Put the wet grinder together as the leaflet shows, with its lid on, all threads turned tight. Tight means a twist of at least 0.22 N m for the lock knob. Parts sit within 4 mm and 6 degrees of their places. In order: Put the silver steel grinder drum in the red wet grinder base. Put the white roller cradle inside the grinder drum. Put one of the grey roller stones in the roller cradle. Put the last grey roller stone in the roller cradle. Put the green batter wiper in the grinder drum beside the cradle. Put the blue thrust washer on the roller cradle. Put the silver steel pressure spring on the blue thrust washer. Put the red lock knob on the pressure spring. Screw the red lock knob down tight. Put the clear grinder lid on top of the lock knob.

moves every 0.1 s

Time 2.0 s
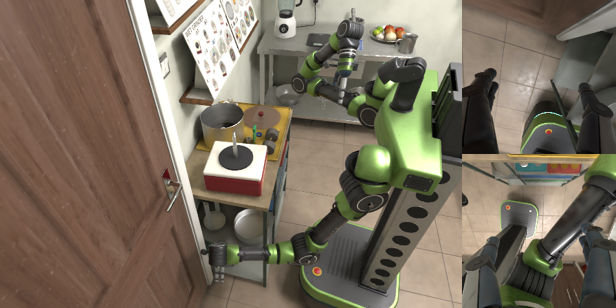C543 R599680531496600501518500598126t500425646i512574647m488574647e575697583 L463831422492600501509500600126t500575645i512426647m488426647e552780409

R501500500t500501500i500499500m500499500 L501499500
R501499501499500499500t500509500i500491500m500491500 L502497497
R500498502496501497500t500512500i500488500m500488500 L504494493
R500498504494501496500t500511500i500489500m500489500 L508487485500498501500
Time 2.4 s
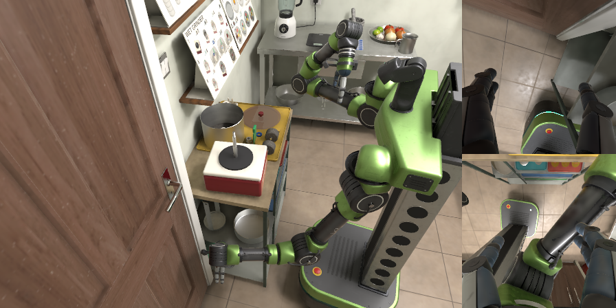C543 R599680531498600499519502598112t500435646i512563647m488563647e576697583 L464830420492600501509500600126t500575645i512426647m488426647e552781409

R500497505493501495500t500510499i500490499m500490499 L512480478501495502500
R499496508489502492500t500511500i500489500m500489500 L517472469501490504500
R498494513483503488500t500511500i500489500m500489500 L521466461502484506500
R496491520475504482500t500512500i500488500m500488500 L525461456502480508500
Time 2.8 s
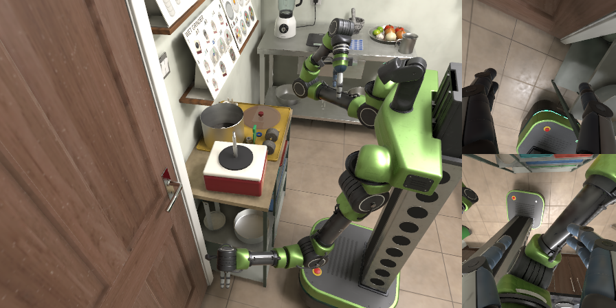C543 R599679534508599485522513597086t500448646i512551647m488551647e578704585 L470821410487599501497499600126t500575645i512426647m488426647e559783406

R494489527466504477500t500511500i500489500m500489500 L527459454502477510500
R493488532460504473500t500511500i500489500m500489500 L527458453501477510500
R492488534455502470500t500511500i500488500m500488500 L527458453501476510500
R493489533454500469500t500512500i500488500m500488500 L526458452501476511500
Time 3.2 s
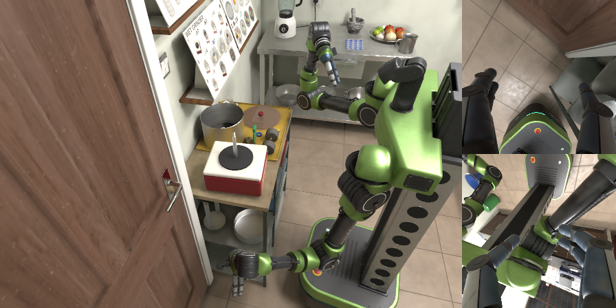C543 R597675542533580450533540586063t500460646i512539647m488539647e584723585 L477809398477597498475496597126t500575645i512426647m488426647e571787405

R493490532453497469500t500508500i500493500m500493500 L527458452500476511500
R493491530453494470500t500509498i500493499m500493499 L527458452500476511500
R493491530452491470500t500504500i500496500m500496500 L526459453499477510500
R493491530453487470500t500509498i500493499m500493499 L524462456499480509500
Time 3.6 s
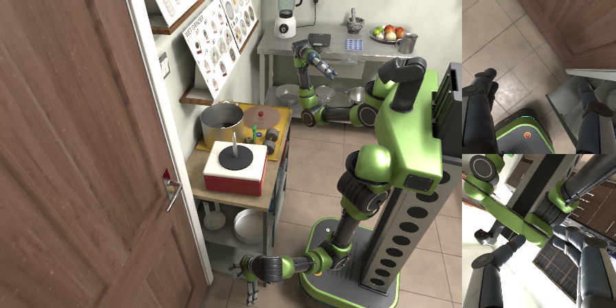C543 R594670552560521423551565557042t500470645i512529647m488529647e590744577 L488793380466593489448491585126t500575645i512426647m488426647e580788406

R493491530454483469500t500518495i500486497m500486497 L521467461499484507500
R492490532455479470500t500505499i500496499m500496499 L517473469499490505500
R492489533457476471500t500494502i500503501m500503501 L512481478
R492488535458473472500i500507502m500507502 L508488486500498501500
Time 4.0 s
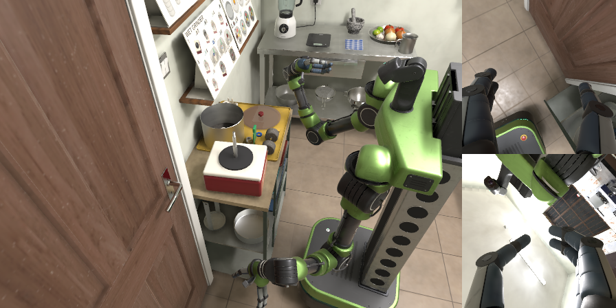C543 R591665563573462443564567538032t500475644i512525646m488525646e596763562 L493785371462591484439488579126t500575645i512426647m488426647e582788405

R492487537460469473500 L504494493500499500500
R491487540461466475500
R491488542462463477500
R491489545463461478500
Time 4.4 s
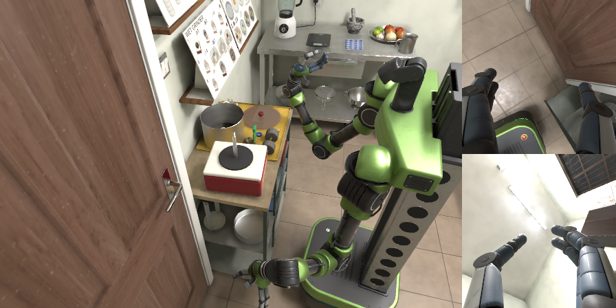C543 R587660578568426495570562536039t500471645i512528647m488528647e602774547 L494784370462591484439488578126t500575645i512426647m488426647e581788404

R491491548463459479500
R491494553462461480500
R490499557461464480500
R491507561459469481500
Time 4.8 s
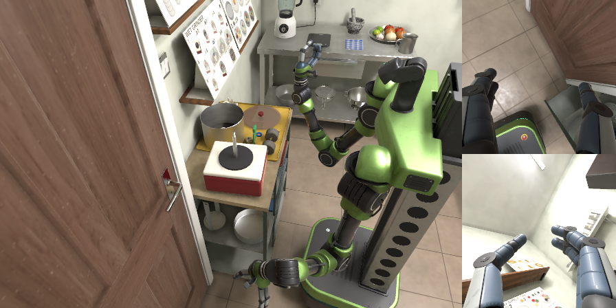C543 R583658594543421544569560541039t500471645i512528647m488528647e609780539 L494784370462591484439489578126t500575645i512426647m488426647e581788404

R492516563456473482500
R493526562453474485500
R494534559450474489500
R497542554448474494500
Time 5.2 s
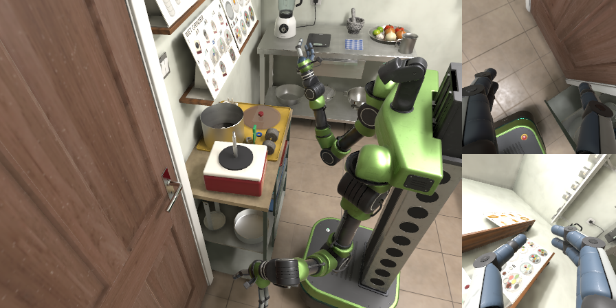C543 R577667618504455589570565530039t500471645i512528647m488528647e612781541 L494784370462591484439489578126t500575645i512426647m488426647e581788404

R500549548445475497500
R502554539444477499500
R504558530442480498500
R506560522441484497500
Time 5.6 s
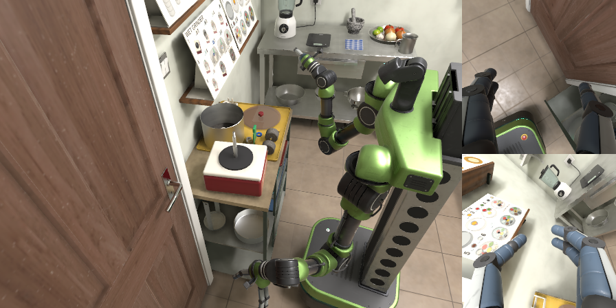C543 R575687631478516596569572504040t500471646i512528647m488528647e611775554 L494784370462591484439489578126t500575645i512426647m488426647e581788404

R507561515440487494500
R508562509440490492500
R508563505441493489500
R508559502449496489500
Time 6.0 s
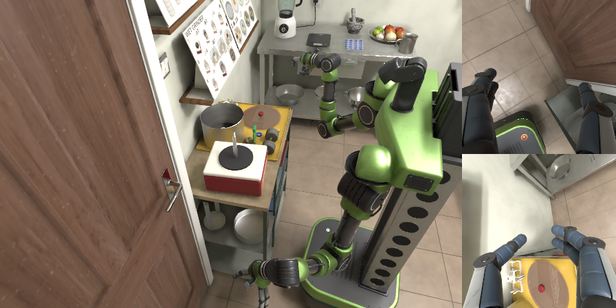C543 R577709634475573563578554469040t500471646i512528647m488528647e612763572 L494784370462591484439489578126t500575645i512426647m488426647e581788404

R507552500460498490500
R506540499473499493500
R504527499484500496500
R502516499492500498500
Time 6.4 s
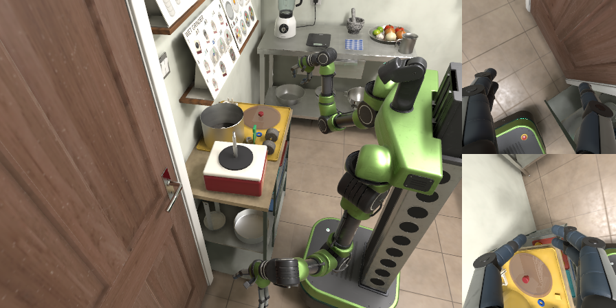C543 R579723634482591538583535456040t500471646i512528647m488528647e613759576 L494784370462591484439489578126t500575645i512426647m488426647e581788404

hold
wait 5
R501499499 L501499499
R501498499 L501499498
hold
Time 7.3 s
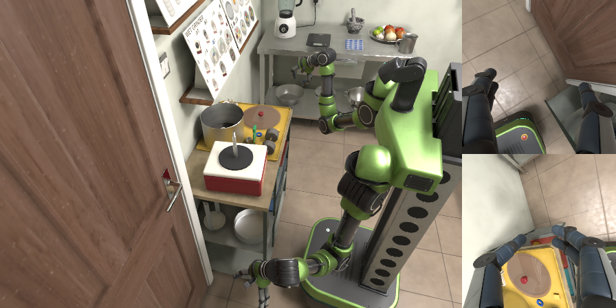C543 R579724633482591537583534456040t500471646i512528647m488528647e614759576 L494784370462591484439489578126t500575645i512426647m488426647e581788404

hold
R501499499
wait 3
R501497499 L500497500
R501492499e499493500 L500493500e500493500
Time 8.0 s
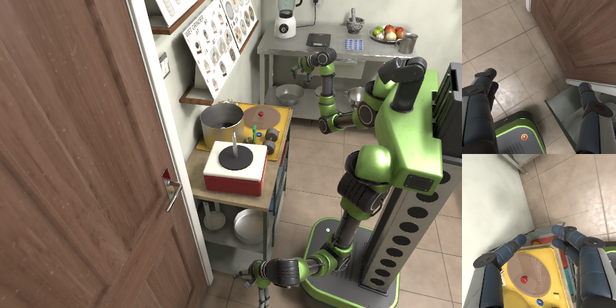C543 R579724633482591537583534456040t500471646i512528647m488528647e614759576 L494784370462591484439489578126t500575645i512426647m488426647e581788404

R501486499e499487500 L500487500e500487500
R500481499e499481499 L501482499e501480501
R501476499e499477499 L501477499e500476500
R500471499e499472501 L501472499e498474499
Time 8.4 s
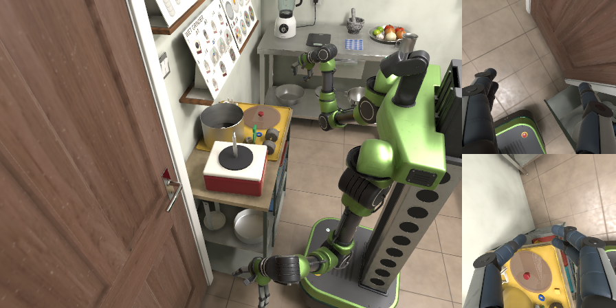C543 R579717633482591537583534456040t500471646i512528647m488528647e614754576 L494777370462591484439489578126t500575645i512426647m488426647e581783404

R501467499e498469503 L500468499e496472498
R501467499e498469503 L500468499e497472498
R501469499e499471501 L501470500e498472499
R501471500e499472500 L501471500e499473500
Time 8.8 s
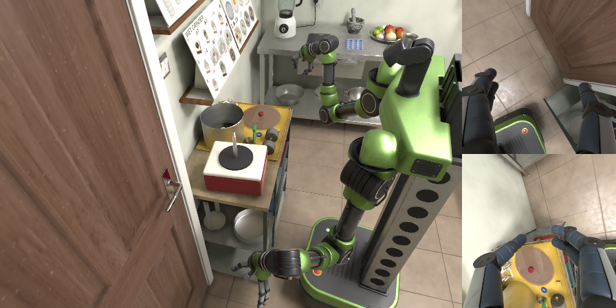C543 R579707633482591537583534456040t500471646i512528647m488528647e613744577 L494767370462591484439489578126t500575645i512426647m488426647e580774404

R501472500e499473500 L501472500e499473500
R501473499e499473500 L500473499e500473500
R500472499e499473500 L500473499e499473500
R500473499e499473499 L500473499e500473500
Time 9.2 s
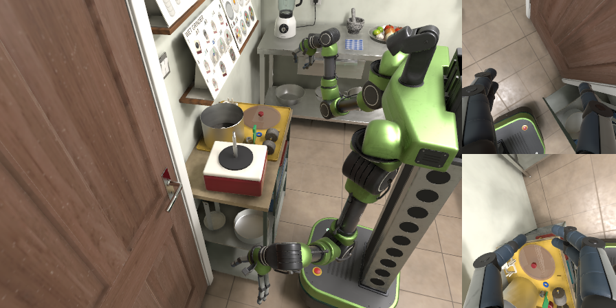C543 R579698633482591537583534456040t500471646i512528647m488528647e613735577 L494758370462591484439489578126t500575645i512426647m488426647e580765404

R500471499e499472500 L501472499e499473500
R501472499e499473500 L501473499e500473500
R501472499e500473500 L501473499e500473500
R501474499e500474499 L501474500e501473501
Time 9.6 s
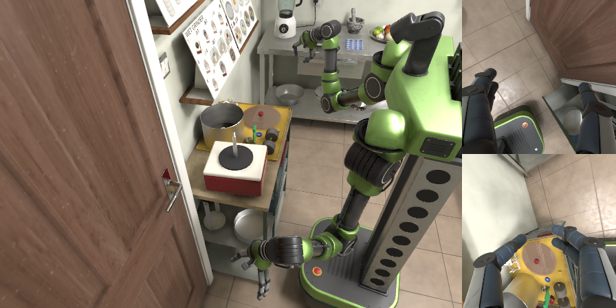C543 R579689633482591537583534456040t500471646i512528647m488528647e613726577 L494749370462591484439489578126t500575645i512426647m488426647e580756403

R501472499e500473499 L501473500e500473500
R501473499e500473499 L501473500e500473500
R501471499e499472500 L500472499e499473500
R501473499e499473499 L500473499e500473500
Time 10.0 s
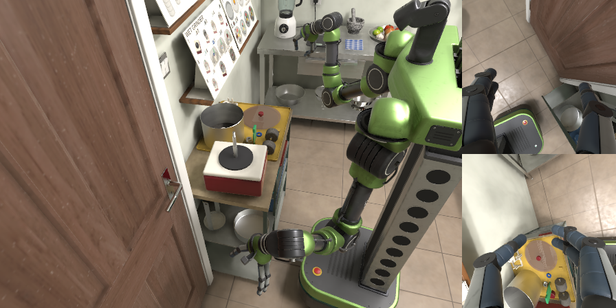C543 R579682633482591537583534456040t500471646i512528647m488528647e613717577 L494742370462591484439489578126t500575645i512426647m488426647e580747404

R501473499e499473499 L500473499e500473500
R501473499e499473499 L501474499e500473500
R501473499e499473499 L501474499e500473500
R501472499e499473500 L501473499e500473500
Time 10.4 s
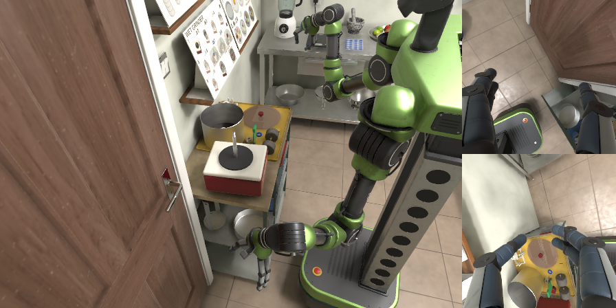C543 R579673633482591537583534456040t500471646i512528647m488528647e613709577 L494733370462591484439489578126t500575645i512426647m488426647e580739404

R501472499e499473500 L501473499e500473500
R501472499e499473500 L501472499e499473500
R501472499e499473500 L501473499e499473500
R501473499e499473500 L500473499e500473500
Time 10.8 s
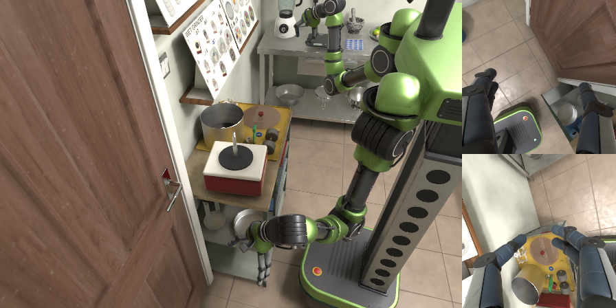C543 R579664633482591537583534456040t500471646i512528647m488528647e613700577 L494724370462591484439489578126t500575645i512426647m488426647e580730404

R500475499e500475498 L500476500e501473501
R500479499e500478495 L500480500e504474503
R501485499e500484496 L501486500e504480503
R501491499 L501492499
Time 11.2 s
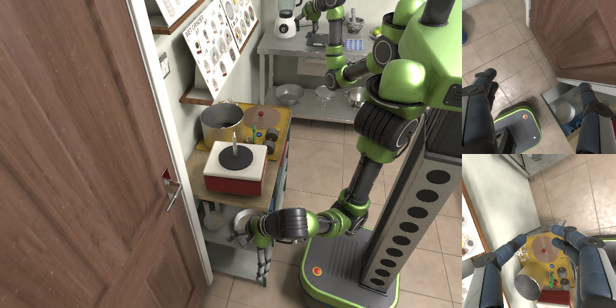C543 R579657633482591537583534456040t500471646i512528647m488528647e614692576 L494717370462591484439489578126t500575645i512426647m488426647e581722404

L501496499
hold
hold
hold
hold
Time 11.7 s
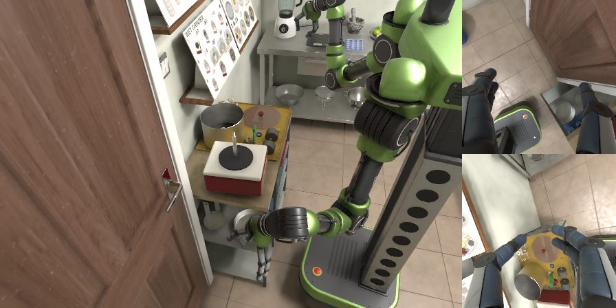C543 R579656633482591537583534456040t500471646i512528647m488528647e614692576 L494716370462591484439489578126t500575645i512426647m488426647e581721404

B500497499
B500488494
B500473486
B499458479
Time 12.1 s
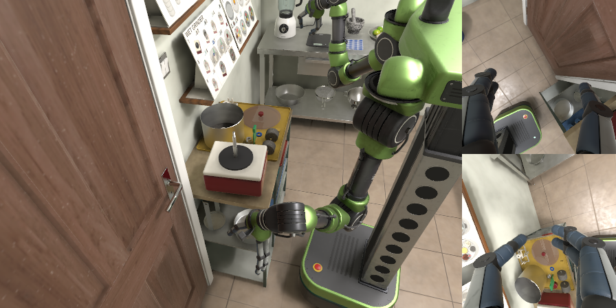C543 R585655639484591538582534454040t500471646i512528647m488528647e618692581 L494717378462592486441488580126t500575645i512426647m488426647e582721410

B499449475
B499448475
B499454477
B499465483
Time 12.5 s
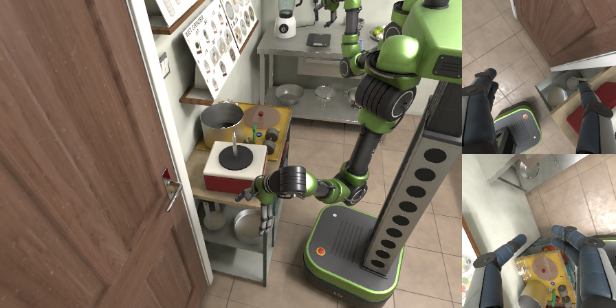C543 R610657664486592538578534448040t500471646i512528647m488528647e637692600 L500715410461591487447489584126t500575645i512426647m488426647e589721432

B500481490
hold
hold
hold
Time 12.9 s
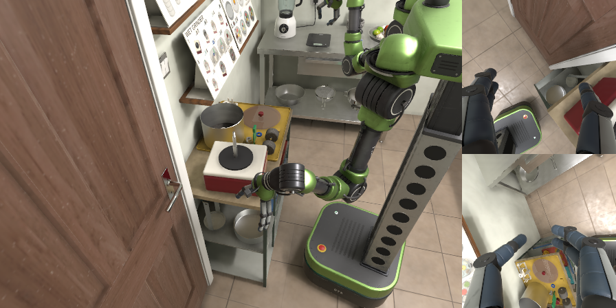C543 R612656665486591539578534447040t500471646i512528647m488528647e641691605 L500717412461591488448489584126t500575645i512426647m488426647e590721437

hold
hold
hold
hold
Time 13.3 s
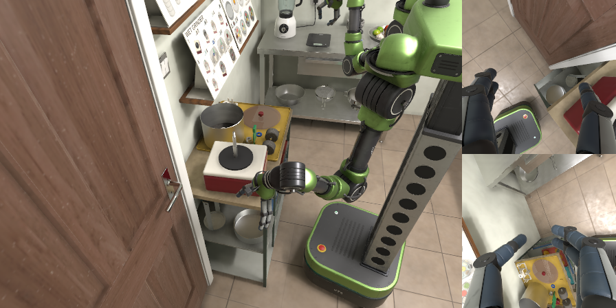C543 R613656666486591538578534447040t500471646i512528647m488528647e641692605 L500716413461591488448489584126t500575645i512426647m488426647e590721437

hold
hold
R497500496
R494503494
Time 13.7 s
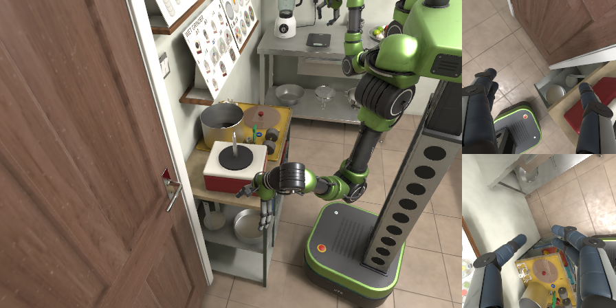C543 R612656665486591538578534447040t500471646i512528647m488528647e641692605 L500716412461591488448489584126t500575645i512426647m488426647e590721437

R486507488500499501500
R476510481500497501500
R465515472499493503500
R456519465499489505500
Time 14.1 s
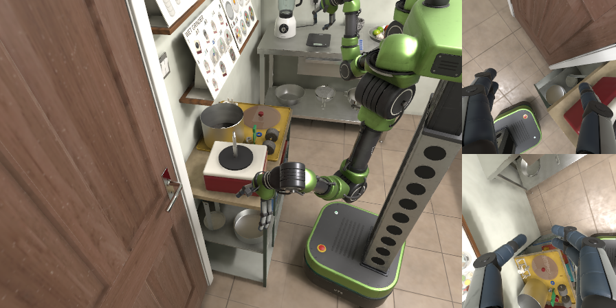C543 R606659660484591538579535449040t500471646i512528647m488528647e638695600 L500716412461591488448489584126t500575645i512426647m488426647e590721437

R451523460499485507500
R448524458498482508500
R447525457498480508500
R446525458497480509500
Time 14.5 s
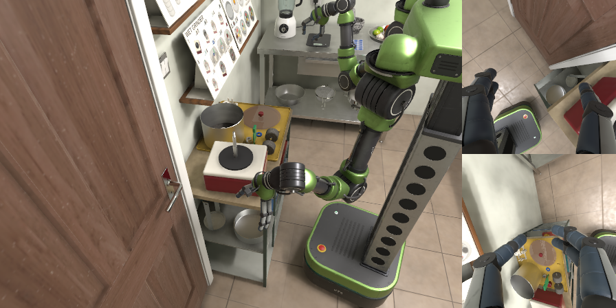C543 R587668644469590531585541466040t500471646i512528647m488528647e634703590 L500716412461591488448489584126t500575645i512426647m488426647e590721437

R446525458497480509500
R446525458497480509500
R446525457497479508500
R447525457497479507500
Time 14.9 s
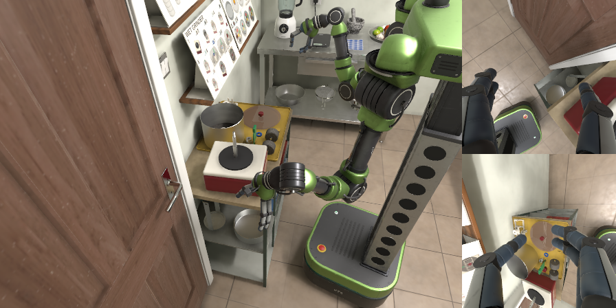C543 R569677629456588519587547484040t500471646i512528647m488528647e633709578 L500716412461591488448489584126t500575645i512426647m488426647e590721437

R447524457497479507500
R447524457497479506500
R446523457497479506500
R446523457497480505500
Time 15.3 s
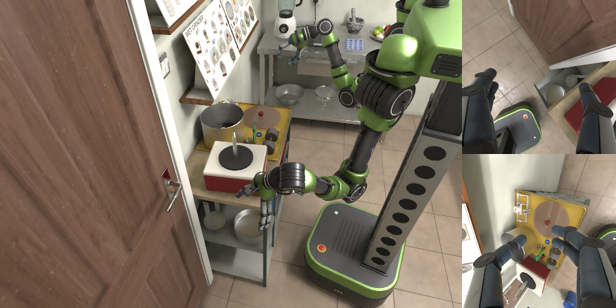C543 R554684616448585506586552500040t500471646i512528647m488528647e632712570 L500716412461591488448489584126t500575645i512426647m488426647e590721437

R446523457496480505500
R446523457496480504500
R446523457497483503500
R445522457497486502500
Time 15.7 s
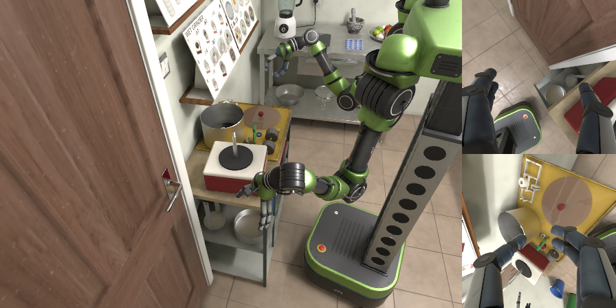C543 R537691601446583491582555517040t500471646i512528647m488528647e628713565 L500716412461591488448489584126t500575645i512426647m488426647e590721437

R445522456
R445522456499495501500
R446523455
R446523456
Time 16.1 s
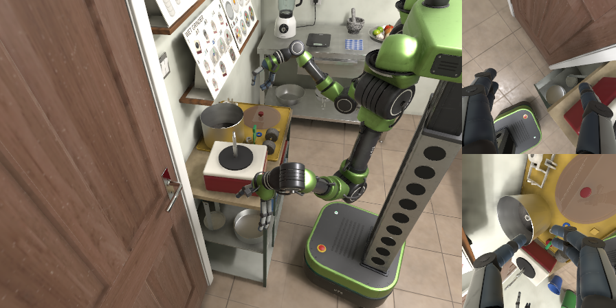C543 R517700583446583485580556522040t500471646i512528647m488528647e623712560 L500716412461591488448489584126t500575645i512426647m488426647e590721437

R448523457
R451522460
R459518467
R468515475
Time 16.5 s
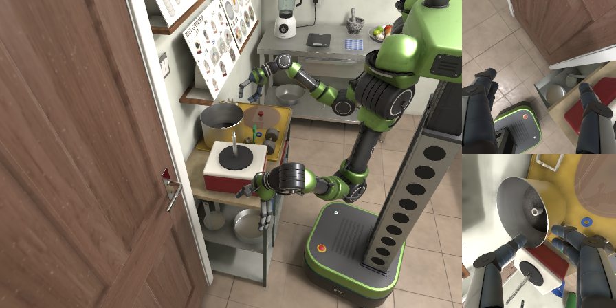C543 R502707570446583485580556522040t500471646i512528647m488528647e618711554 L500717412461591488448489584126t500575645i512426647m488426647e590721437

R481513485
R491513492
R498509497
hold
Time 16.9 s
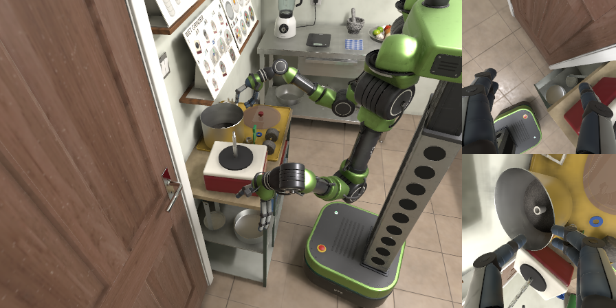C543 R498711567446583485580556522040t500471646i512528647m488528647e616711552 L500717412461591488448489584126t500575645i512426647m488426647e590721437

R501501500
hold
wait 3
R502499502
hold
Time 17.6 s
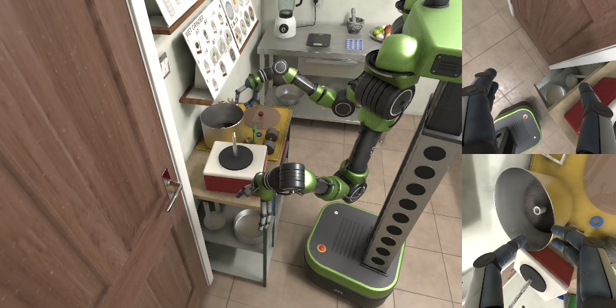C543 R498711567446583485580556522040t500471646i512528647m488528647e616711552 L500717412461591488448489584126t500575645i512426647m488426647e590721437

hold
hold
hold
R502508504
R503517508499501501500
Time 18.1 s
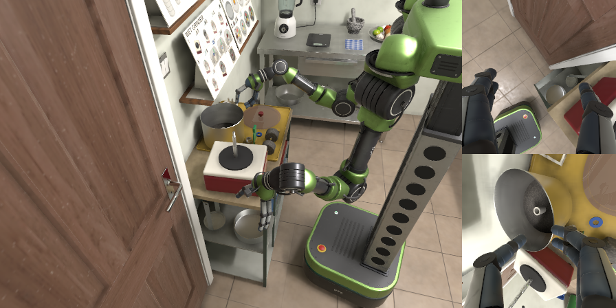C543 R498712568446583485580556522040t500471646i512528647m488528647e617711553 L500717412461591488448489584126t500575645i512426647m488426647e590721437

R503528509
R503534507
R502539504
R502540501
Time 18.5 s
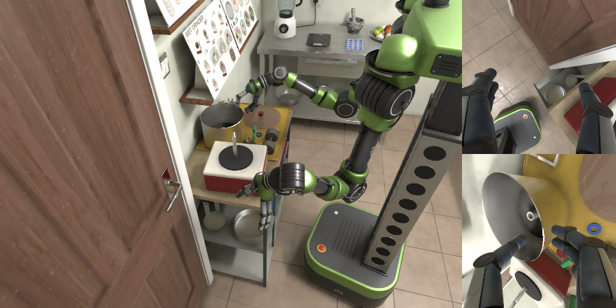C543 R499722570445582485579557521040t500471646i512528647m488528647e620713552 L500716412461591488448489584126t500575645i512426647m488426647e590721437

R502537500
R502532500
R502526500
R501519500
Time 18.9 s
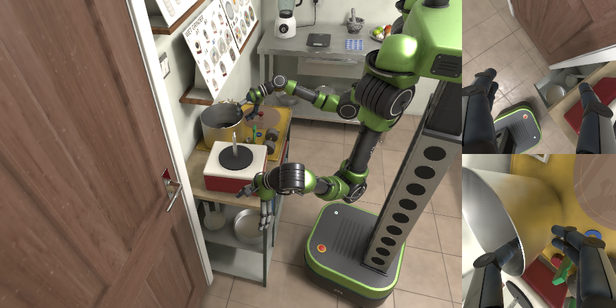C543 R499732570445582485579557521040t500471646i512528647m488528647e623714551 L500717412461591488448489584126t500575645i512426647m488426647e590721437

R501511500
hold
hold
Rt500504500i500496500m500496500
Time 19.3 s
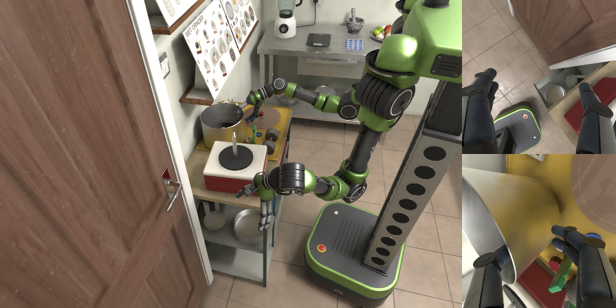C543 R499737570445582485579557521039t500471646i512528647m488528647e623714551 L500717412461591488448489584126t500575645i512426647m488426647e590721437

Rt500505500i500495500m500495500
Rt500505500i500495500m500495500
Rt500505500i500495500m500495500
Rt500505500i500495500m500495500
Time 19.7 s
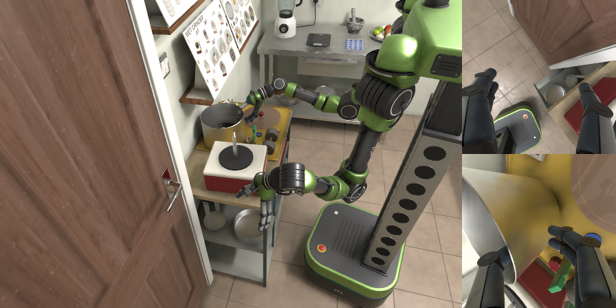C543 R499737570445582485579557521027t500478645i512522647m488522647e623714551 L500717412461591488448489584126t500575645i512426647m488426647e590721437

Rt500505500i500495500m500495500
Rt500505500i500495500m500495500
Rt500505500i500495500m500495500
Rt500505500i500495500m500495500
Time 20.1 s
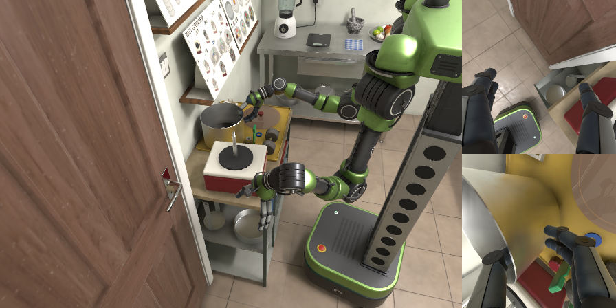C543 R499736570445582485579557521016t500484646i512516647m488516647e623714551 L500717412461591488448489584126t500575645i512426647m488426647e590721437

Rt500501500i500495500m500495500
Rt500499500i500495500m500495500
Ri500495500m500495500
Ri500494500m500495500
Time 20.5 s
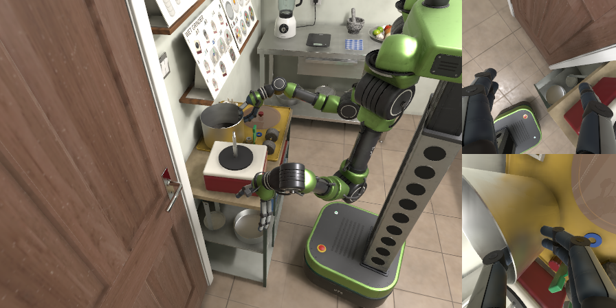C543 R499737570445582485579557521010t500483646i512510647m488510647e623714551 L500717412461591488448489584126t500575645i512426647m488426647e590721437

Ri500494500m500494500
Ri500494500m500494500
Rt500511495i500493496m500492496
Rt500522490i500485492m500485492
Rt500529484i500479487m500479487
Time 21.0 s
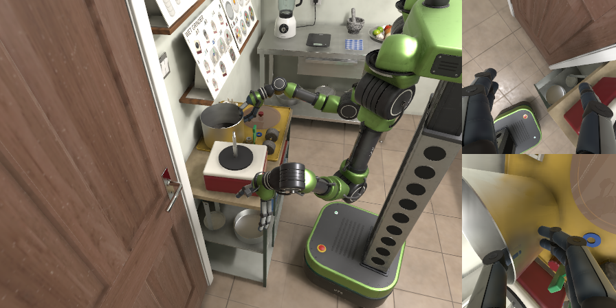C543 R499737570446583485580556521005t500486644i512507647m488508647e623714551 L500717412461591488448489584126t500575645i512426647m488426647e590721437

Rt500525487
Ri500478487m500477487
hold
Ri500478488
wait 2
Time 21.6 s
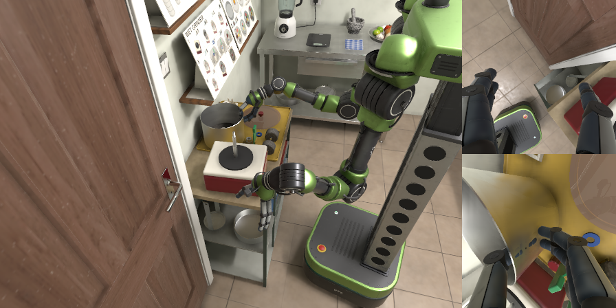C543 R499737570447584485581555521003t500488643i512507646m488508647e622714551 L500717412461591488448489584126t500575645i512426647m488426647e590721437

hold
hold
R501498500
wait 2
R500495500499500505500
R500492500499500507500
R500485500499500508500
R500476500t500523488i500477487m500476486
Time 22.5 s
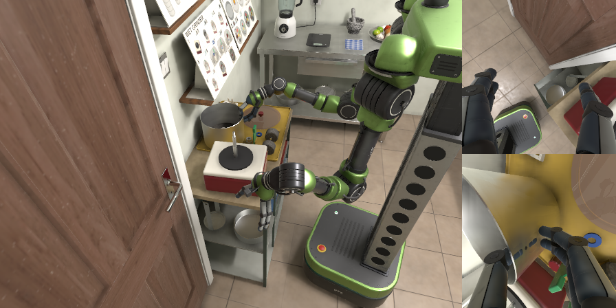C543 R499736570445582485580557521004t500488643i512508647m488509647e623714551 L500717412461591488448489584126t500575645i512426647m488426647e590721437

R501460500
R503444501499499505500t500524487i500477488m500476488
R509426504498499505500
R515420508497497504500
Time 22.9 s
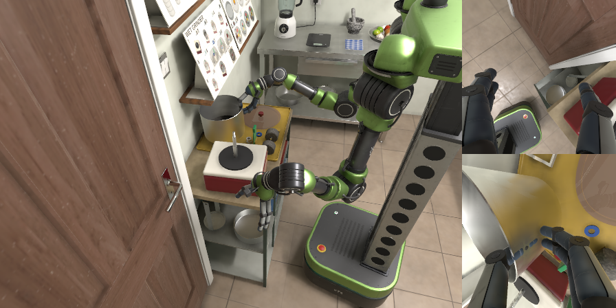C543 R499721571447584485581555522005t500489644i512510647m488511647e620713552 L500717412461591488448489584126t500575645i512426647m488426647e590721437

R524425515496495501500
R531434521495493498500
R541447528494492495500
R550457533494491494500
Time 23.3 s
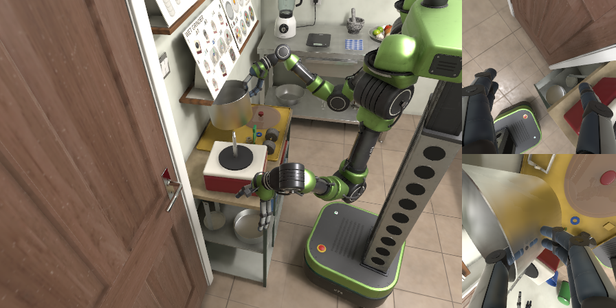C543 R509702578457588478584548525004t500489644i512511647m488510647e614708559 L500717412461591488448489584126t500575645i512426647m488426647e590721437

R558468535493490495500
R562475534493489496500
R560480528493490497500
R555480520494491499500
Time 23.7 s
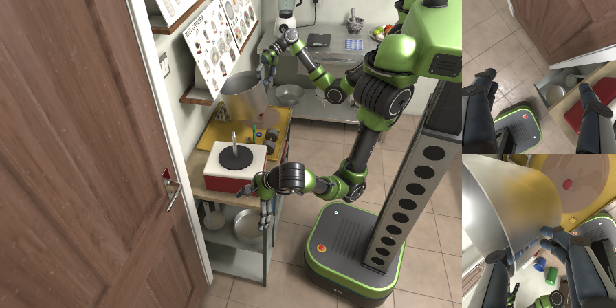C543 R527696589470590470586540532004t500489644i512511647m488508647e614705569 L500716412461591488448489584126t500575645i512426647m488426647e590721437

R545476507495492501500
R536470495495492503500
R525460480495492505500
R515453467495491506500
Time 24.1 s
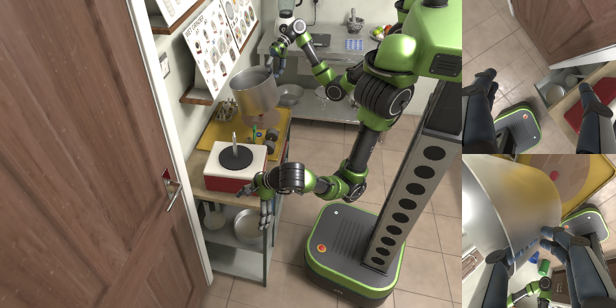C543 R538688588475590465585538537004t500489644i512511647m488507647e615704573 L500716412461591488448489584126t500575645i512426647m488426647e590721437

R505448455495490508500
R496447448496489509500
R488449443497489512500
R483452441497489514500
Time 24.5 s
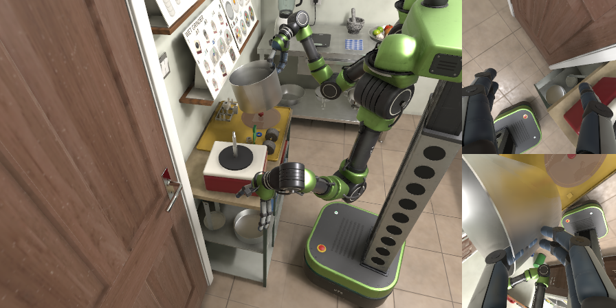C543 R537673572476589461578542546004t500488644i512511647m488507646e608700573 L500716412461591488448489584126t500575645i512426647m488426647e590721437

R479456440498489516500
R476460441498489518500
R473464440499489519500
R470468440499489519500
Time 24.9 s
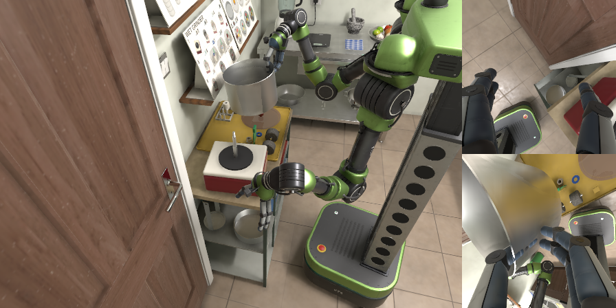C543 R529662552469586458566551556004t500488644i512511647m488507646e600697566 L500717412461591488448489584126t500575645i512426647m488426647e590721437

R468472440499491517500
R466475440499493515500
R464479439
R463483440
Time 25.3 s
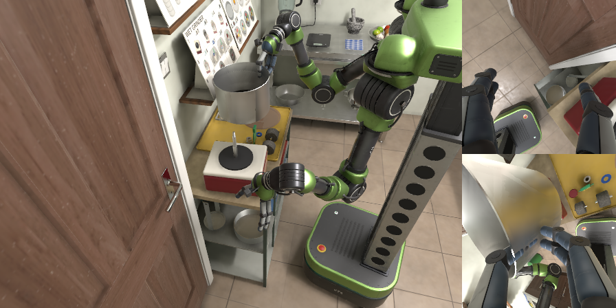C543 R518656531465584458556555562004t500489644i512511647m488508646e592693556 L500717412461591488448489584126t500575645i512426647m488426647e590721437

R464490443
R468497450496500507500
R475505461
R483511474
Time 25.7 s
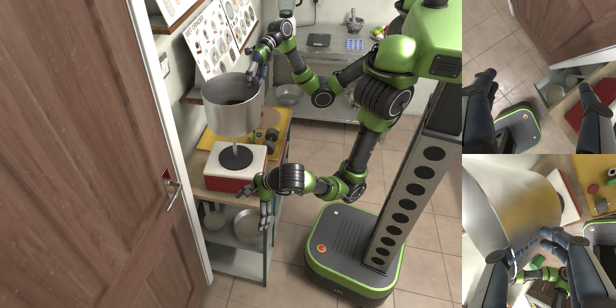C543 R508656515465584458555555563004t500489644i512510647m488508646e587690545 L500717412461591488448489584126t500575645i512426647m488426647e590721437

R492514486
R498513495
R501508500
hold
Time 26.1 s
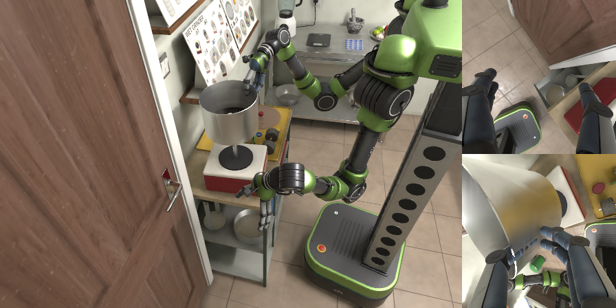C543 R506663511464583458555555562004t500489644i512510647m488508646e590693542 L500717412461591488448489584126t500575645i512426647m488426647e590721437

R503496501494500508500
R503494501493500509500
R504494501493500509500
hold
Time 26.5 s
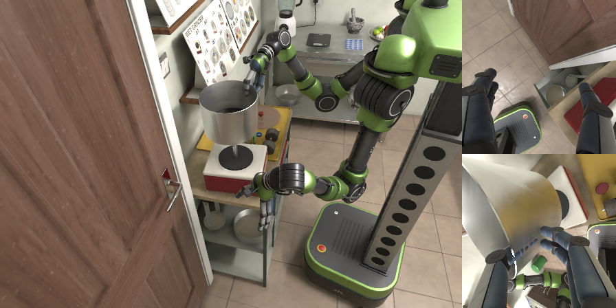C543 R505663511462582456554558561004t500489644i512510647m488508646e591694543 L500717412461591488448489584126t500575645i512426647m488426647e590721437

R503493501494500507500
R503494501494500507500
hold
hold
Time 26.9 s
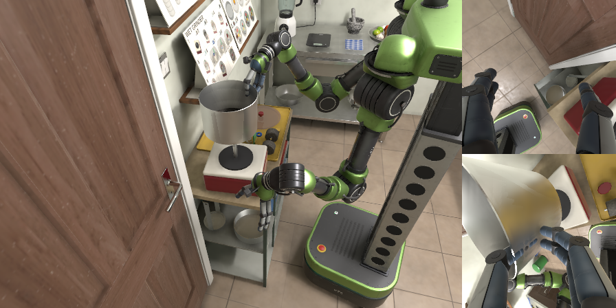C543 R505663511461580455553559560004t500489644i512510647m488508646e592695543 L500717412461591488448489584126t500575645i512426647m488426647e590721437

hold
R506496499
R508498498
R511501497
R511501497496500505500
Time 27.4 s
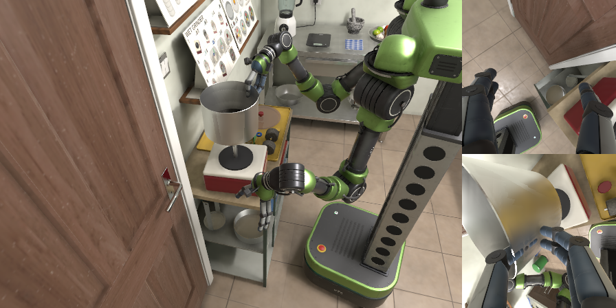C543 R507664511461580455553560560004t500489644i512510647m488508646e593697542 L500717412461591488448489584126t500575645i512426647m488426647e590721437

hold
R506497499
R504499500
R503503501
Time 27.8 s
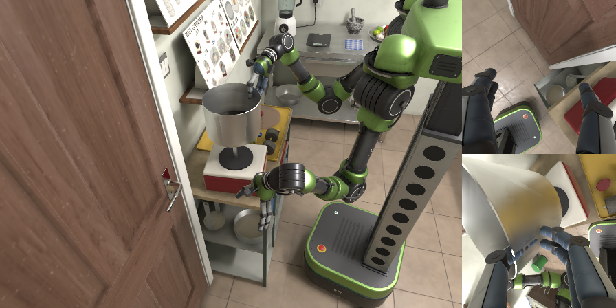C543 R508666510461581455554559560004t500489644i512510647m488508646e595698542 L500717412461591488448489584126t500575645i512426647m488426647e590721437

R503506501
R503508501
R503511501
R503516501
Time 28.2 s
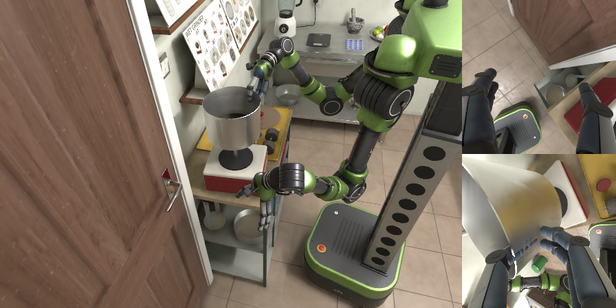C543 R508670510461581455554559560004t500489644i512510647m488508646e597700542 L500717412461591488448489584126t500575645i512426647m488426647e590721437

R503522501
R503525501
R504529501
R504530501
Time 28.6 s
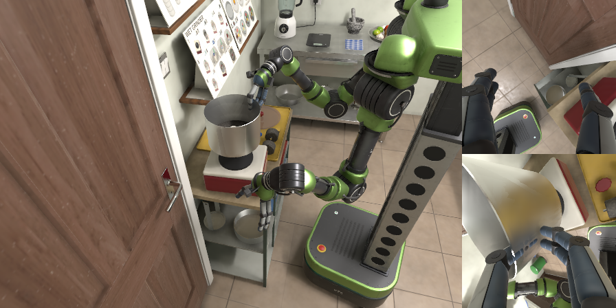C543 R508680511461581456554559560004t500489644i512510647m488508646e603704542 L500717412461591488448489584126t500575645i512426647m488426647e590721437

R504530501
R503530501
R503530501
R503529501
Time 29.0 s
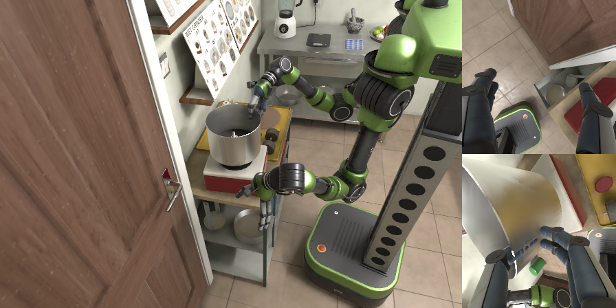C543 R508692511461581455554559560004t500489644i512510647m488509646e609708541 L500717412461591488448489584126t500575645i512426647m488426647e590721437

R503524501
R503518500
R503512500
R503507500
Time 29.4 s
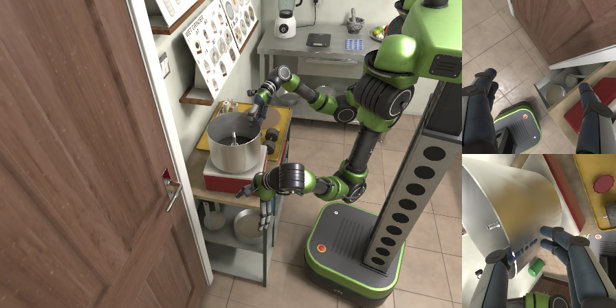C543 R508701511461581455554559560004t500489644i512510647m488509646e614711541 L500717412461591488448489584126t500575645i512426647m488426647e590721437

hold
R502497500
R502497500496500505500
hold
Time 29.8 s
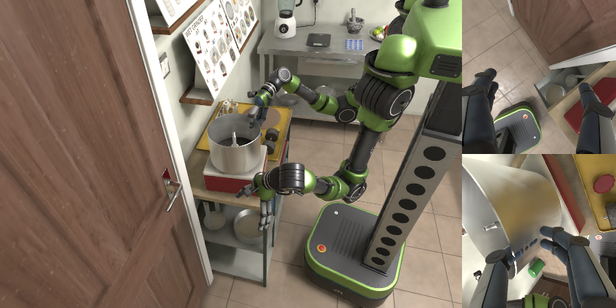C543 R508703511461581455554559560004t500489644i512510647m488508646e614711541 L500717412461591488448489584126t500575645i512426647m488426647e590721437

hold
hold
R501502499500500500500t500513494i500487495m500488495
Rt500501500i500500501m500499500
Rt500499500i500502500m500502500
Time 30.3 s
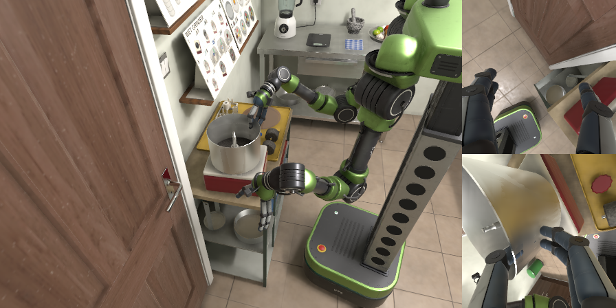C543 R508702510463582457555557561005t500488645i512510647m488508646e613710540 L500717412461591488448489584126t500575645i512426647m488426647e590721437

R503502500t500497500i500503500m500503500
Rt500497499i500504499m500504500
Rt500492500i500510500m500510501
Rt500490500i500510500m500510501
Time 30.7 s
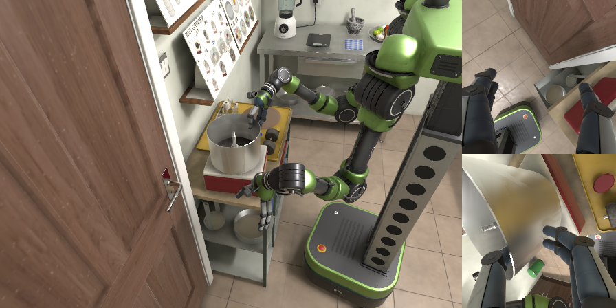C543 R508703510462581456554559560014t500483644i512515646m488513646e614711541 L500717412461591488448489584126t500575645i512426647m488426647e590721437

Rt500489500i500507500
Rt500497501m500504500
Rt500501501m500502500
R501495500
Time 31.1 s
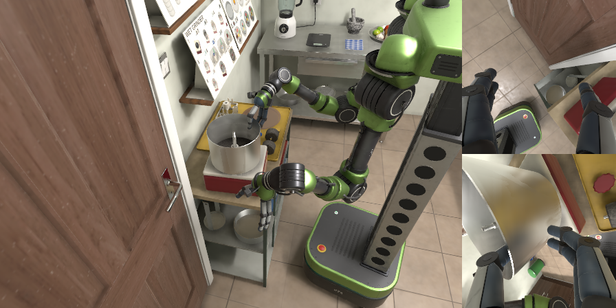C543 R508703510461581455554559560028t500476646i512522647m488521647e614711541 L500717412461591488448489584126t500575645i512426647m488426647e590721437

R501488500t500502500m500501500
R501476500
R502463500
R502457500
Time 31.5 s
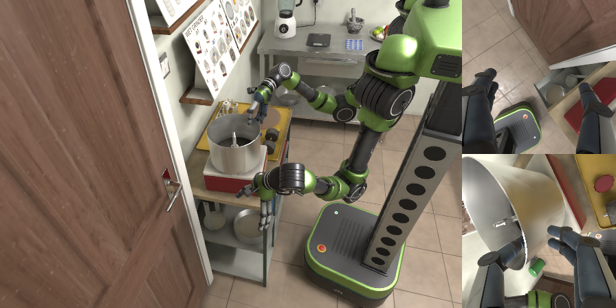C543 R508697510461581455554559560027t500477646i512522647m488521647e612710541 L500717412461591488448489584126t500575645i512426647m488426647e590721437

R502456500
R501467505t500492500i500508500m500509500
R501479512
R501493525501501500500t500493500i500507500m500507500
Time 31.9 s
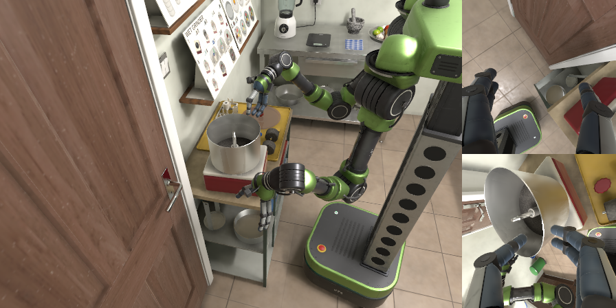C543 R508685512461581455554559560041t500471646i512528647m488528647e606706542 L500717412461591488448489584126t500575645i512426647m488426647e590721437

R501505539502503501500
R500513552504506502500
R499518561506509503500
R498521565508512503500
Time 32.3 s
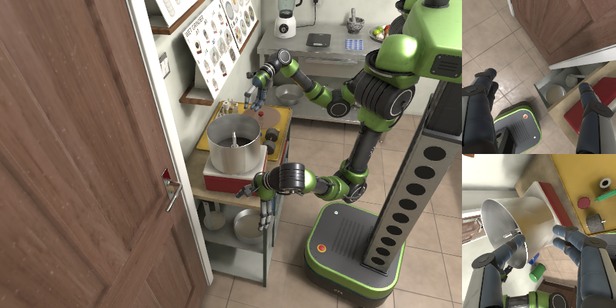C543 R506690529457582462557558559044t500469646i512530647m488530647e607707547 L500717412461591488448489584126t500575645i512426647m488426647e590721437

R498523567509514503500
R496525566510515502500
R495527566510516501500
R493529565511516499500
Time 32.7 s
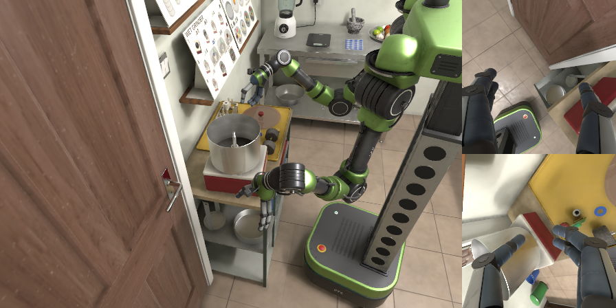C543 R504697548450583476564554555044t500469646i512530647m488530647e611709551 L500717412461591488448489584126t500575645i512426647m488426647e590721437

R491531564512516498500
R489534562513515496500
R487535560513515495500
R485537558514515493500
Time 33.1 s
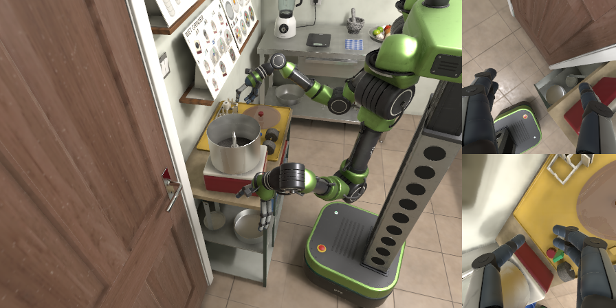C543 R498709571451587499576543549044t500469646i512530647m488530647e612708554 L500717412461591488448489584126t500575645i512426647m488426647e590721437

R484539557515516492500
R482540555516516491500
R480540554516515490500
R478540553516515489500
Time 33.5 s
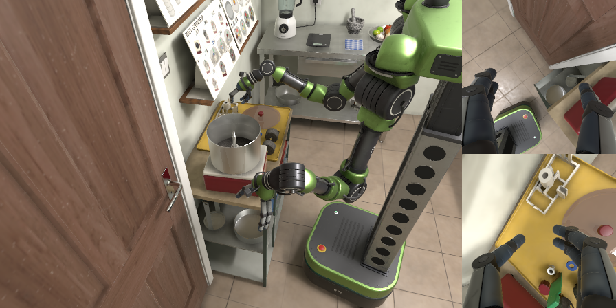C543 R491723590462590522587527541044t500469646i512530647m488530647e607705556 L500717412461591488448489584126t500575645i512426647m488426647e590721437

R475539553516514489500
R475536550514512490500
R477531546511509493500
R481524537507505495500
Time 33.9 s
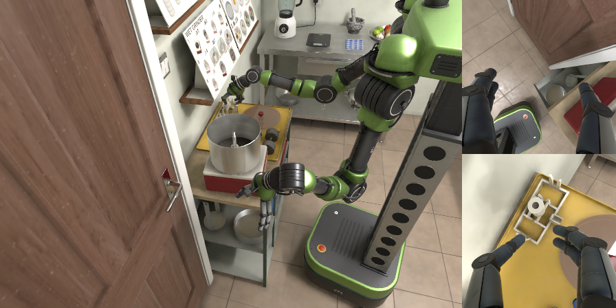C543 R483735606475589539594512532044t500469646i512530647m488530647e596695560 L500717412461591488448489584126t500575645i512426647m488426647e590721437

R486516528504503498500
R492509517
hold
hold
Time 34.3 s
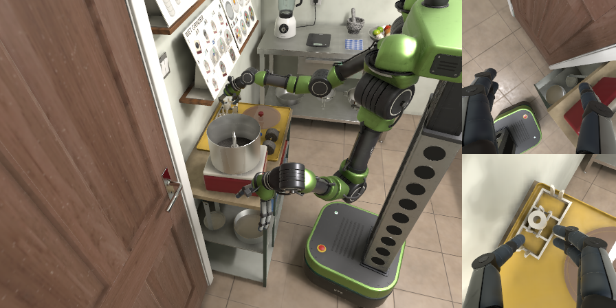C543 R479739612477588542594510531044t500469646i512530647m488530647e590689563 L500717412461591488448489584126t500575645i512426647m488426647e590721437

hold
R500499500
hold
hold
R499502505
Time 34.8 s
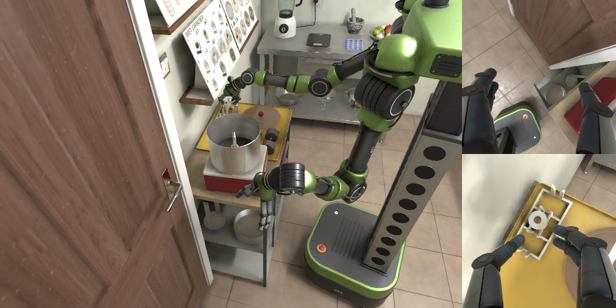C543 R479739612477588542594510531044t500469646i512530647m488530647e590688563 L500717412461591488448489584126t500575645i512426647m488426647e590721437

R497506510
R495509515
R494511517
R494512516
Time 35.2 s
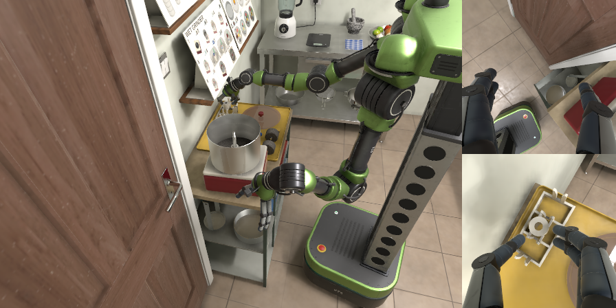C543 R477741616477588542594510531044t500469646i512530647m488530647e587683566 L500717412461591488448489584126t500575645i512426647m488426647e590721437

R495512514
R497511509
R499510505
hold
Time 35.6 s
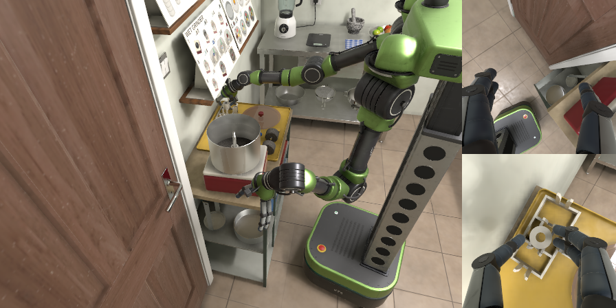C543 R475746619477588542594510531044t500469646i512530647m488530647e581674569 L500717412461591488448489584126t500575645i512426647m488426647e590721437

hold
hold
Rt500504500i500496500m500496500
R503499499t500505500i500495500m500495500
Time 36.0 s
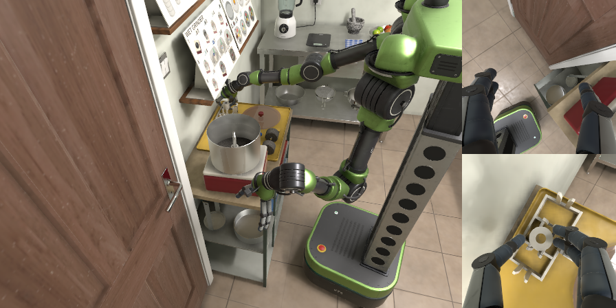C543 R475747619477588542594511531043t500470646i512529647m488529647e580672570 L500717412461591488448489584126t500575645i512426647m488426647e590721437

Rt500505500i500495500m500495500
Rt500505500i500495500m500495500
Rt500505500i500495500m500495500
Rt500505500i500495500m500494500
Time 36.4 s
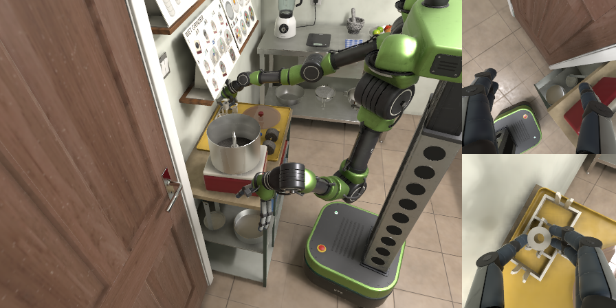C543 R475747619477588542594510531031t500476646i512523647m488524647e581673570 L500717412461591488448489584126t500575645i512426647m488426647e590721437

Rt500501500i500499500m500498500
Rt500512496i500492497m500491497
Rt500523490i500483494m500482493
Rt500530485i500478491m500476490
Rt500528486m500477491
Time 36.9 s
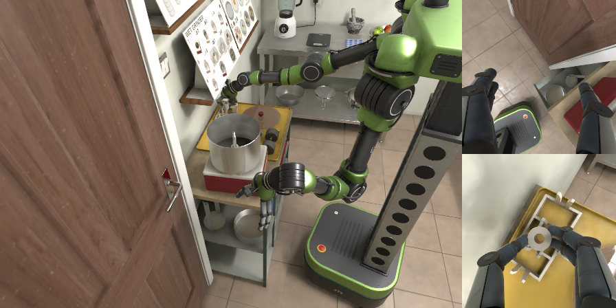C543 R475747619477588542594510531028t500478645i512522646m488523646e581673570 L500717412461591488448489584126t500575645i512426647m488426647e590721437

Ri500477491m500476491
Rt500527488m500475491
hold
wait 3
R503500499
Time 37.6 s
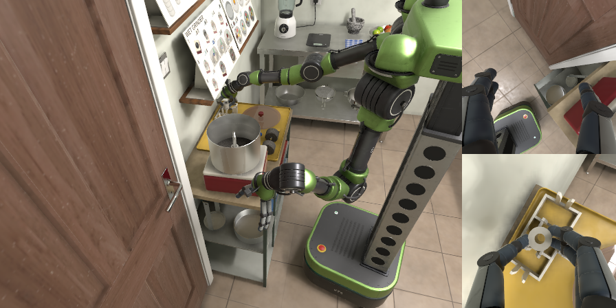C543 R475747619477588542594510531027t500479644i512522646m488523646e580672570 L500717412461591488448489584126t500575645i512426647m488426647e590721437

R504500499
hold
hold
hold
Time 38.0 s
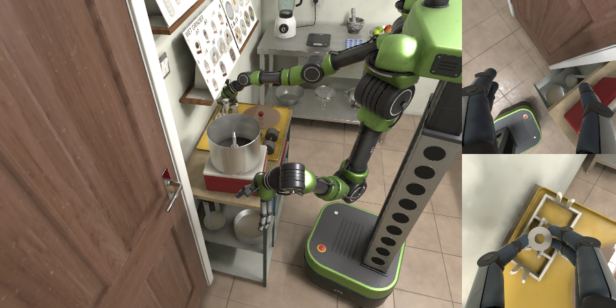C543 R475747619477588542594510531027t500479644i512522646m488523646e581674569 L500717412461591488448489584126t500575645i512426647m488426647e590721437

hold
R502492500
R502485500
R503479499
R504477496
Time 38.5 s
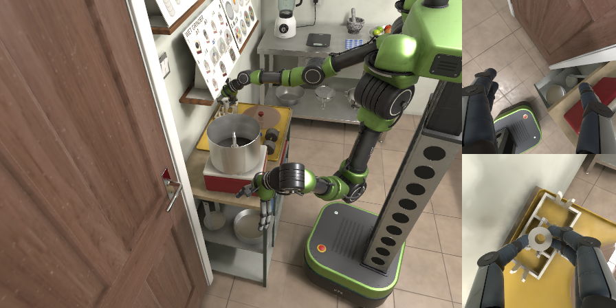C543 R475744619477588541594510531027t500479644i512522646m488523646e583677569 L500717412461591488448489584126t500575645i512426647m488426647e590721437

R509478486
R514479475501499501500
R522477461501498501500
R528472451501497502500
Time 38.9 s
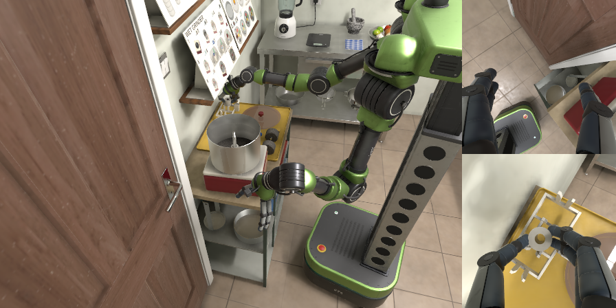C543 R479737613476588542594511532027t500479644i512522646m488523647e590689564 L500717412461591488448489584126t500575645i512426647m488426647e590721437

R532467444501496502500
R533465442500495503500
R532464441500494502500
R531463442500494502500
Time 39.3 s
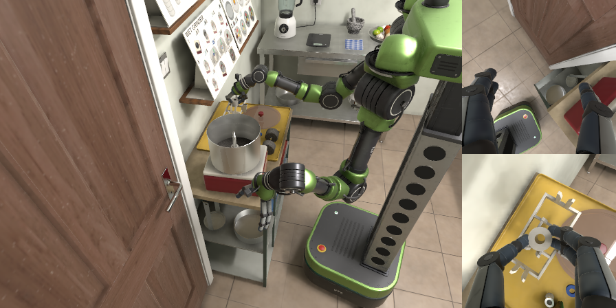C543 R490726595470586541592514537027t500479644i512522646m488523647e603702554 L500716412461591488448489584126t500575645i512426647m488426647e590721437

R529462442501494502500
R528460443501494502500
R526457444501494501500
R523454445500494500500
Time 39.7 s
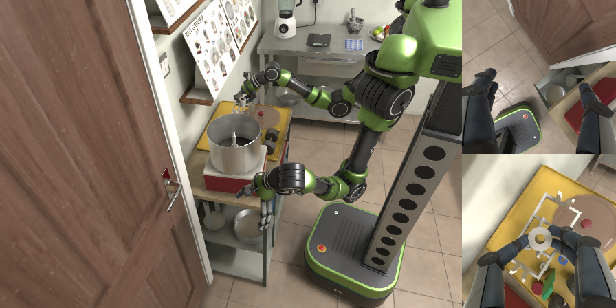C543 R500714577466585540589516544027t500479644i512522646m488523647e610708547 L500717412461591488448489584126t500575645i512426647m488426647e590721437

R520450447500493500500
R516446450500493500500
R511442453500493499500
R506439456500494498500
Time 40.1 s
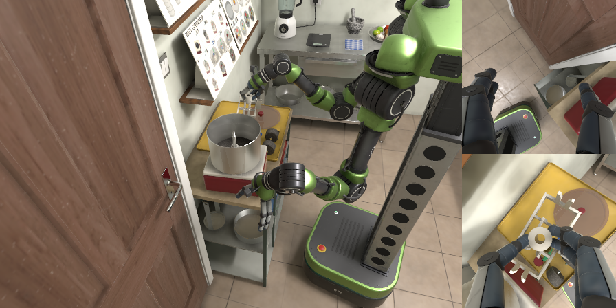C543 R506697560463585537585515550027t500479644i512522646m488523647e608708542 L500717412461591488448489584126t500575645i512426647m488426647e590721437

R499437458500494498500
R494436460500494498500t500526489m500475490
R488438459499494497500
R484442457499494497500
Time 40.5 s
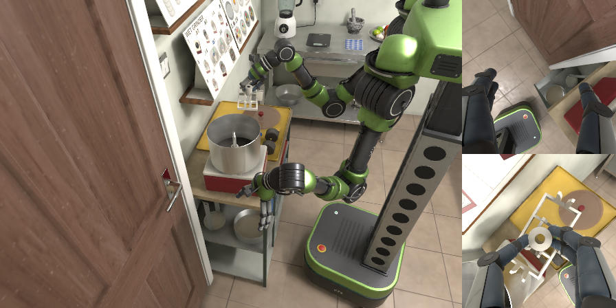C543 R505677547462586535582513556027t500479644i512522646m488523646e595699537 L500717412461591488448489584126t500575645i512426647m488426647e590721437

R479450452499494497500
R477460447499494497500
R476472441
R477484435499497499500
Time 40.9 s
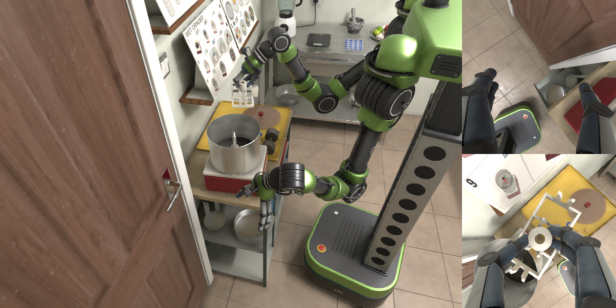C543 R498664530464588532579511561027t500479644i512522646m488523646e584686529 L500717412461591488448489584126t500575645i512426647m488426647e590721437

R478495431500498500500
R480503430
R482508432
R484512436
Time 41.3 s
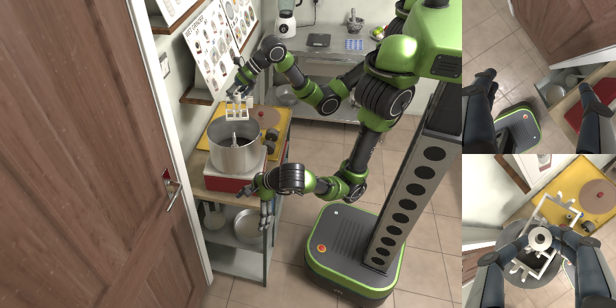C543 R492664507464588532578510562027t500479644i512522646m488523646e582680516 L500717412461591488448489584126t500575645i512426647m488426647e590721437

R487514447
R491515459
R495514475
R499513487
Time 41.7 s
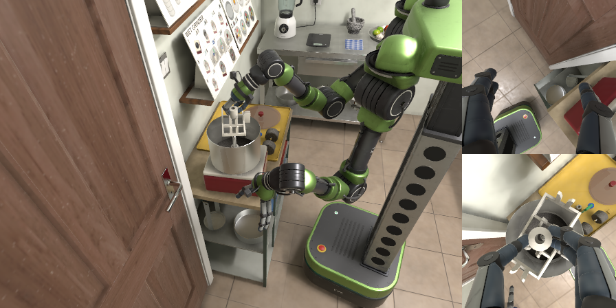C543 R488668491464588532578510562027t500479644i512522646m488523646e583678509 L500717412461591488448489584126t500575645i512426647m488426647e590721437

R501510496
hold
hold
hold
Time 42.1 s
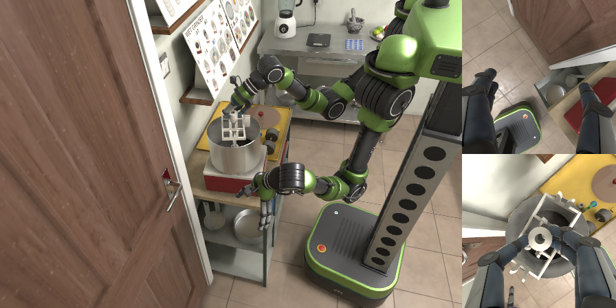C543 R488671490463588531578510562027t500479644i512522646m488523646e584680508 L500717412461591488448489584126t500575645i512426647m488426647e590721437

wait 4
R501499501
hold
hold
hold
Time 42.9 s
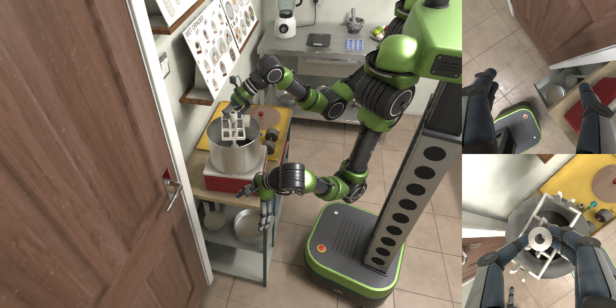C543 R488671490463588531578510562027t500479644i512522646m488523646e584680509 L500717412461591488448489584126t500575645i512426647m488426647e590721437

hold
R502503501500500499500
R502508501499499498500
R501513501
R501515501499499498500
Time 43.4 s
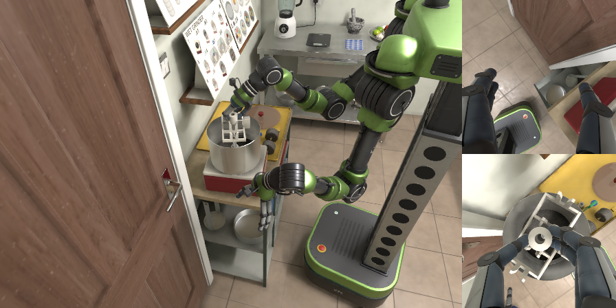C543 R488674491464588531577509563027t500479644i512522646m488523646e584680509 L500717412461591488448489584126t500575645i512426647m488426647e590721437

R501515501500499498500
R501515500500499498500
R501515500500499498500
R501515500499499498500
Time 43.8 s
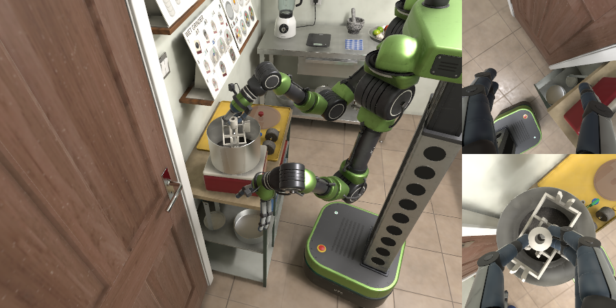C543 R488680491467589530577507563027t500479644i512522646m488523646e585682510 L500717412461591488448489584126t500575645i512426647m488426647e590721437

R501514501499499498500
R501513501
R501513501500499499500
R501513500t500525489i500476490
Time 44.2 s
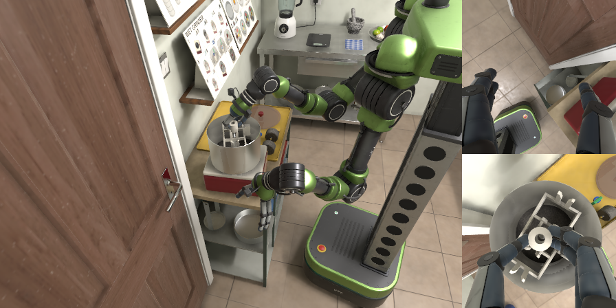C543 R488685491468590529576506564027t500479644i512522646m488523646e586684511 L500717412461591488448489584126t500575645i512426647m488426647e590721437

R502513500
R502513500
R502515501
R502517501
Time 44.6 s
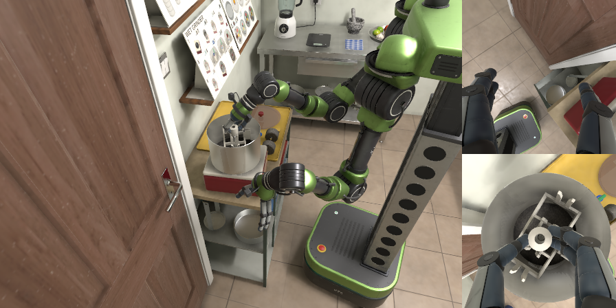C543 R488690491468590529576506564027t500479644i512522646m488523646e588686512 L500717412461591488448489584126t500575645i512426647m488426647e590721437

R501520501
R502522500
R502524500
R502524500
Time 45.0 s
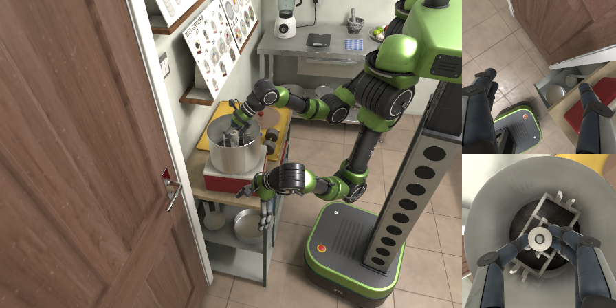C543 R488697491468590529576506564027t500479644i512522646m488523646e590689513 L500717412461591488448489584126t500575645i512426647m488426647e590721437

R502523500
R501521500
R501517500
R501514500
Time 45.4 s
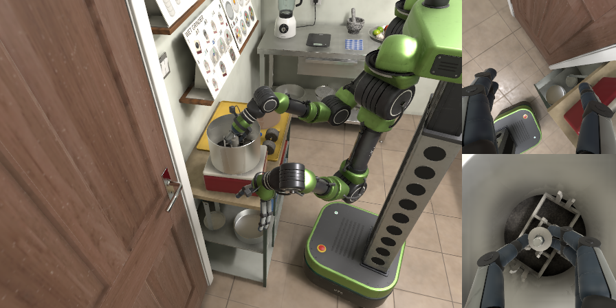C543 R488704491468590529576506564027t500479644i512522646m488523646e592691513 L500717412461591488448489584126t500575645i512426647m488426647e590721437

hold
hold
R502501500
hold
hold
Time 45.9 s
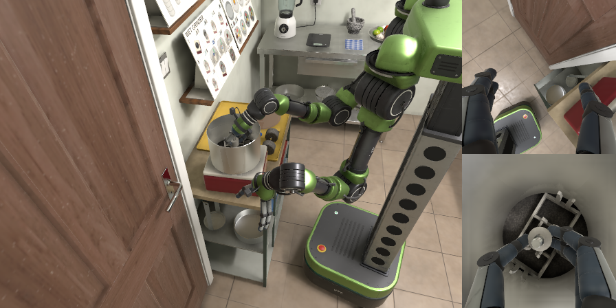C543 R488706491468590529576506564027t500479644i512522646m488523646e593692514 L500717412461591488448489584126t500575645i512426647m488426647e590721437

R502501500500497500500
R502501500500492500500
R502501501500484500500
R502500502500476500500
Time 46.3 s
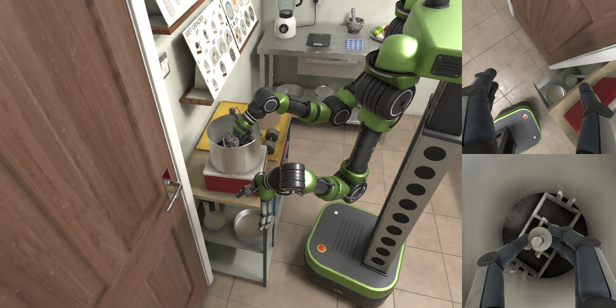C543 R488706491465590526569506572027t500479644i512522646m488523646e593693515 L500717412461591488448488584126t500575645i512426647m488426647e590721437

R502500502500467500500
R503500503500459500500
R503501503500453500500
R502501503500448500500
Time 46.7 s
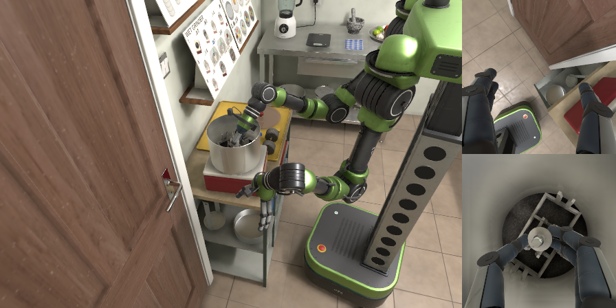C543 R488706491457590509531505595027t500479644i512521646m488523646e593695521 L500717412461591488448488584126t500575645i512426647m488426647e590721437

R502500503499446500500
R501500504499445499500t500525490m500475489
R501500504499447499500
R501500503499450500500
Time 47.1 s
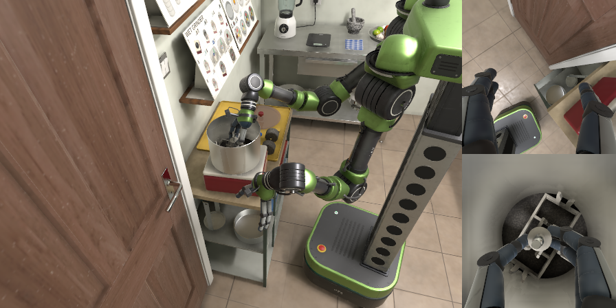C543 R488706491460590483472505596027t500478645i512521646m488522646e587689528 L500717412461591488448489584126t500575645i512426647m488426647e590721437

R501500502499456500500
R501500502499462500500
R501500502500472500500
R501501501500480500500t500519493i500482493m500481493
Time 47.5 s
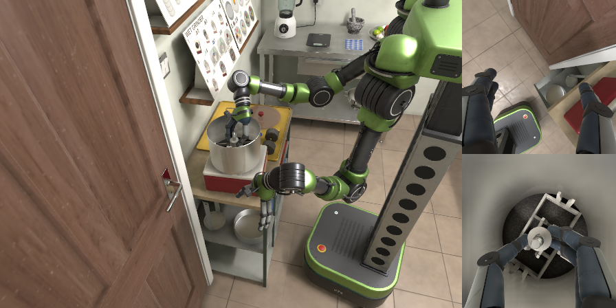C543 R488706491470590468437506577027t500478645i512521646m488522646e578679530 L500717412461591488448489584126t500575645i512426647m488426647e590721437

Rt500507498i500494498m500493498
Rt500499500i500501500m500501500
Rt500498500i500502500m500502500
Rt500497500i500503500m500503500
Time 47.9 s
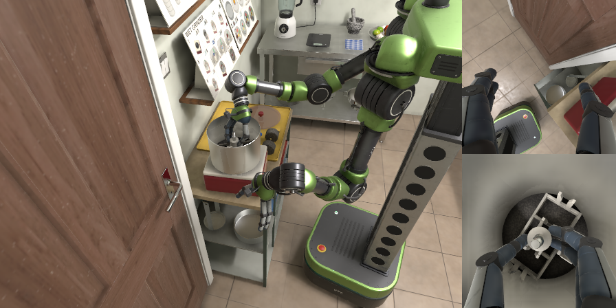C543 R488706492472590467432506573031t500476645i512523646m488524646e576675531 L500717412461591488448489584126t500575645i512426647m488426647e590721437

R501500500t500496500i500504500m500504500
Rm500504500
Rm500502500
Rt500498500i500502500
R502494500
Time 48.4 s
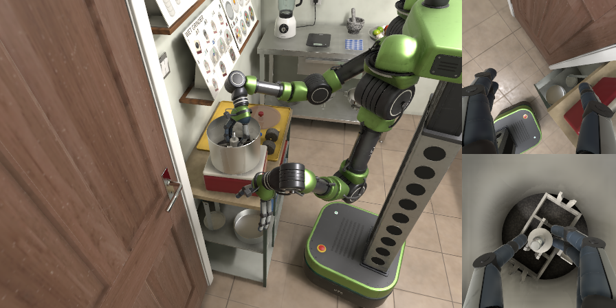C543 R488706491472590467432506573039t500472645i512527646m488528646e576675530 L500717412461591488448489584126t500575645i512426647m488426647e590721437

R502491500m500501500
R502490500501503499500t500499501
R502493500502507498500
R501496499503515497500i500501500
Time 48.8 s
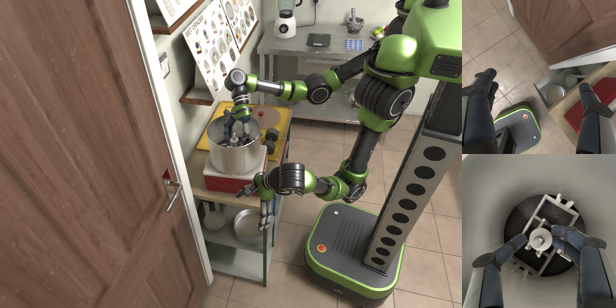C543 R488704491472591468434506575041t500470646i512528646m488529646e576675530 L500717412461591488448489584126t500575645i512426647m488426647e590721437

R502498499504523495500
R501498498505532493500
R501498498505540491500
R501498497505546489500
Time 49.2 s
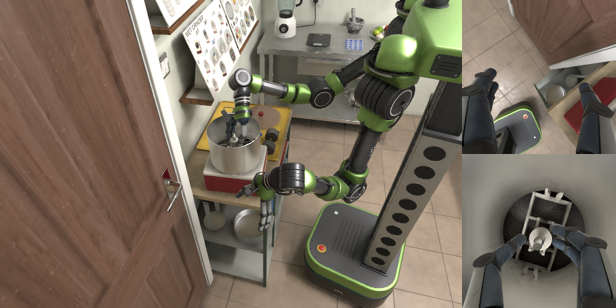C543 R488704491471594483461505592042t500470646i512529646m488529646e579679528 L500717412461591488448489584126t500575645i512426647m488426647e590721437

R500497497503550487500
R500498498501552486500
R499497499499553486500
R499498500498551486500
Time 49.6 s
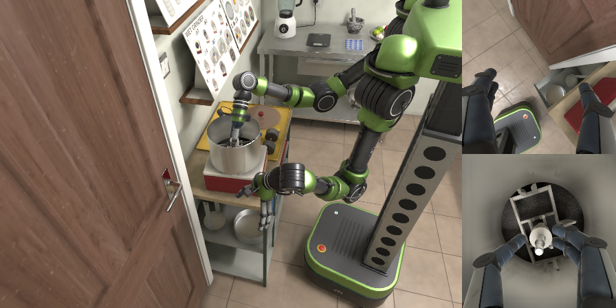C543 R488703491482598500518503598042t500470646i512529646m488529646e580680523 L500717412461591488448489584126t500575645i512426647m488426647e590721437

R499498500496548488500
R500499500496542490500
R500500500495536492500
R501503500496526494500
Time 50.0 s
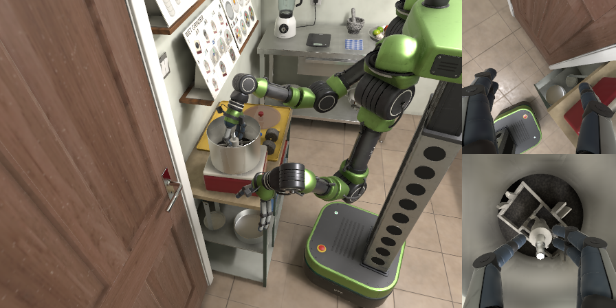C543 R487703491496600502563500578042t500470646i512529646m488529646e580679521 L500717412461591488448489584126t500575645i512426647m488426647e590721437

R501507501497518496500t500505500i500497501m500497501
R501507501498510498500t500506500i500496501m500496501
Ri500496500m500496500
Rt500506500i500494500m500494500
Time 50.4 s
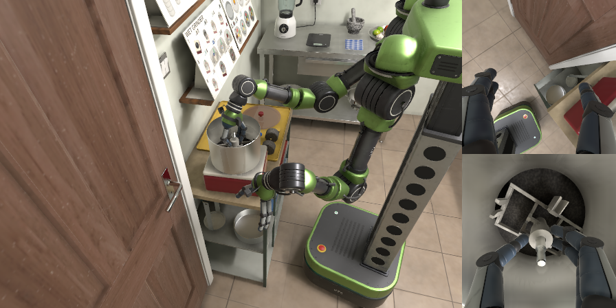C543 R487705491500600500575500566034t500475646i512526647m488526647e580679521 L500717412461591488448489584126t500575645i512426647m488426647e590721437

R502499500t500506500i500494500m500494500
Rt500503500i500499500
Rt500511496i500492497m500492497
Rt500522490i500483494m500484494
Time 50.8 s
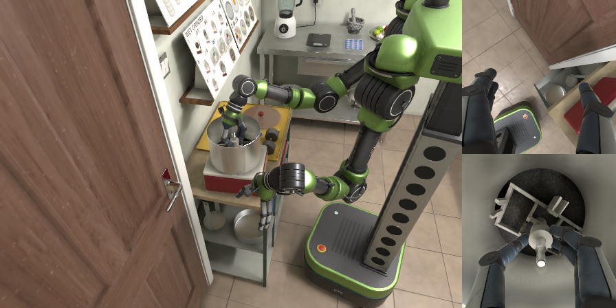C543 R487705491500600500575500566029t500478646i512524647m488523647e580679521 L500717412461591488448489584126t500575645i512426647m488426647e590721437

Rt500530485i500476491m500477491
R502499500500497501500t500528486
R502499501500492501500i500476491m500476491
R502499501500484500500
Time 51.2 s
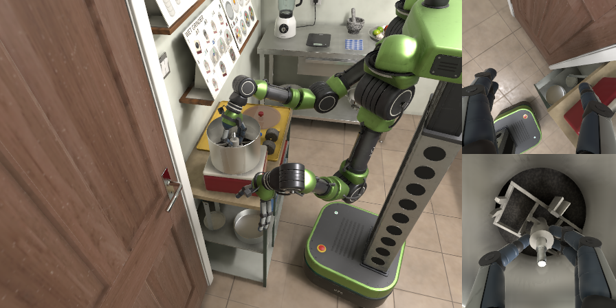C543 R487706491500600500573500568026t500480644i512523646m488523647e580679521 L500717412461591488448489584126t500575645i512426647m488426647e590721437

R502499501500476500500
R502499501500468500500
R502499500500461500500
R502499501500456500500
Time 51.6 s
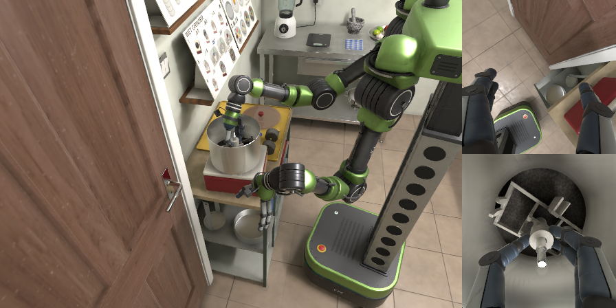C543 R487706491500600501548499588026t500480645i512523646m488523647e577675522 L500717412461591488448489584126t500575645i512426647m488426647e590721437

R502498501500453500500
R502498501499453500500
R502498501499454500500
R502498501499459500500
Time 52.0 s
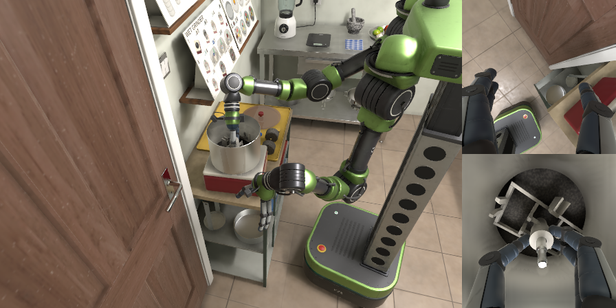C543 R488706491500600501504499600026t500480645i512523646m488523647e572664523 L500717412461591488448488584126t500575645i512426647m488426647e590721437

R502498501499464500500
R501498501499473500500
R501498501500481500500
R501498501500489500500
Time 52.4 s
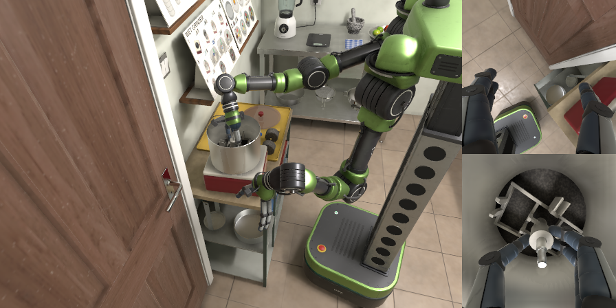C543 R488706491501600500465500594026t500480645i512523646m488523647e567650522 L500716412461591488448489584126t500575645i512426647m488426647e590721437

hold
hold
hold
hold
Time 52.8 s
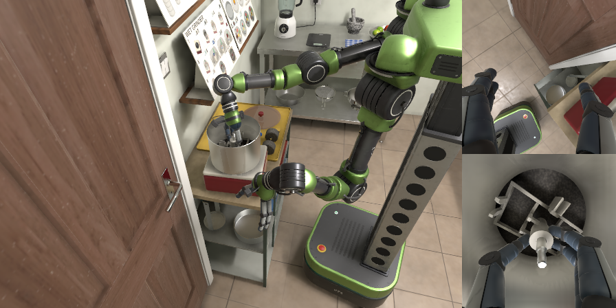C543 R488705491501600500460500592026t500480645i512523646m488523647e566646522 L500716412461591488448489584126t500575645i512426647m488426647e590721437

Rt500521491i500482494m500482493
Rt500507498i500494499m500494499
Rt500499500i500501500m500501500
Rt500498500i500502500m500502500
Rt500498500i500503500m500504500
Rt500497500i500504500m500504500
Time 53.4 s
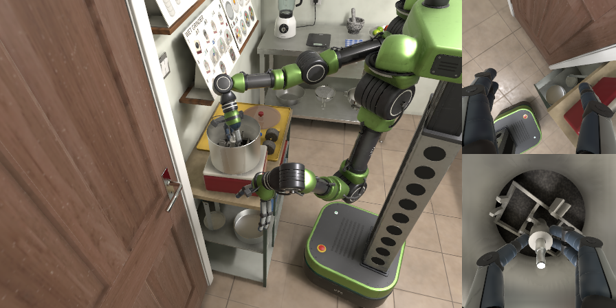C543 R487705491501600500460500592032t500476645i512525647m488525647e566645522 L500717412461591488448489584126t500575645i512426647m488426647e590721437

R503499501t500494500i500504500m500505500
Rt500494500m500503500
hold
hold
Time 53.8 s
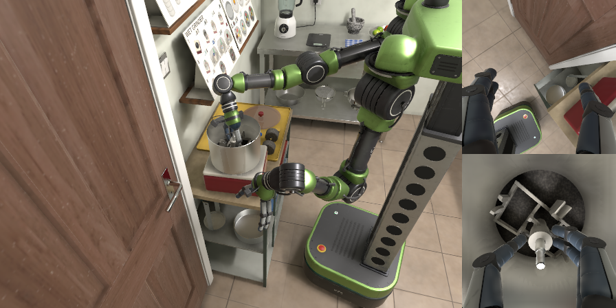C543 R487705491500600500460500592041t500471645i512528647m488529647e566646522 L500717412461591488448489584126t500575645i512426647m488426647e590721437

R503498500
R503491500
R503482500
R503467500
R503455500t500496500i500505500m500504500
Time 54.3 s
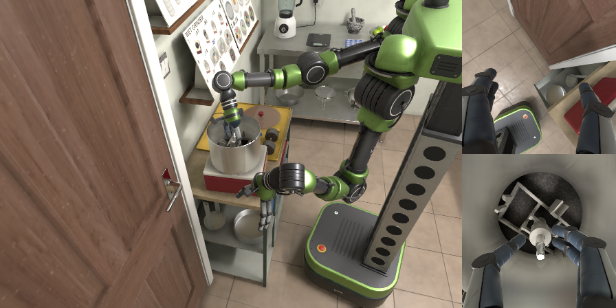C543 R487701491500600500460500592042t500470645i512529647m488529647e566647522 L500717412461591488448489584126t500575645i512426647m488426647e590721437

R503449500t500487500i500513500m500513500
R502450501500500501500t500483500i500517500m500517500
R496456502499499506500i500514500
R488461504499497512500
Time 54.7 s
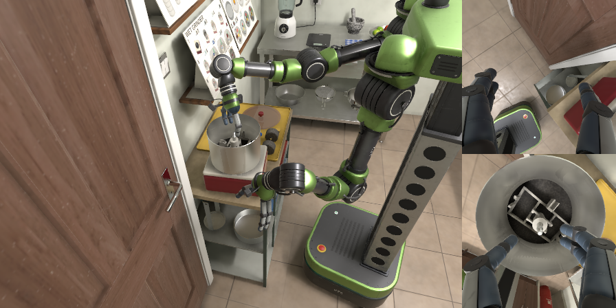C543 R487685491499600500460499592072t500455645i512544647m488544647e565643522 L500717412461591488448489584126t500575645i512426647m488426647e590721437

R477462508499492524500
R468461512500485534500
R461461517502476539500
R458461521505469539500
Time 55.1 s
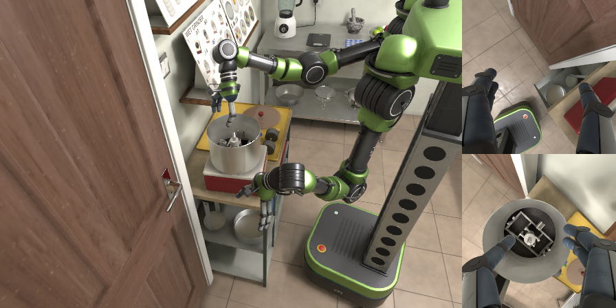C543 R476673493468595495449487585077t500452645i512547647m488546647e566648524 L500717412461591488448489584126t500575645i512426647m488426647e590721437

R462466524507468537500
R470473526509470536500
R484483529510475536500
R498491531511478537500
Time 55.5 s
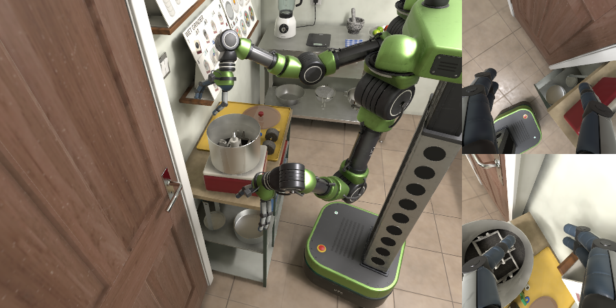C543 R464664500439578485435461566077t500452645i512547647m488546647e566652529 L500717412461591488448489584126t500575645i512426647m488426647e590721437

R515501535514477539500
R530510537519475541500
R542518538524472541500
R549523536529470538500
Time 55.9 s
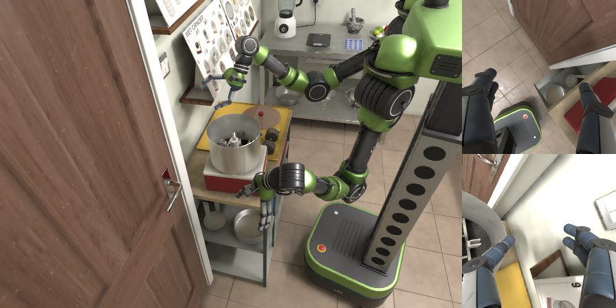C543 R469665512414543472449422537077t500452645i512547647m488547647e578678536 L500717412461591488448489584126t500575645i512426647m488426647e590721437

R552525534534469534500
R553528533537469531500
R553530531540470527500
R552532529543470524500
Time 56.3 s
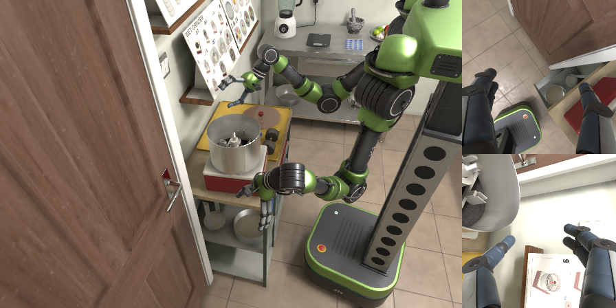C543 R485673524414523454480403490077t500452645i512547647m488546647e595698543 L500717412461591488448488584126t500575645i512426647m488426647e590721437

R551532527545471521500
R550533526547471519500
R549534525549472516500
R547535523551473513500
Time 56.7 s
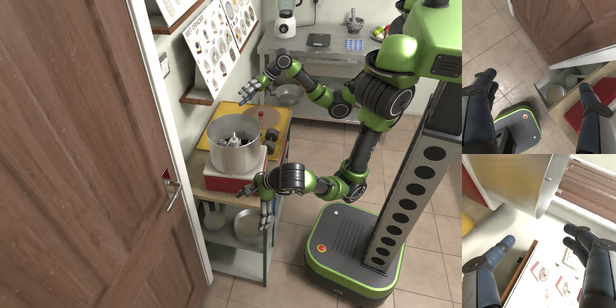C543 R500684533426530440515420442077t500452645i512547647m488546647e610708546 L500717412461591488448488584126t500575645i512426647m488426647e590721437

R544536521552473511500
R541536519552474508500
R539538518552474505500
R536538516552474503500
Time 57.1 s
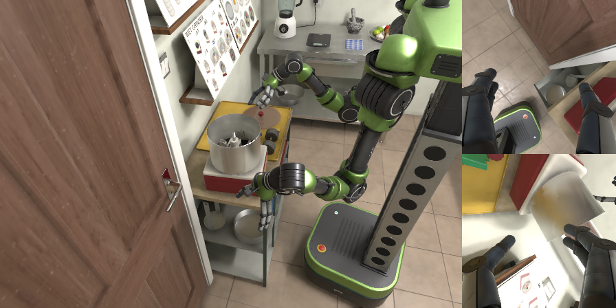C543 R512695540437551442541459419077t500452645i512547647m488546647e622714544 L500717412461591488448489584126t500575645i512426647m488426647e590721437

R533540515552473500500
R531540513553473498500
R528542512552473495500
R526544511552473493500
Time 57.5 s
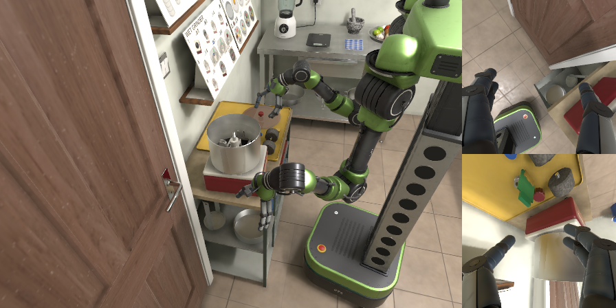C543 R524710546451581467570514429077t500452645i512547647m488546647e633718541 L500717412461591488448489584126t500575645i512426647m488426647e590721437

R525550511549474490500
R524555511544476487500
R521555510533481486500
R516550508521487487500
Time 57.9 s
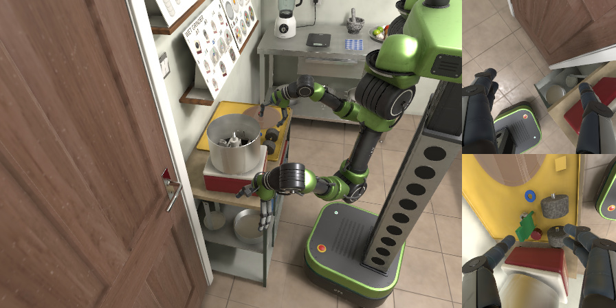C543 R532728550465594501587533464077t500452645i512547647m488546647e643720539 L500717412461591488448489584126t500575645i512426647m488426647e590721437

R511540505511493491500
R506529503
R503516501
R502507501
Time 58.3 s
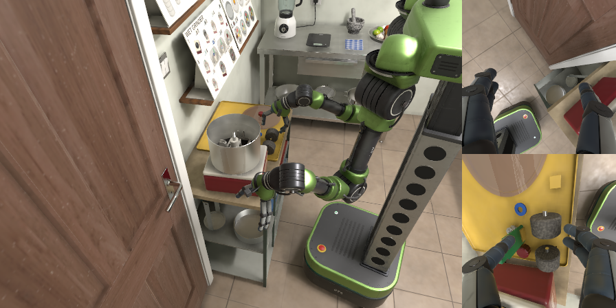C543 R534738552472596509592530473077t500452645i512547647m488546647e647721538 L500717412461591488448489584126t500575645i512426647m488426647e590721437

hold
hold
hold
R501506500
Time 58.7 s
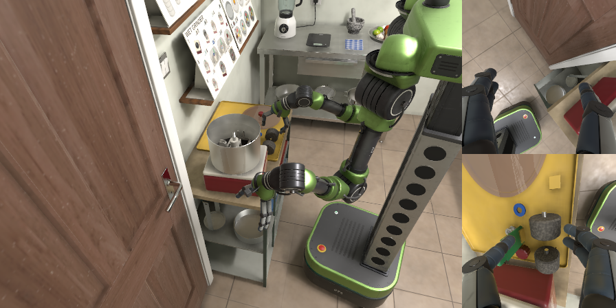C543 R534740552472596509592530473077t500452645i512547647m488546647e647721538 L500717412461591488448489584126t500575645i512426647m488426647e590721437

R501512500
R501517501499501499500
R501519501
R501519501
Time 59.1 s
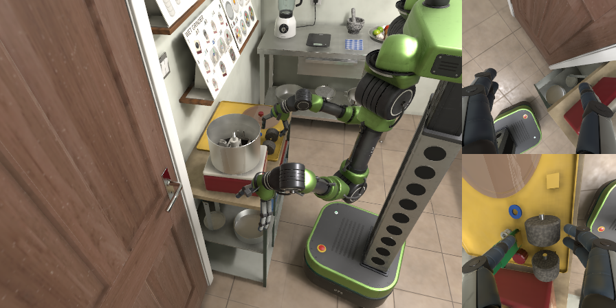C543 R534745552473596508592528472077t500452645i512547647m488546647e648721538 L500717412461591488448489584126t500575645i512426647m488426647e590721437

R502518501
R501515500
R501512500
R501507500
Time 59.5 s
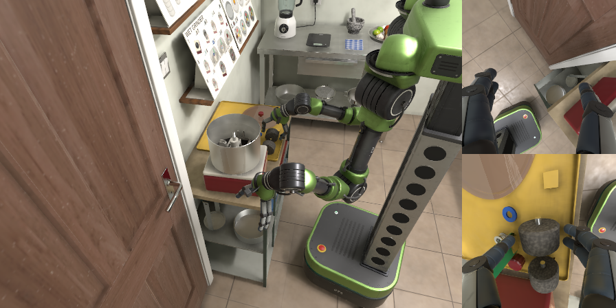C543 R534750552473596508592528472077t500452645i512547647m488546647e650721538 L500717412461591488448489584126t500575645i512426647m488426647e590721437

hold
hold
Rt500505500i500496500m500496500
Ri500495500
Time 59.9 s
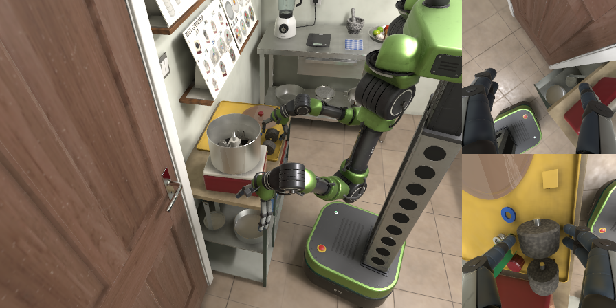C543 R534751552473596508592528472074t500454645i512545647m488545647e650721538 L500717412461591488448489584126t500575645i512426647m488426647e590721437

Rt500506500i500495500m500495500
Rt500505500i500495500m500495500
Rt500505500i500495500m500495500
Rt500505500i500495500m500495500
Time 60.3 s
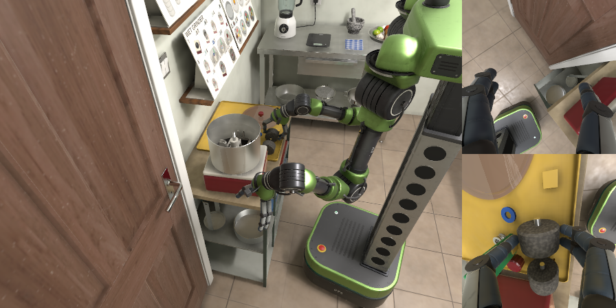C543 R534751552473596508592528472064t500459645i512540647m488540647e650721538 L500717412461591488448489584126t500575645i512426647m488426647e590721437

Rt500500501i500495500m500495500
Rt500506499m500496499
Rt500518497i500487498m500487498
Rt500530492i500479496m500479496
Rt500532491i500476495m500476495
Rt500532490i500474494m500474494
Rt500531491
hold
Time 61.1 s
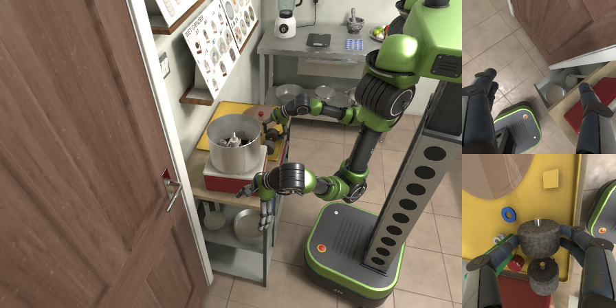C543 R534751552473596508592528472059t500463645i512538647m488538646e650721538 L500717412461591488448489584126t500575645i512426647m488426647e590721437

hold
R502492500
R501484500
R499473498
R496463496
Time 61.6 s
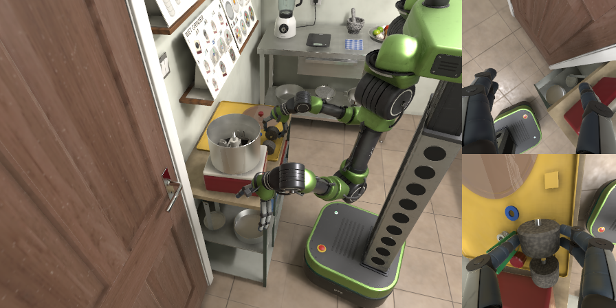C543 R534746552473596508592528472059t500463645i512538647m488539647e649721538 L500717412461591488448489584126t500575645i512426647m488426647e590721437

R491452491500500500500
R486443486499500499500
R482437482499500497500
R480434479498500496500
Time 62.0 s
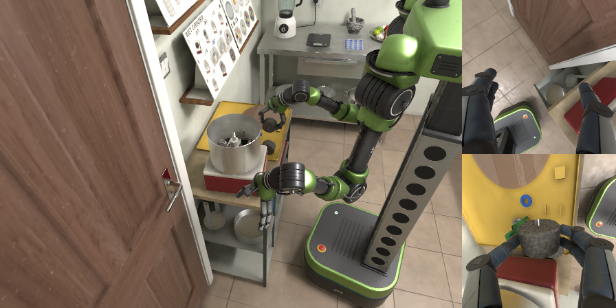C543 R529729548475596508592526472059t500463645i512538647m488539647e639720538 L500716412461591488448489584126t500575645i512426647m488426647e590721437

R478433478498500495500
R478433477497500495500
R477433476497500495500
R477434475497500495500
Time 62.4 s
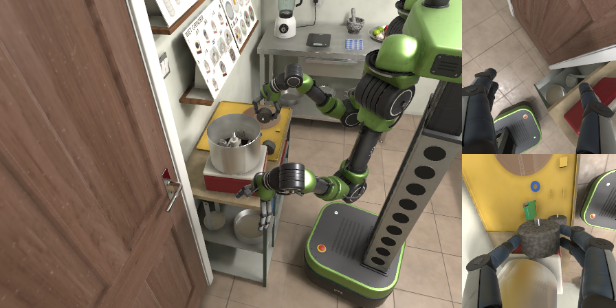C543 R522707540480598505594520471059t500463645i512538647m488539647e618713536 L500717412461591488448489584126t500575645i512426647m488426647e590721437

R477434474498500495500
R476435472498500494500
R475437469498501494500
R473440466498501494500
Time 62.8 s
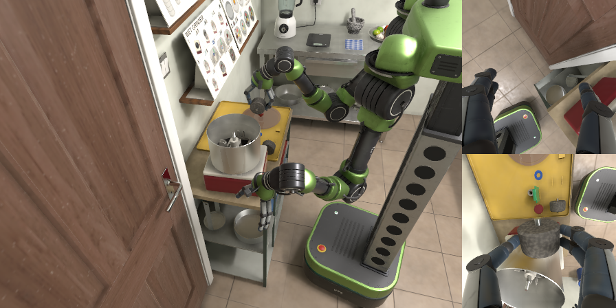C543 R514687530487599503595513470059t500463645i512538647m488538647e598700531 L500717412461591488448489584126t500575645i512426647m488426647e590721437

R472447461498501494500
R471454456498500494500
R469467450498500494500
R466479445498500495500
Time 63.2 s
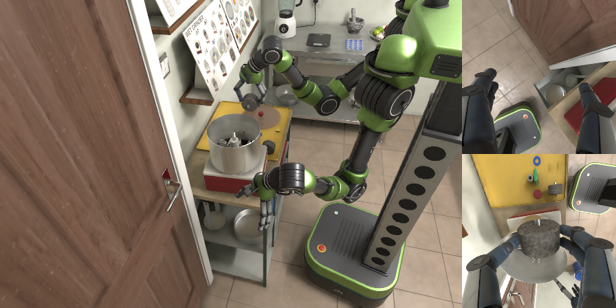C543 R505674515495600502595505470059t500463645i512538647m488538647e583684522 L500717412461591488448489584126t500575645i512426647m488426647e590721437

R465491442498500495500
R463498440498500496500
R463504439
R463507441499500499500
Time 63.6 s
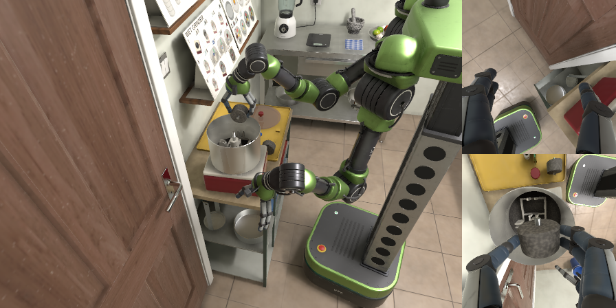C543 R493674494500600500595500469059t500463645i512538647m488538647e577670512 L500717412461591488448489584126t500575645i512426647m488426647e590721437

R466508447
R471508455
R480510468
R488514479
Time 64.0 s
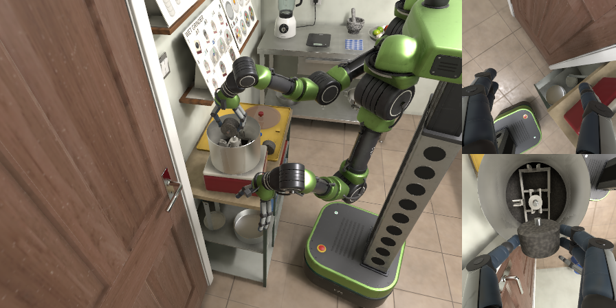C543 R485677480501600500595499469059t500463645i512538647m488538647e574658504 L500717412461591488448489584126t500575645i512426647m488426647e590721437

R494523491
R498533497
R501540500
R502540500
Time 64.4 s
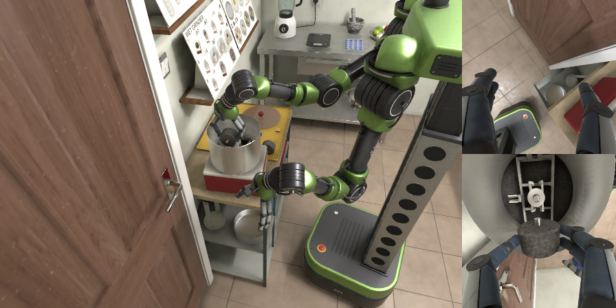C543 R483688478500600500595500469059t500463645i512538647m488538647e575660504 L500717412461591488448489584126t500575645i512426647m488426647e590721437

R502533500
R502524500
R502513500
hold
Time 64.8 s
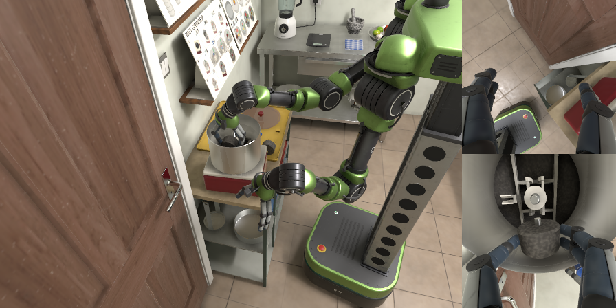C543 R483696478500600500595500469059t500463645i512538647m488538647e577665504 L500717412461591488448489584126t500575645i512426647m488426647e590721437

hold
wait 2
R501498501500501500500
R501499502
R501503502
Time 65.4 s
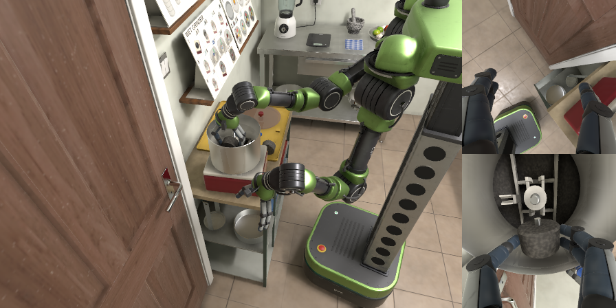C543 R483697478500600500595500469059t500463645i512538647m488538647e577665504 L500717412461591488448489584126t500575645i512426647m488426647e590721437

R501507501500501500500
R502512501
R502513500
R502514500
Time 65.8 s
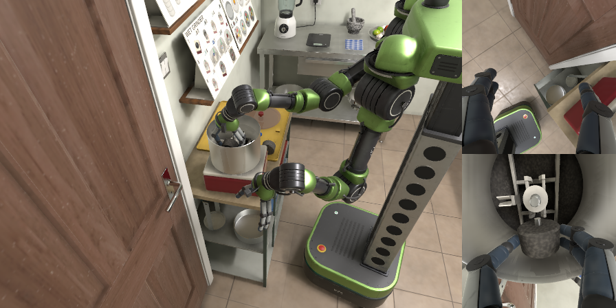C543 R483701478500600500595500468059t500463645i512538647m488538647e577666505 L500717412461591488448489584126t500575645i512426647m488426647e590721437

R502515500
R502515501
R502516501
R502516501
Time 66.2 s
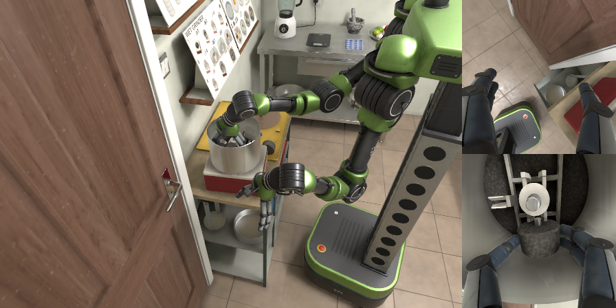C543 R483706478500600500595500468059t500463645i512538647m488538647e578668505 L500717412461591488448489584126t500575645i512426647m488426647e590721437

R502515500
R502514500
R501511499
hold
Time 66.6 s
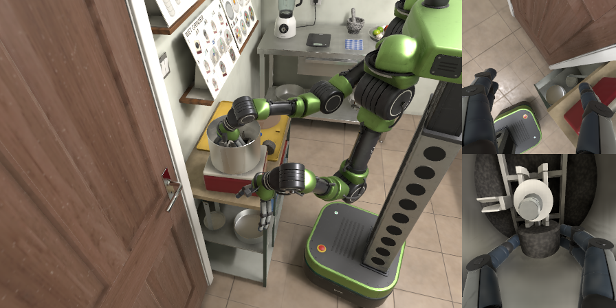C543 R483711478500600500595500468059t500463645i512538647m488538647e579669505 L500717412461591488448489584126t500575645i512426647m488426647e590721437

R502502500
hold
hold
R503499500500497500500
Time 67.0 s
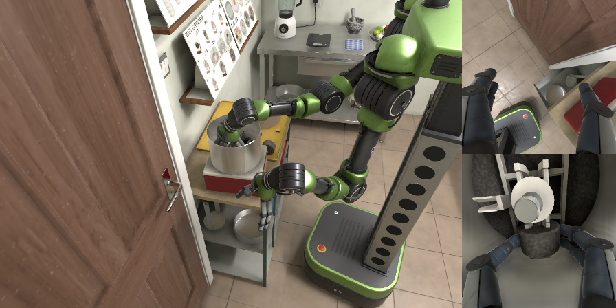C543 R483712478500600500595500468059t500463645i512538647m488538647e579669505 L500717412461591488448489584126t500575645i512426647m488426647e590721437

R504499500500494500500
R506499499500492500500
R506499499500491500500
R506499499500491500500
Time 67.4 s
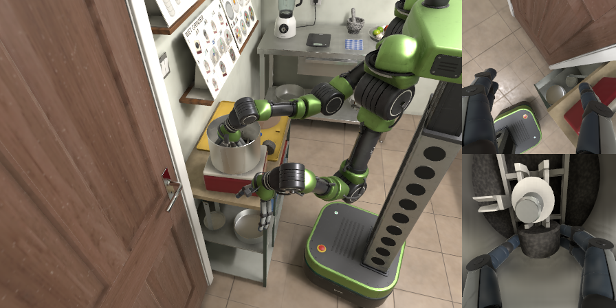C543 R484712478500600500597500476059t500463645i512538647m488538646e580671506 L500717412461591488448489584126t500575645i512426647m488426647e590721437

R505499499500492500500
R505499500
R504500500t500523494i500480496m500480496
Rt500508499i500493499m500493499
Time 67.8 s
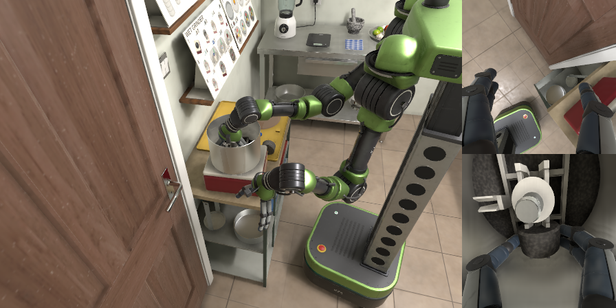C543 R485712477500600500598500482059t500463645i512538647m488539646e581673506 L500717412461591488448489584126t500575645i512426647m488426647e590721437

Rt500499500i500501500m500501500
Rt500498500i500502500m500502500
Rt500498500i500503500m500503500
Rt500497500i500504500m500504500
Ri500503500m500503500
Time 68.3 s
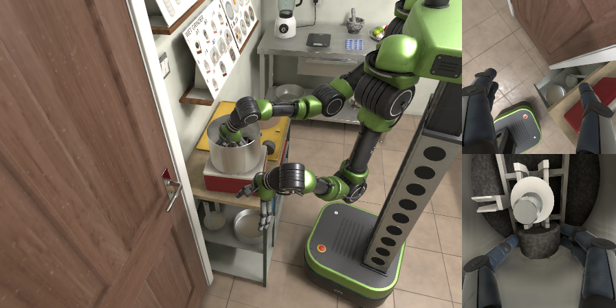C543 R485713477500600500598500482067t500458645i512542647m488542647e581674506 L500717412461591488448489584126t500575645i512426647m488426647e590721437

hold
R501497500t500498500
R501491500
R501482500t500499501
R502467501
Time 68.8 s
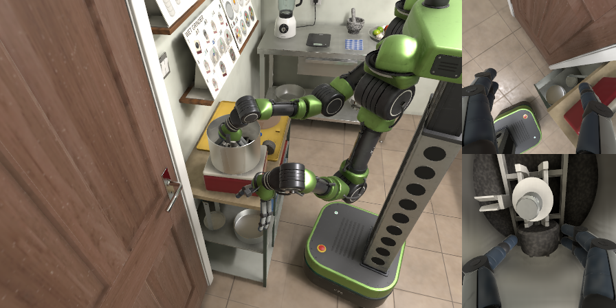C543 R485712477500600500598500482070t500456645i512543647m488543646e581673506 L500717412461591488448489584126t500575645i512426647m488426647e590721437

R502455501
R502445501
R502442500
R501446500
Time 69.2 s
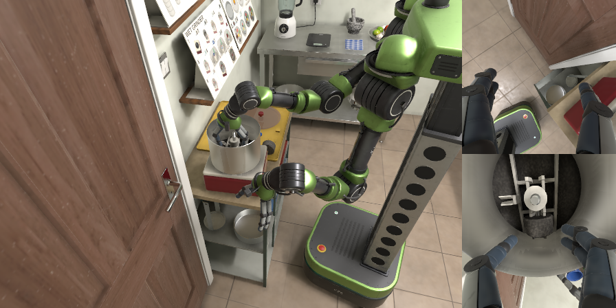C543 R485695477500600500598500482070t500456646i512543647m488543646e578668505 L500717412461591488448489584126t500575645i512426647m488426647e590721437

R503457501t500496500i500504500m500504500
R508470508
R515479516
R525485529500500501500
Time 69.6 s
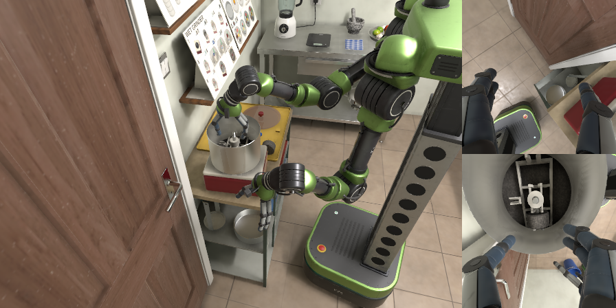C543 R486683479500600500598500482077t500453646i512546647m488546647e577665505 L500717412461591488448489584126t500575645i512426647m488426647e590721437

R534488540499500502500
R541491549499501504500
R546494554499502506500
R549498557499503507500
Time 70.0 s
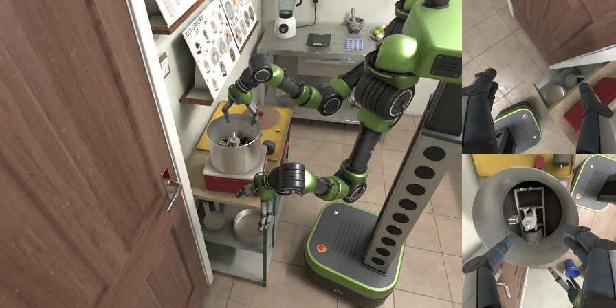C543 R497680494496600499598504481078t500452646i512547647m488547646e582678513 L500717412461591488448489584126t500575645i512426647m488426647e590721437

R550503557499503507500
R550511555500503507500
R548519552500503507500
R544531547501503506500
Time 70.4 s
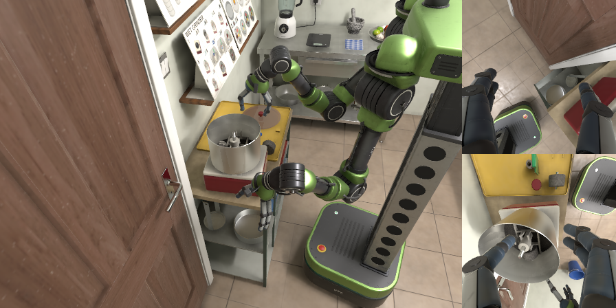C543 R511683512487599498597513478078t500452646i512547647m488547646e592694523 L500717412461591488448488584126t500575645i512426647m488426647e590721437

R539543541502503506500
R532554532503503506500
R526562524504503506500
R521567517504503505500
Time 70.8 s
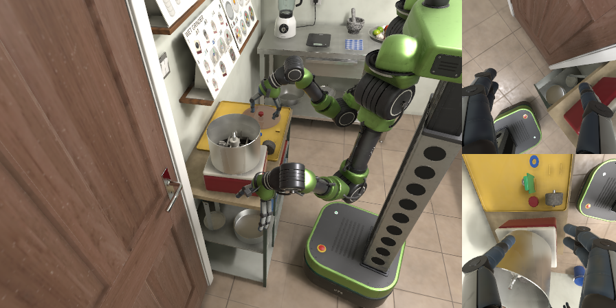C543 R521699525479598500595520475078t500452646i512547647m488547646e610708530 L500716412461591488448489584126t500575645i512426647m488426647e590721437

R517570512505503505500
R515571509505503505500
R513571506505502505500
R511565505504502504500
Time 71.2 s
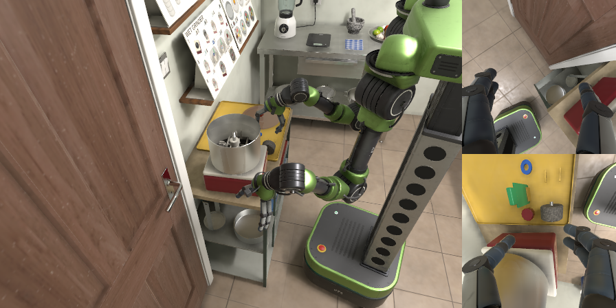C543 R526722528474596506593526473078t500452646i512547647m488547646e629717533 L500717412461591488448489584126t500575645i512426647m488426647e590721437

R508556503
R505542502
R503530500
R502517500
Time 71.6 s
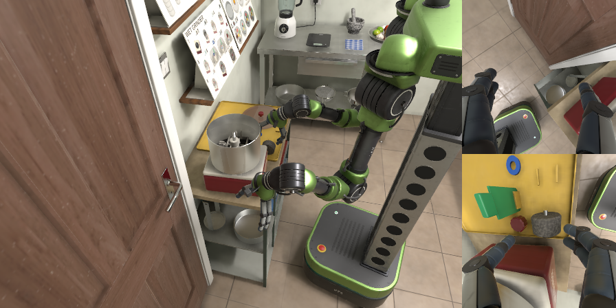C543 R527738529472596508592529473078t500452646i512547647m488547646e639719534 L500717412461591488448489584126t500575645i512426647m488426647e590721437

hold
hold
hold
hold
R501505501
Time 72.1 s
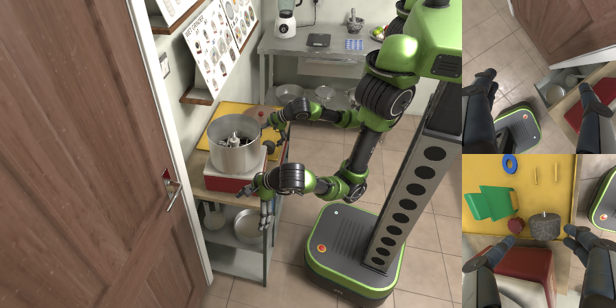C543 R527740529472596508592529473078t500452646i512547647m488547646e640720535 L500717412461591488448489584126t500575645i512426647m488426647e590721437

R501511501
R501517501
R501519501
R501519501
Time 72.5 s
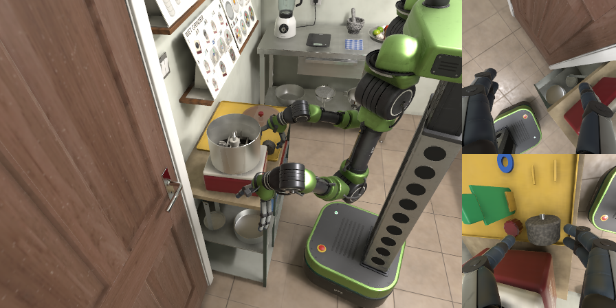C543 R527744530472596508592529473078t500452646i512547647m488547646e641720535 L500717412461591488448489584126t500575645i512426647m488426647e590721437

R501517501
R501514501501500500500
R501512501
hold
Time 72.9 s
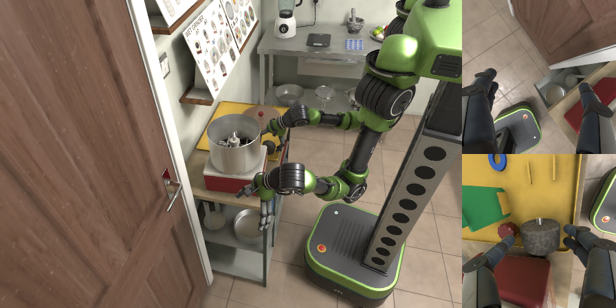C543 R527750530472596509592529473078t500452646i512547647m488547646e642720535 L500717412461591488448489584126t500575645i512426647m488426647e590721437

hold
hold
Rt500504500i500496500m500496500
Rt500505500i500495500m500495500
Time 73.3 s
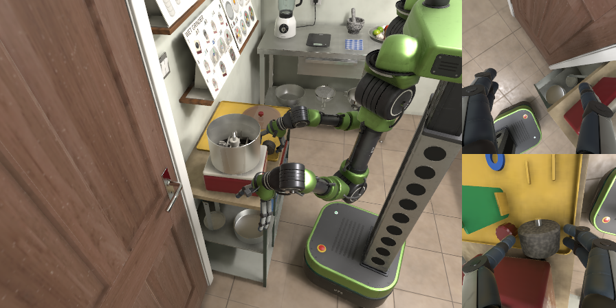C543 R527751530472596509592529473077t500453646i512546647m488546646e642720535 L500717412461591488448489584126t500575645i512426647m488426647e590721437

Ri500495500m500495500
Rt500505500i500495500m500495500
Rt500505500i500495500m500495500
Rt500505500i500495500m500495500
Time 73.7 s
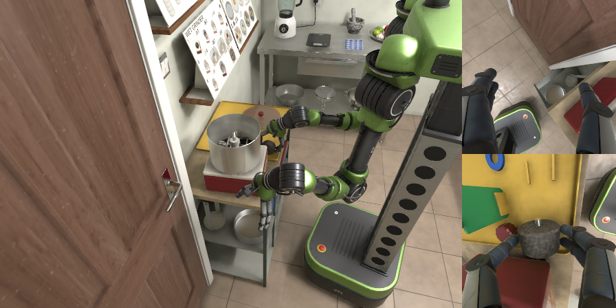C543 R527751530472596509592529473064t500460646i512540647m488540647e642720535 L500717412461591488448489584126t500575645i512426647m488426647e590721437

Rt500505500i500501500m500500501
Ri500496500m500496500
Rt500516496i500487498m500487498
Rt500527493i500477496m500477496
Rt500530491i500474495m500474495
Rt500531490i500473494m500473494
hold
Rt500530491
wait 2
R502492500
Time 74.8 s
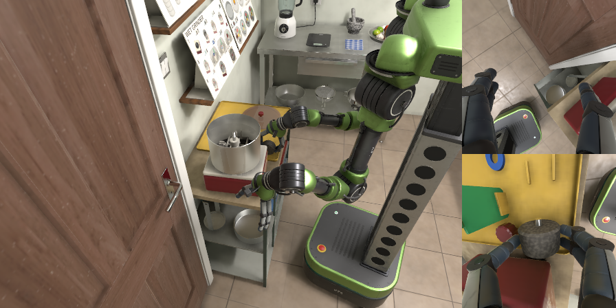C543 R527751530472596509592529473059t500464645i512539646m488539647e642720535 L500717412461591488448489584126t500575645i512426647m488426647e590721437

R502482500
R500466499
R499452498
R498438496
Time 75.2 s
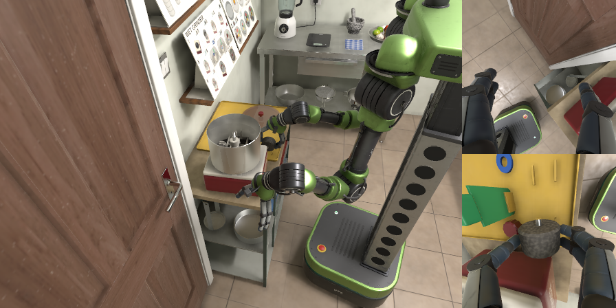C543 R527743530472596509592529473059t500464645i512539646m488539647e640720535 L500717412461591488448489584126t500575645i512426647m488426647e590721437

R496430495
R495426494499500500500
R494424493499500499500
R493424492497499498500
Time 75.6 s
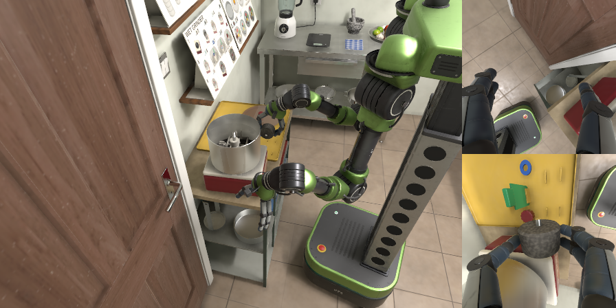C543 R525720528472596508592529473059t500464645i512539646m488539647e629717532 L500717412461591488448489584126t500575645i512426647m488426647e590721437

R492424492495498496500
R490425491493497494500
R487426490493496493500
R483428487494496492500
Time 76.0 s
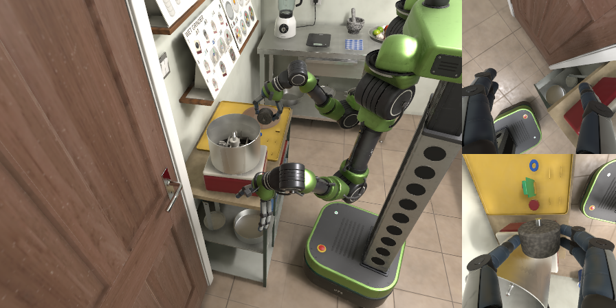C543 R522699525477597503594523473059t500464645i512539646m488539647e609708529 L500717412461591488448489584126t500575645i512426647m488426647e590721437

R478433484496496491500
R471443481498497491500
R465456478499497491500
R455472475500497490500
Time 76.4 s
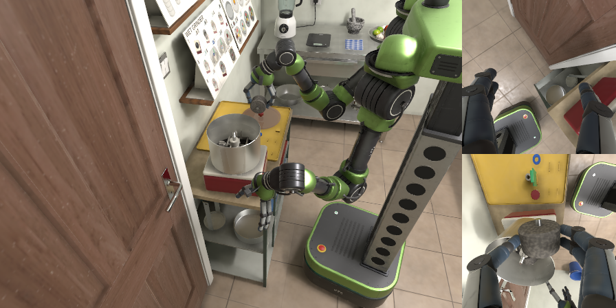C543 R513677518488599498597511477059t500464645i512539646m488539647e589692525 L500717412461591488448489584126t500575645i512426647m488426647e590721437

R448485473501497490500
R446497474501497492500
R451504476501498494500
R463510482
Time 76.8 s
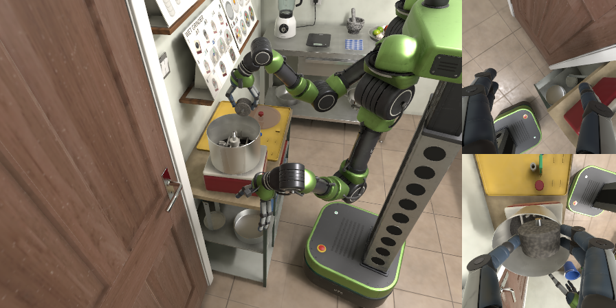C543 R497675509500600500598500480059t500464645i512539646m488539647e578676520 L500717412461591488448489584126t500575645i512426647m488426647e590721437

R476514488
R488524494
R496534498
R500541500
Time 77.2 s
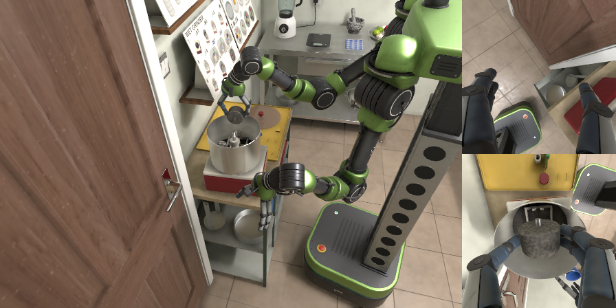C543 R490682505501600500598499480059t500464645i512539646m488539647e577674518 L500717412461591488448489584126t500575645i512426647m488426647e590721437

R501541501
R502534500
R502526500
R502514500
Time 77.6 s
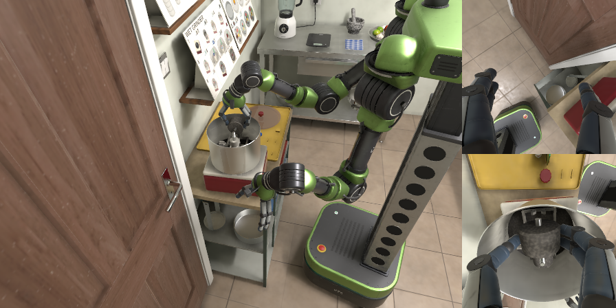C543 R490694505500600500598500480059t500464645i512539646m488539647e581680519 L500717412461591488448489584126t500575645i512426647m488426647e590721437

hold
hold
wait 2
R502498501
R502499501
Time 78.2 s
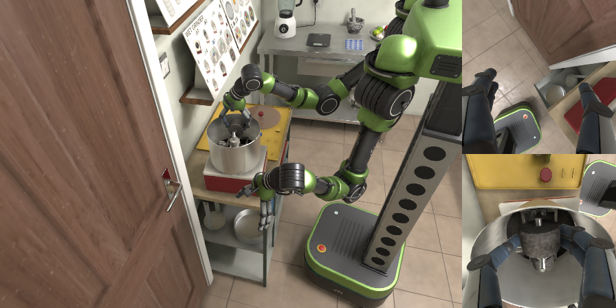C543 R490697505500600500598500480059t500464645i512539646m488539647e582681520 L500717412461591488448489584126t500575645i512426647m488426647e590721437

R502503501501500500500
R502508501
R502511501
R501513500
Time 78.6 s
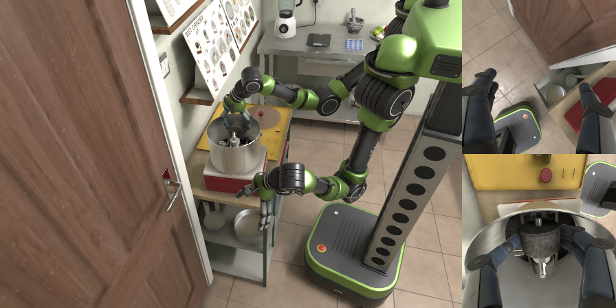C543 R490700505500600501598500480059t500464645i512539646m488539647e583682520 L500717412461591488448489584126t500575645i512426647m488426647e590721437

R501514500
R502515500
R502516500
R502516500
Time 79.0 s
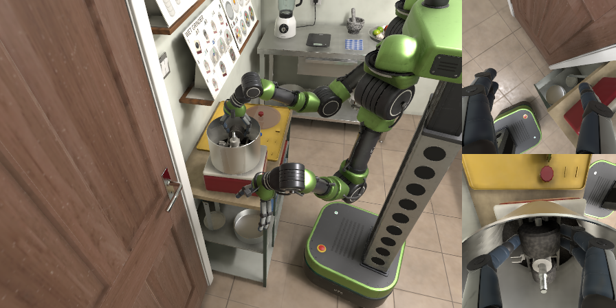C543 R490704505500600501598500480059t500464645i512539646m488539647e584684520 L500717412461591488448489584126t500575645i512426647m488426647e590721437

R502516500
R502515500
R501513500
R501511500
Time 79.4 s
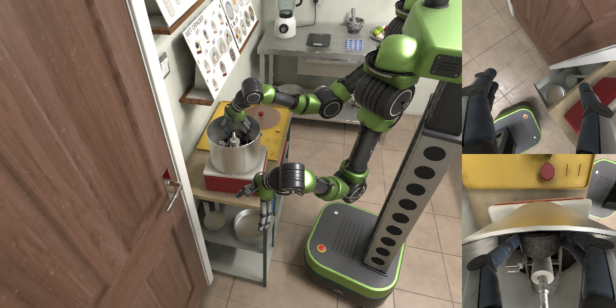C543 R490711505500600501598500480059t500464645i512539646m488539647e586686520 L500717412461591488448489584126t500575645i512426647m488426647e590721437

R501507500
hold
R502500500
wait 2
R502500500t500515497i500486498m500486498
Rt500501500i500500501m500500501
Rt500499500i500501500m500501500
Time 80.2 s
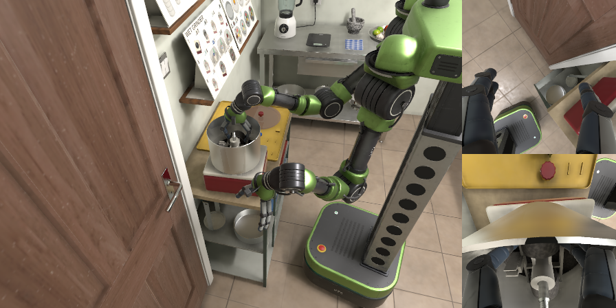C543 R490712505500600501598500480060t500462645i512540647m488540647e586687520 L500717412461591488448489584126t500575645i512426647m488426647e590721437

Rt500498500i500503500m500503500
Rt500497500i500503500m500503500
Rt500497500i500503500m500503500
Ri500501500m500501500
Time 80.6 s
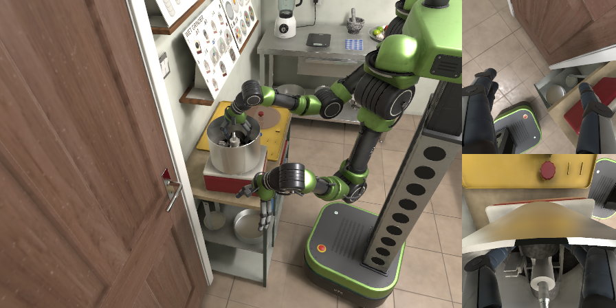C543 R490713505500600501598500480067t500459645i512543647m488543647e586687520 L500717412461591488448489584126t500575645i512426647m488426647e590721437

Rt500497500
R501494500
R501487500
R501474500t500499501
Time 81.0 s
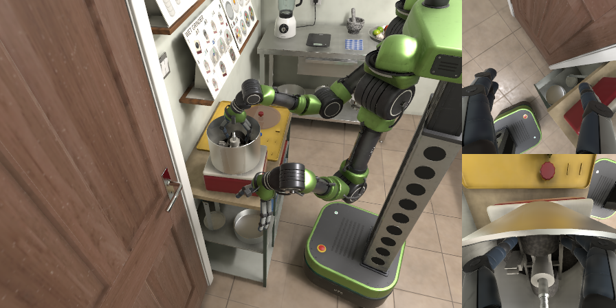C543 R490711505500600501598500480070t500456645i512543647m488543647e586687520 L500717412461591488448489584126t500575645i512426647m488426647e590721437

R501460500
R501447500
R501439500
R502442501t500508500i500492500m500492500
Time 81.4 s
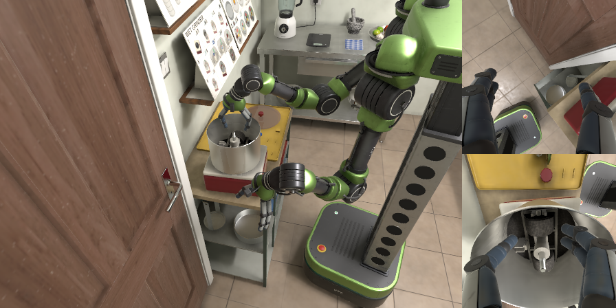C543 R490694505500600501598500480070t500456646i512543647m488543647e582681519 L500717412461591488448489584126t500575645i512426647m488426647e590721437

R503451501t500512500i500488500m500488500
R506463506t500512500i500488500m500488500
R511474514t500512500i500488500m500488500
R519485527499500500500t500503499i500498499m500497499
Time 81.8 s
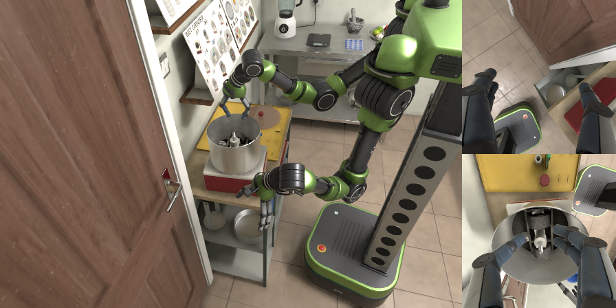C543 R492682507500600501598500480042t500470646i512529647m488529647e578676519 L500717412461591488448489584126t500575645i512426647m488426647e590721437

R528492541497501501500t500513497i500490498m500490498
R535501552494501501500t500505500i500495500m500495500
R538511559490502502500t500510497i500492498m500492498
R537523559487503503500t500499501i500499501m500499501
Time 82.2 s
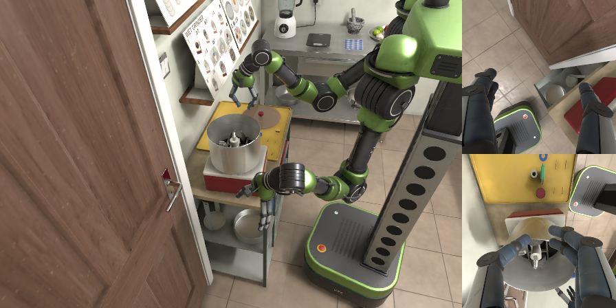C543 R501683524498600493598500479026t500479644i512522645m488522646e582684529 L500717412461591488448488584126t500575645i512426647m488426647e590721437

R534535557486503504500t500506499i500495499m500495499
R528546551485503504500t500513496i500490497m500490497
R523555545484503504500t500497502i500501501m500501501
R518562538483503505500t500492503
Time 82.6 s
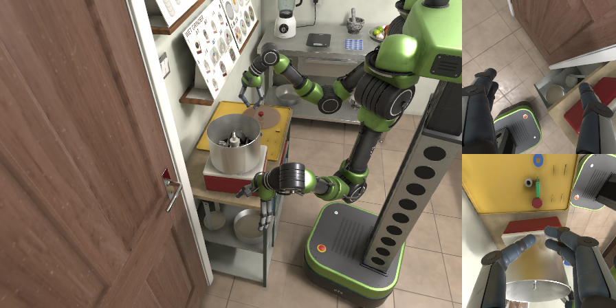C543 R508696539495598479597500476014t500486643i512517644m488516644e594697542 L500716412461591488448489584126t500575645i512426647m488426647e590721437

R514567532483503506500t500490503
R511566524485503505500
R508561516489502504500
R505550509493502502500
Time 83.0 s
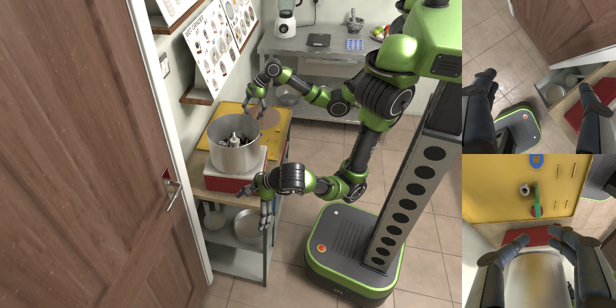C543 R511720548489592461596500473029t500476646i512523647m488522647e608707548 L500716412461591488448489584126t500575645i512426647m488426647e590721437

R503538504
R502524502
R501512501500500501500
hold
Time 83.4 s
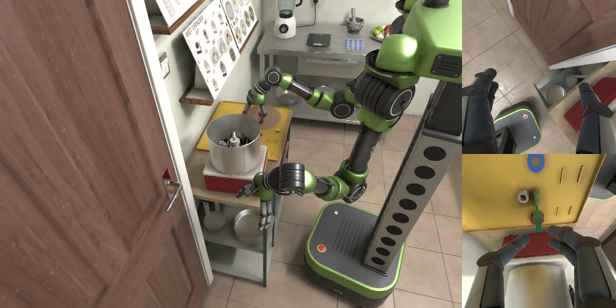C543 R511728549489591459596500472029t500476646i512523647m488522647e613710548 L500717412461591488448489584126t500575645i512426647m488426647e590721437

hold
hold
hold
R501505500
R501512501
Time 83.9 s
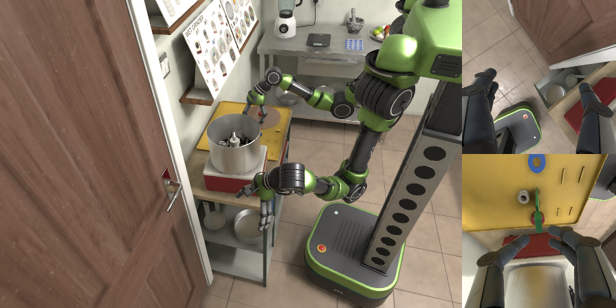C543 R511729549488591460596500472030t500476646i512523647m488522647e613710548 L500717412461591488448489584126t500575645i512426647m488426647e590721437

R502517501
R502517501
R502515501
R502513501
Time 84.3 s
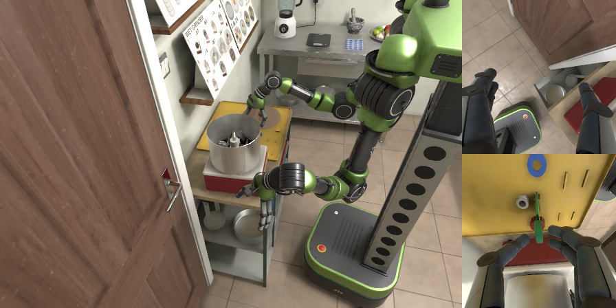C543 R511734549488591460596500472030t500476646i512523647m488522647e615711548 L500717412461591488448489584126t500575645i512426647m488426647e590721437

R501508501
hold
R501501500
Rt500504500i500495500m500495500
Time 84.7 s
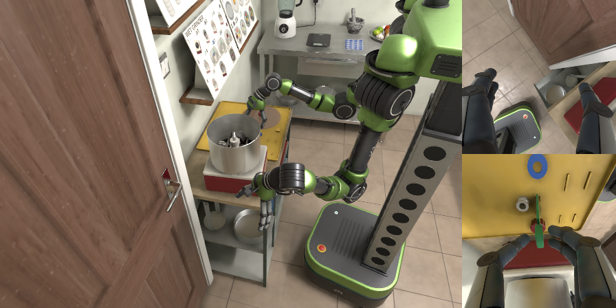C543 R511736549488591460596500472029t500476646i512523647m488522647e615711548 L500717412461591488448489584126t500575645i512426647m488426647e590721437

Rt500505500m500494500
Rt500505500i500494500m500494500
Rt500505500i500494500m500494500
Rt500505500i500494500m500494500
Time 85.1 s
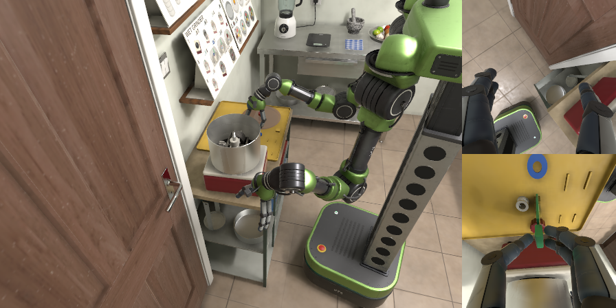C543 R511736549488591460596500472016t500482646i512516647m488515647e615711548 L500717412461591488448489584126t500575645i512426647m488426647e590721437

Rt500505500i500494500m500494500
Rt500505500i500494500m500494500
Rt500503500i500494500m500494500
Rt500506498i500495498m500495498
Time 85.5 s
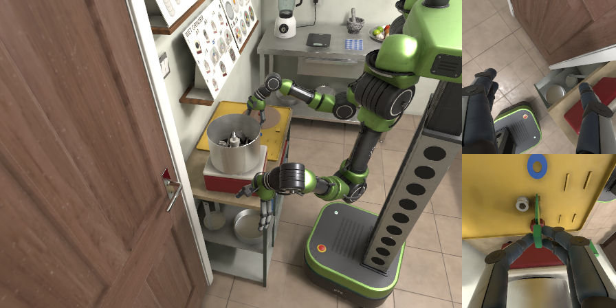C543 R511736549488591460596500472009t500485646i512511648m488511648e615711548 L500717412461591488448489584126t500575645i512426647m488426647e590721437

Rt500517492i500488494m500487494
Rt500527485i500481490m500480489
Rt500528483i500478488m500478488
Rt500528484m500477488
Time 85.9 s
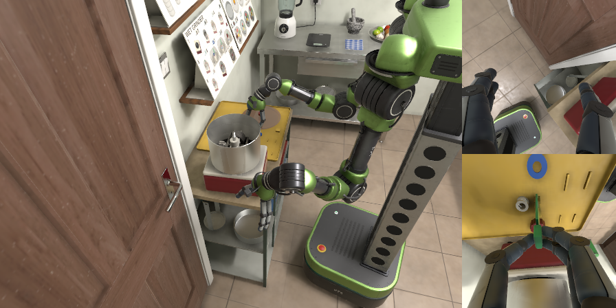C543 R511736549488591460596500472006t500487645i512510647m488510647e615711548 L500717412461591488448489584126t500575645i512426647m488426647e590721437

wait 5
R500499500
hold
hold
hold
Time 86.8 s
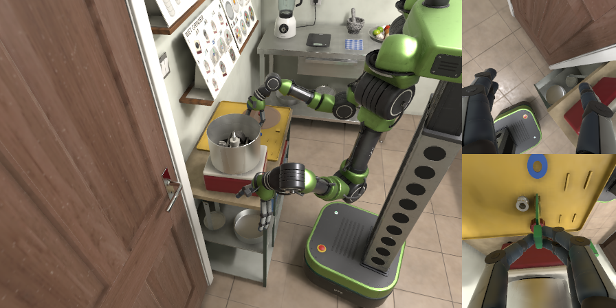C543 R511736549488591460596500472006t500488645i512511646m488510647e615711548 L500717412461591488448489584126t500575645i512426647m488426647e590721437

R501491500
R501483500
R501468500
R500456500
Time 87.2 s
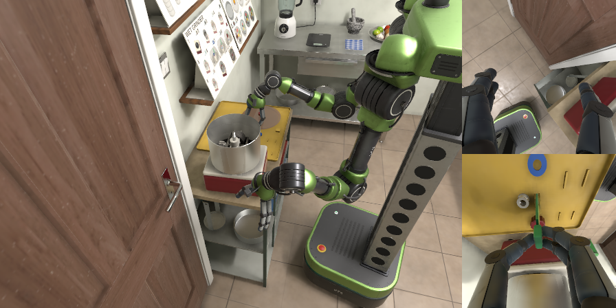C543 R511733549488591460596500472006t500488645i512511646m488510647e614710548 L500717412461591488448489584126t500575645i512426647m488426647e590721437

R496443497
R491436494
R485433490500501500500
R481432488500502500500
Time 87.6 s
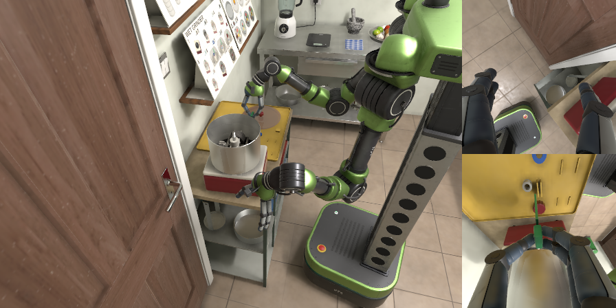C543 R508713547488591460596500472006t500488645i512510646m488510647e605705549 L500717412461591488448489584126t500575645i512426647m488426647e590721437

R477433485500508499500
R475435484500515499500
R474438482500524499500
R474442481500530499500
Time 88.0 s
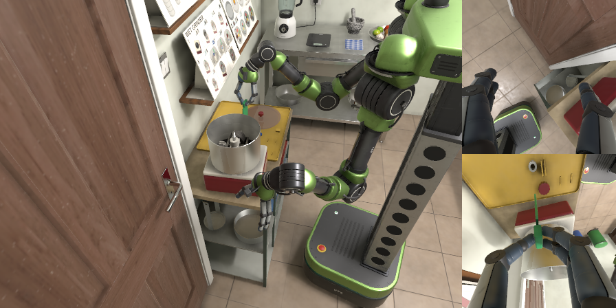C543 R501694543485591461593500462006t500488645i512510646m488510647e592695547 L500717412461591488448489584126t500575645i512426647m488426647e590721437

R473444480501534499500
R472446478501535500500
R471448475501536500500
R470451472501536500500
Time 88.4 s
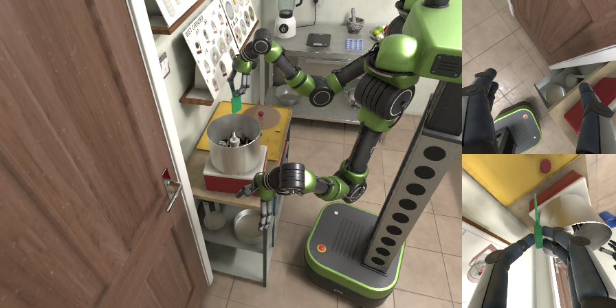C543 R492676536473591470573499431006t500488645i512510646m488510647e581683538 L500717412461591488448489584126t500575645i512426647m488426647e590721437

R470454467501536500500
R470458462502536501500
R472464456502536501500
R474471451501536502500
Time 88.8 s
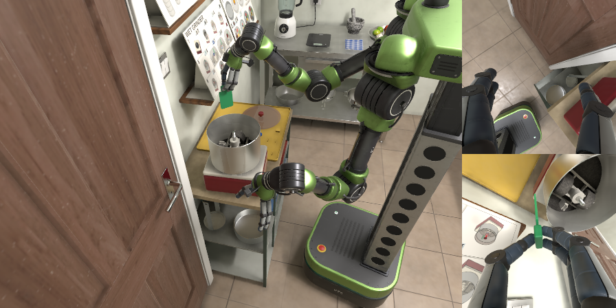C543 R481661523463592486534500406006t500488645i512511646m488510647e572666524 L500717412461591488448489584126t500575645i512426647m488426647e590721437

R476479446501535502500
R477487444500534502500t500526485i500477488m500476487
R481496446500530502500
R486505452500524502500
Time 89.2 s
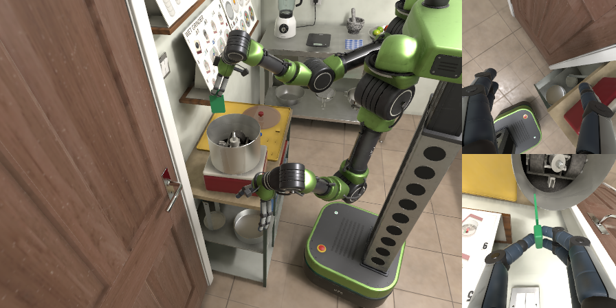C543 R473656505459591502497500400006t500488644i512510646m488510647e569645510 L500717412461591488448489584126t500575645i512426647m488426647e590721437

R492515464500516501500
R496523476500510501500
R499533488
R501542495
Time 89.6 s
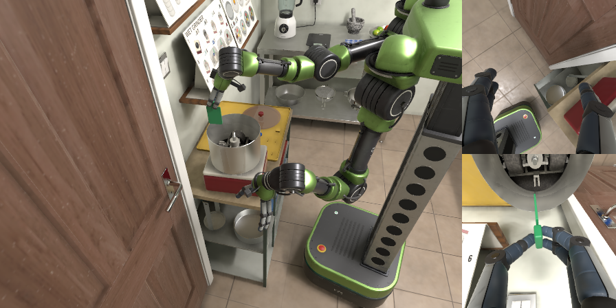C543 R471661495459591508482501402006t500488644i512510646m488510647e569632503 L500717412461591488448489584126t500575645i512426647m488426647e590721437

R502546499
R502543500
R502534500
R503525500
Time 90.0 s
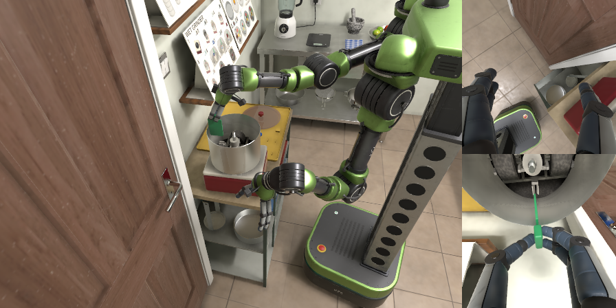C543 R470676494459591508481500402006t500488644i512510646m488510647e570641504 L500717412461591488448489584126t500575645i512426647m488426647e590721437

R503514501
hold
R502501501
hold
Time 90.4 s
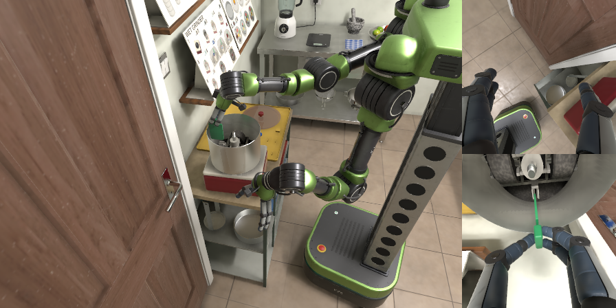C543 R470680494459591508481500402006t500488644i512510646m488510647e570643504 L500717412461591488448489584126t500575645i512426647m488426647e590721437

hold
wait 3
R504498501
hold
hold
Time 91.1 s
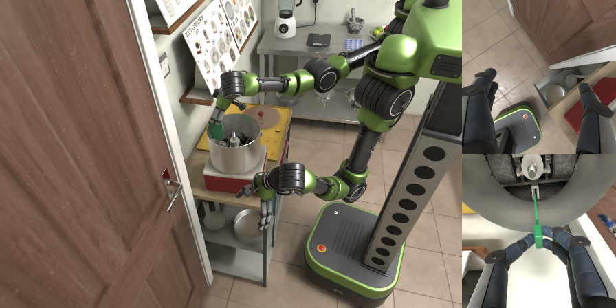C543 R471680494458591508481500402006t500488644i512510646m488510647e570644504 L500717412461591488448489584126t500575645i512426647m488426647e590721437

hold
hold
R502501501498499501500t500526486
R502503502496497501500
R502506503496497501500
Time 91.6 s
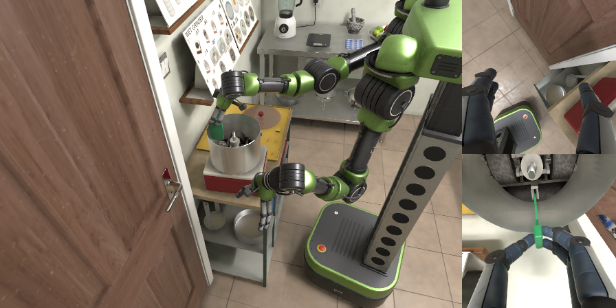C543 R471681495458591506482498402006t500488644i512510646m488510647e571646504 L500717412461591488448489584126t500575645i512426647m488426647e590721437

R502509502
R503511501
R503512500
R502514500
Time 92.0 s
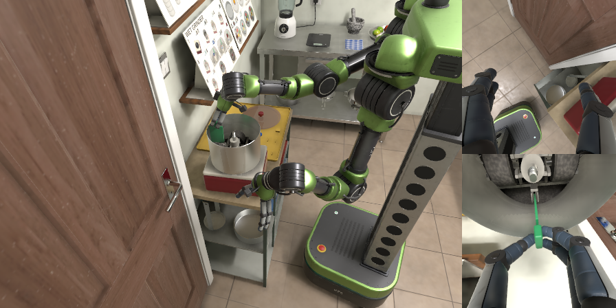C543 R471684495458591503484496401006t500488644i512510646m488510647e571650505 L500717412461591488448489584126t500575645i512426647m488426647e590721437

R502517500
R502520501
R502521501
R502521501
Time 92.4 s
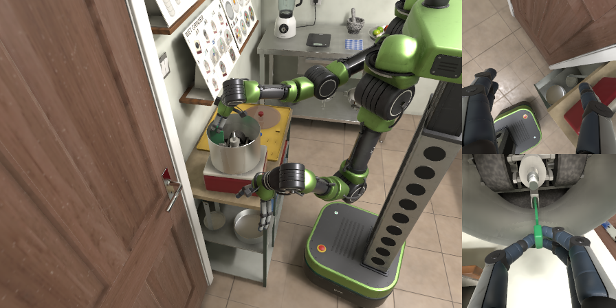C543 R471690495458591503484496401006t500488644i512510646m488510647e572652506 L500717412461591488448489584126t500575645i512426647m488426647e590721437

R503520501
R503517500
R503513500
R503508500
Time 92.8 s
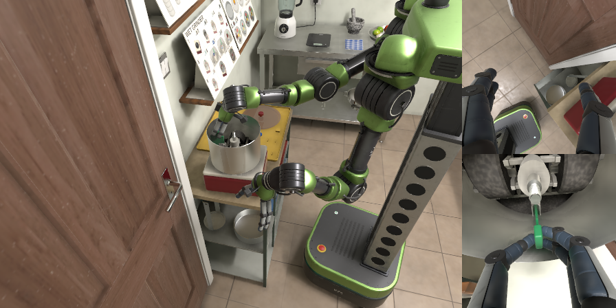C543 R471697495458591503484496401006t500488644i512510646m488510647e572655506 L500717412461591488448489584126t500575645i512426647m488426647e590721437

R503504500
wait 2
Rt500519491i500482492m500481491
Rt500507498i500494498m500493498
Rt500499500i500501500m500501500
Rt500498500i500502500m500502500
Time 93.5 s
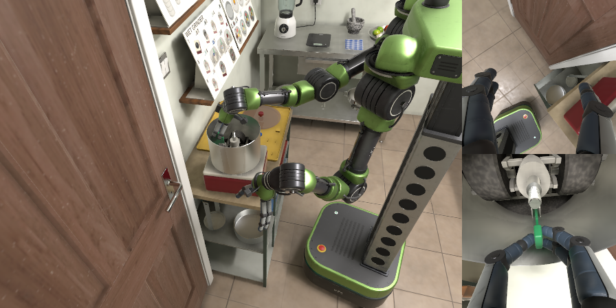C543 R471698495457590503484496401008t500486645i512512647m488511647e573655506 L500717412461591488448489584126t500575645i512426647m488426647e590721437

Rt500497499i500503499m500503499
Rt500496500i500504500m500504500
Rt500493500i500507500m500508500
Rt500495501m500507500
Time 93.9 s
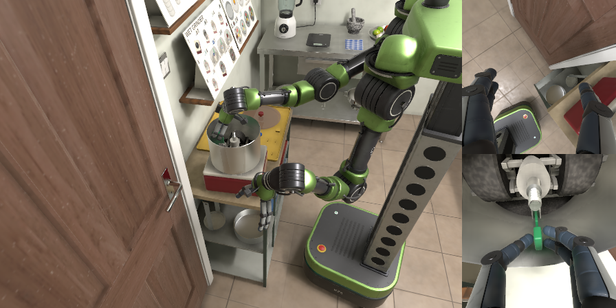C543 R471698495458591503484496401015t500483645i512515647m488514647e573655506 L500717412461591488448489584126t500575645i512426647m488426647e590721437

hold
hold
R502497500
R502490500
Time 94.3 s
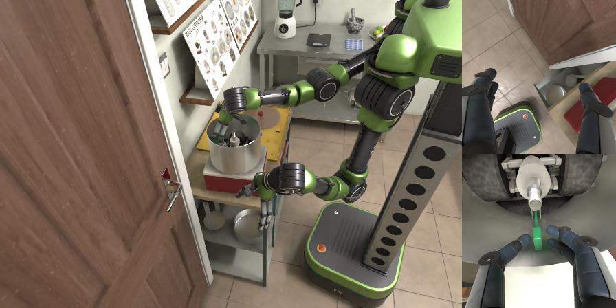C543 R471698495458591503484496401025t500479645i512520647m488520647e573655506 L500717412461591488448489584126t500575645i512426647m488426647e590721437

R502481500
R502469501
R502462501
R502464501
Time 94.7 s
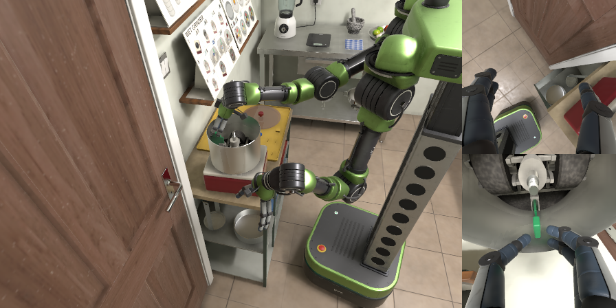C543 R471690495458591503484496401025t500479645i512520647m488520647e572653506 L500717412461591488448489584126t500575645i512426647m488426647e590721437

R502472501
R502482501
hold
hold
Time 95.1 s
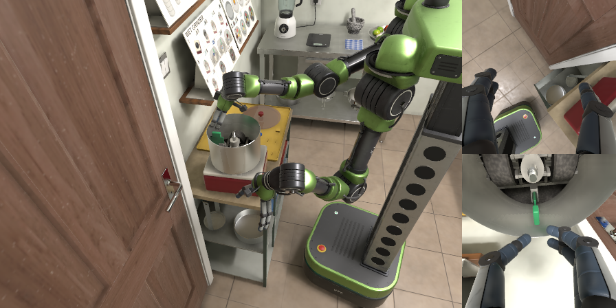C543 R471683495458591503484496401025t500479645i512520647m488520647e571650505 L500717412461591488448489584126t500575645i512426647m488426647e590721437

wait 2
Rt500498501i500503501m500502501
Rt500485504i500516504m500515504
Rt500466505i500530504m500534504
Rt500455500i500544500m500542500
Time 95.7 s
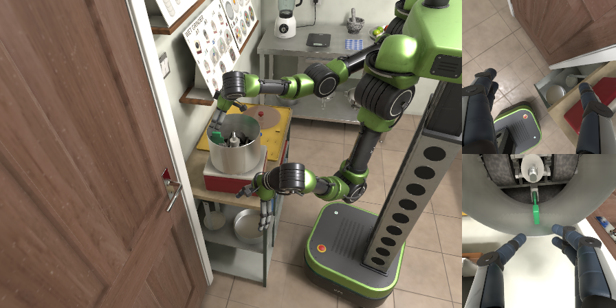C543 R471683495458591503484496401054t500464650i512534651m488535651e571650505 L500717412461591488448489584126t500575645i512426647m488426647e590721437

Rt500464497i500535497m500539496
Rt500477495i500526495
hold
hold
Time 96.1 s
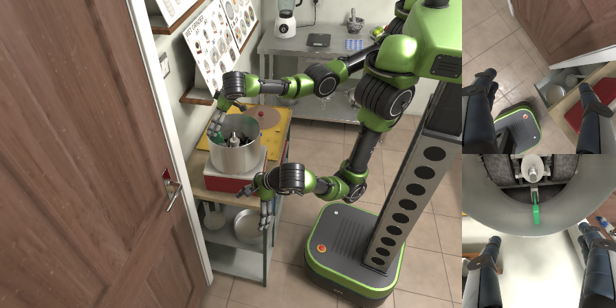C543 R471683495458591503484496401126t500427646i512572647m488572647e571650505 L500717412461591488448489584126t500575645i512426647m488426647e590721437

hold
R502499501500500499500t500508500i500492500m500492500
R503498502501500498500t500511500i500488500m500489500
R503498503501500497500t500510499i500489499m500490499
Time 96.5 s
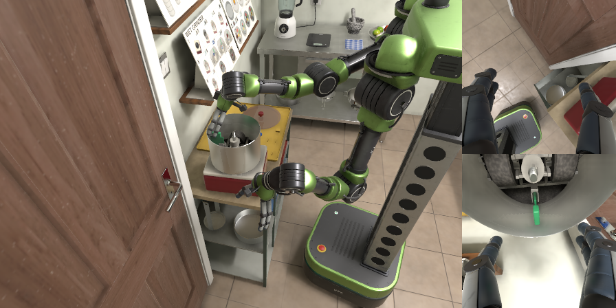C543 R471683495459591504484497401117t500432647i512566647m488566648e571649505 L500717412461591488448489584126t500575645i512426647m488426647e590721437

R504497503501501497500t500509499i500490499m500491499
R504497505502501495500t500510499i500489499m500490499
R506496509502501493500t500511500i500488500m500489500
R509494517502499488500t500512500i500487499m500488500
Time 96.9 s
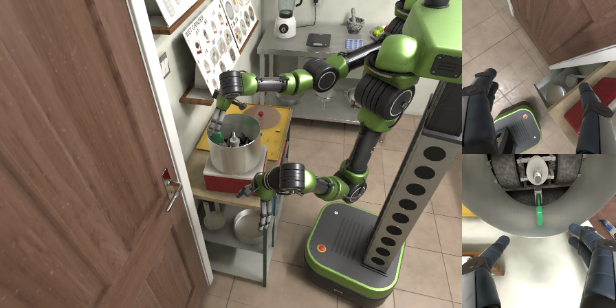C543 R471683496462592506483499401095t500443645i512554646m488555646e570643505 L500717412461591488448489584126t500575645i512426647m488426647e590721437

R513492525501497485500t500512498i500487494m500488497
R515490529500496484500t500512493i500487489m500488492
R515492527499496488500t500513487i500487486m500487486
R515493523497495492500t500512486i500496493m500488487
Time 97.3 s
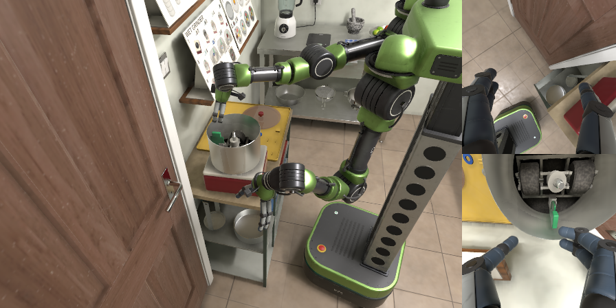C543 R475680505479597506487504401059t500460639i512535636m488537639e567633509 L500717412461591488448489584126t500575645i512426647m488426647e590721437

R514495519497495495500t500504493i500496494m500496493
R512496516496495501500t500504496i500497498m500497497
R510497511496497509500t500503499
R509499507495498517500t500503498
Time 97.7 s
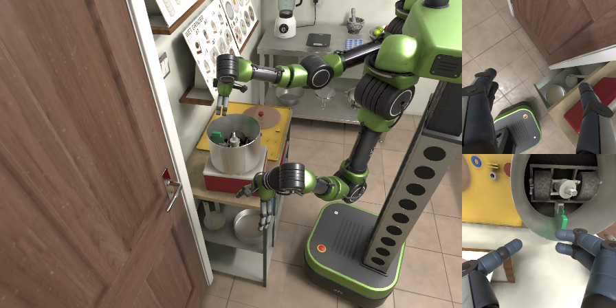C543 R477679510479598501492499400046t500468631i512530631m488531631e568649514 L500717412461591488448489584126t500575645i512426647m488426647e590721437

R508500504495499523500t500506497i500495498m500496498
R508500506495498525500t500500499i500500499m500500499
R511498514496495521500i500501500
R516496525497490514500m500501501
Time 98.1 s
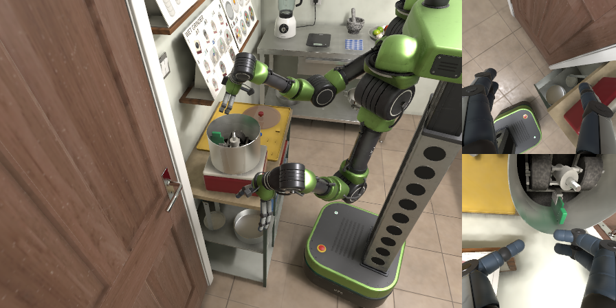C543 R479679512456589494496491400042t500470629i512529630m488529630e576670517 L500717412461591488448488584126t500575645i512426647m488426647e590721437

R524496541502482505500
R531500552507475499500
R534507556512469496500
R534516553515467496500
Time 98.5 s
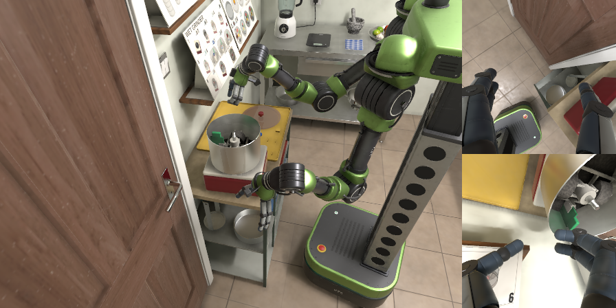C543 R486679527455588487520496402044t500469629i512530630m488530631e582683527 L500717412461591488448489584126t500575645i512426647m488426647e590721437

R532525546518466498500
R529531539520467500500
R527536533522468501500
R525539528523469502500
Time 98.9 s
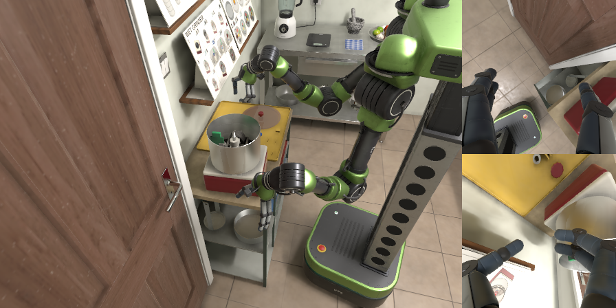C543 R495688541460591490555515418044t500469629i512530630m488530631e593696535 L500717412461591488448489584126t500575645i512426647m488426647e590721437

R524543525523469503500
R524547524522472502500
R524553524517480499500
R525557524511489495500
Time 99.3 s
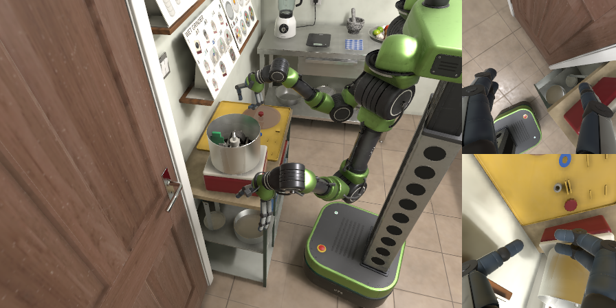C543 R501701549460591498575532443044t500469629i512530630m488530631e609708539 L500717412461591488448488584126t500575645i512426647m488426647e590721437

R525561524505497490500
R526563523501501487500
R526564523499504486500
R525564522498505485500
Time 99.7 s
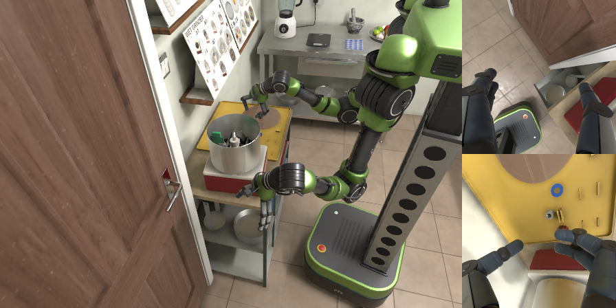C543 R510724558471596503581526448044t500469629i512530630m488530631e618713541 L500717412461591488448489584126t500575645i512426647m488426647e590721437

R523564520497505484500
R520564517497504483500
R515560512497503483500
R510552508497502484500
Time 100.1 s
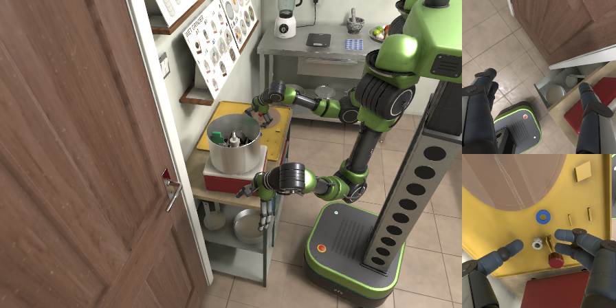C543 R516745564490599502582509444044t500469629i512530630m488530631e619713542 L500716412461591488448489584126t500575645i512426647m488426647e590721437

R506540504498501489500
R503527502
R502515501500500498500
hold
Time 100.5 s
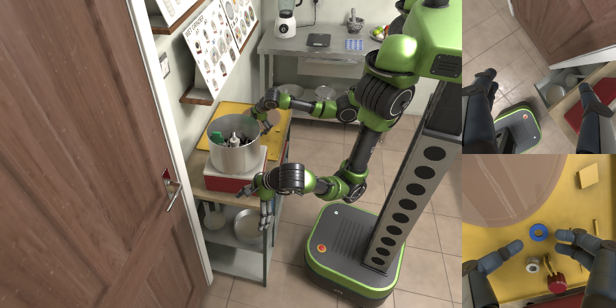C543 R518756565500600500582500443044t500469629i512530630m488530631e617712543 L500717412461591488448489584126t500575645i512426647m488426647e590721437

hold
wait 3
R500499500
R500499499
R499499499
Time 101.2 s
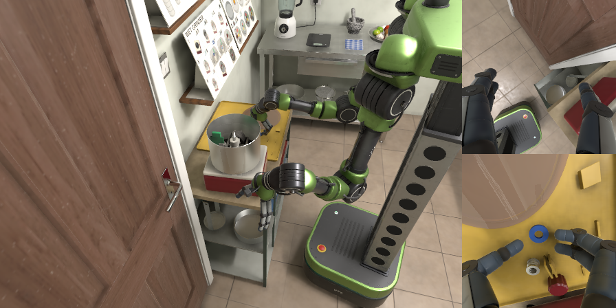C543 R517757565500600501582500443044t500469629i512530630m488530631e617712543 L500717412461591488448489584126t500575645i512426647m488426647e590721437

hold
hold
hold
R502501501
R502506501
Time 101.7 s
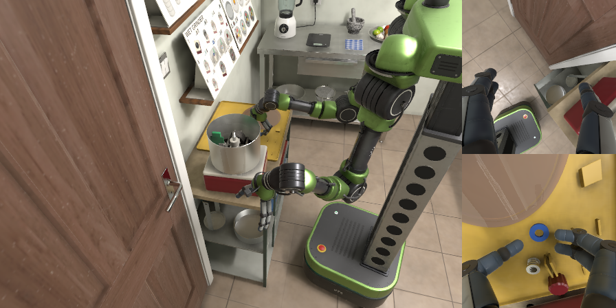C543 R517757565500600501582500443044t500469629i512530630m488530631e617712543 L500717412461591488448489584126t500575645i512426647m488426647e590721437

R503513502499500500500
R503516502
R502515501
R501510501
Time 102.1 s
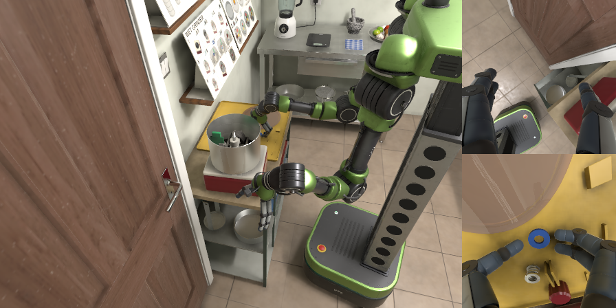C543 R518761565500600500582500443044t500469629i512530630m488530631e617713543 L500717412461591488448489584126t500575645i512426647m488426647e590721437

R501505500
hold
Rt500503501i500496500m500496500
Rt500504501i500495500m500495500
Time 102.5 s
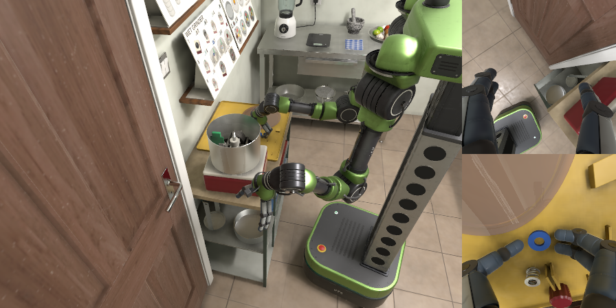C543 R517762565500600500582500443043t500470629i512529630m488529631e618713543 L500716412461591488448488584126t500575645i512426647m488426647e590721437

Ri500495500m500495500
Rt500505500i500495500m500495500
Rt500505500i500495500m500495500
Ri500495500m500495500
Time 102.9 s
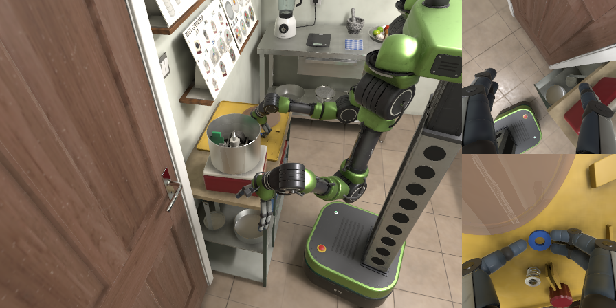C543 R517762565499600500582500443031t500475629i512523630m488523631e618713543 L500717412461591488448489584126t500575645i512426647m488426647e590721437

Rt500504500i500495500m500495500
Rt500504501i500495500m500495500
Rt500499501i500495500m500498500
Rt500501500i500499500m500499499
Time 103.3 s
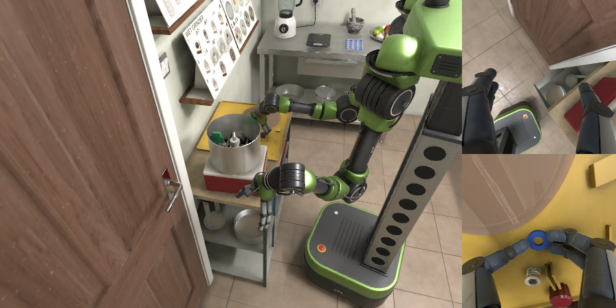C543 R517762565500600500582500443025t500477629i512519631m488519631e618713543 L500717412461591488448489584126t500575645i512426647m488426647e590721437

Rt500503498i500498498m500498498
hold
Rt500504499m500497499
Ri500497499
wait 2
R502496500
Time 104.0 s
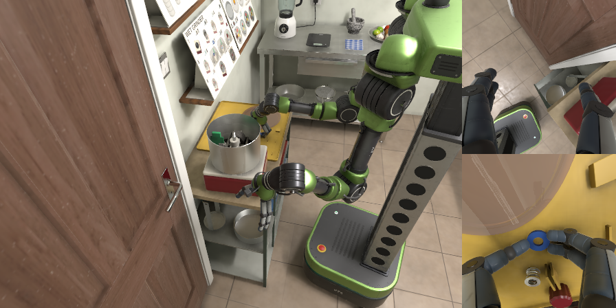C543 R517762565500600500582500443024t500478629i512519630m488519631e618713543 L500717412461591488448489584126t500575645i512426647m488426647e590721437

R502491500
R502484500
R501478499m500497499
R499470495t500503499
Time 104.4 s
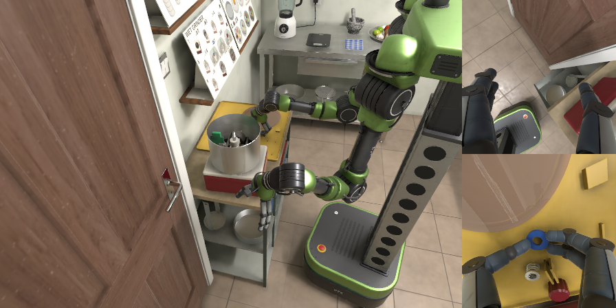C543 R518758565500600500582500443022t500479629i512518630m488518630e617713543 L500717412461591488448489584126t500575645i512426647m488426647e590721437

R498462489
R496451481
R495442475501499500500
R494435471502499501500
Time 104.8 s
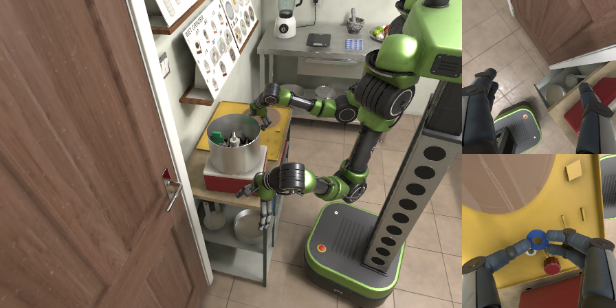C543 R517747561500600500582500443022t500479629i512518630m488518630e614711542 L500717412461591488448489584126t500575645i512426647m488426647e590721437

R494432469503498501500
R493432468503498501500
R493432468
R492433467501498500500
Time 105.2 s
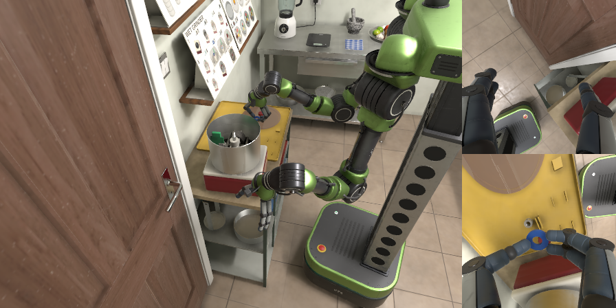C543 R514722550498600503584504445022t500479629i512518630m488518630e607707538 L500717412461591488448489584126t500575645i512426647m488426647e590721437

R491434465
R489435463499498499500
R486437460498498499500
R483442456497498498500
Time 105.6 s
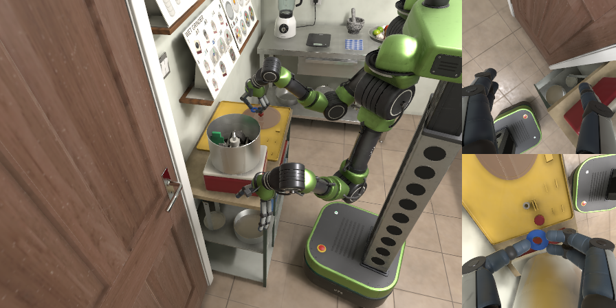C543 R511701538498600503585503447021t500479629i512518630m488518630e595698532 L500717412461591488448489584126t500575645i512426647m488426647e590721437

R479448452497498498500
R475458447
R471468442
R467481439499500500500
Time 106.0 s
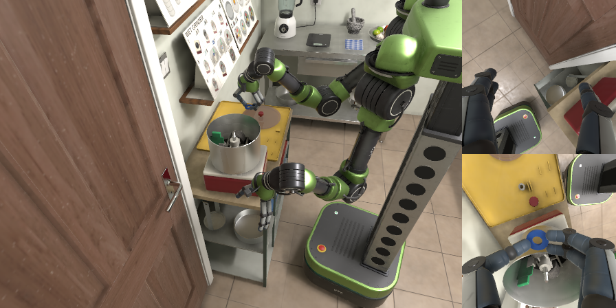C543 R504687521501600501586500448021t500479629i512518630m488518630e584686524 L500717412461591488448489584126t500575645i512426647m488426647e590721437

R465491437
R465501440
R467507445
R473511456
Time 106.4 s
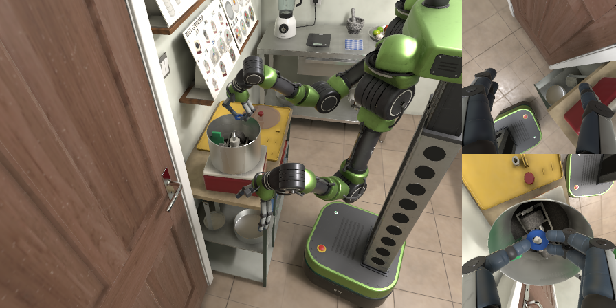C543 R493685500501600501585499448021t500479629i512518630m488518630e579673513 L500717412461591488448489584126t500575645i512426647m488426647e590721437

R480512468
R489514482
R496515492
R500511498
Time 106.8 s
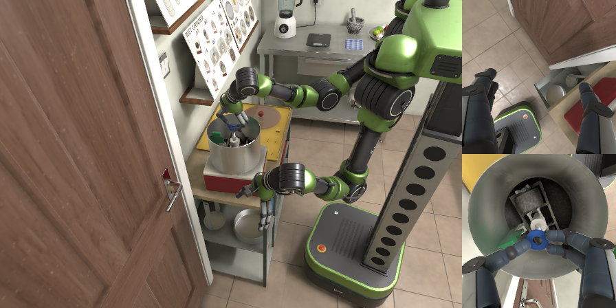C543 R488690491501600500585500448021t500479629i512518630m488518630e577669509 L500717412461591488448489584126t500575645i512426647m488426647e590721437

hold
hold
R501500500500500501500
hold
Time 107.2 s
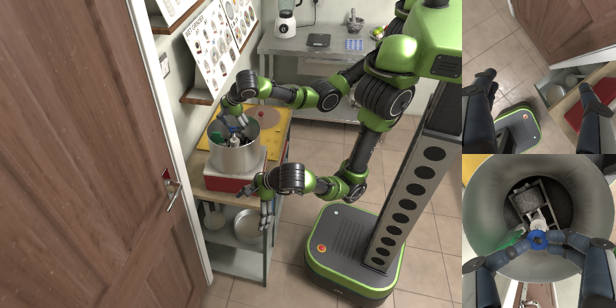C543 R488692491500600500585500448021t500479629i512518630m488518630e578670509 L500717412461591488448489584126t500575645i512426647m488426647e590721437

R502500501
hold
R502499501
R502499500501500501500
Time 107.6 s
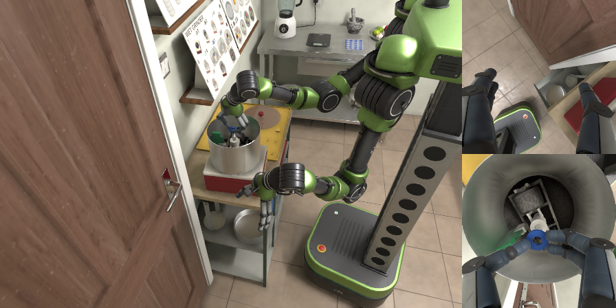C543 R488692491500600500585500448021t500479629i512518630m488518630e578670509 L500717412461591488448489584126t500575645i512426647m488426647e590721437

R503499499504500504500
R504502499505500505500
R504506499
R503510500
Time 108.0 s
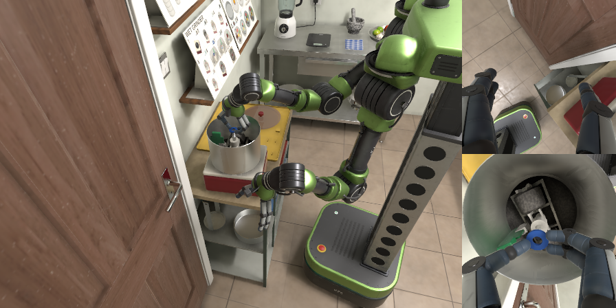C543 R488693491496600504585506448021t500479629i512518630m488518630e580673508 L500717412461591488448489584126t500575645i512426647m488426647e590721437

R502512500501500501500
R501512500
R501512500
R502512500
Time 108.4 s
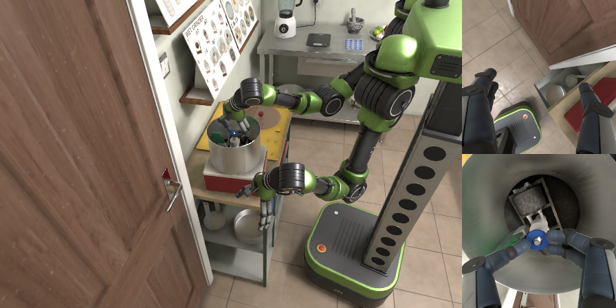C543 R488696491495600505585507448021t500479629i512518630m488518630e581675508 L500717412461591488448489584126t500575645i512426647m488426647e590721437

R502512500
R502511500
R501511500
R501511500
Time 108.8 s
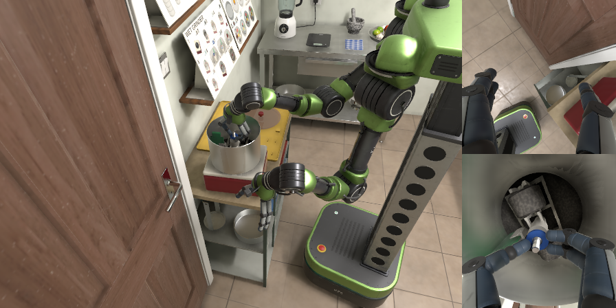C543 R488700491495600505585507448021t500479629i512518630m488518630e582676509 L500717412461591488448489584126t500575645i512426647m488426647e590721437

R502511500
R502509501
hold
hold
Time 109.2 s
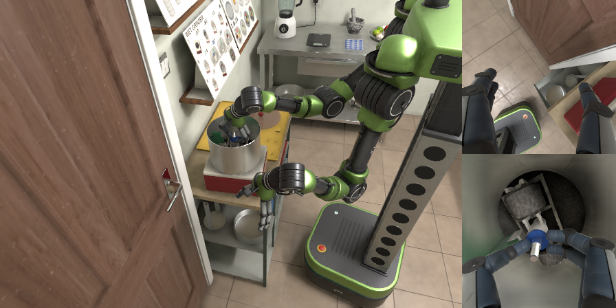C543 R488704491495600505585507448021t500479629i512518630m488518630e583678509 L500717412461591488448489584126t500575645i512426647m488426647e590721437

hold
hold
Rt500502499i500499500m500499500
Rt500501500i500500501m500500501
Rt500498500i500502500m500502500
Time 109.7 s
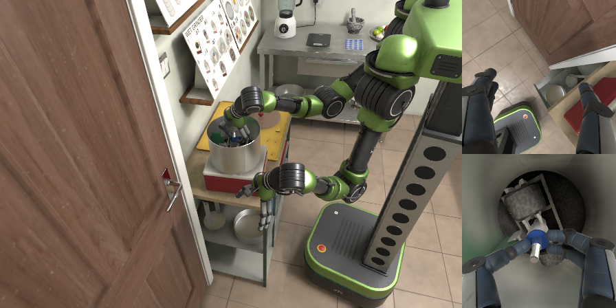C543 R488704491495600505585507448022t500479629i512518631m488518631e583678509 L500717412461591488448489584126t500575645i512426647m488426647e590721437

Rt500497500i500503500m500503500
Rt500495500i500505499m500505499
Rt500493500i500507500m500508500
Rt500495500i500506500
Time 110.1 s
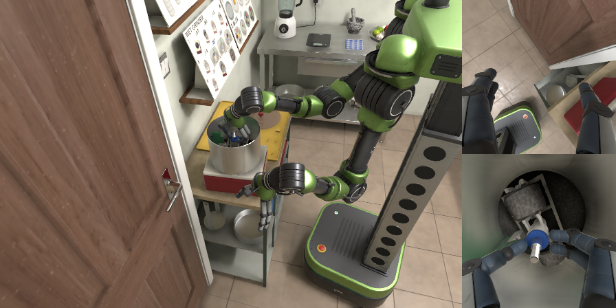C543 R488704491495600505585507448034t500473629i512524630m488524630e583678509 L500717412461591488448489584126t500575645i512426647m488426647e590721437

hold
hold
Ri500501500
R502495500t500500501
R502487500
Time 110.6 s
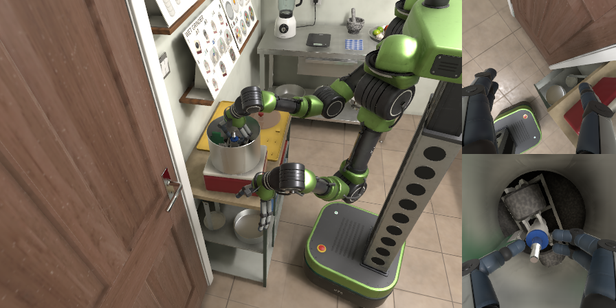C543 R488704491495600505585507448038t500472629i512527630m488527631e583678509 L500717412461591488448489584126t500575645i512426647m488426647e590721437

R501475500
R501464500
R502457500
R502454500
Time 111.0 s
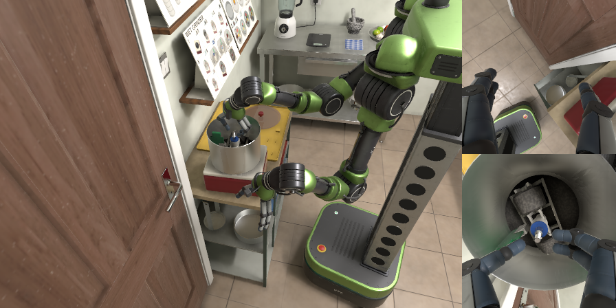C543 R488693491495600505585507448038t500472630i512527630m488527631e581674508 L500717412461591488448489584126t500575645i512426647m488426647e590721437

R502458500
R502466500
R502477500
hold
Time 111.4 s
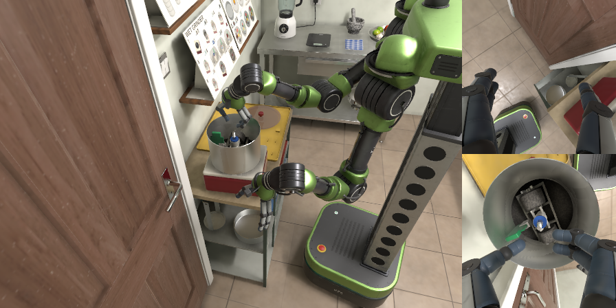C543 R488682491495600505585507448038t500472630i512527630m488527631e578669507 L500717412461591488448489584126t500575645i512426647m488426647e590721437

hold
hold
R501498501
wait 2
Rt500494506i500506506m500506506
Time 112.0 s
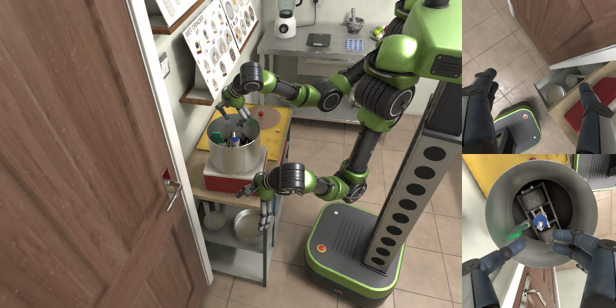C543 R488682491495600505585507448038t500472630i512527630m488527631e578668507 L500717412461591488448489584126t500575645i512426647m488426647e590721437

Rt500479514i500520514m500520514
Rt500464516i500536516m500536516
Rt500464510i500539509m500539509
Rt500477503
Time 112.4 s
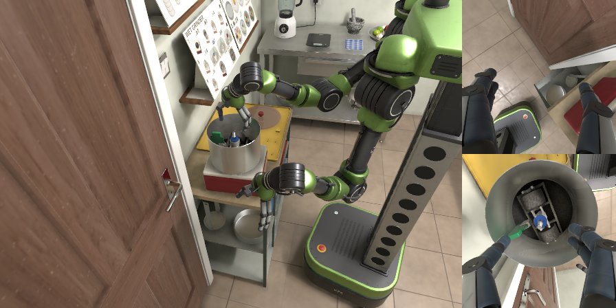C543 R488682491495600505585507448093t500444646i512554647m488554647e578668507 L500717412461591488448489584126t500575645i512426647m488426647e590721437

Rt500487499i500513499m500513499
hold
Rm500501500
R502499501t500504499i500495500m500495500
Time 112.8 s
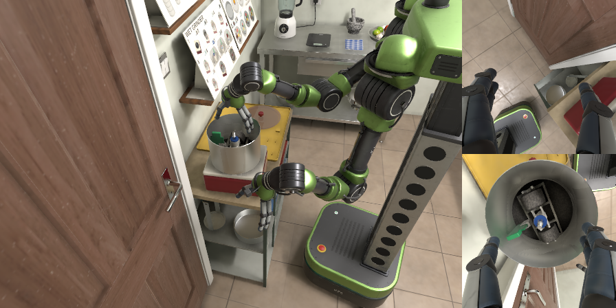C543 R488682491495600505585507448126t500425646i512574646m488574647e578668507 L500717412461591488448489584126t500575645i512426647m488426647e590721437

R504499504t500512499i500487500m500488500
R507498508t500511500i500488500m500488500
R510496516t500511500i500488500m500489500
R514494523500501500500t500512500i500488500m500489500
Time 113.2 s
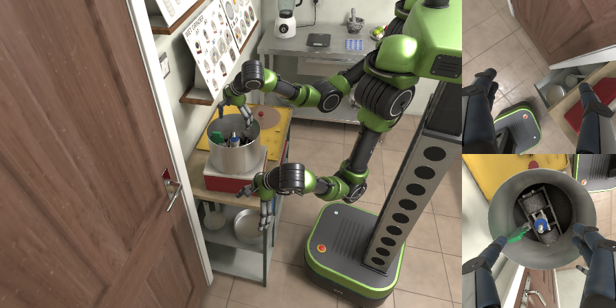C543 R490681494495600505585507448103t500439646i512559647m488559647e578669508 L500717412461591488448489584126t500575645i512426647m488426647e590721437

R519493532499504500500t500511500i500488500m500489500
R523492539499507501500t500511500i500488500m500489500
R526493546497513503500t500511500i500488500m500489500
R528495549496518504500t500511500i500488500m500489500
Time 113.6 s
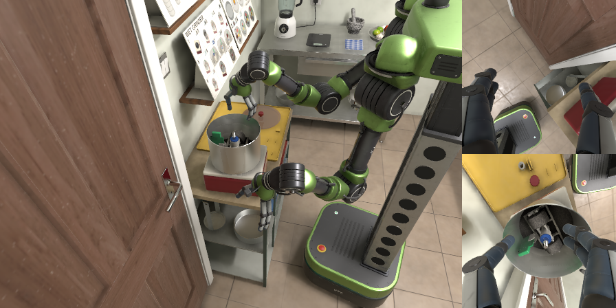C543 R496679507493600503580508440075t500453646i512544647m488546647e580676514 L500717412461591488448489584126t500575645i512426647m488426647e590721437

R528499551495522505500t500511500i500488500m500489500
R528504552495525505500t500512500i500488500m500488500
R525511551495526506500t500512500i500488500m500488500
R523518549495526506500t500511500i500495500m500489500
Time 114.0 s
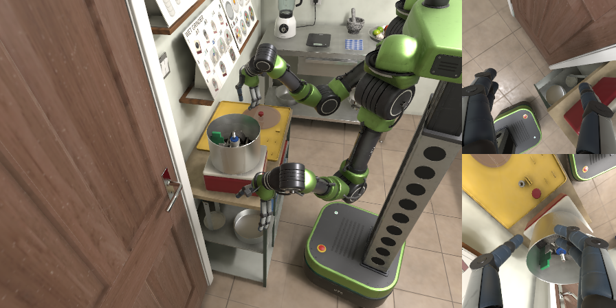C543 R503681524487599499560507421047t500467646i512530647m488532647e583684522 L500717412461591488448489584126t500575645i512426647m488426647e590721437

R519526546496526506500t500505500i500495500m500495500
R516534542496526505500i500498500
R512541537496526505500t500505499i500495499m500496499
R509546533496525505500t500501500i500499500m500499500
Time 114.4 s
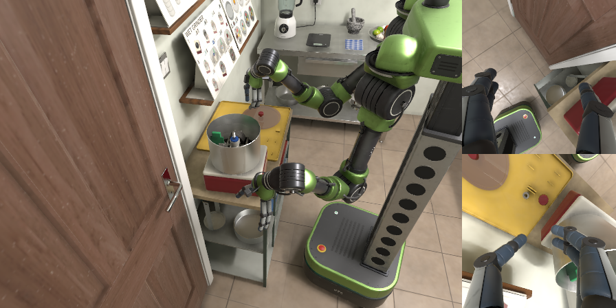C543 R507690536482598499538506408039t500472646i512527647m488528647e589692529 L500717412461591488448489584126t500575645i512426647m488426647e590721437

R506549528496525505500t500504499i500498499m500497499
R504552524497525504500t500499500i500500501m500499500
R502553520497526504500
R500554517498526504500i500501500
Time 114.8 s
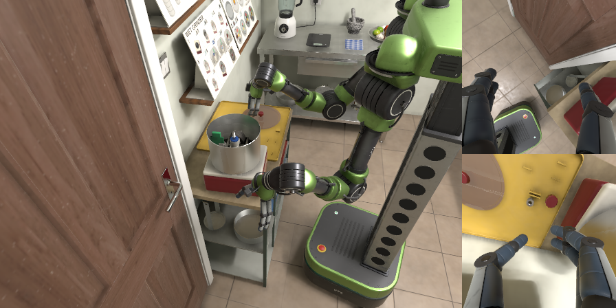C543 R507709545476597501506502400037t500473645i512526647m488526646e595698533 L500717412461591488448489584126t500575645i512426647m488426647e590721437

R499555515498526504500
R499555514499526504500
R498556513499525503500
R498555511500524503500
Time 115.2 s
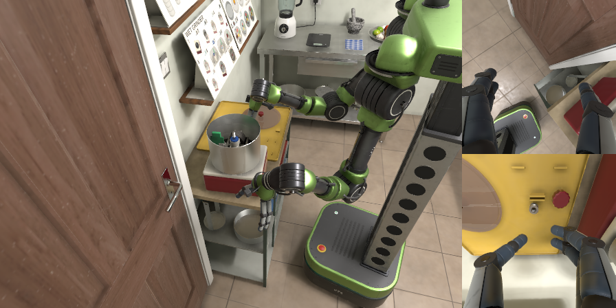C543 R506727550474596507477500403037t500473645i512527646m488526646e598701534 L500717412461591488448489584126t500575645i512426647m488426647e590721437

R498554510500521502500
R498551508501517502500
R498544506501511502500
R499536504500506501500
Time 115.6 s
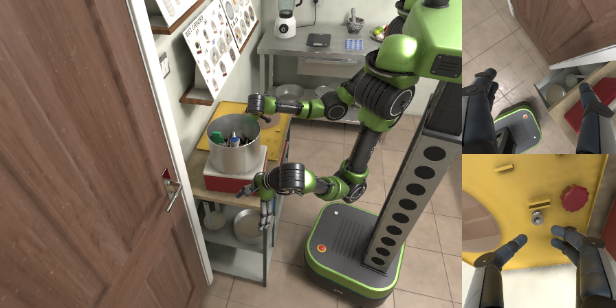C543 R504744553474596512460501409037t500473645i512527646m488526646e598701534 L500717412461591488448489584126t500575645i512426647m488426647e590721437

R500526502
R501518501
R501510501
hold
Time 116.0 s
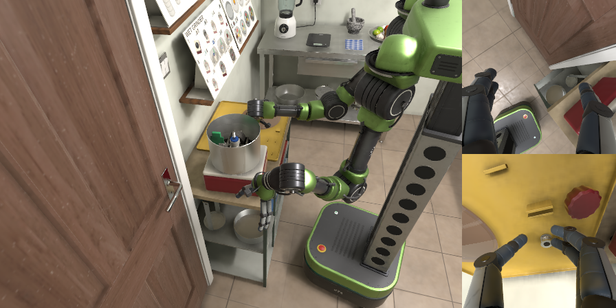C543 R504750553474596512458500409037t500473645i512527646m488526646e598701535 L500717412461591488448489584126t500575645i512426647m488426647e590721437

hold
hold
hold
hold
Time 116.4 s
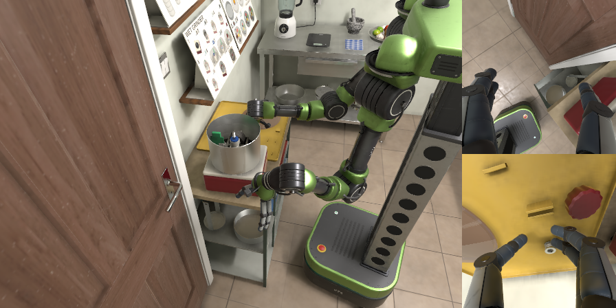C543 R504750553474596512458500409037t500473645i512527646m488526646e598701535 L500717412461591488448489584126t500575645i512426647m488426647e590721437

R498499501500497500500
R494499502500493501500
R490499503500486501500
R487499504500481501500
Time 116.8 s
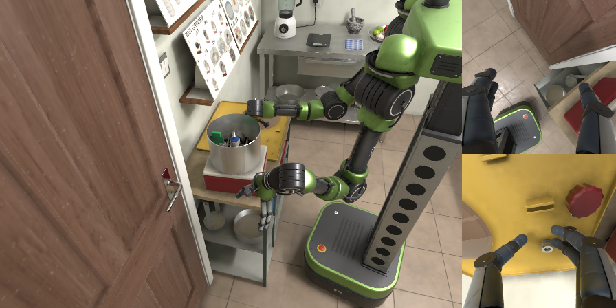C543 R502750553472596509467500406037t500473645i512527646m488526646e598701535 L500717412461591488448489584126t500575645i512426647m488426647e590721437

R486499505500478500500
R486499505500478500500
R485499505501483500500
R486499504501489500500
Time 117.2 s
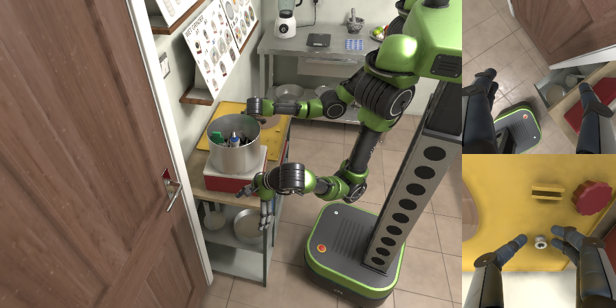C543 R497750555471596503489500401037t500473645i512527646m488526646e598700537 L500717412461591488448489584126t500575645i512426647m488426647e590721437

R490499503
R495499502500498501500
hold
hold
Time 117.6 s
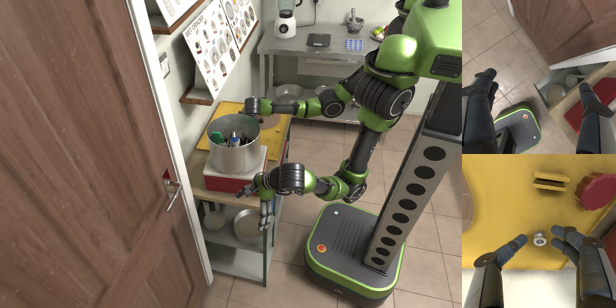C543 R494750555471596503492500400037t500473645i512527646m488526646e596699537 L500717412461591488448489584126t500575645i512426647m488426647e590721437

hold
R496502501
R490505502
R484507503
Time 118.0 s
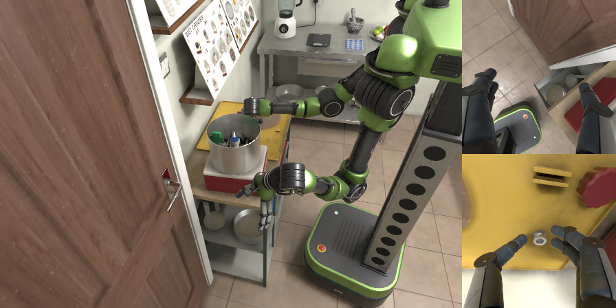C543 R492751555471596503492500400037t500473645i512527646m488526646e595698537 L500717412461591488448489584126t500575645i512426647m488426647e590721437

R482508504
R483508504
R486509503
R491509502
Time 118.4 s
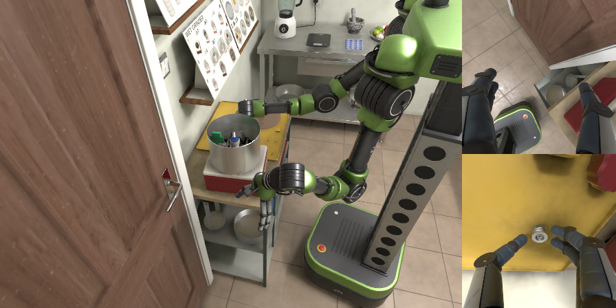C543 R487754556471596503492500400037t500473645i512527646m488526646e588692537 L500717412461591488448489584126t500575645i512426647m488426647e590721437

R496509501
R500507501
hold
hold
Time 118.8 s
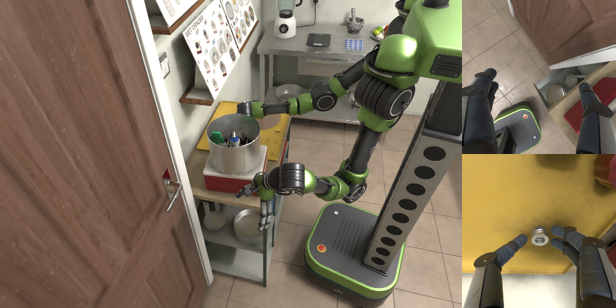C543 R486757556471596503492500400037t500473645i512527646m488526646e586690537 L500717412461591488448489584126t500575645i512426647m488426647e590721437

Rt500504500i500497500m500496500
R501499500t500505500i500496500m500495500
hold
Rt500505500i500496500m500495500
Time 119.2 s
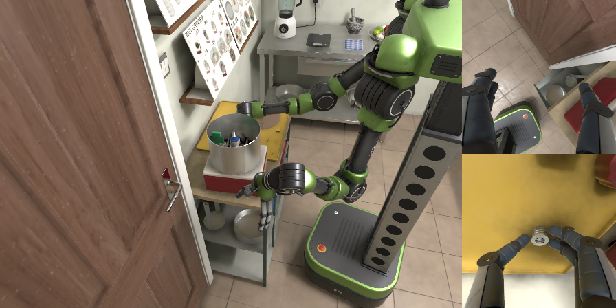C543 R486757556471596503492500400029t500477645i512523646m488522646e586689537 L500717412461591488448489584126t500575645i512426647m488426647e590721437

Rt500505500i500496500m500495500
Rt500505500i500496500m500495500
Rt500505500i500496500m500495500
Rt500499500i500496500m500501500
Rt500503499i500499500m500498499
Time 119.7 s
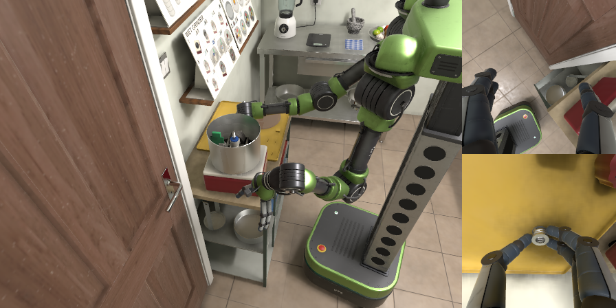C543 R486757556471596503492500400021t500481646i512520647m488518647e586689537 L500717412461591488448489584126t500575645i512426647m488426647e590721437

Rt500508497i500496499m500494498
Rt500513495i500493497m500491497
Rt500509497i500494498m500493498
Ri500493498m500492498
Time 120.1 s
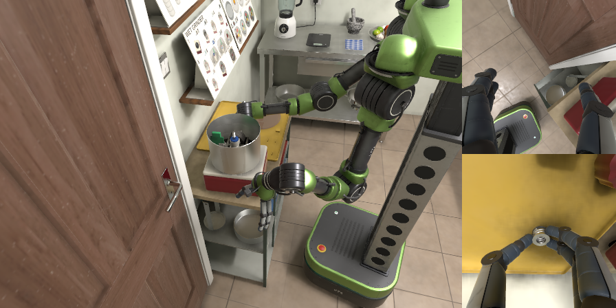C543 R486757556471596503492500400019t500483645i512520646m488518646e586689537 L500717412461591488448489584126t500575645i512426647m488426647e590721437

hold
hold
R502492500
R502483500
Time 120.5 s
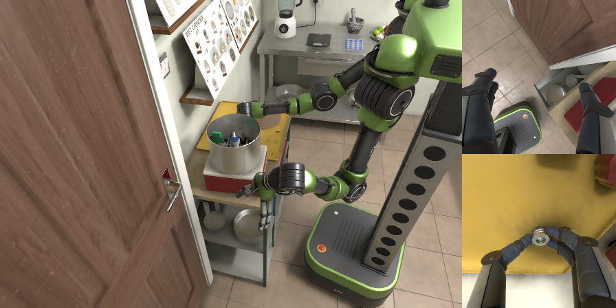C543 R486757556471596503492500400019t500483645i512519646m488517647e586690537 L500717412461591488448489584126t500575645i512426647m488426647e590721437

R501468500
R501455498t500509497m500492497
R500443495i500492497
R500435491t500510497m500491497
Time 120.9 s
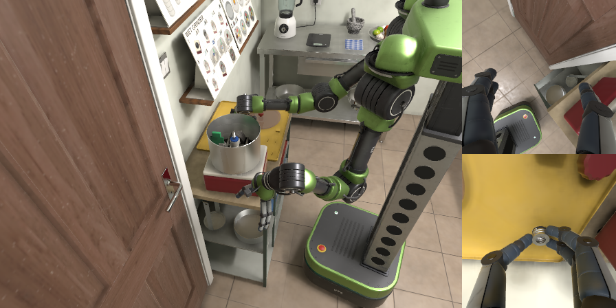C543 R486744556470596503492500400019t500483645i512519646m488517647e587691537 L500717412461591488448489584126t500575645i512426647m488426647e590721437

R499431487t500511496i500491497
R499429484t500512496i500491497m500490497
R499429481
R499430479499499499500
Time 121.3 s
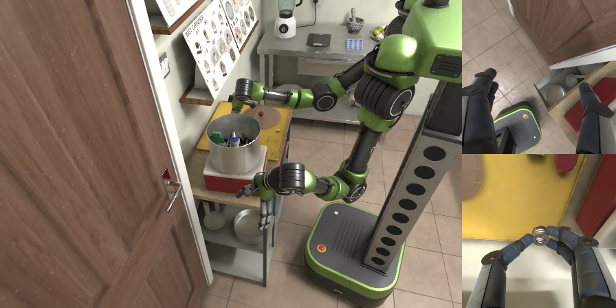C543 R485722551470595503492500400018t500483645i512519646m488517647e585688535 L500717412461591488448489584126t500575645i512426647m488426647e590721437

R499431477499494499500
R499432474500488498500
R500434470500482498500
R500436465500478498500
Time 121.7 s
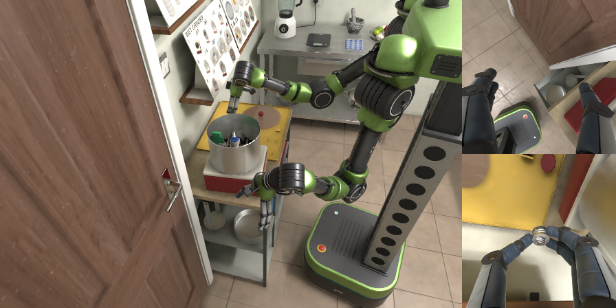C543 R485700542472596499503500400018t500483645i512519646m488517647e580681531 L500717412461591488448489584126t500575645i512426647m488426647e590721437

R500442458500476498500
R500448451500475499500
R501459444500475500500
R503471438499476500500
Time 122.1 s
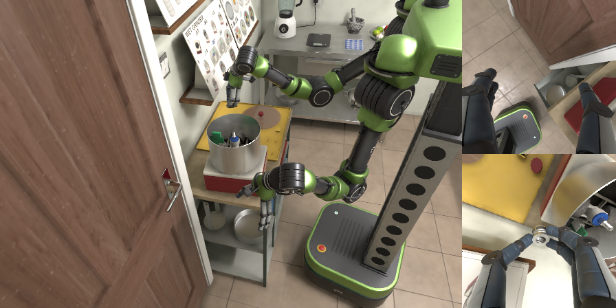C543 R485683527475596492530500404018t500483645i512519646m488517647e577675526 L500717412461591488448489584126t500575645i512426647m488426647e590721437

R503483434499476501500
R504493432499476502500
R504502435499478502500
R504508441499482502500
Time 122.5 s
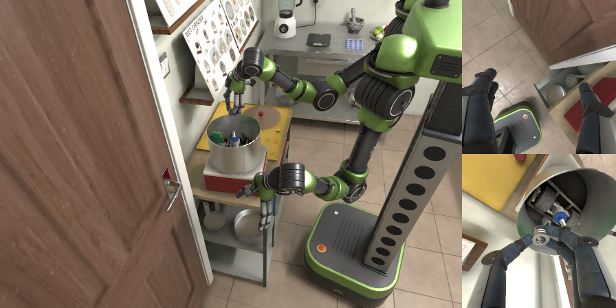C543 R487679505477596485554500416018t500483645i512519646m488517647e578675517 L500717412461591488448489584126t500575645i512426647m488426647e590721437

R503511454499488501500
R503513468
R503514483
R502515492
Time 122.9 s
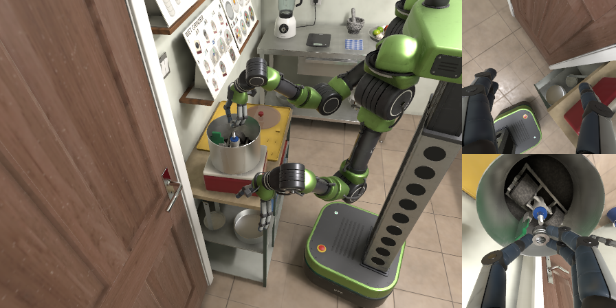C543 R488683493478596482562500422018t500483645i512519646m488517647e581676512 L500717412461591488448489584126t500575645i512426647m488426647e590721437

R502511498
hold
R502501500500500501500
hold
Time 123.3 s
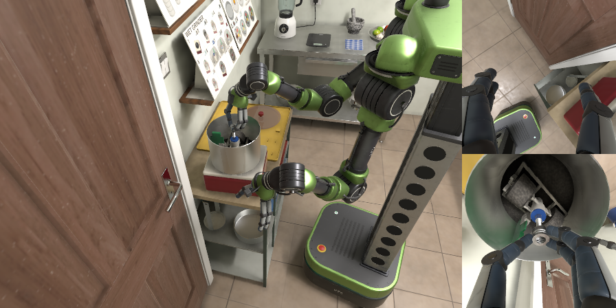C543 R488686492477596482562500422018t500483645i512519646m488517647e582678512 L500717412461591488448489584126t500575645i512426647m488426647e590721437

hold
hold
R500500501500500497500
R499502502499500495500
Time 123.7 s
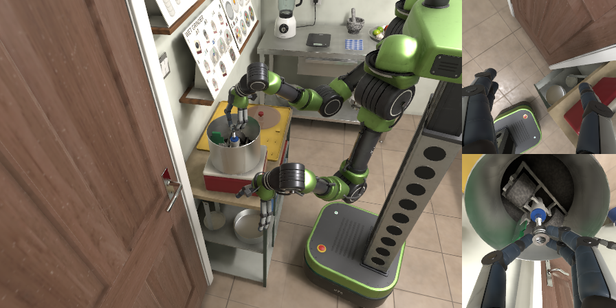C543 R488686492477596482562500422018t500483645i512519646m488517647e582678512 L500717412461591488448489584126t500575645i512426647m488426647e590721437

R499506502
R500511502
R501513501500500499500
R502514501
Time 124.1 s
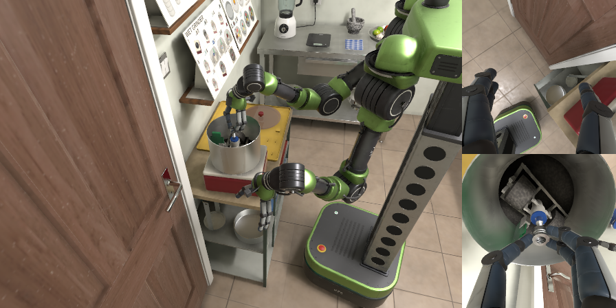C543 R487689492481596481562497422018t500483645i512519646m488517647e581677513 L500717412461591488448489584126t500575645i512426647m488426647e590721437

R502514500
R502514500
R501513500
R501512500
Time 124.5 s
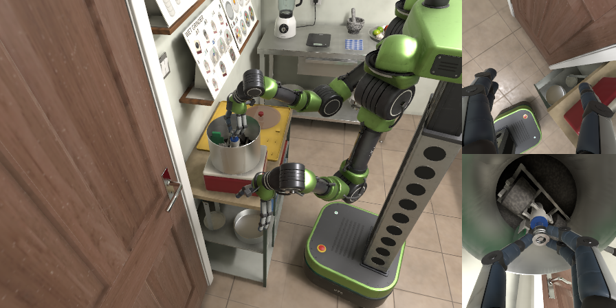C543 R487694492482597482562497422018t500483645i512519646m488517647e582679513 L500717412461591488448489584126t500575645i512426647m488426647e590721437

R502512500
R502511500
R502508500
hold
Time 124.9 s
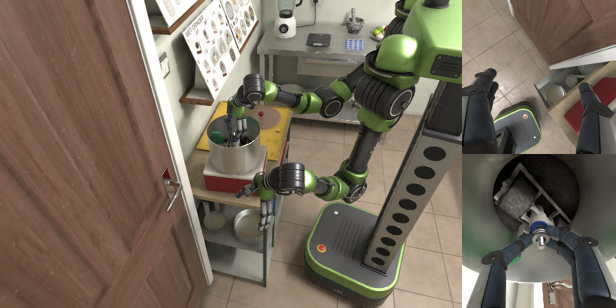C543 R487698492482597482562497422018t500483645i512519646m488517647e583680513 L500717412461591488448489584126t500575645i512426647m488426647e590721437

Rt500510497i500490497m500490496
hold
hold
Rt500506498i500495498m500495498
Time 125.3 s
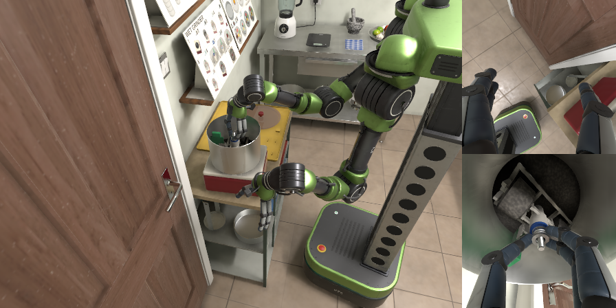C543 R487698492482597482562497422018t500482645i512519646m488516646e583680513 L500717412461591488448489584126t500575645i512426647m488426647e590721437

Rt500501500i500501500m500500501
Rt500499500i500502500m500502500
Rt500497500i500503500m500503500
Rt500496500i500503500m500504500
Rt500495500i500505500m500506500
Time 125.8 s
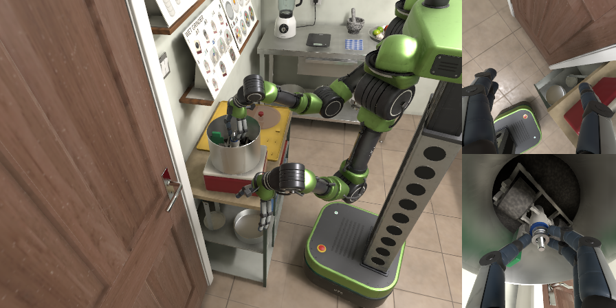C543 R487699492482597482562497422026t500479645i512523646m488521647e583680513 L500717412461591488448489584126t500575645i512426647m488426647e590721437

Rt500496500i500503500m500504500
Rt500497500i500501500
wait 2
R501495501
R501488501
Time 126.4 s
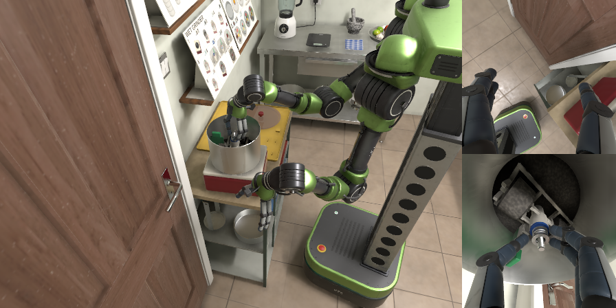C543 R487698492482597482562497422032t500475646i512525646m488524647e583680513 L500717412461591488448489584126t500575645i512426647m488426647e590721437

R501478501
R502467500
R502463500t500491500i500508500m500509500
R503465501t500489500i500510500m500511500
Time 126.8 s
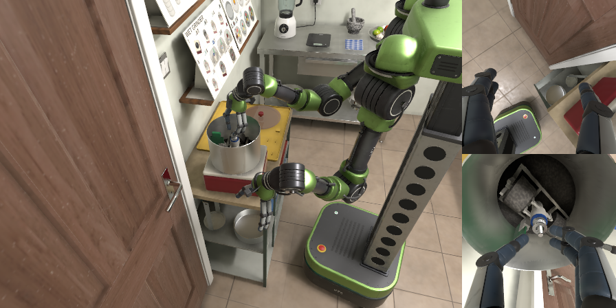C543 R487690492482597481562497422035t500473646i512526646m488525647e581677512 L500717412461591488448489584126t500575645i512426647m488426647e590721437

R506473507i500509500
R512479516500499500500
R520484529501498499500
R528487542502496497500
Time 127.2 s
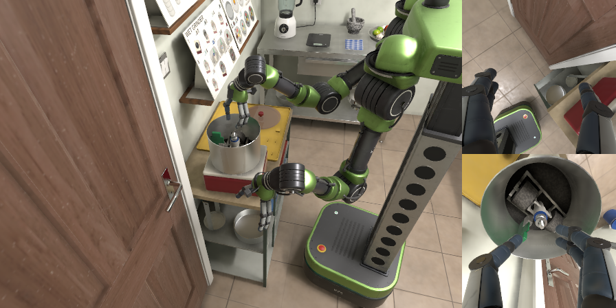C543 R490682496482597482563497422053t500465646i512534646m488534647e580676514 L500717412461591488448489584126t500575645i512426647m488426647e590721437

R534490551502494496500
R537495557503492495500
R536502556503491495500
R532511551503491495500
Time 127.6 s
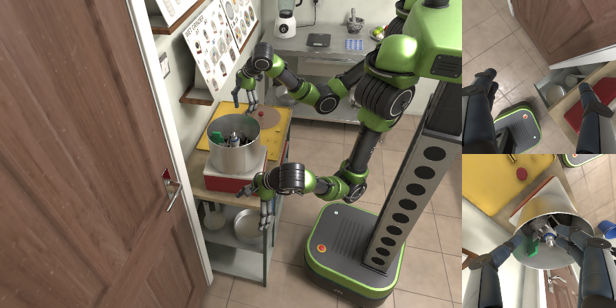C543 R500680514487598483569496427053t500464646i512534646m488535647e582683523 L500717412461591488448489584126t500575645i512426647m488426647e590721437

R526523544503491495500
R519535537504492496500
R513548530504491496500
R508558523505491496500
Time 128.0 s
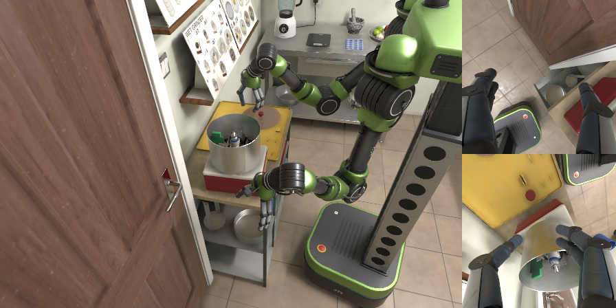C543 R506690528494599486575496434053t500464646i512534646m488535647e588691530 L500717412461591488448489584126t500575645i512426647m488426647e590721437

R503565516505490497500
R500569510505490497500
R498571506505490498500
R497571504506490499500
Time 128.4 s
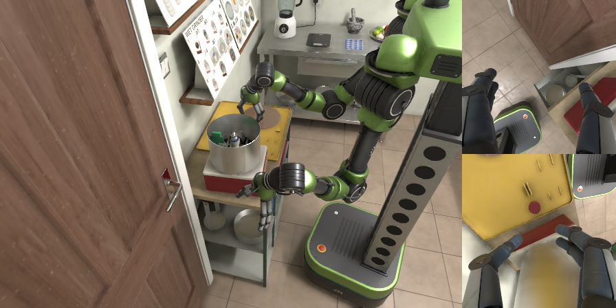C543 R506712532499600492582496443053t500464646i512534646m488535647e596699533 L500717412461591488448489584126t500575645i512426647m488426647e590721437

R497571503506491499500
R498570502506491500500
R500566502505493500500
R501559502504495500500
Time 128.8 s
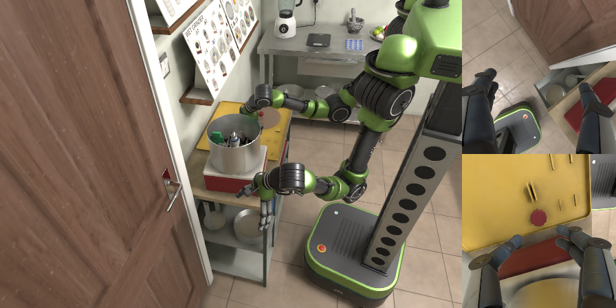C543 R505735533500600498587499451053t500464646i512534646m488535647e603704533 L500717412461591488448489584126t500575645i512426647m488426647e590721437

R502547502502497501500
R502534501
R502521501500499501500
hold
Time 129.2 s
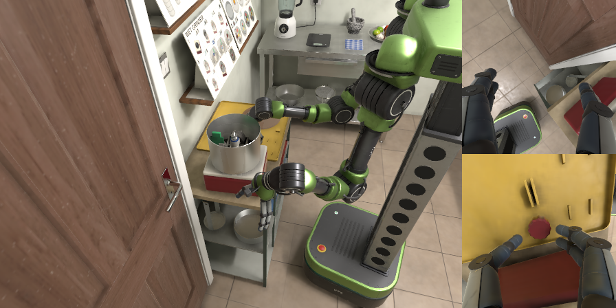C543 R505748533500600500589500454053t500464646i512534646m488535647e606706533 L500717412461591488448489584126t500575645i512426647m488426647e590721437

R501504500
hold
hold
hold
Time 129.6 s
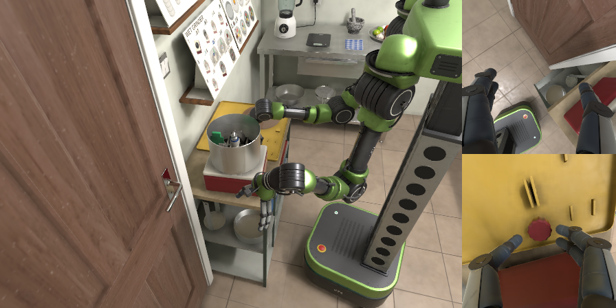C543 R505750533500600500589500454053t500464646i512534646m488535647e606706533 L500717412461591488448489584126t500575645i512426647m488426647e590721437

R501505501
R502510501
R502515502
R502515502
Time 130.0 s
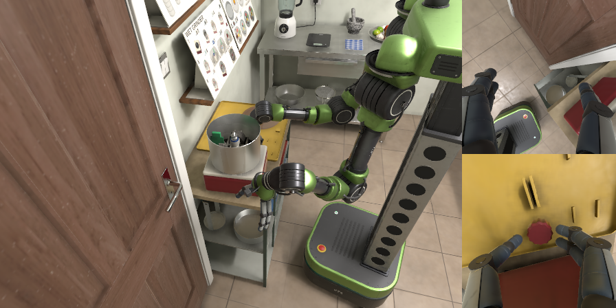C543 R505752534500600500589500454053t500464646i512534646m488535647e606706533 L500717412461591488448489584126t500575645i512426647m488426647e590721437

R501514501
R501511501
R501507500
hold
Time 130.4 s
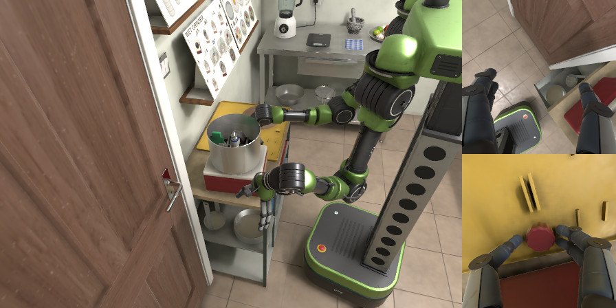C543 R505757534500600500589500454053t500464646i512534646m488535647e607707533 L500717412461591488448489584126t500575645i512426647m488426647e590721437

hold
Rt500504500i500496500m500496500
Rt500505500i500495500m500495500
Rt500505500m500495500
Rt500505500i500495500m500495500
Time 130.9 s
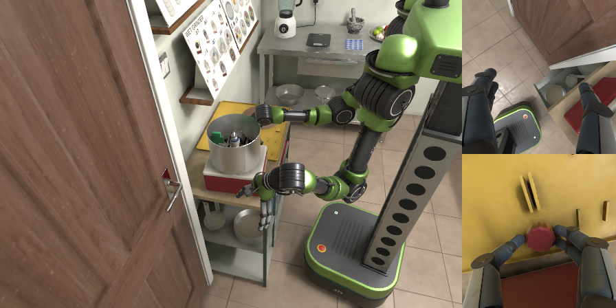C543 R505757534500600500589500454045t500468646i512531646m488531647e607707533 L500717412461591488448489584126t500575645i512426647m488426647e590721437

Rt500505500i500495500m500495500
Rt500505500m500494500
Rt500501500i500499500m500494500
Rt500506498i500496499m500495498
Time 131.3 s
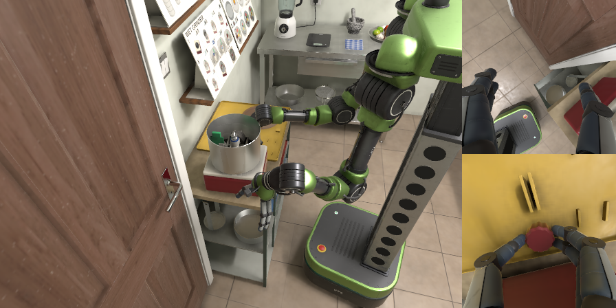C543 R505757534500600500589500454039t500472646i512528647m488527647e607707533 L500717412461591488448489584126t500575645i512426647m488426647e590721437

Rt500518494i500487497m500487496
Rt500527489i500480494m500481493
Rt500521493i500484496m500484495
Ri500483495m500483495
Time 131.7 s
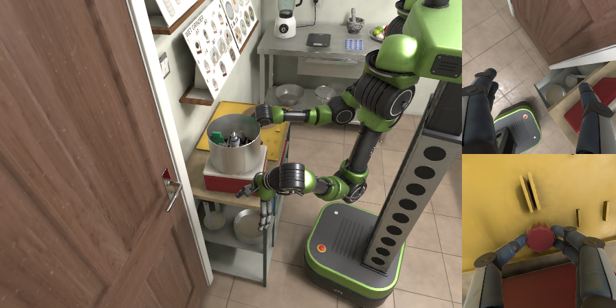C543 R505757534500600500589500454035t500475644i512527646m488526647e607707533 L500717412461591488448489584126t500575645i512426647m488426647e590721437

hold
hold
R501492500
R502483500
R502468500
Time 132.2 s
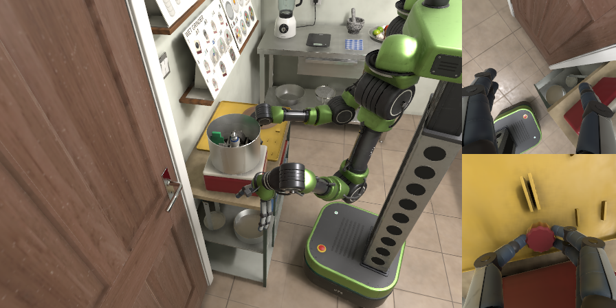C543 R505755534500600500589500454035t500474644i512527646m488526647e607707533 L500717412461591488448489584126t500575645i512426647m488426647e590721437

R503456499
R503443497
R504435496
R505430495499498499500t500521493i500481494m500482494
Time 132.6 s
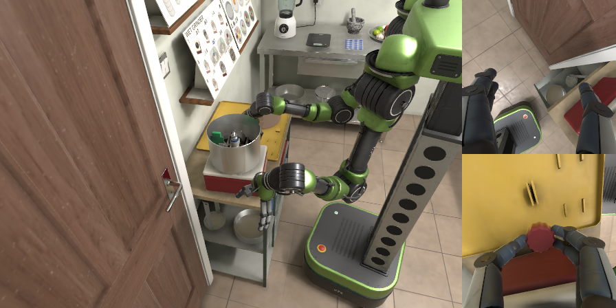C543 R505739533499600500589500454035t500474644i512527646m488526647e605705533 L500717412461591488448489584126t500575645i512426647m488426647e590721437

R505427494499496498500t500523491i500479493m500479493
R505427494499495498500t500526489i500477492m500477492
R504427493499495498500t500527489i500476492m500476492
R504427492499495498500
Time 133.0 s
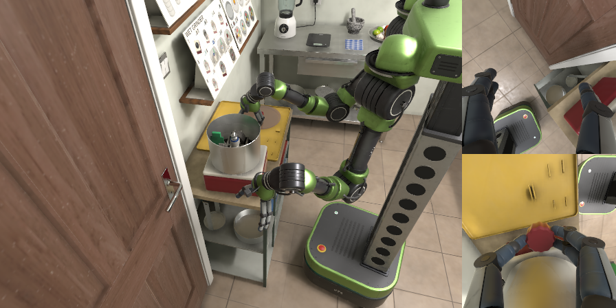C543 R507716531501600499591499458035t500475644i512527646m488526646e598700532 L500717412461591488448489584126t500575645i512426647m488426647e590721437

R504428490499494499500
R503429487499494499500t500522493i500480494m500481494
R501432484500494500500t500519494i500483495m500483495
R496440480500495500500
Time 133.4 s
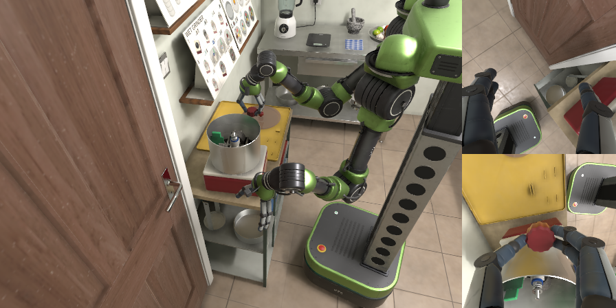C543 R507693527502600498593498464035t500474644i512527646m488526646e589692530 L500717412461591488448489584126t500575645i512426647m488426647e590721437

R491451475501496501500
R484465467501496501500
R477477459501496501500
R470489450501496501500
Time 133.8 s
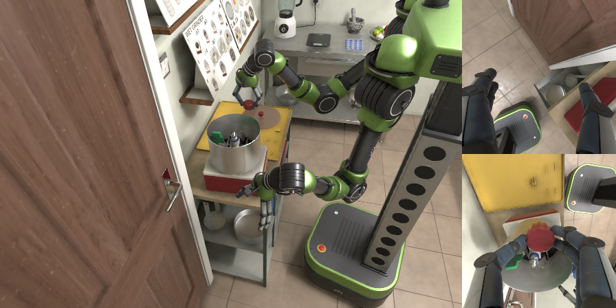C543 R503679517501600500595499469035t500474644i512527646m488526646e581682524 L500717412461591488448489584126t500575645i512426647m488426647e590721437

R466498446501496501500
R465505446t500521493i500481494m500482494
R467509450t500523491i500479493m500480493
R474511460t500526490i500477492m500477492
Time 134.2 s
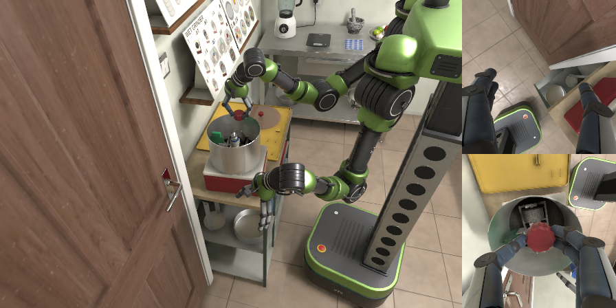C543 R492680499501600501596499472035t500474644i512527646m488526646e577672514 L500717412461591488448489584126t500575645i512426647m488426647e590721437

R481512471t500527489i500476492m500476492
R490513484
R496514493
R500510499t500522493i500480494m500481494
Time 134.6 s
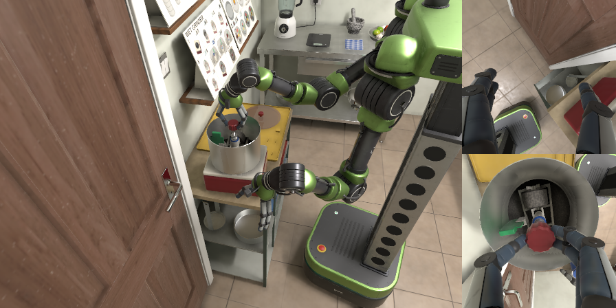C543 R487684492501600501596499472035t500474644i512526646m488526646e577669511 L500717412461591488448489584126t500575645i512426647m488426647e590721437

R501506500t500519494i500483495m500483495
R501502500499500501500
hold
hold
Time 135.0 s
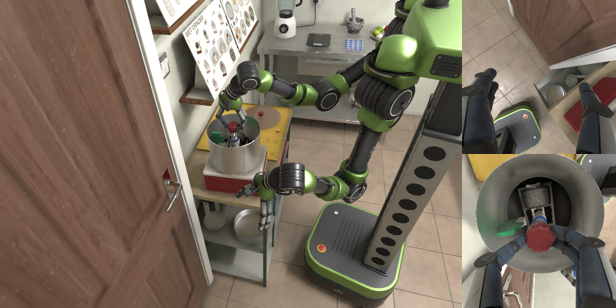C543 R487686491500600500596500472035t500474645i512526646m488526646e577670511 L500717412461591488448489584126t500575645i512426647m488426647e590721437

hold
R502500501501500499500
R502502500501500498500
R502504500501500498500
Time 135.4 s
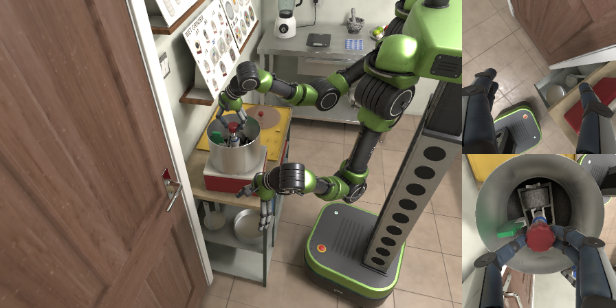C543 R487686492501600501596499472035t500474645i512526646m488526646e577669511 L500717412461591488448489584126t500575645i512426647m488426647e590721437

R502505500
R502506500
R502506500
R502507500
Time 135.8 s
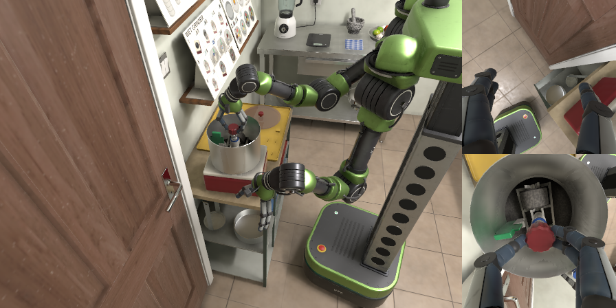C543 R487689491502600501596498472035t500474645i512526646m488526646e577670511 L500717412461591488448489584126t500575645i512426647m488426647e590721437

R502507500
R501508500500500500500
R501508500
hold
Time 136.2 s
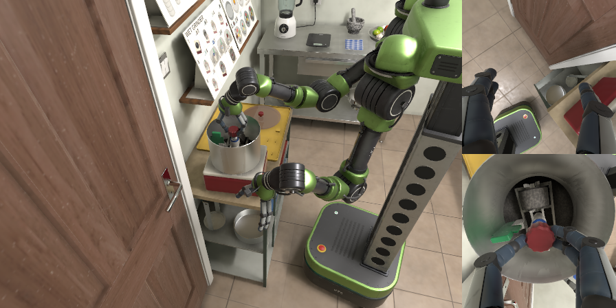C543 R487691491502600501596498472035t500474645i512526646m488526646e578671511 L500717412461591488448489584126t500575645i512426647m488426647e590721437

hold
Rt500521493i500481494m500482494
Rt500523492i500479493m500480493
Rt500526490i500477492m500478492
Rt500527489i500476492m500477492
R502501500500512500500t500524491i500479493m500479493
R502501501500533500500t500522493i500480494m500481494
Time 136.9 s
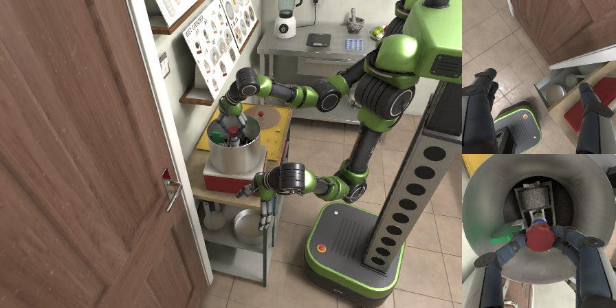C543 R487692491502600501595498470035t500474644i512526646m488525646e578671511 L500717412461591488448489584126t500575645i512426647m488426647e590721437

R501501501500553500500t500520494i500482495m500483495
R501501501500565500500t500519494i500483495
R501501501500564500500t500518494m500484495
R501501501501555500500t500518495i500484495m500485496
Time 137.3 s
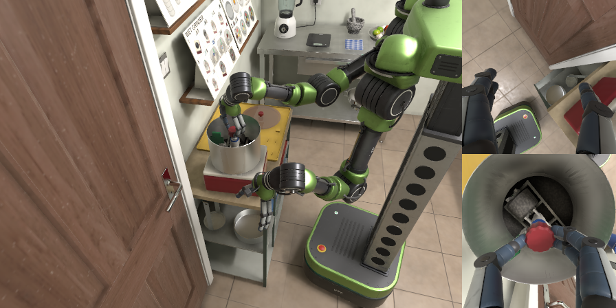C543 R487692492503600499567497425035t500474645i512526646m488525646e574660507 L500716412461591488448489584126t500575645i512426647m488426647e590721437

R501501501501546500500
R501501501501540500500t500516496i500485496m500486496
R502500501501530501500t500508498i500493498m500493498
R503498501502517502500t500500499i500501500m500501500
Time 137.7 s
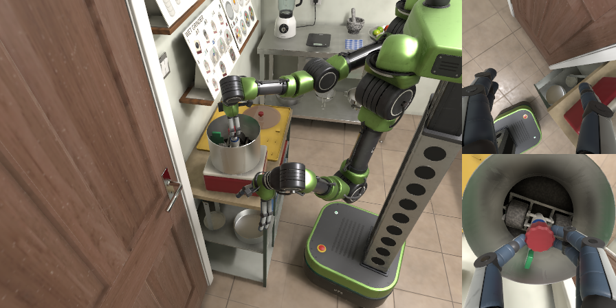C543 R487692492502600498520498402035t500474645i512526646m488525646e570643505 L500716412461591488448489584126t500575645i512426647m488426647e590721437

R503497501502496502500t500499500i500502500m500502500
R503497500501474502500t500498500i500503500m500503500
R503498501500456501500t500497500i500504500m500504500
R504498501500444500500t500496500
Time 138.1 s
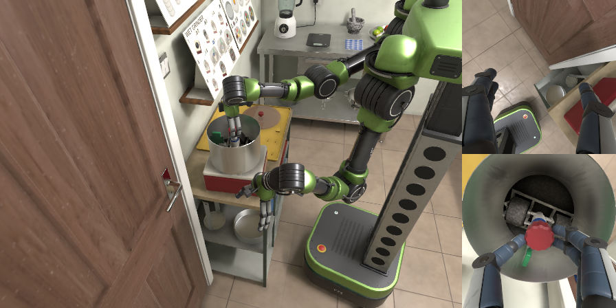C543 R487691492500600500527500404041t500471645i512529646m488528646e572654505 L500717412461591488448489584126t500575645i512426647m488426647e590721437

R503499501501437500500m500503500
R502499501501434501500m500503500
R501499501501433501500t500504500i500496500m500495500
R501499501500433501500m500495500
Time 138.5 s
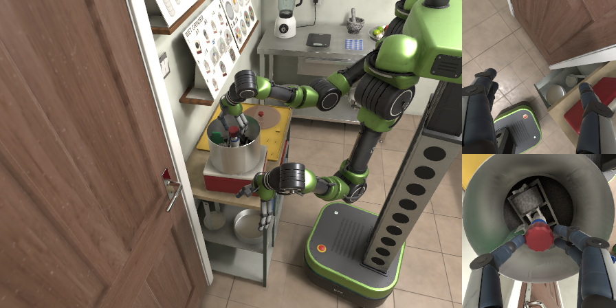C543 R488691491501600500588499452046t500468645i512531646m488531646e578670510 L500717412461591488448489584126t500575645i512426647m488426647e590721437

R501499501500440501500
R501499501500459501500t500504500i500496500m500496500
R501498501500486501500t500501500i500499500m500499500
R502499501499519501500t500512497i500491498m500489497
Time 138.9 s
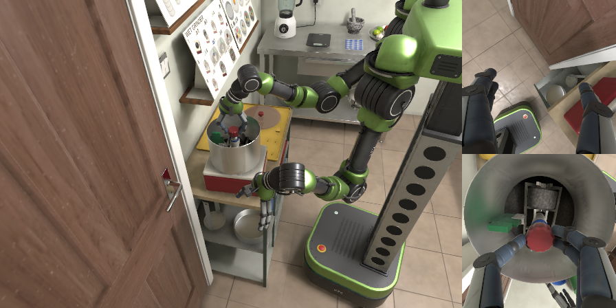C543 R487691492500600501600500502038t500472645i512527646m488527647e579675514 L500717412461591488448489584126t500575645i512426647m488426647e590721437

R502499501499545500500t500522492i500483495m500481494
R502499501500561500500t500519493i500486496m500483495
R502498501500567500500t500518494
R502498501501569501500t500519494i500486496m500483495
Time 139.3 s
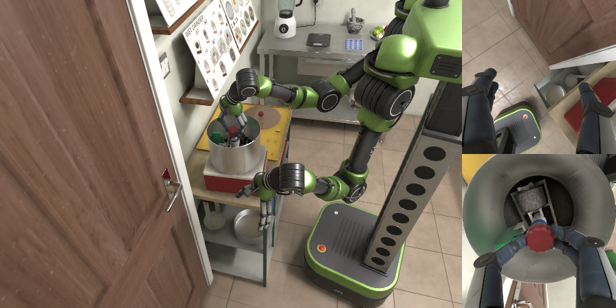C543 R487692492501600499585499448034t500474644i512525646m488526646e577669510 L500717412461591488448489584126t500575645i512426647m488426647e590721437

R502498501501567501500t500520493i500484496m500481495
R502498501501559501500t500521493
R502498501501551500500t500520493m500482495
R502498500501544500500t500516495i500488497m500485496
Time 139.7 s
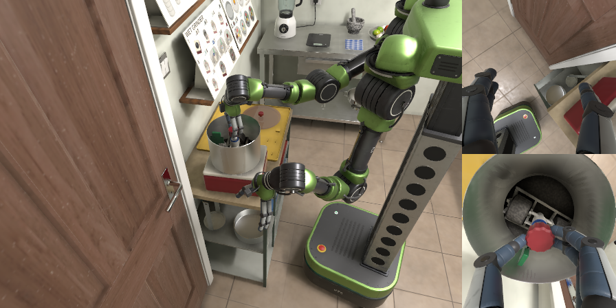C543 R488692492500600499533499406034t500474644i512525646m488526646e573655506 L500716412461591488448489584126t500575645i512426647m488426647e590721437

R502498501501531500500t500506499i500495499m500494499
R502498501501515500500t500499500i500501500m500501500
R501499501500492500500t500498500i500502500m500502500
R501499501500473500500t500497500i500503500m500503500
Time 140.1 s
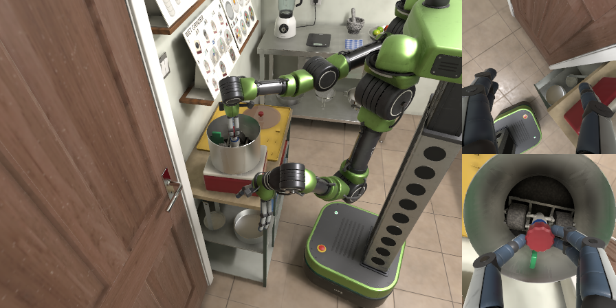C543 R488691492500600500510500401038t500472645i512527646m488527647e570644505 L500717412461591488448489584126t500575645i512426647m488426647e590721437

R502499501500459500500t500497500i500504500m500504500
R503499500500448500500t500497500
R503499500500440500500t500498500
R503499501501434501500t500498500i500502500m500502500
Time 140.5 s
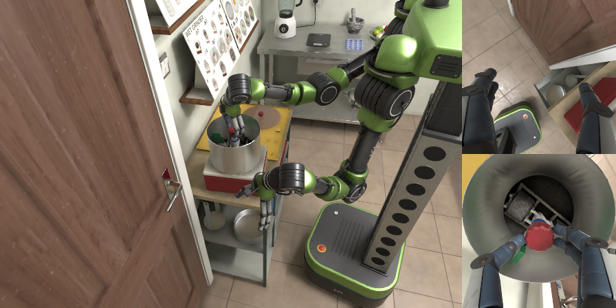C543 R487691491501600499559499419045t500469645i512531646m488531647e575662507 L500717412461591488448489584126t500575645i512426647m488426647e590721437

R502499501501432501500t500503501i500496500m500495500
R502499501501431501500
R501499501500435501500t500504501
R501499501500454501500t500504500i500496500m500496500
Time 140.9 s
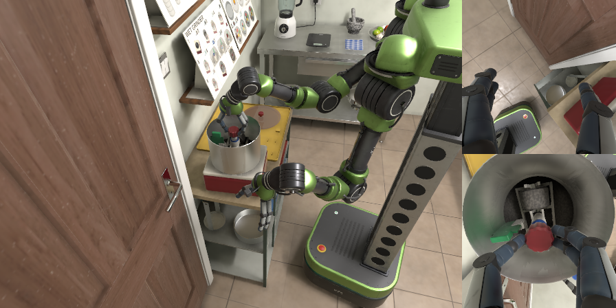C543 R488691492501600501598499483040t500471646i512528646m488527647e579673512 L500717412461591488448489584126t500575645i512426647m488426647e590721437

R501499501499479501500t500511497i500493499m500492498
R502499500500513501500t500520493i500485496m500484495
R502499501499541500500t500523491i500483495m500481494
R502498501500559500500t500519493i500486496m500484495
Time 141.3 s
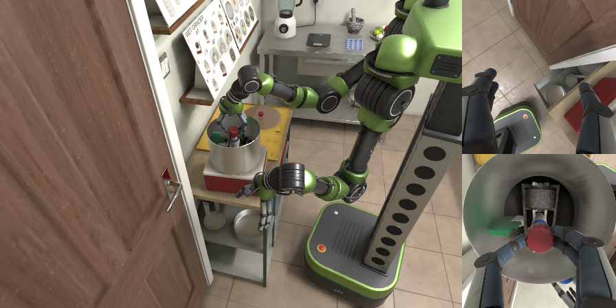C543 R487692492500600500599500485035t500474645i512525646m488526646e579674513 L500717412461591488448489584126t500575645i512426647m488426647e590721437

R502498501500566500500i500486496m500483495
R502498501501569501500t500517495m500484496
R502498500501568501500i500487497m500485496
R502498501501561501500t500516495i500488497
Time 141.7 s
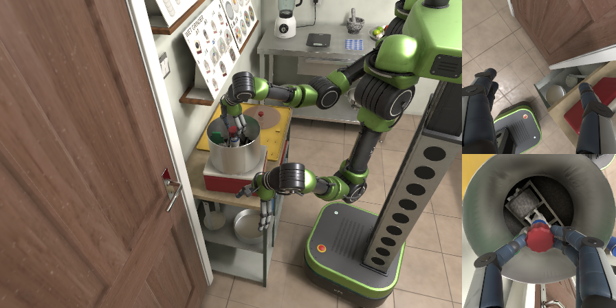C543 R488692492501600499563499422035t500474645i512525646m488525646e575663507 L500717412461591488448489584126t500575645i512426647m488426647e590721437

R502498501501553501500m500486496
R501498500501546500500t500514496i500489497m500488497
R502498501501534500500t500506499i500495499m500494499
R502498501501518500500t500499500i500501500m500501500
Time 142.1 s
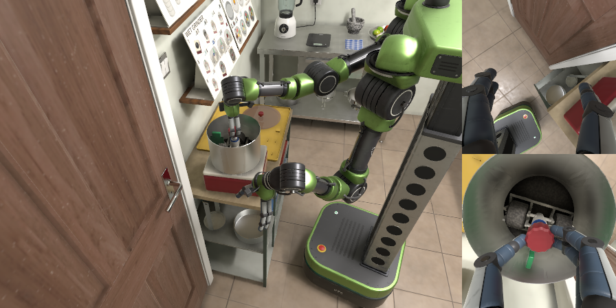C543 R488692492500600500513500401035t500473645i512526646m488526647e570646505 L500716412461591488448489584126t500575645i512426647m488426647e590721437

R501498501501497500500t500499500i500502500m500502500
R501499501500477500500t500498500i500503500m500503500
R502499501500462500500t500497500i500504500m500504500
R503499501500450500500t500495500i500505500m500505500
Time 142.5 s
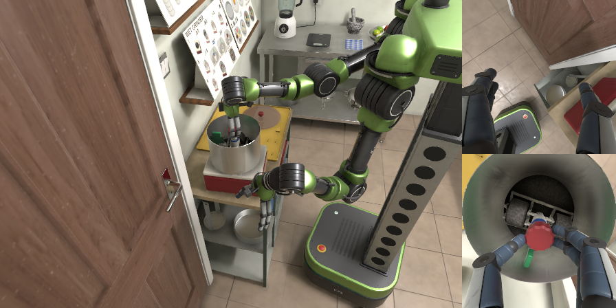C543 R487692492501600500528500404041t500471645i512529646m488529647e572652505 L500717412461591488448489584126t500575645i512426647m488426647e590721437

R503499501500441500500
R502499501500435501500i500502500
R502499501500432501500t500502500i500498500m500497500
R501499501500432501500t500505500i500495500m500495500
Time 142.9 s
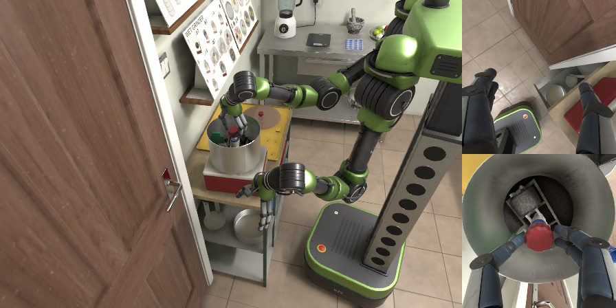C543 R488692492501600500583499444048t500467645i512532646m488532647e577668509 L500717412461591488448489584126t500575645i512426647m488426647e590721437

R501499501501433501500m500495500
R501499500500450501500t500505500i500495500m500495500
R501499501500473501500t500501500i500499500m500499500
R502498500499506501500t500509498i500494499m500493498
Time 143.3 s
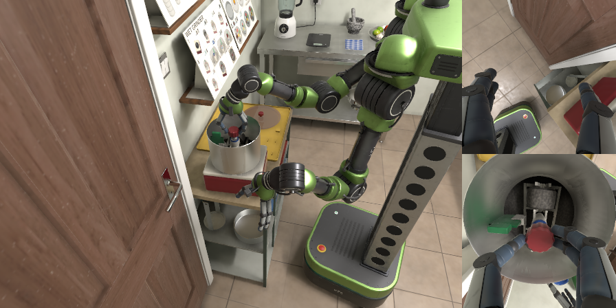C543 R487692492501600501600499499039t500471645i512528646m488527647e579675514 L500717412461591488448489584126t500575645i512426647m488426647e590721437

R502499501500536501500t500519493i500486496m500485495
R502499501500556500500t500526490i500479494m500479493
R502499501500565500500t500524491i500482494m500481494
R502498501500568501500m500481494
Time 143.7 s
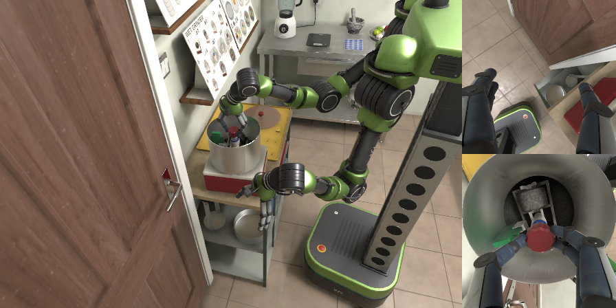C543 R487692492501600500589499455035t500474644i512526646m488526646e578670510 L500717412461591488448489584126t500575645i512426647m488426647e590721437

R502498500501569501500t500522492i500482495m500482495
R502498501501563501500i500483495
R502498501501555500500t500521493
R502498500501547500500
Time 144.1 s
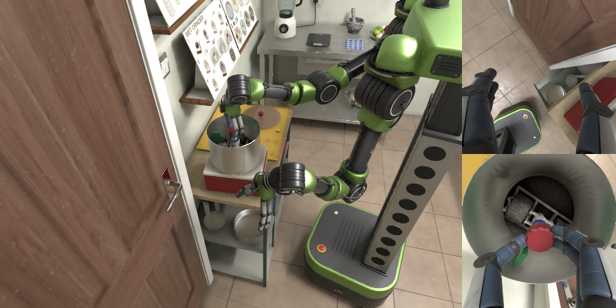C543 R488692492500600499538499407035t500474644i512526646m488526646e573656506 L500716412461591488448489584126t500575645i512426647m488426647e590721437

R502498501501537500500t500520493i500484495m500483495
R502498501501523500500
hold
hold
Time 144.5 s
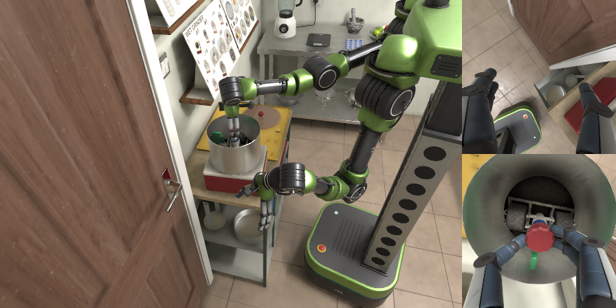C543 R488692492500600500507500400035t500474644i512526646m488525646e570641505 L500717412461591488448489584126t500575645i512426647m488426647e590721437

hold
hold
R502498501500499501500t500515496i500488497m500488497
R501498501500496501500t500505499i500496499m500496499
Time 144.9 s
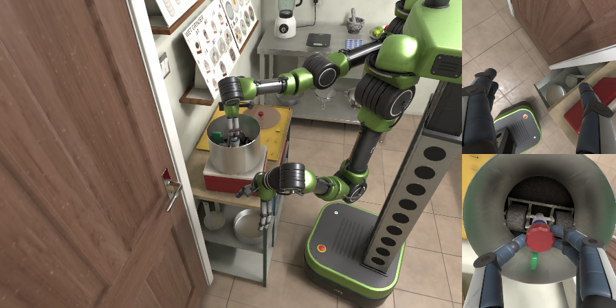C543 R488692492501600500506500400035t500474644i512526646m488526646e570641505 L500716412461591488448489584126t500575645i512426647m488426647e590721437

R501498500500484501500t500499500i500501500m500501500
R501498501500470500500t500498500i500502500m500502500
R502499501500457500500t500497500i500503500m500503500
R503499501501447500500t500497500i500503500m500504500
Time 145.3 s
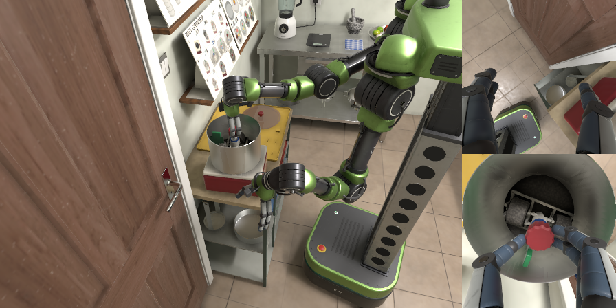C543 R487692492500600499532499405040t500471645i512529646m488528646e572653505 L500717412461591488448489584126t500575645i512426647m488426647e590721437

R503499501501439500500t500497500
R502499501501434501500i500502500m500503500
R502499501500432501500t500504500i500496500m500495500
R501499501500432501500t500504500m500495500
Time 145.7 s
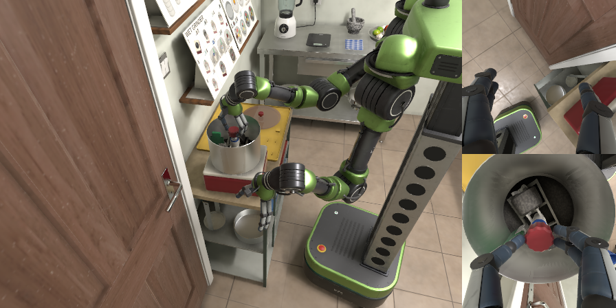C543 R488692492501600500586499449044t500469645i512531646m488530646e577669509 L500716412461591488448488584126t500575645i512426647m488426647e590721437

R501499501500437501500
R501499500500456501500t500499500i500500501m500501500
R501499501500482501500t500510497i500493498m500492498
R502499501500516500500t500521493i500484495m500483495
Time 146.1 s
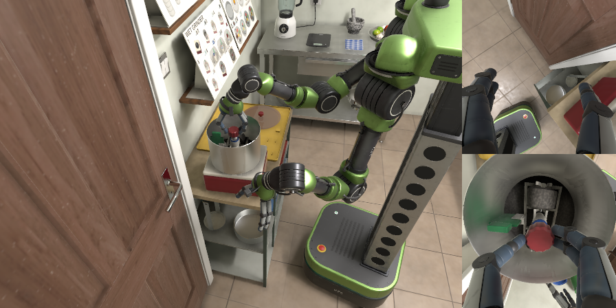C543 R487692491500600500600500502038t500472645i512527646m488527646e579675514 L500717412461591488448489584126t500575645i512426647m488426647e590721437

R502499501500543500500t500528489i500478493m500477493
R502499501500560500500t500523492i500482495m500480494
R502498501500566501500t500518495i500487497m500484496
R502498501500569501500t500519494i500486496
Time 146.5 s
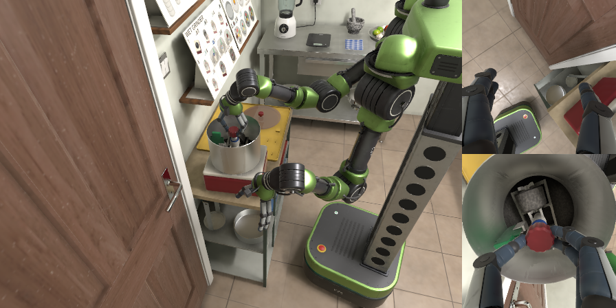C543 R487692492501600499586499449034t500474644i512525646m488526646e578670510 L500717412461591488448489584126t500575645i512426647m488426647e590721437

R502498501501567501500t500521494i500485496m500482495
R502498501501560500500t500522492i500483495m500481494
R502498501501552500500t500521493i500484495
R502498500501545500500t500517495i500487497m500485496
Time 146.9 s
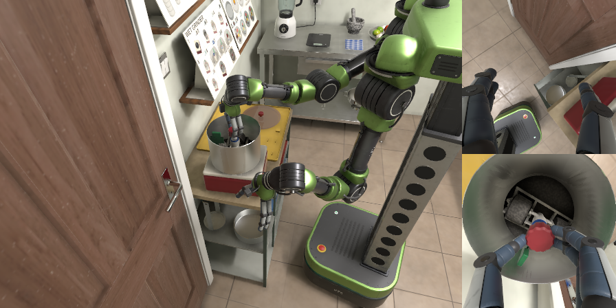C543 R488692492500600499534499406034t500474644i512525646m488526646e573654506 L500716412461591488448489584126t500575645i512426647m488426647e590721437

R502499501501531500500t500507499i500494499m500494499
R502499501501516500500t500499500i500501500m500501500
R502499501500494500500t500498500i500502500m500502500
R502499501500475500500t500497500i500503500m500503500
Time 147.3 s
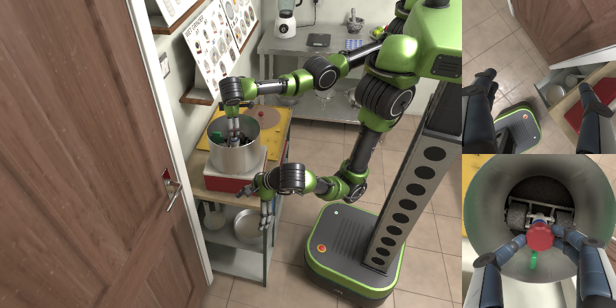C543 R488692492500600500508500400038t500473645i512527646m488527647e570643505 L500717412461591488448489584126t500575645i512426647m488426647e590721437

R502499501500460500500t500497500i500504500m500504500
R503499500500448500500t500497500
R503499500500440500500t500498500i500503500m500503500
R503499500500435500500t500498500
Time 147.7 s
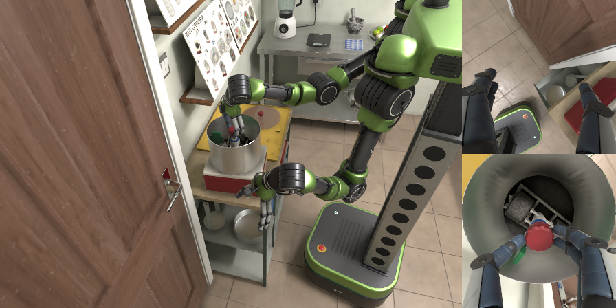C543 R487692492501600500550499414045t500469645i512531646m488531647e575662507 L500717412461591488448489584126t500575645i512426647m488426647e590721437

R502499501500433501500t500502501i500497500m500496500
R501499501500432501500t500504501i500495500m500495500
R501499501500434501500m500495500
R501499501500451501500t500501500i500495500m500496500
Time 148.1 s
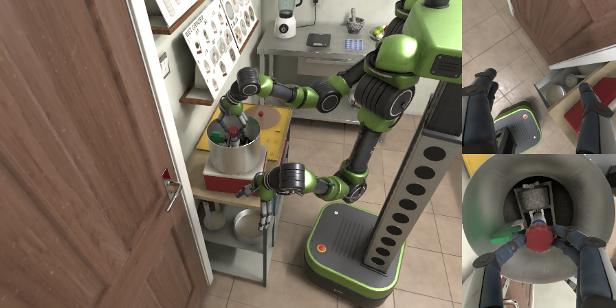C543 R488692492501600500598499480040t500471646i512528646m488527647e579673512 L500717412461591488448489584126t500575645i512426647m488426647e590721437

R501499501500475501500t500506498i500497499m500496499
R501499501500510501500t500515495i500490497m500490497
R501499501500538501500t500523492i500484495m500483495
R502499501500558501500
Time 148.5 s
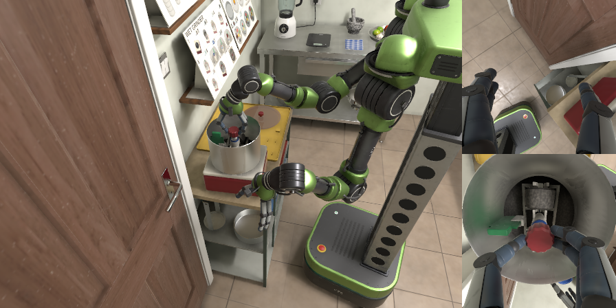C543 R487692492501600500600499494035t500473644i512526646m488526646e579674513 L500717412461591488448489584126t500575645i512426647m488426647e590721437

R502498501500566501500t500520494m500483495
R502498501500569501500t500519494
R502498500501568501500i500485496
R502498501501561501500m500484495
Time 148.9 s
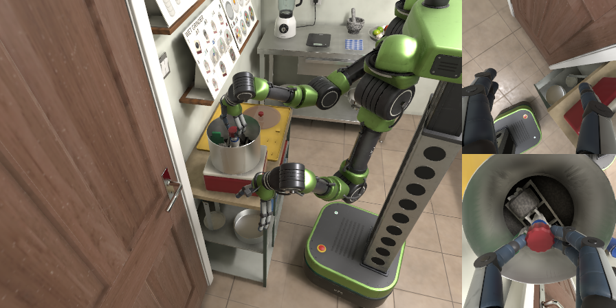C543 R488692492501600499571499429034t500474644i512525646m488526646e576664507 L500717412461591488448489584126t500575645i512426647m488426647e590721437

R502498501501553500500t500518494i500486496
R501498500501547500500t500517495i500487497m500485496
R502498501501535500500t500508498i500493499m500493499
Rt500499500i500500501m500501500
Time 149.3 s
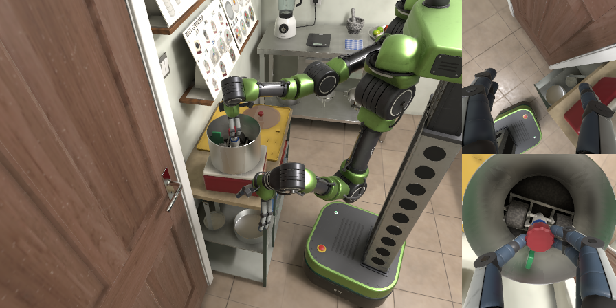C543 R488692492500600500519500402035t500474644i512526646m488525646e570646505 L500716412461591488448489584126t500575645i512426647m488426647e590721437

R501498501500499500500t500499500i500501500m500502500
R501499501500478500500t500498500i500503500m500503500
R502499501500463500500t500497500i500504500m500503500
R503499500500451500500t500496500m500504500
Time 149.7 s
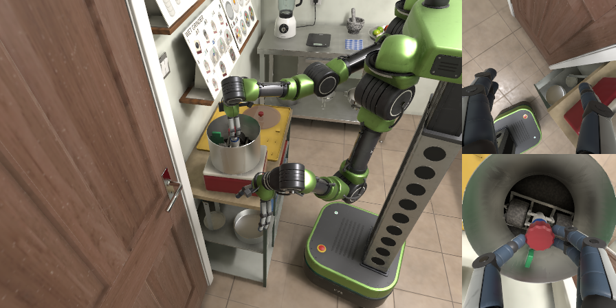C543 R487692492500600500527500404041t500471645i512529647m488529646e572651505 L500717412461591488448489584126t500575645i512426647m488426647e590721437

R503499500500442500500
R503499500500435500500i500502500
R502499501500432501500t500500501i500498500m500498500
R501499502500431501500t500504501i500495500m500495500
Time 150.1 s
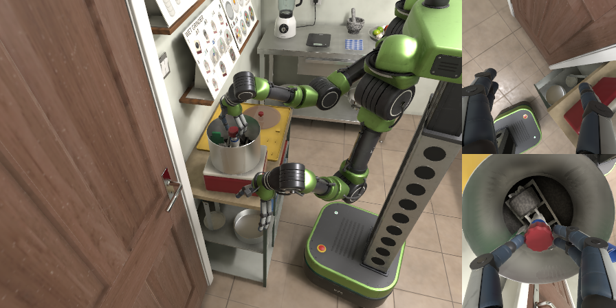C543 R488692491501600500576499435046t500468645i512531647m488531646e577668509 L500717412461591488448489584126t500575645i512426647m488426647e590721437

R501499502500432501500
R501499501500448502500t500505500i500496500m500495500
Rt500505499
R501499500500503501500t500514495i500489497m500490497
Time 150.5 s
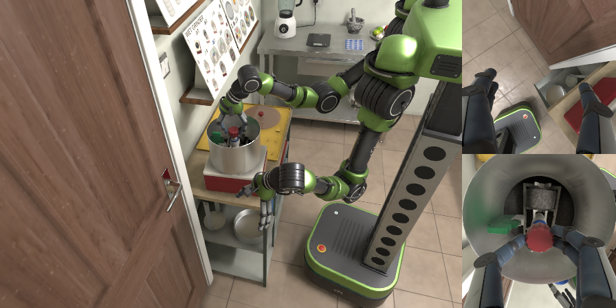C543 R487692492500600500600500501038t500472646i512527647m488527647e579675514 L500717412461591488448489584126t500575645i512426647m488426647e590721437

R502499500500533500500t500522492i500482495m500484495
R502499500500555500500t500520493i500483495
R502498501500565500500m500484496
R502498501500569501500t500518494m500485496
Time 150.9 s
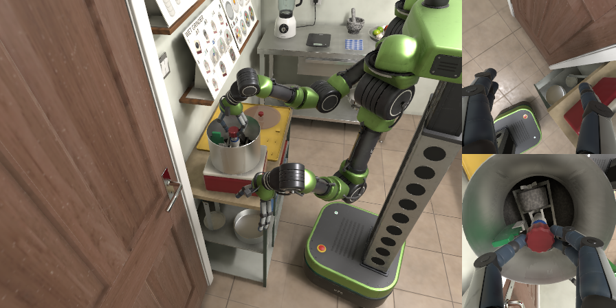C543 R487692492501600500590499456035t500474645i512525646m488526646e578671510 L500717412461591488448489584126t500575645i512426647m488426647e590721437

R502498500501569501500i500485495m500486496
R502498501501563501500t500517495i500486496
R502498501501555501500t500516495m500487496
R501498500501548500500
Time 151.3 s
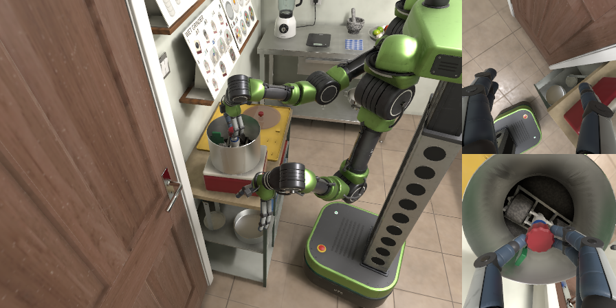C543 R488692492500600499539499408035t500474645i512525646m488526646e573657506 L500716412461591488448489584126t500575645i512426647m488426647e590721437

R502498501501538500500t500509498i500492498m500493498
Rt500501500i500499500m500499500
R501498501500503500500t500499500i500501500m500502500
R501498501500482500500t500498500i500502500m500503500
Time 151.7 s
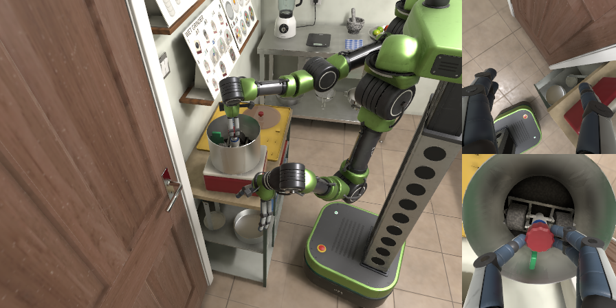C543 R488692492500600500509500400038t500472645i512527647m488527646e570644505 L500717412461591488448489584126t500575645i512426647m488426647e590721437

R501499501500466500500t500497500i500503500m500504500
R502499501500453500500t500495500i500505500m500505500
R503499501500444500500t500496500i500505500
R503499500500437501500i500503500
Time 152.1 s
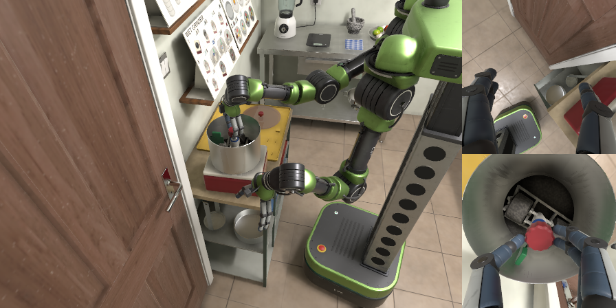C543 R487692492501600499552499414047t500468645i512531647m488531646e574660506 L500717412461591488448489584126t500575645i512426647m488426647e590721437

R503499501501433501500
R502499501501432501500t500504500i500495500m500495500
R501499501501431501500m500495500
R501499501500444501500t500504500i500495500
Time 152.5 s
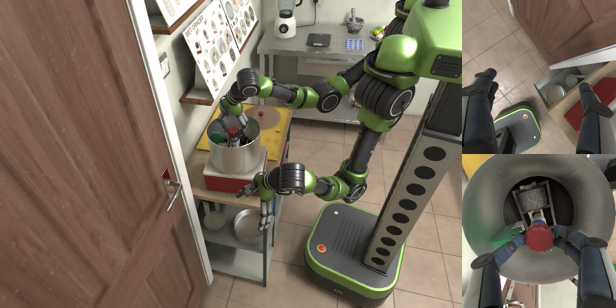C543 R488692491501600501596499474043t500470645i512529647m488529646e579673511 L500717412461591488448489584126t500575645i512426647m488426647e590721437

R501499501500465501500t500504500i500495500m500496500
R501499501499496501500t500502500i500498500m500499500
R502499500499528500500t500513497i500490498m500490498
R502499500499551500500t500523492i500482494m500482495
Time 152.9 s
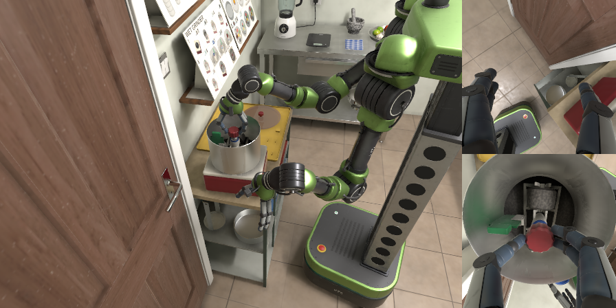C543 R487692492500600500600500492038t500472645i512526647m488527646e579674513 L500717412461591488448489584126t500575645i512426647m488426647e590721437

R502499500500563500500t500526489i500480493m500479493
R502499500501568501500t500525491m500480494
R502498500501569501500t500522492i500482494m500481494
R502498500501565501500t500521493i500483495m500482495
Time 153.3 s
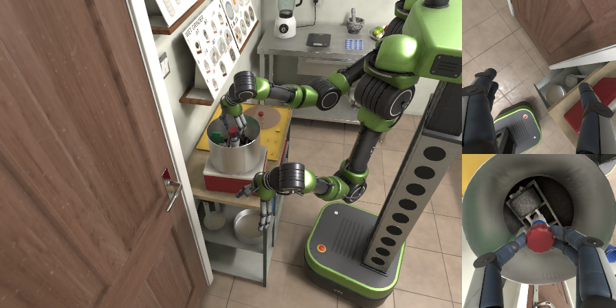C543 R488692492501600499570499429035t500474644i512525646m488526646e576666508 L500717412461591488448489584126t500575645i512426647m488426647e590721437

R501498500501557501500t500520493i500484495m500483495
R501498500501550500500
R501498500501541500500t500519494i500485496
R501498501501528500500m500484495
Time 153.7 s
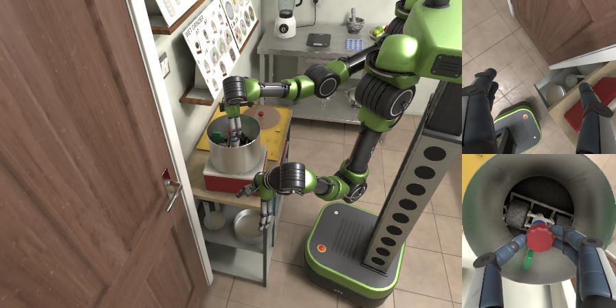C543 R488692492501600499518499402035t500473644i512525646m488526646e571648505 L500716412461591488448489584126t500575645i512426647m488426647e590721437

hold
R501498501
hold
hold
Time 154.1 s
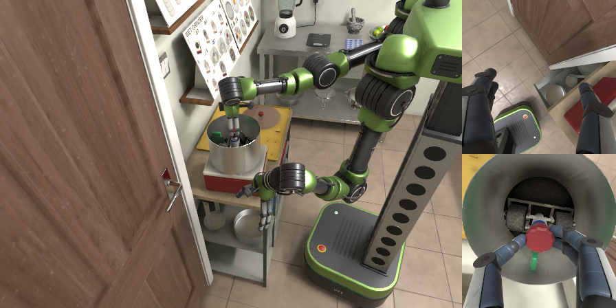C543 R488692492501600500506500400035t500473645i512525646m488526646e570641505 L500717412461591488448489584126t500575645i512426647m488426647e590721437

R501498501500499501500t500517495i500486496m500486496
R501498501500496501500t500508498i500494499m500493499
R501499501500484501500t500499500i500501500m500501500
R501499501501470501500t500498500i500502500m500502500
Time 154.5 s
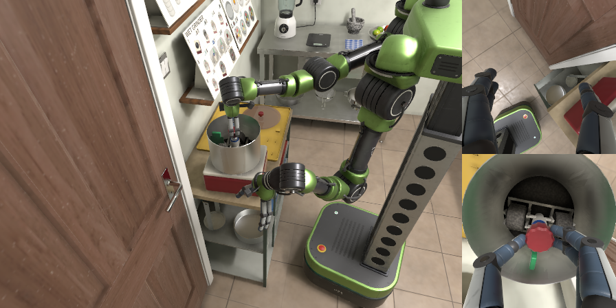C543 R488692492500600499511499401037t500472645i512526647m488526646e570645505 L500716412461591488448489584126t500575645i512426647m488426647e590721437

R501499501501458500500t500498500i500503500m500503500
R502499500501447500500t500497500i500503500m500504500
R503499501500439500500t500497500i500503500m500504500
R503499501500434501500i500503500
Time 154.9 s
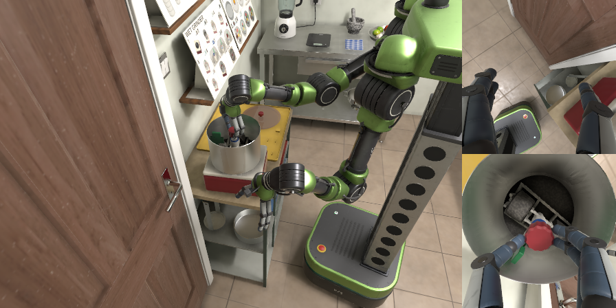C543 R487692491501600500561499420044t500469645i512530647m488530646e575662507 L500717412461591488448489584126t500575645i512426647m488426647e590721437

R502499501500432501500t500504501i500495500m500495500
R501499501501432501500t500504501i500495500m500495500
R501499501501436501500t500504500i500495500
R501498500500456501500t500503499i500498499m500499500
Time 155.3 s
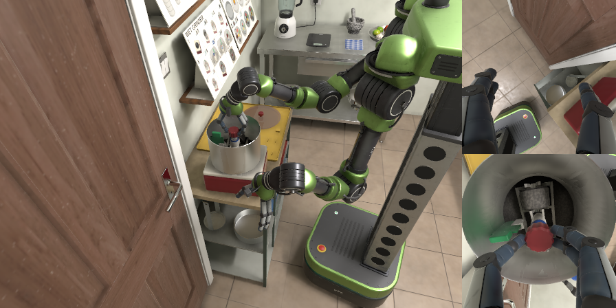C543 R488692492501600501599499484039t500471646i512527647m488527646e579674512 L500717412461591488448489584126t500575645i512426647m488426647e590721437

R501498501499482501500t500512496i500491497m500492498
R501498501499516501500t500521492i500484495m500485495
R502499501500543500500t500522492i500483495m500482495
R502498501500560500500t500516496i500487497m500487497
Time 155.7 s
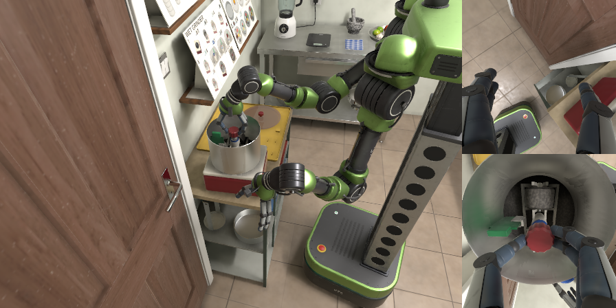C543 R487692492501600500600499491035t500474644i512525646m488526646e579674513 L500717412461591488448489584126t500575645i512426647m488426647e590721437

R502498501500567501500t500514496i500488497
R502498501501569501500t500516495i500487496m500486496
R502498501501567501500t500518494i500486496m500485495
R502498501501560500500t500519494i500485496m500484495
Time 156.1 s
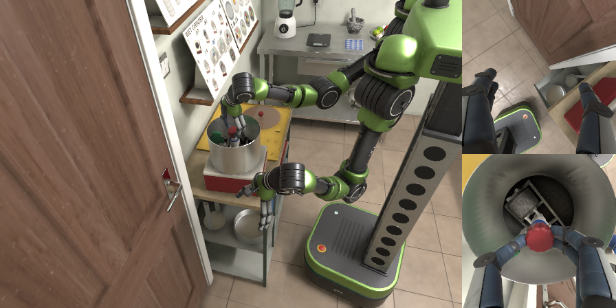C543 R488692492501600499568499427035t500474644i512525646m488525646e575663507 L500717412461591488448489584126t500575645i512426647m488426647e590721437

R502498501501552500500
R502498501501545500500t500516495i500487496m500487496
R502498501501531500500t500507499i500495499m500495499
R502498501501516500500t500499500i500501500m500501500
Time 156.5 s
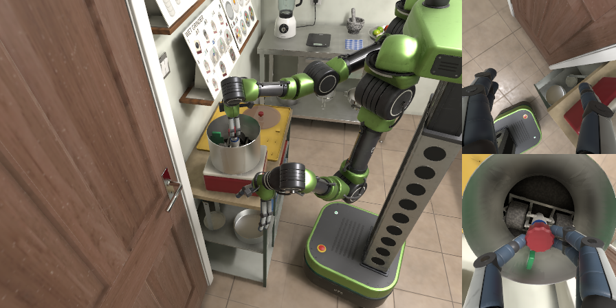C543 R488692492500600500512500401035t500473645i512525646m488526646e570646505 L500716412461591488448489584126t500575645i512426647m488426647e590721437

R502498501500494500500t500498500i500502500m500502500
R502498501500475500500t500497500i500503500m500503500
R502499501500460500500t500497500i500503500m500504500
R503499500500449500500t500497500i500503500
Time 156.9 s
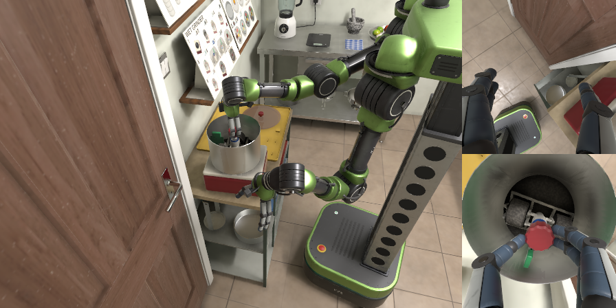C543 R487692492500600500529500404042t500470645i512529646m488529646e572653505 L500717412461591488448489584126t500575645i512426647m488426647e590721437

R503499500500440500500i500503500m500503500
R503499501500435501500t500498500
R502499501500432501500t500502500i500497500m500497500
R501499501501432501500t500504500i500496500m500496500
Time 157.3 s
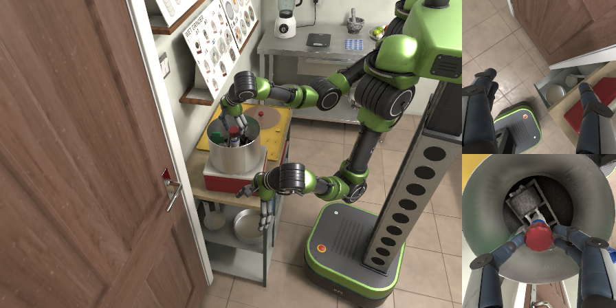C543 R488692491501600500584499446046t500468645i512531646m488531646e577669509 L500717412461591488448488584126t500575645i512426647m488426647e590721437

R501499501501434501500i500496500m500496500
R501499501500452501500t500504500i500496500m500496500
R501499501499476501500t500505499
R502499500499510501500t500515496i500489497m500489497
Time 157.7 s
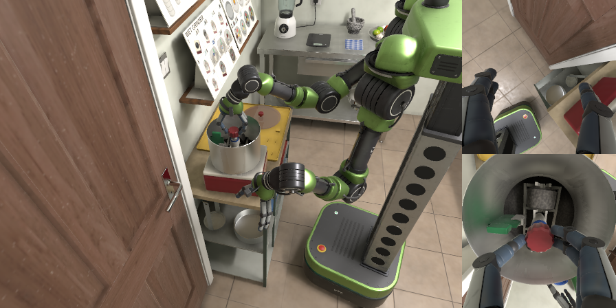C543 R487692492500600501600500501038t500472645i512527646m488527646e579675514 L500717412461591488448489584126t500575645i512426647m488426647e590721437

R502499500500538500500t500524491i500481494m500481494
R502499500500557500500t500525490i500481493m500480493
R502498500500566500500i500481494m500480494
R502498501500569501500t500523492m500481495
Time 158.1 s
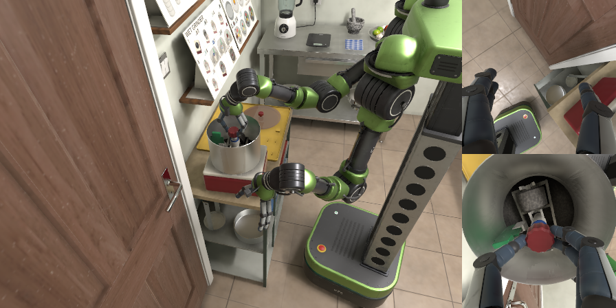C543 R488692492501600499588499453034t500474644i512525646m488525646e578670510 L500717412461591488448489584126t500575645i512426647m488426647e590721437

R502498500501569501500t500522492i500482495m500482495
R502498500502562501500t500522493i500483495
R502498500502554501500t500521493m500483495
R501498500501547500500t500519494i500485496m500484495
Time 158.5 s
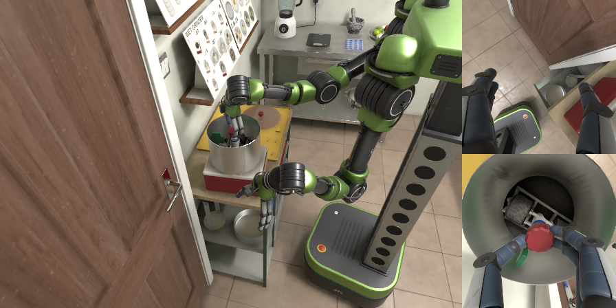C543 R488692492500600499537499407034t500474644i512525646m488525646e573656506 L500716412461591488448489584126t500575645i512426647m488426647e590721437

R502498501501535500500t500509497i500492498m500492498
Rt500500499i500500501m500501500
R501499501501499501500t500499500i500502500m500502500
R501499501500479501500t500498500i500503500m500503500
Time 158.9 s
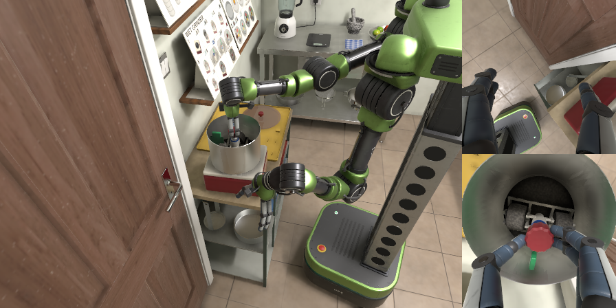C543 R488692492501600500509500400037t500472644i512526646m488526646e570644505 L500717412461591488448489584126t500575645i512426647m488426647e590721437

R502499501500464501500t500497500i500504499m500504500
R503499501500451500500i500503500
R503499501501442500500t500498500
R502499501501436500500i500503500m500503500
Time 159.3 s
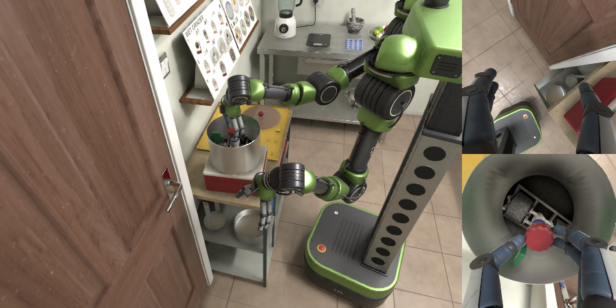C543 R487692491500600499547499412044t500469644i512530646m488530646e575661506 L500717412461591488448489584126t500575645i512426647m488426647e590721437

R502499501501433501500t500500501i500499500m500499500
R501499501500432501500t500503501i500496500m500496500
R501499501500432501500
R501498501500447501500t500504500i500496500m500496500
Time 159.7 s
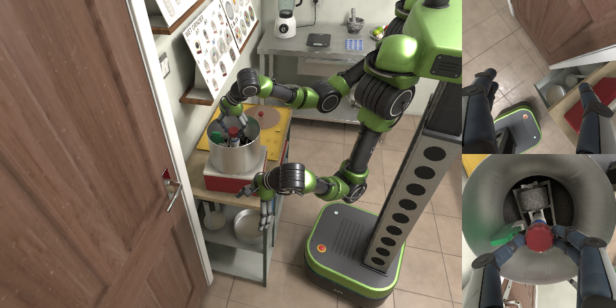C543 R488692491501600500597499477041t500470645i512528646m488528646e579673512 L500717412461591488448489584126t500575645i512426647m488426647e590721437

R501498501500470501500t500500501i500500501m500500501
R502498500500503501500t500509498i500493499m500493499
R502499500500533500500t500520493i500484495m500485495
R502500500500554500500t500527489i500479493m500479493
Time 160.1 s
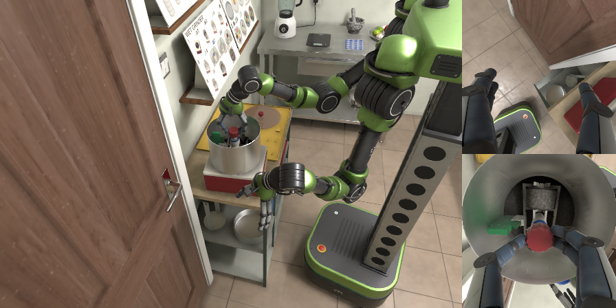C543 R488692492500600500599500490036t500473645i512526646m488526646e579674513 L500717412461591488448489584126t500575645i512426647m488426647e590721437

R502499501500565500500t500523491i500482494m500483494
R502498501500569501500m500483495
R502498500501570501500t500521493i500483495
R502498500501564501500
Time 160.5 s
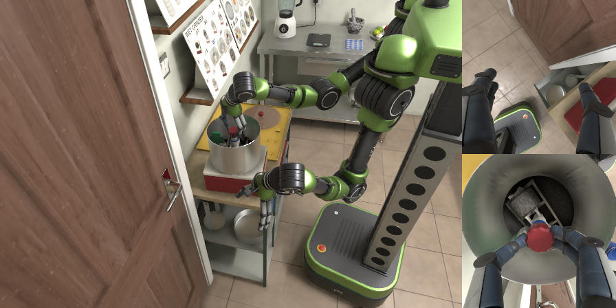C543 R488692492501600499567499426035t500474644i512525646m488525646e576665508 L500717412461591488448489584126t500575645i512426647m488426647e590721437

R502498500501556501500t500520493m500484495
R501498500501549501500i500484496m500484496
R502498501501538500500t500510497i500492498m500492498
R502498501501523500500t500501500i500499500m500500501
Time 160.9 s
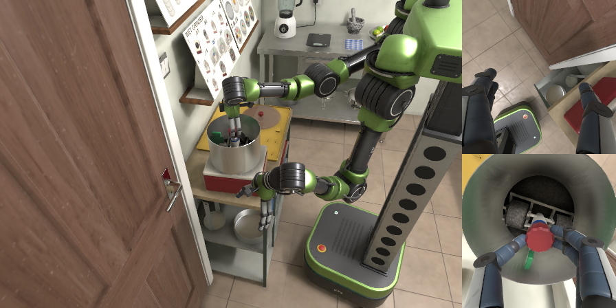C543 R488692492500600499516499401035t500474644i512526646m488525646e571647505 L500716412461591488448489584126t500575645i512426647m488426647e590721437

R501498501501502500500t500499500i500501500m500501500
R501499501501481500500t500498500i500503500m500503500
R502499501500465501500t500497500i500504500m500504500
R503499501500452500500t500497500m500504500
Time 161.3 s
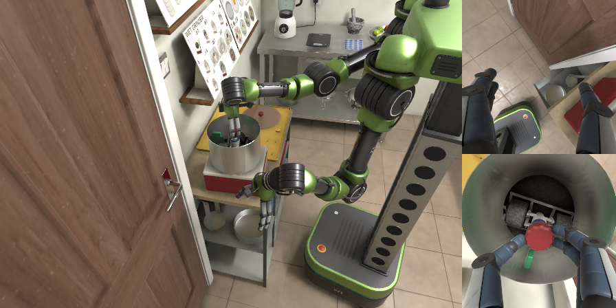C543 R487692492500600500520500402040t500471645i512528646m488528646e572651505 L500717412461591488448489584126t500575645i512426647m488426647e590721437

R503499501500443500500i500502500
R502499501501436500500t500498500i500502500m500503500
R502499501501433501500t500499501i500499500m500499500
R502499501500432501500t500504501i500495500m500495500
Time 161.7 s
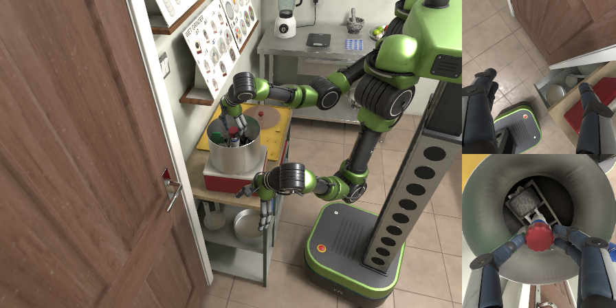C543 R488692491501600500581499441046t500468645i512531646m488531646e577668509 L500716412461591488448489584126t500575645i512426647m488426647e590721437

R501499501500432501500i500495500m500495500
R501499501500445501500t500505500i500495500m500495500
Rt500503499i500499500m500498500
R502499500500500501500t500511496i500492498m500492498
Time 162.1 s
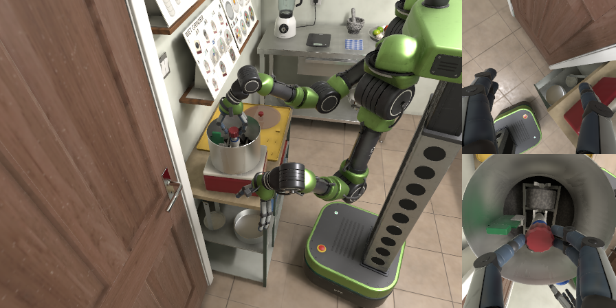C543 R488692492501600501600499497039t500471646i512527646m488527647e579675514 L500717412461591488448489584126t500575645i512426647m488426647e590721437

R502499500499531501500t500520493i500486496m500485496
R502498500499553500500t500521492i500484495m500483495
R502498501500564500500t500522492i500484495m500482494
R502498501501568501500t500521493m500483495
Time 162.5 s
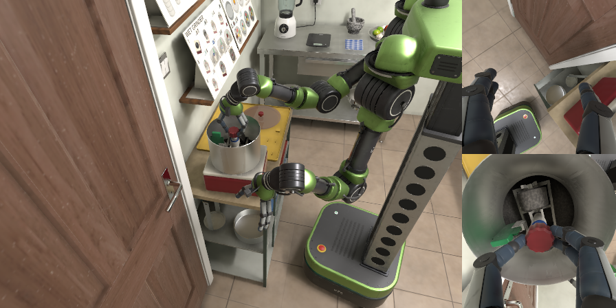C543 R488692492501600499591499458035t500474644i512525646m488526646e578671511 L500717412461591488448489584126t500575645i512426647m488426647e590721437

R502498500501570501500
R502498500501565501500t500520494i500485496
R502497501501557501500
R501498500501550500500
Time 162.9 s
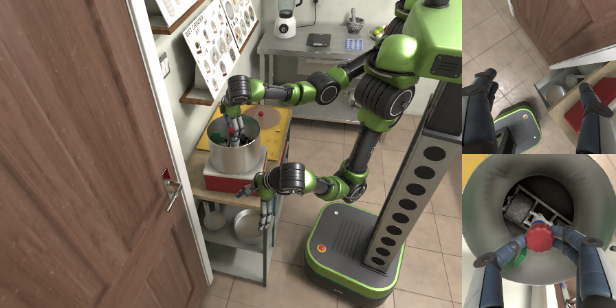C543 R488692492500600499540499408035t500474644i512525646m488526646e573657506 L500716412461591488448489584126t500575645i512426647m488426647e590721437

R502498501501540500500
R502497501501526500500t500519494i500486496m500484495
Rt500518494
hold
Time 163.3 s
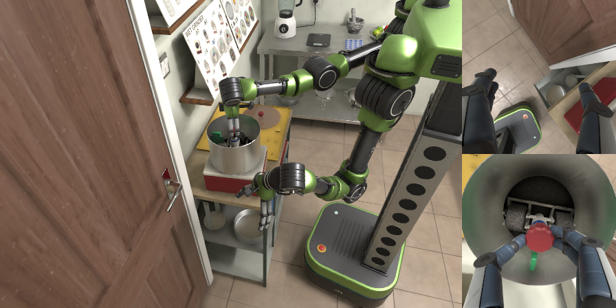C543 R488692492501600500507500400035t500473645i512525646m488526646e570642505 L500717412461591488448489584126t500575645i512426647m488426647e590721437

hold
hold
R502498501500499501500t500514496i500489497m500488497
R502498501500496501500t500506499i500496499m500495499
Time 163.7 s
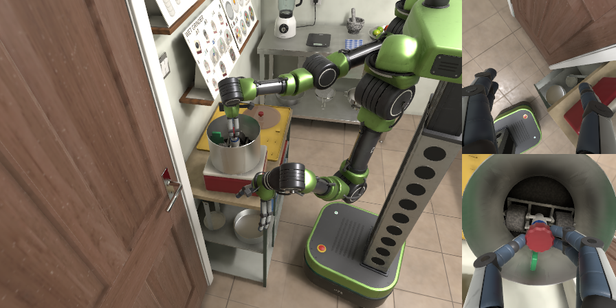C543 R488692492501600500506500400035t500473645i512525646m488526646e570641505 L500716412461591488448489584126t500575645i512426647m488426647e590721437

R501498501500484501500t500499500i500501500m500501500
R501498501501470500500t500498500i500502500m500502500
R501498501501457500500t500497500i500503500m500503500
R502499500501447500500t500497500i500503500m500504500
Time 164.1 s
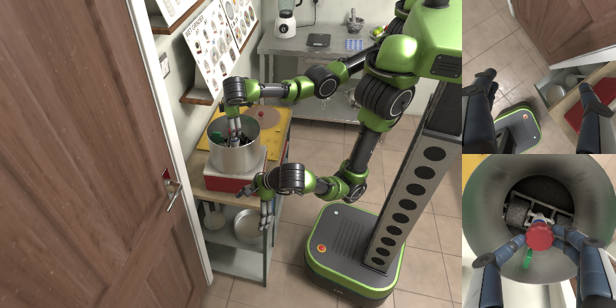C543 R487692492500600500532500405041t500470645i512528646m488528646e572653505 L500717412461591488448489584126t500575645i512426647m488426647e590721437

R503499501500439500500i500503500
R503499501500434501500i500503500
R502499502500432501500t500504500i500496500m500495500
R501499501500432501500m500495500
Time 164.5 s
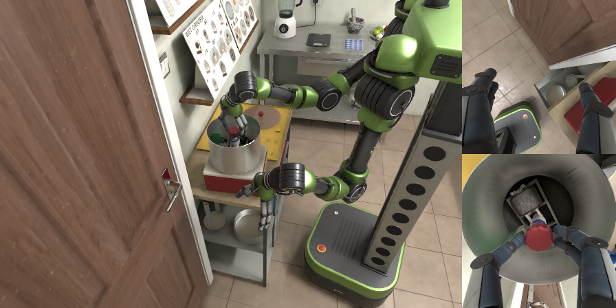C543 R488692491501600500586499449044t500469645i512530646m488530646e578670509 L500717412461591488448489584126t500575645i512426647m488426647e590721437

R501499501500437501500
R501499500500456501500t500501500i500501500m500499500
R501499500500482501500t500512497i500492498m500492498
R502499500500516501500t500522492i500484495m500483495
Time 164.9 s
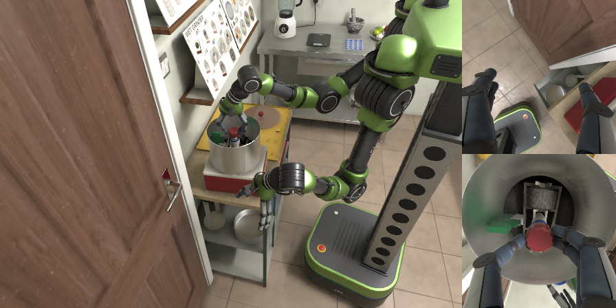C543 R487692492500600500600500501037t500472645i512527646m488527646e579675514 L500717412461591488448489584126t500575645i512426647m488426647e590721437

R502499501500543500500t500520493m500484495
R502498501500560500500t500518495i500486497m500485496
R502498501500567501500t500518494i500485496m500484495
R502498501501569501500t500520493i500484496m500483495
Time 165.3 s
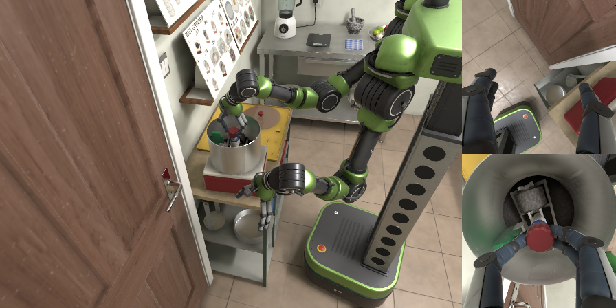C543 R487692492501600500591499458035t500474644i512525646m488525646e578670510 L500717412461591488448489584126t500575645i512426647m488426647e590721437

R502498501501568501500t500521493m500482495
R502498501501561501500t500520493m500483495
R502498501501553501500t500519494i500485496m500484496
R502498500501546500500t500515496i500489497m500488497
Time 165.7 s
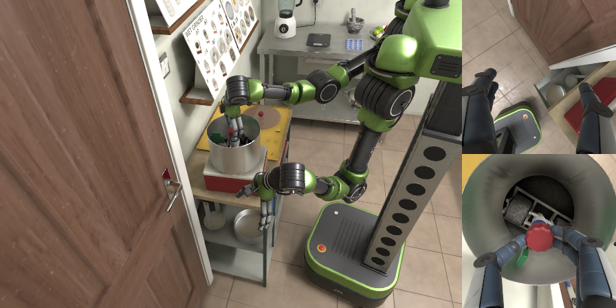C543 R488692492500600499540499409034t500474644i512525646m488525646e573655506 L500716412461591488448489584126t500575645i512426647m488426647e590721437

R502498501501532500500t500506499i500496499m500495499
R502498501501516500500t500499500i500501500m500501500
R502499501501493500500t500498500i500502500m500502500
R502499501501474500500t500497500i500503500m500503500
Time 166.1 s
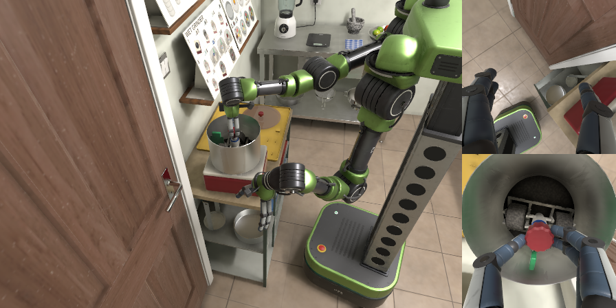C543 R488692492501600500511500401038t500471645i512527646m488527646e570644505 L500717412461591488448489584126t500575645i512426647m488426647e590721437

R502499501500460501500t500497500i500504500m500504500
R503499501500448501500t500496500i500505500m500505500
R503499501500440501500t500496500
R503499501501434500500t500498500
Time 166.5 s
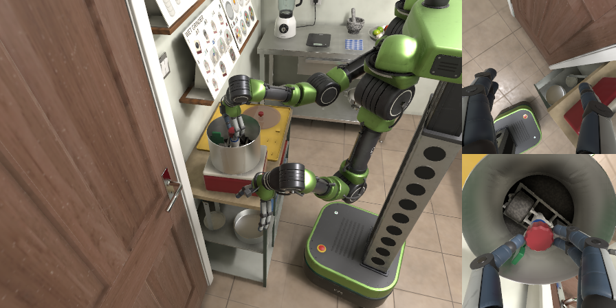C543 R488692491500600499559499419047t500467645i512531646m488531646e575663507 L500717412461591488448489584126t500575645i512426647m488426647e590721437

R502499501501432500500t500504500i500496500m500496500
R501499501501432501500
R501499501500435501500m500495500
R501498501500454501500t500504500i500496500m500495500
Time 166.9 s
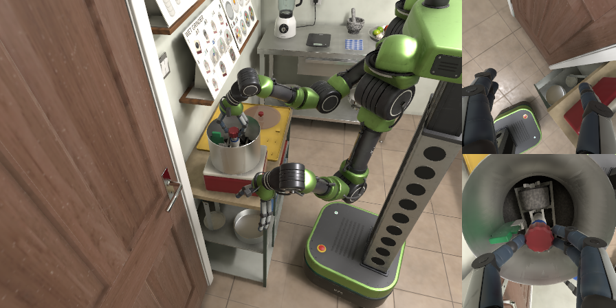C543 R488692491501600501598499482041t500470645i512528646m488528646e579674512 L500717412461591488448489584126t500575645i512426647m488426647e590721437

R501498501500479501500t500502500i500499500m500498500
R502499500500513501500t500511497i500492498m500492498
R502499501499541500500t500522492i500484495m500483494
R502499501499559500500t500526490i500480494m500479493
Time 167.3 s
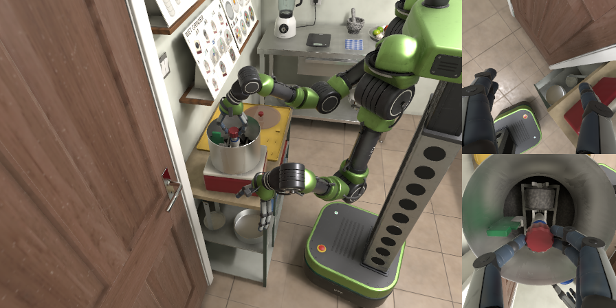C543 R488692492501600500599500485035t500473644i512525646m488525646e579674513 L500717412461591488448489584126t500575645i512426647m488426647e590721437

R502498501500566501500t500524491i500483495m500481494
R502498500501569501500t500524491i500482495m500480494
R502498500501568501500t500523492m500481494
R502498501501562501500i500483495
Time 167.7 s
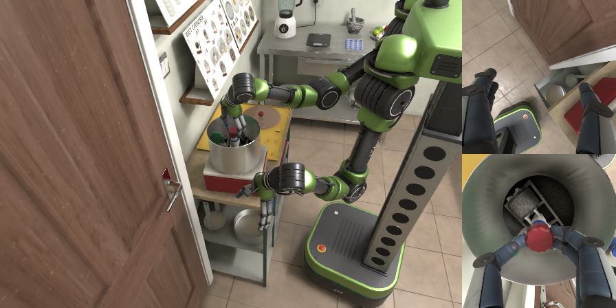C543 R488693492501600499563499422034t500474644i512525646m488525646e576664507 L500717412461591488448489584126t500575645i512426647m488426647e590721437

R502498501501554500500t500522493m500482495
R501498501501547500500t500518494i500486496m500485496
R502498501501533500500t500508498i500494499m500494499
R502498501501517500500t500499500i500501500m500501500
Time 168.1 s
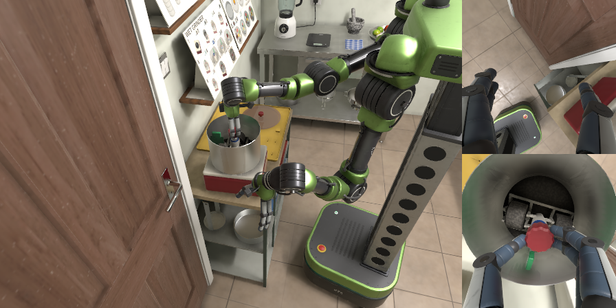C543 R488693492500600500513499401035t500473644i512525646m488525646e570646505 L500716412461591488448489584126t500575645i512426647m488426647e590721437

R501498501501495500500t500498500i500502500m500502500
R501499501500475500500t500497500i500503500m500503500
R502499501500461501500t500497500i500503500m500504500
R503499501500449501500i500503500
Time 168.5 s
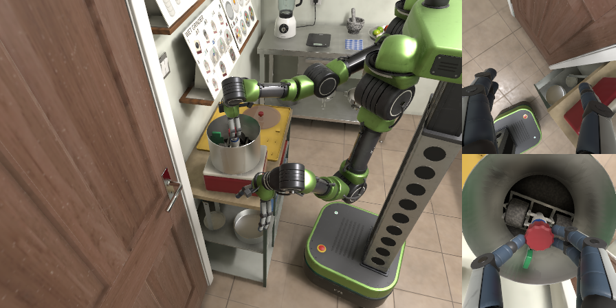C543 R487692492501600500530499404042t500470644i512529646m488528646e572653505 L500717412461591488448489584126t500575645i512426647m488426647e590721437

R503499501501441501500i500503500m500503500
R503499501501435500500t500498500m500503500
R502499501501432500500t500502501i500497500m500497500
R502499501500432501500t500503501m500495500
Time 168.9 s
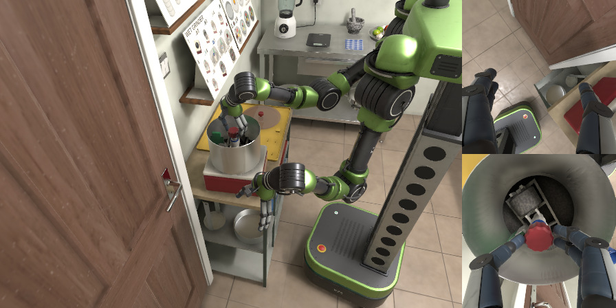C543 R488692491501600500578499438046t500468644i512531646m488531646e577669509 L500716412461591488448489584126t500575645i512426647m488426647e590721437

R501499501500434501500
R501498501500452501500t500504500i500496500m500496500
R501498501500476501500t500504499i500498500
R502499500500510501500t500515496i500490498m500489497
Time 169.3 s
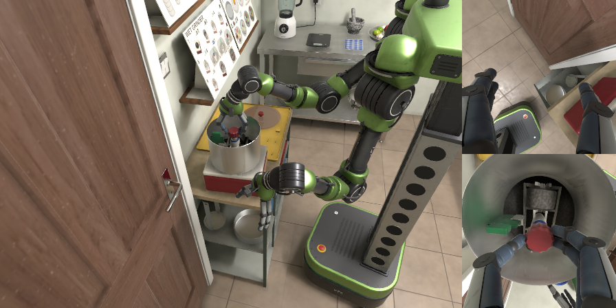C543 R488692492501600501600499499039t500471645i512527646m488527647e579675514 L500717412461591488448489584126t500575645i512426647m488426647e590721437

R502499500499538500500t500525491i500481495m500481494
R502499500500557500500t500526490i500480494m500479493
R502499500500566500500t500526490
R502498500501569501500t500524491i500482494m500481494
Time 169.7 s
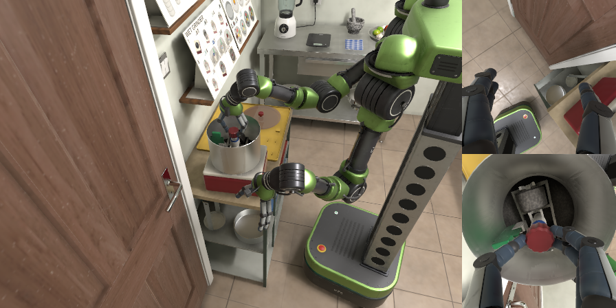C543 R488693492501600500588499453035t500473644i512525646m488525646e578670510 L500717412461591488448489584126t500575645i512426647m488426647e590721437

R502498500501569501500t500522492i500483495
R502498500501562501500t500521493i500484495m500482495
R502498501501555501500m500483495
R501498500501548501500t500519494i500486496m500485496
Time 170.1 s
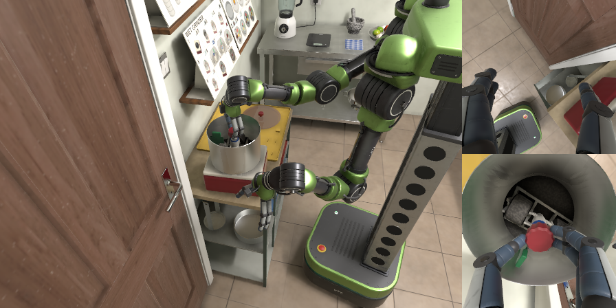C543 R488693492501600499543499410035t500473645i512525646m488525646e573656506 L500716412461591488448489584126t500575645i512426647m488426647e590721437

R502498501501535500500t500509498i500493499m500493499
R502498501501519500500t500499500i500501500m500501500
R502499501501497500500t500498500i500502500m500502500
R501499501501477500500t500498500i500503500m500503500
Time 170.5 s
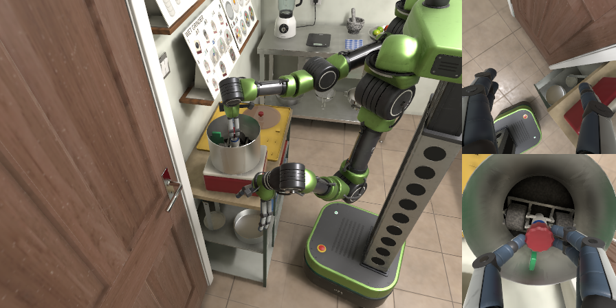C543 R488692492500600500510500401039t500471645i512527646m488527646e570644505 L500717412461591488448489584126t500575645i512426647m488426647e590721437

R502499501500462500500t500497500i500503500m500504500
R503499501500450500500i500503500
R503499501500442501500i500503500m500503500
R503499501500436501500t500498500m500502500
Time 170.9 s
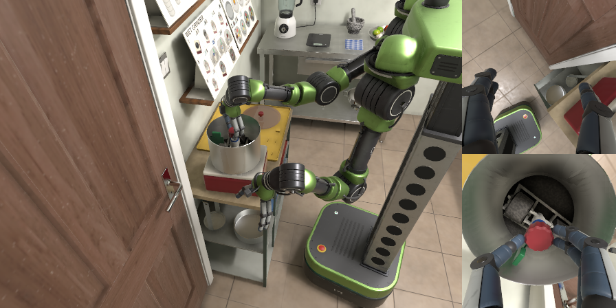C543 R487692491501600500549499413045t500468645i512530646m488530646e575662507 L500717412461591488448489584126t500575645i512426647m488426647e590721437

R502499501500433501500t500501500i500498500m500498500
R501499501501432501500t500504500i500495500m500495500
R501499501501433501500
R501498500500449501500t500504500i500496500m500495500
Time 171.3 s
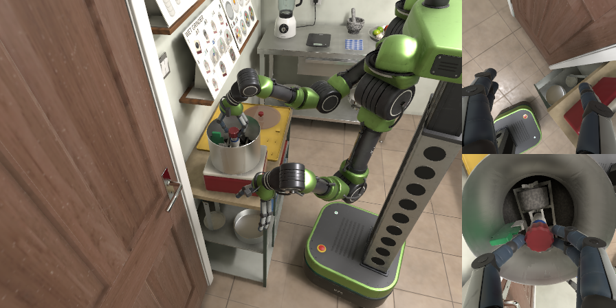C543 R488693491501600500595499470041t500470645i512528646m488528646e579674512 L500717412461591488448489584126t500575645i512426647m488426647e590721437

R501498501500472501500t500499500i500501500m500501500
R502499501500506501500t500508498i500494498m500494498
R502499501500536500500t500519494i500485496m500485496
R502499501499556500500t500528489i500478493m500477493
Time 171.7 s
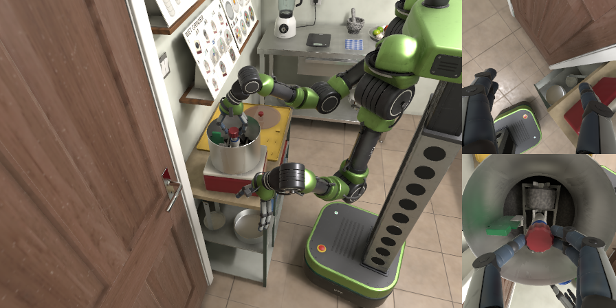C543 R488693492500600500599500489036t500473644i512525646m488526646e579675513 L500717412461591488448489584126t500575645i512426647m488426647e590721437

R502499501500566500500t500526490i500481494m500479493
R502498501500569501500t500524491i500482495m500481494
R502498501501569501500t500523492
R502498501501563501500t500522492i500483495m500482494
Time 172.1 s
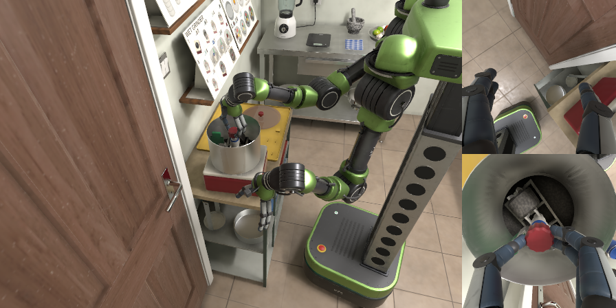C543 R488693492501600499565499424034t500474644i512524646m488525646e576665508 L500717412461591488448489584126t500575645i512426647m488426647e590721437

R502498501501555500500t500521493i500484495m500483495
R501498500501548500500
R502498501501536500500t500520494i500485496
R502498501501522500500m500484496
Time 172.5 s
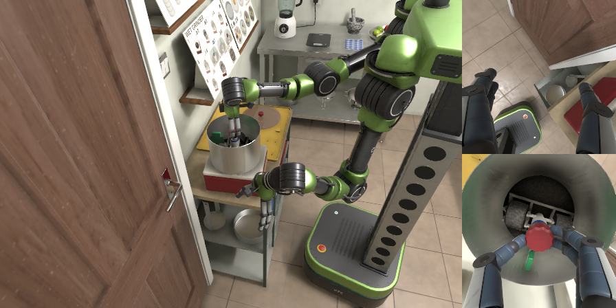C543 R488693492500600500514500401034t500473644i512524646m488525646e571646505 L500716412461591488448489584126t500575645i512426647m488426647e590721437

hold
Rt500519494
hold
hold
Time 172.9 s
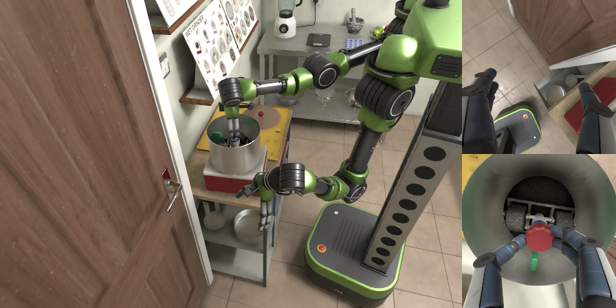C543 R488693492501600500505500400035t500474644i512525646m488525646e570640505 L500717412461591488448489584126t500575645i512426647m488426647e590721437

R502498501500498501500t500513496i500490497m500489497
R502499501500495501500t500504499i500497499m500497499
R502499501500483501500t500499500i500501500m500501500
R502499501500469500500t500498500i500502500m500502500
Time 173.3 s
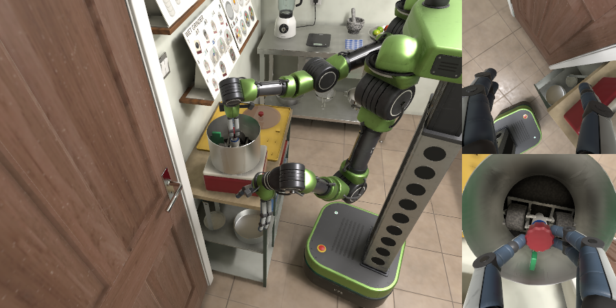C543 R488692492500600500510500401037t500472645i512526646m488527646e570645505 L500717412461591488448489584126t500575645i512426647m488426647e590721437

R502499500500457500500t500497500i500503500m500503500
R502499500500446500500t500496500i500504500m500504500
R502499500501439500500
R502499501501434501500i500503500m500503500
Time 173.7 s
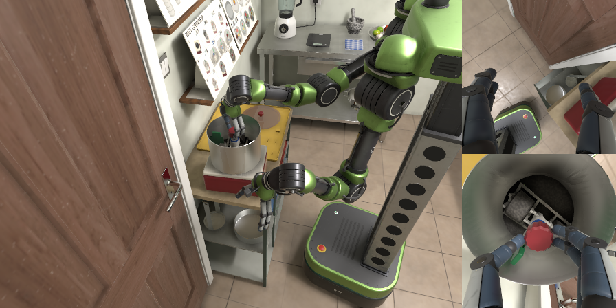C543 R488693491501600499561499421045t500468645i512530646m488530647e575663507 L500717412461591488448489584126t500575645i512426647m488426647e590721437

R502499501501432501500t500504501i500496500m500495500
R501499502500432501500t500504501m500495500
R501499501500437501500m500495500
R501499501500456501500t500501500i500501500m500499500
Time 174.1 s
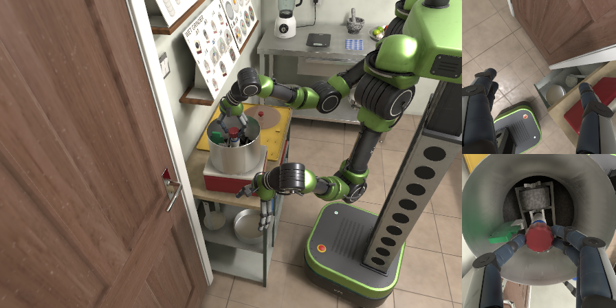C543 R488693492501600500599499484040t500470646i512527646m488527647e579674512 L500717412461591488448489584126t500575645i512426647m488426647e590721437

R501498500500482501500t500512497i500493499m500492498
R502499500500516501500t500522492i500484495m500484495
R502499501499543500500t500522492i500483495m500482495
R502499501499560500500t500515495i500489497m500487496
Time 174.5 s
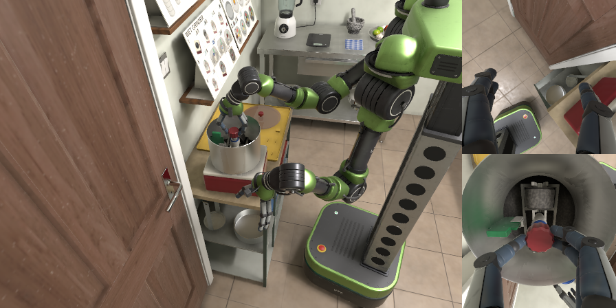C543 R487693492501600500599500484035t500474644i512525646m488525646e579674513 L500717412461591488448489584126t500575645i512426647m488426647e590721437

R502498501500567500500t500516495i500488497m500487496
R502498501501569501500m500486496
R502498500501568501500t500519493i500486496m500485495
R502498501501561501500t500518494i500487496
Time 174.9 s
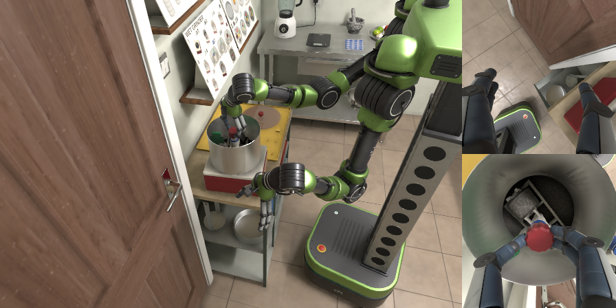C543 R488693492501600499569499427035t500474645i512525646m488525646e575664507 L500717412461591488448489584126t500575645i512426647m488426647e590721437

R502498501501553500500m500486496
R502498500501546500500t500514496i500489497m500489497
R502498501501532500500t500505499i500496499m500496499
R502498501501516500500t500499500i500501500m500501500
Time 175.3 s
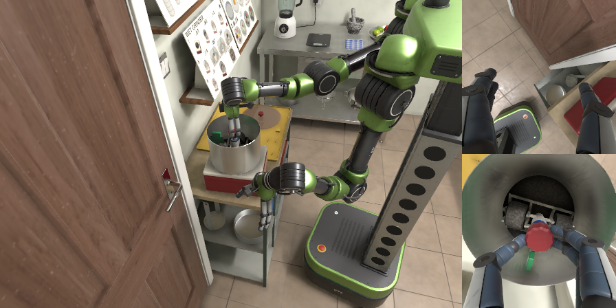C543 R488693492500600499517499401035t500473644i512525646m488525646e570646505 L500716412461591488448489584126t500575645i512426647m488426647e590721437

R502498501501493500500t500498500i500502500m500502500
R502498501501474501500t500497500i500503500m500503500
R502499501500460501500t500497500i500504500m500504500
R503499501500448500500
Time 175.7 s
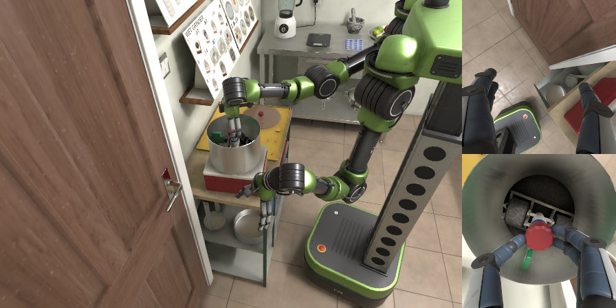C543 R487693492500600500531500405042t500470645i512529646m488528646e572654505 L500717412461591488448489584126t500575645i512426647m488426647e590721437

R503499501500440500500m500503500
R502499501501434500500t500498500i500502500m500503500
R502499501501432501500t500503501i500497501m500496501
R501499501501432501500i500496501
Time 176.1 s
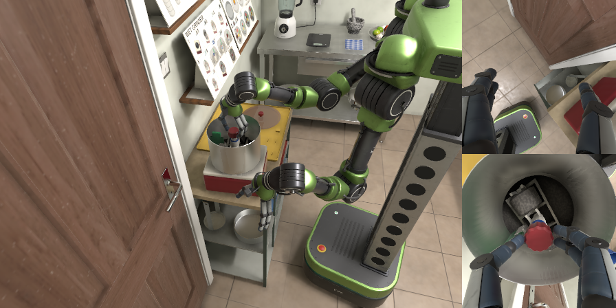C543 R488693491501600500585499447046t500468645i512531646m488531646e578669509 L500717412461591488448489584126t500575645i512426647m488426647e590721437

R501499501500435501500m500495500
R501499501500454501500t500501500i500499500m500499500
R501498501499479501500t500508498i500495499m500494499
R502499500499513501500t500517494i500488496m500487496
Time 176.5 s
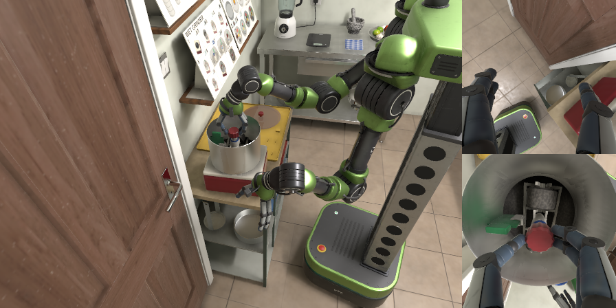C543 R487693492500600501600500502039t500471645i512528647m488527647e579675514 L500717412461591488448489584126t500575645i512426647m488426647e590721437

R502499500499541500500t500523491i500482494m500482494
R502499501500559500500t500521492i500484495
R502498500501566501500t500521493i500484496m500483495
R502498500501569501500
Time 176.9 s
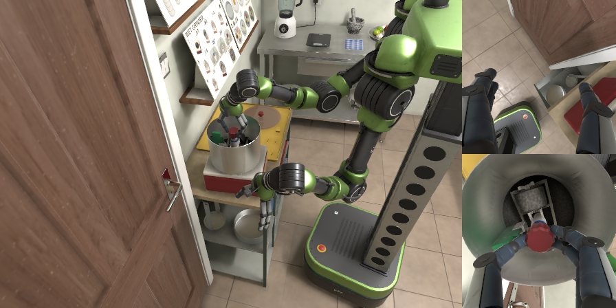C543 R487693492501600499587499451035t500474644i512526646m488525646e578670510 L500717412461591488448489584126t500575645i512426647m488426647e590721437

R502498500501568501500
R502498501501562501500
R502498501501554501500t500520493m500484495
R502498500501547500500t500519494
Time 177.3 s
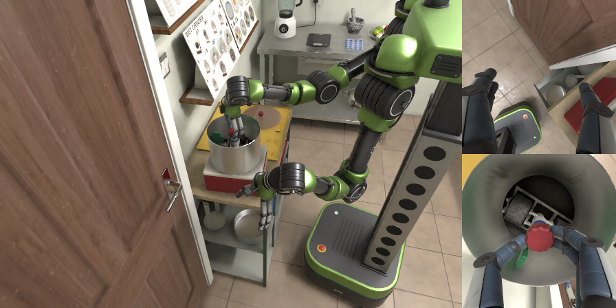C543 R488693492500600499535499406035t500474644i512526646m488525646e573656506 L500716412461591488448489584126t500575645i512426647m488426647e590721437

R502498500501534500500
R502498501501520500500
R502498501
hold
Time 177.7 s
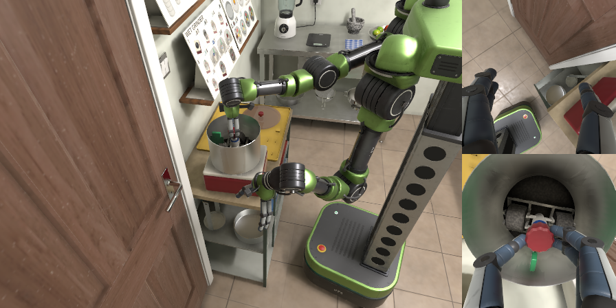C543 R488693492500600500507500400035t500473644i512526646m488525646e570642505 L500717412461591488448489584126t500575645i512426647m488426647e590721437

hold
hold
Rt500511497i500491498m500491498
R502498500500496501500t500502500i500498500m500498500
R502498500500484501500t500499500i500501500m500501500
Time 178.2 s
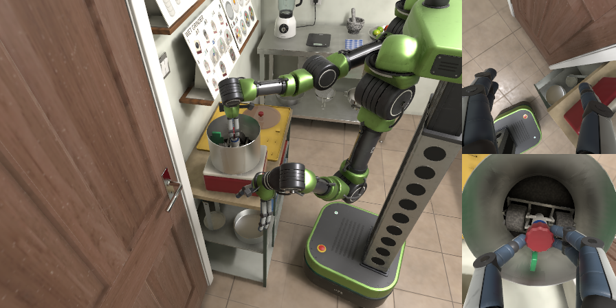C543 R488693492500600500507500400036t500473645i512526646m488526646e570642505 L500716412461591488448489584126t500575645i512426647m488426647e590721437

R502498501500470500500t500498500i500502500m500502500
R502499501501458500500t500497500i500504500m500504500
R502499501501447500500t500495500i500506500m500507500
R503500500501439501500t500495500
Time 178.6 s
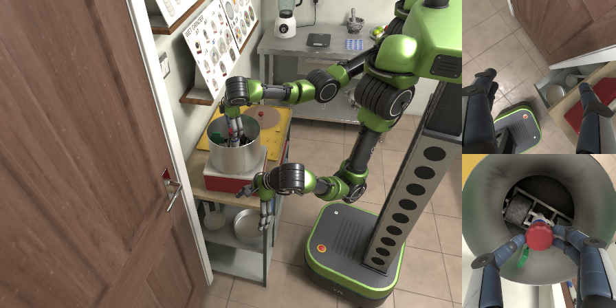C543 R487693491501600500546499411044t500469645i512530647m488529647e574658506 L500717412461591488448489584126t500575645i512426647m488426647e590721437

R502499501500434501500
R502499501500432501500t500505501i500494500m500494500
R501499502500432501500t500511501i500488500m500488500
R501499501501437501500t500511500m500489500
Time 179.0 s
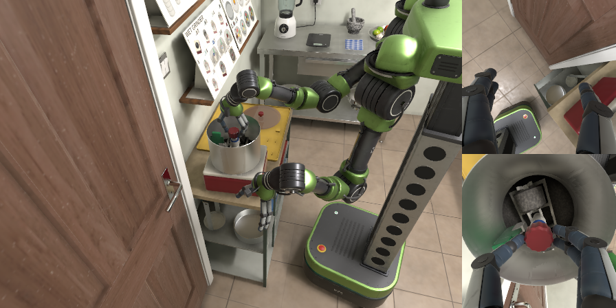C543 R488693491501600500590499457044t500469645i512530647m488530647e579672511 L500716412461591488448489584126t500575645i512426647m488426647e590721437

R501499501500456501500t500507498i500495499m500495499
R501499500500482501500t500517493i500489496m500489496
R501499501500516500500t500527488i500480492m500480492
R502498501500542500500t500527488i500479492m500479492
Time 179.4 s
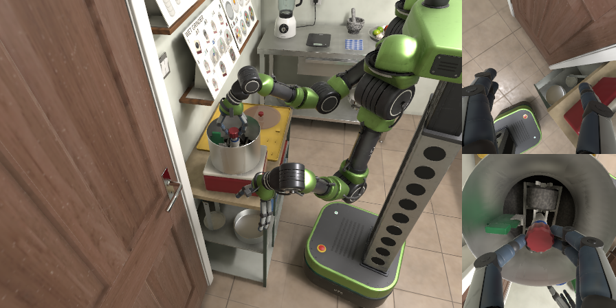C543 R487693492501600500600499497034t500474645i512525646m488525646e579675514 L500717412461591488448489584126t500575645i512426647m488426647e590721437

R502498501500559500500t500528488i500477492m500477492
R503498500500566501500
R502498500501568501500
R502497500501567501500
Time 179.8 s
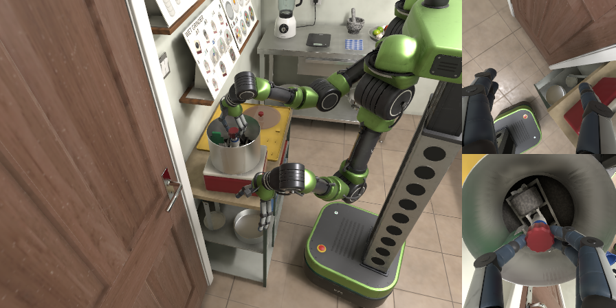C543 R488693492501600499581499442034t500474644i512525646m488525646e577667508 L500717412461591488448489584126t500575645i512426647m488426647e590721437

R502497500501561501500
R502497500501554501500
R502497500501546501500
R502497500501531500500
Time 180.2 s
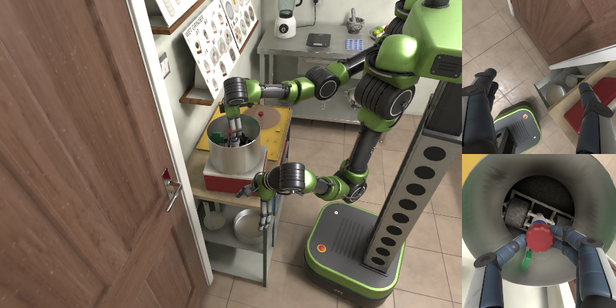C543 R488693492500600499528499404034t500474644i512525646m488525646e572651505 L500716412461591488448489584126t500575645i512426647m488426647e590721437

R502497501501517500500
hold
hold
hold
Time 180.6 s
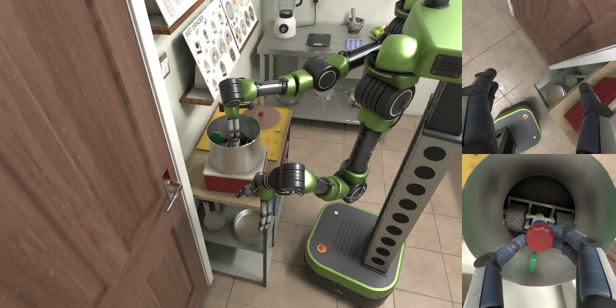C543 R488693492501600500508500400034t500474644i512525646m488525646e570643505 L500717412461591488448489584126t500575645i512426647m488426647e590721437

Rt500526490i500478493m500478493
R502497500500500501500t500513496i500489497m500489497
R502498500500496501500t500499500i500500501m500500501
R502498500500483500500t500499500i500502500m500502500
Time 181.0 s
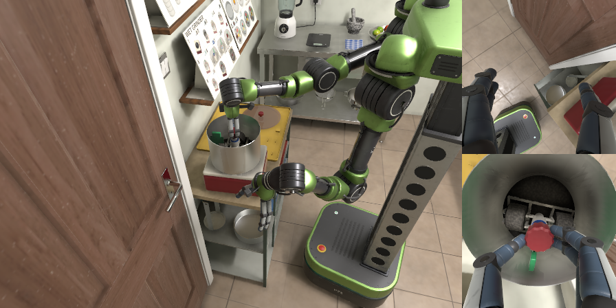C543 R488693492500600500509500400036t500473645i512525646m488525646e570644505 L500717412461591488448489584126t500575645i512426647m488426647e590721437

R502498500500469500500t500498500i500503500m500503500
R502499501501456500500t500497500i500504500m500504500
R502499501501447500500t500495500i500506500m500506500
R503499501501442501500t500494500
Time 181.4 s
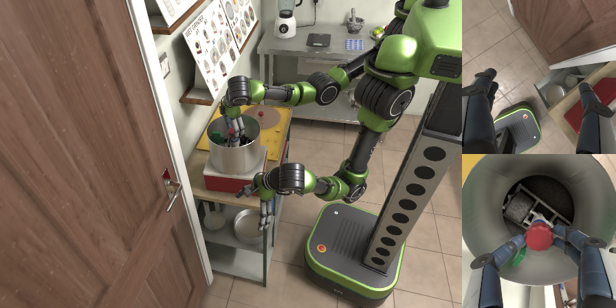C543 R487693491501600500556499417046t500468645i512531647m488530646e574659506 L500717412461591488448489584126t500575645i512426647m488426647e590721437

R502499501500439501500t500496501i500504500m500504500
R502499501500438501500t500509501i500491500m500491500
R501499501500438501500t500512500i500489500m500489500
R501499501500450501500t500508500i500493500m500493500
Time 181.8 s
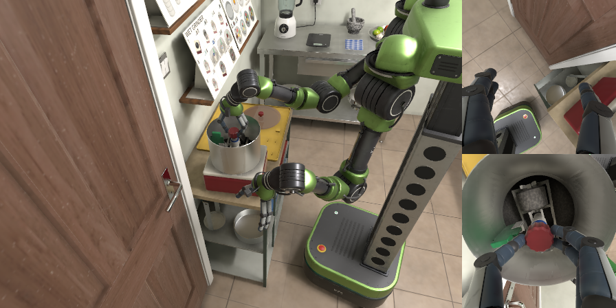C543 R488693491501600500596499472037t500472646i512526647m488526647e579672511 L500717412461591488448489584126t500575645i512426647m488426647e590721437

R501499500500469501500t500506498i500496499m500497499
R502499501500498501500t500517494i500488496m500489496
R502499501500527500500t500527488i500479492m500480492
R502499501500550500500t500527488i500478492m500479492
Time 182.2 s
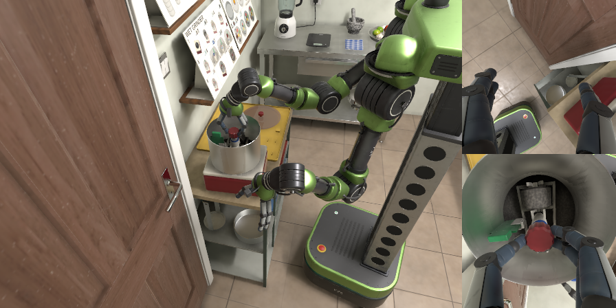C543 R487693491500600500596500472034t500474645i512525646m488525646e579674512 L500717412461591488448489584126t500575645i512426647m488426647e590721437

R502498501500562500500t500529488i500477492m500477492
R503498501500567501500t500528488
R503498500501568501500
R503498501501557501500
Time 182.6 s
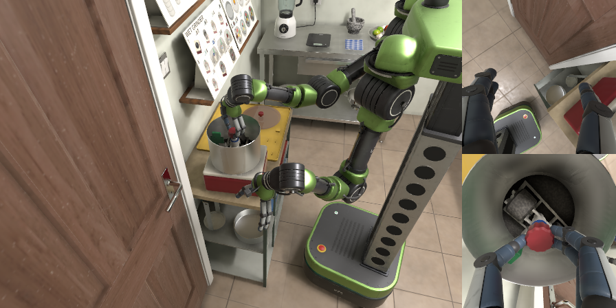C543 R487693492501600499561499421034t500474644i512525646m488525646e576664507 L500717412461591488448489584126t500575645i512426647m488426647e590721437

R503497501502537500500
hold
R503497500501507500500
hold
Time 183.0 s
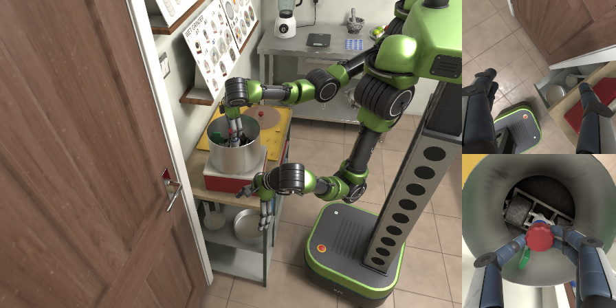C543 R488693492501600500535500406034t500474644i512525646m488525646e573655505 L500717412461591488448489584126t500575645i512426647m488426647e590721437

hold
Rt500521492i500482495m500483495
Rt500507498i500494499m500494499
Rt500499500i500501500m500501500
R502498501t500498500i500502500m500502500
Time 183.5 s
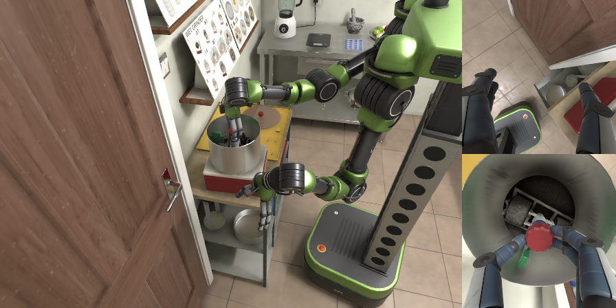C543 R488693492500600500534500406035t500473645i512525646m488525646e573655505 L500717412461591488448489584126t500575645i512426647m488426647e590721437

Rt500498500i500504500m500503500
R502499501t500497500i500504500m500504500
Rt500495500i500506500m500505500
Ri500504500
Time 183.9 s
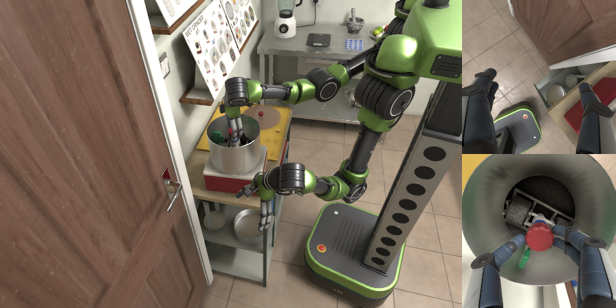C543 R488693492500600501533500406043t500470645i512529646m488529646e573655505 L500717412461591488448489584126t500575645i512426647m488426647e590721437

Rt500497501
hold
R502498500i500501500
R502492500
R502484500
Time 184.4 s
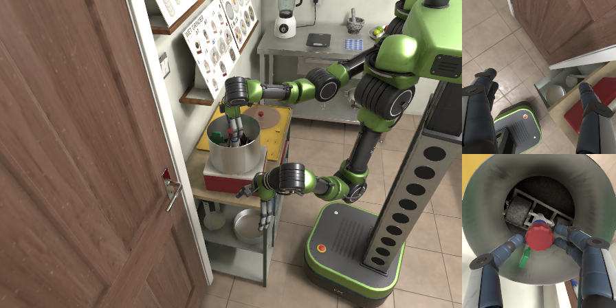C543 R488692492500600501533500406050t500466646i512533646m488532646e573655505 L500717412461591488448489584126t500575645i512426647m488426647e590721437

R502476500
R501473502t500504500i500496500m500497500
R500476511t500507498i500495499m500495499
R499482524500501501500t500503500i500497500m500497500
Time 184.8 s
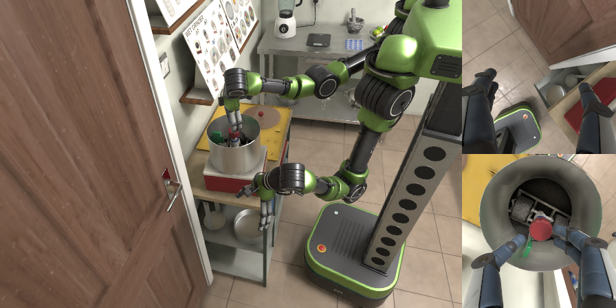C543 R487684493500600501533501406042t500470645i512529646m488529646e572651505 L500717412461591488448488584126t500575645i512426647m488426647e590721437

R497485541500503502500t500508498i500494499m500494499
R497487555500505504500t500516496i500488498m500488498
R497489565500508506500t500499501i500501501m500501501
R500493570500511508500t500493502i500504501
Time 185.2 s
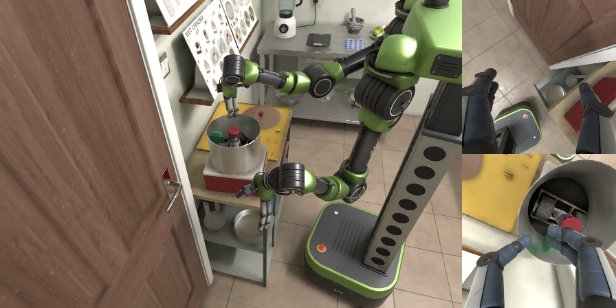C543 R485681507496600500529501404026t500480643i512522645m488522645e570655513 L500717412461591488448489584126t500575645i512426647m488426647e590721437

R503497573500512510500
R507504573500513511500
R512513571500513511500
R517521568500513510500
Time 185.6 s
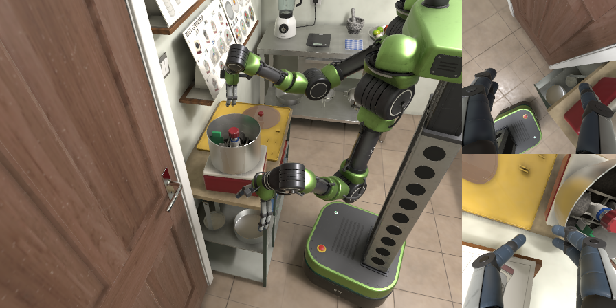C543 R485681531485599500515503401042t500470645i512528646m488529647e572666525 L500717412461591488448489584126t500575645i512426647m488426647e590721437

R523530563500513509500
R527536558501513509500
R531542552501513508500
R533545548500514508500
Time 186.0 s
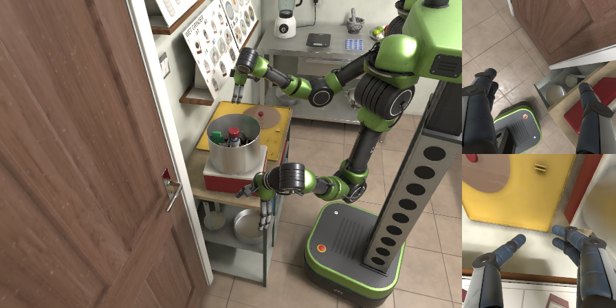C543 R492694553474597504498503400042t500470645i512529646m488529647e580681535 L500717412461591488448489584126t500575645i512426647m488426647e590721437

R535547545500514507500
R536548544500513507500
R536548544500513506500
R536548544500513506500
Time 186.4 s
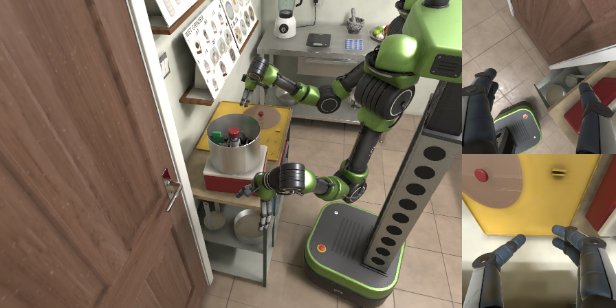C543 R501708566468595507484502401042t500470645i512529646m488529647e592696541 L500717412461591488448488584126t500575645i512426647m488426647e590721437

R536548544501513505500
R537547545501513505500
R537547545501513504500
R536546545501513504500
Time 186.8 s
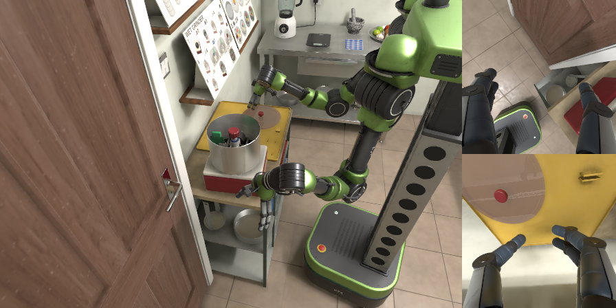C543 R513725583464592513468500405042t500470645i512529646m488529647e605705546 L500717412461591488448488584126t500575645i512426647m488426647e590721437

R535545544501511503500
R532542541501509502500
R527536535500506501500
R521530526
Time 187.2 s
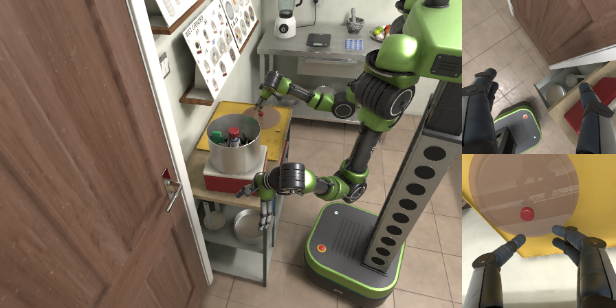C543 R522739597463591516459500409042t500470645i512529646m488529647e615711549 L500716412461591488448489584126t500575645i512426647m488426647e590721437

R514524516
R508519508
R503511503
R502506501
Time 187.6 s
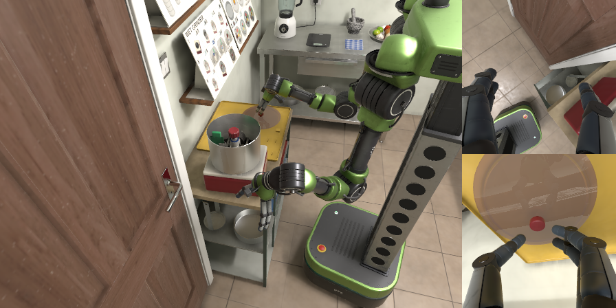C543 R524745600463591517459500409042t500470645i512529646m488529647e618712550 L500717412461591488448489584126t500575645i512426647m488426647e590721437

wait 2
R501499500
hold
R501502500
R500508501
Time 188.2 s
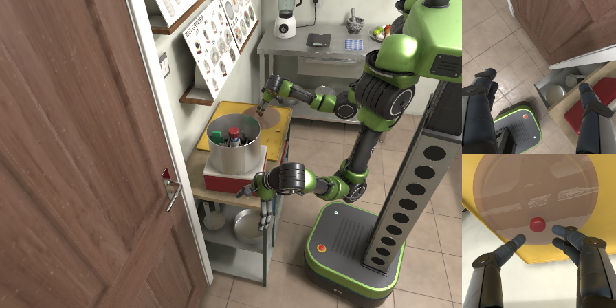C543 R524745600463591517459500409042t500470645i512529646m488529647e618712550 L500717412461591488448489584126t500575645i512426647m488426647e590721437

R501514502501501500500
R501516502
R501516502
R501513501500500501500
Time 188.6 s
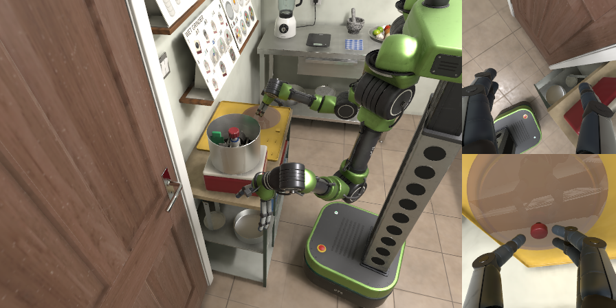C543 R524750601463591518458501409042t500470645i512529646m488529647e618712550 L500717412461591488448489584126t500575645i512426647m488426647e590721437

R501510500
hold
hold
hold
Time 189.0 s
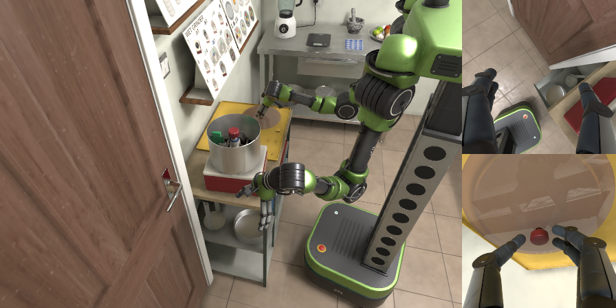C543 R524753601463591518458500409042t500470645i512529646m488529647e619713549 L500717412461591488448489584126t500575645i512426647m488426647e590721437

Rt500505500i500495500m500495500
hold
Rt500505500m500495500
Rt500505500i500495500m500495500
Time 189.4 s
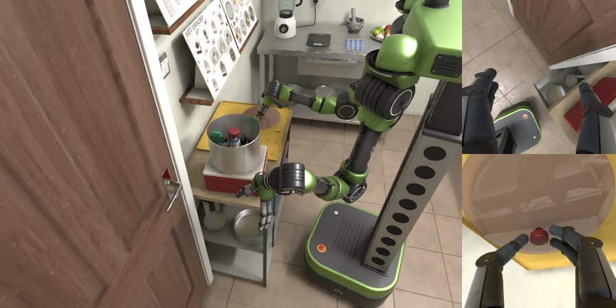C543 R524753601463591518458500409032t500475645i512524646m488524647e619713549 L500717412461591488448489584126t500575645i512426647m488426647e590721437

Rt500505500i500496500m500495500
Rt500505500i500496500m500495500
Rt500505500i500496500m500495500
Rt500499500i500495500m500495500
Rt500501500i500499500m500499500
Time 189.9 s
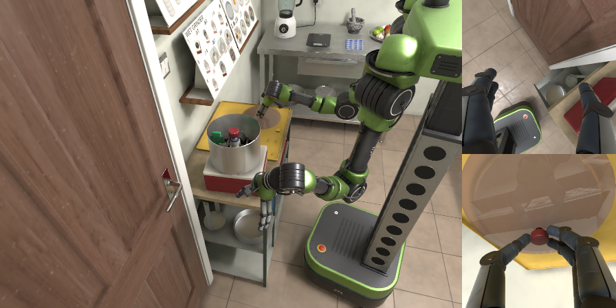C543 R524753601463591518458500409024t500479646i512520647m488519647e619713549 L500717412461591488448489584126t500575645i512426647m488426647e590721437

Rt500512495i500492497m500492497
Rt500524489i500485494m500485493
Rt500530484i500478491m500478490
Rt500528486
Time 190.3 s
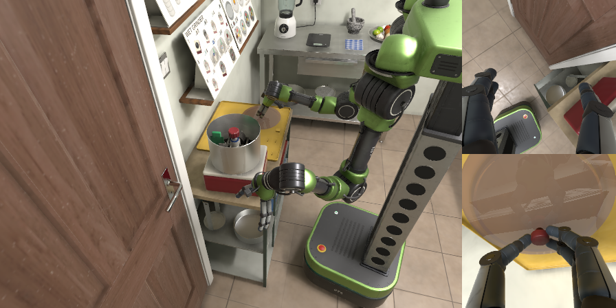C543 R524753601463591517458500409020t500482644i512519646m488517646e619713549 L500717412461591488448489584126t500575645i512426647m488426647e590721437

Ri500478491
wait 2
R501491501
R501483500
R500470498
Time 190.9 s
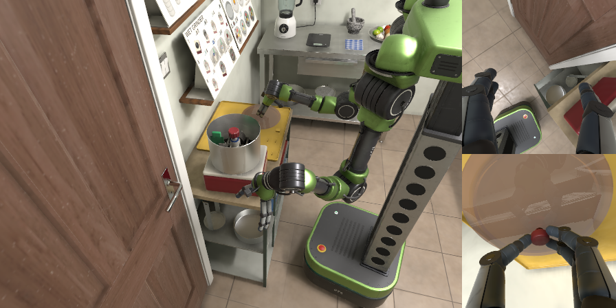C543 R524751601463591517458500409019t500482644i512519646m488517646e619712550 L500717412461591488448489584126t500575645i512426647m488426647e590721437

R499461494500499500500
R496450486501497502500
R494443477501494503500
R492439469501491505500
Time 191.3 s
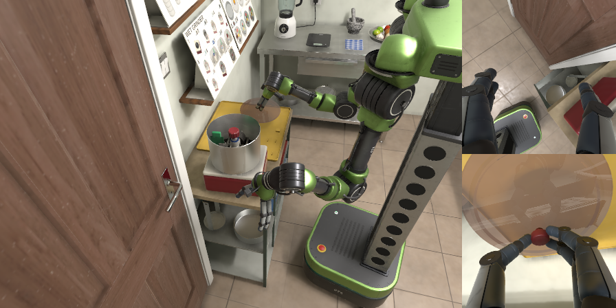C543 R522737597461590517460500408019t500482644i512519646m488517646e617712549 L500717412461591488448489584126t500575645i512426647m488426647e590721437

R491438465502487506500
R491439462502485506500
R491439460503484506500
R491440459503484506500
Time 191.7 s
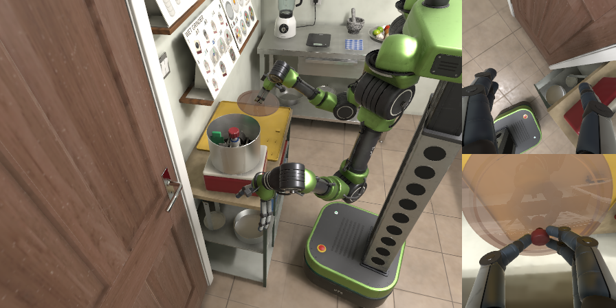C543 R519717585453587512475500403019t500482644i512519646m488517646e615711546 L500717412461591488448489584126t500575645i512426647m488426647e590721437

R492441458503484505500t500526488
R493442457503484504500
R494442456502483503500
R496443454502483502500
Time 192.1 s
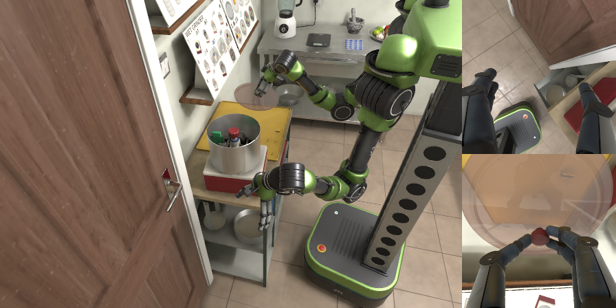C543 R517698570447585506493502400019t500482644i512519646m488517646e610708543 L500717412461591488448489584126t500575645i512426647m488426647e590721437

R497445452502483500500
R497450448502484499500
R495455444502484498500
R489464439501483496500
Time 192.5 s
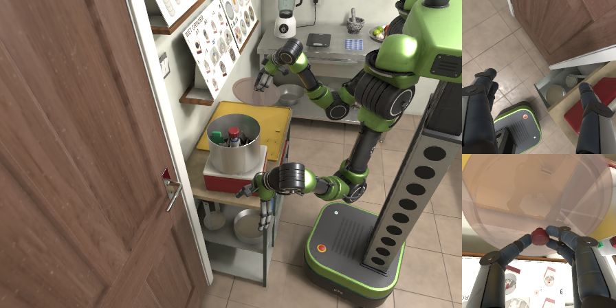C543 R516681554447585498511505401019t500482644i512519646m488517646e601703537 L500717412461591488448489584126t500575645i512426647m488426647e590721437

R483473436501483495500
R476482435500483494500i500477490m500478490
R471487436500484494500
R468491437499484493500
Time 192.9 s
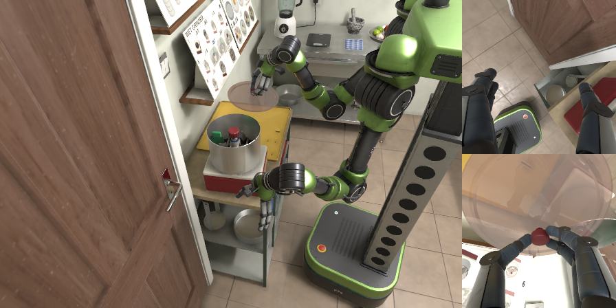C543 R510674532454588490530505405019t500482644i512519646m488517646e592695528 L500717412461591488448489584126t500575645i512426647m488426647e590721437

R465494438499484493500
R464497438498486494500
R463499439498489496500
R464500441
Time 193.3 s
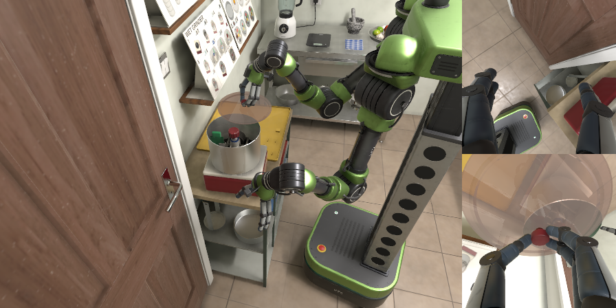C543 R499673511463591482545501411019t500482644i512519646m488517646e585685519 L500717412461591488448489584126t500575645i512426647m488426647e590721437

R466502446499497499500
R472503455
R478505467
R487509480
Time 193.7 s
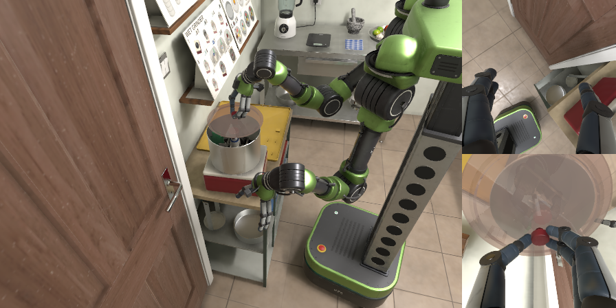C543 R490675494465592481548500412019t500482644i512519646m488517646e581677512 L500717412461591488448489584126t500575645i512426647m488426647e590721437

R494511491
R499509497
R501505500
hold
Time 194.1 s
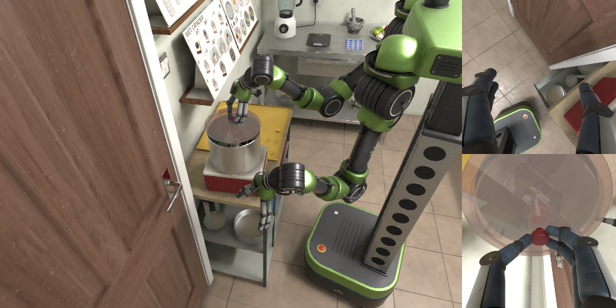C543 R488678492465592481548500412019t500482644i512519646m488517646e582677511 L500717412461591488448489584126t500575645i512426647m488426647e590721437

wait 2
Rt500525489
hold
R502498501
R503498501
hold
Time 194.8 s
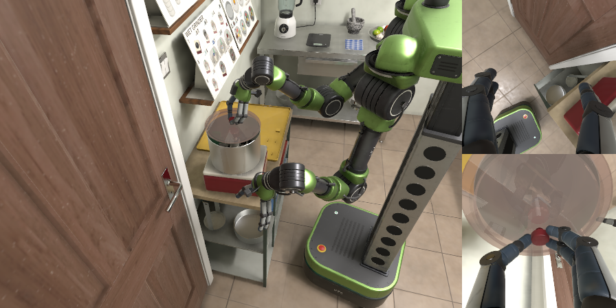C543 R488678492465591481548500412019t500482644i512519646m488517646e582678511 L500717412461591488448489584126t500575645i512426647m488426647e590721437

hold
hold
R502501501499500499500
R502504501499500497500
R501507501
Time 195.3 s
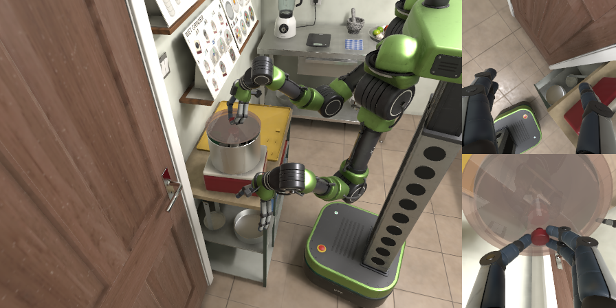C543 R488679492466592480547499412019t500482644i512519646m488517646e582678511 L500717412461591488448489584126t500575645i512426647m488426647e590721437

R501508500
R502509500
R502509500
R502509500
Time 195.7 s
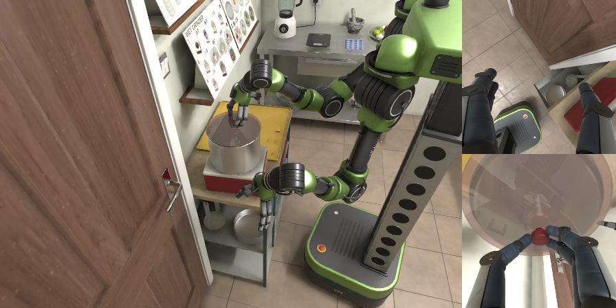C543 R488682492467592480547498412019t500482644i512519646m488517646e582679511 L500717412461591488448489584126t500575645i512426647m488426647e590721437

R502508500
hold
R502502500
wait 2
Rt500513496i500488496m500488496
Rt500501500i500499500m500499500
Rt500499500i500501500m500501500
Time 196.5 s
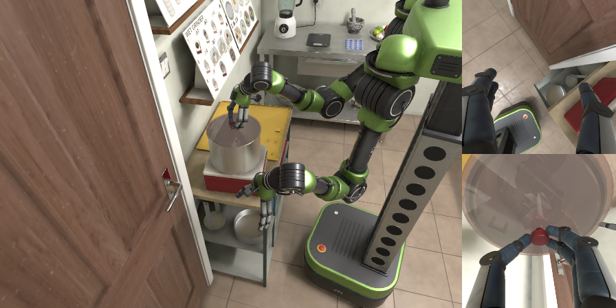C543 R488684492467592480547498412023t500480645i512520647m488518647e583680512 L500717412461591488448489584126t500575645i512426647m488426647e590721437

Rt500498500i500503500m500503500
Rt500497500i500504500m500504500
Rt500493500i500507500m500509500
Rt500492500m500508500
Rt500495500i500506500
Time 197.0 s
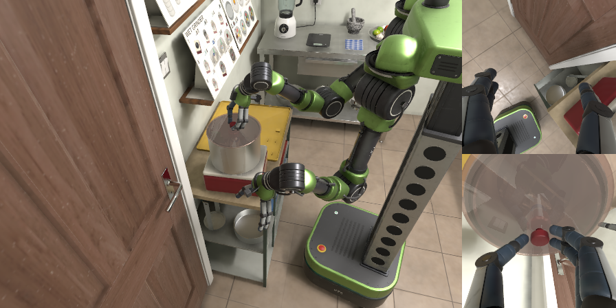C543 R488684492467592480547498412033t500475645i512525646m488524647e583680512 L500717412461591488448489584126t500575645i512426647m488426647e590721437

Ri500503500
Ri500501500
R501496500
R501489500
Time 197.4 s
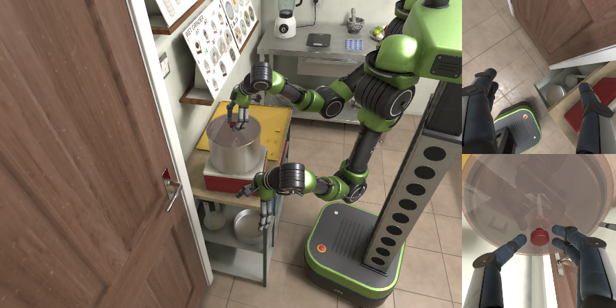C543 R488684492467592480547498412040t500472645i512529646m488528647e583680512 L500717412461591488448489584126t500575645i512426647m488426647e590721437

R502482500
R502476501
R508476502500500501500
R517479504500500503500
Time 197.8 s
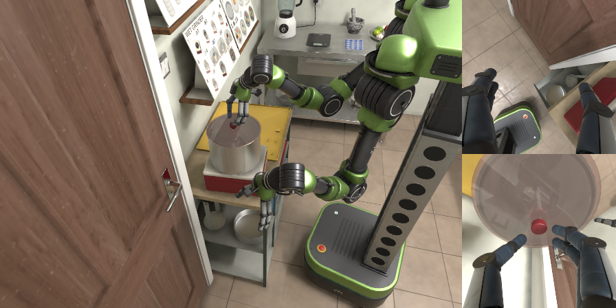C543 R489677492467592480548498412040t500472645i512528646m488528647e581677511 L500717412461591488448489584126t500575645i512426647m488426647e590721437

R531484507501499507500
R546485510502499513500
R557485512501498519500
R565485514498498523500
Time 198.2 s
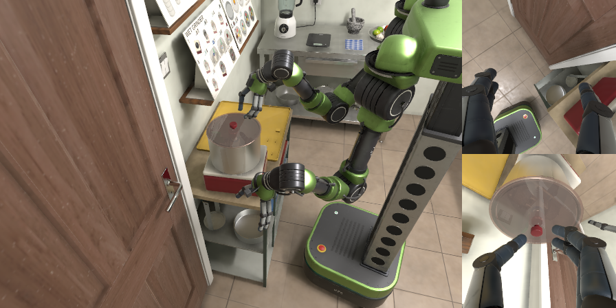C543 R502672496453586480548506413040t500472645i512528646m488528647e589687512 L500717412461591488448489584126t500575645i512426647m488426647e590721437

R568485515493498526500
R569486516487498528500
R565487515486498525500
R559488513488498519500
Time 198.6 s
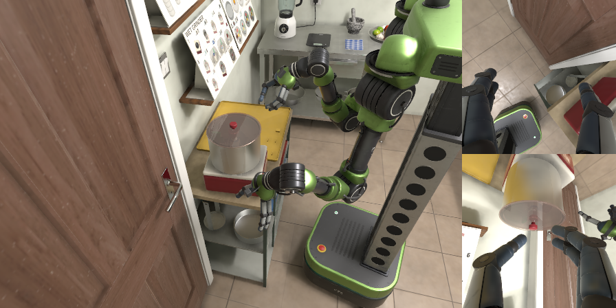C543 R523667502432566468548508413040t500472645i512528646m488528647e607705519 L500716412461591488448488584126t500575645i512426647m488426647e590721437

R548489510492499511500
R536492507
R523495504
R513497502
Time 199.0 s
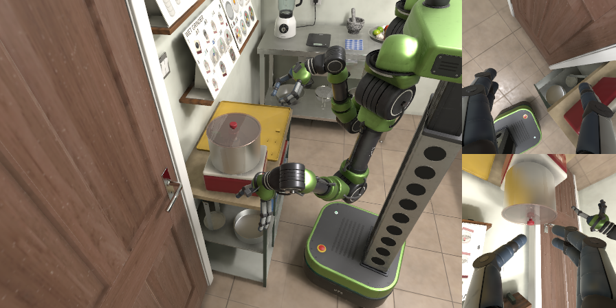C543 R534665504428559464548506413040t500472645i512528646m488528647e616711522 L500717412461591488448489584126t500575645i512426647m488426647e590721437

hold
hold
hold
hold
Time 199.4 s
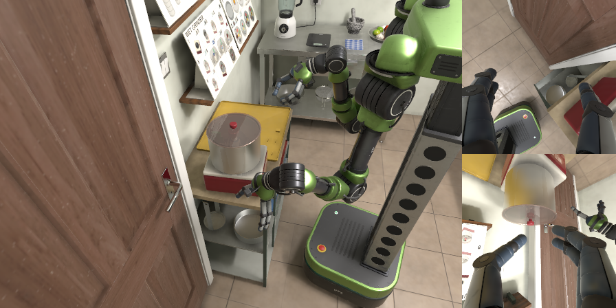C543 R534664504428559464548506413040t500472645i512528646m488528647e616711522 L500717412461591488448489584126t500575645i512426647m488426647e590721437

hold
hold
hold
hold
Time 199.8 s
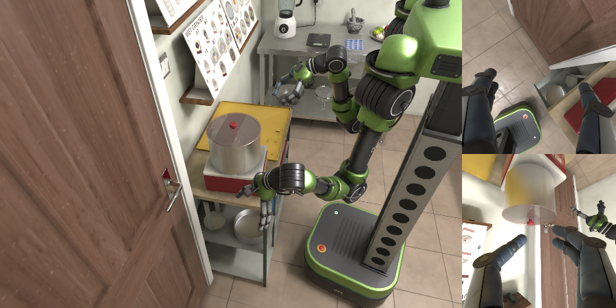C543 R534664504428559464548506413040t500472645i512528646m488528647e616711522 L500717412461591488448489584126t500575645i512426647m488426647e590721437

done
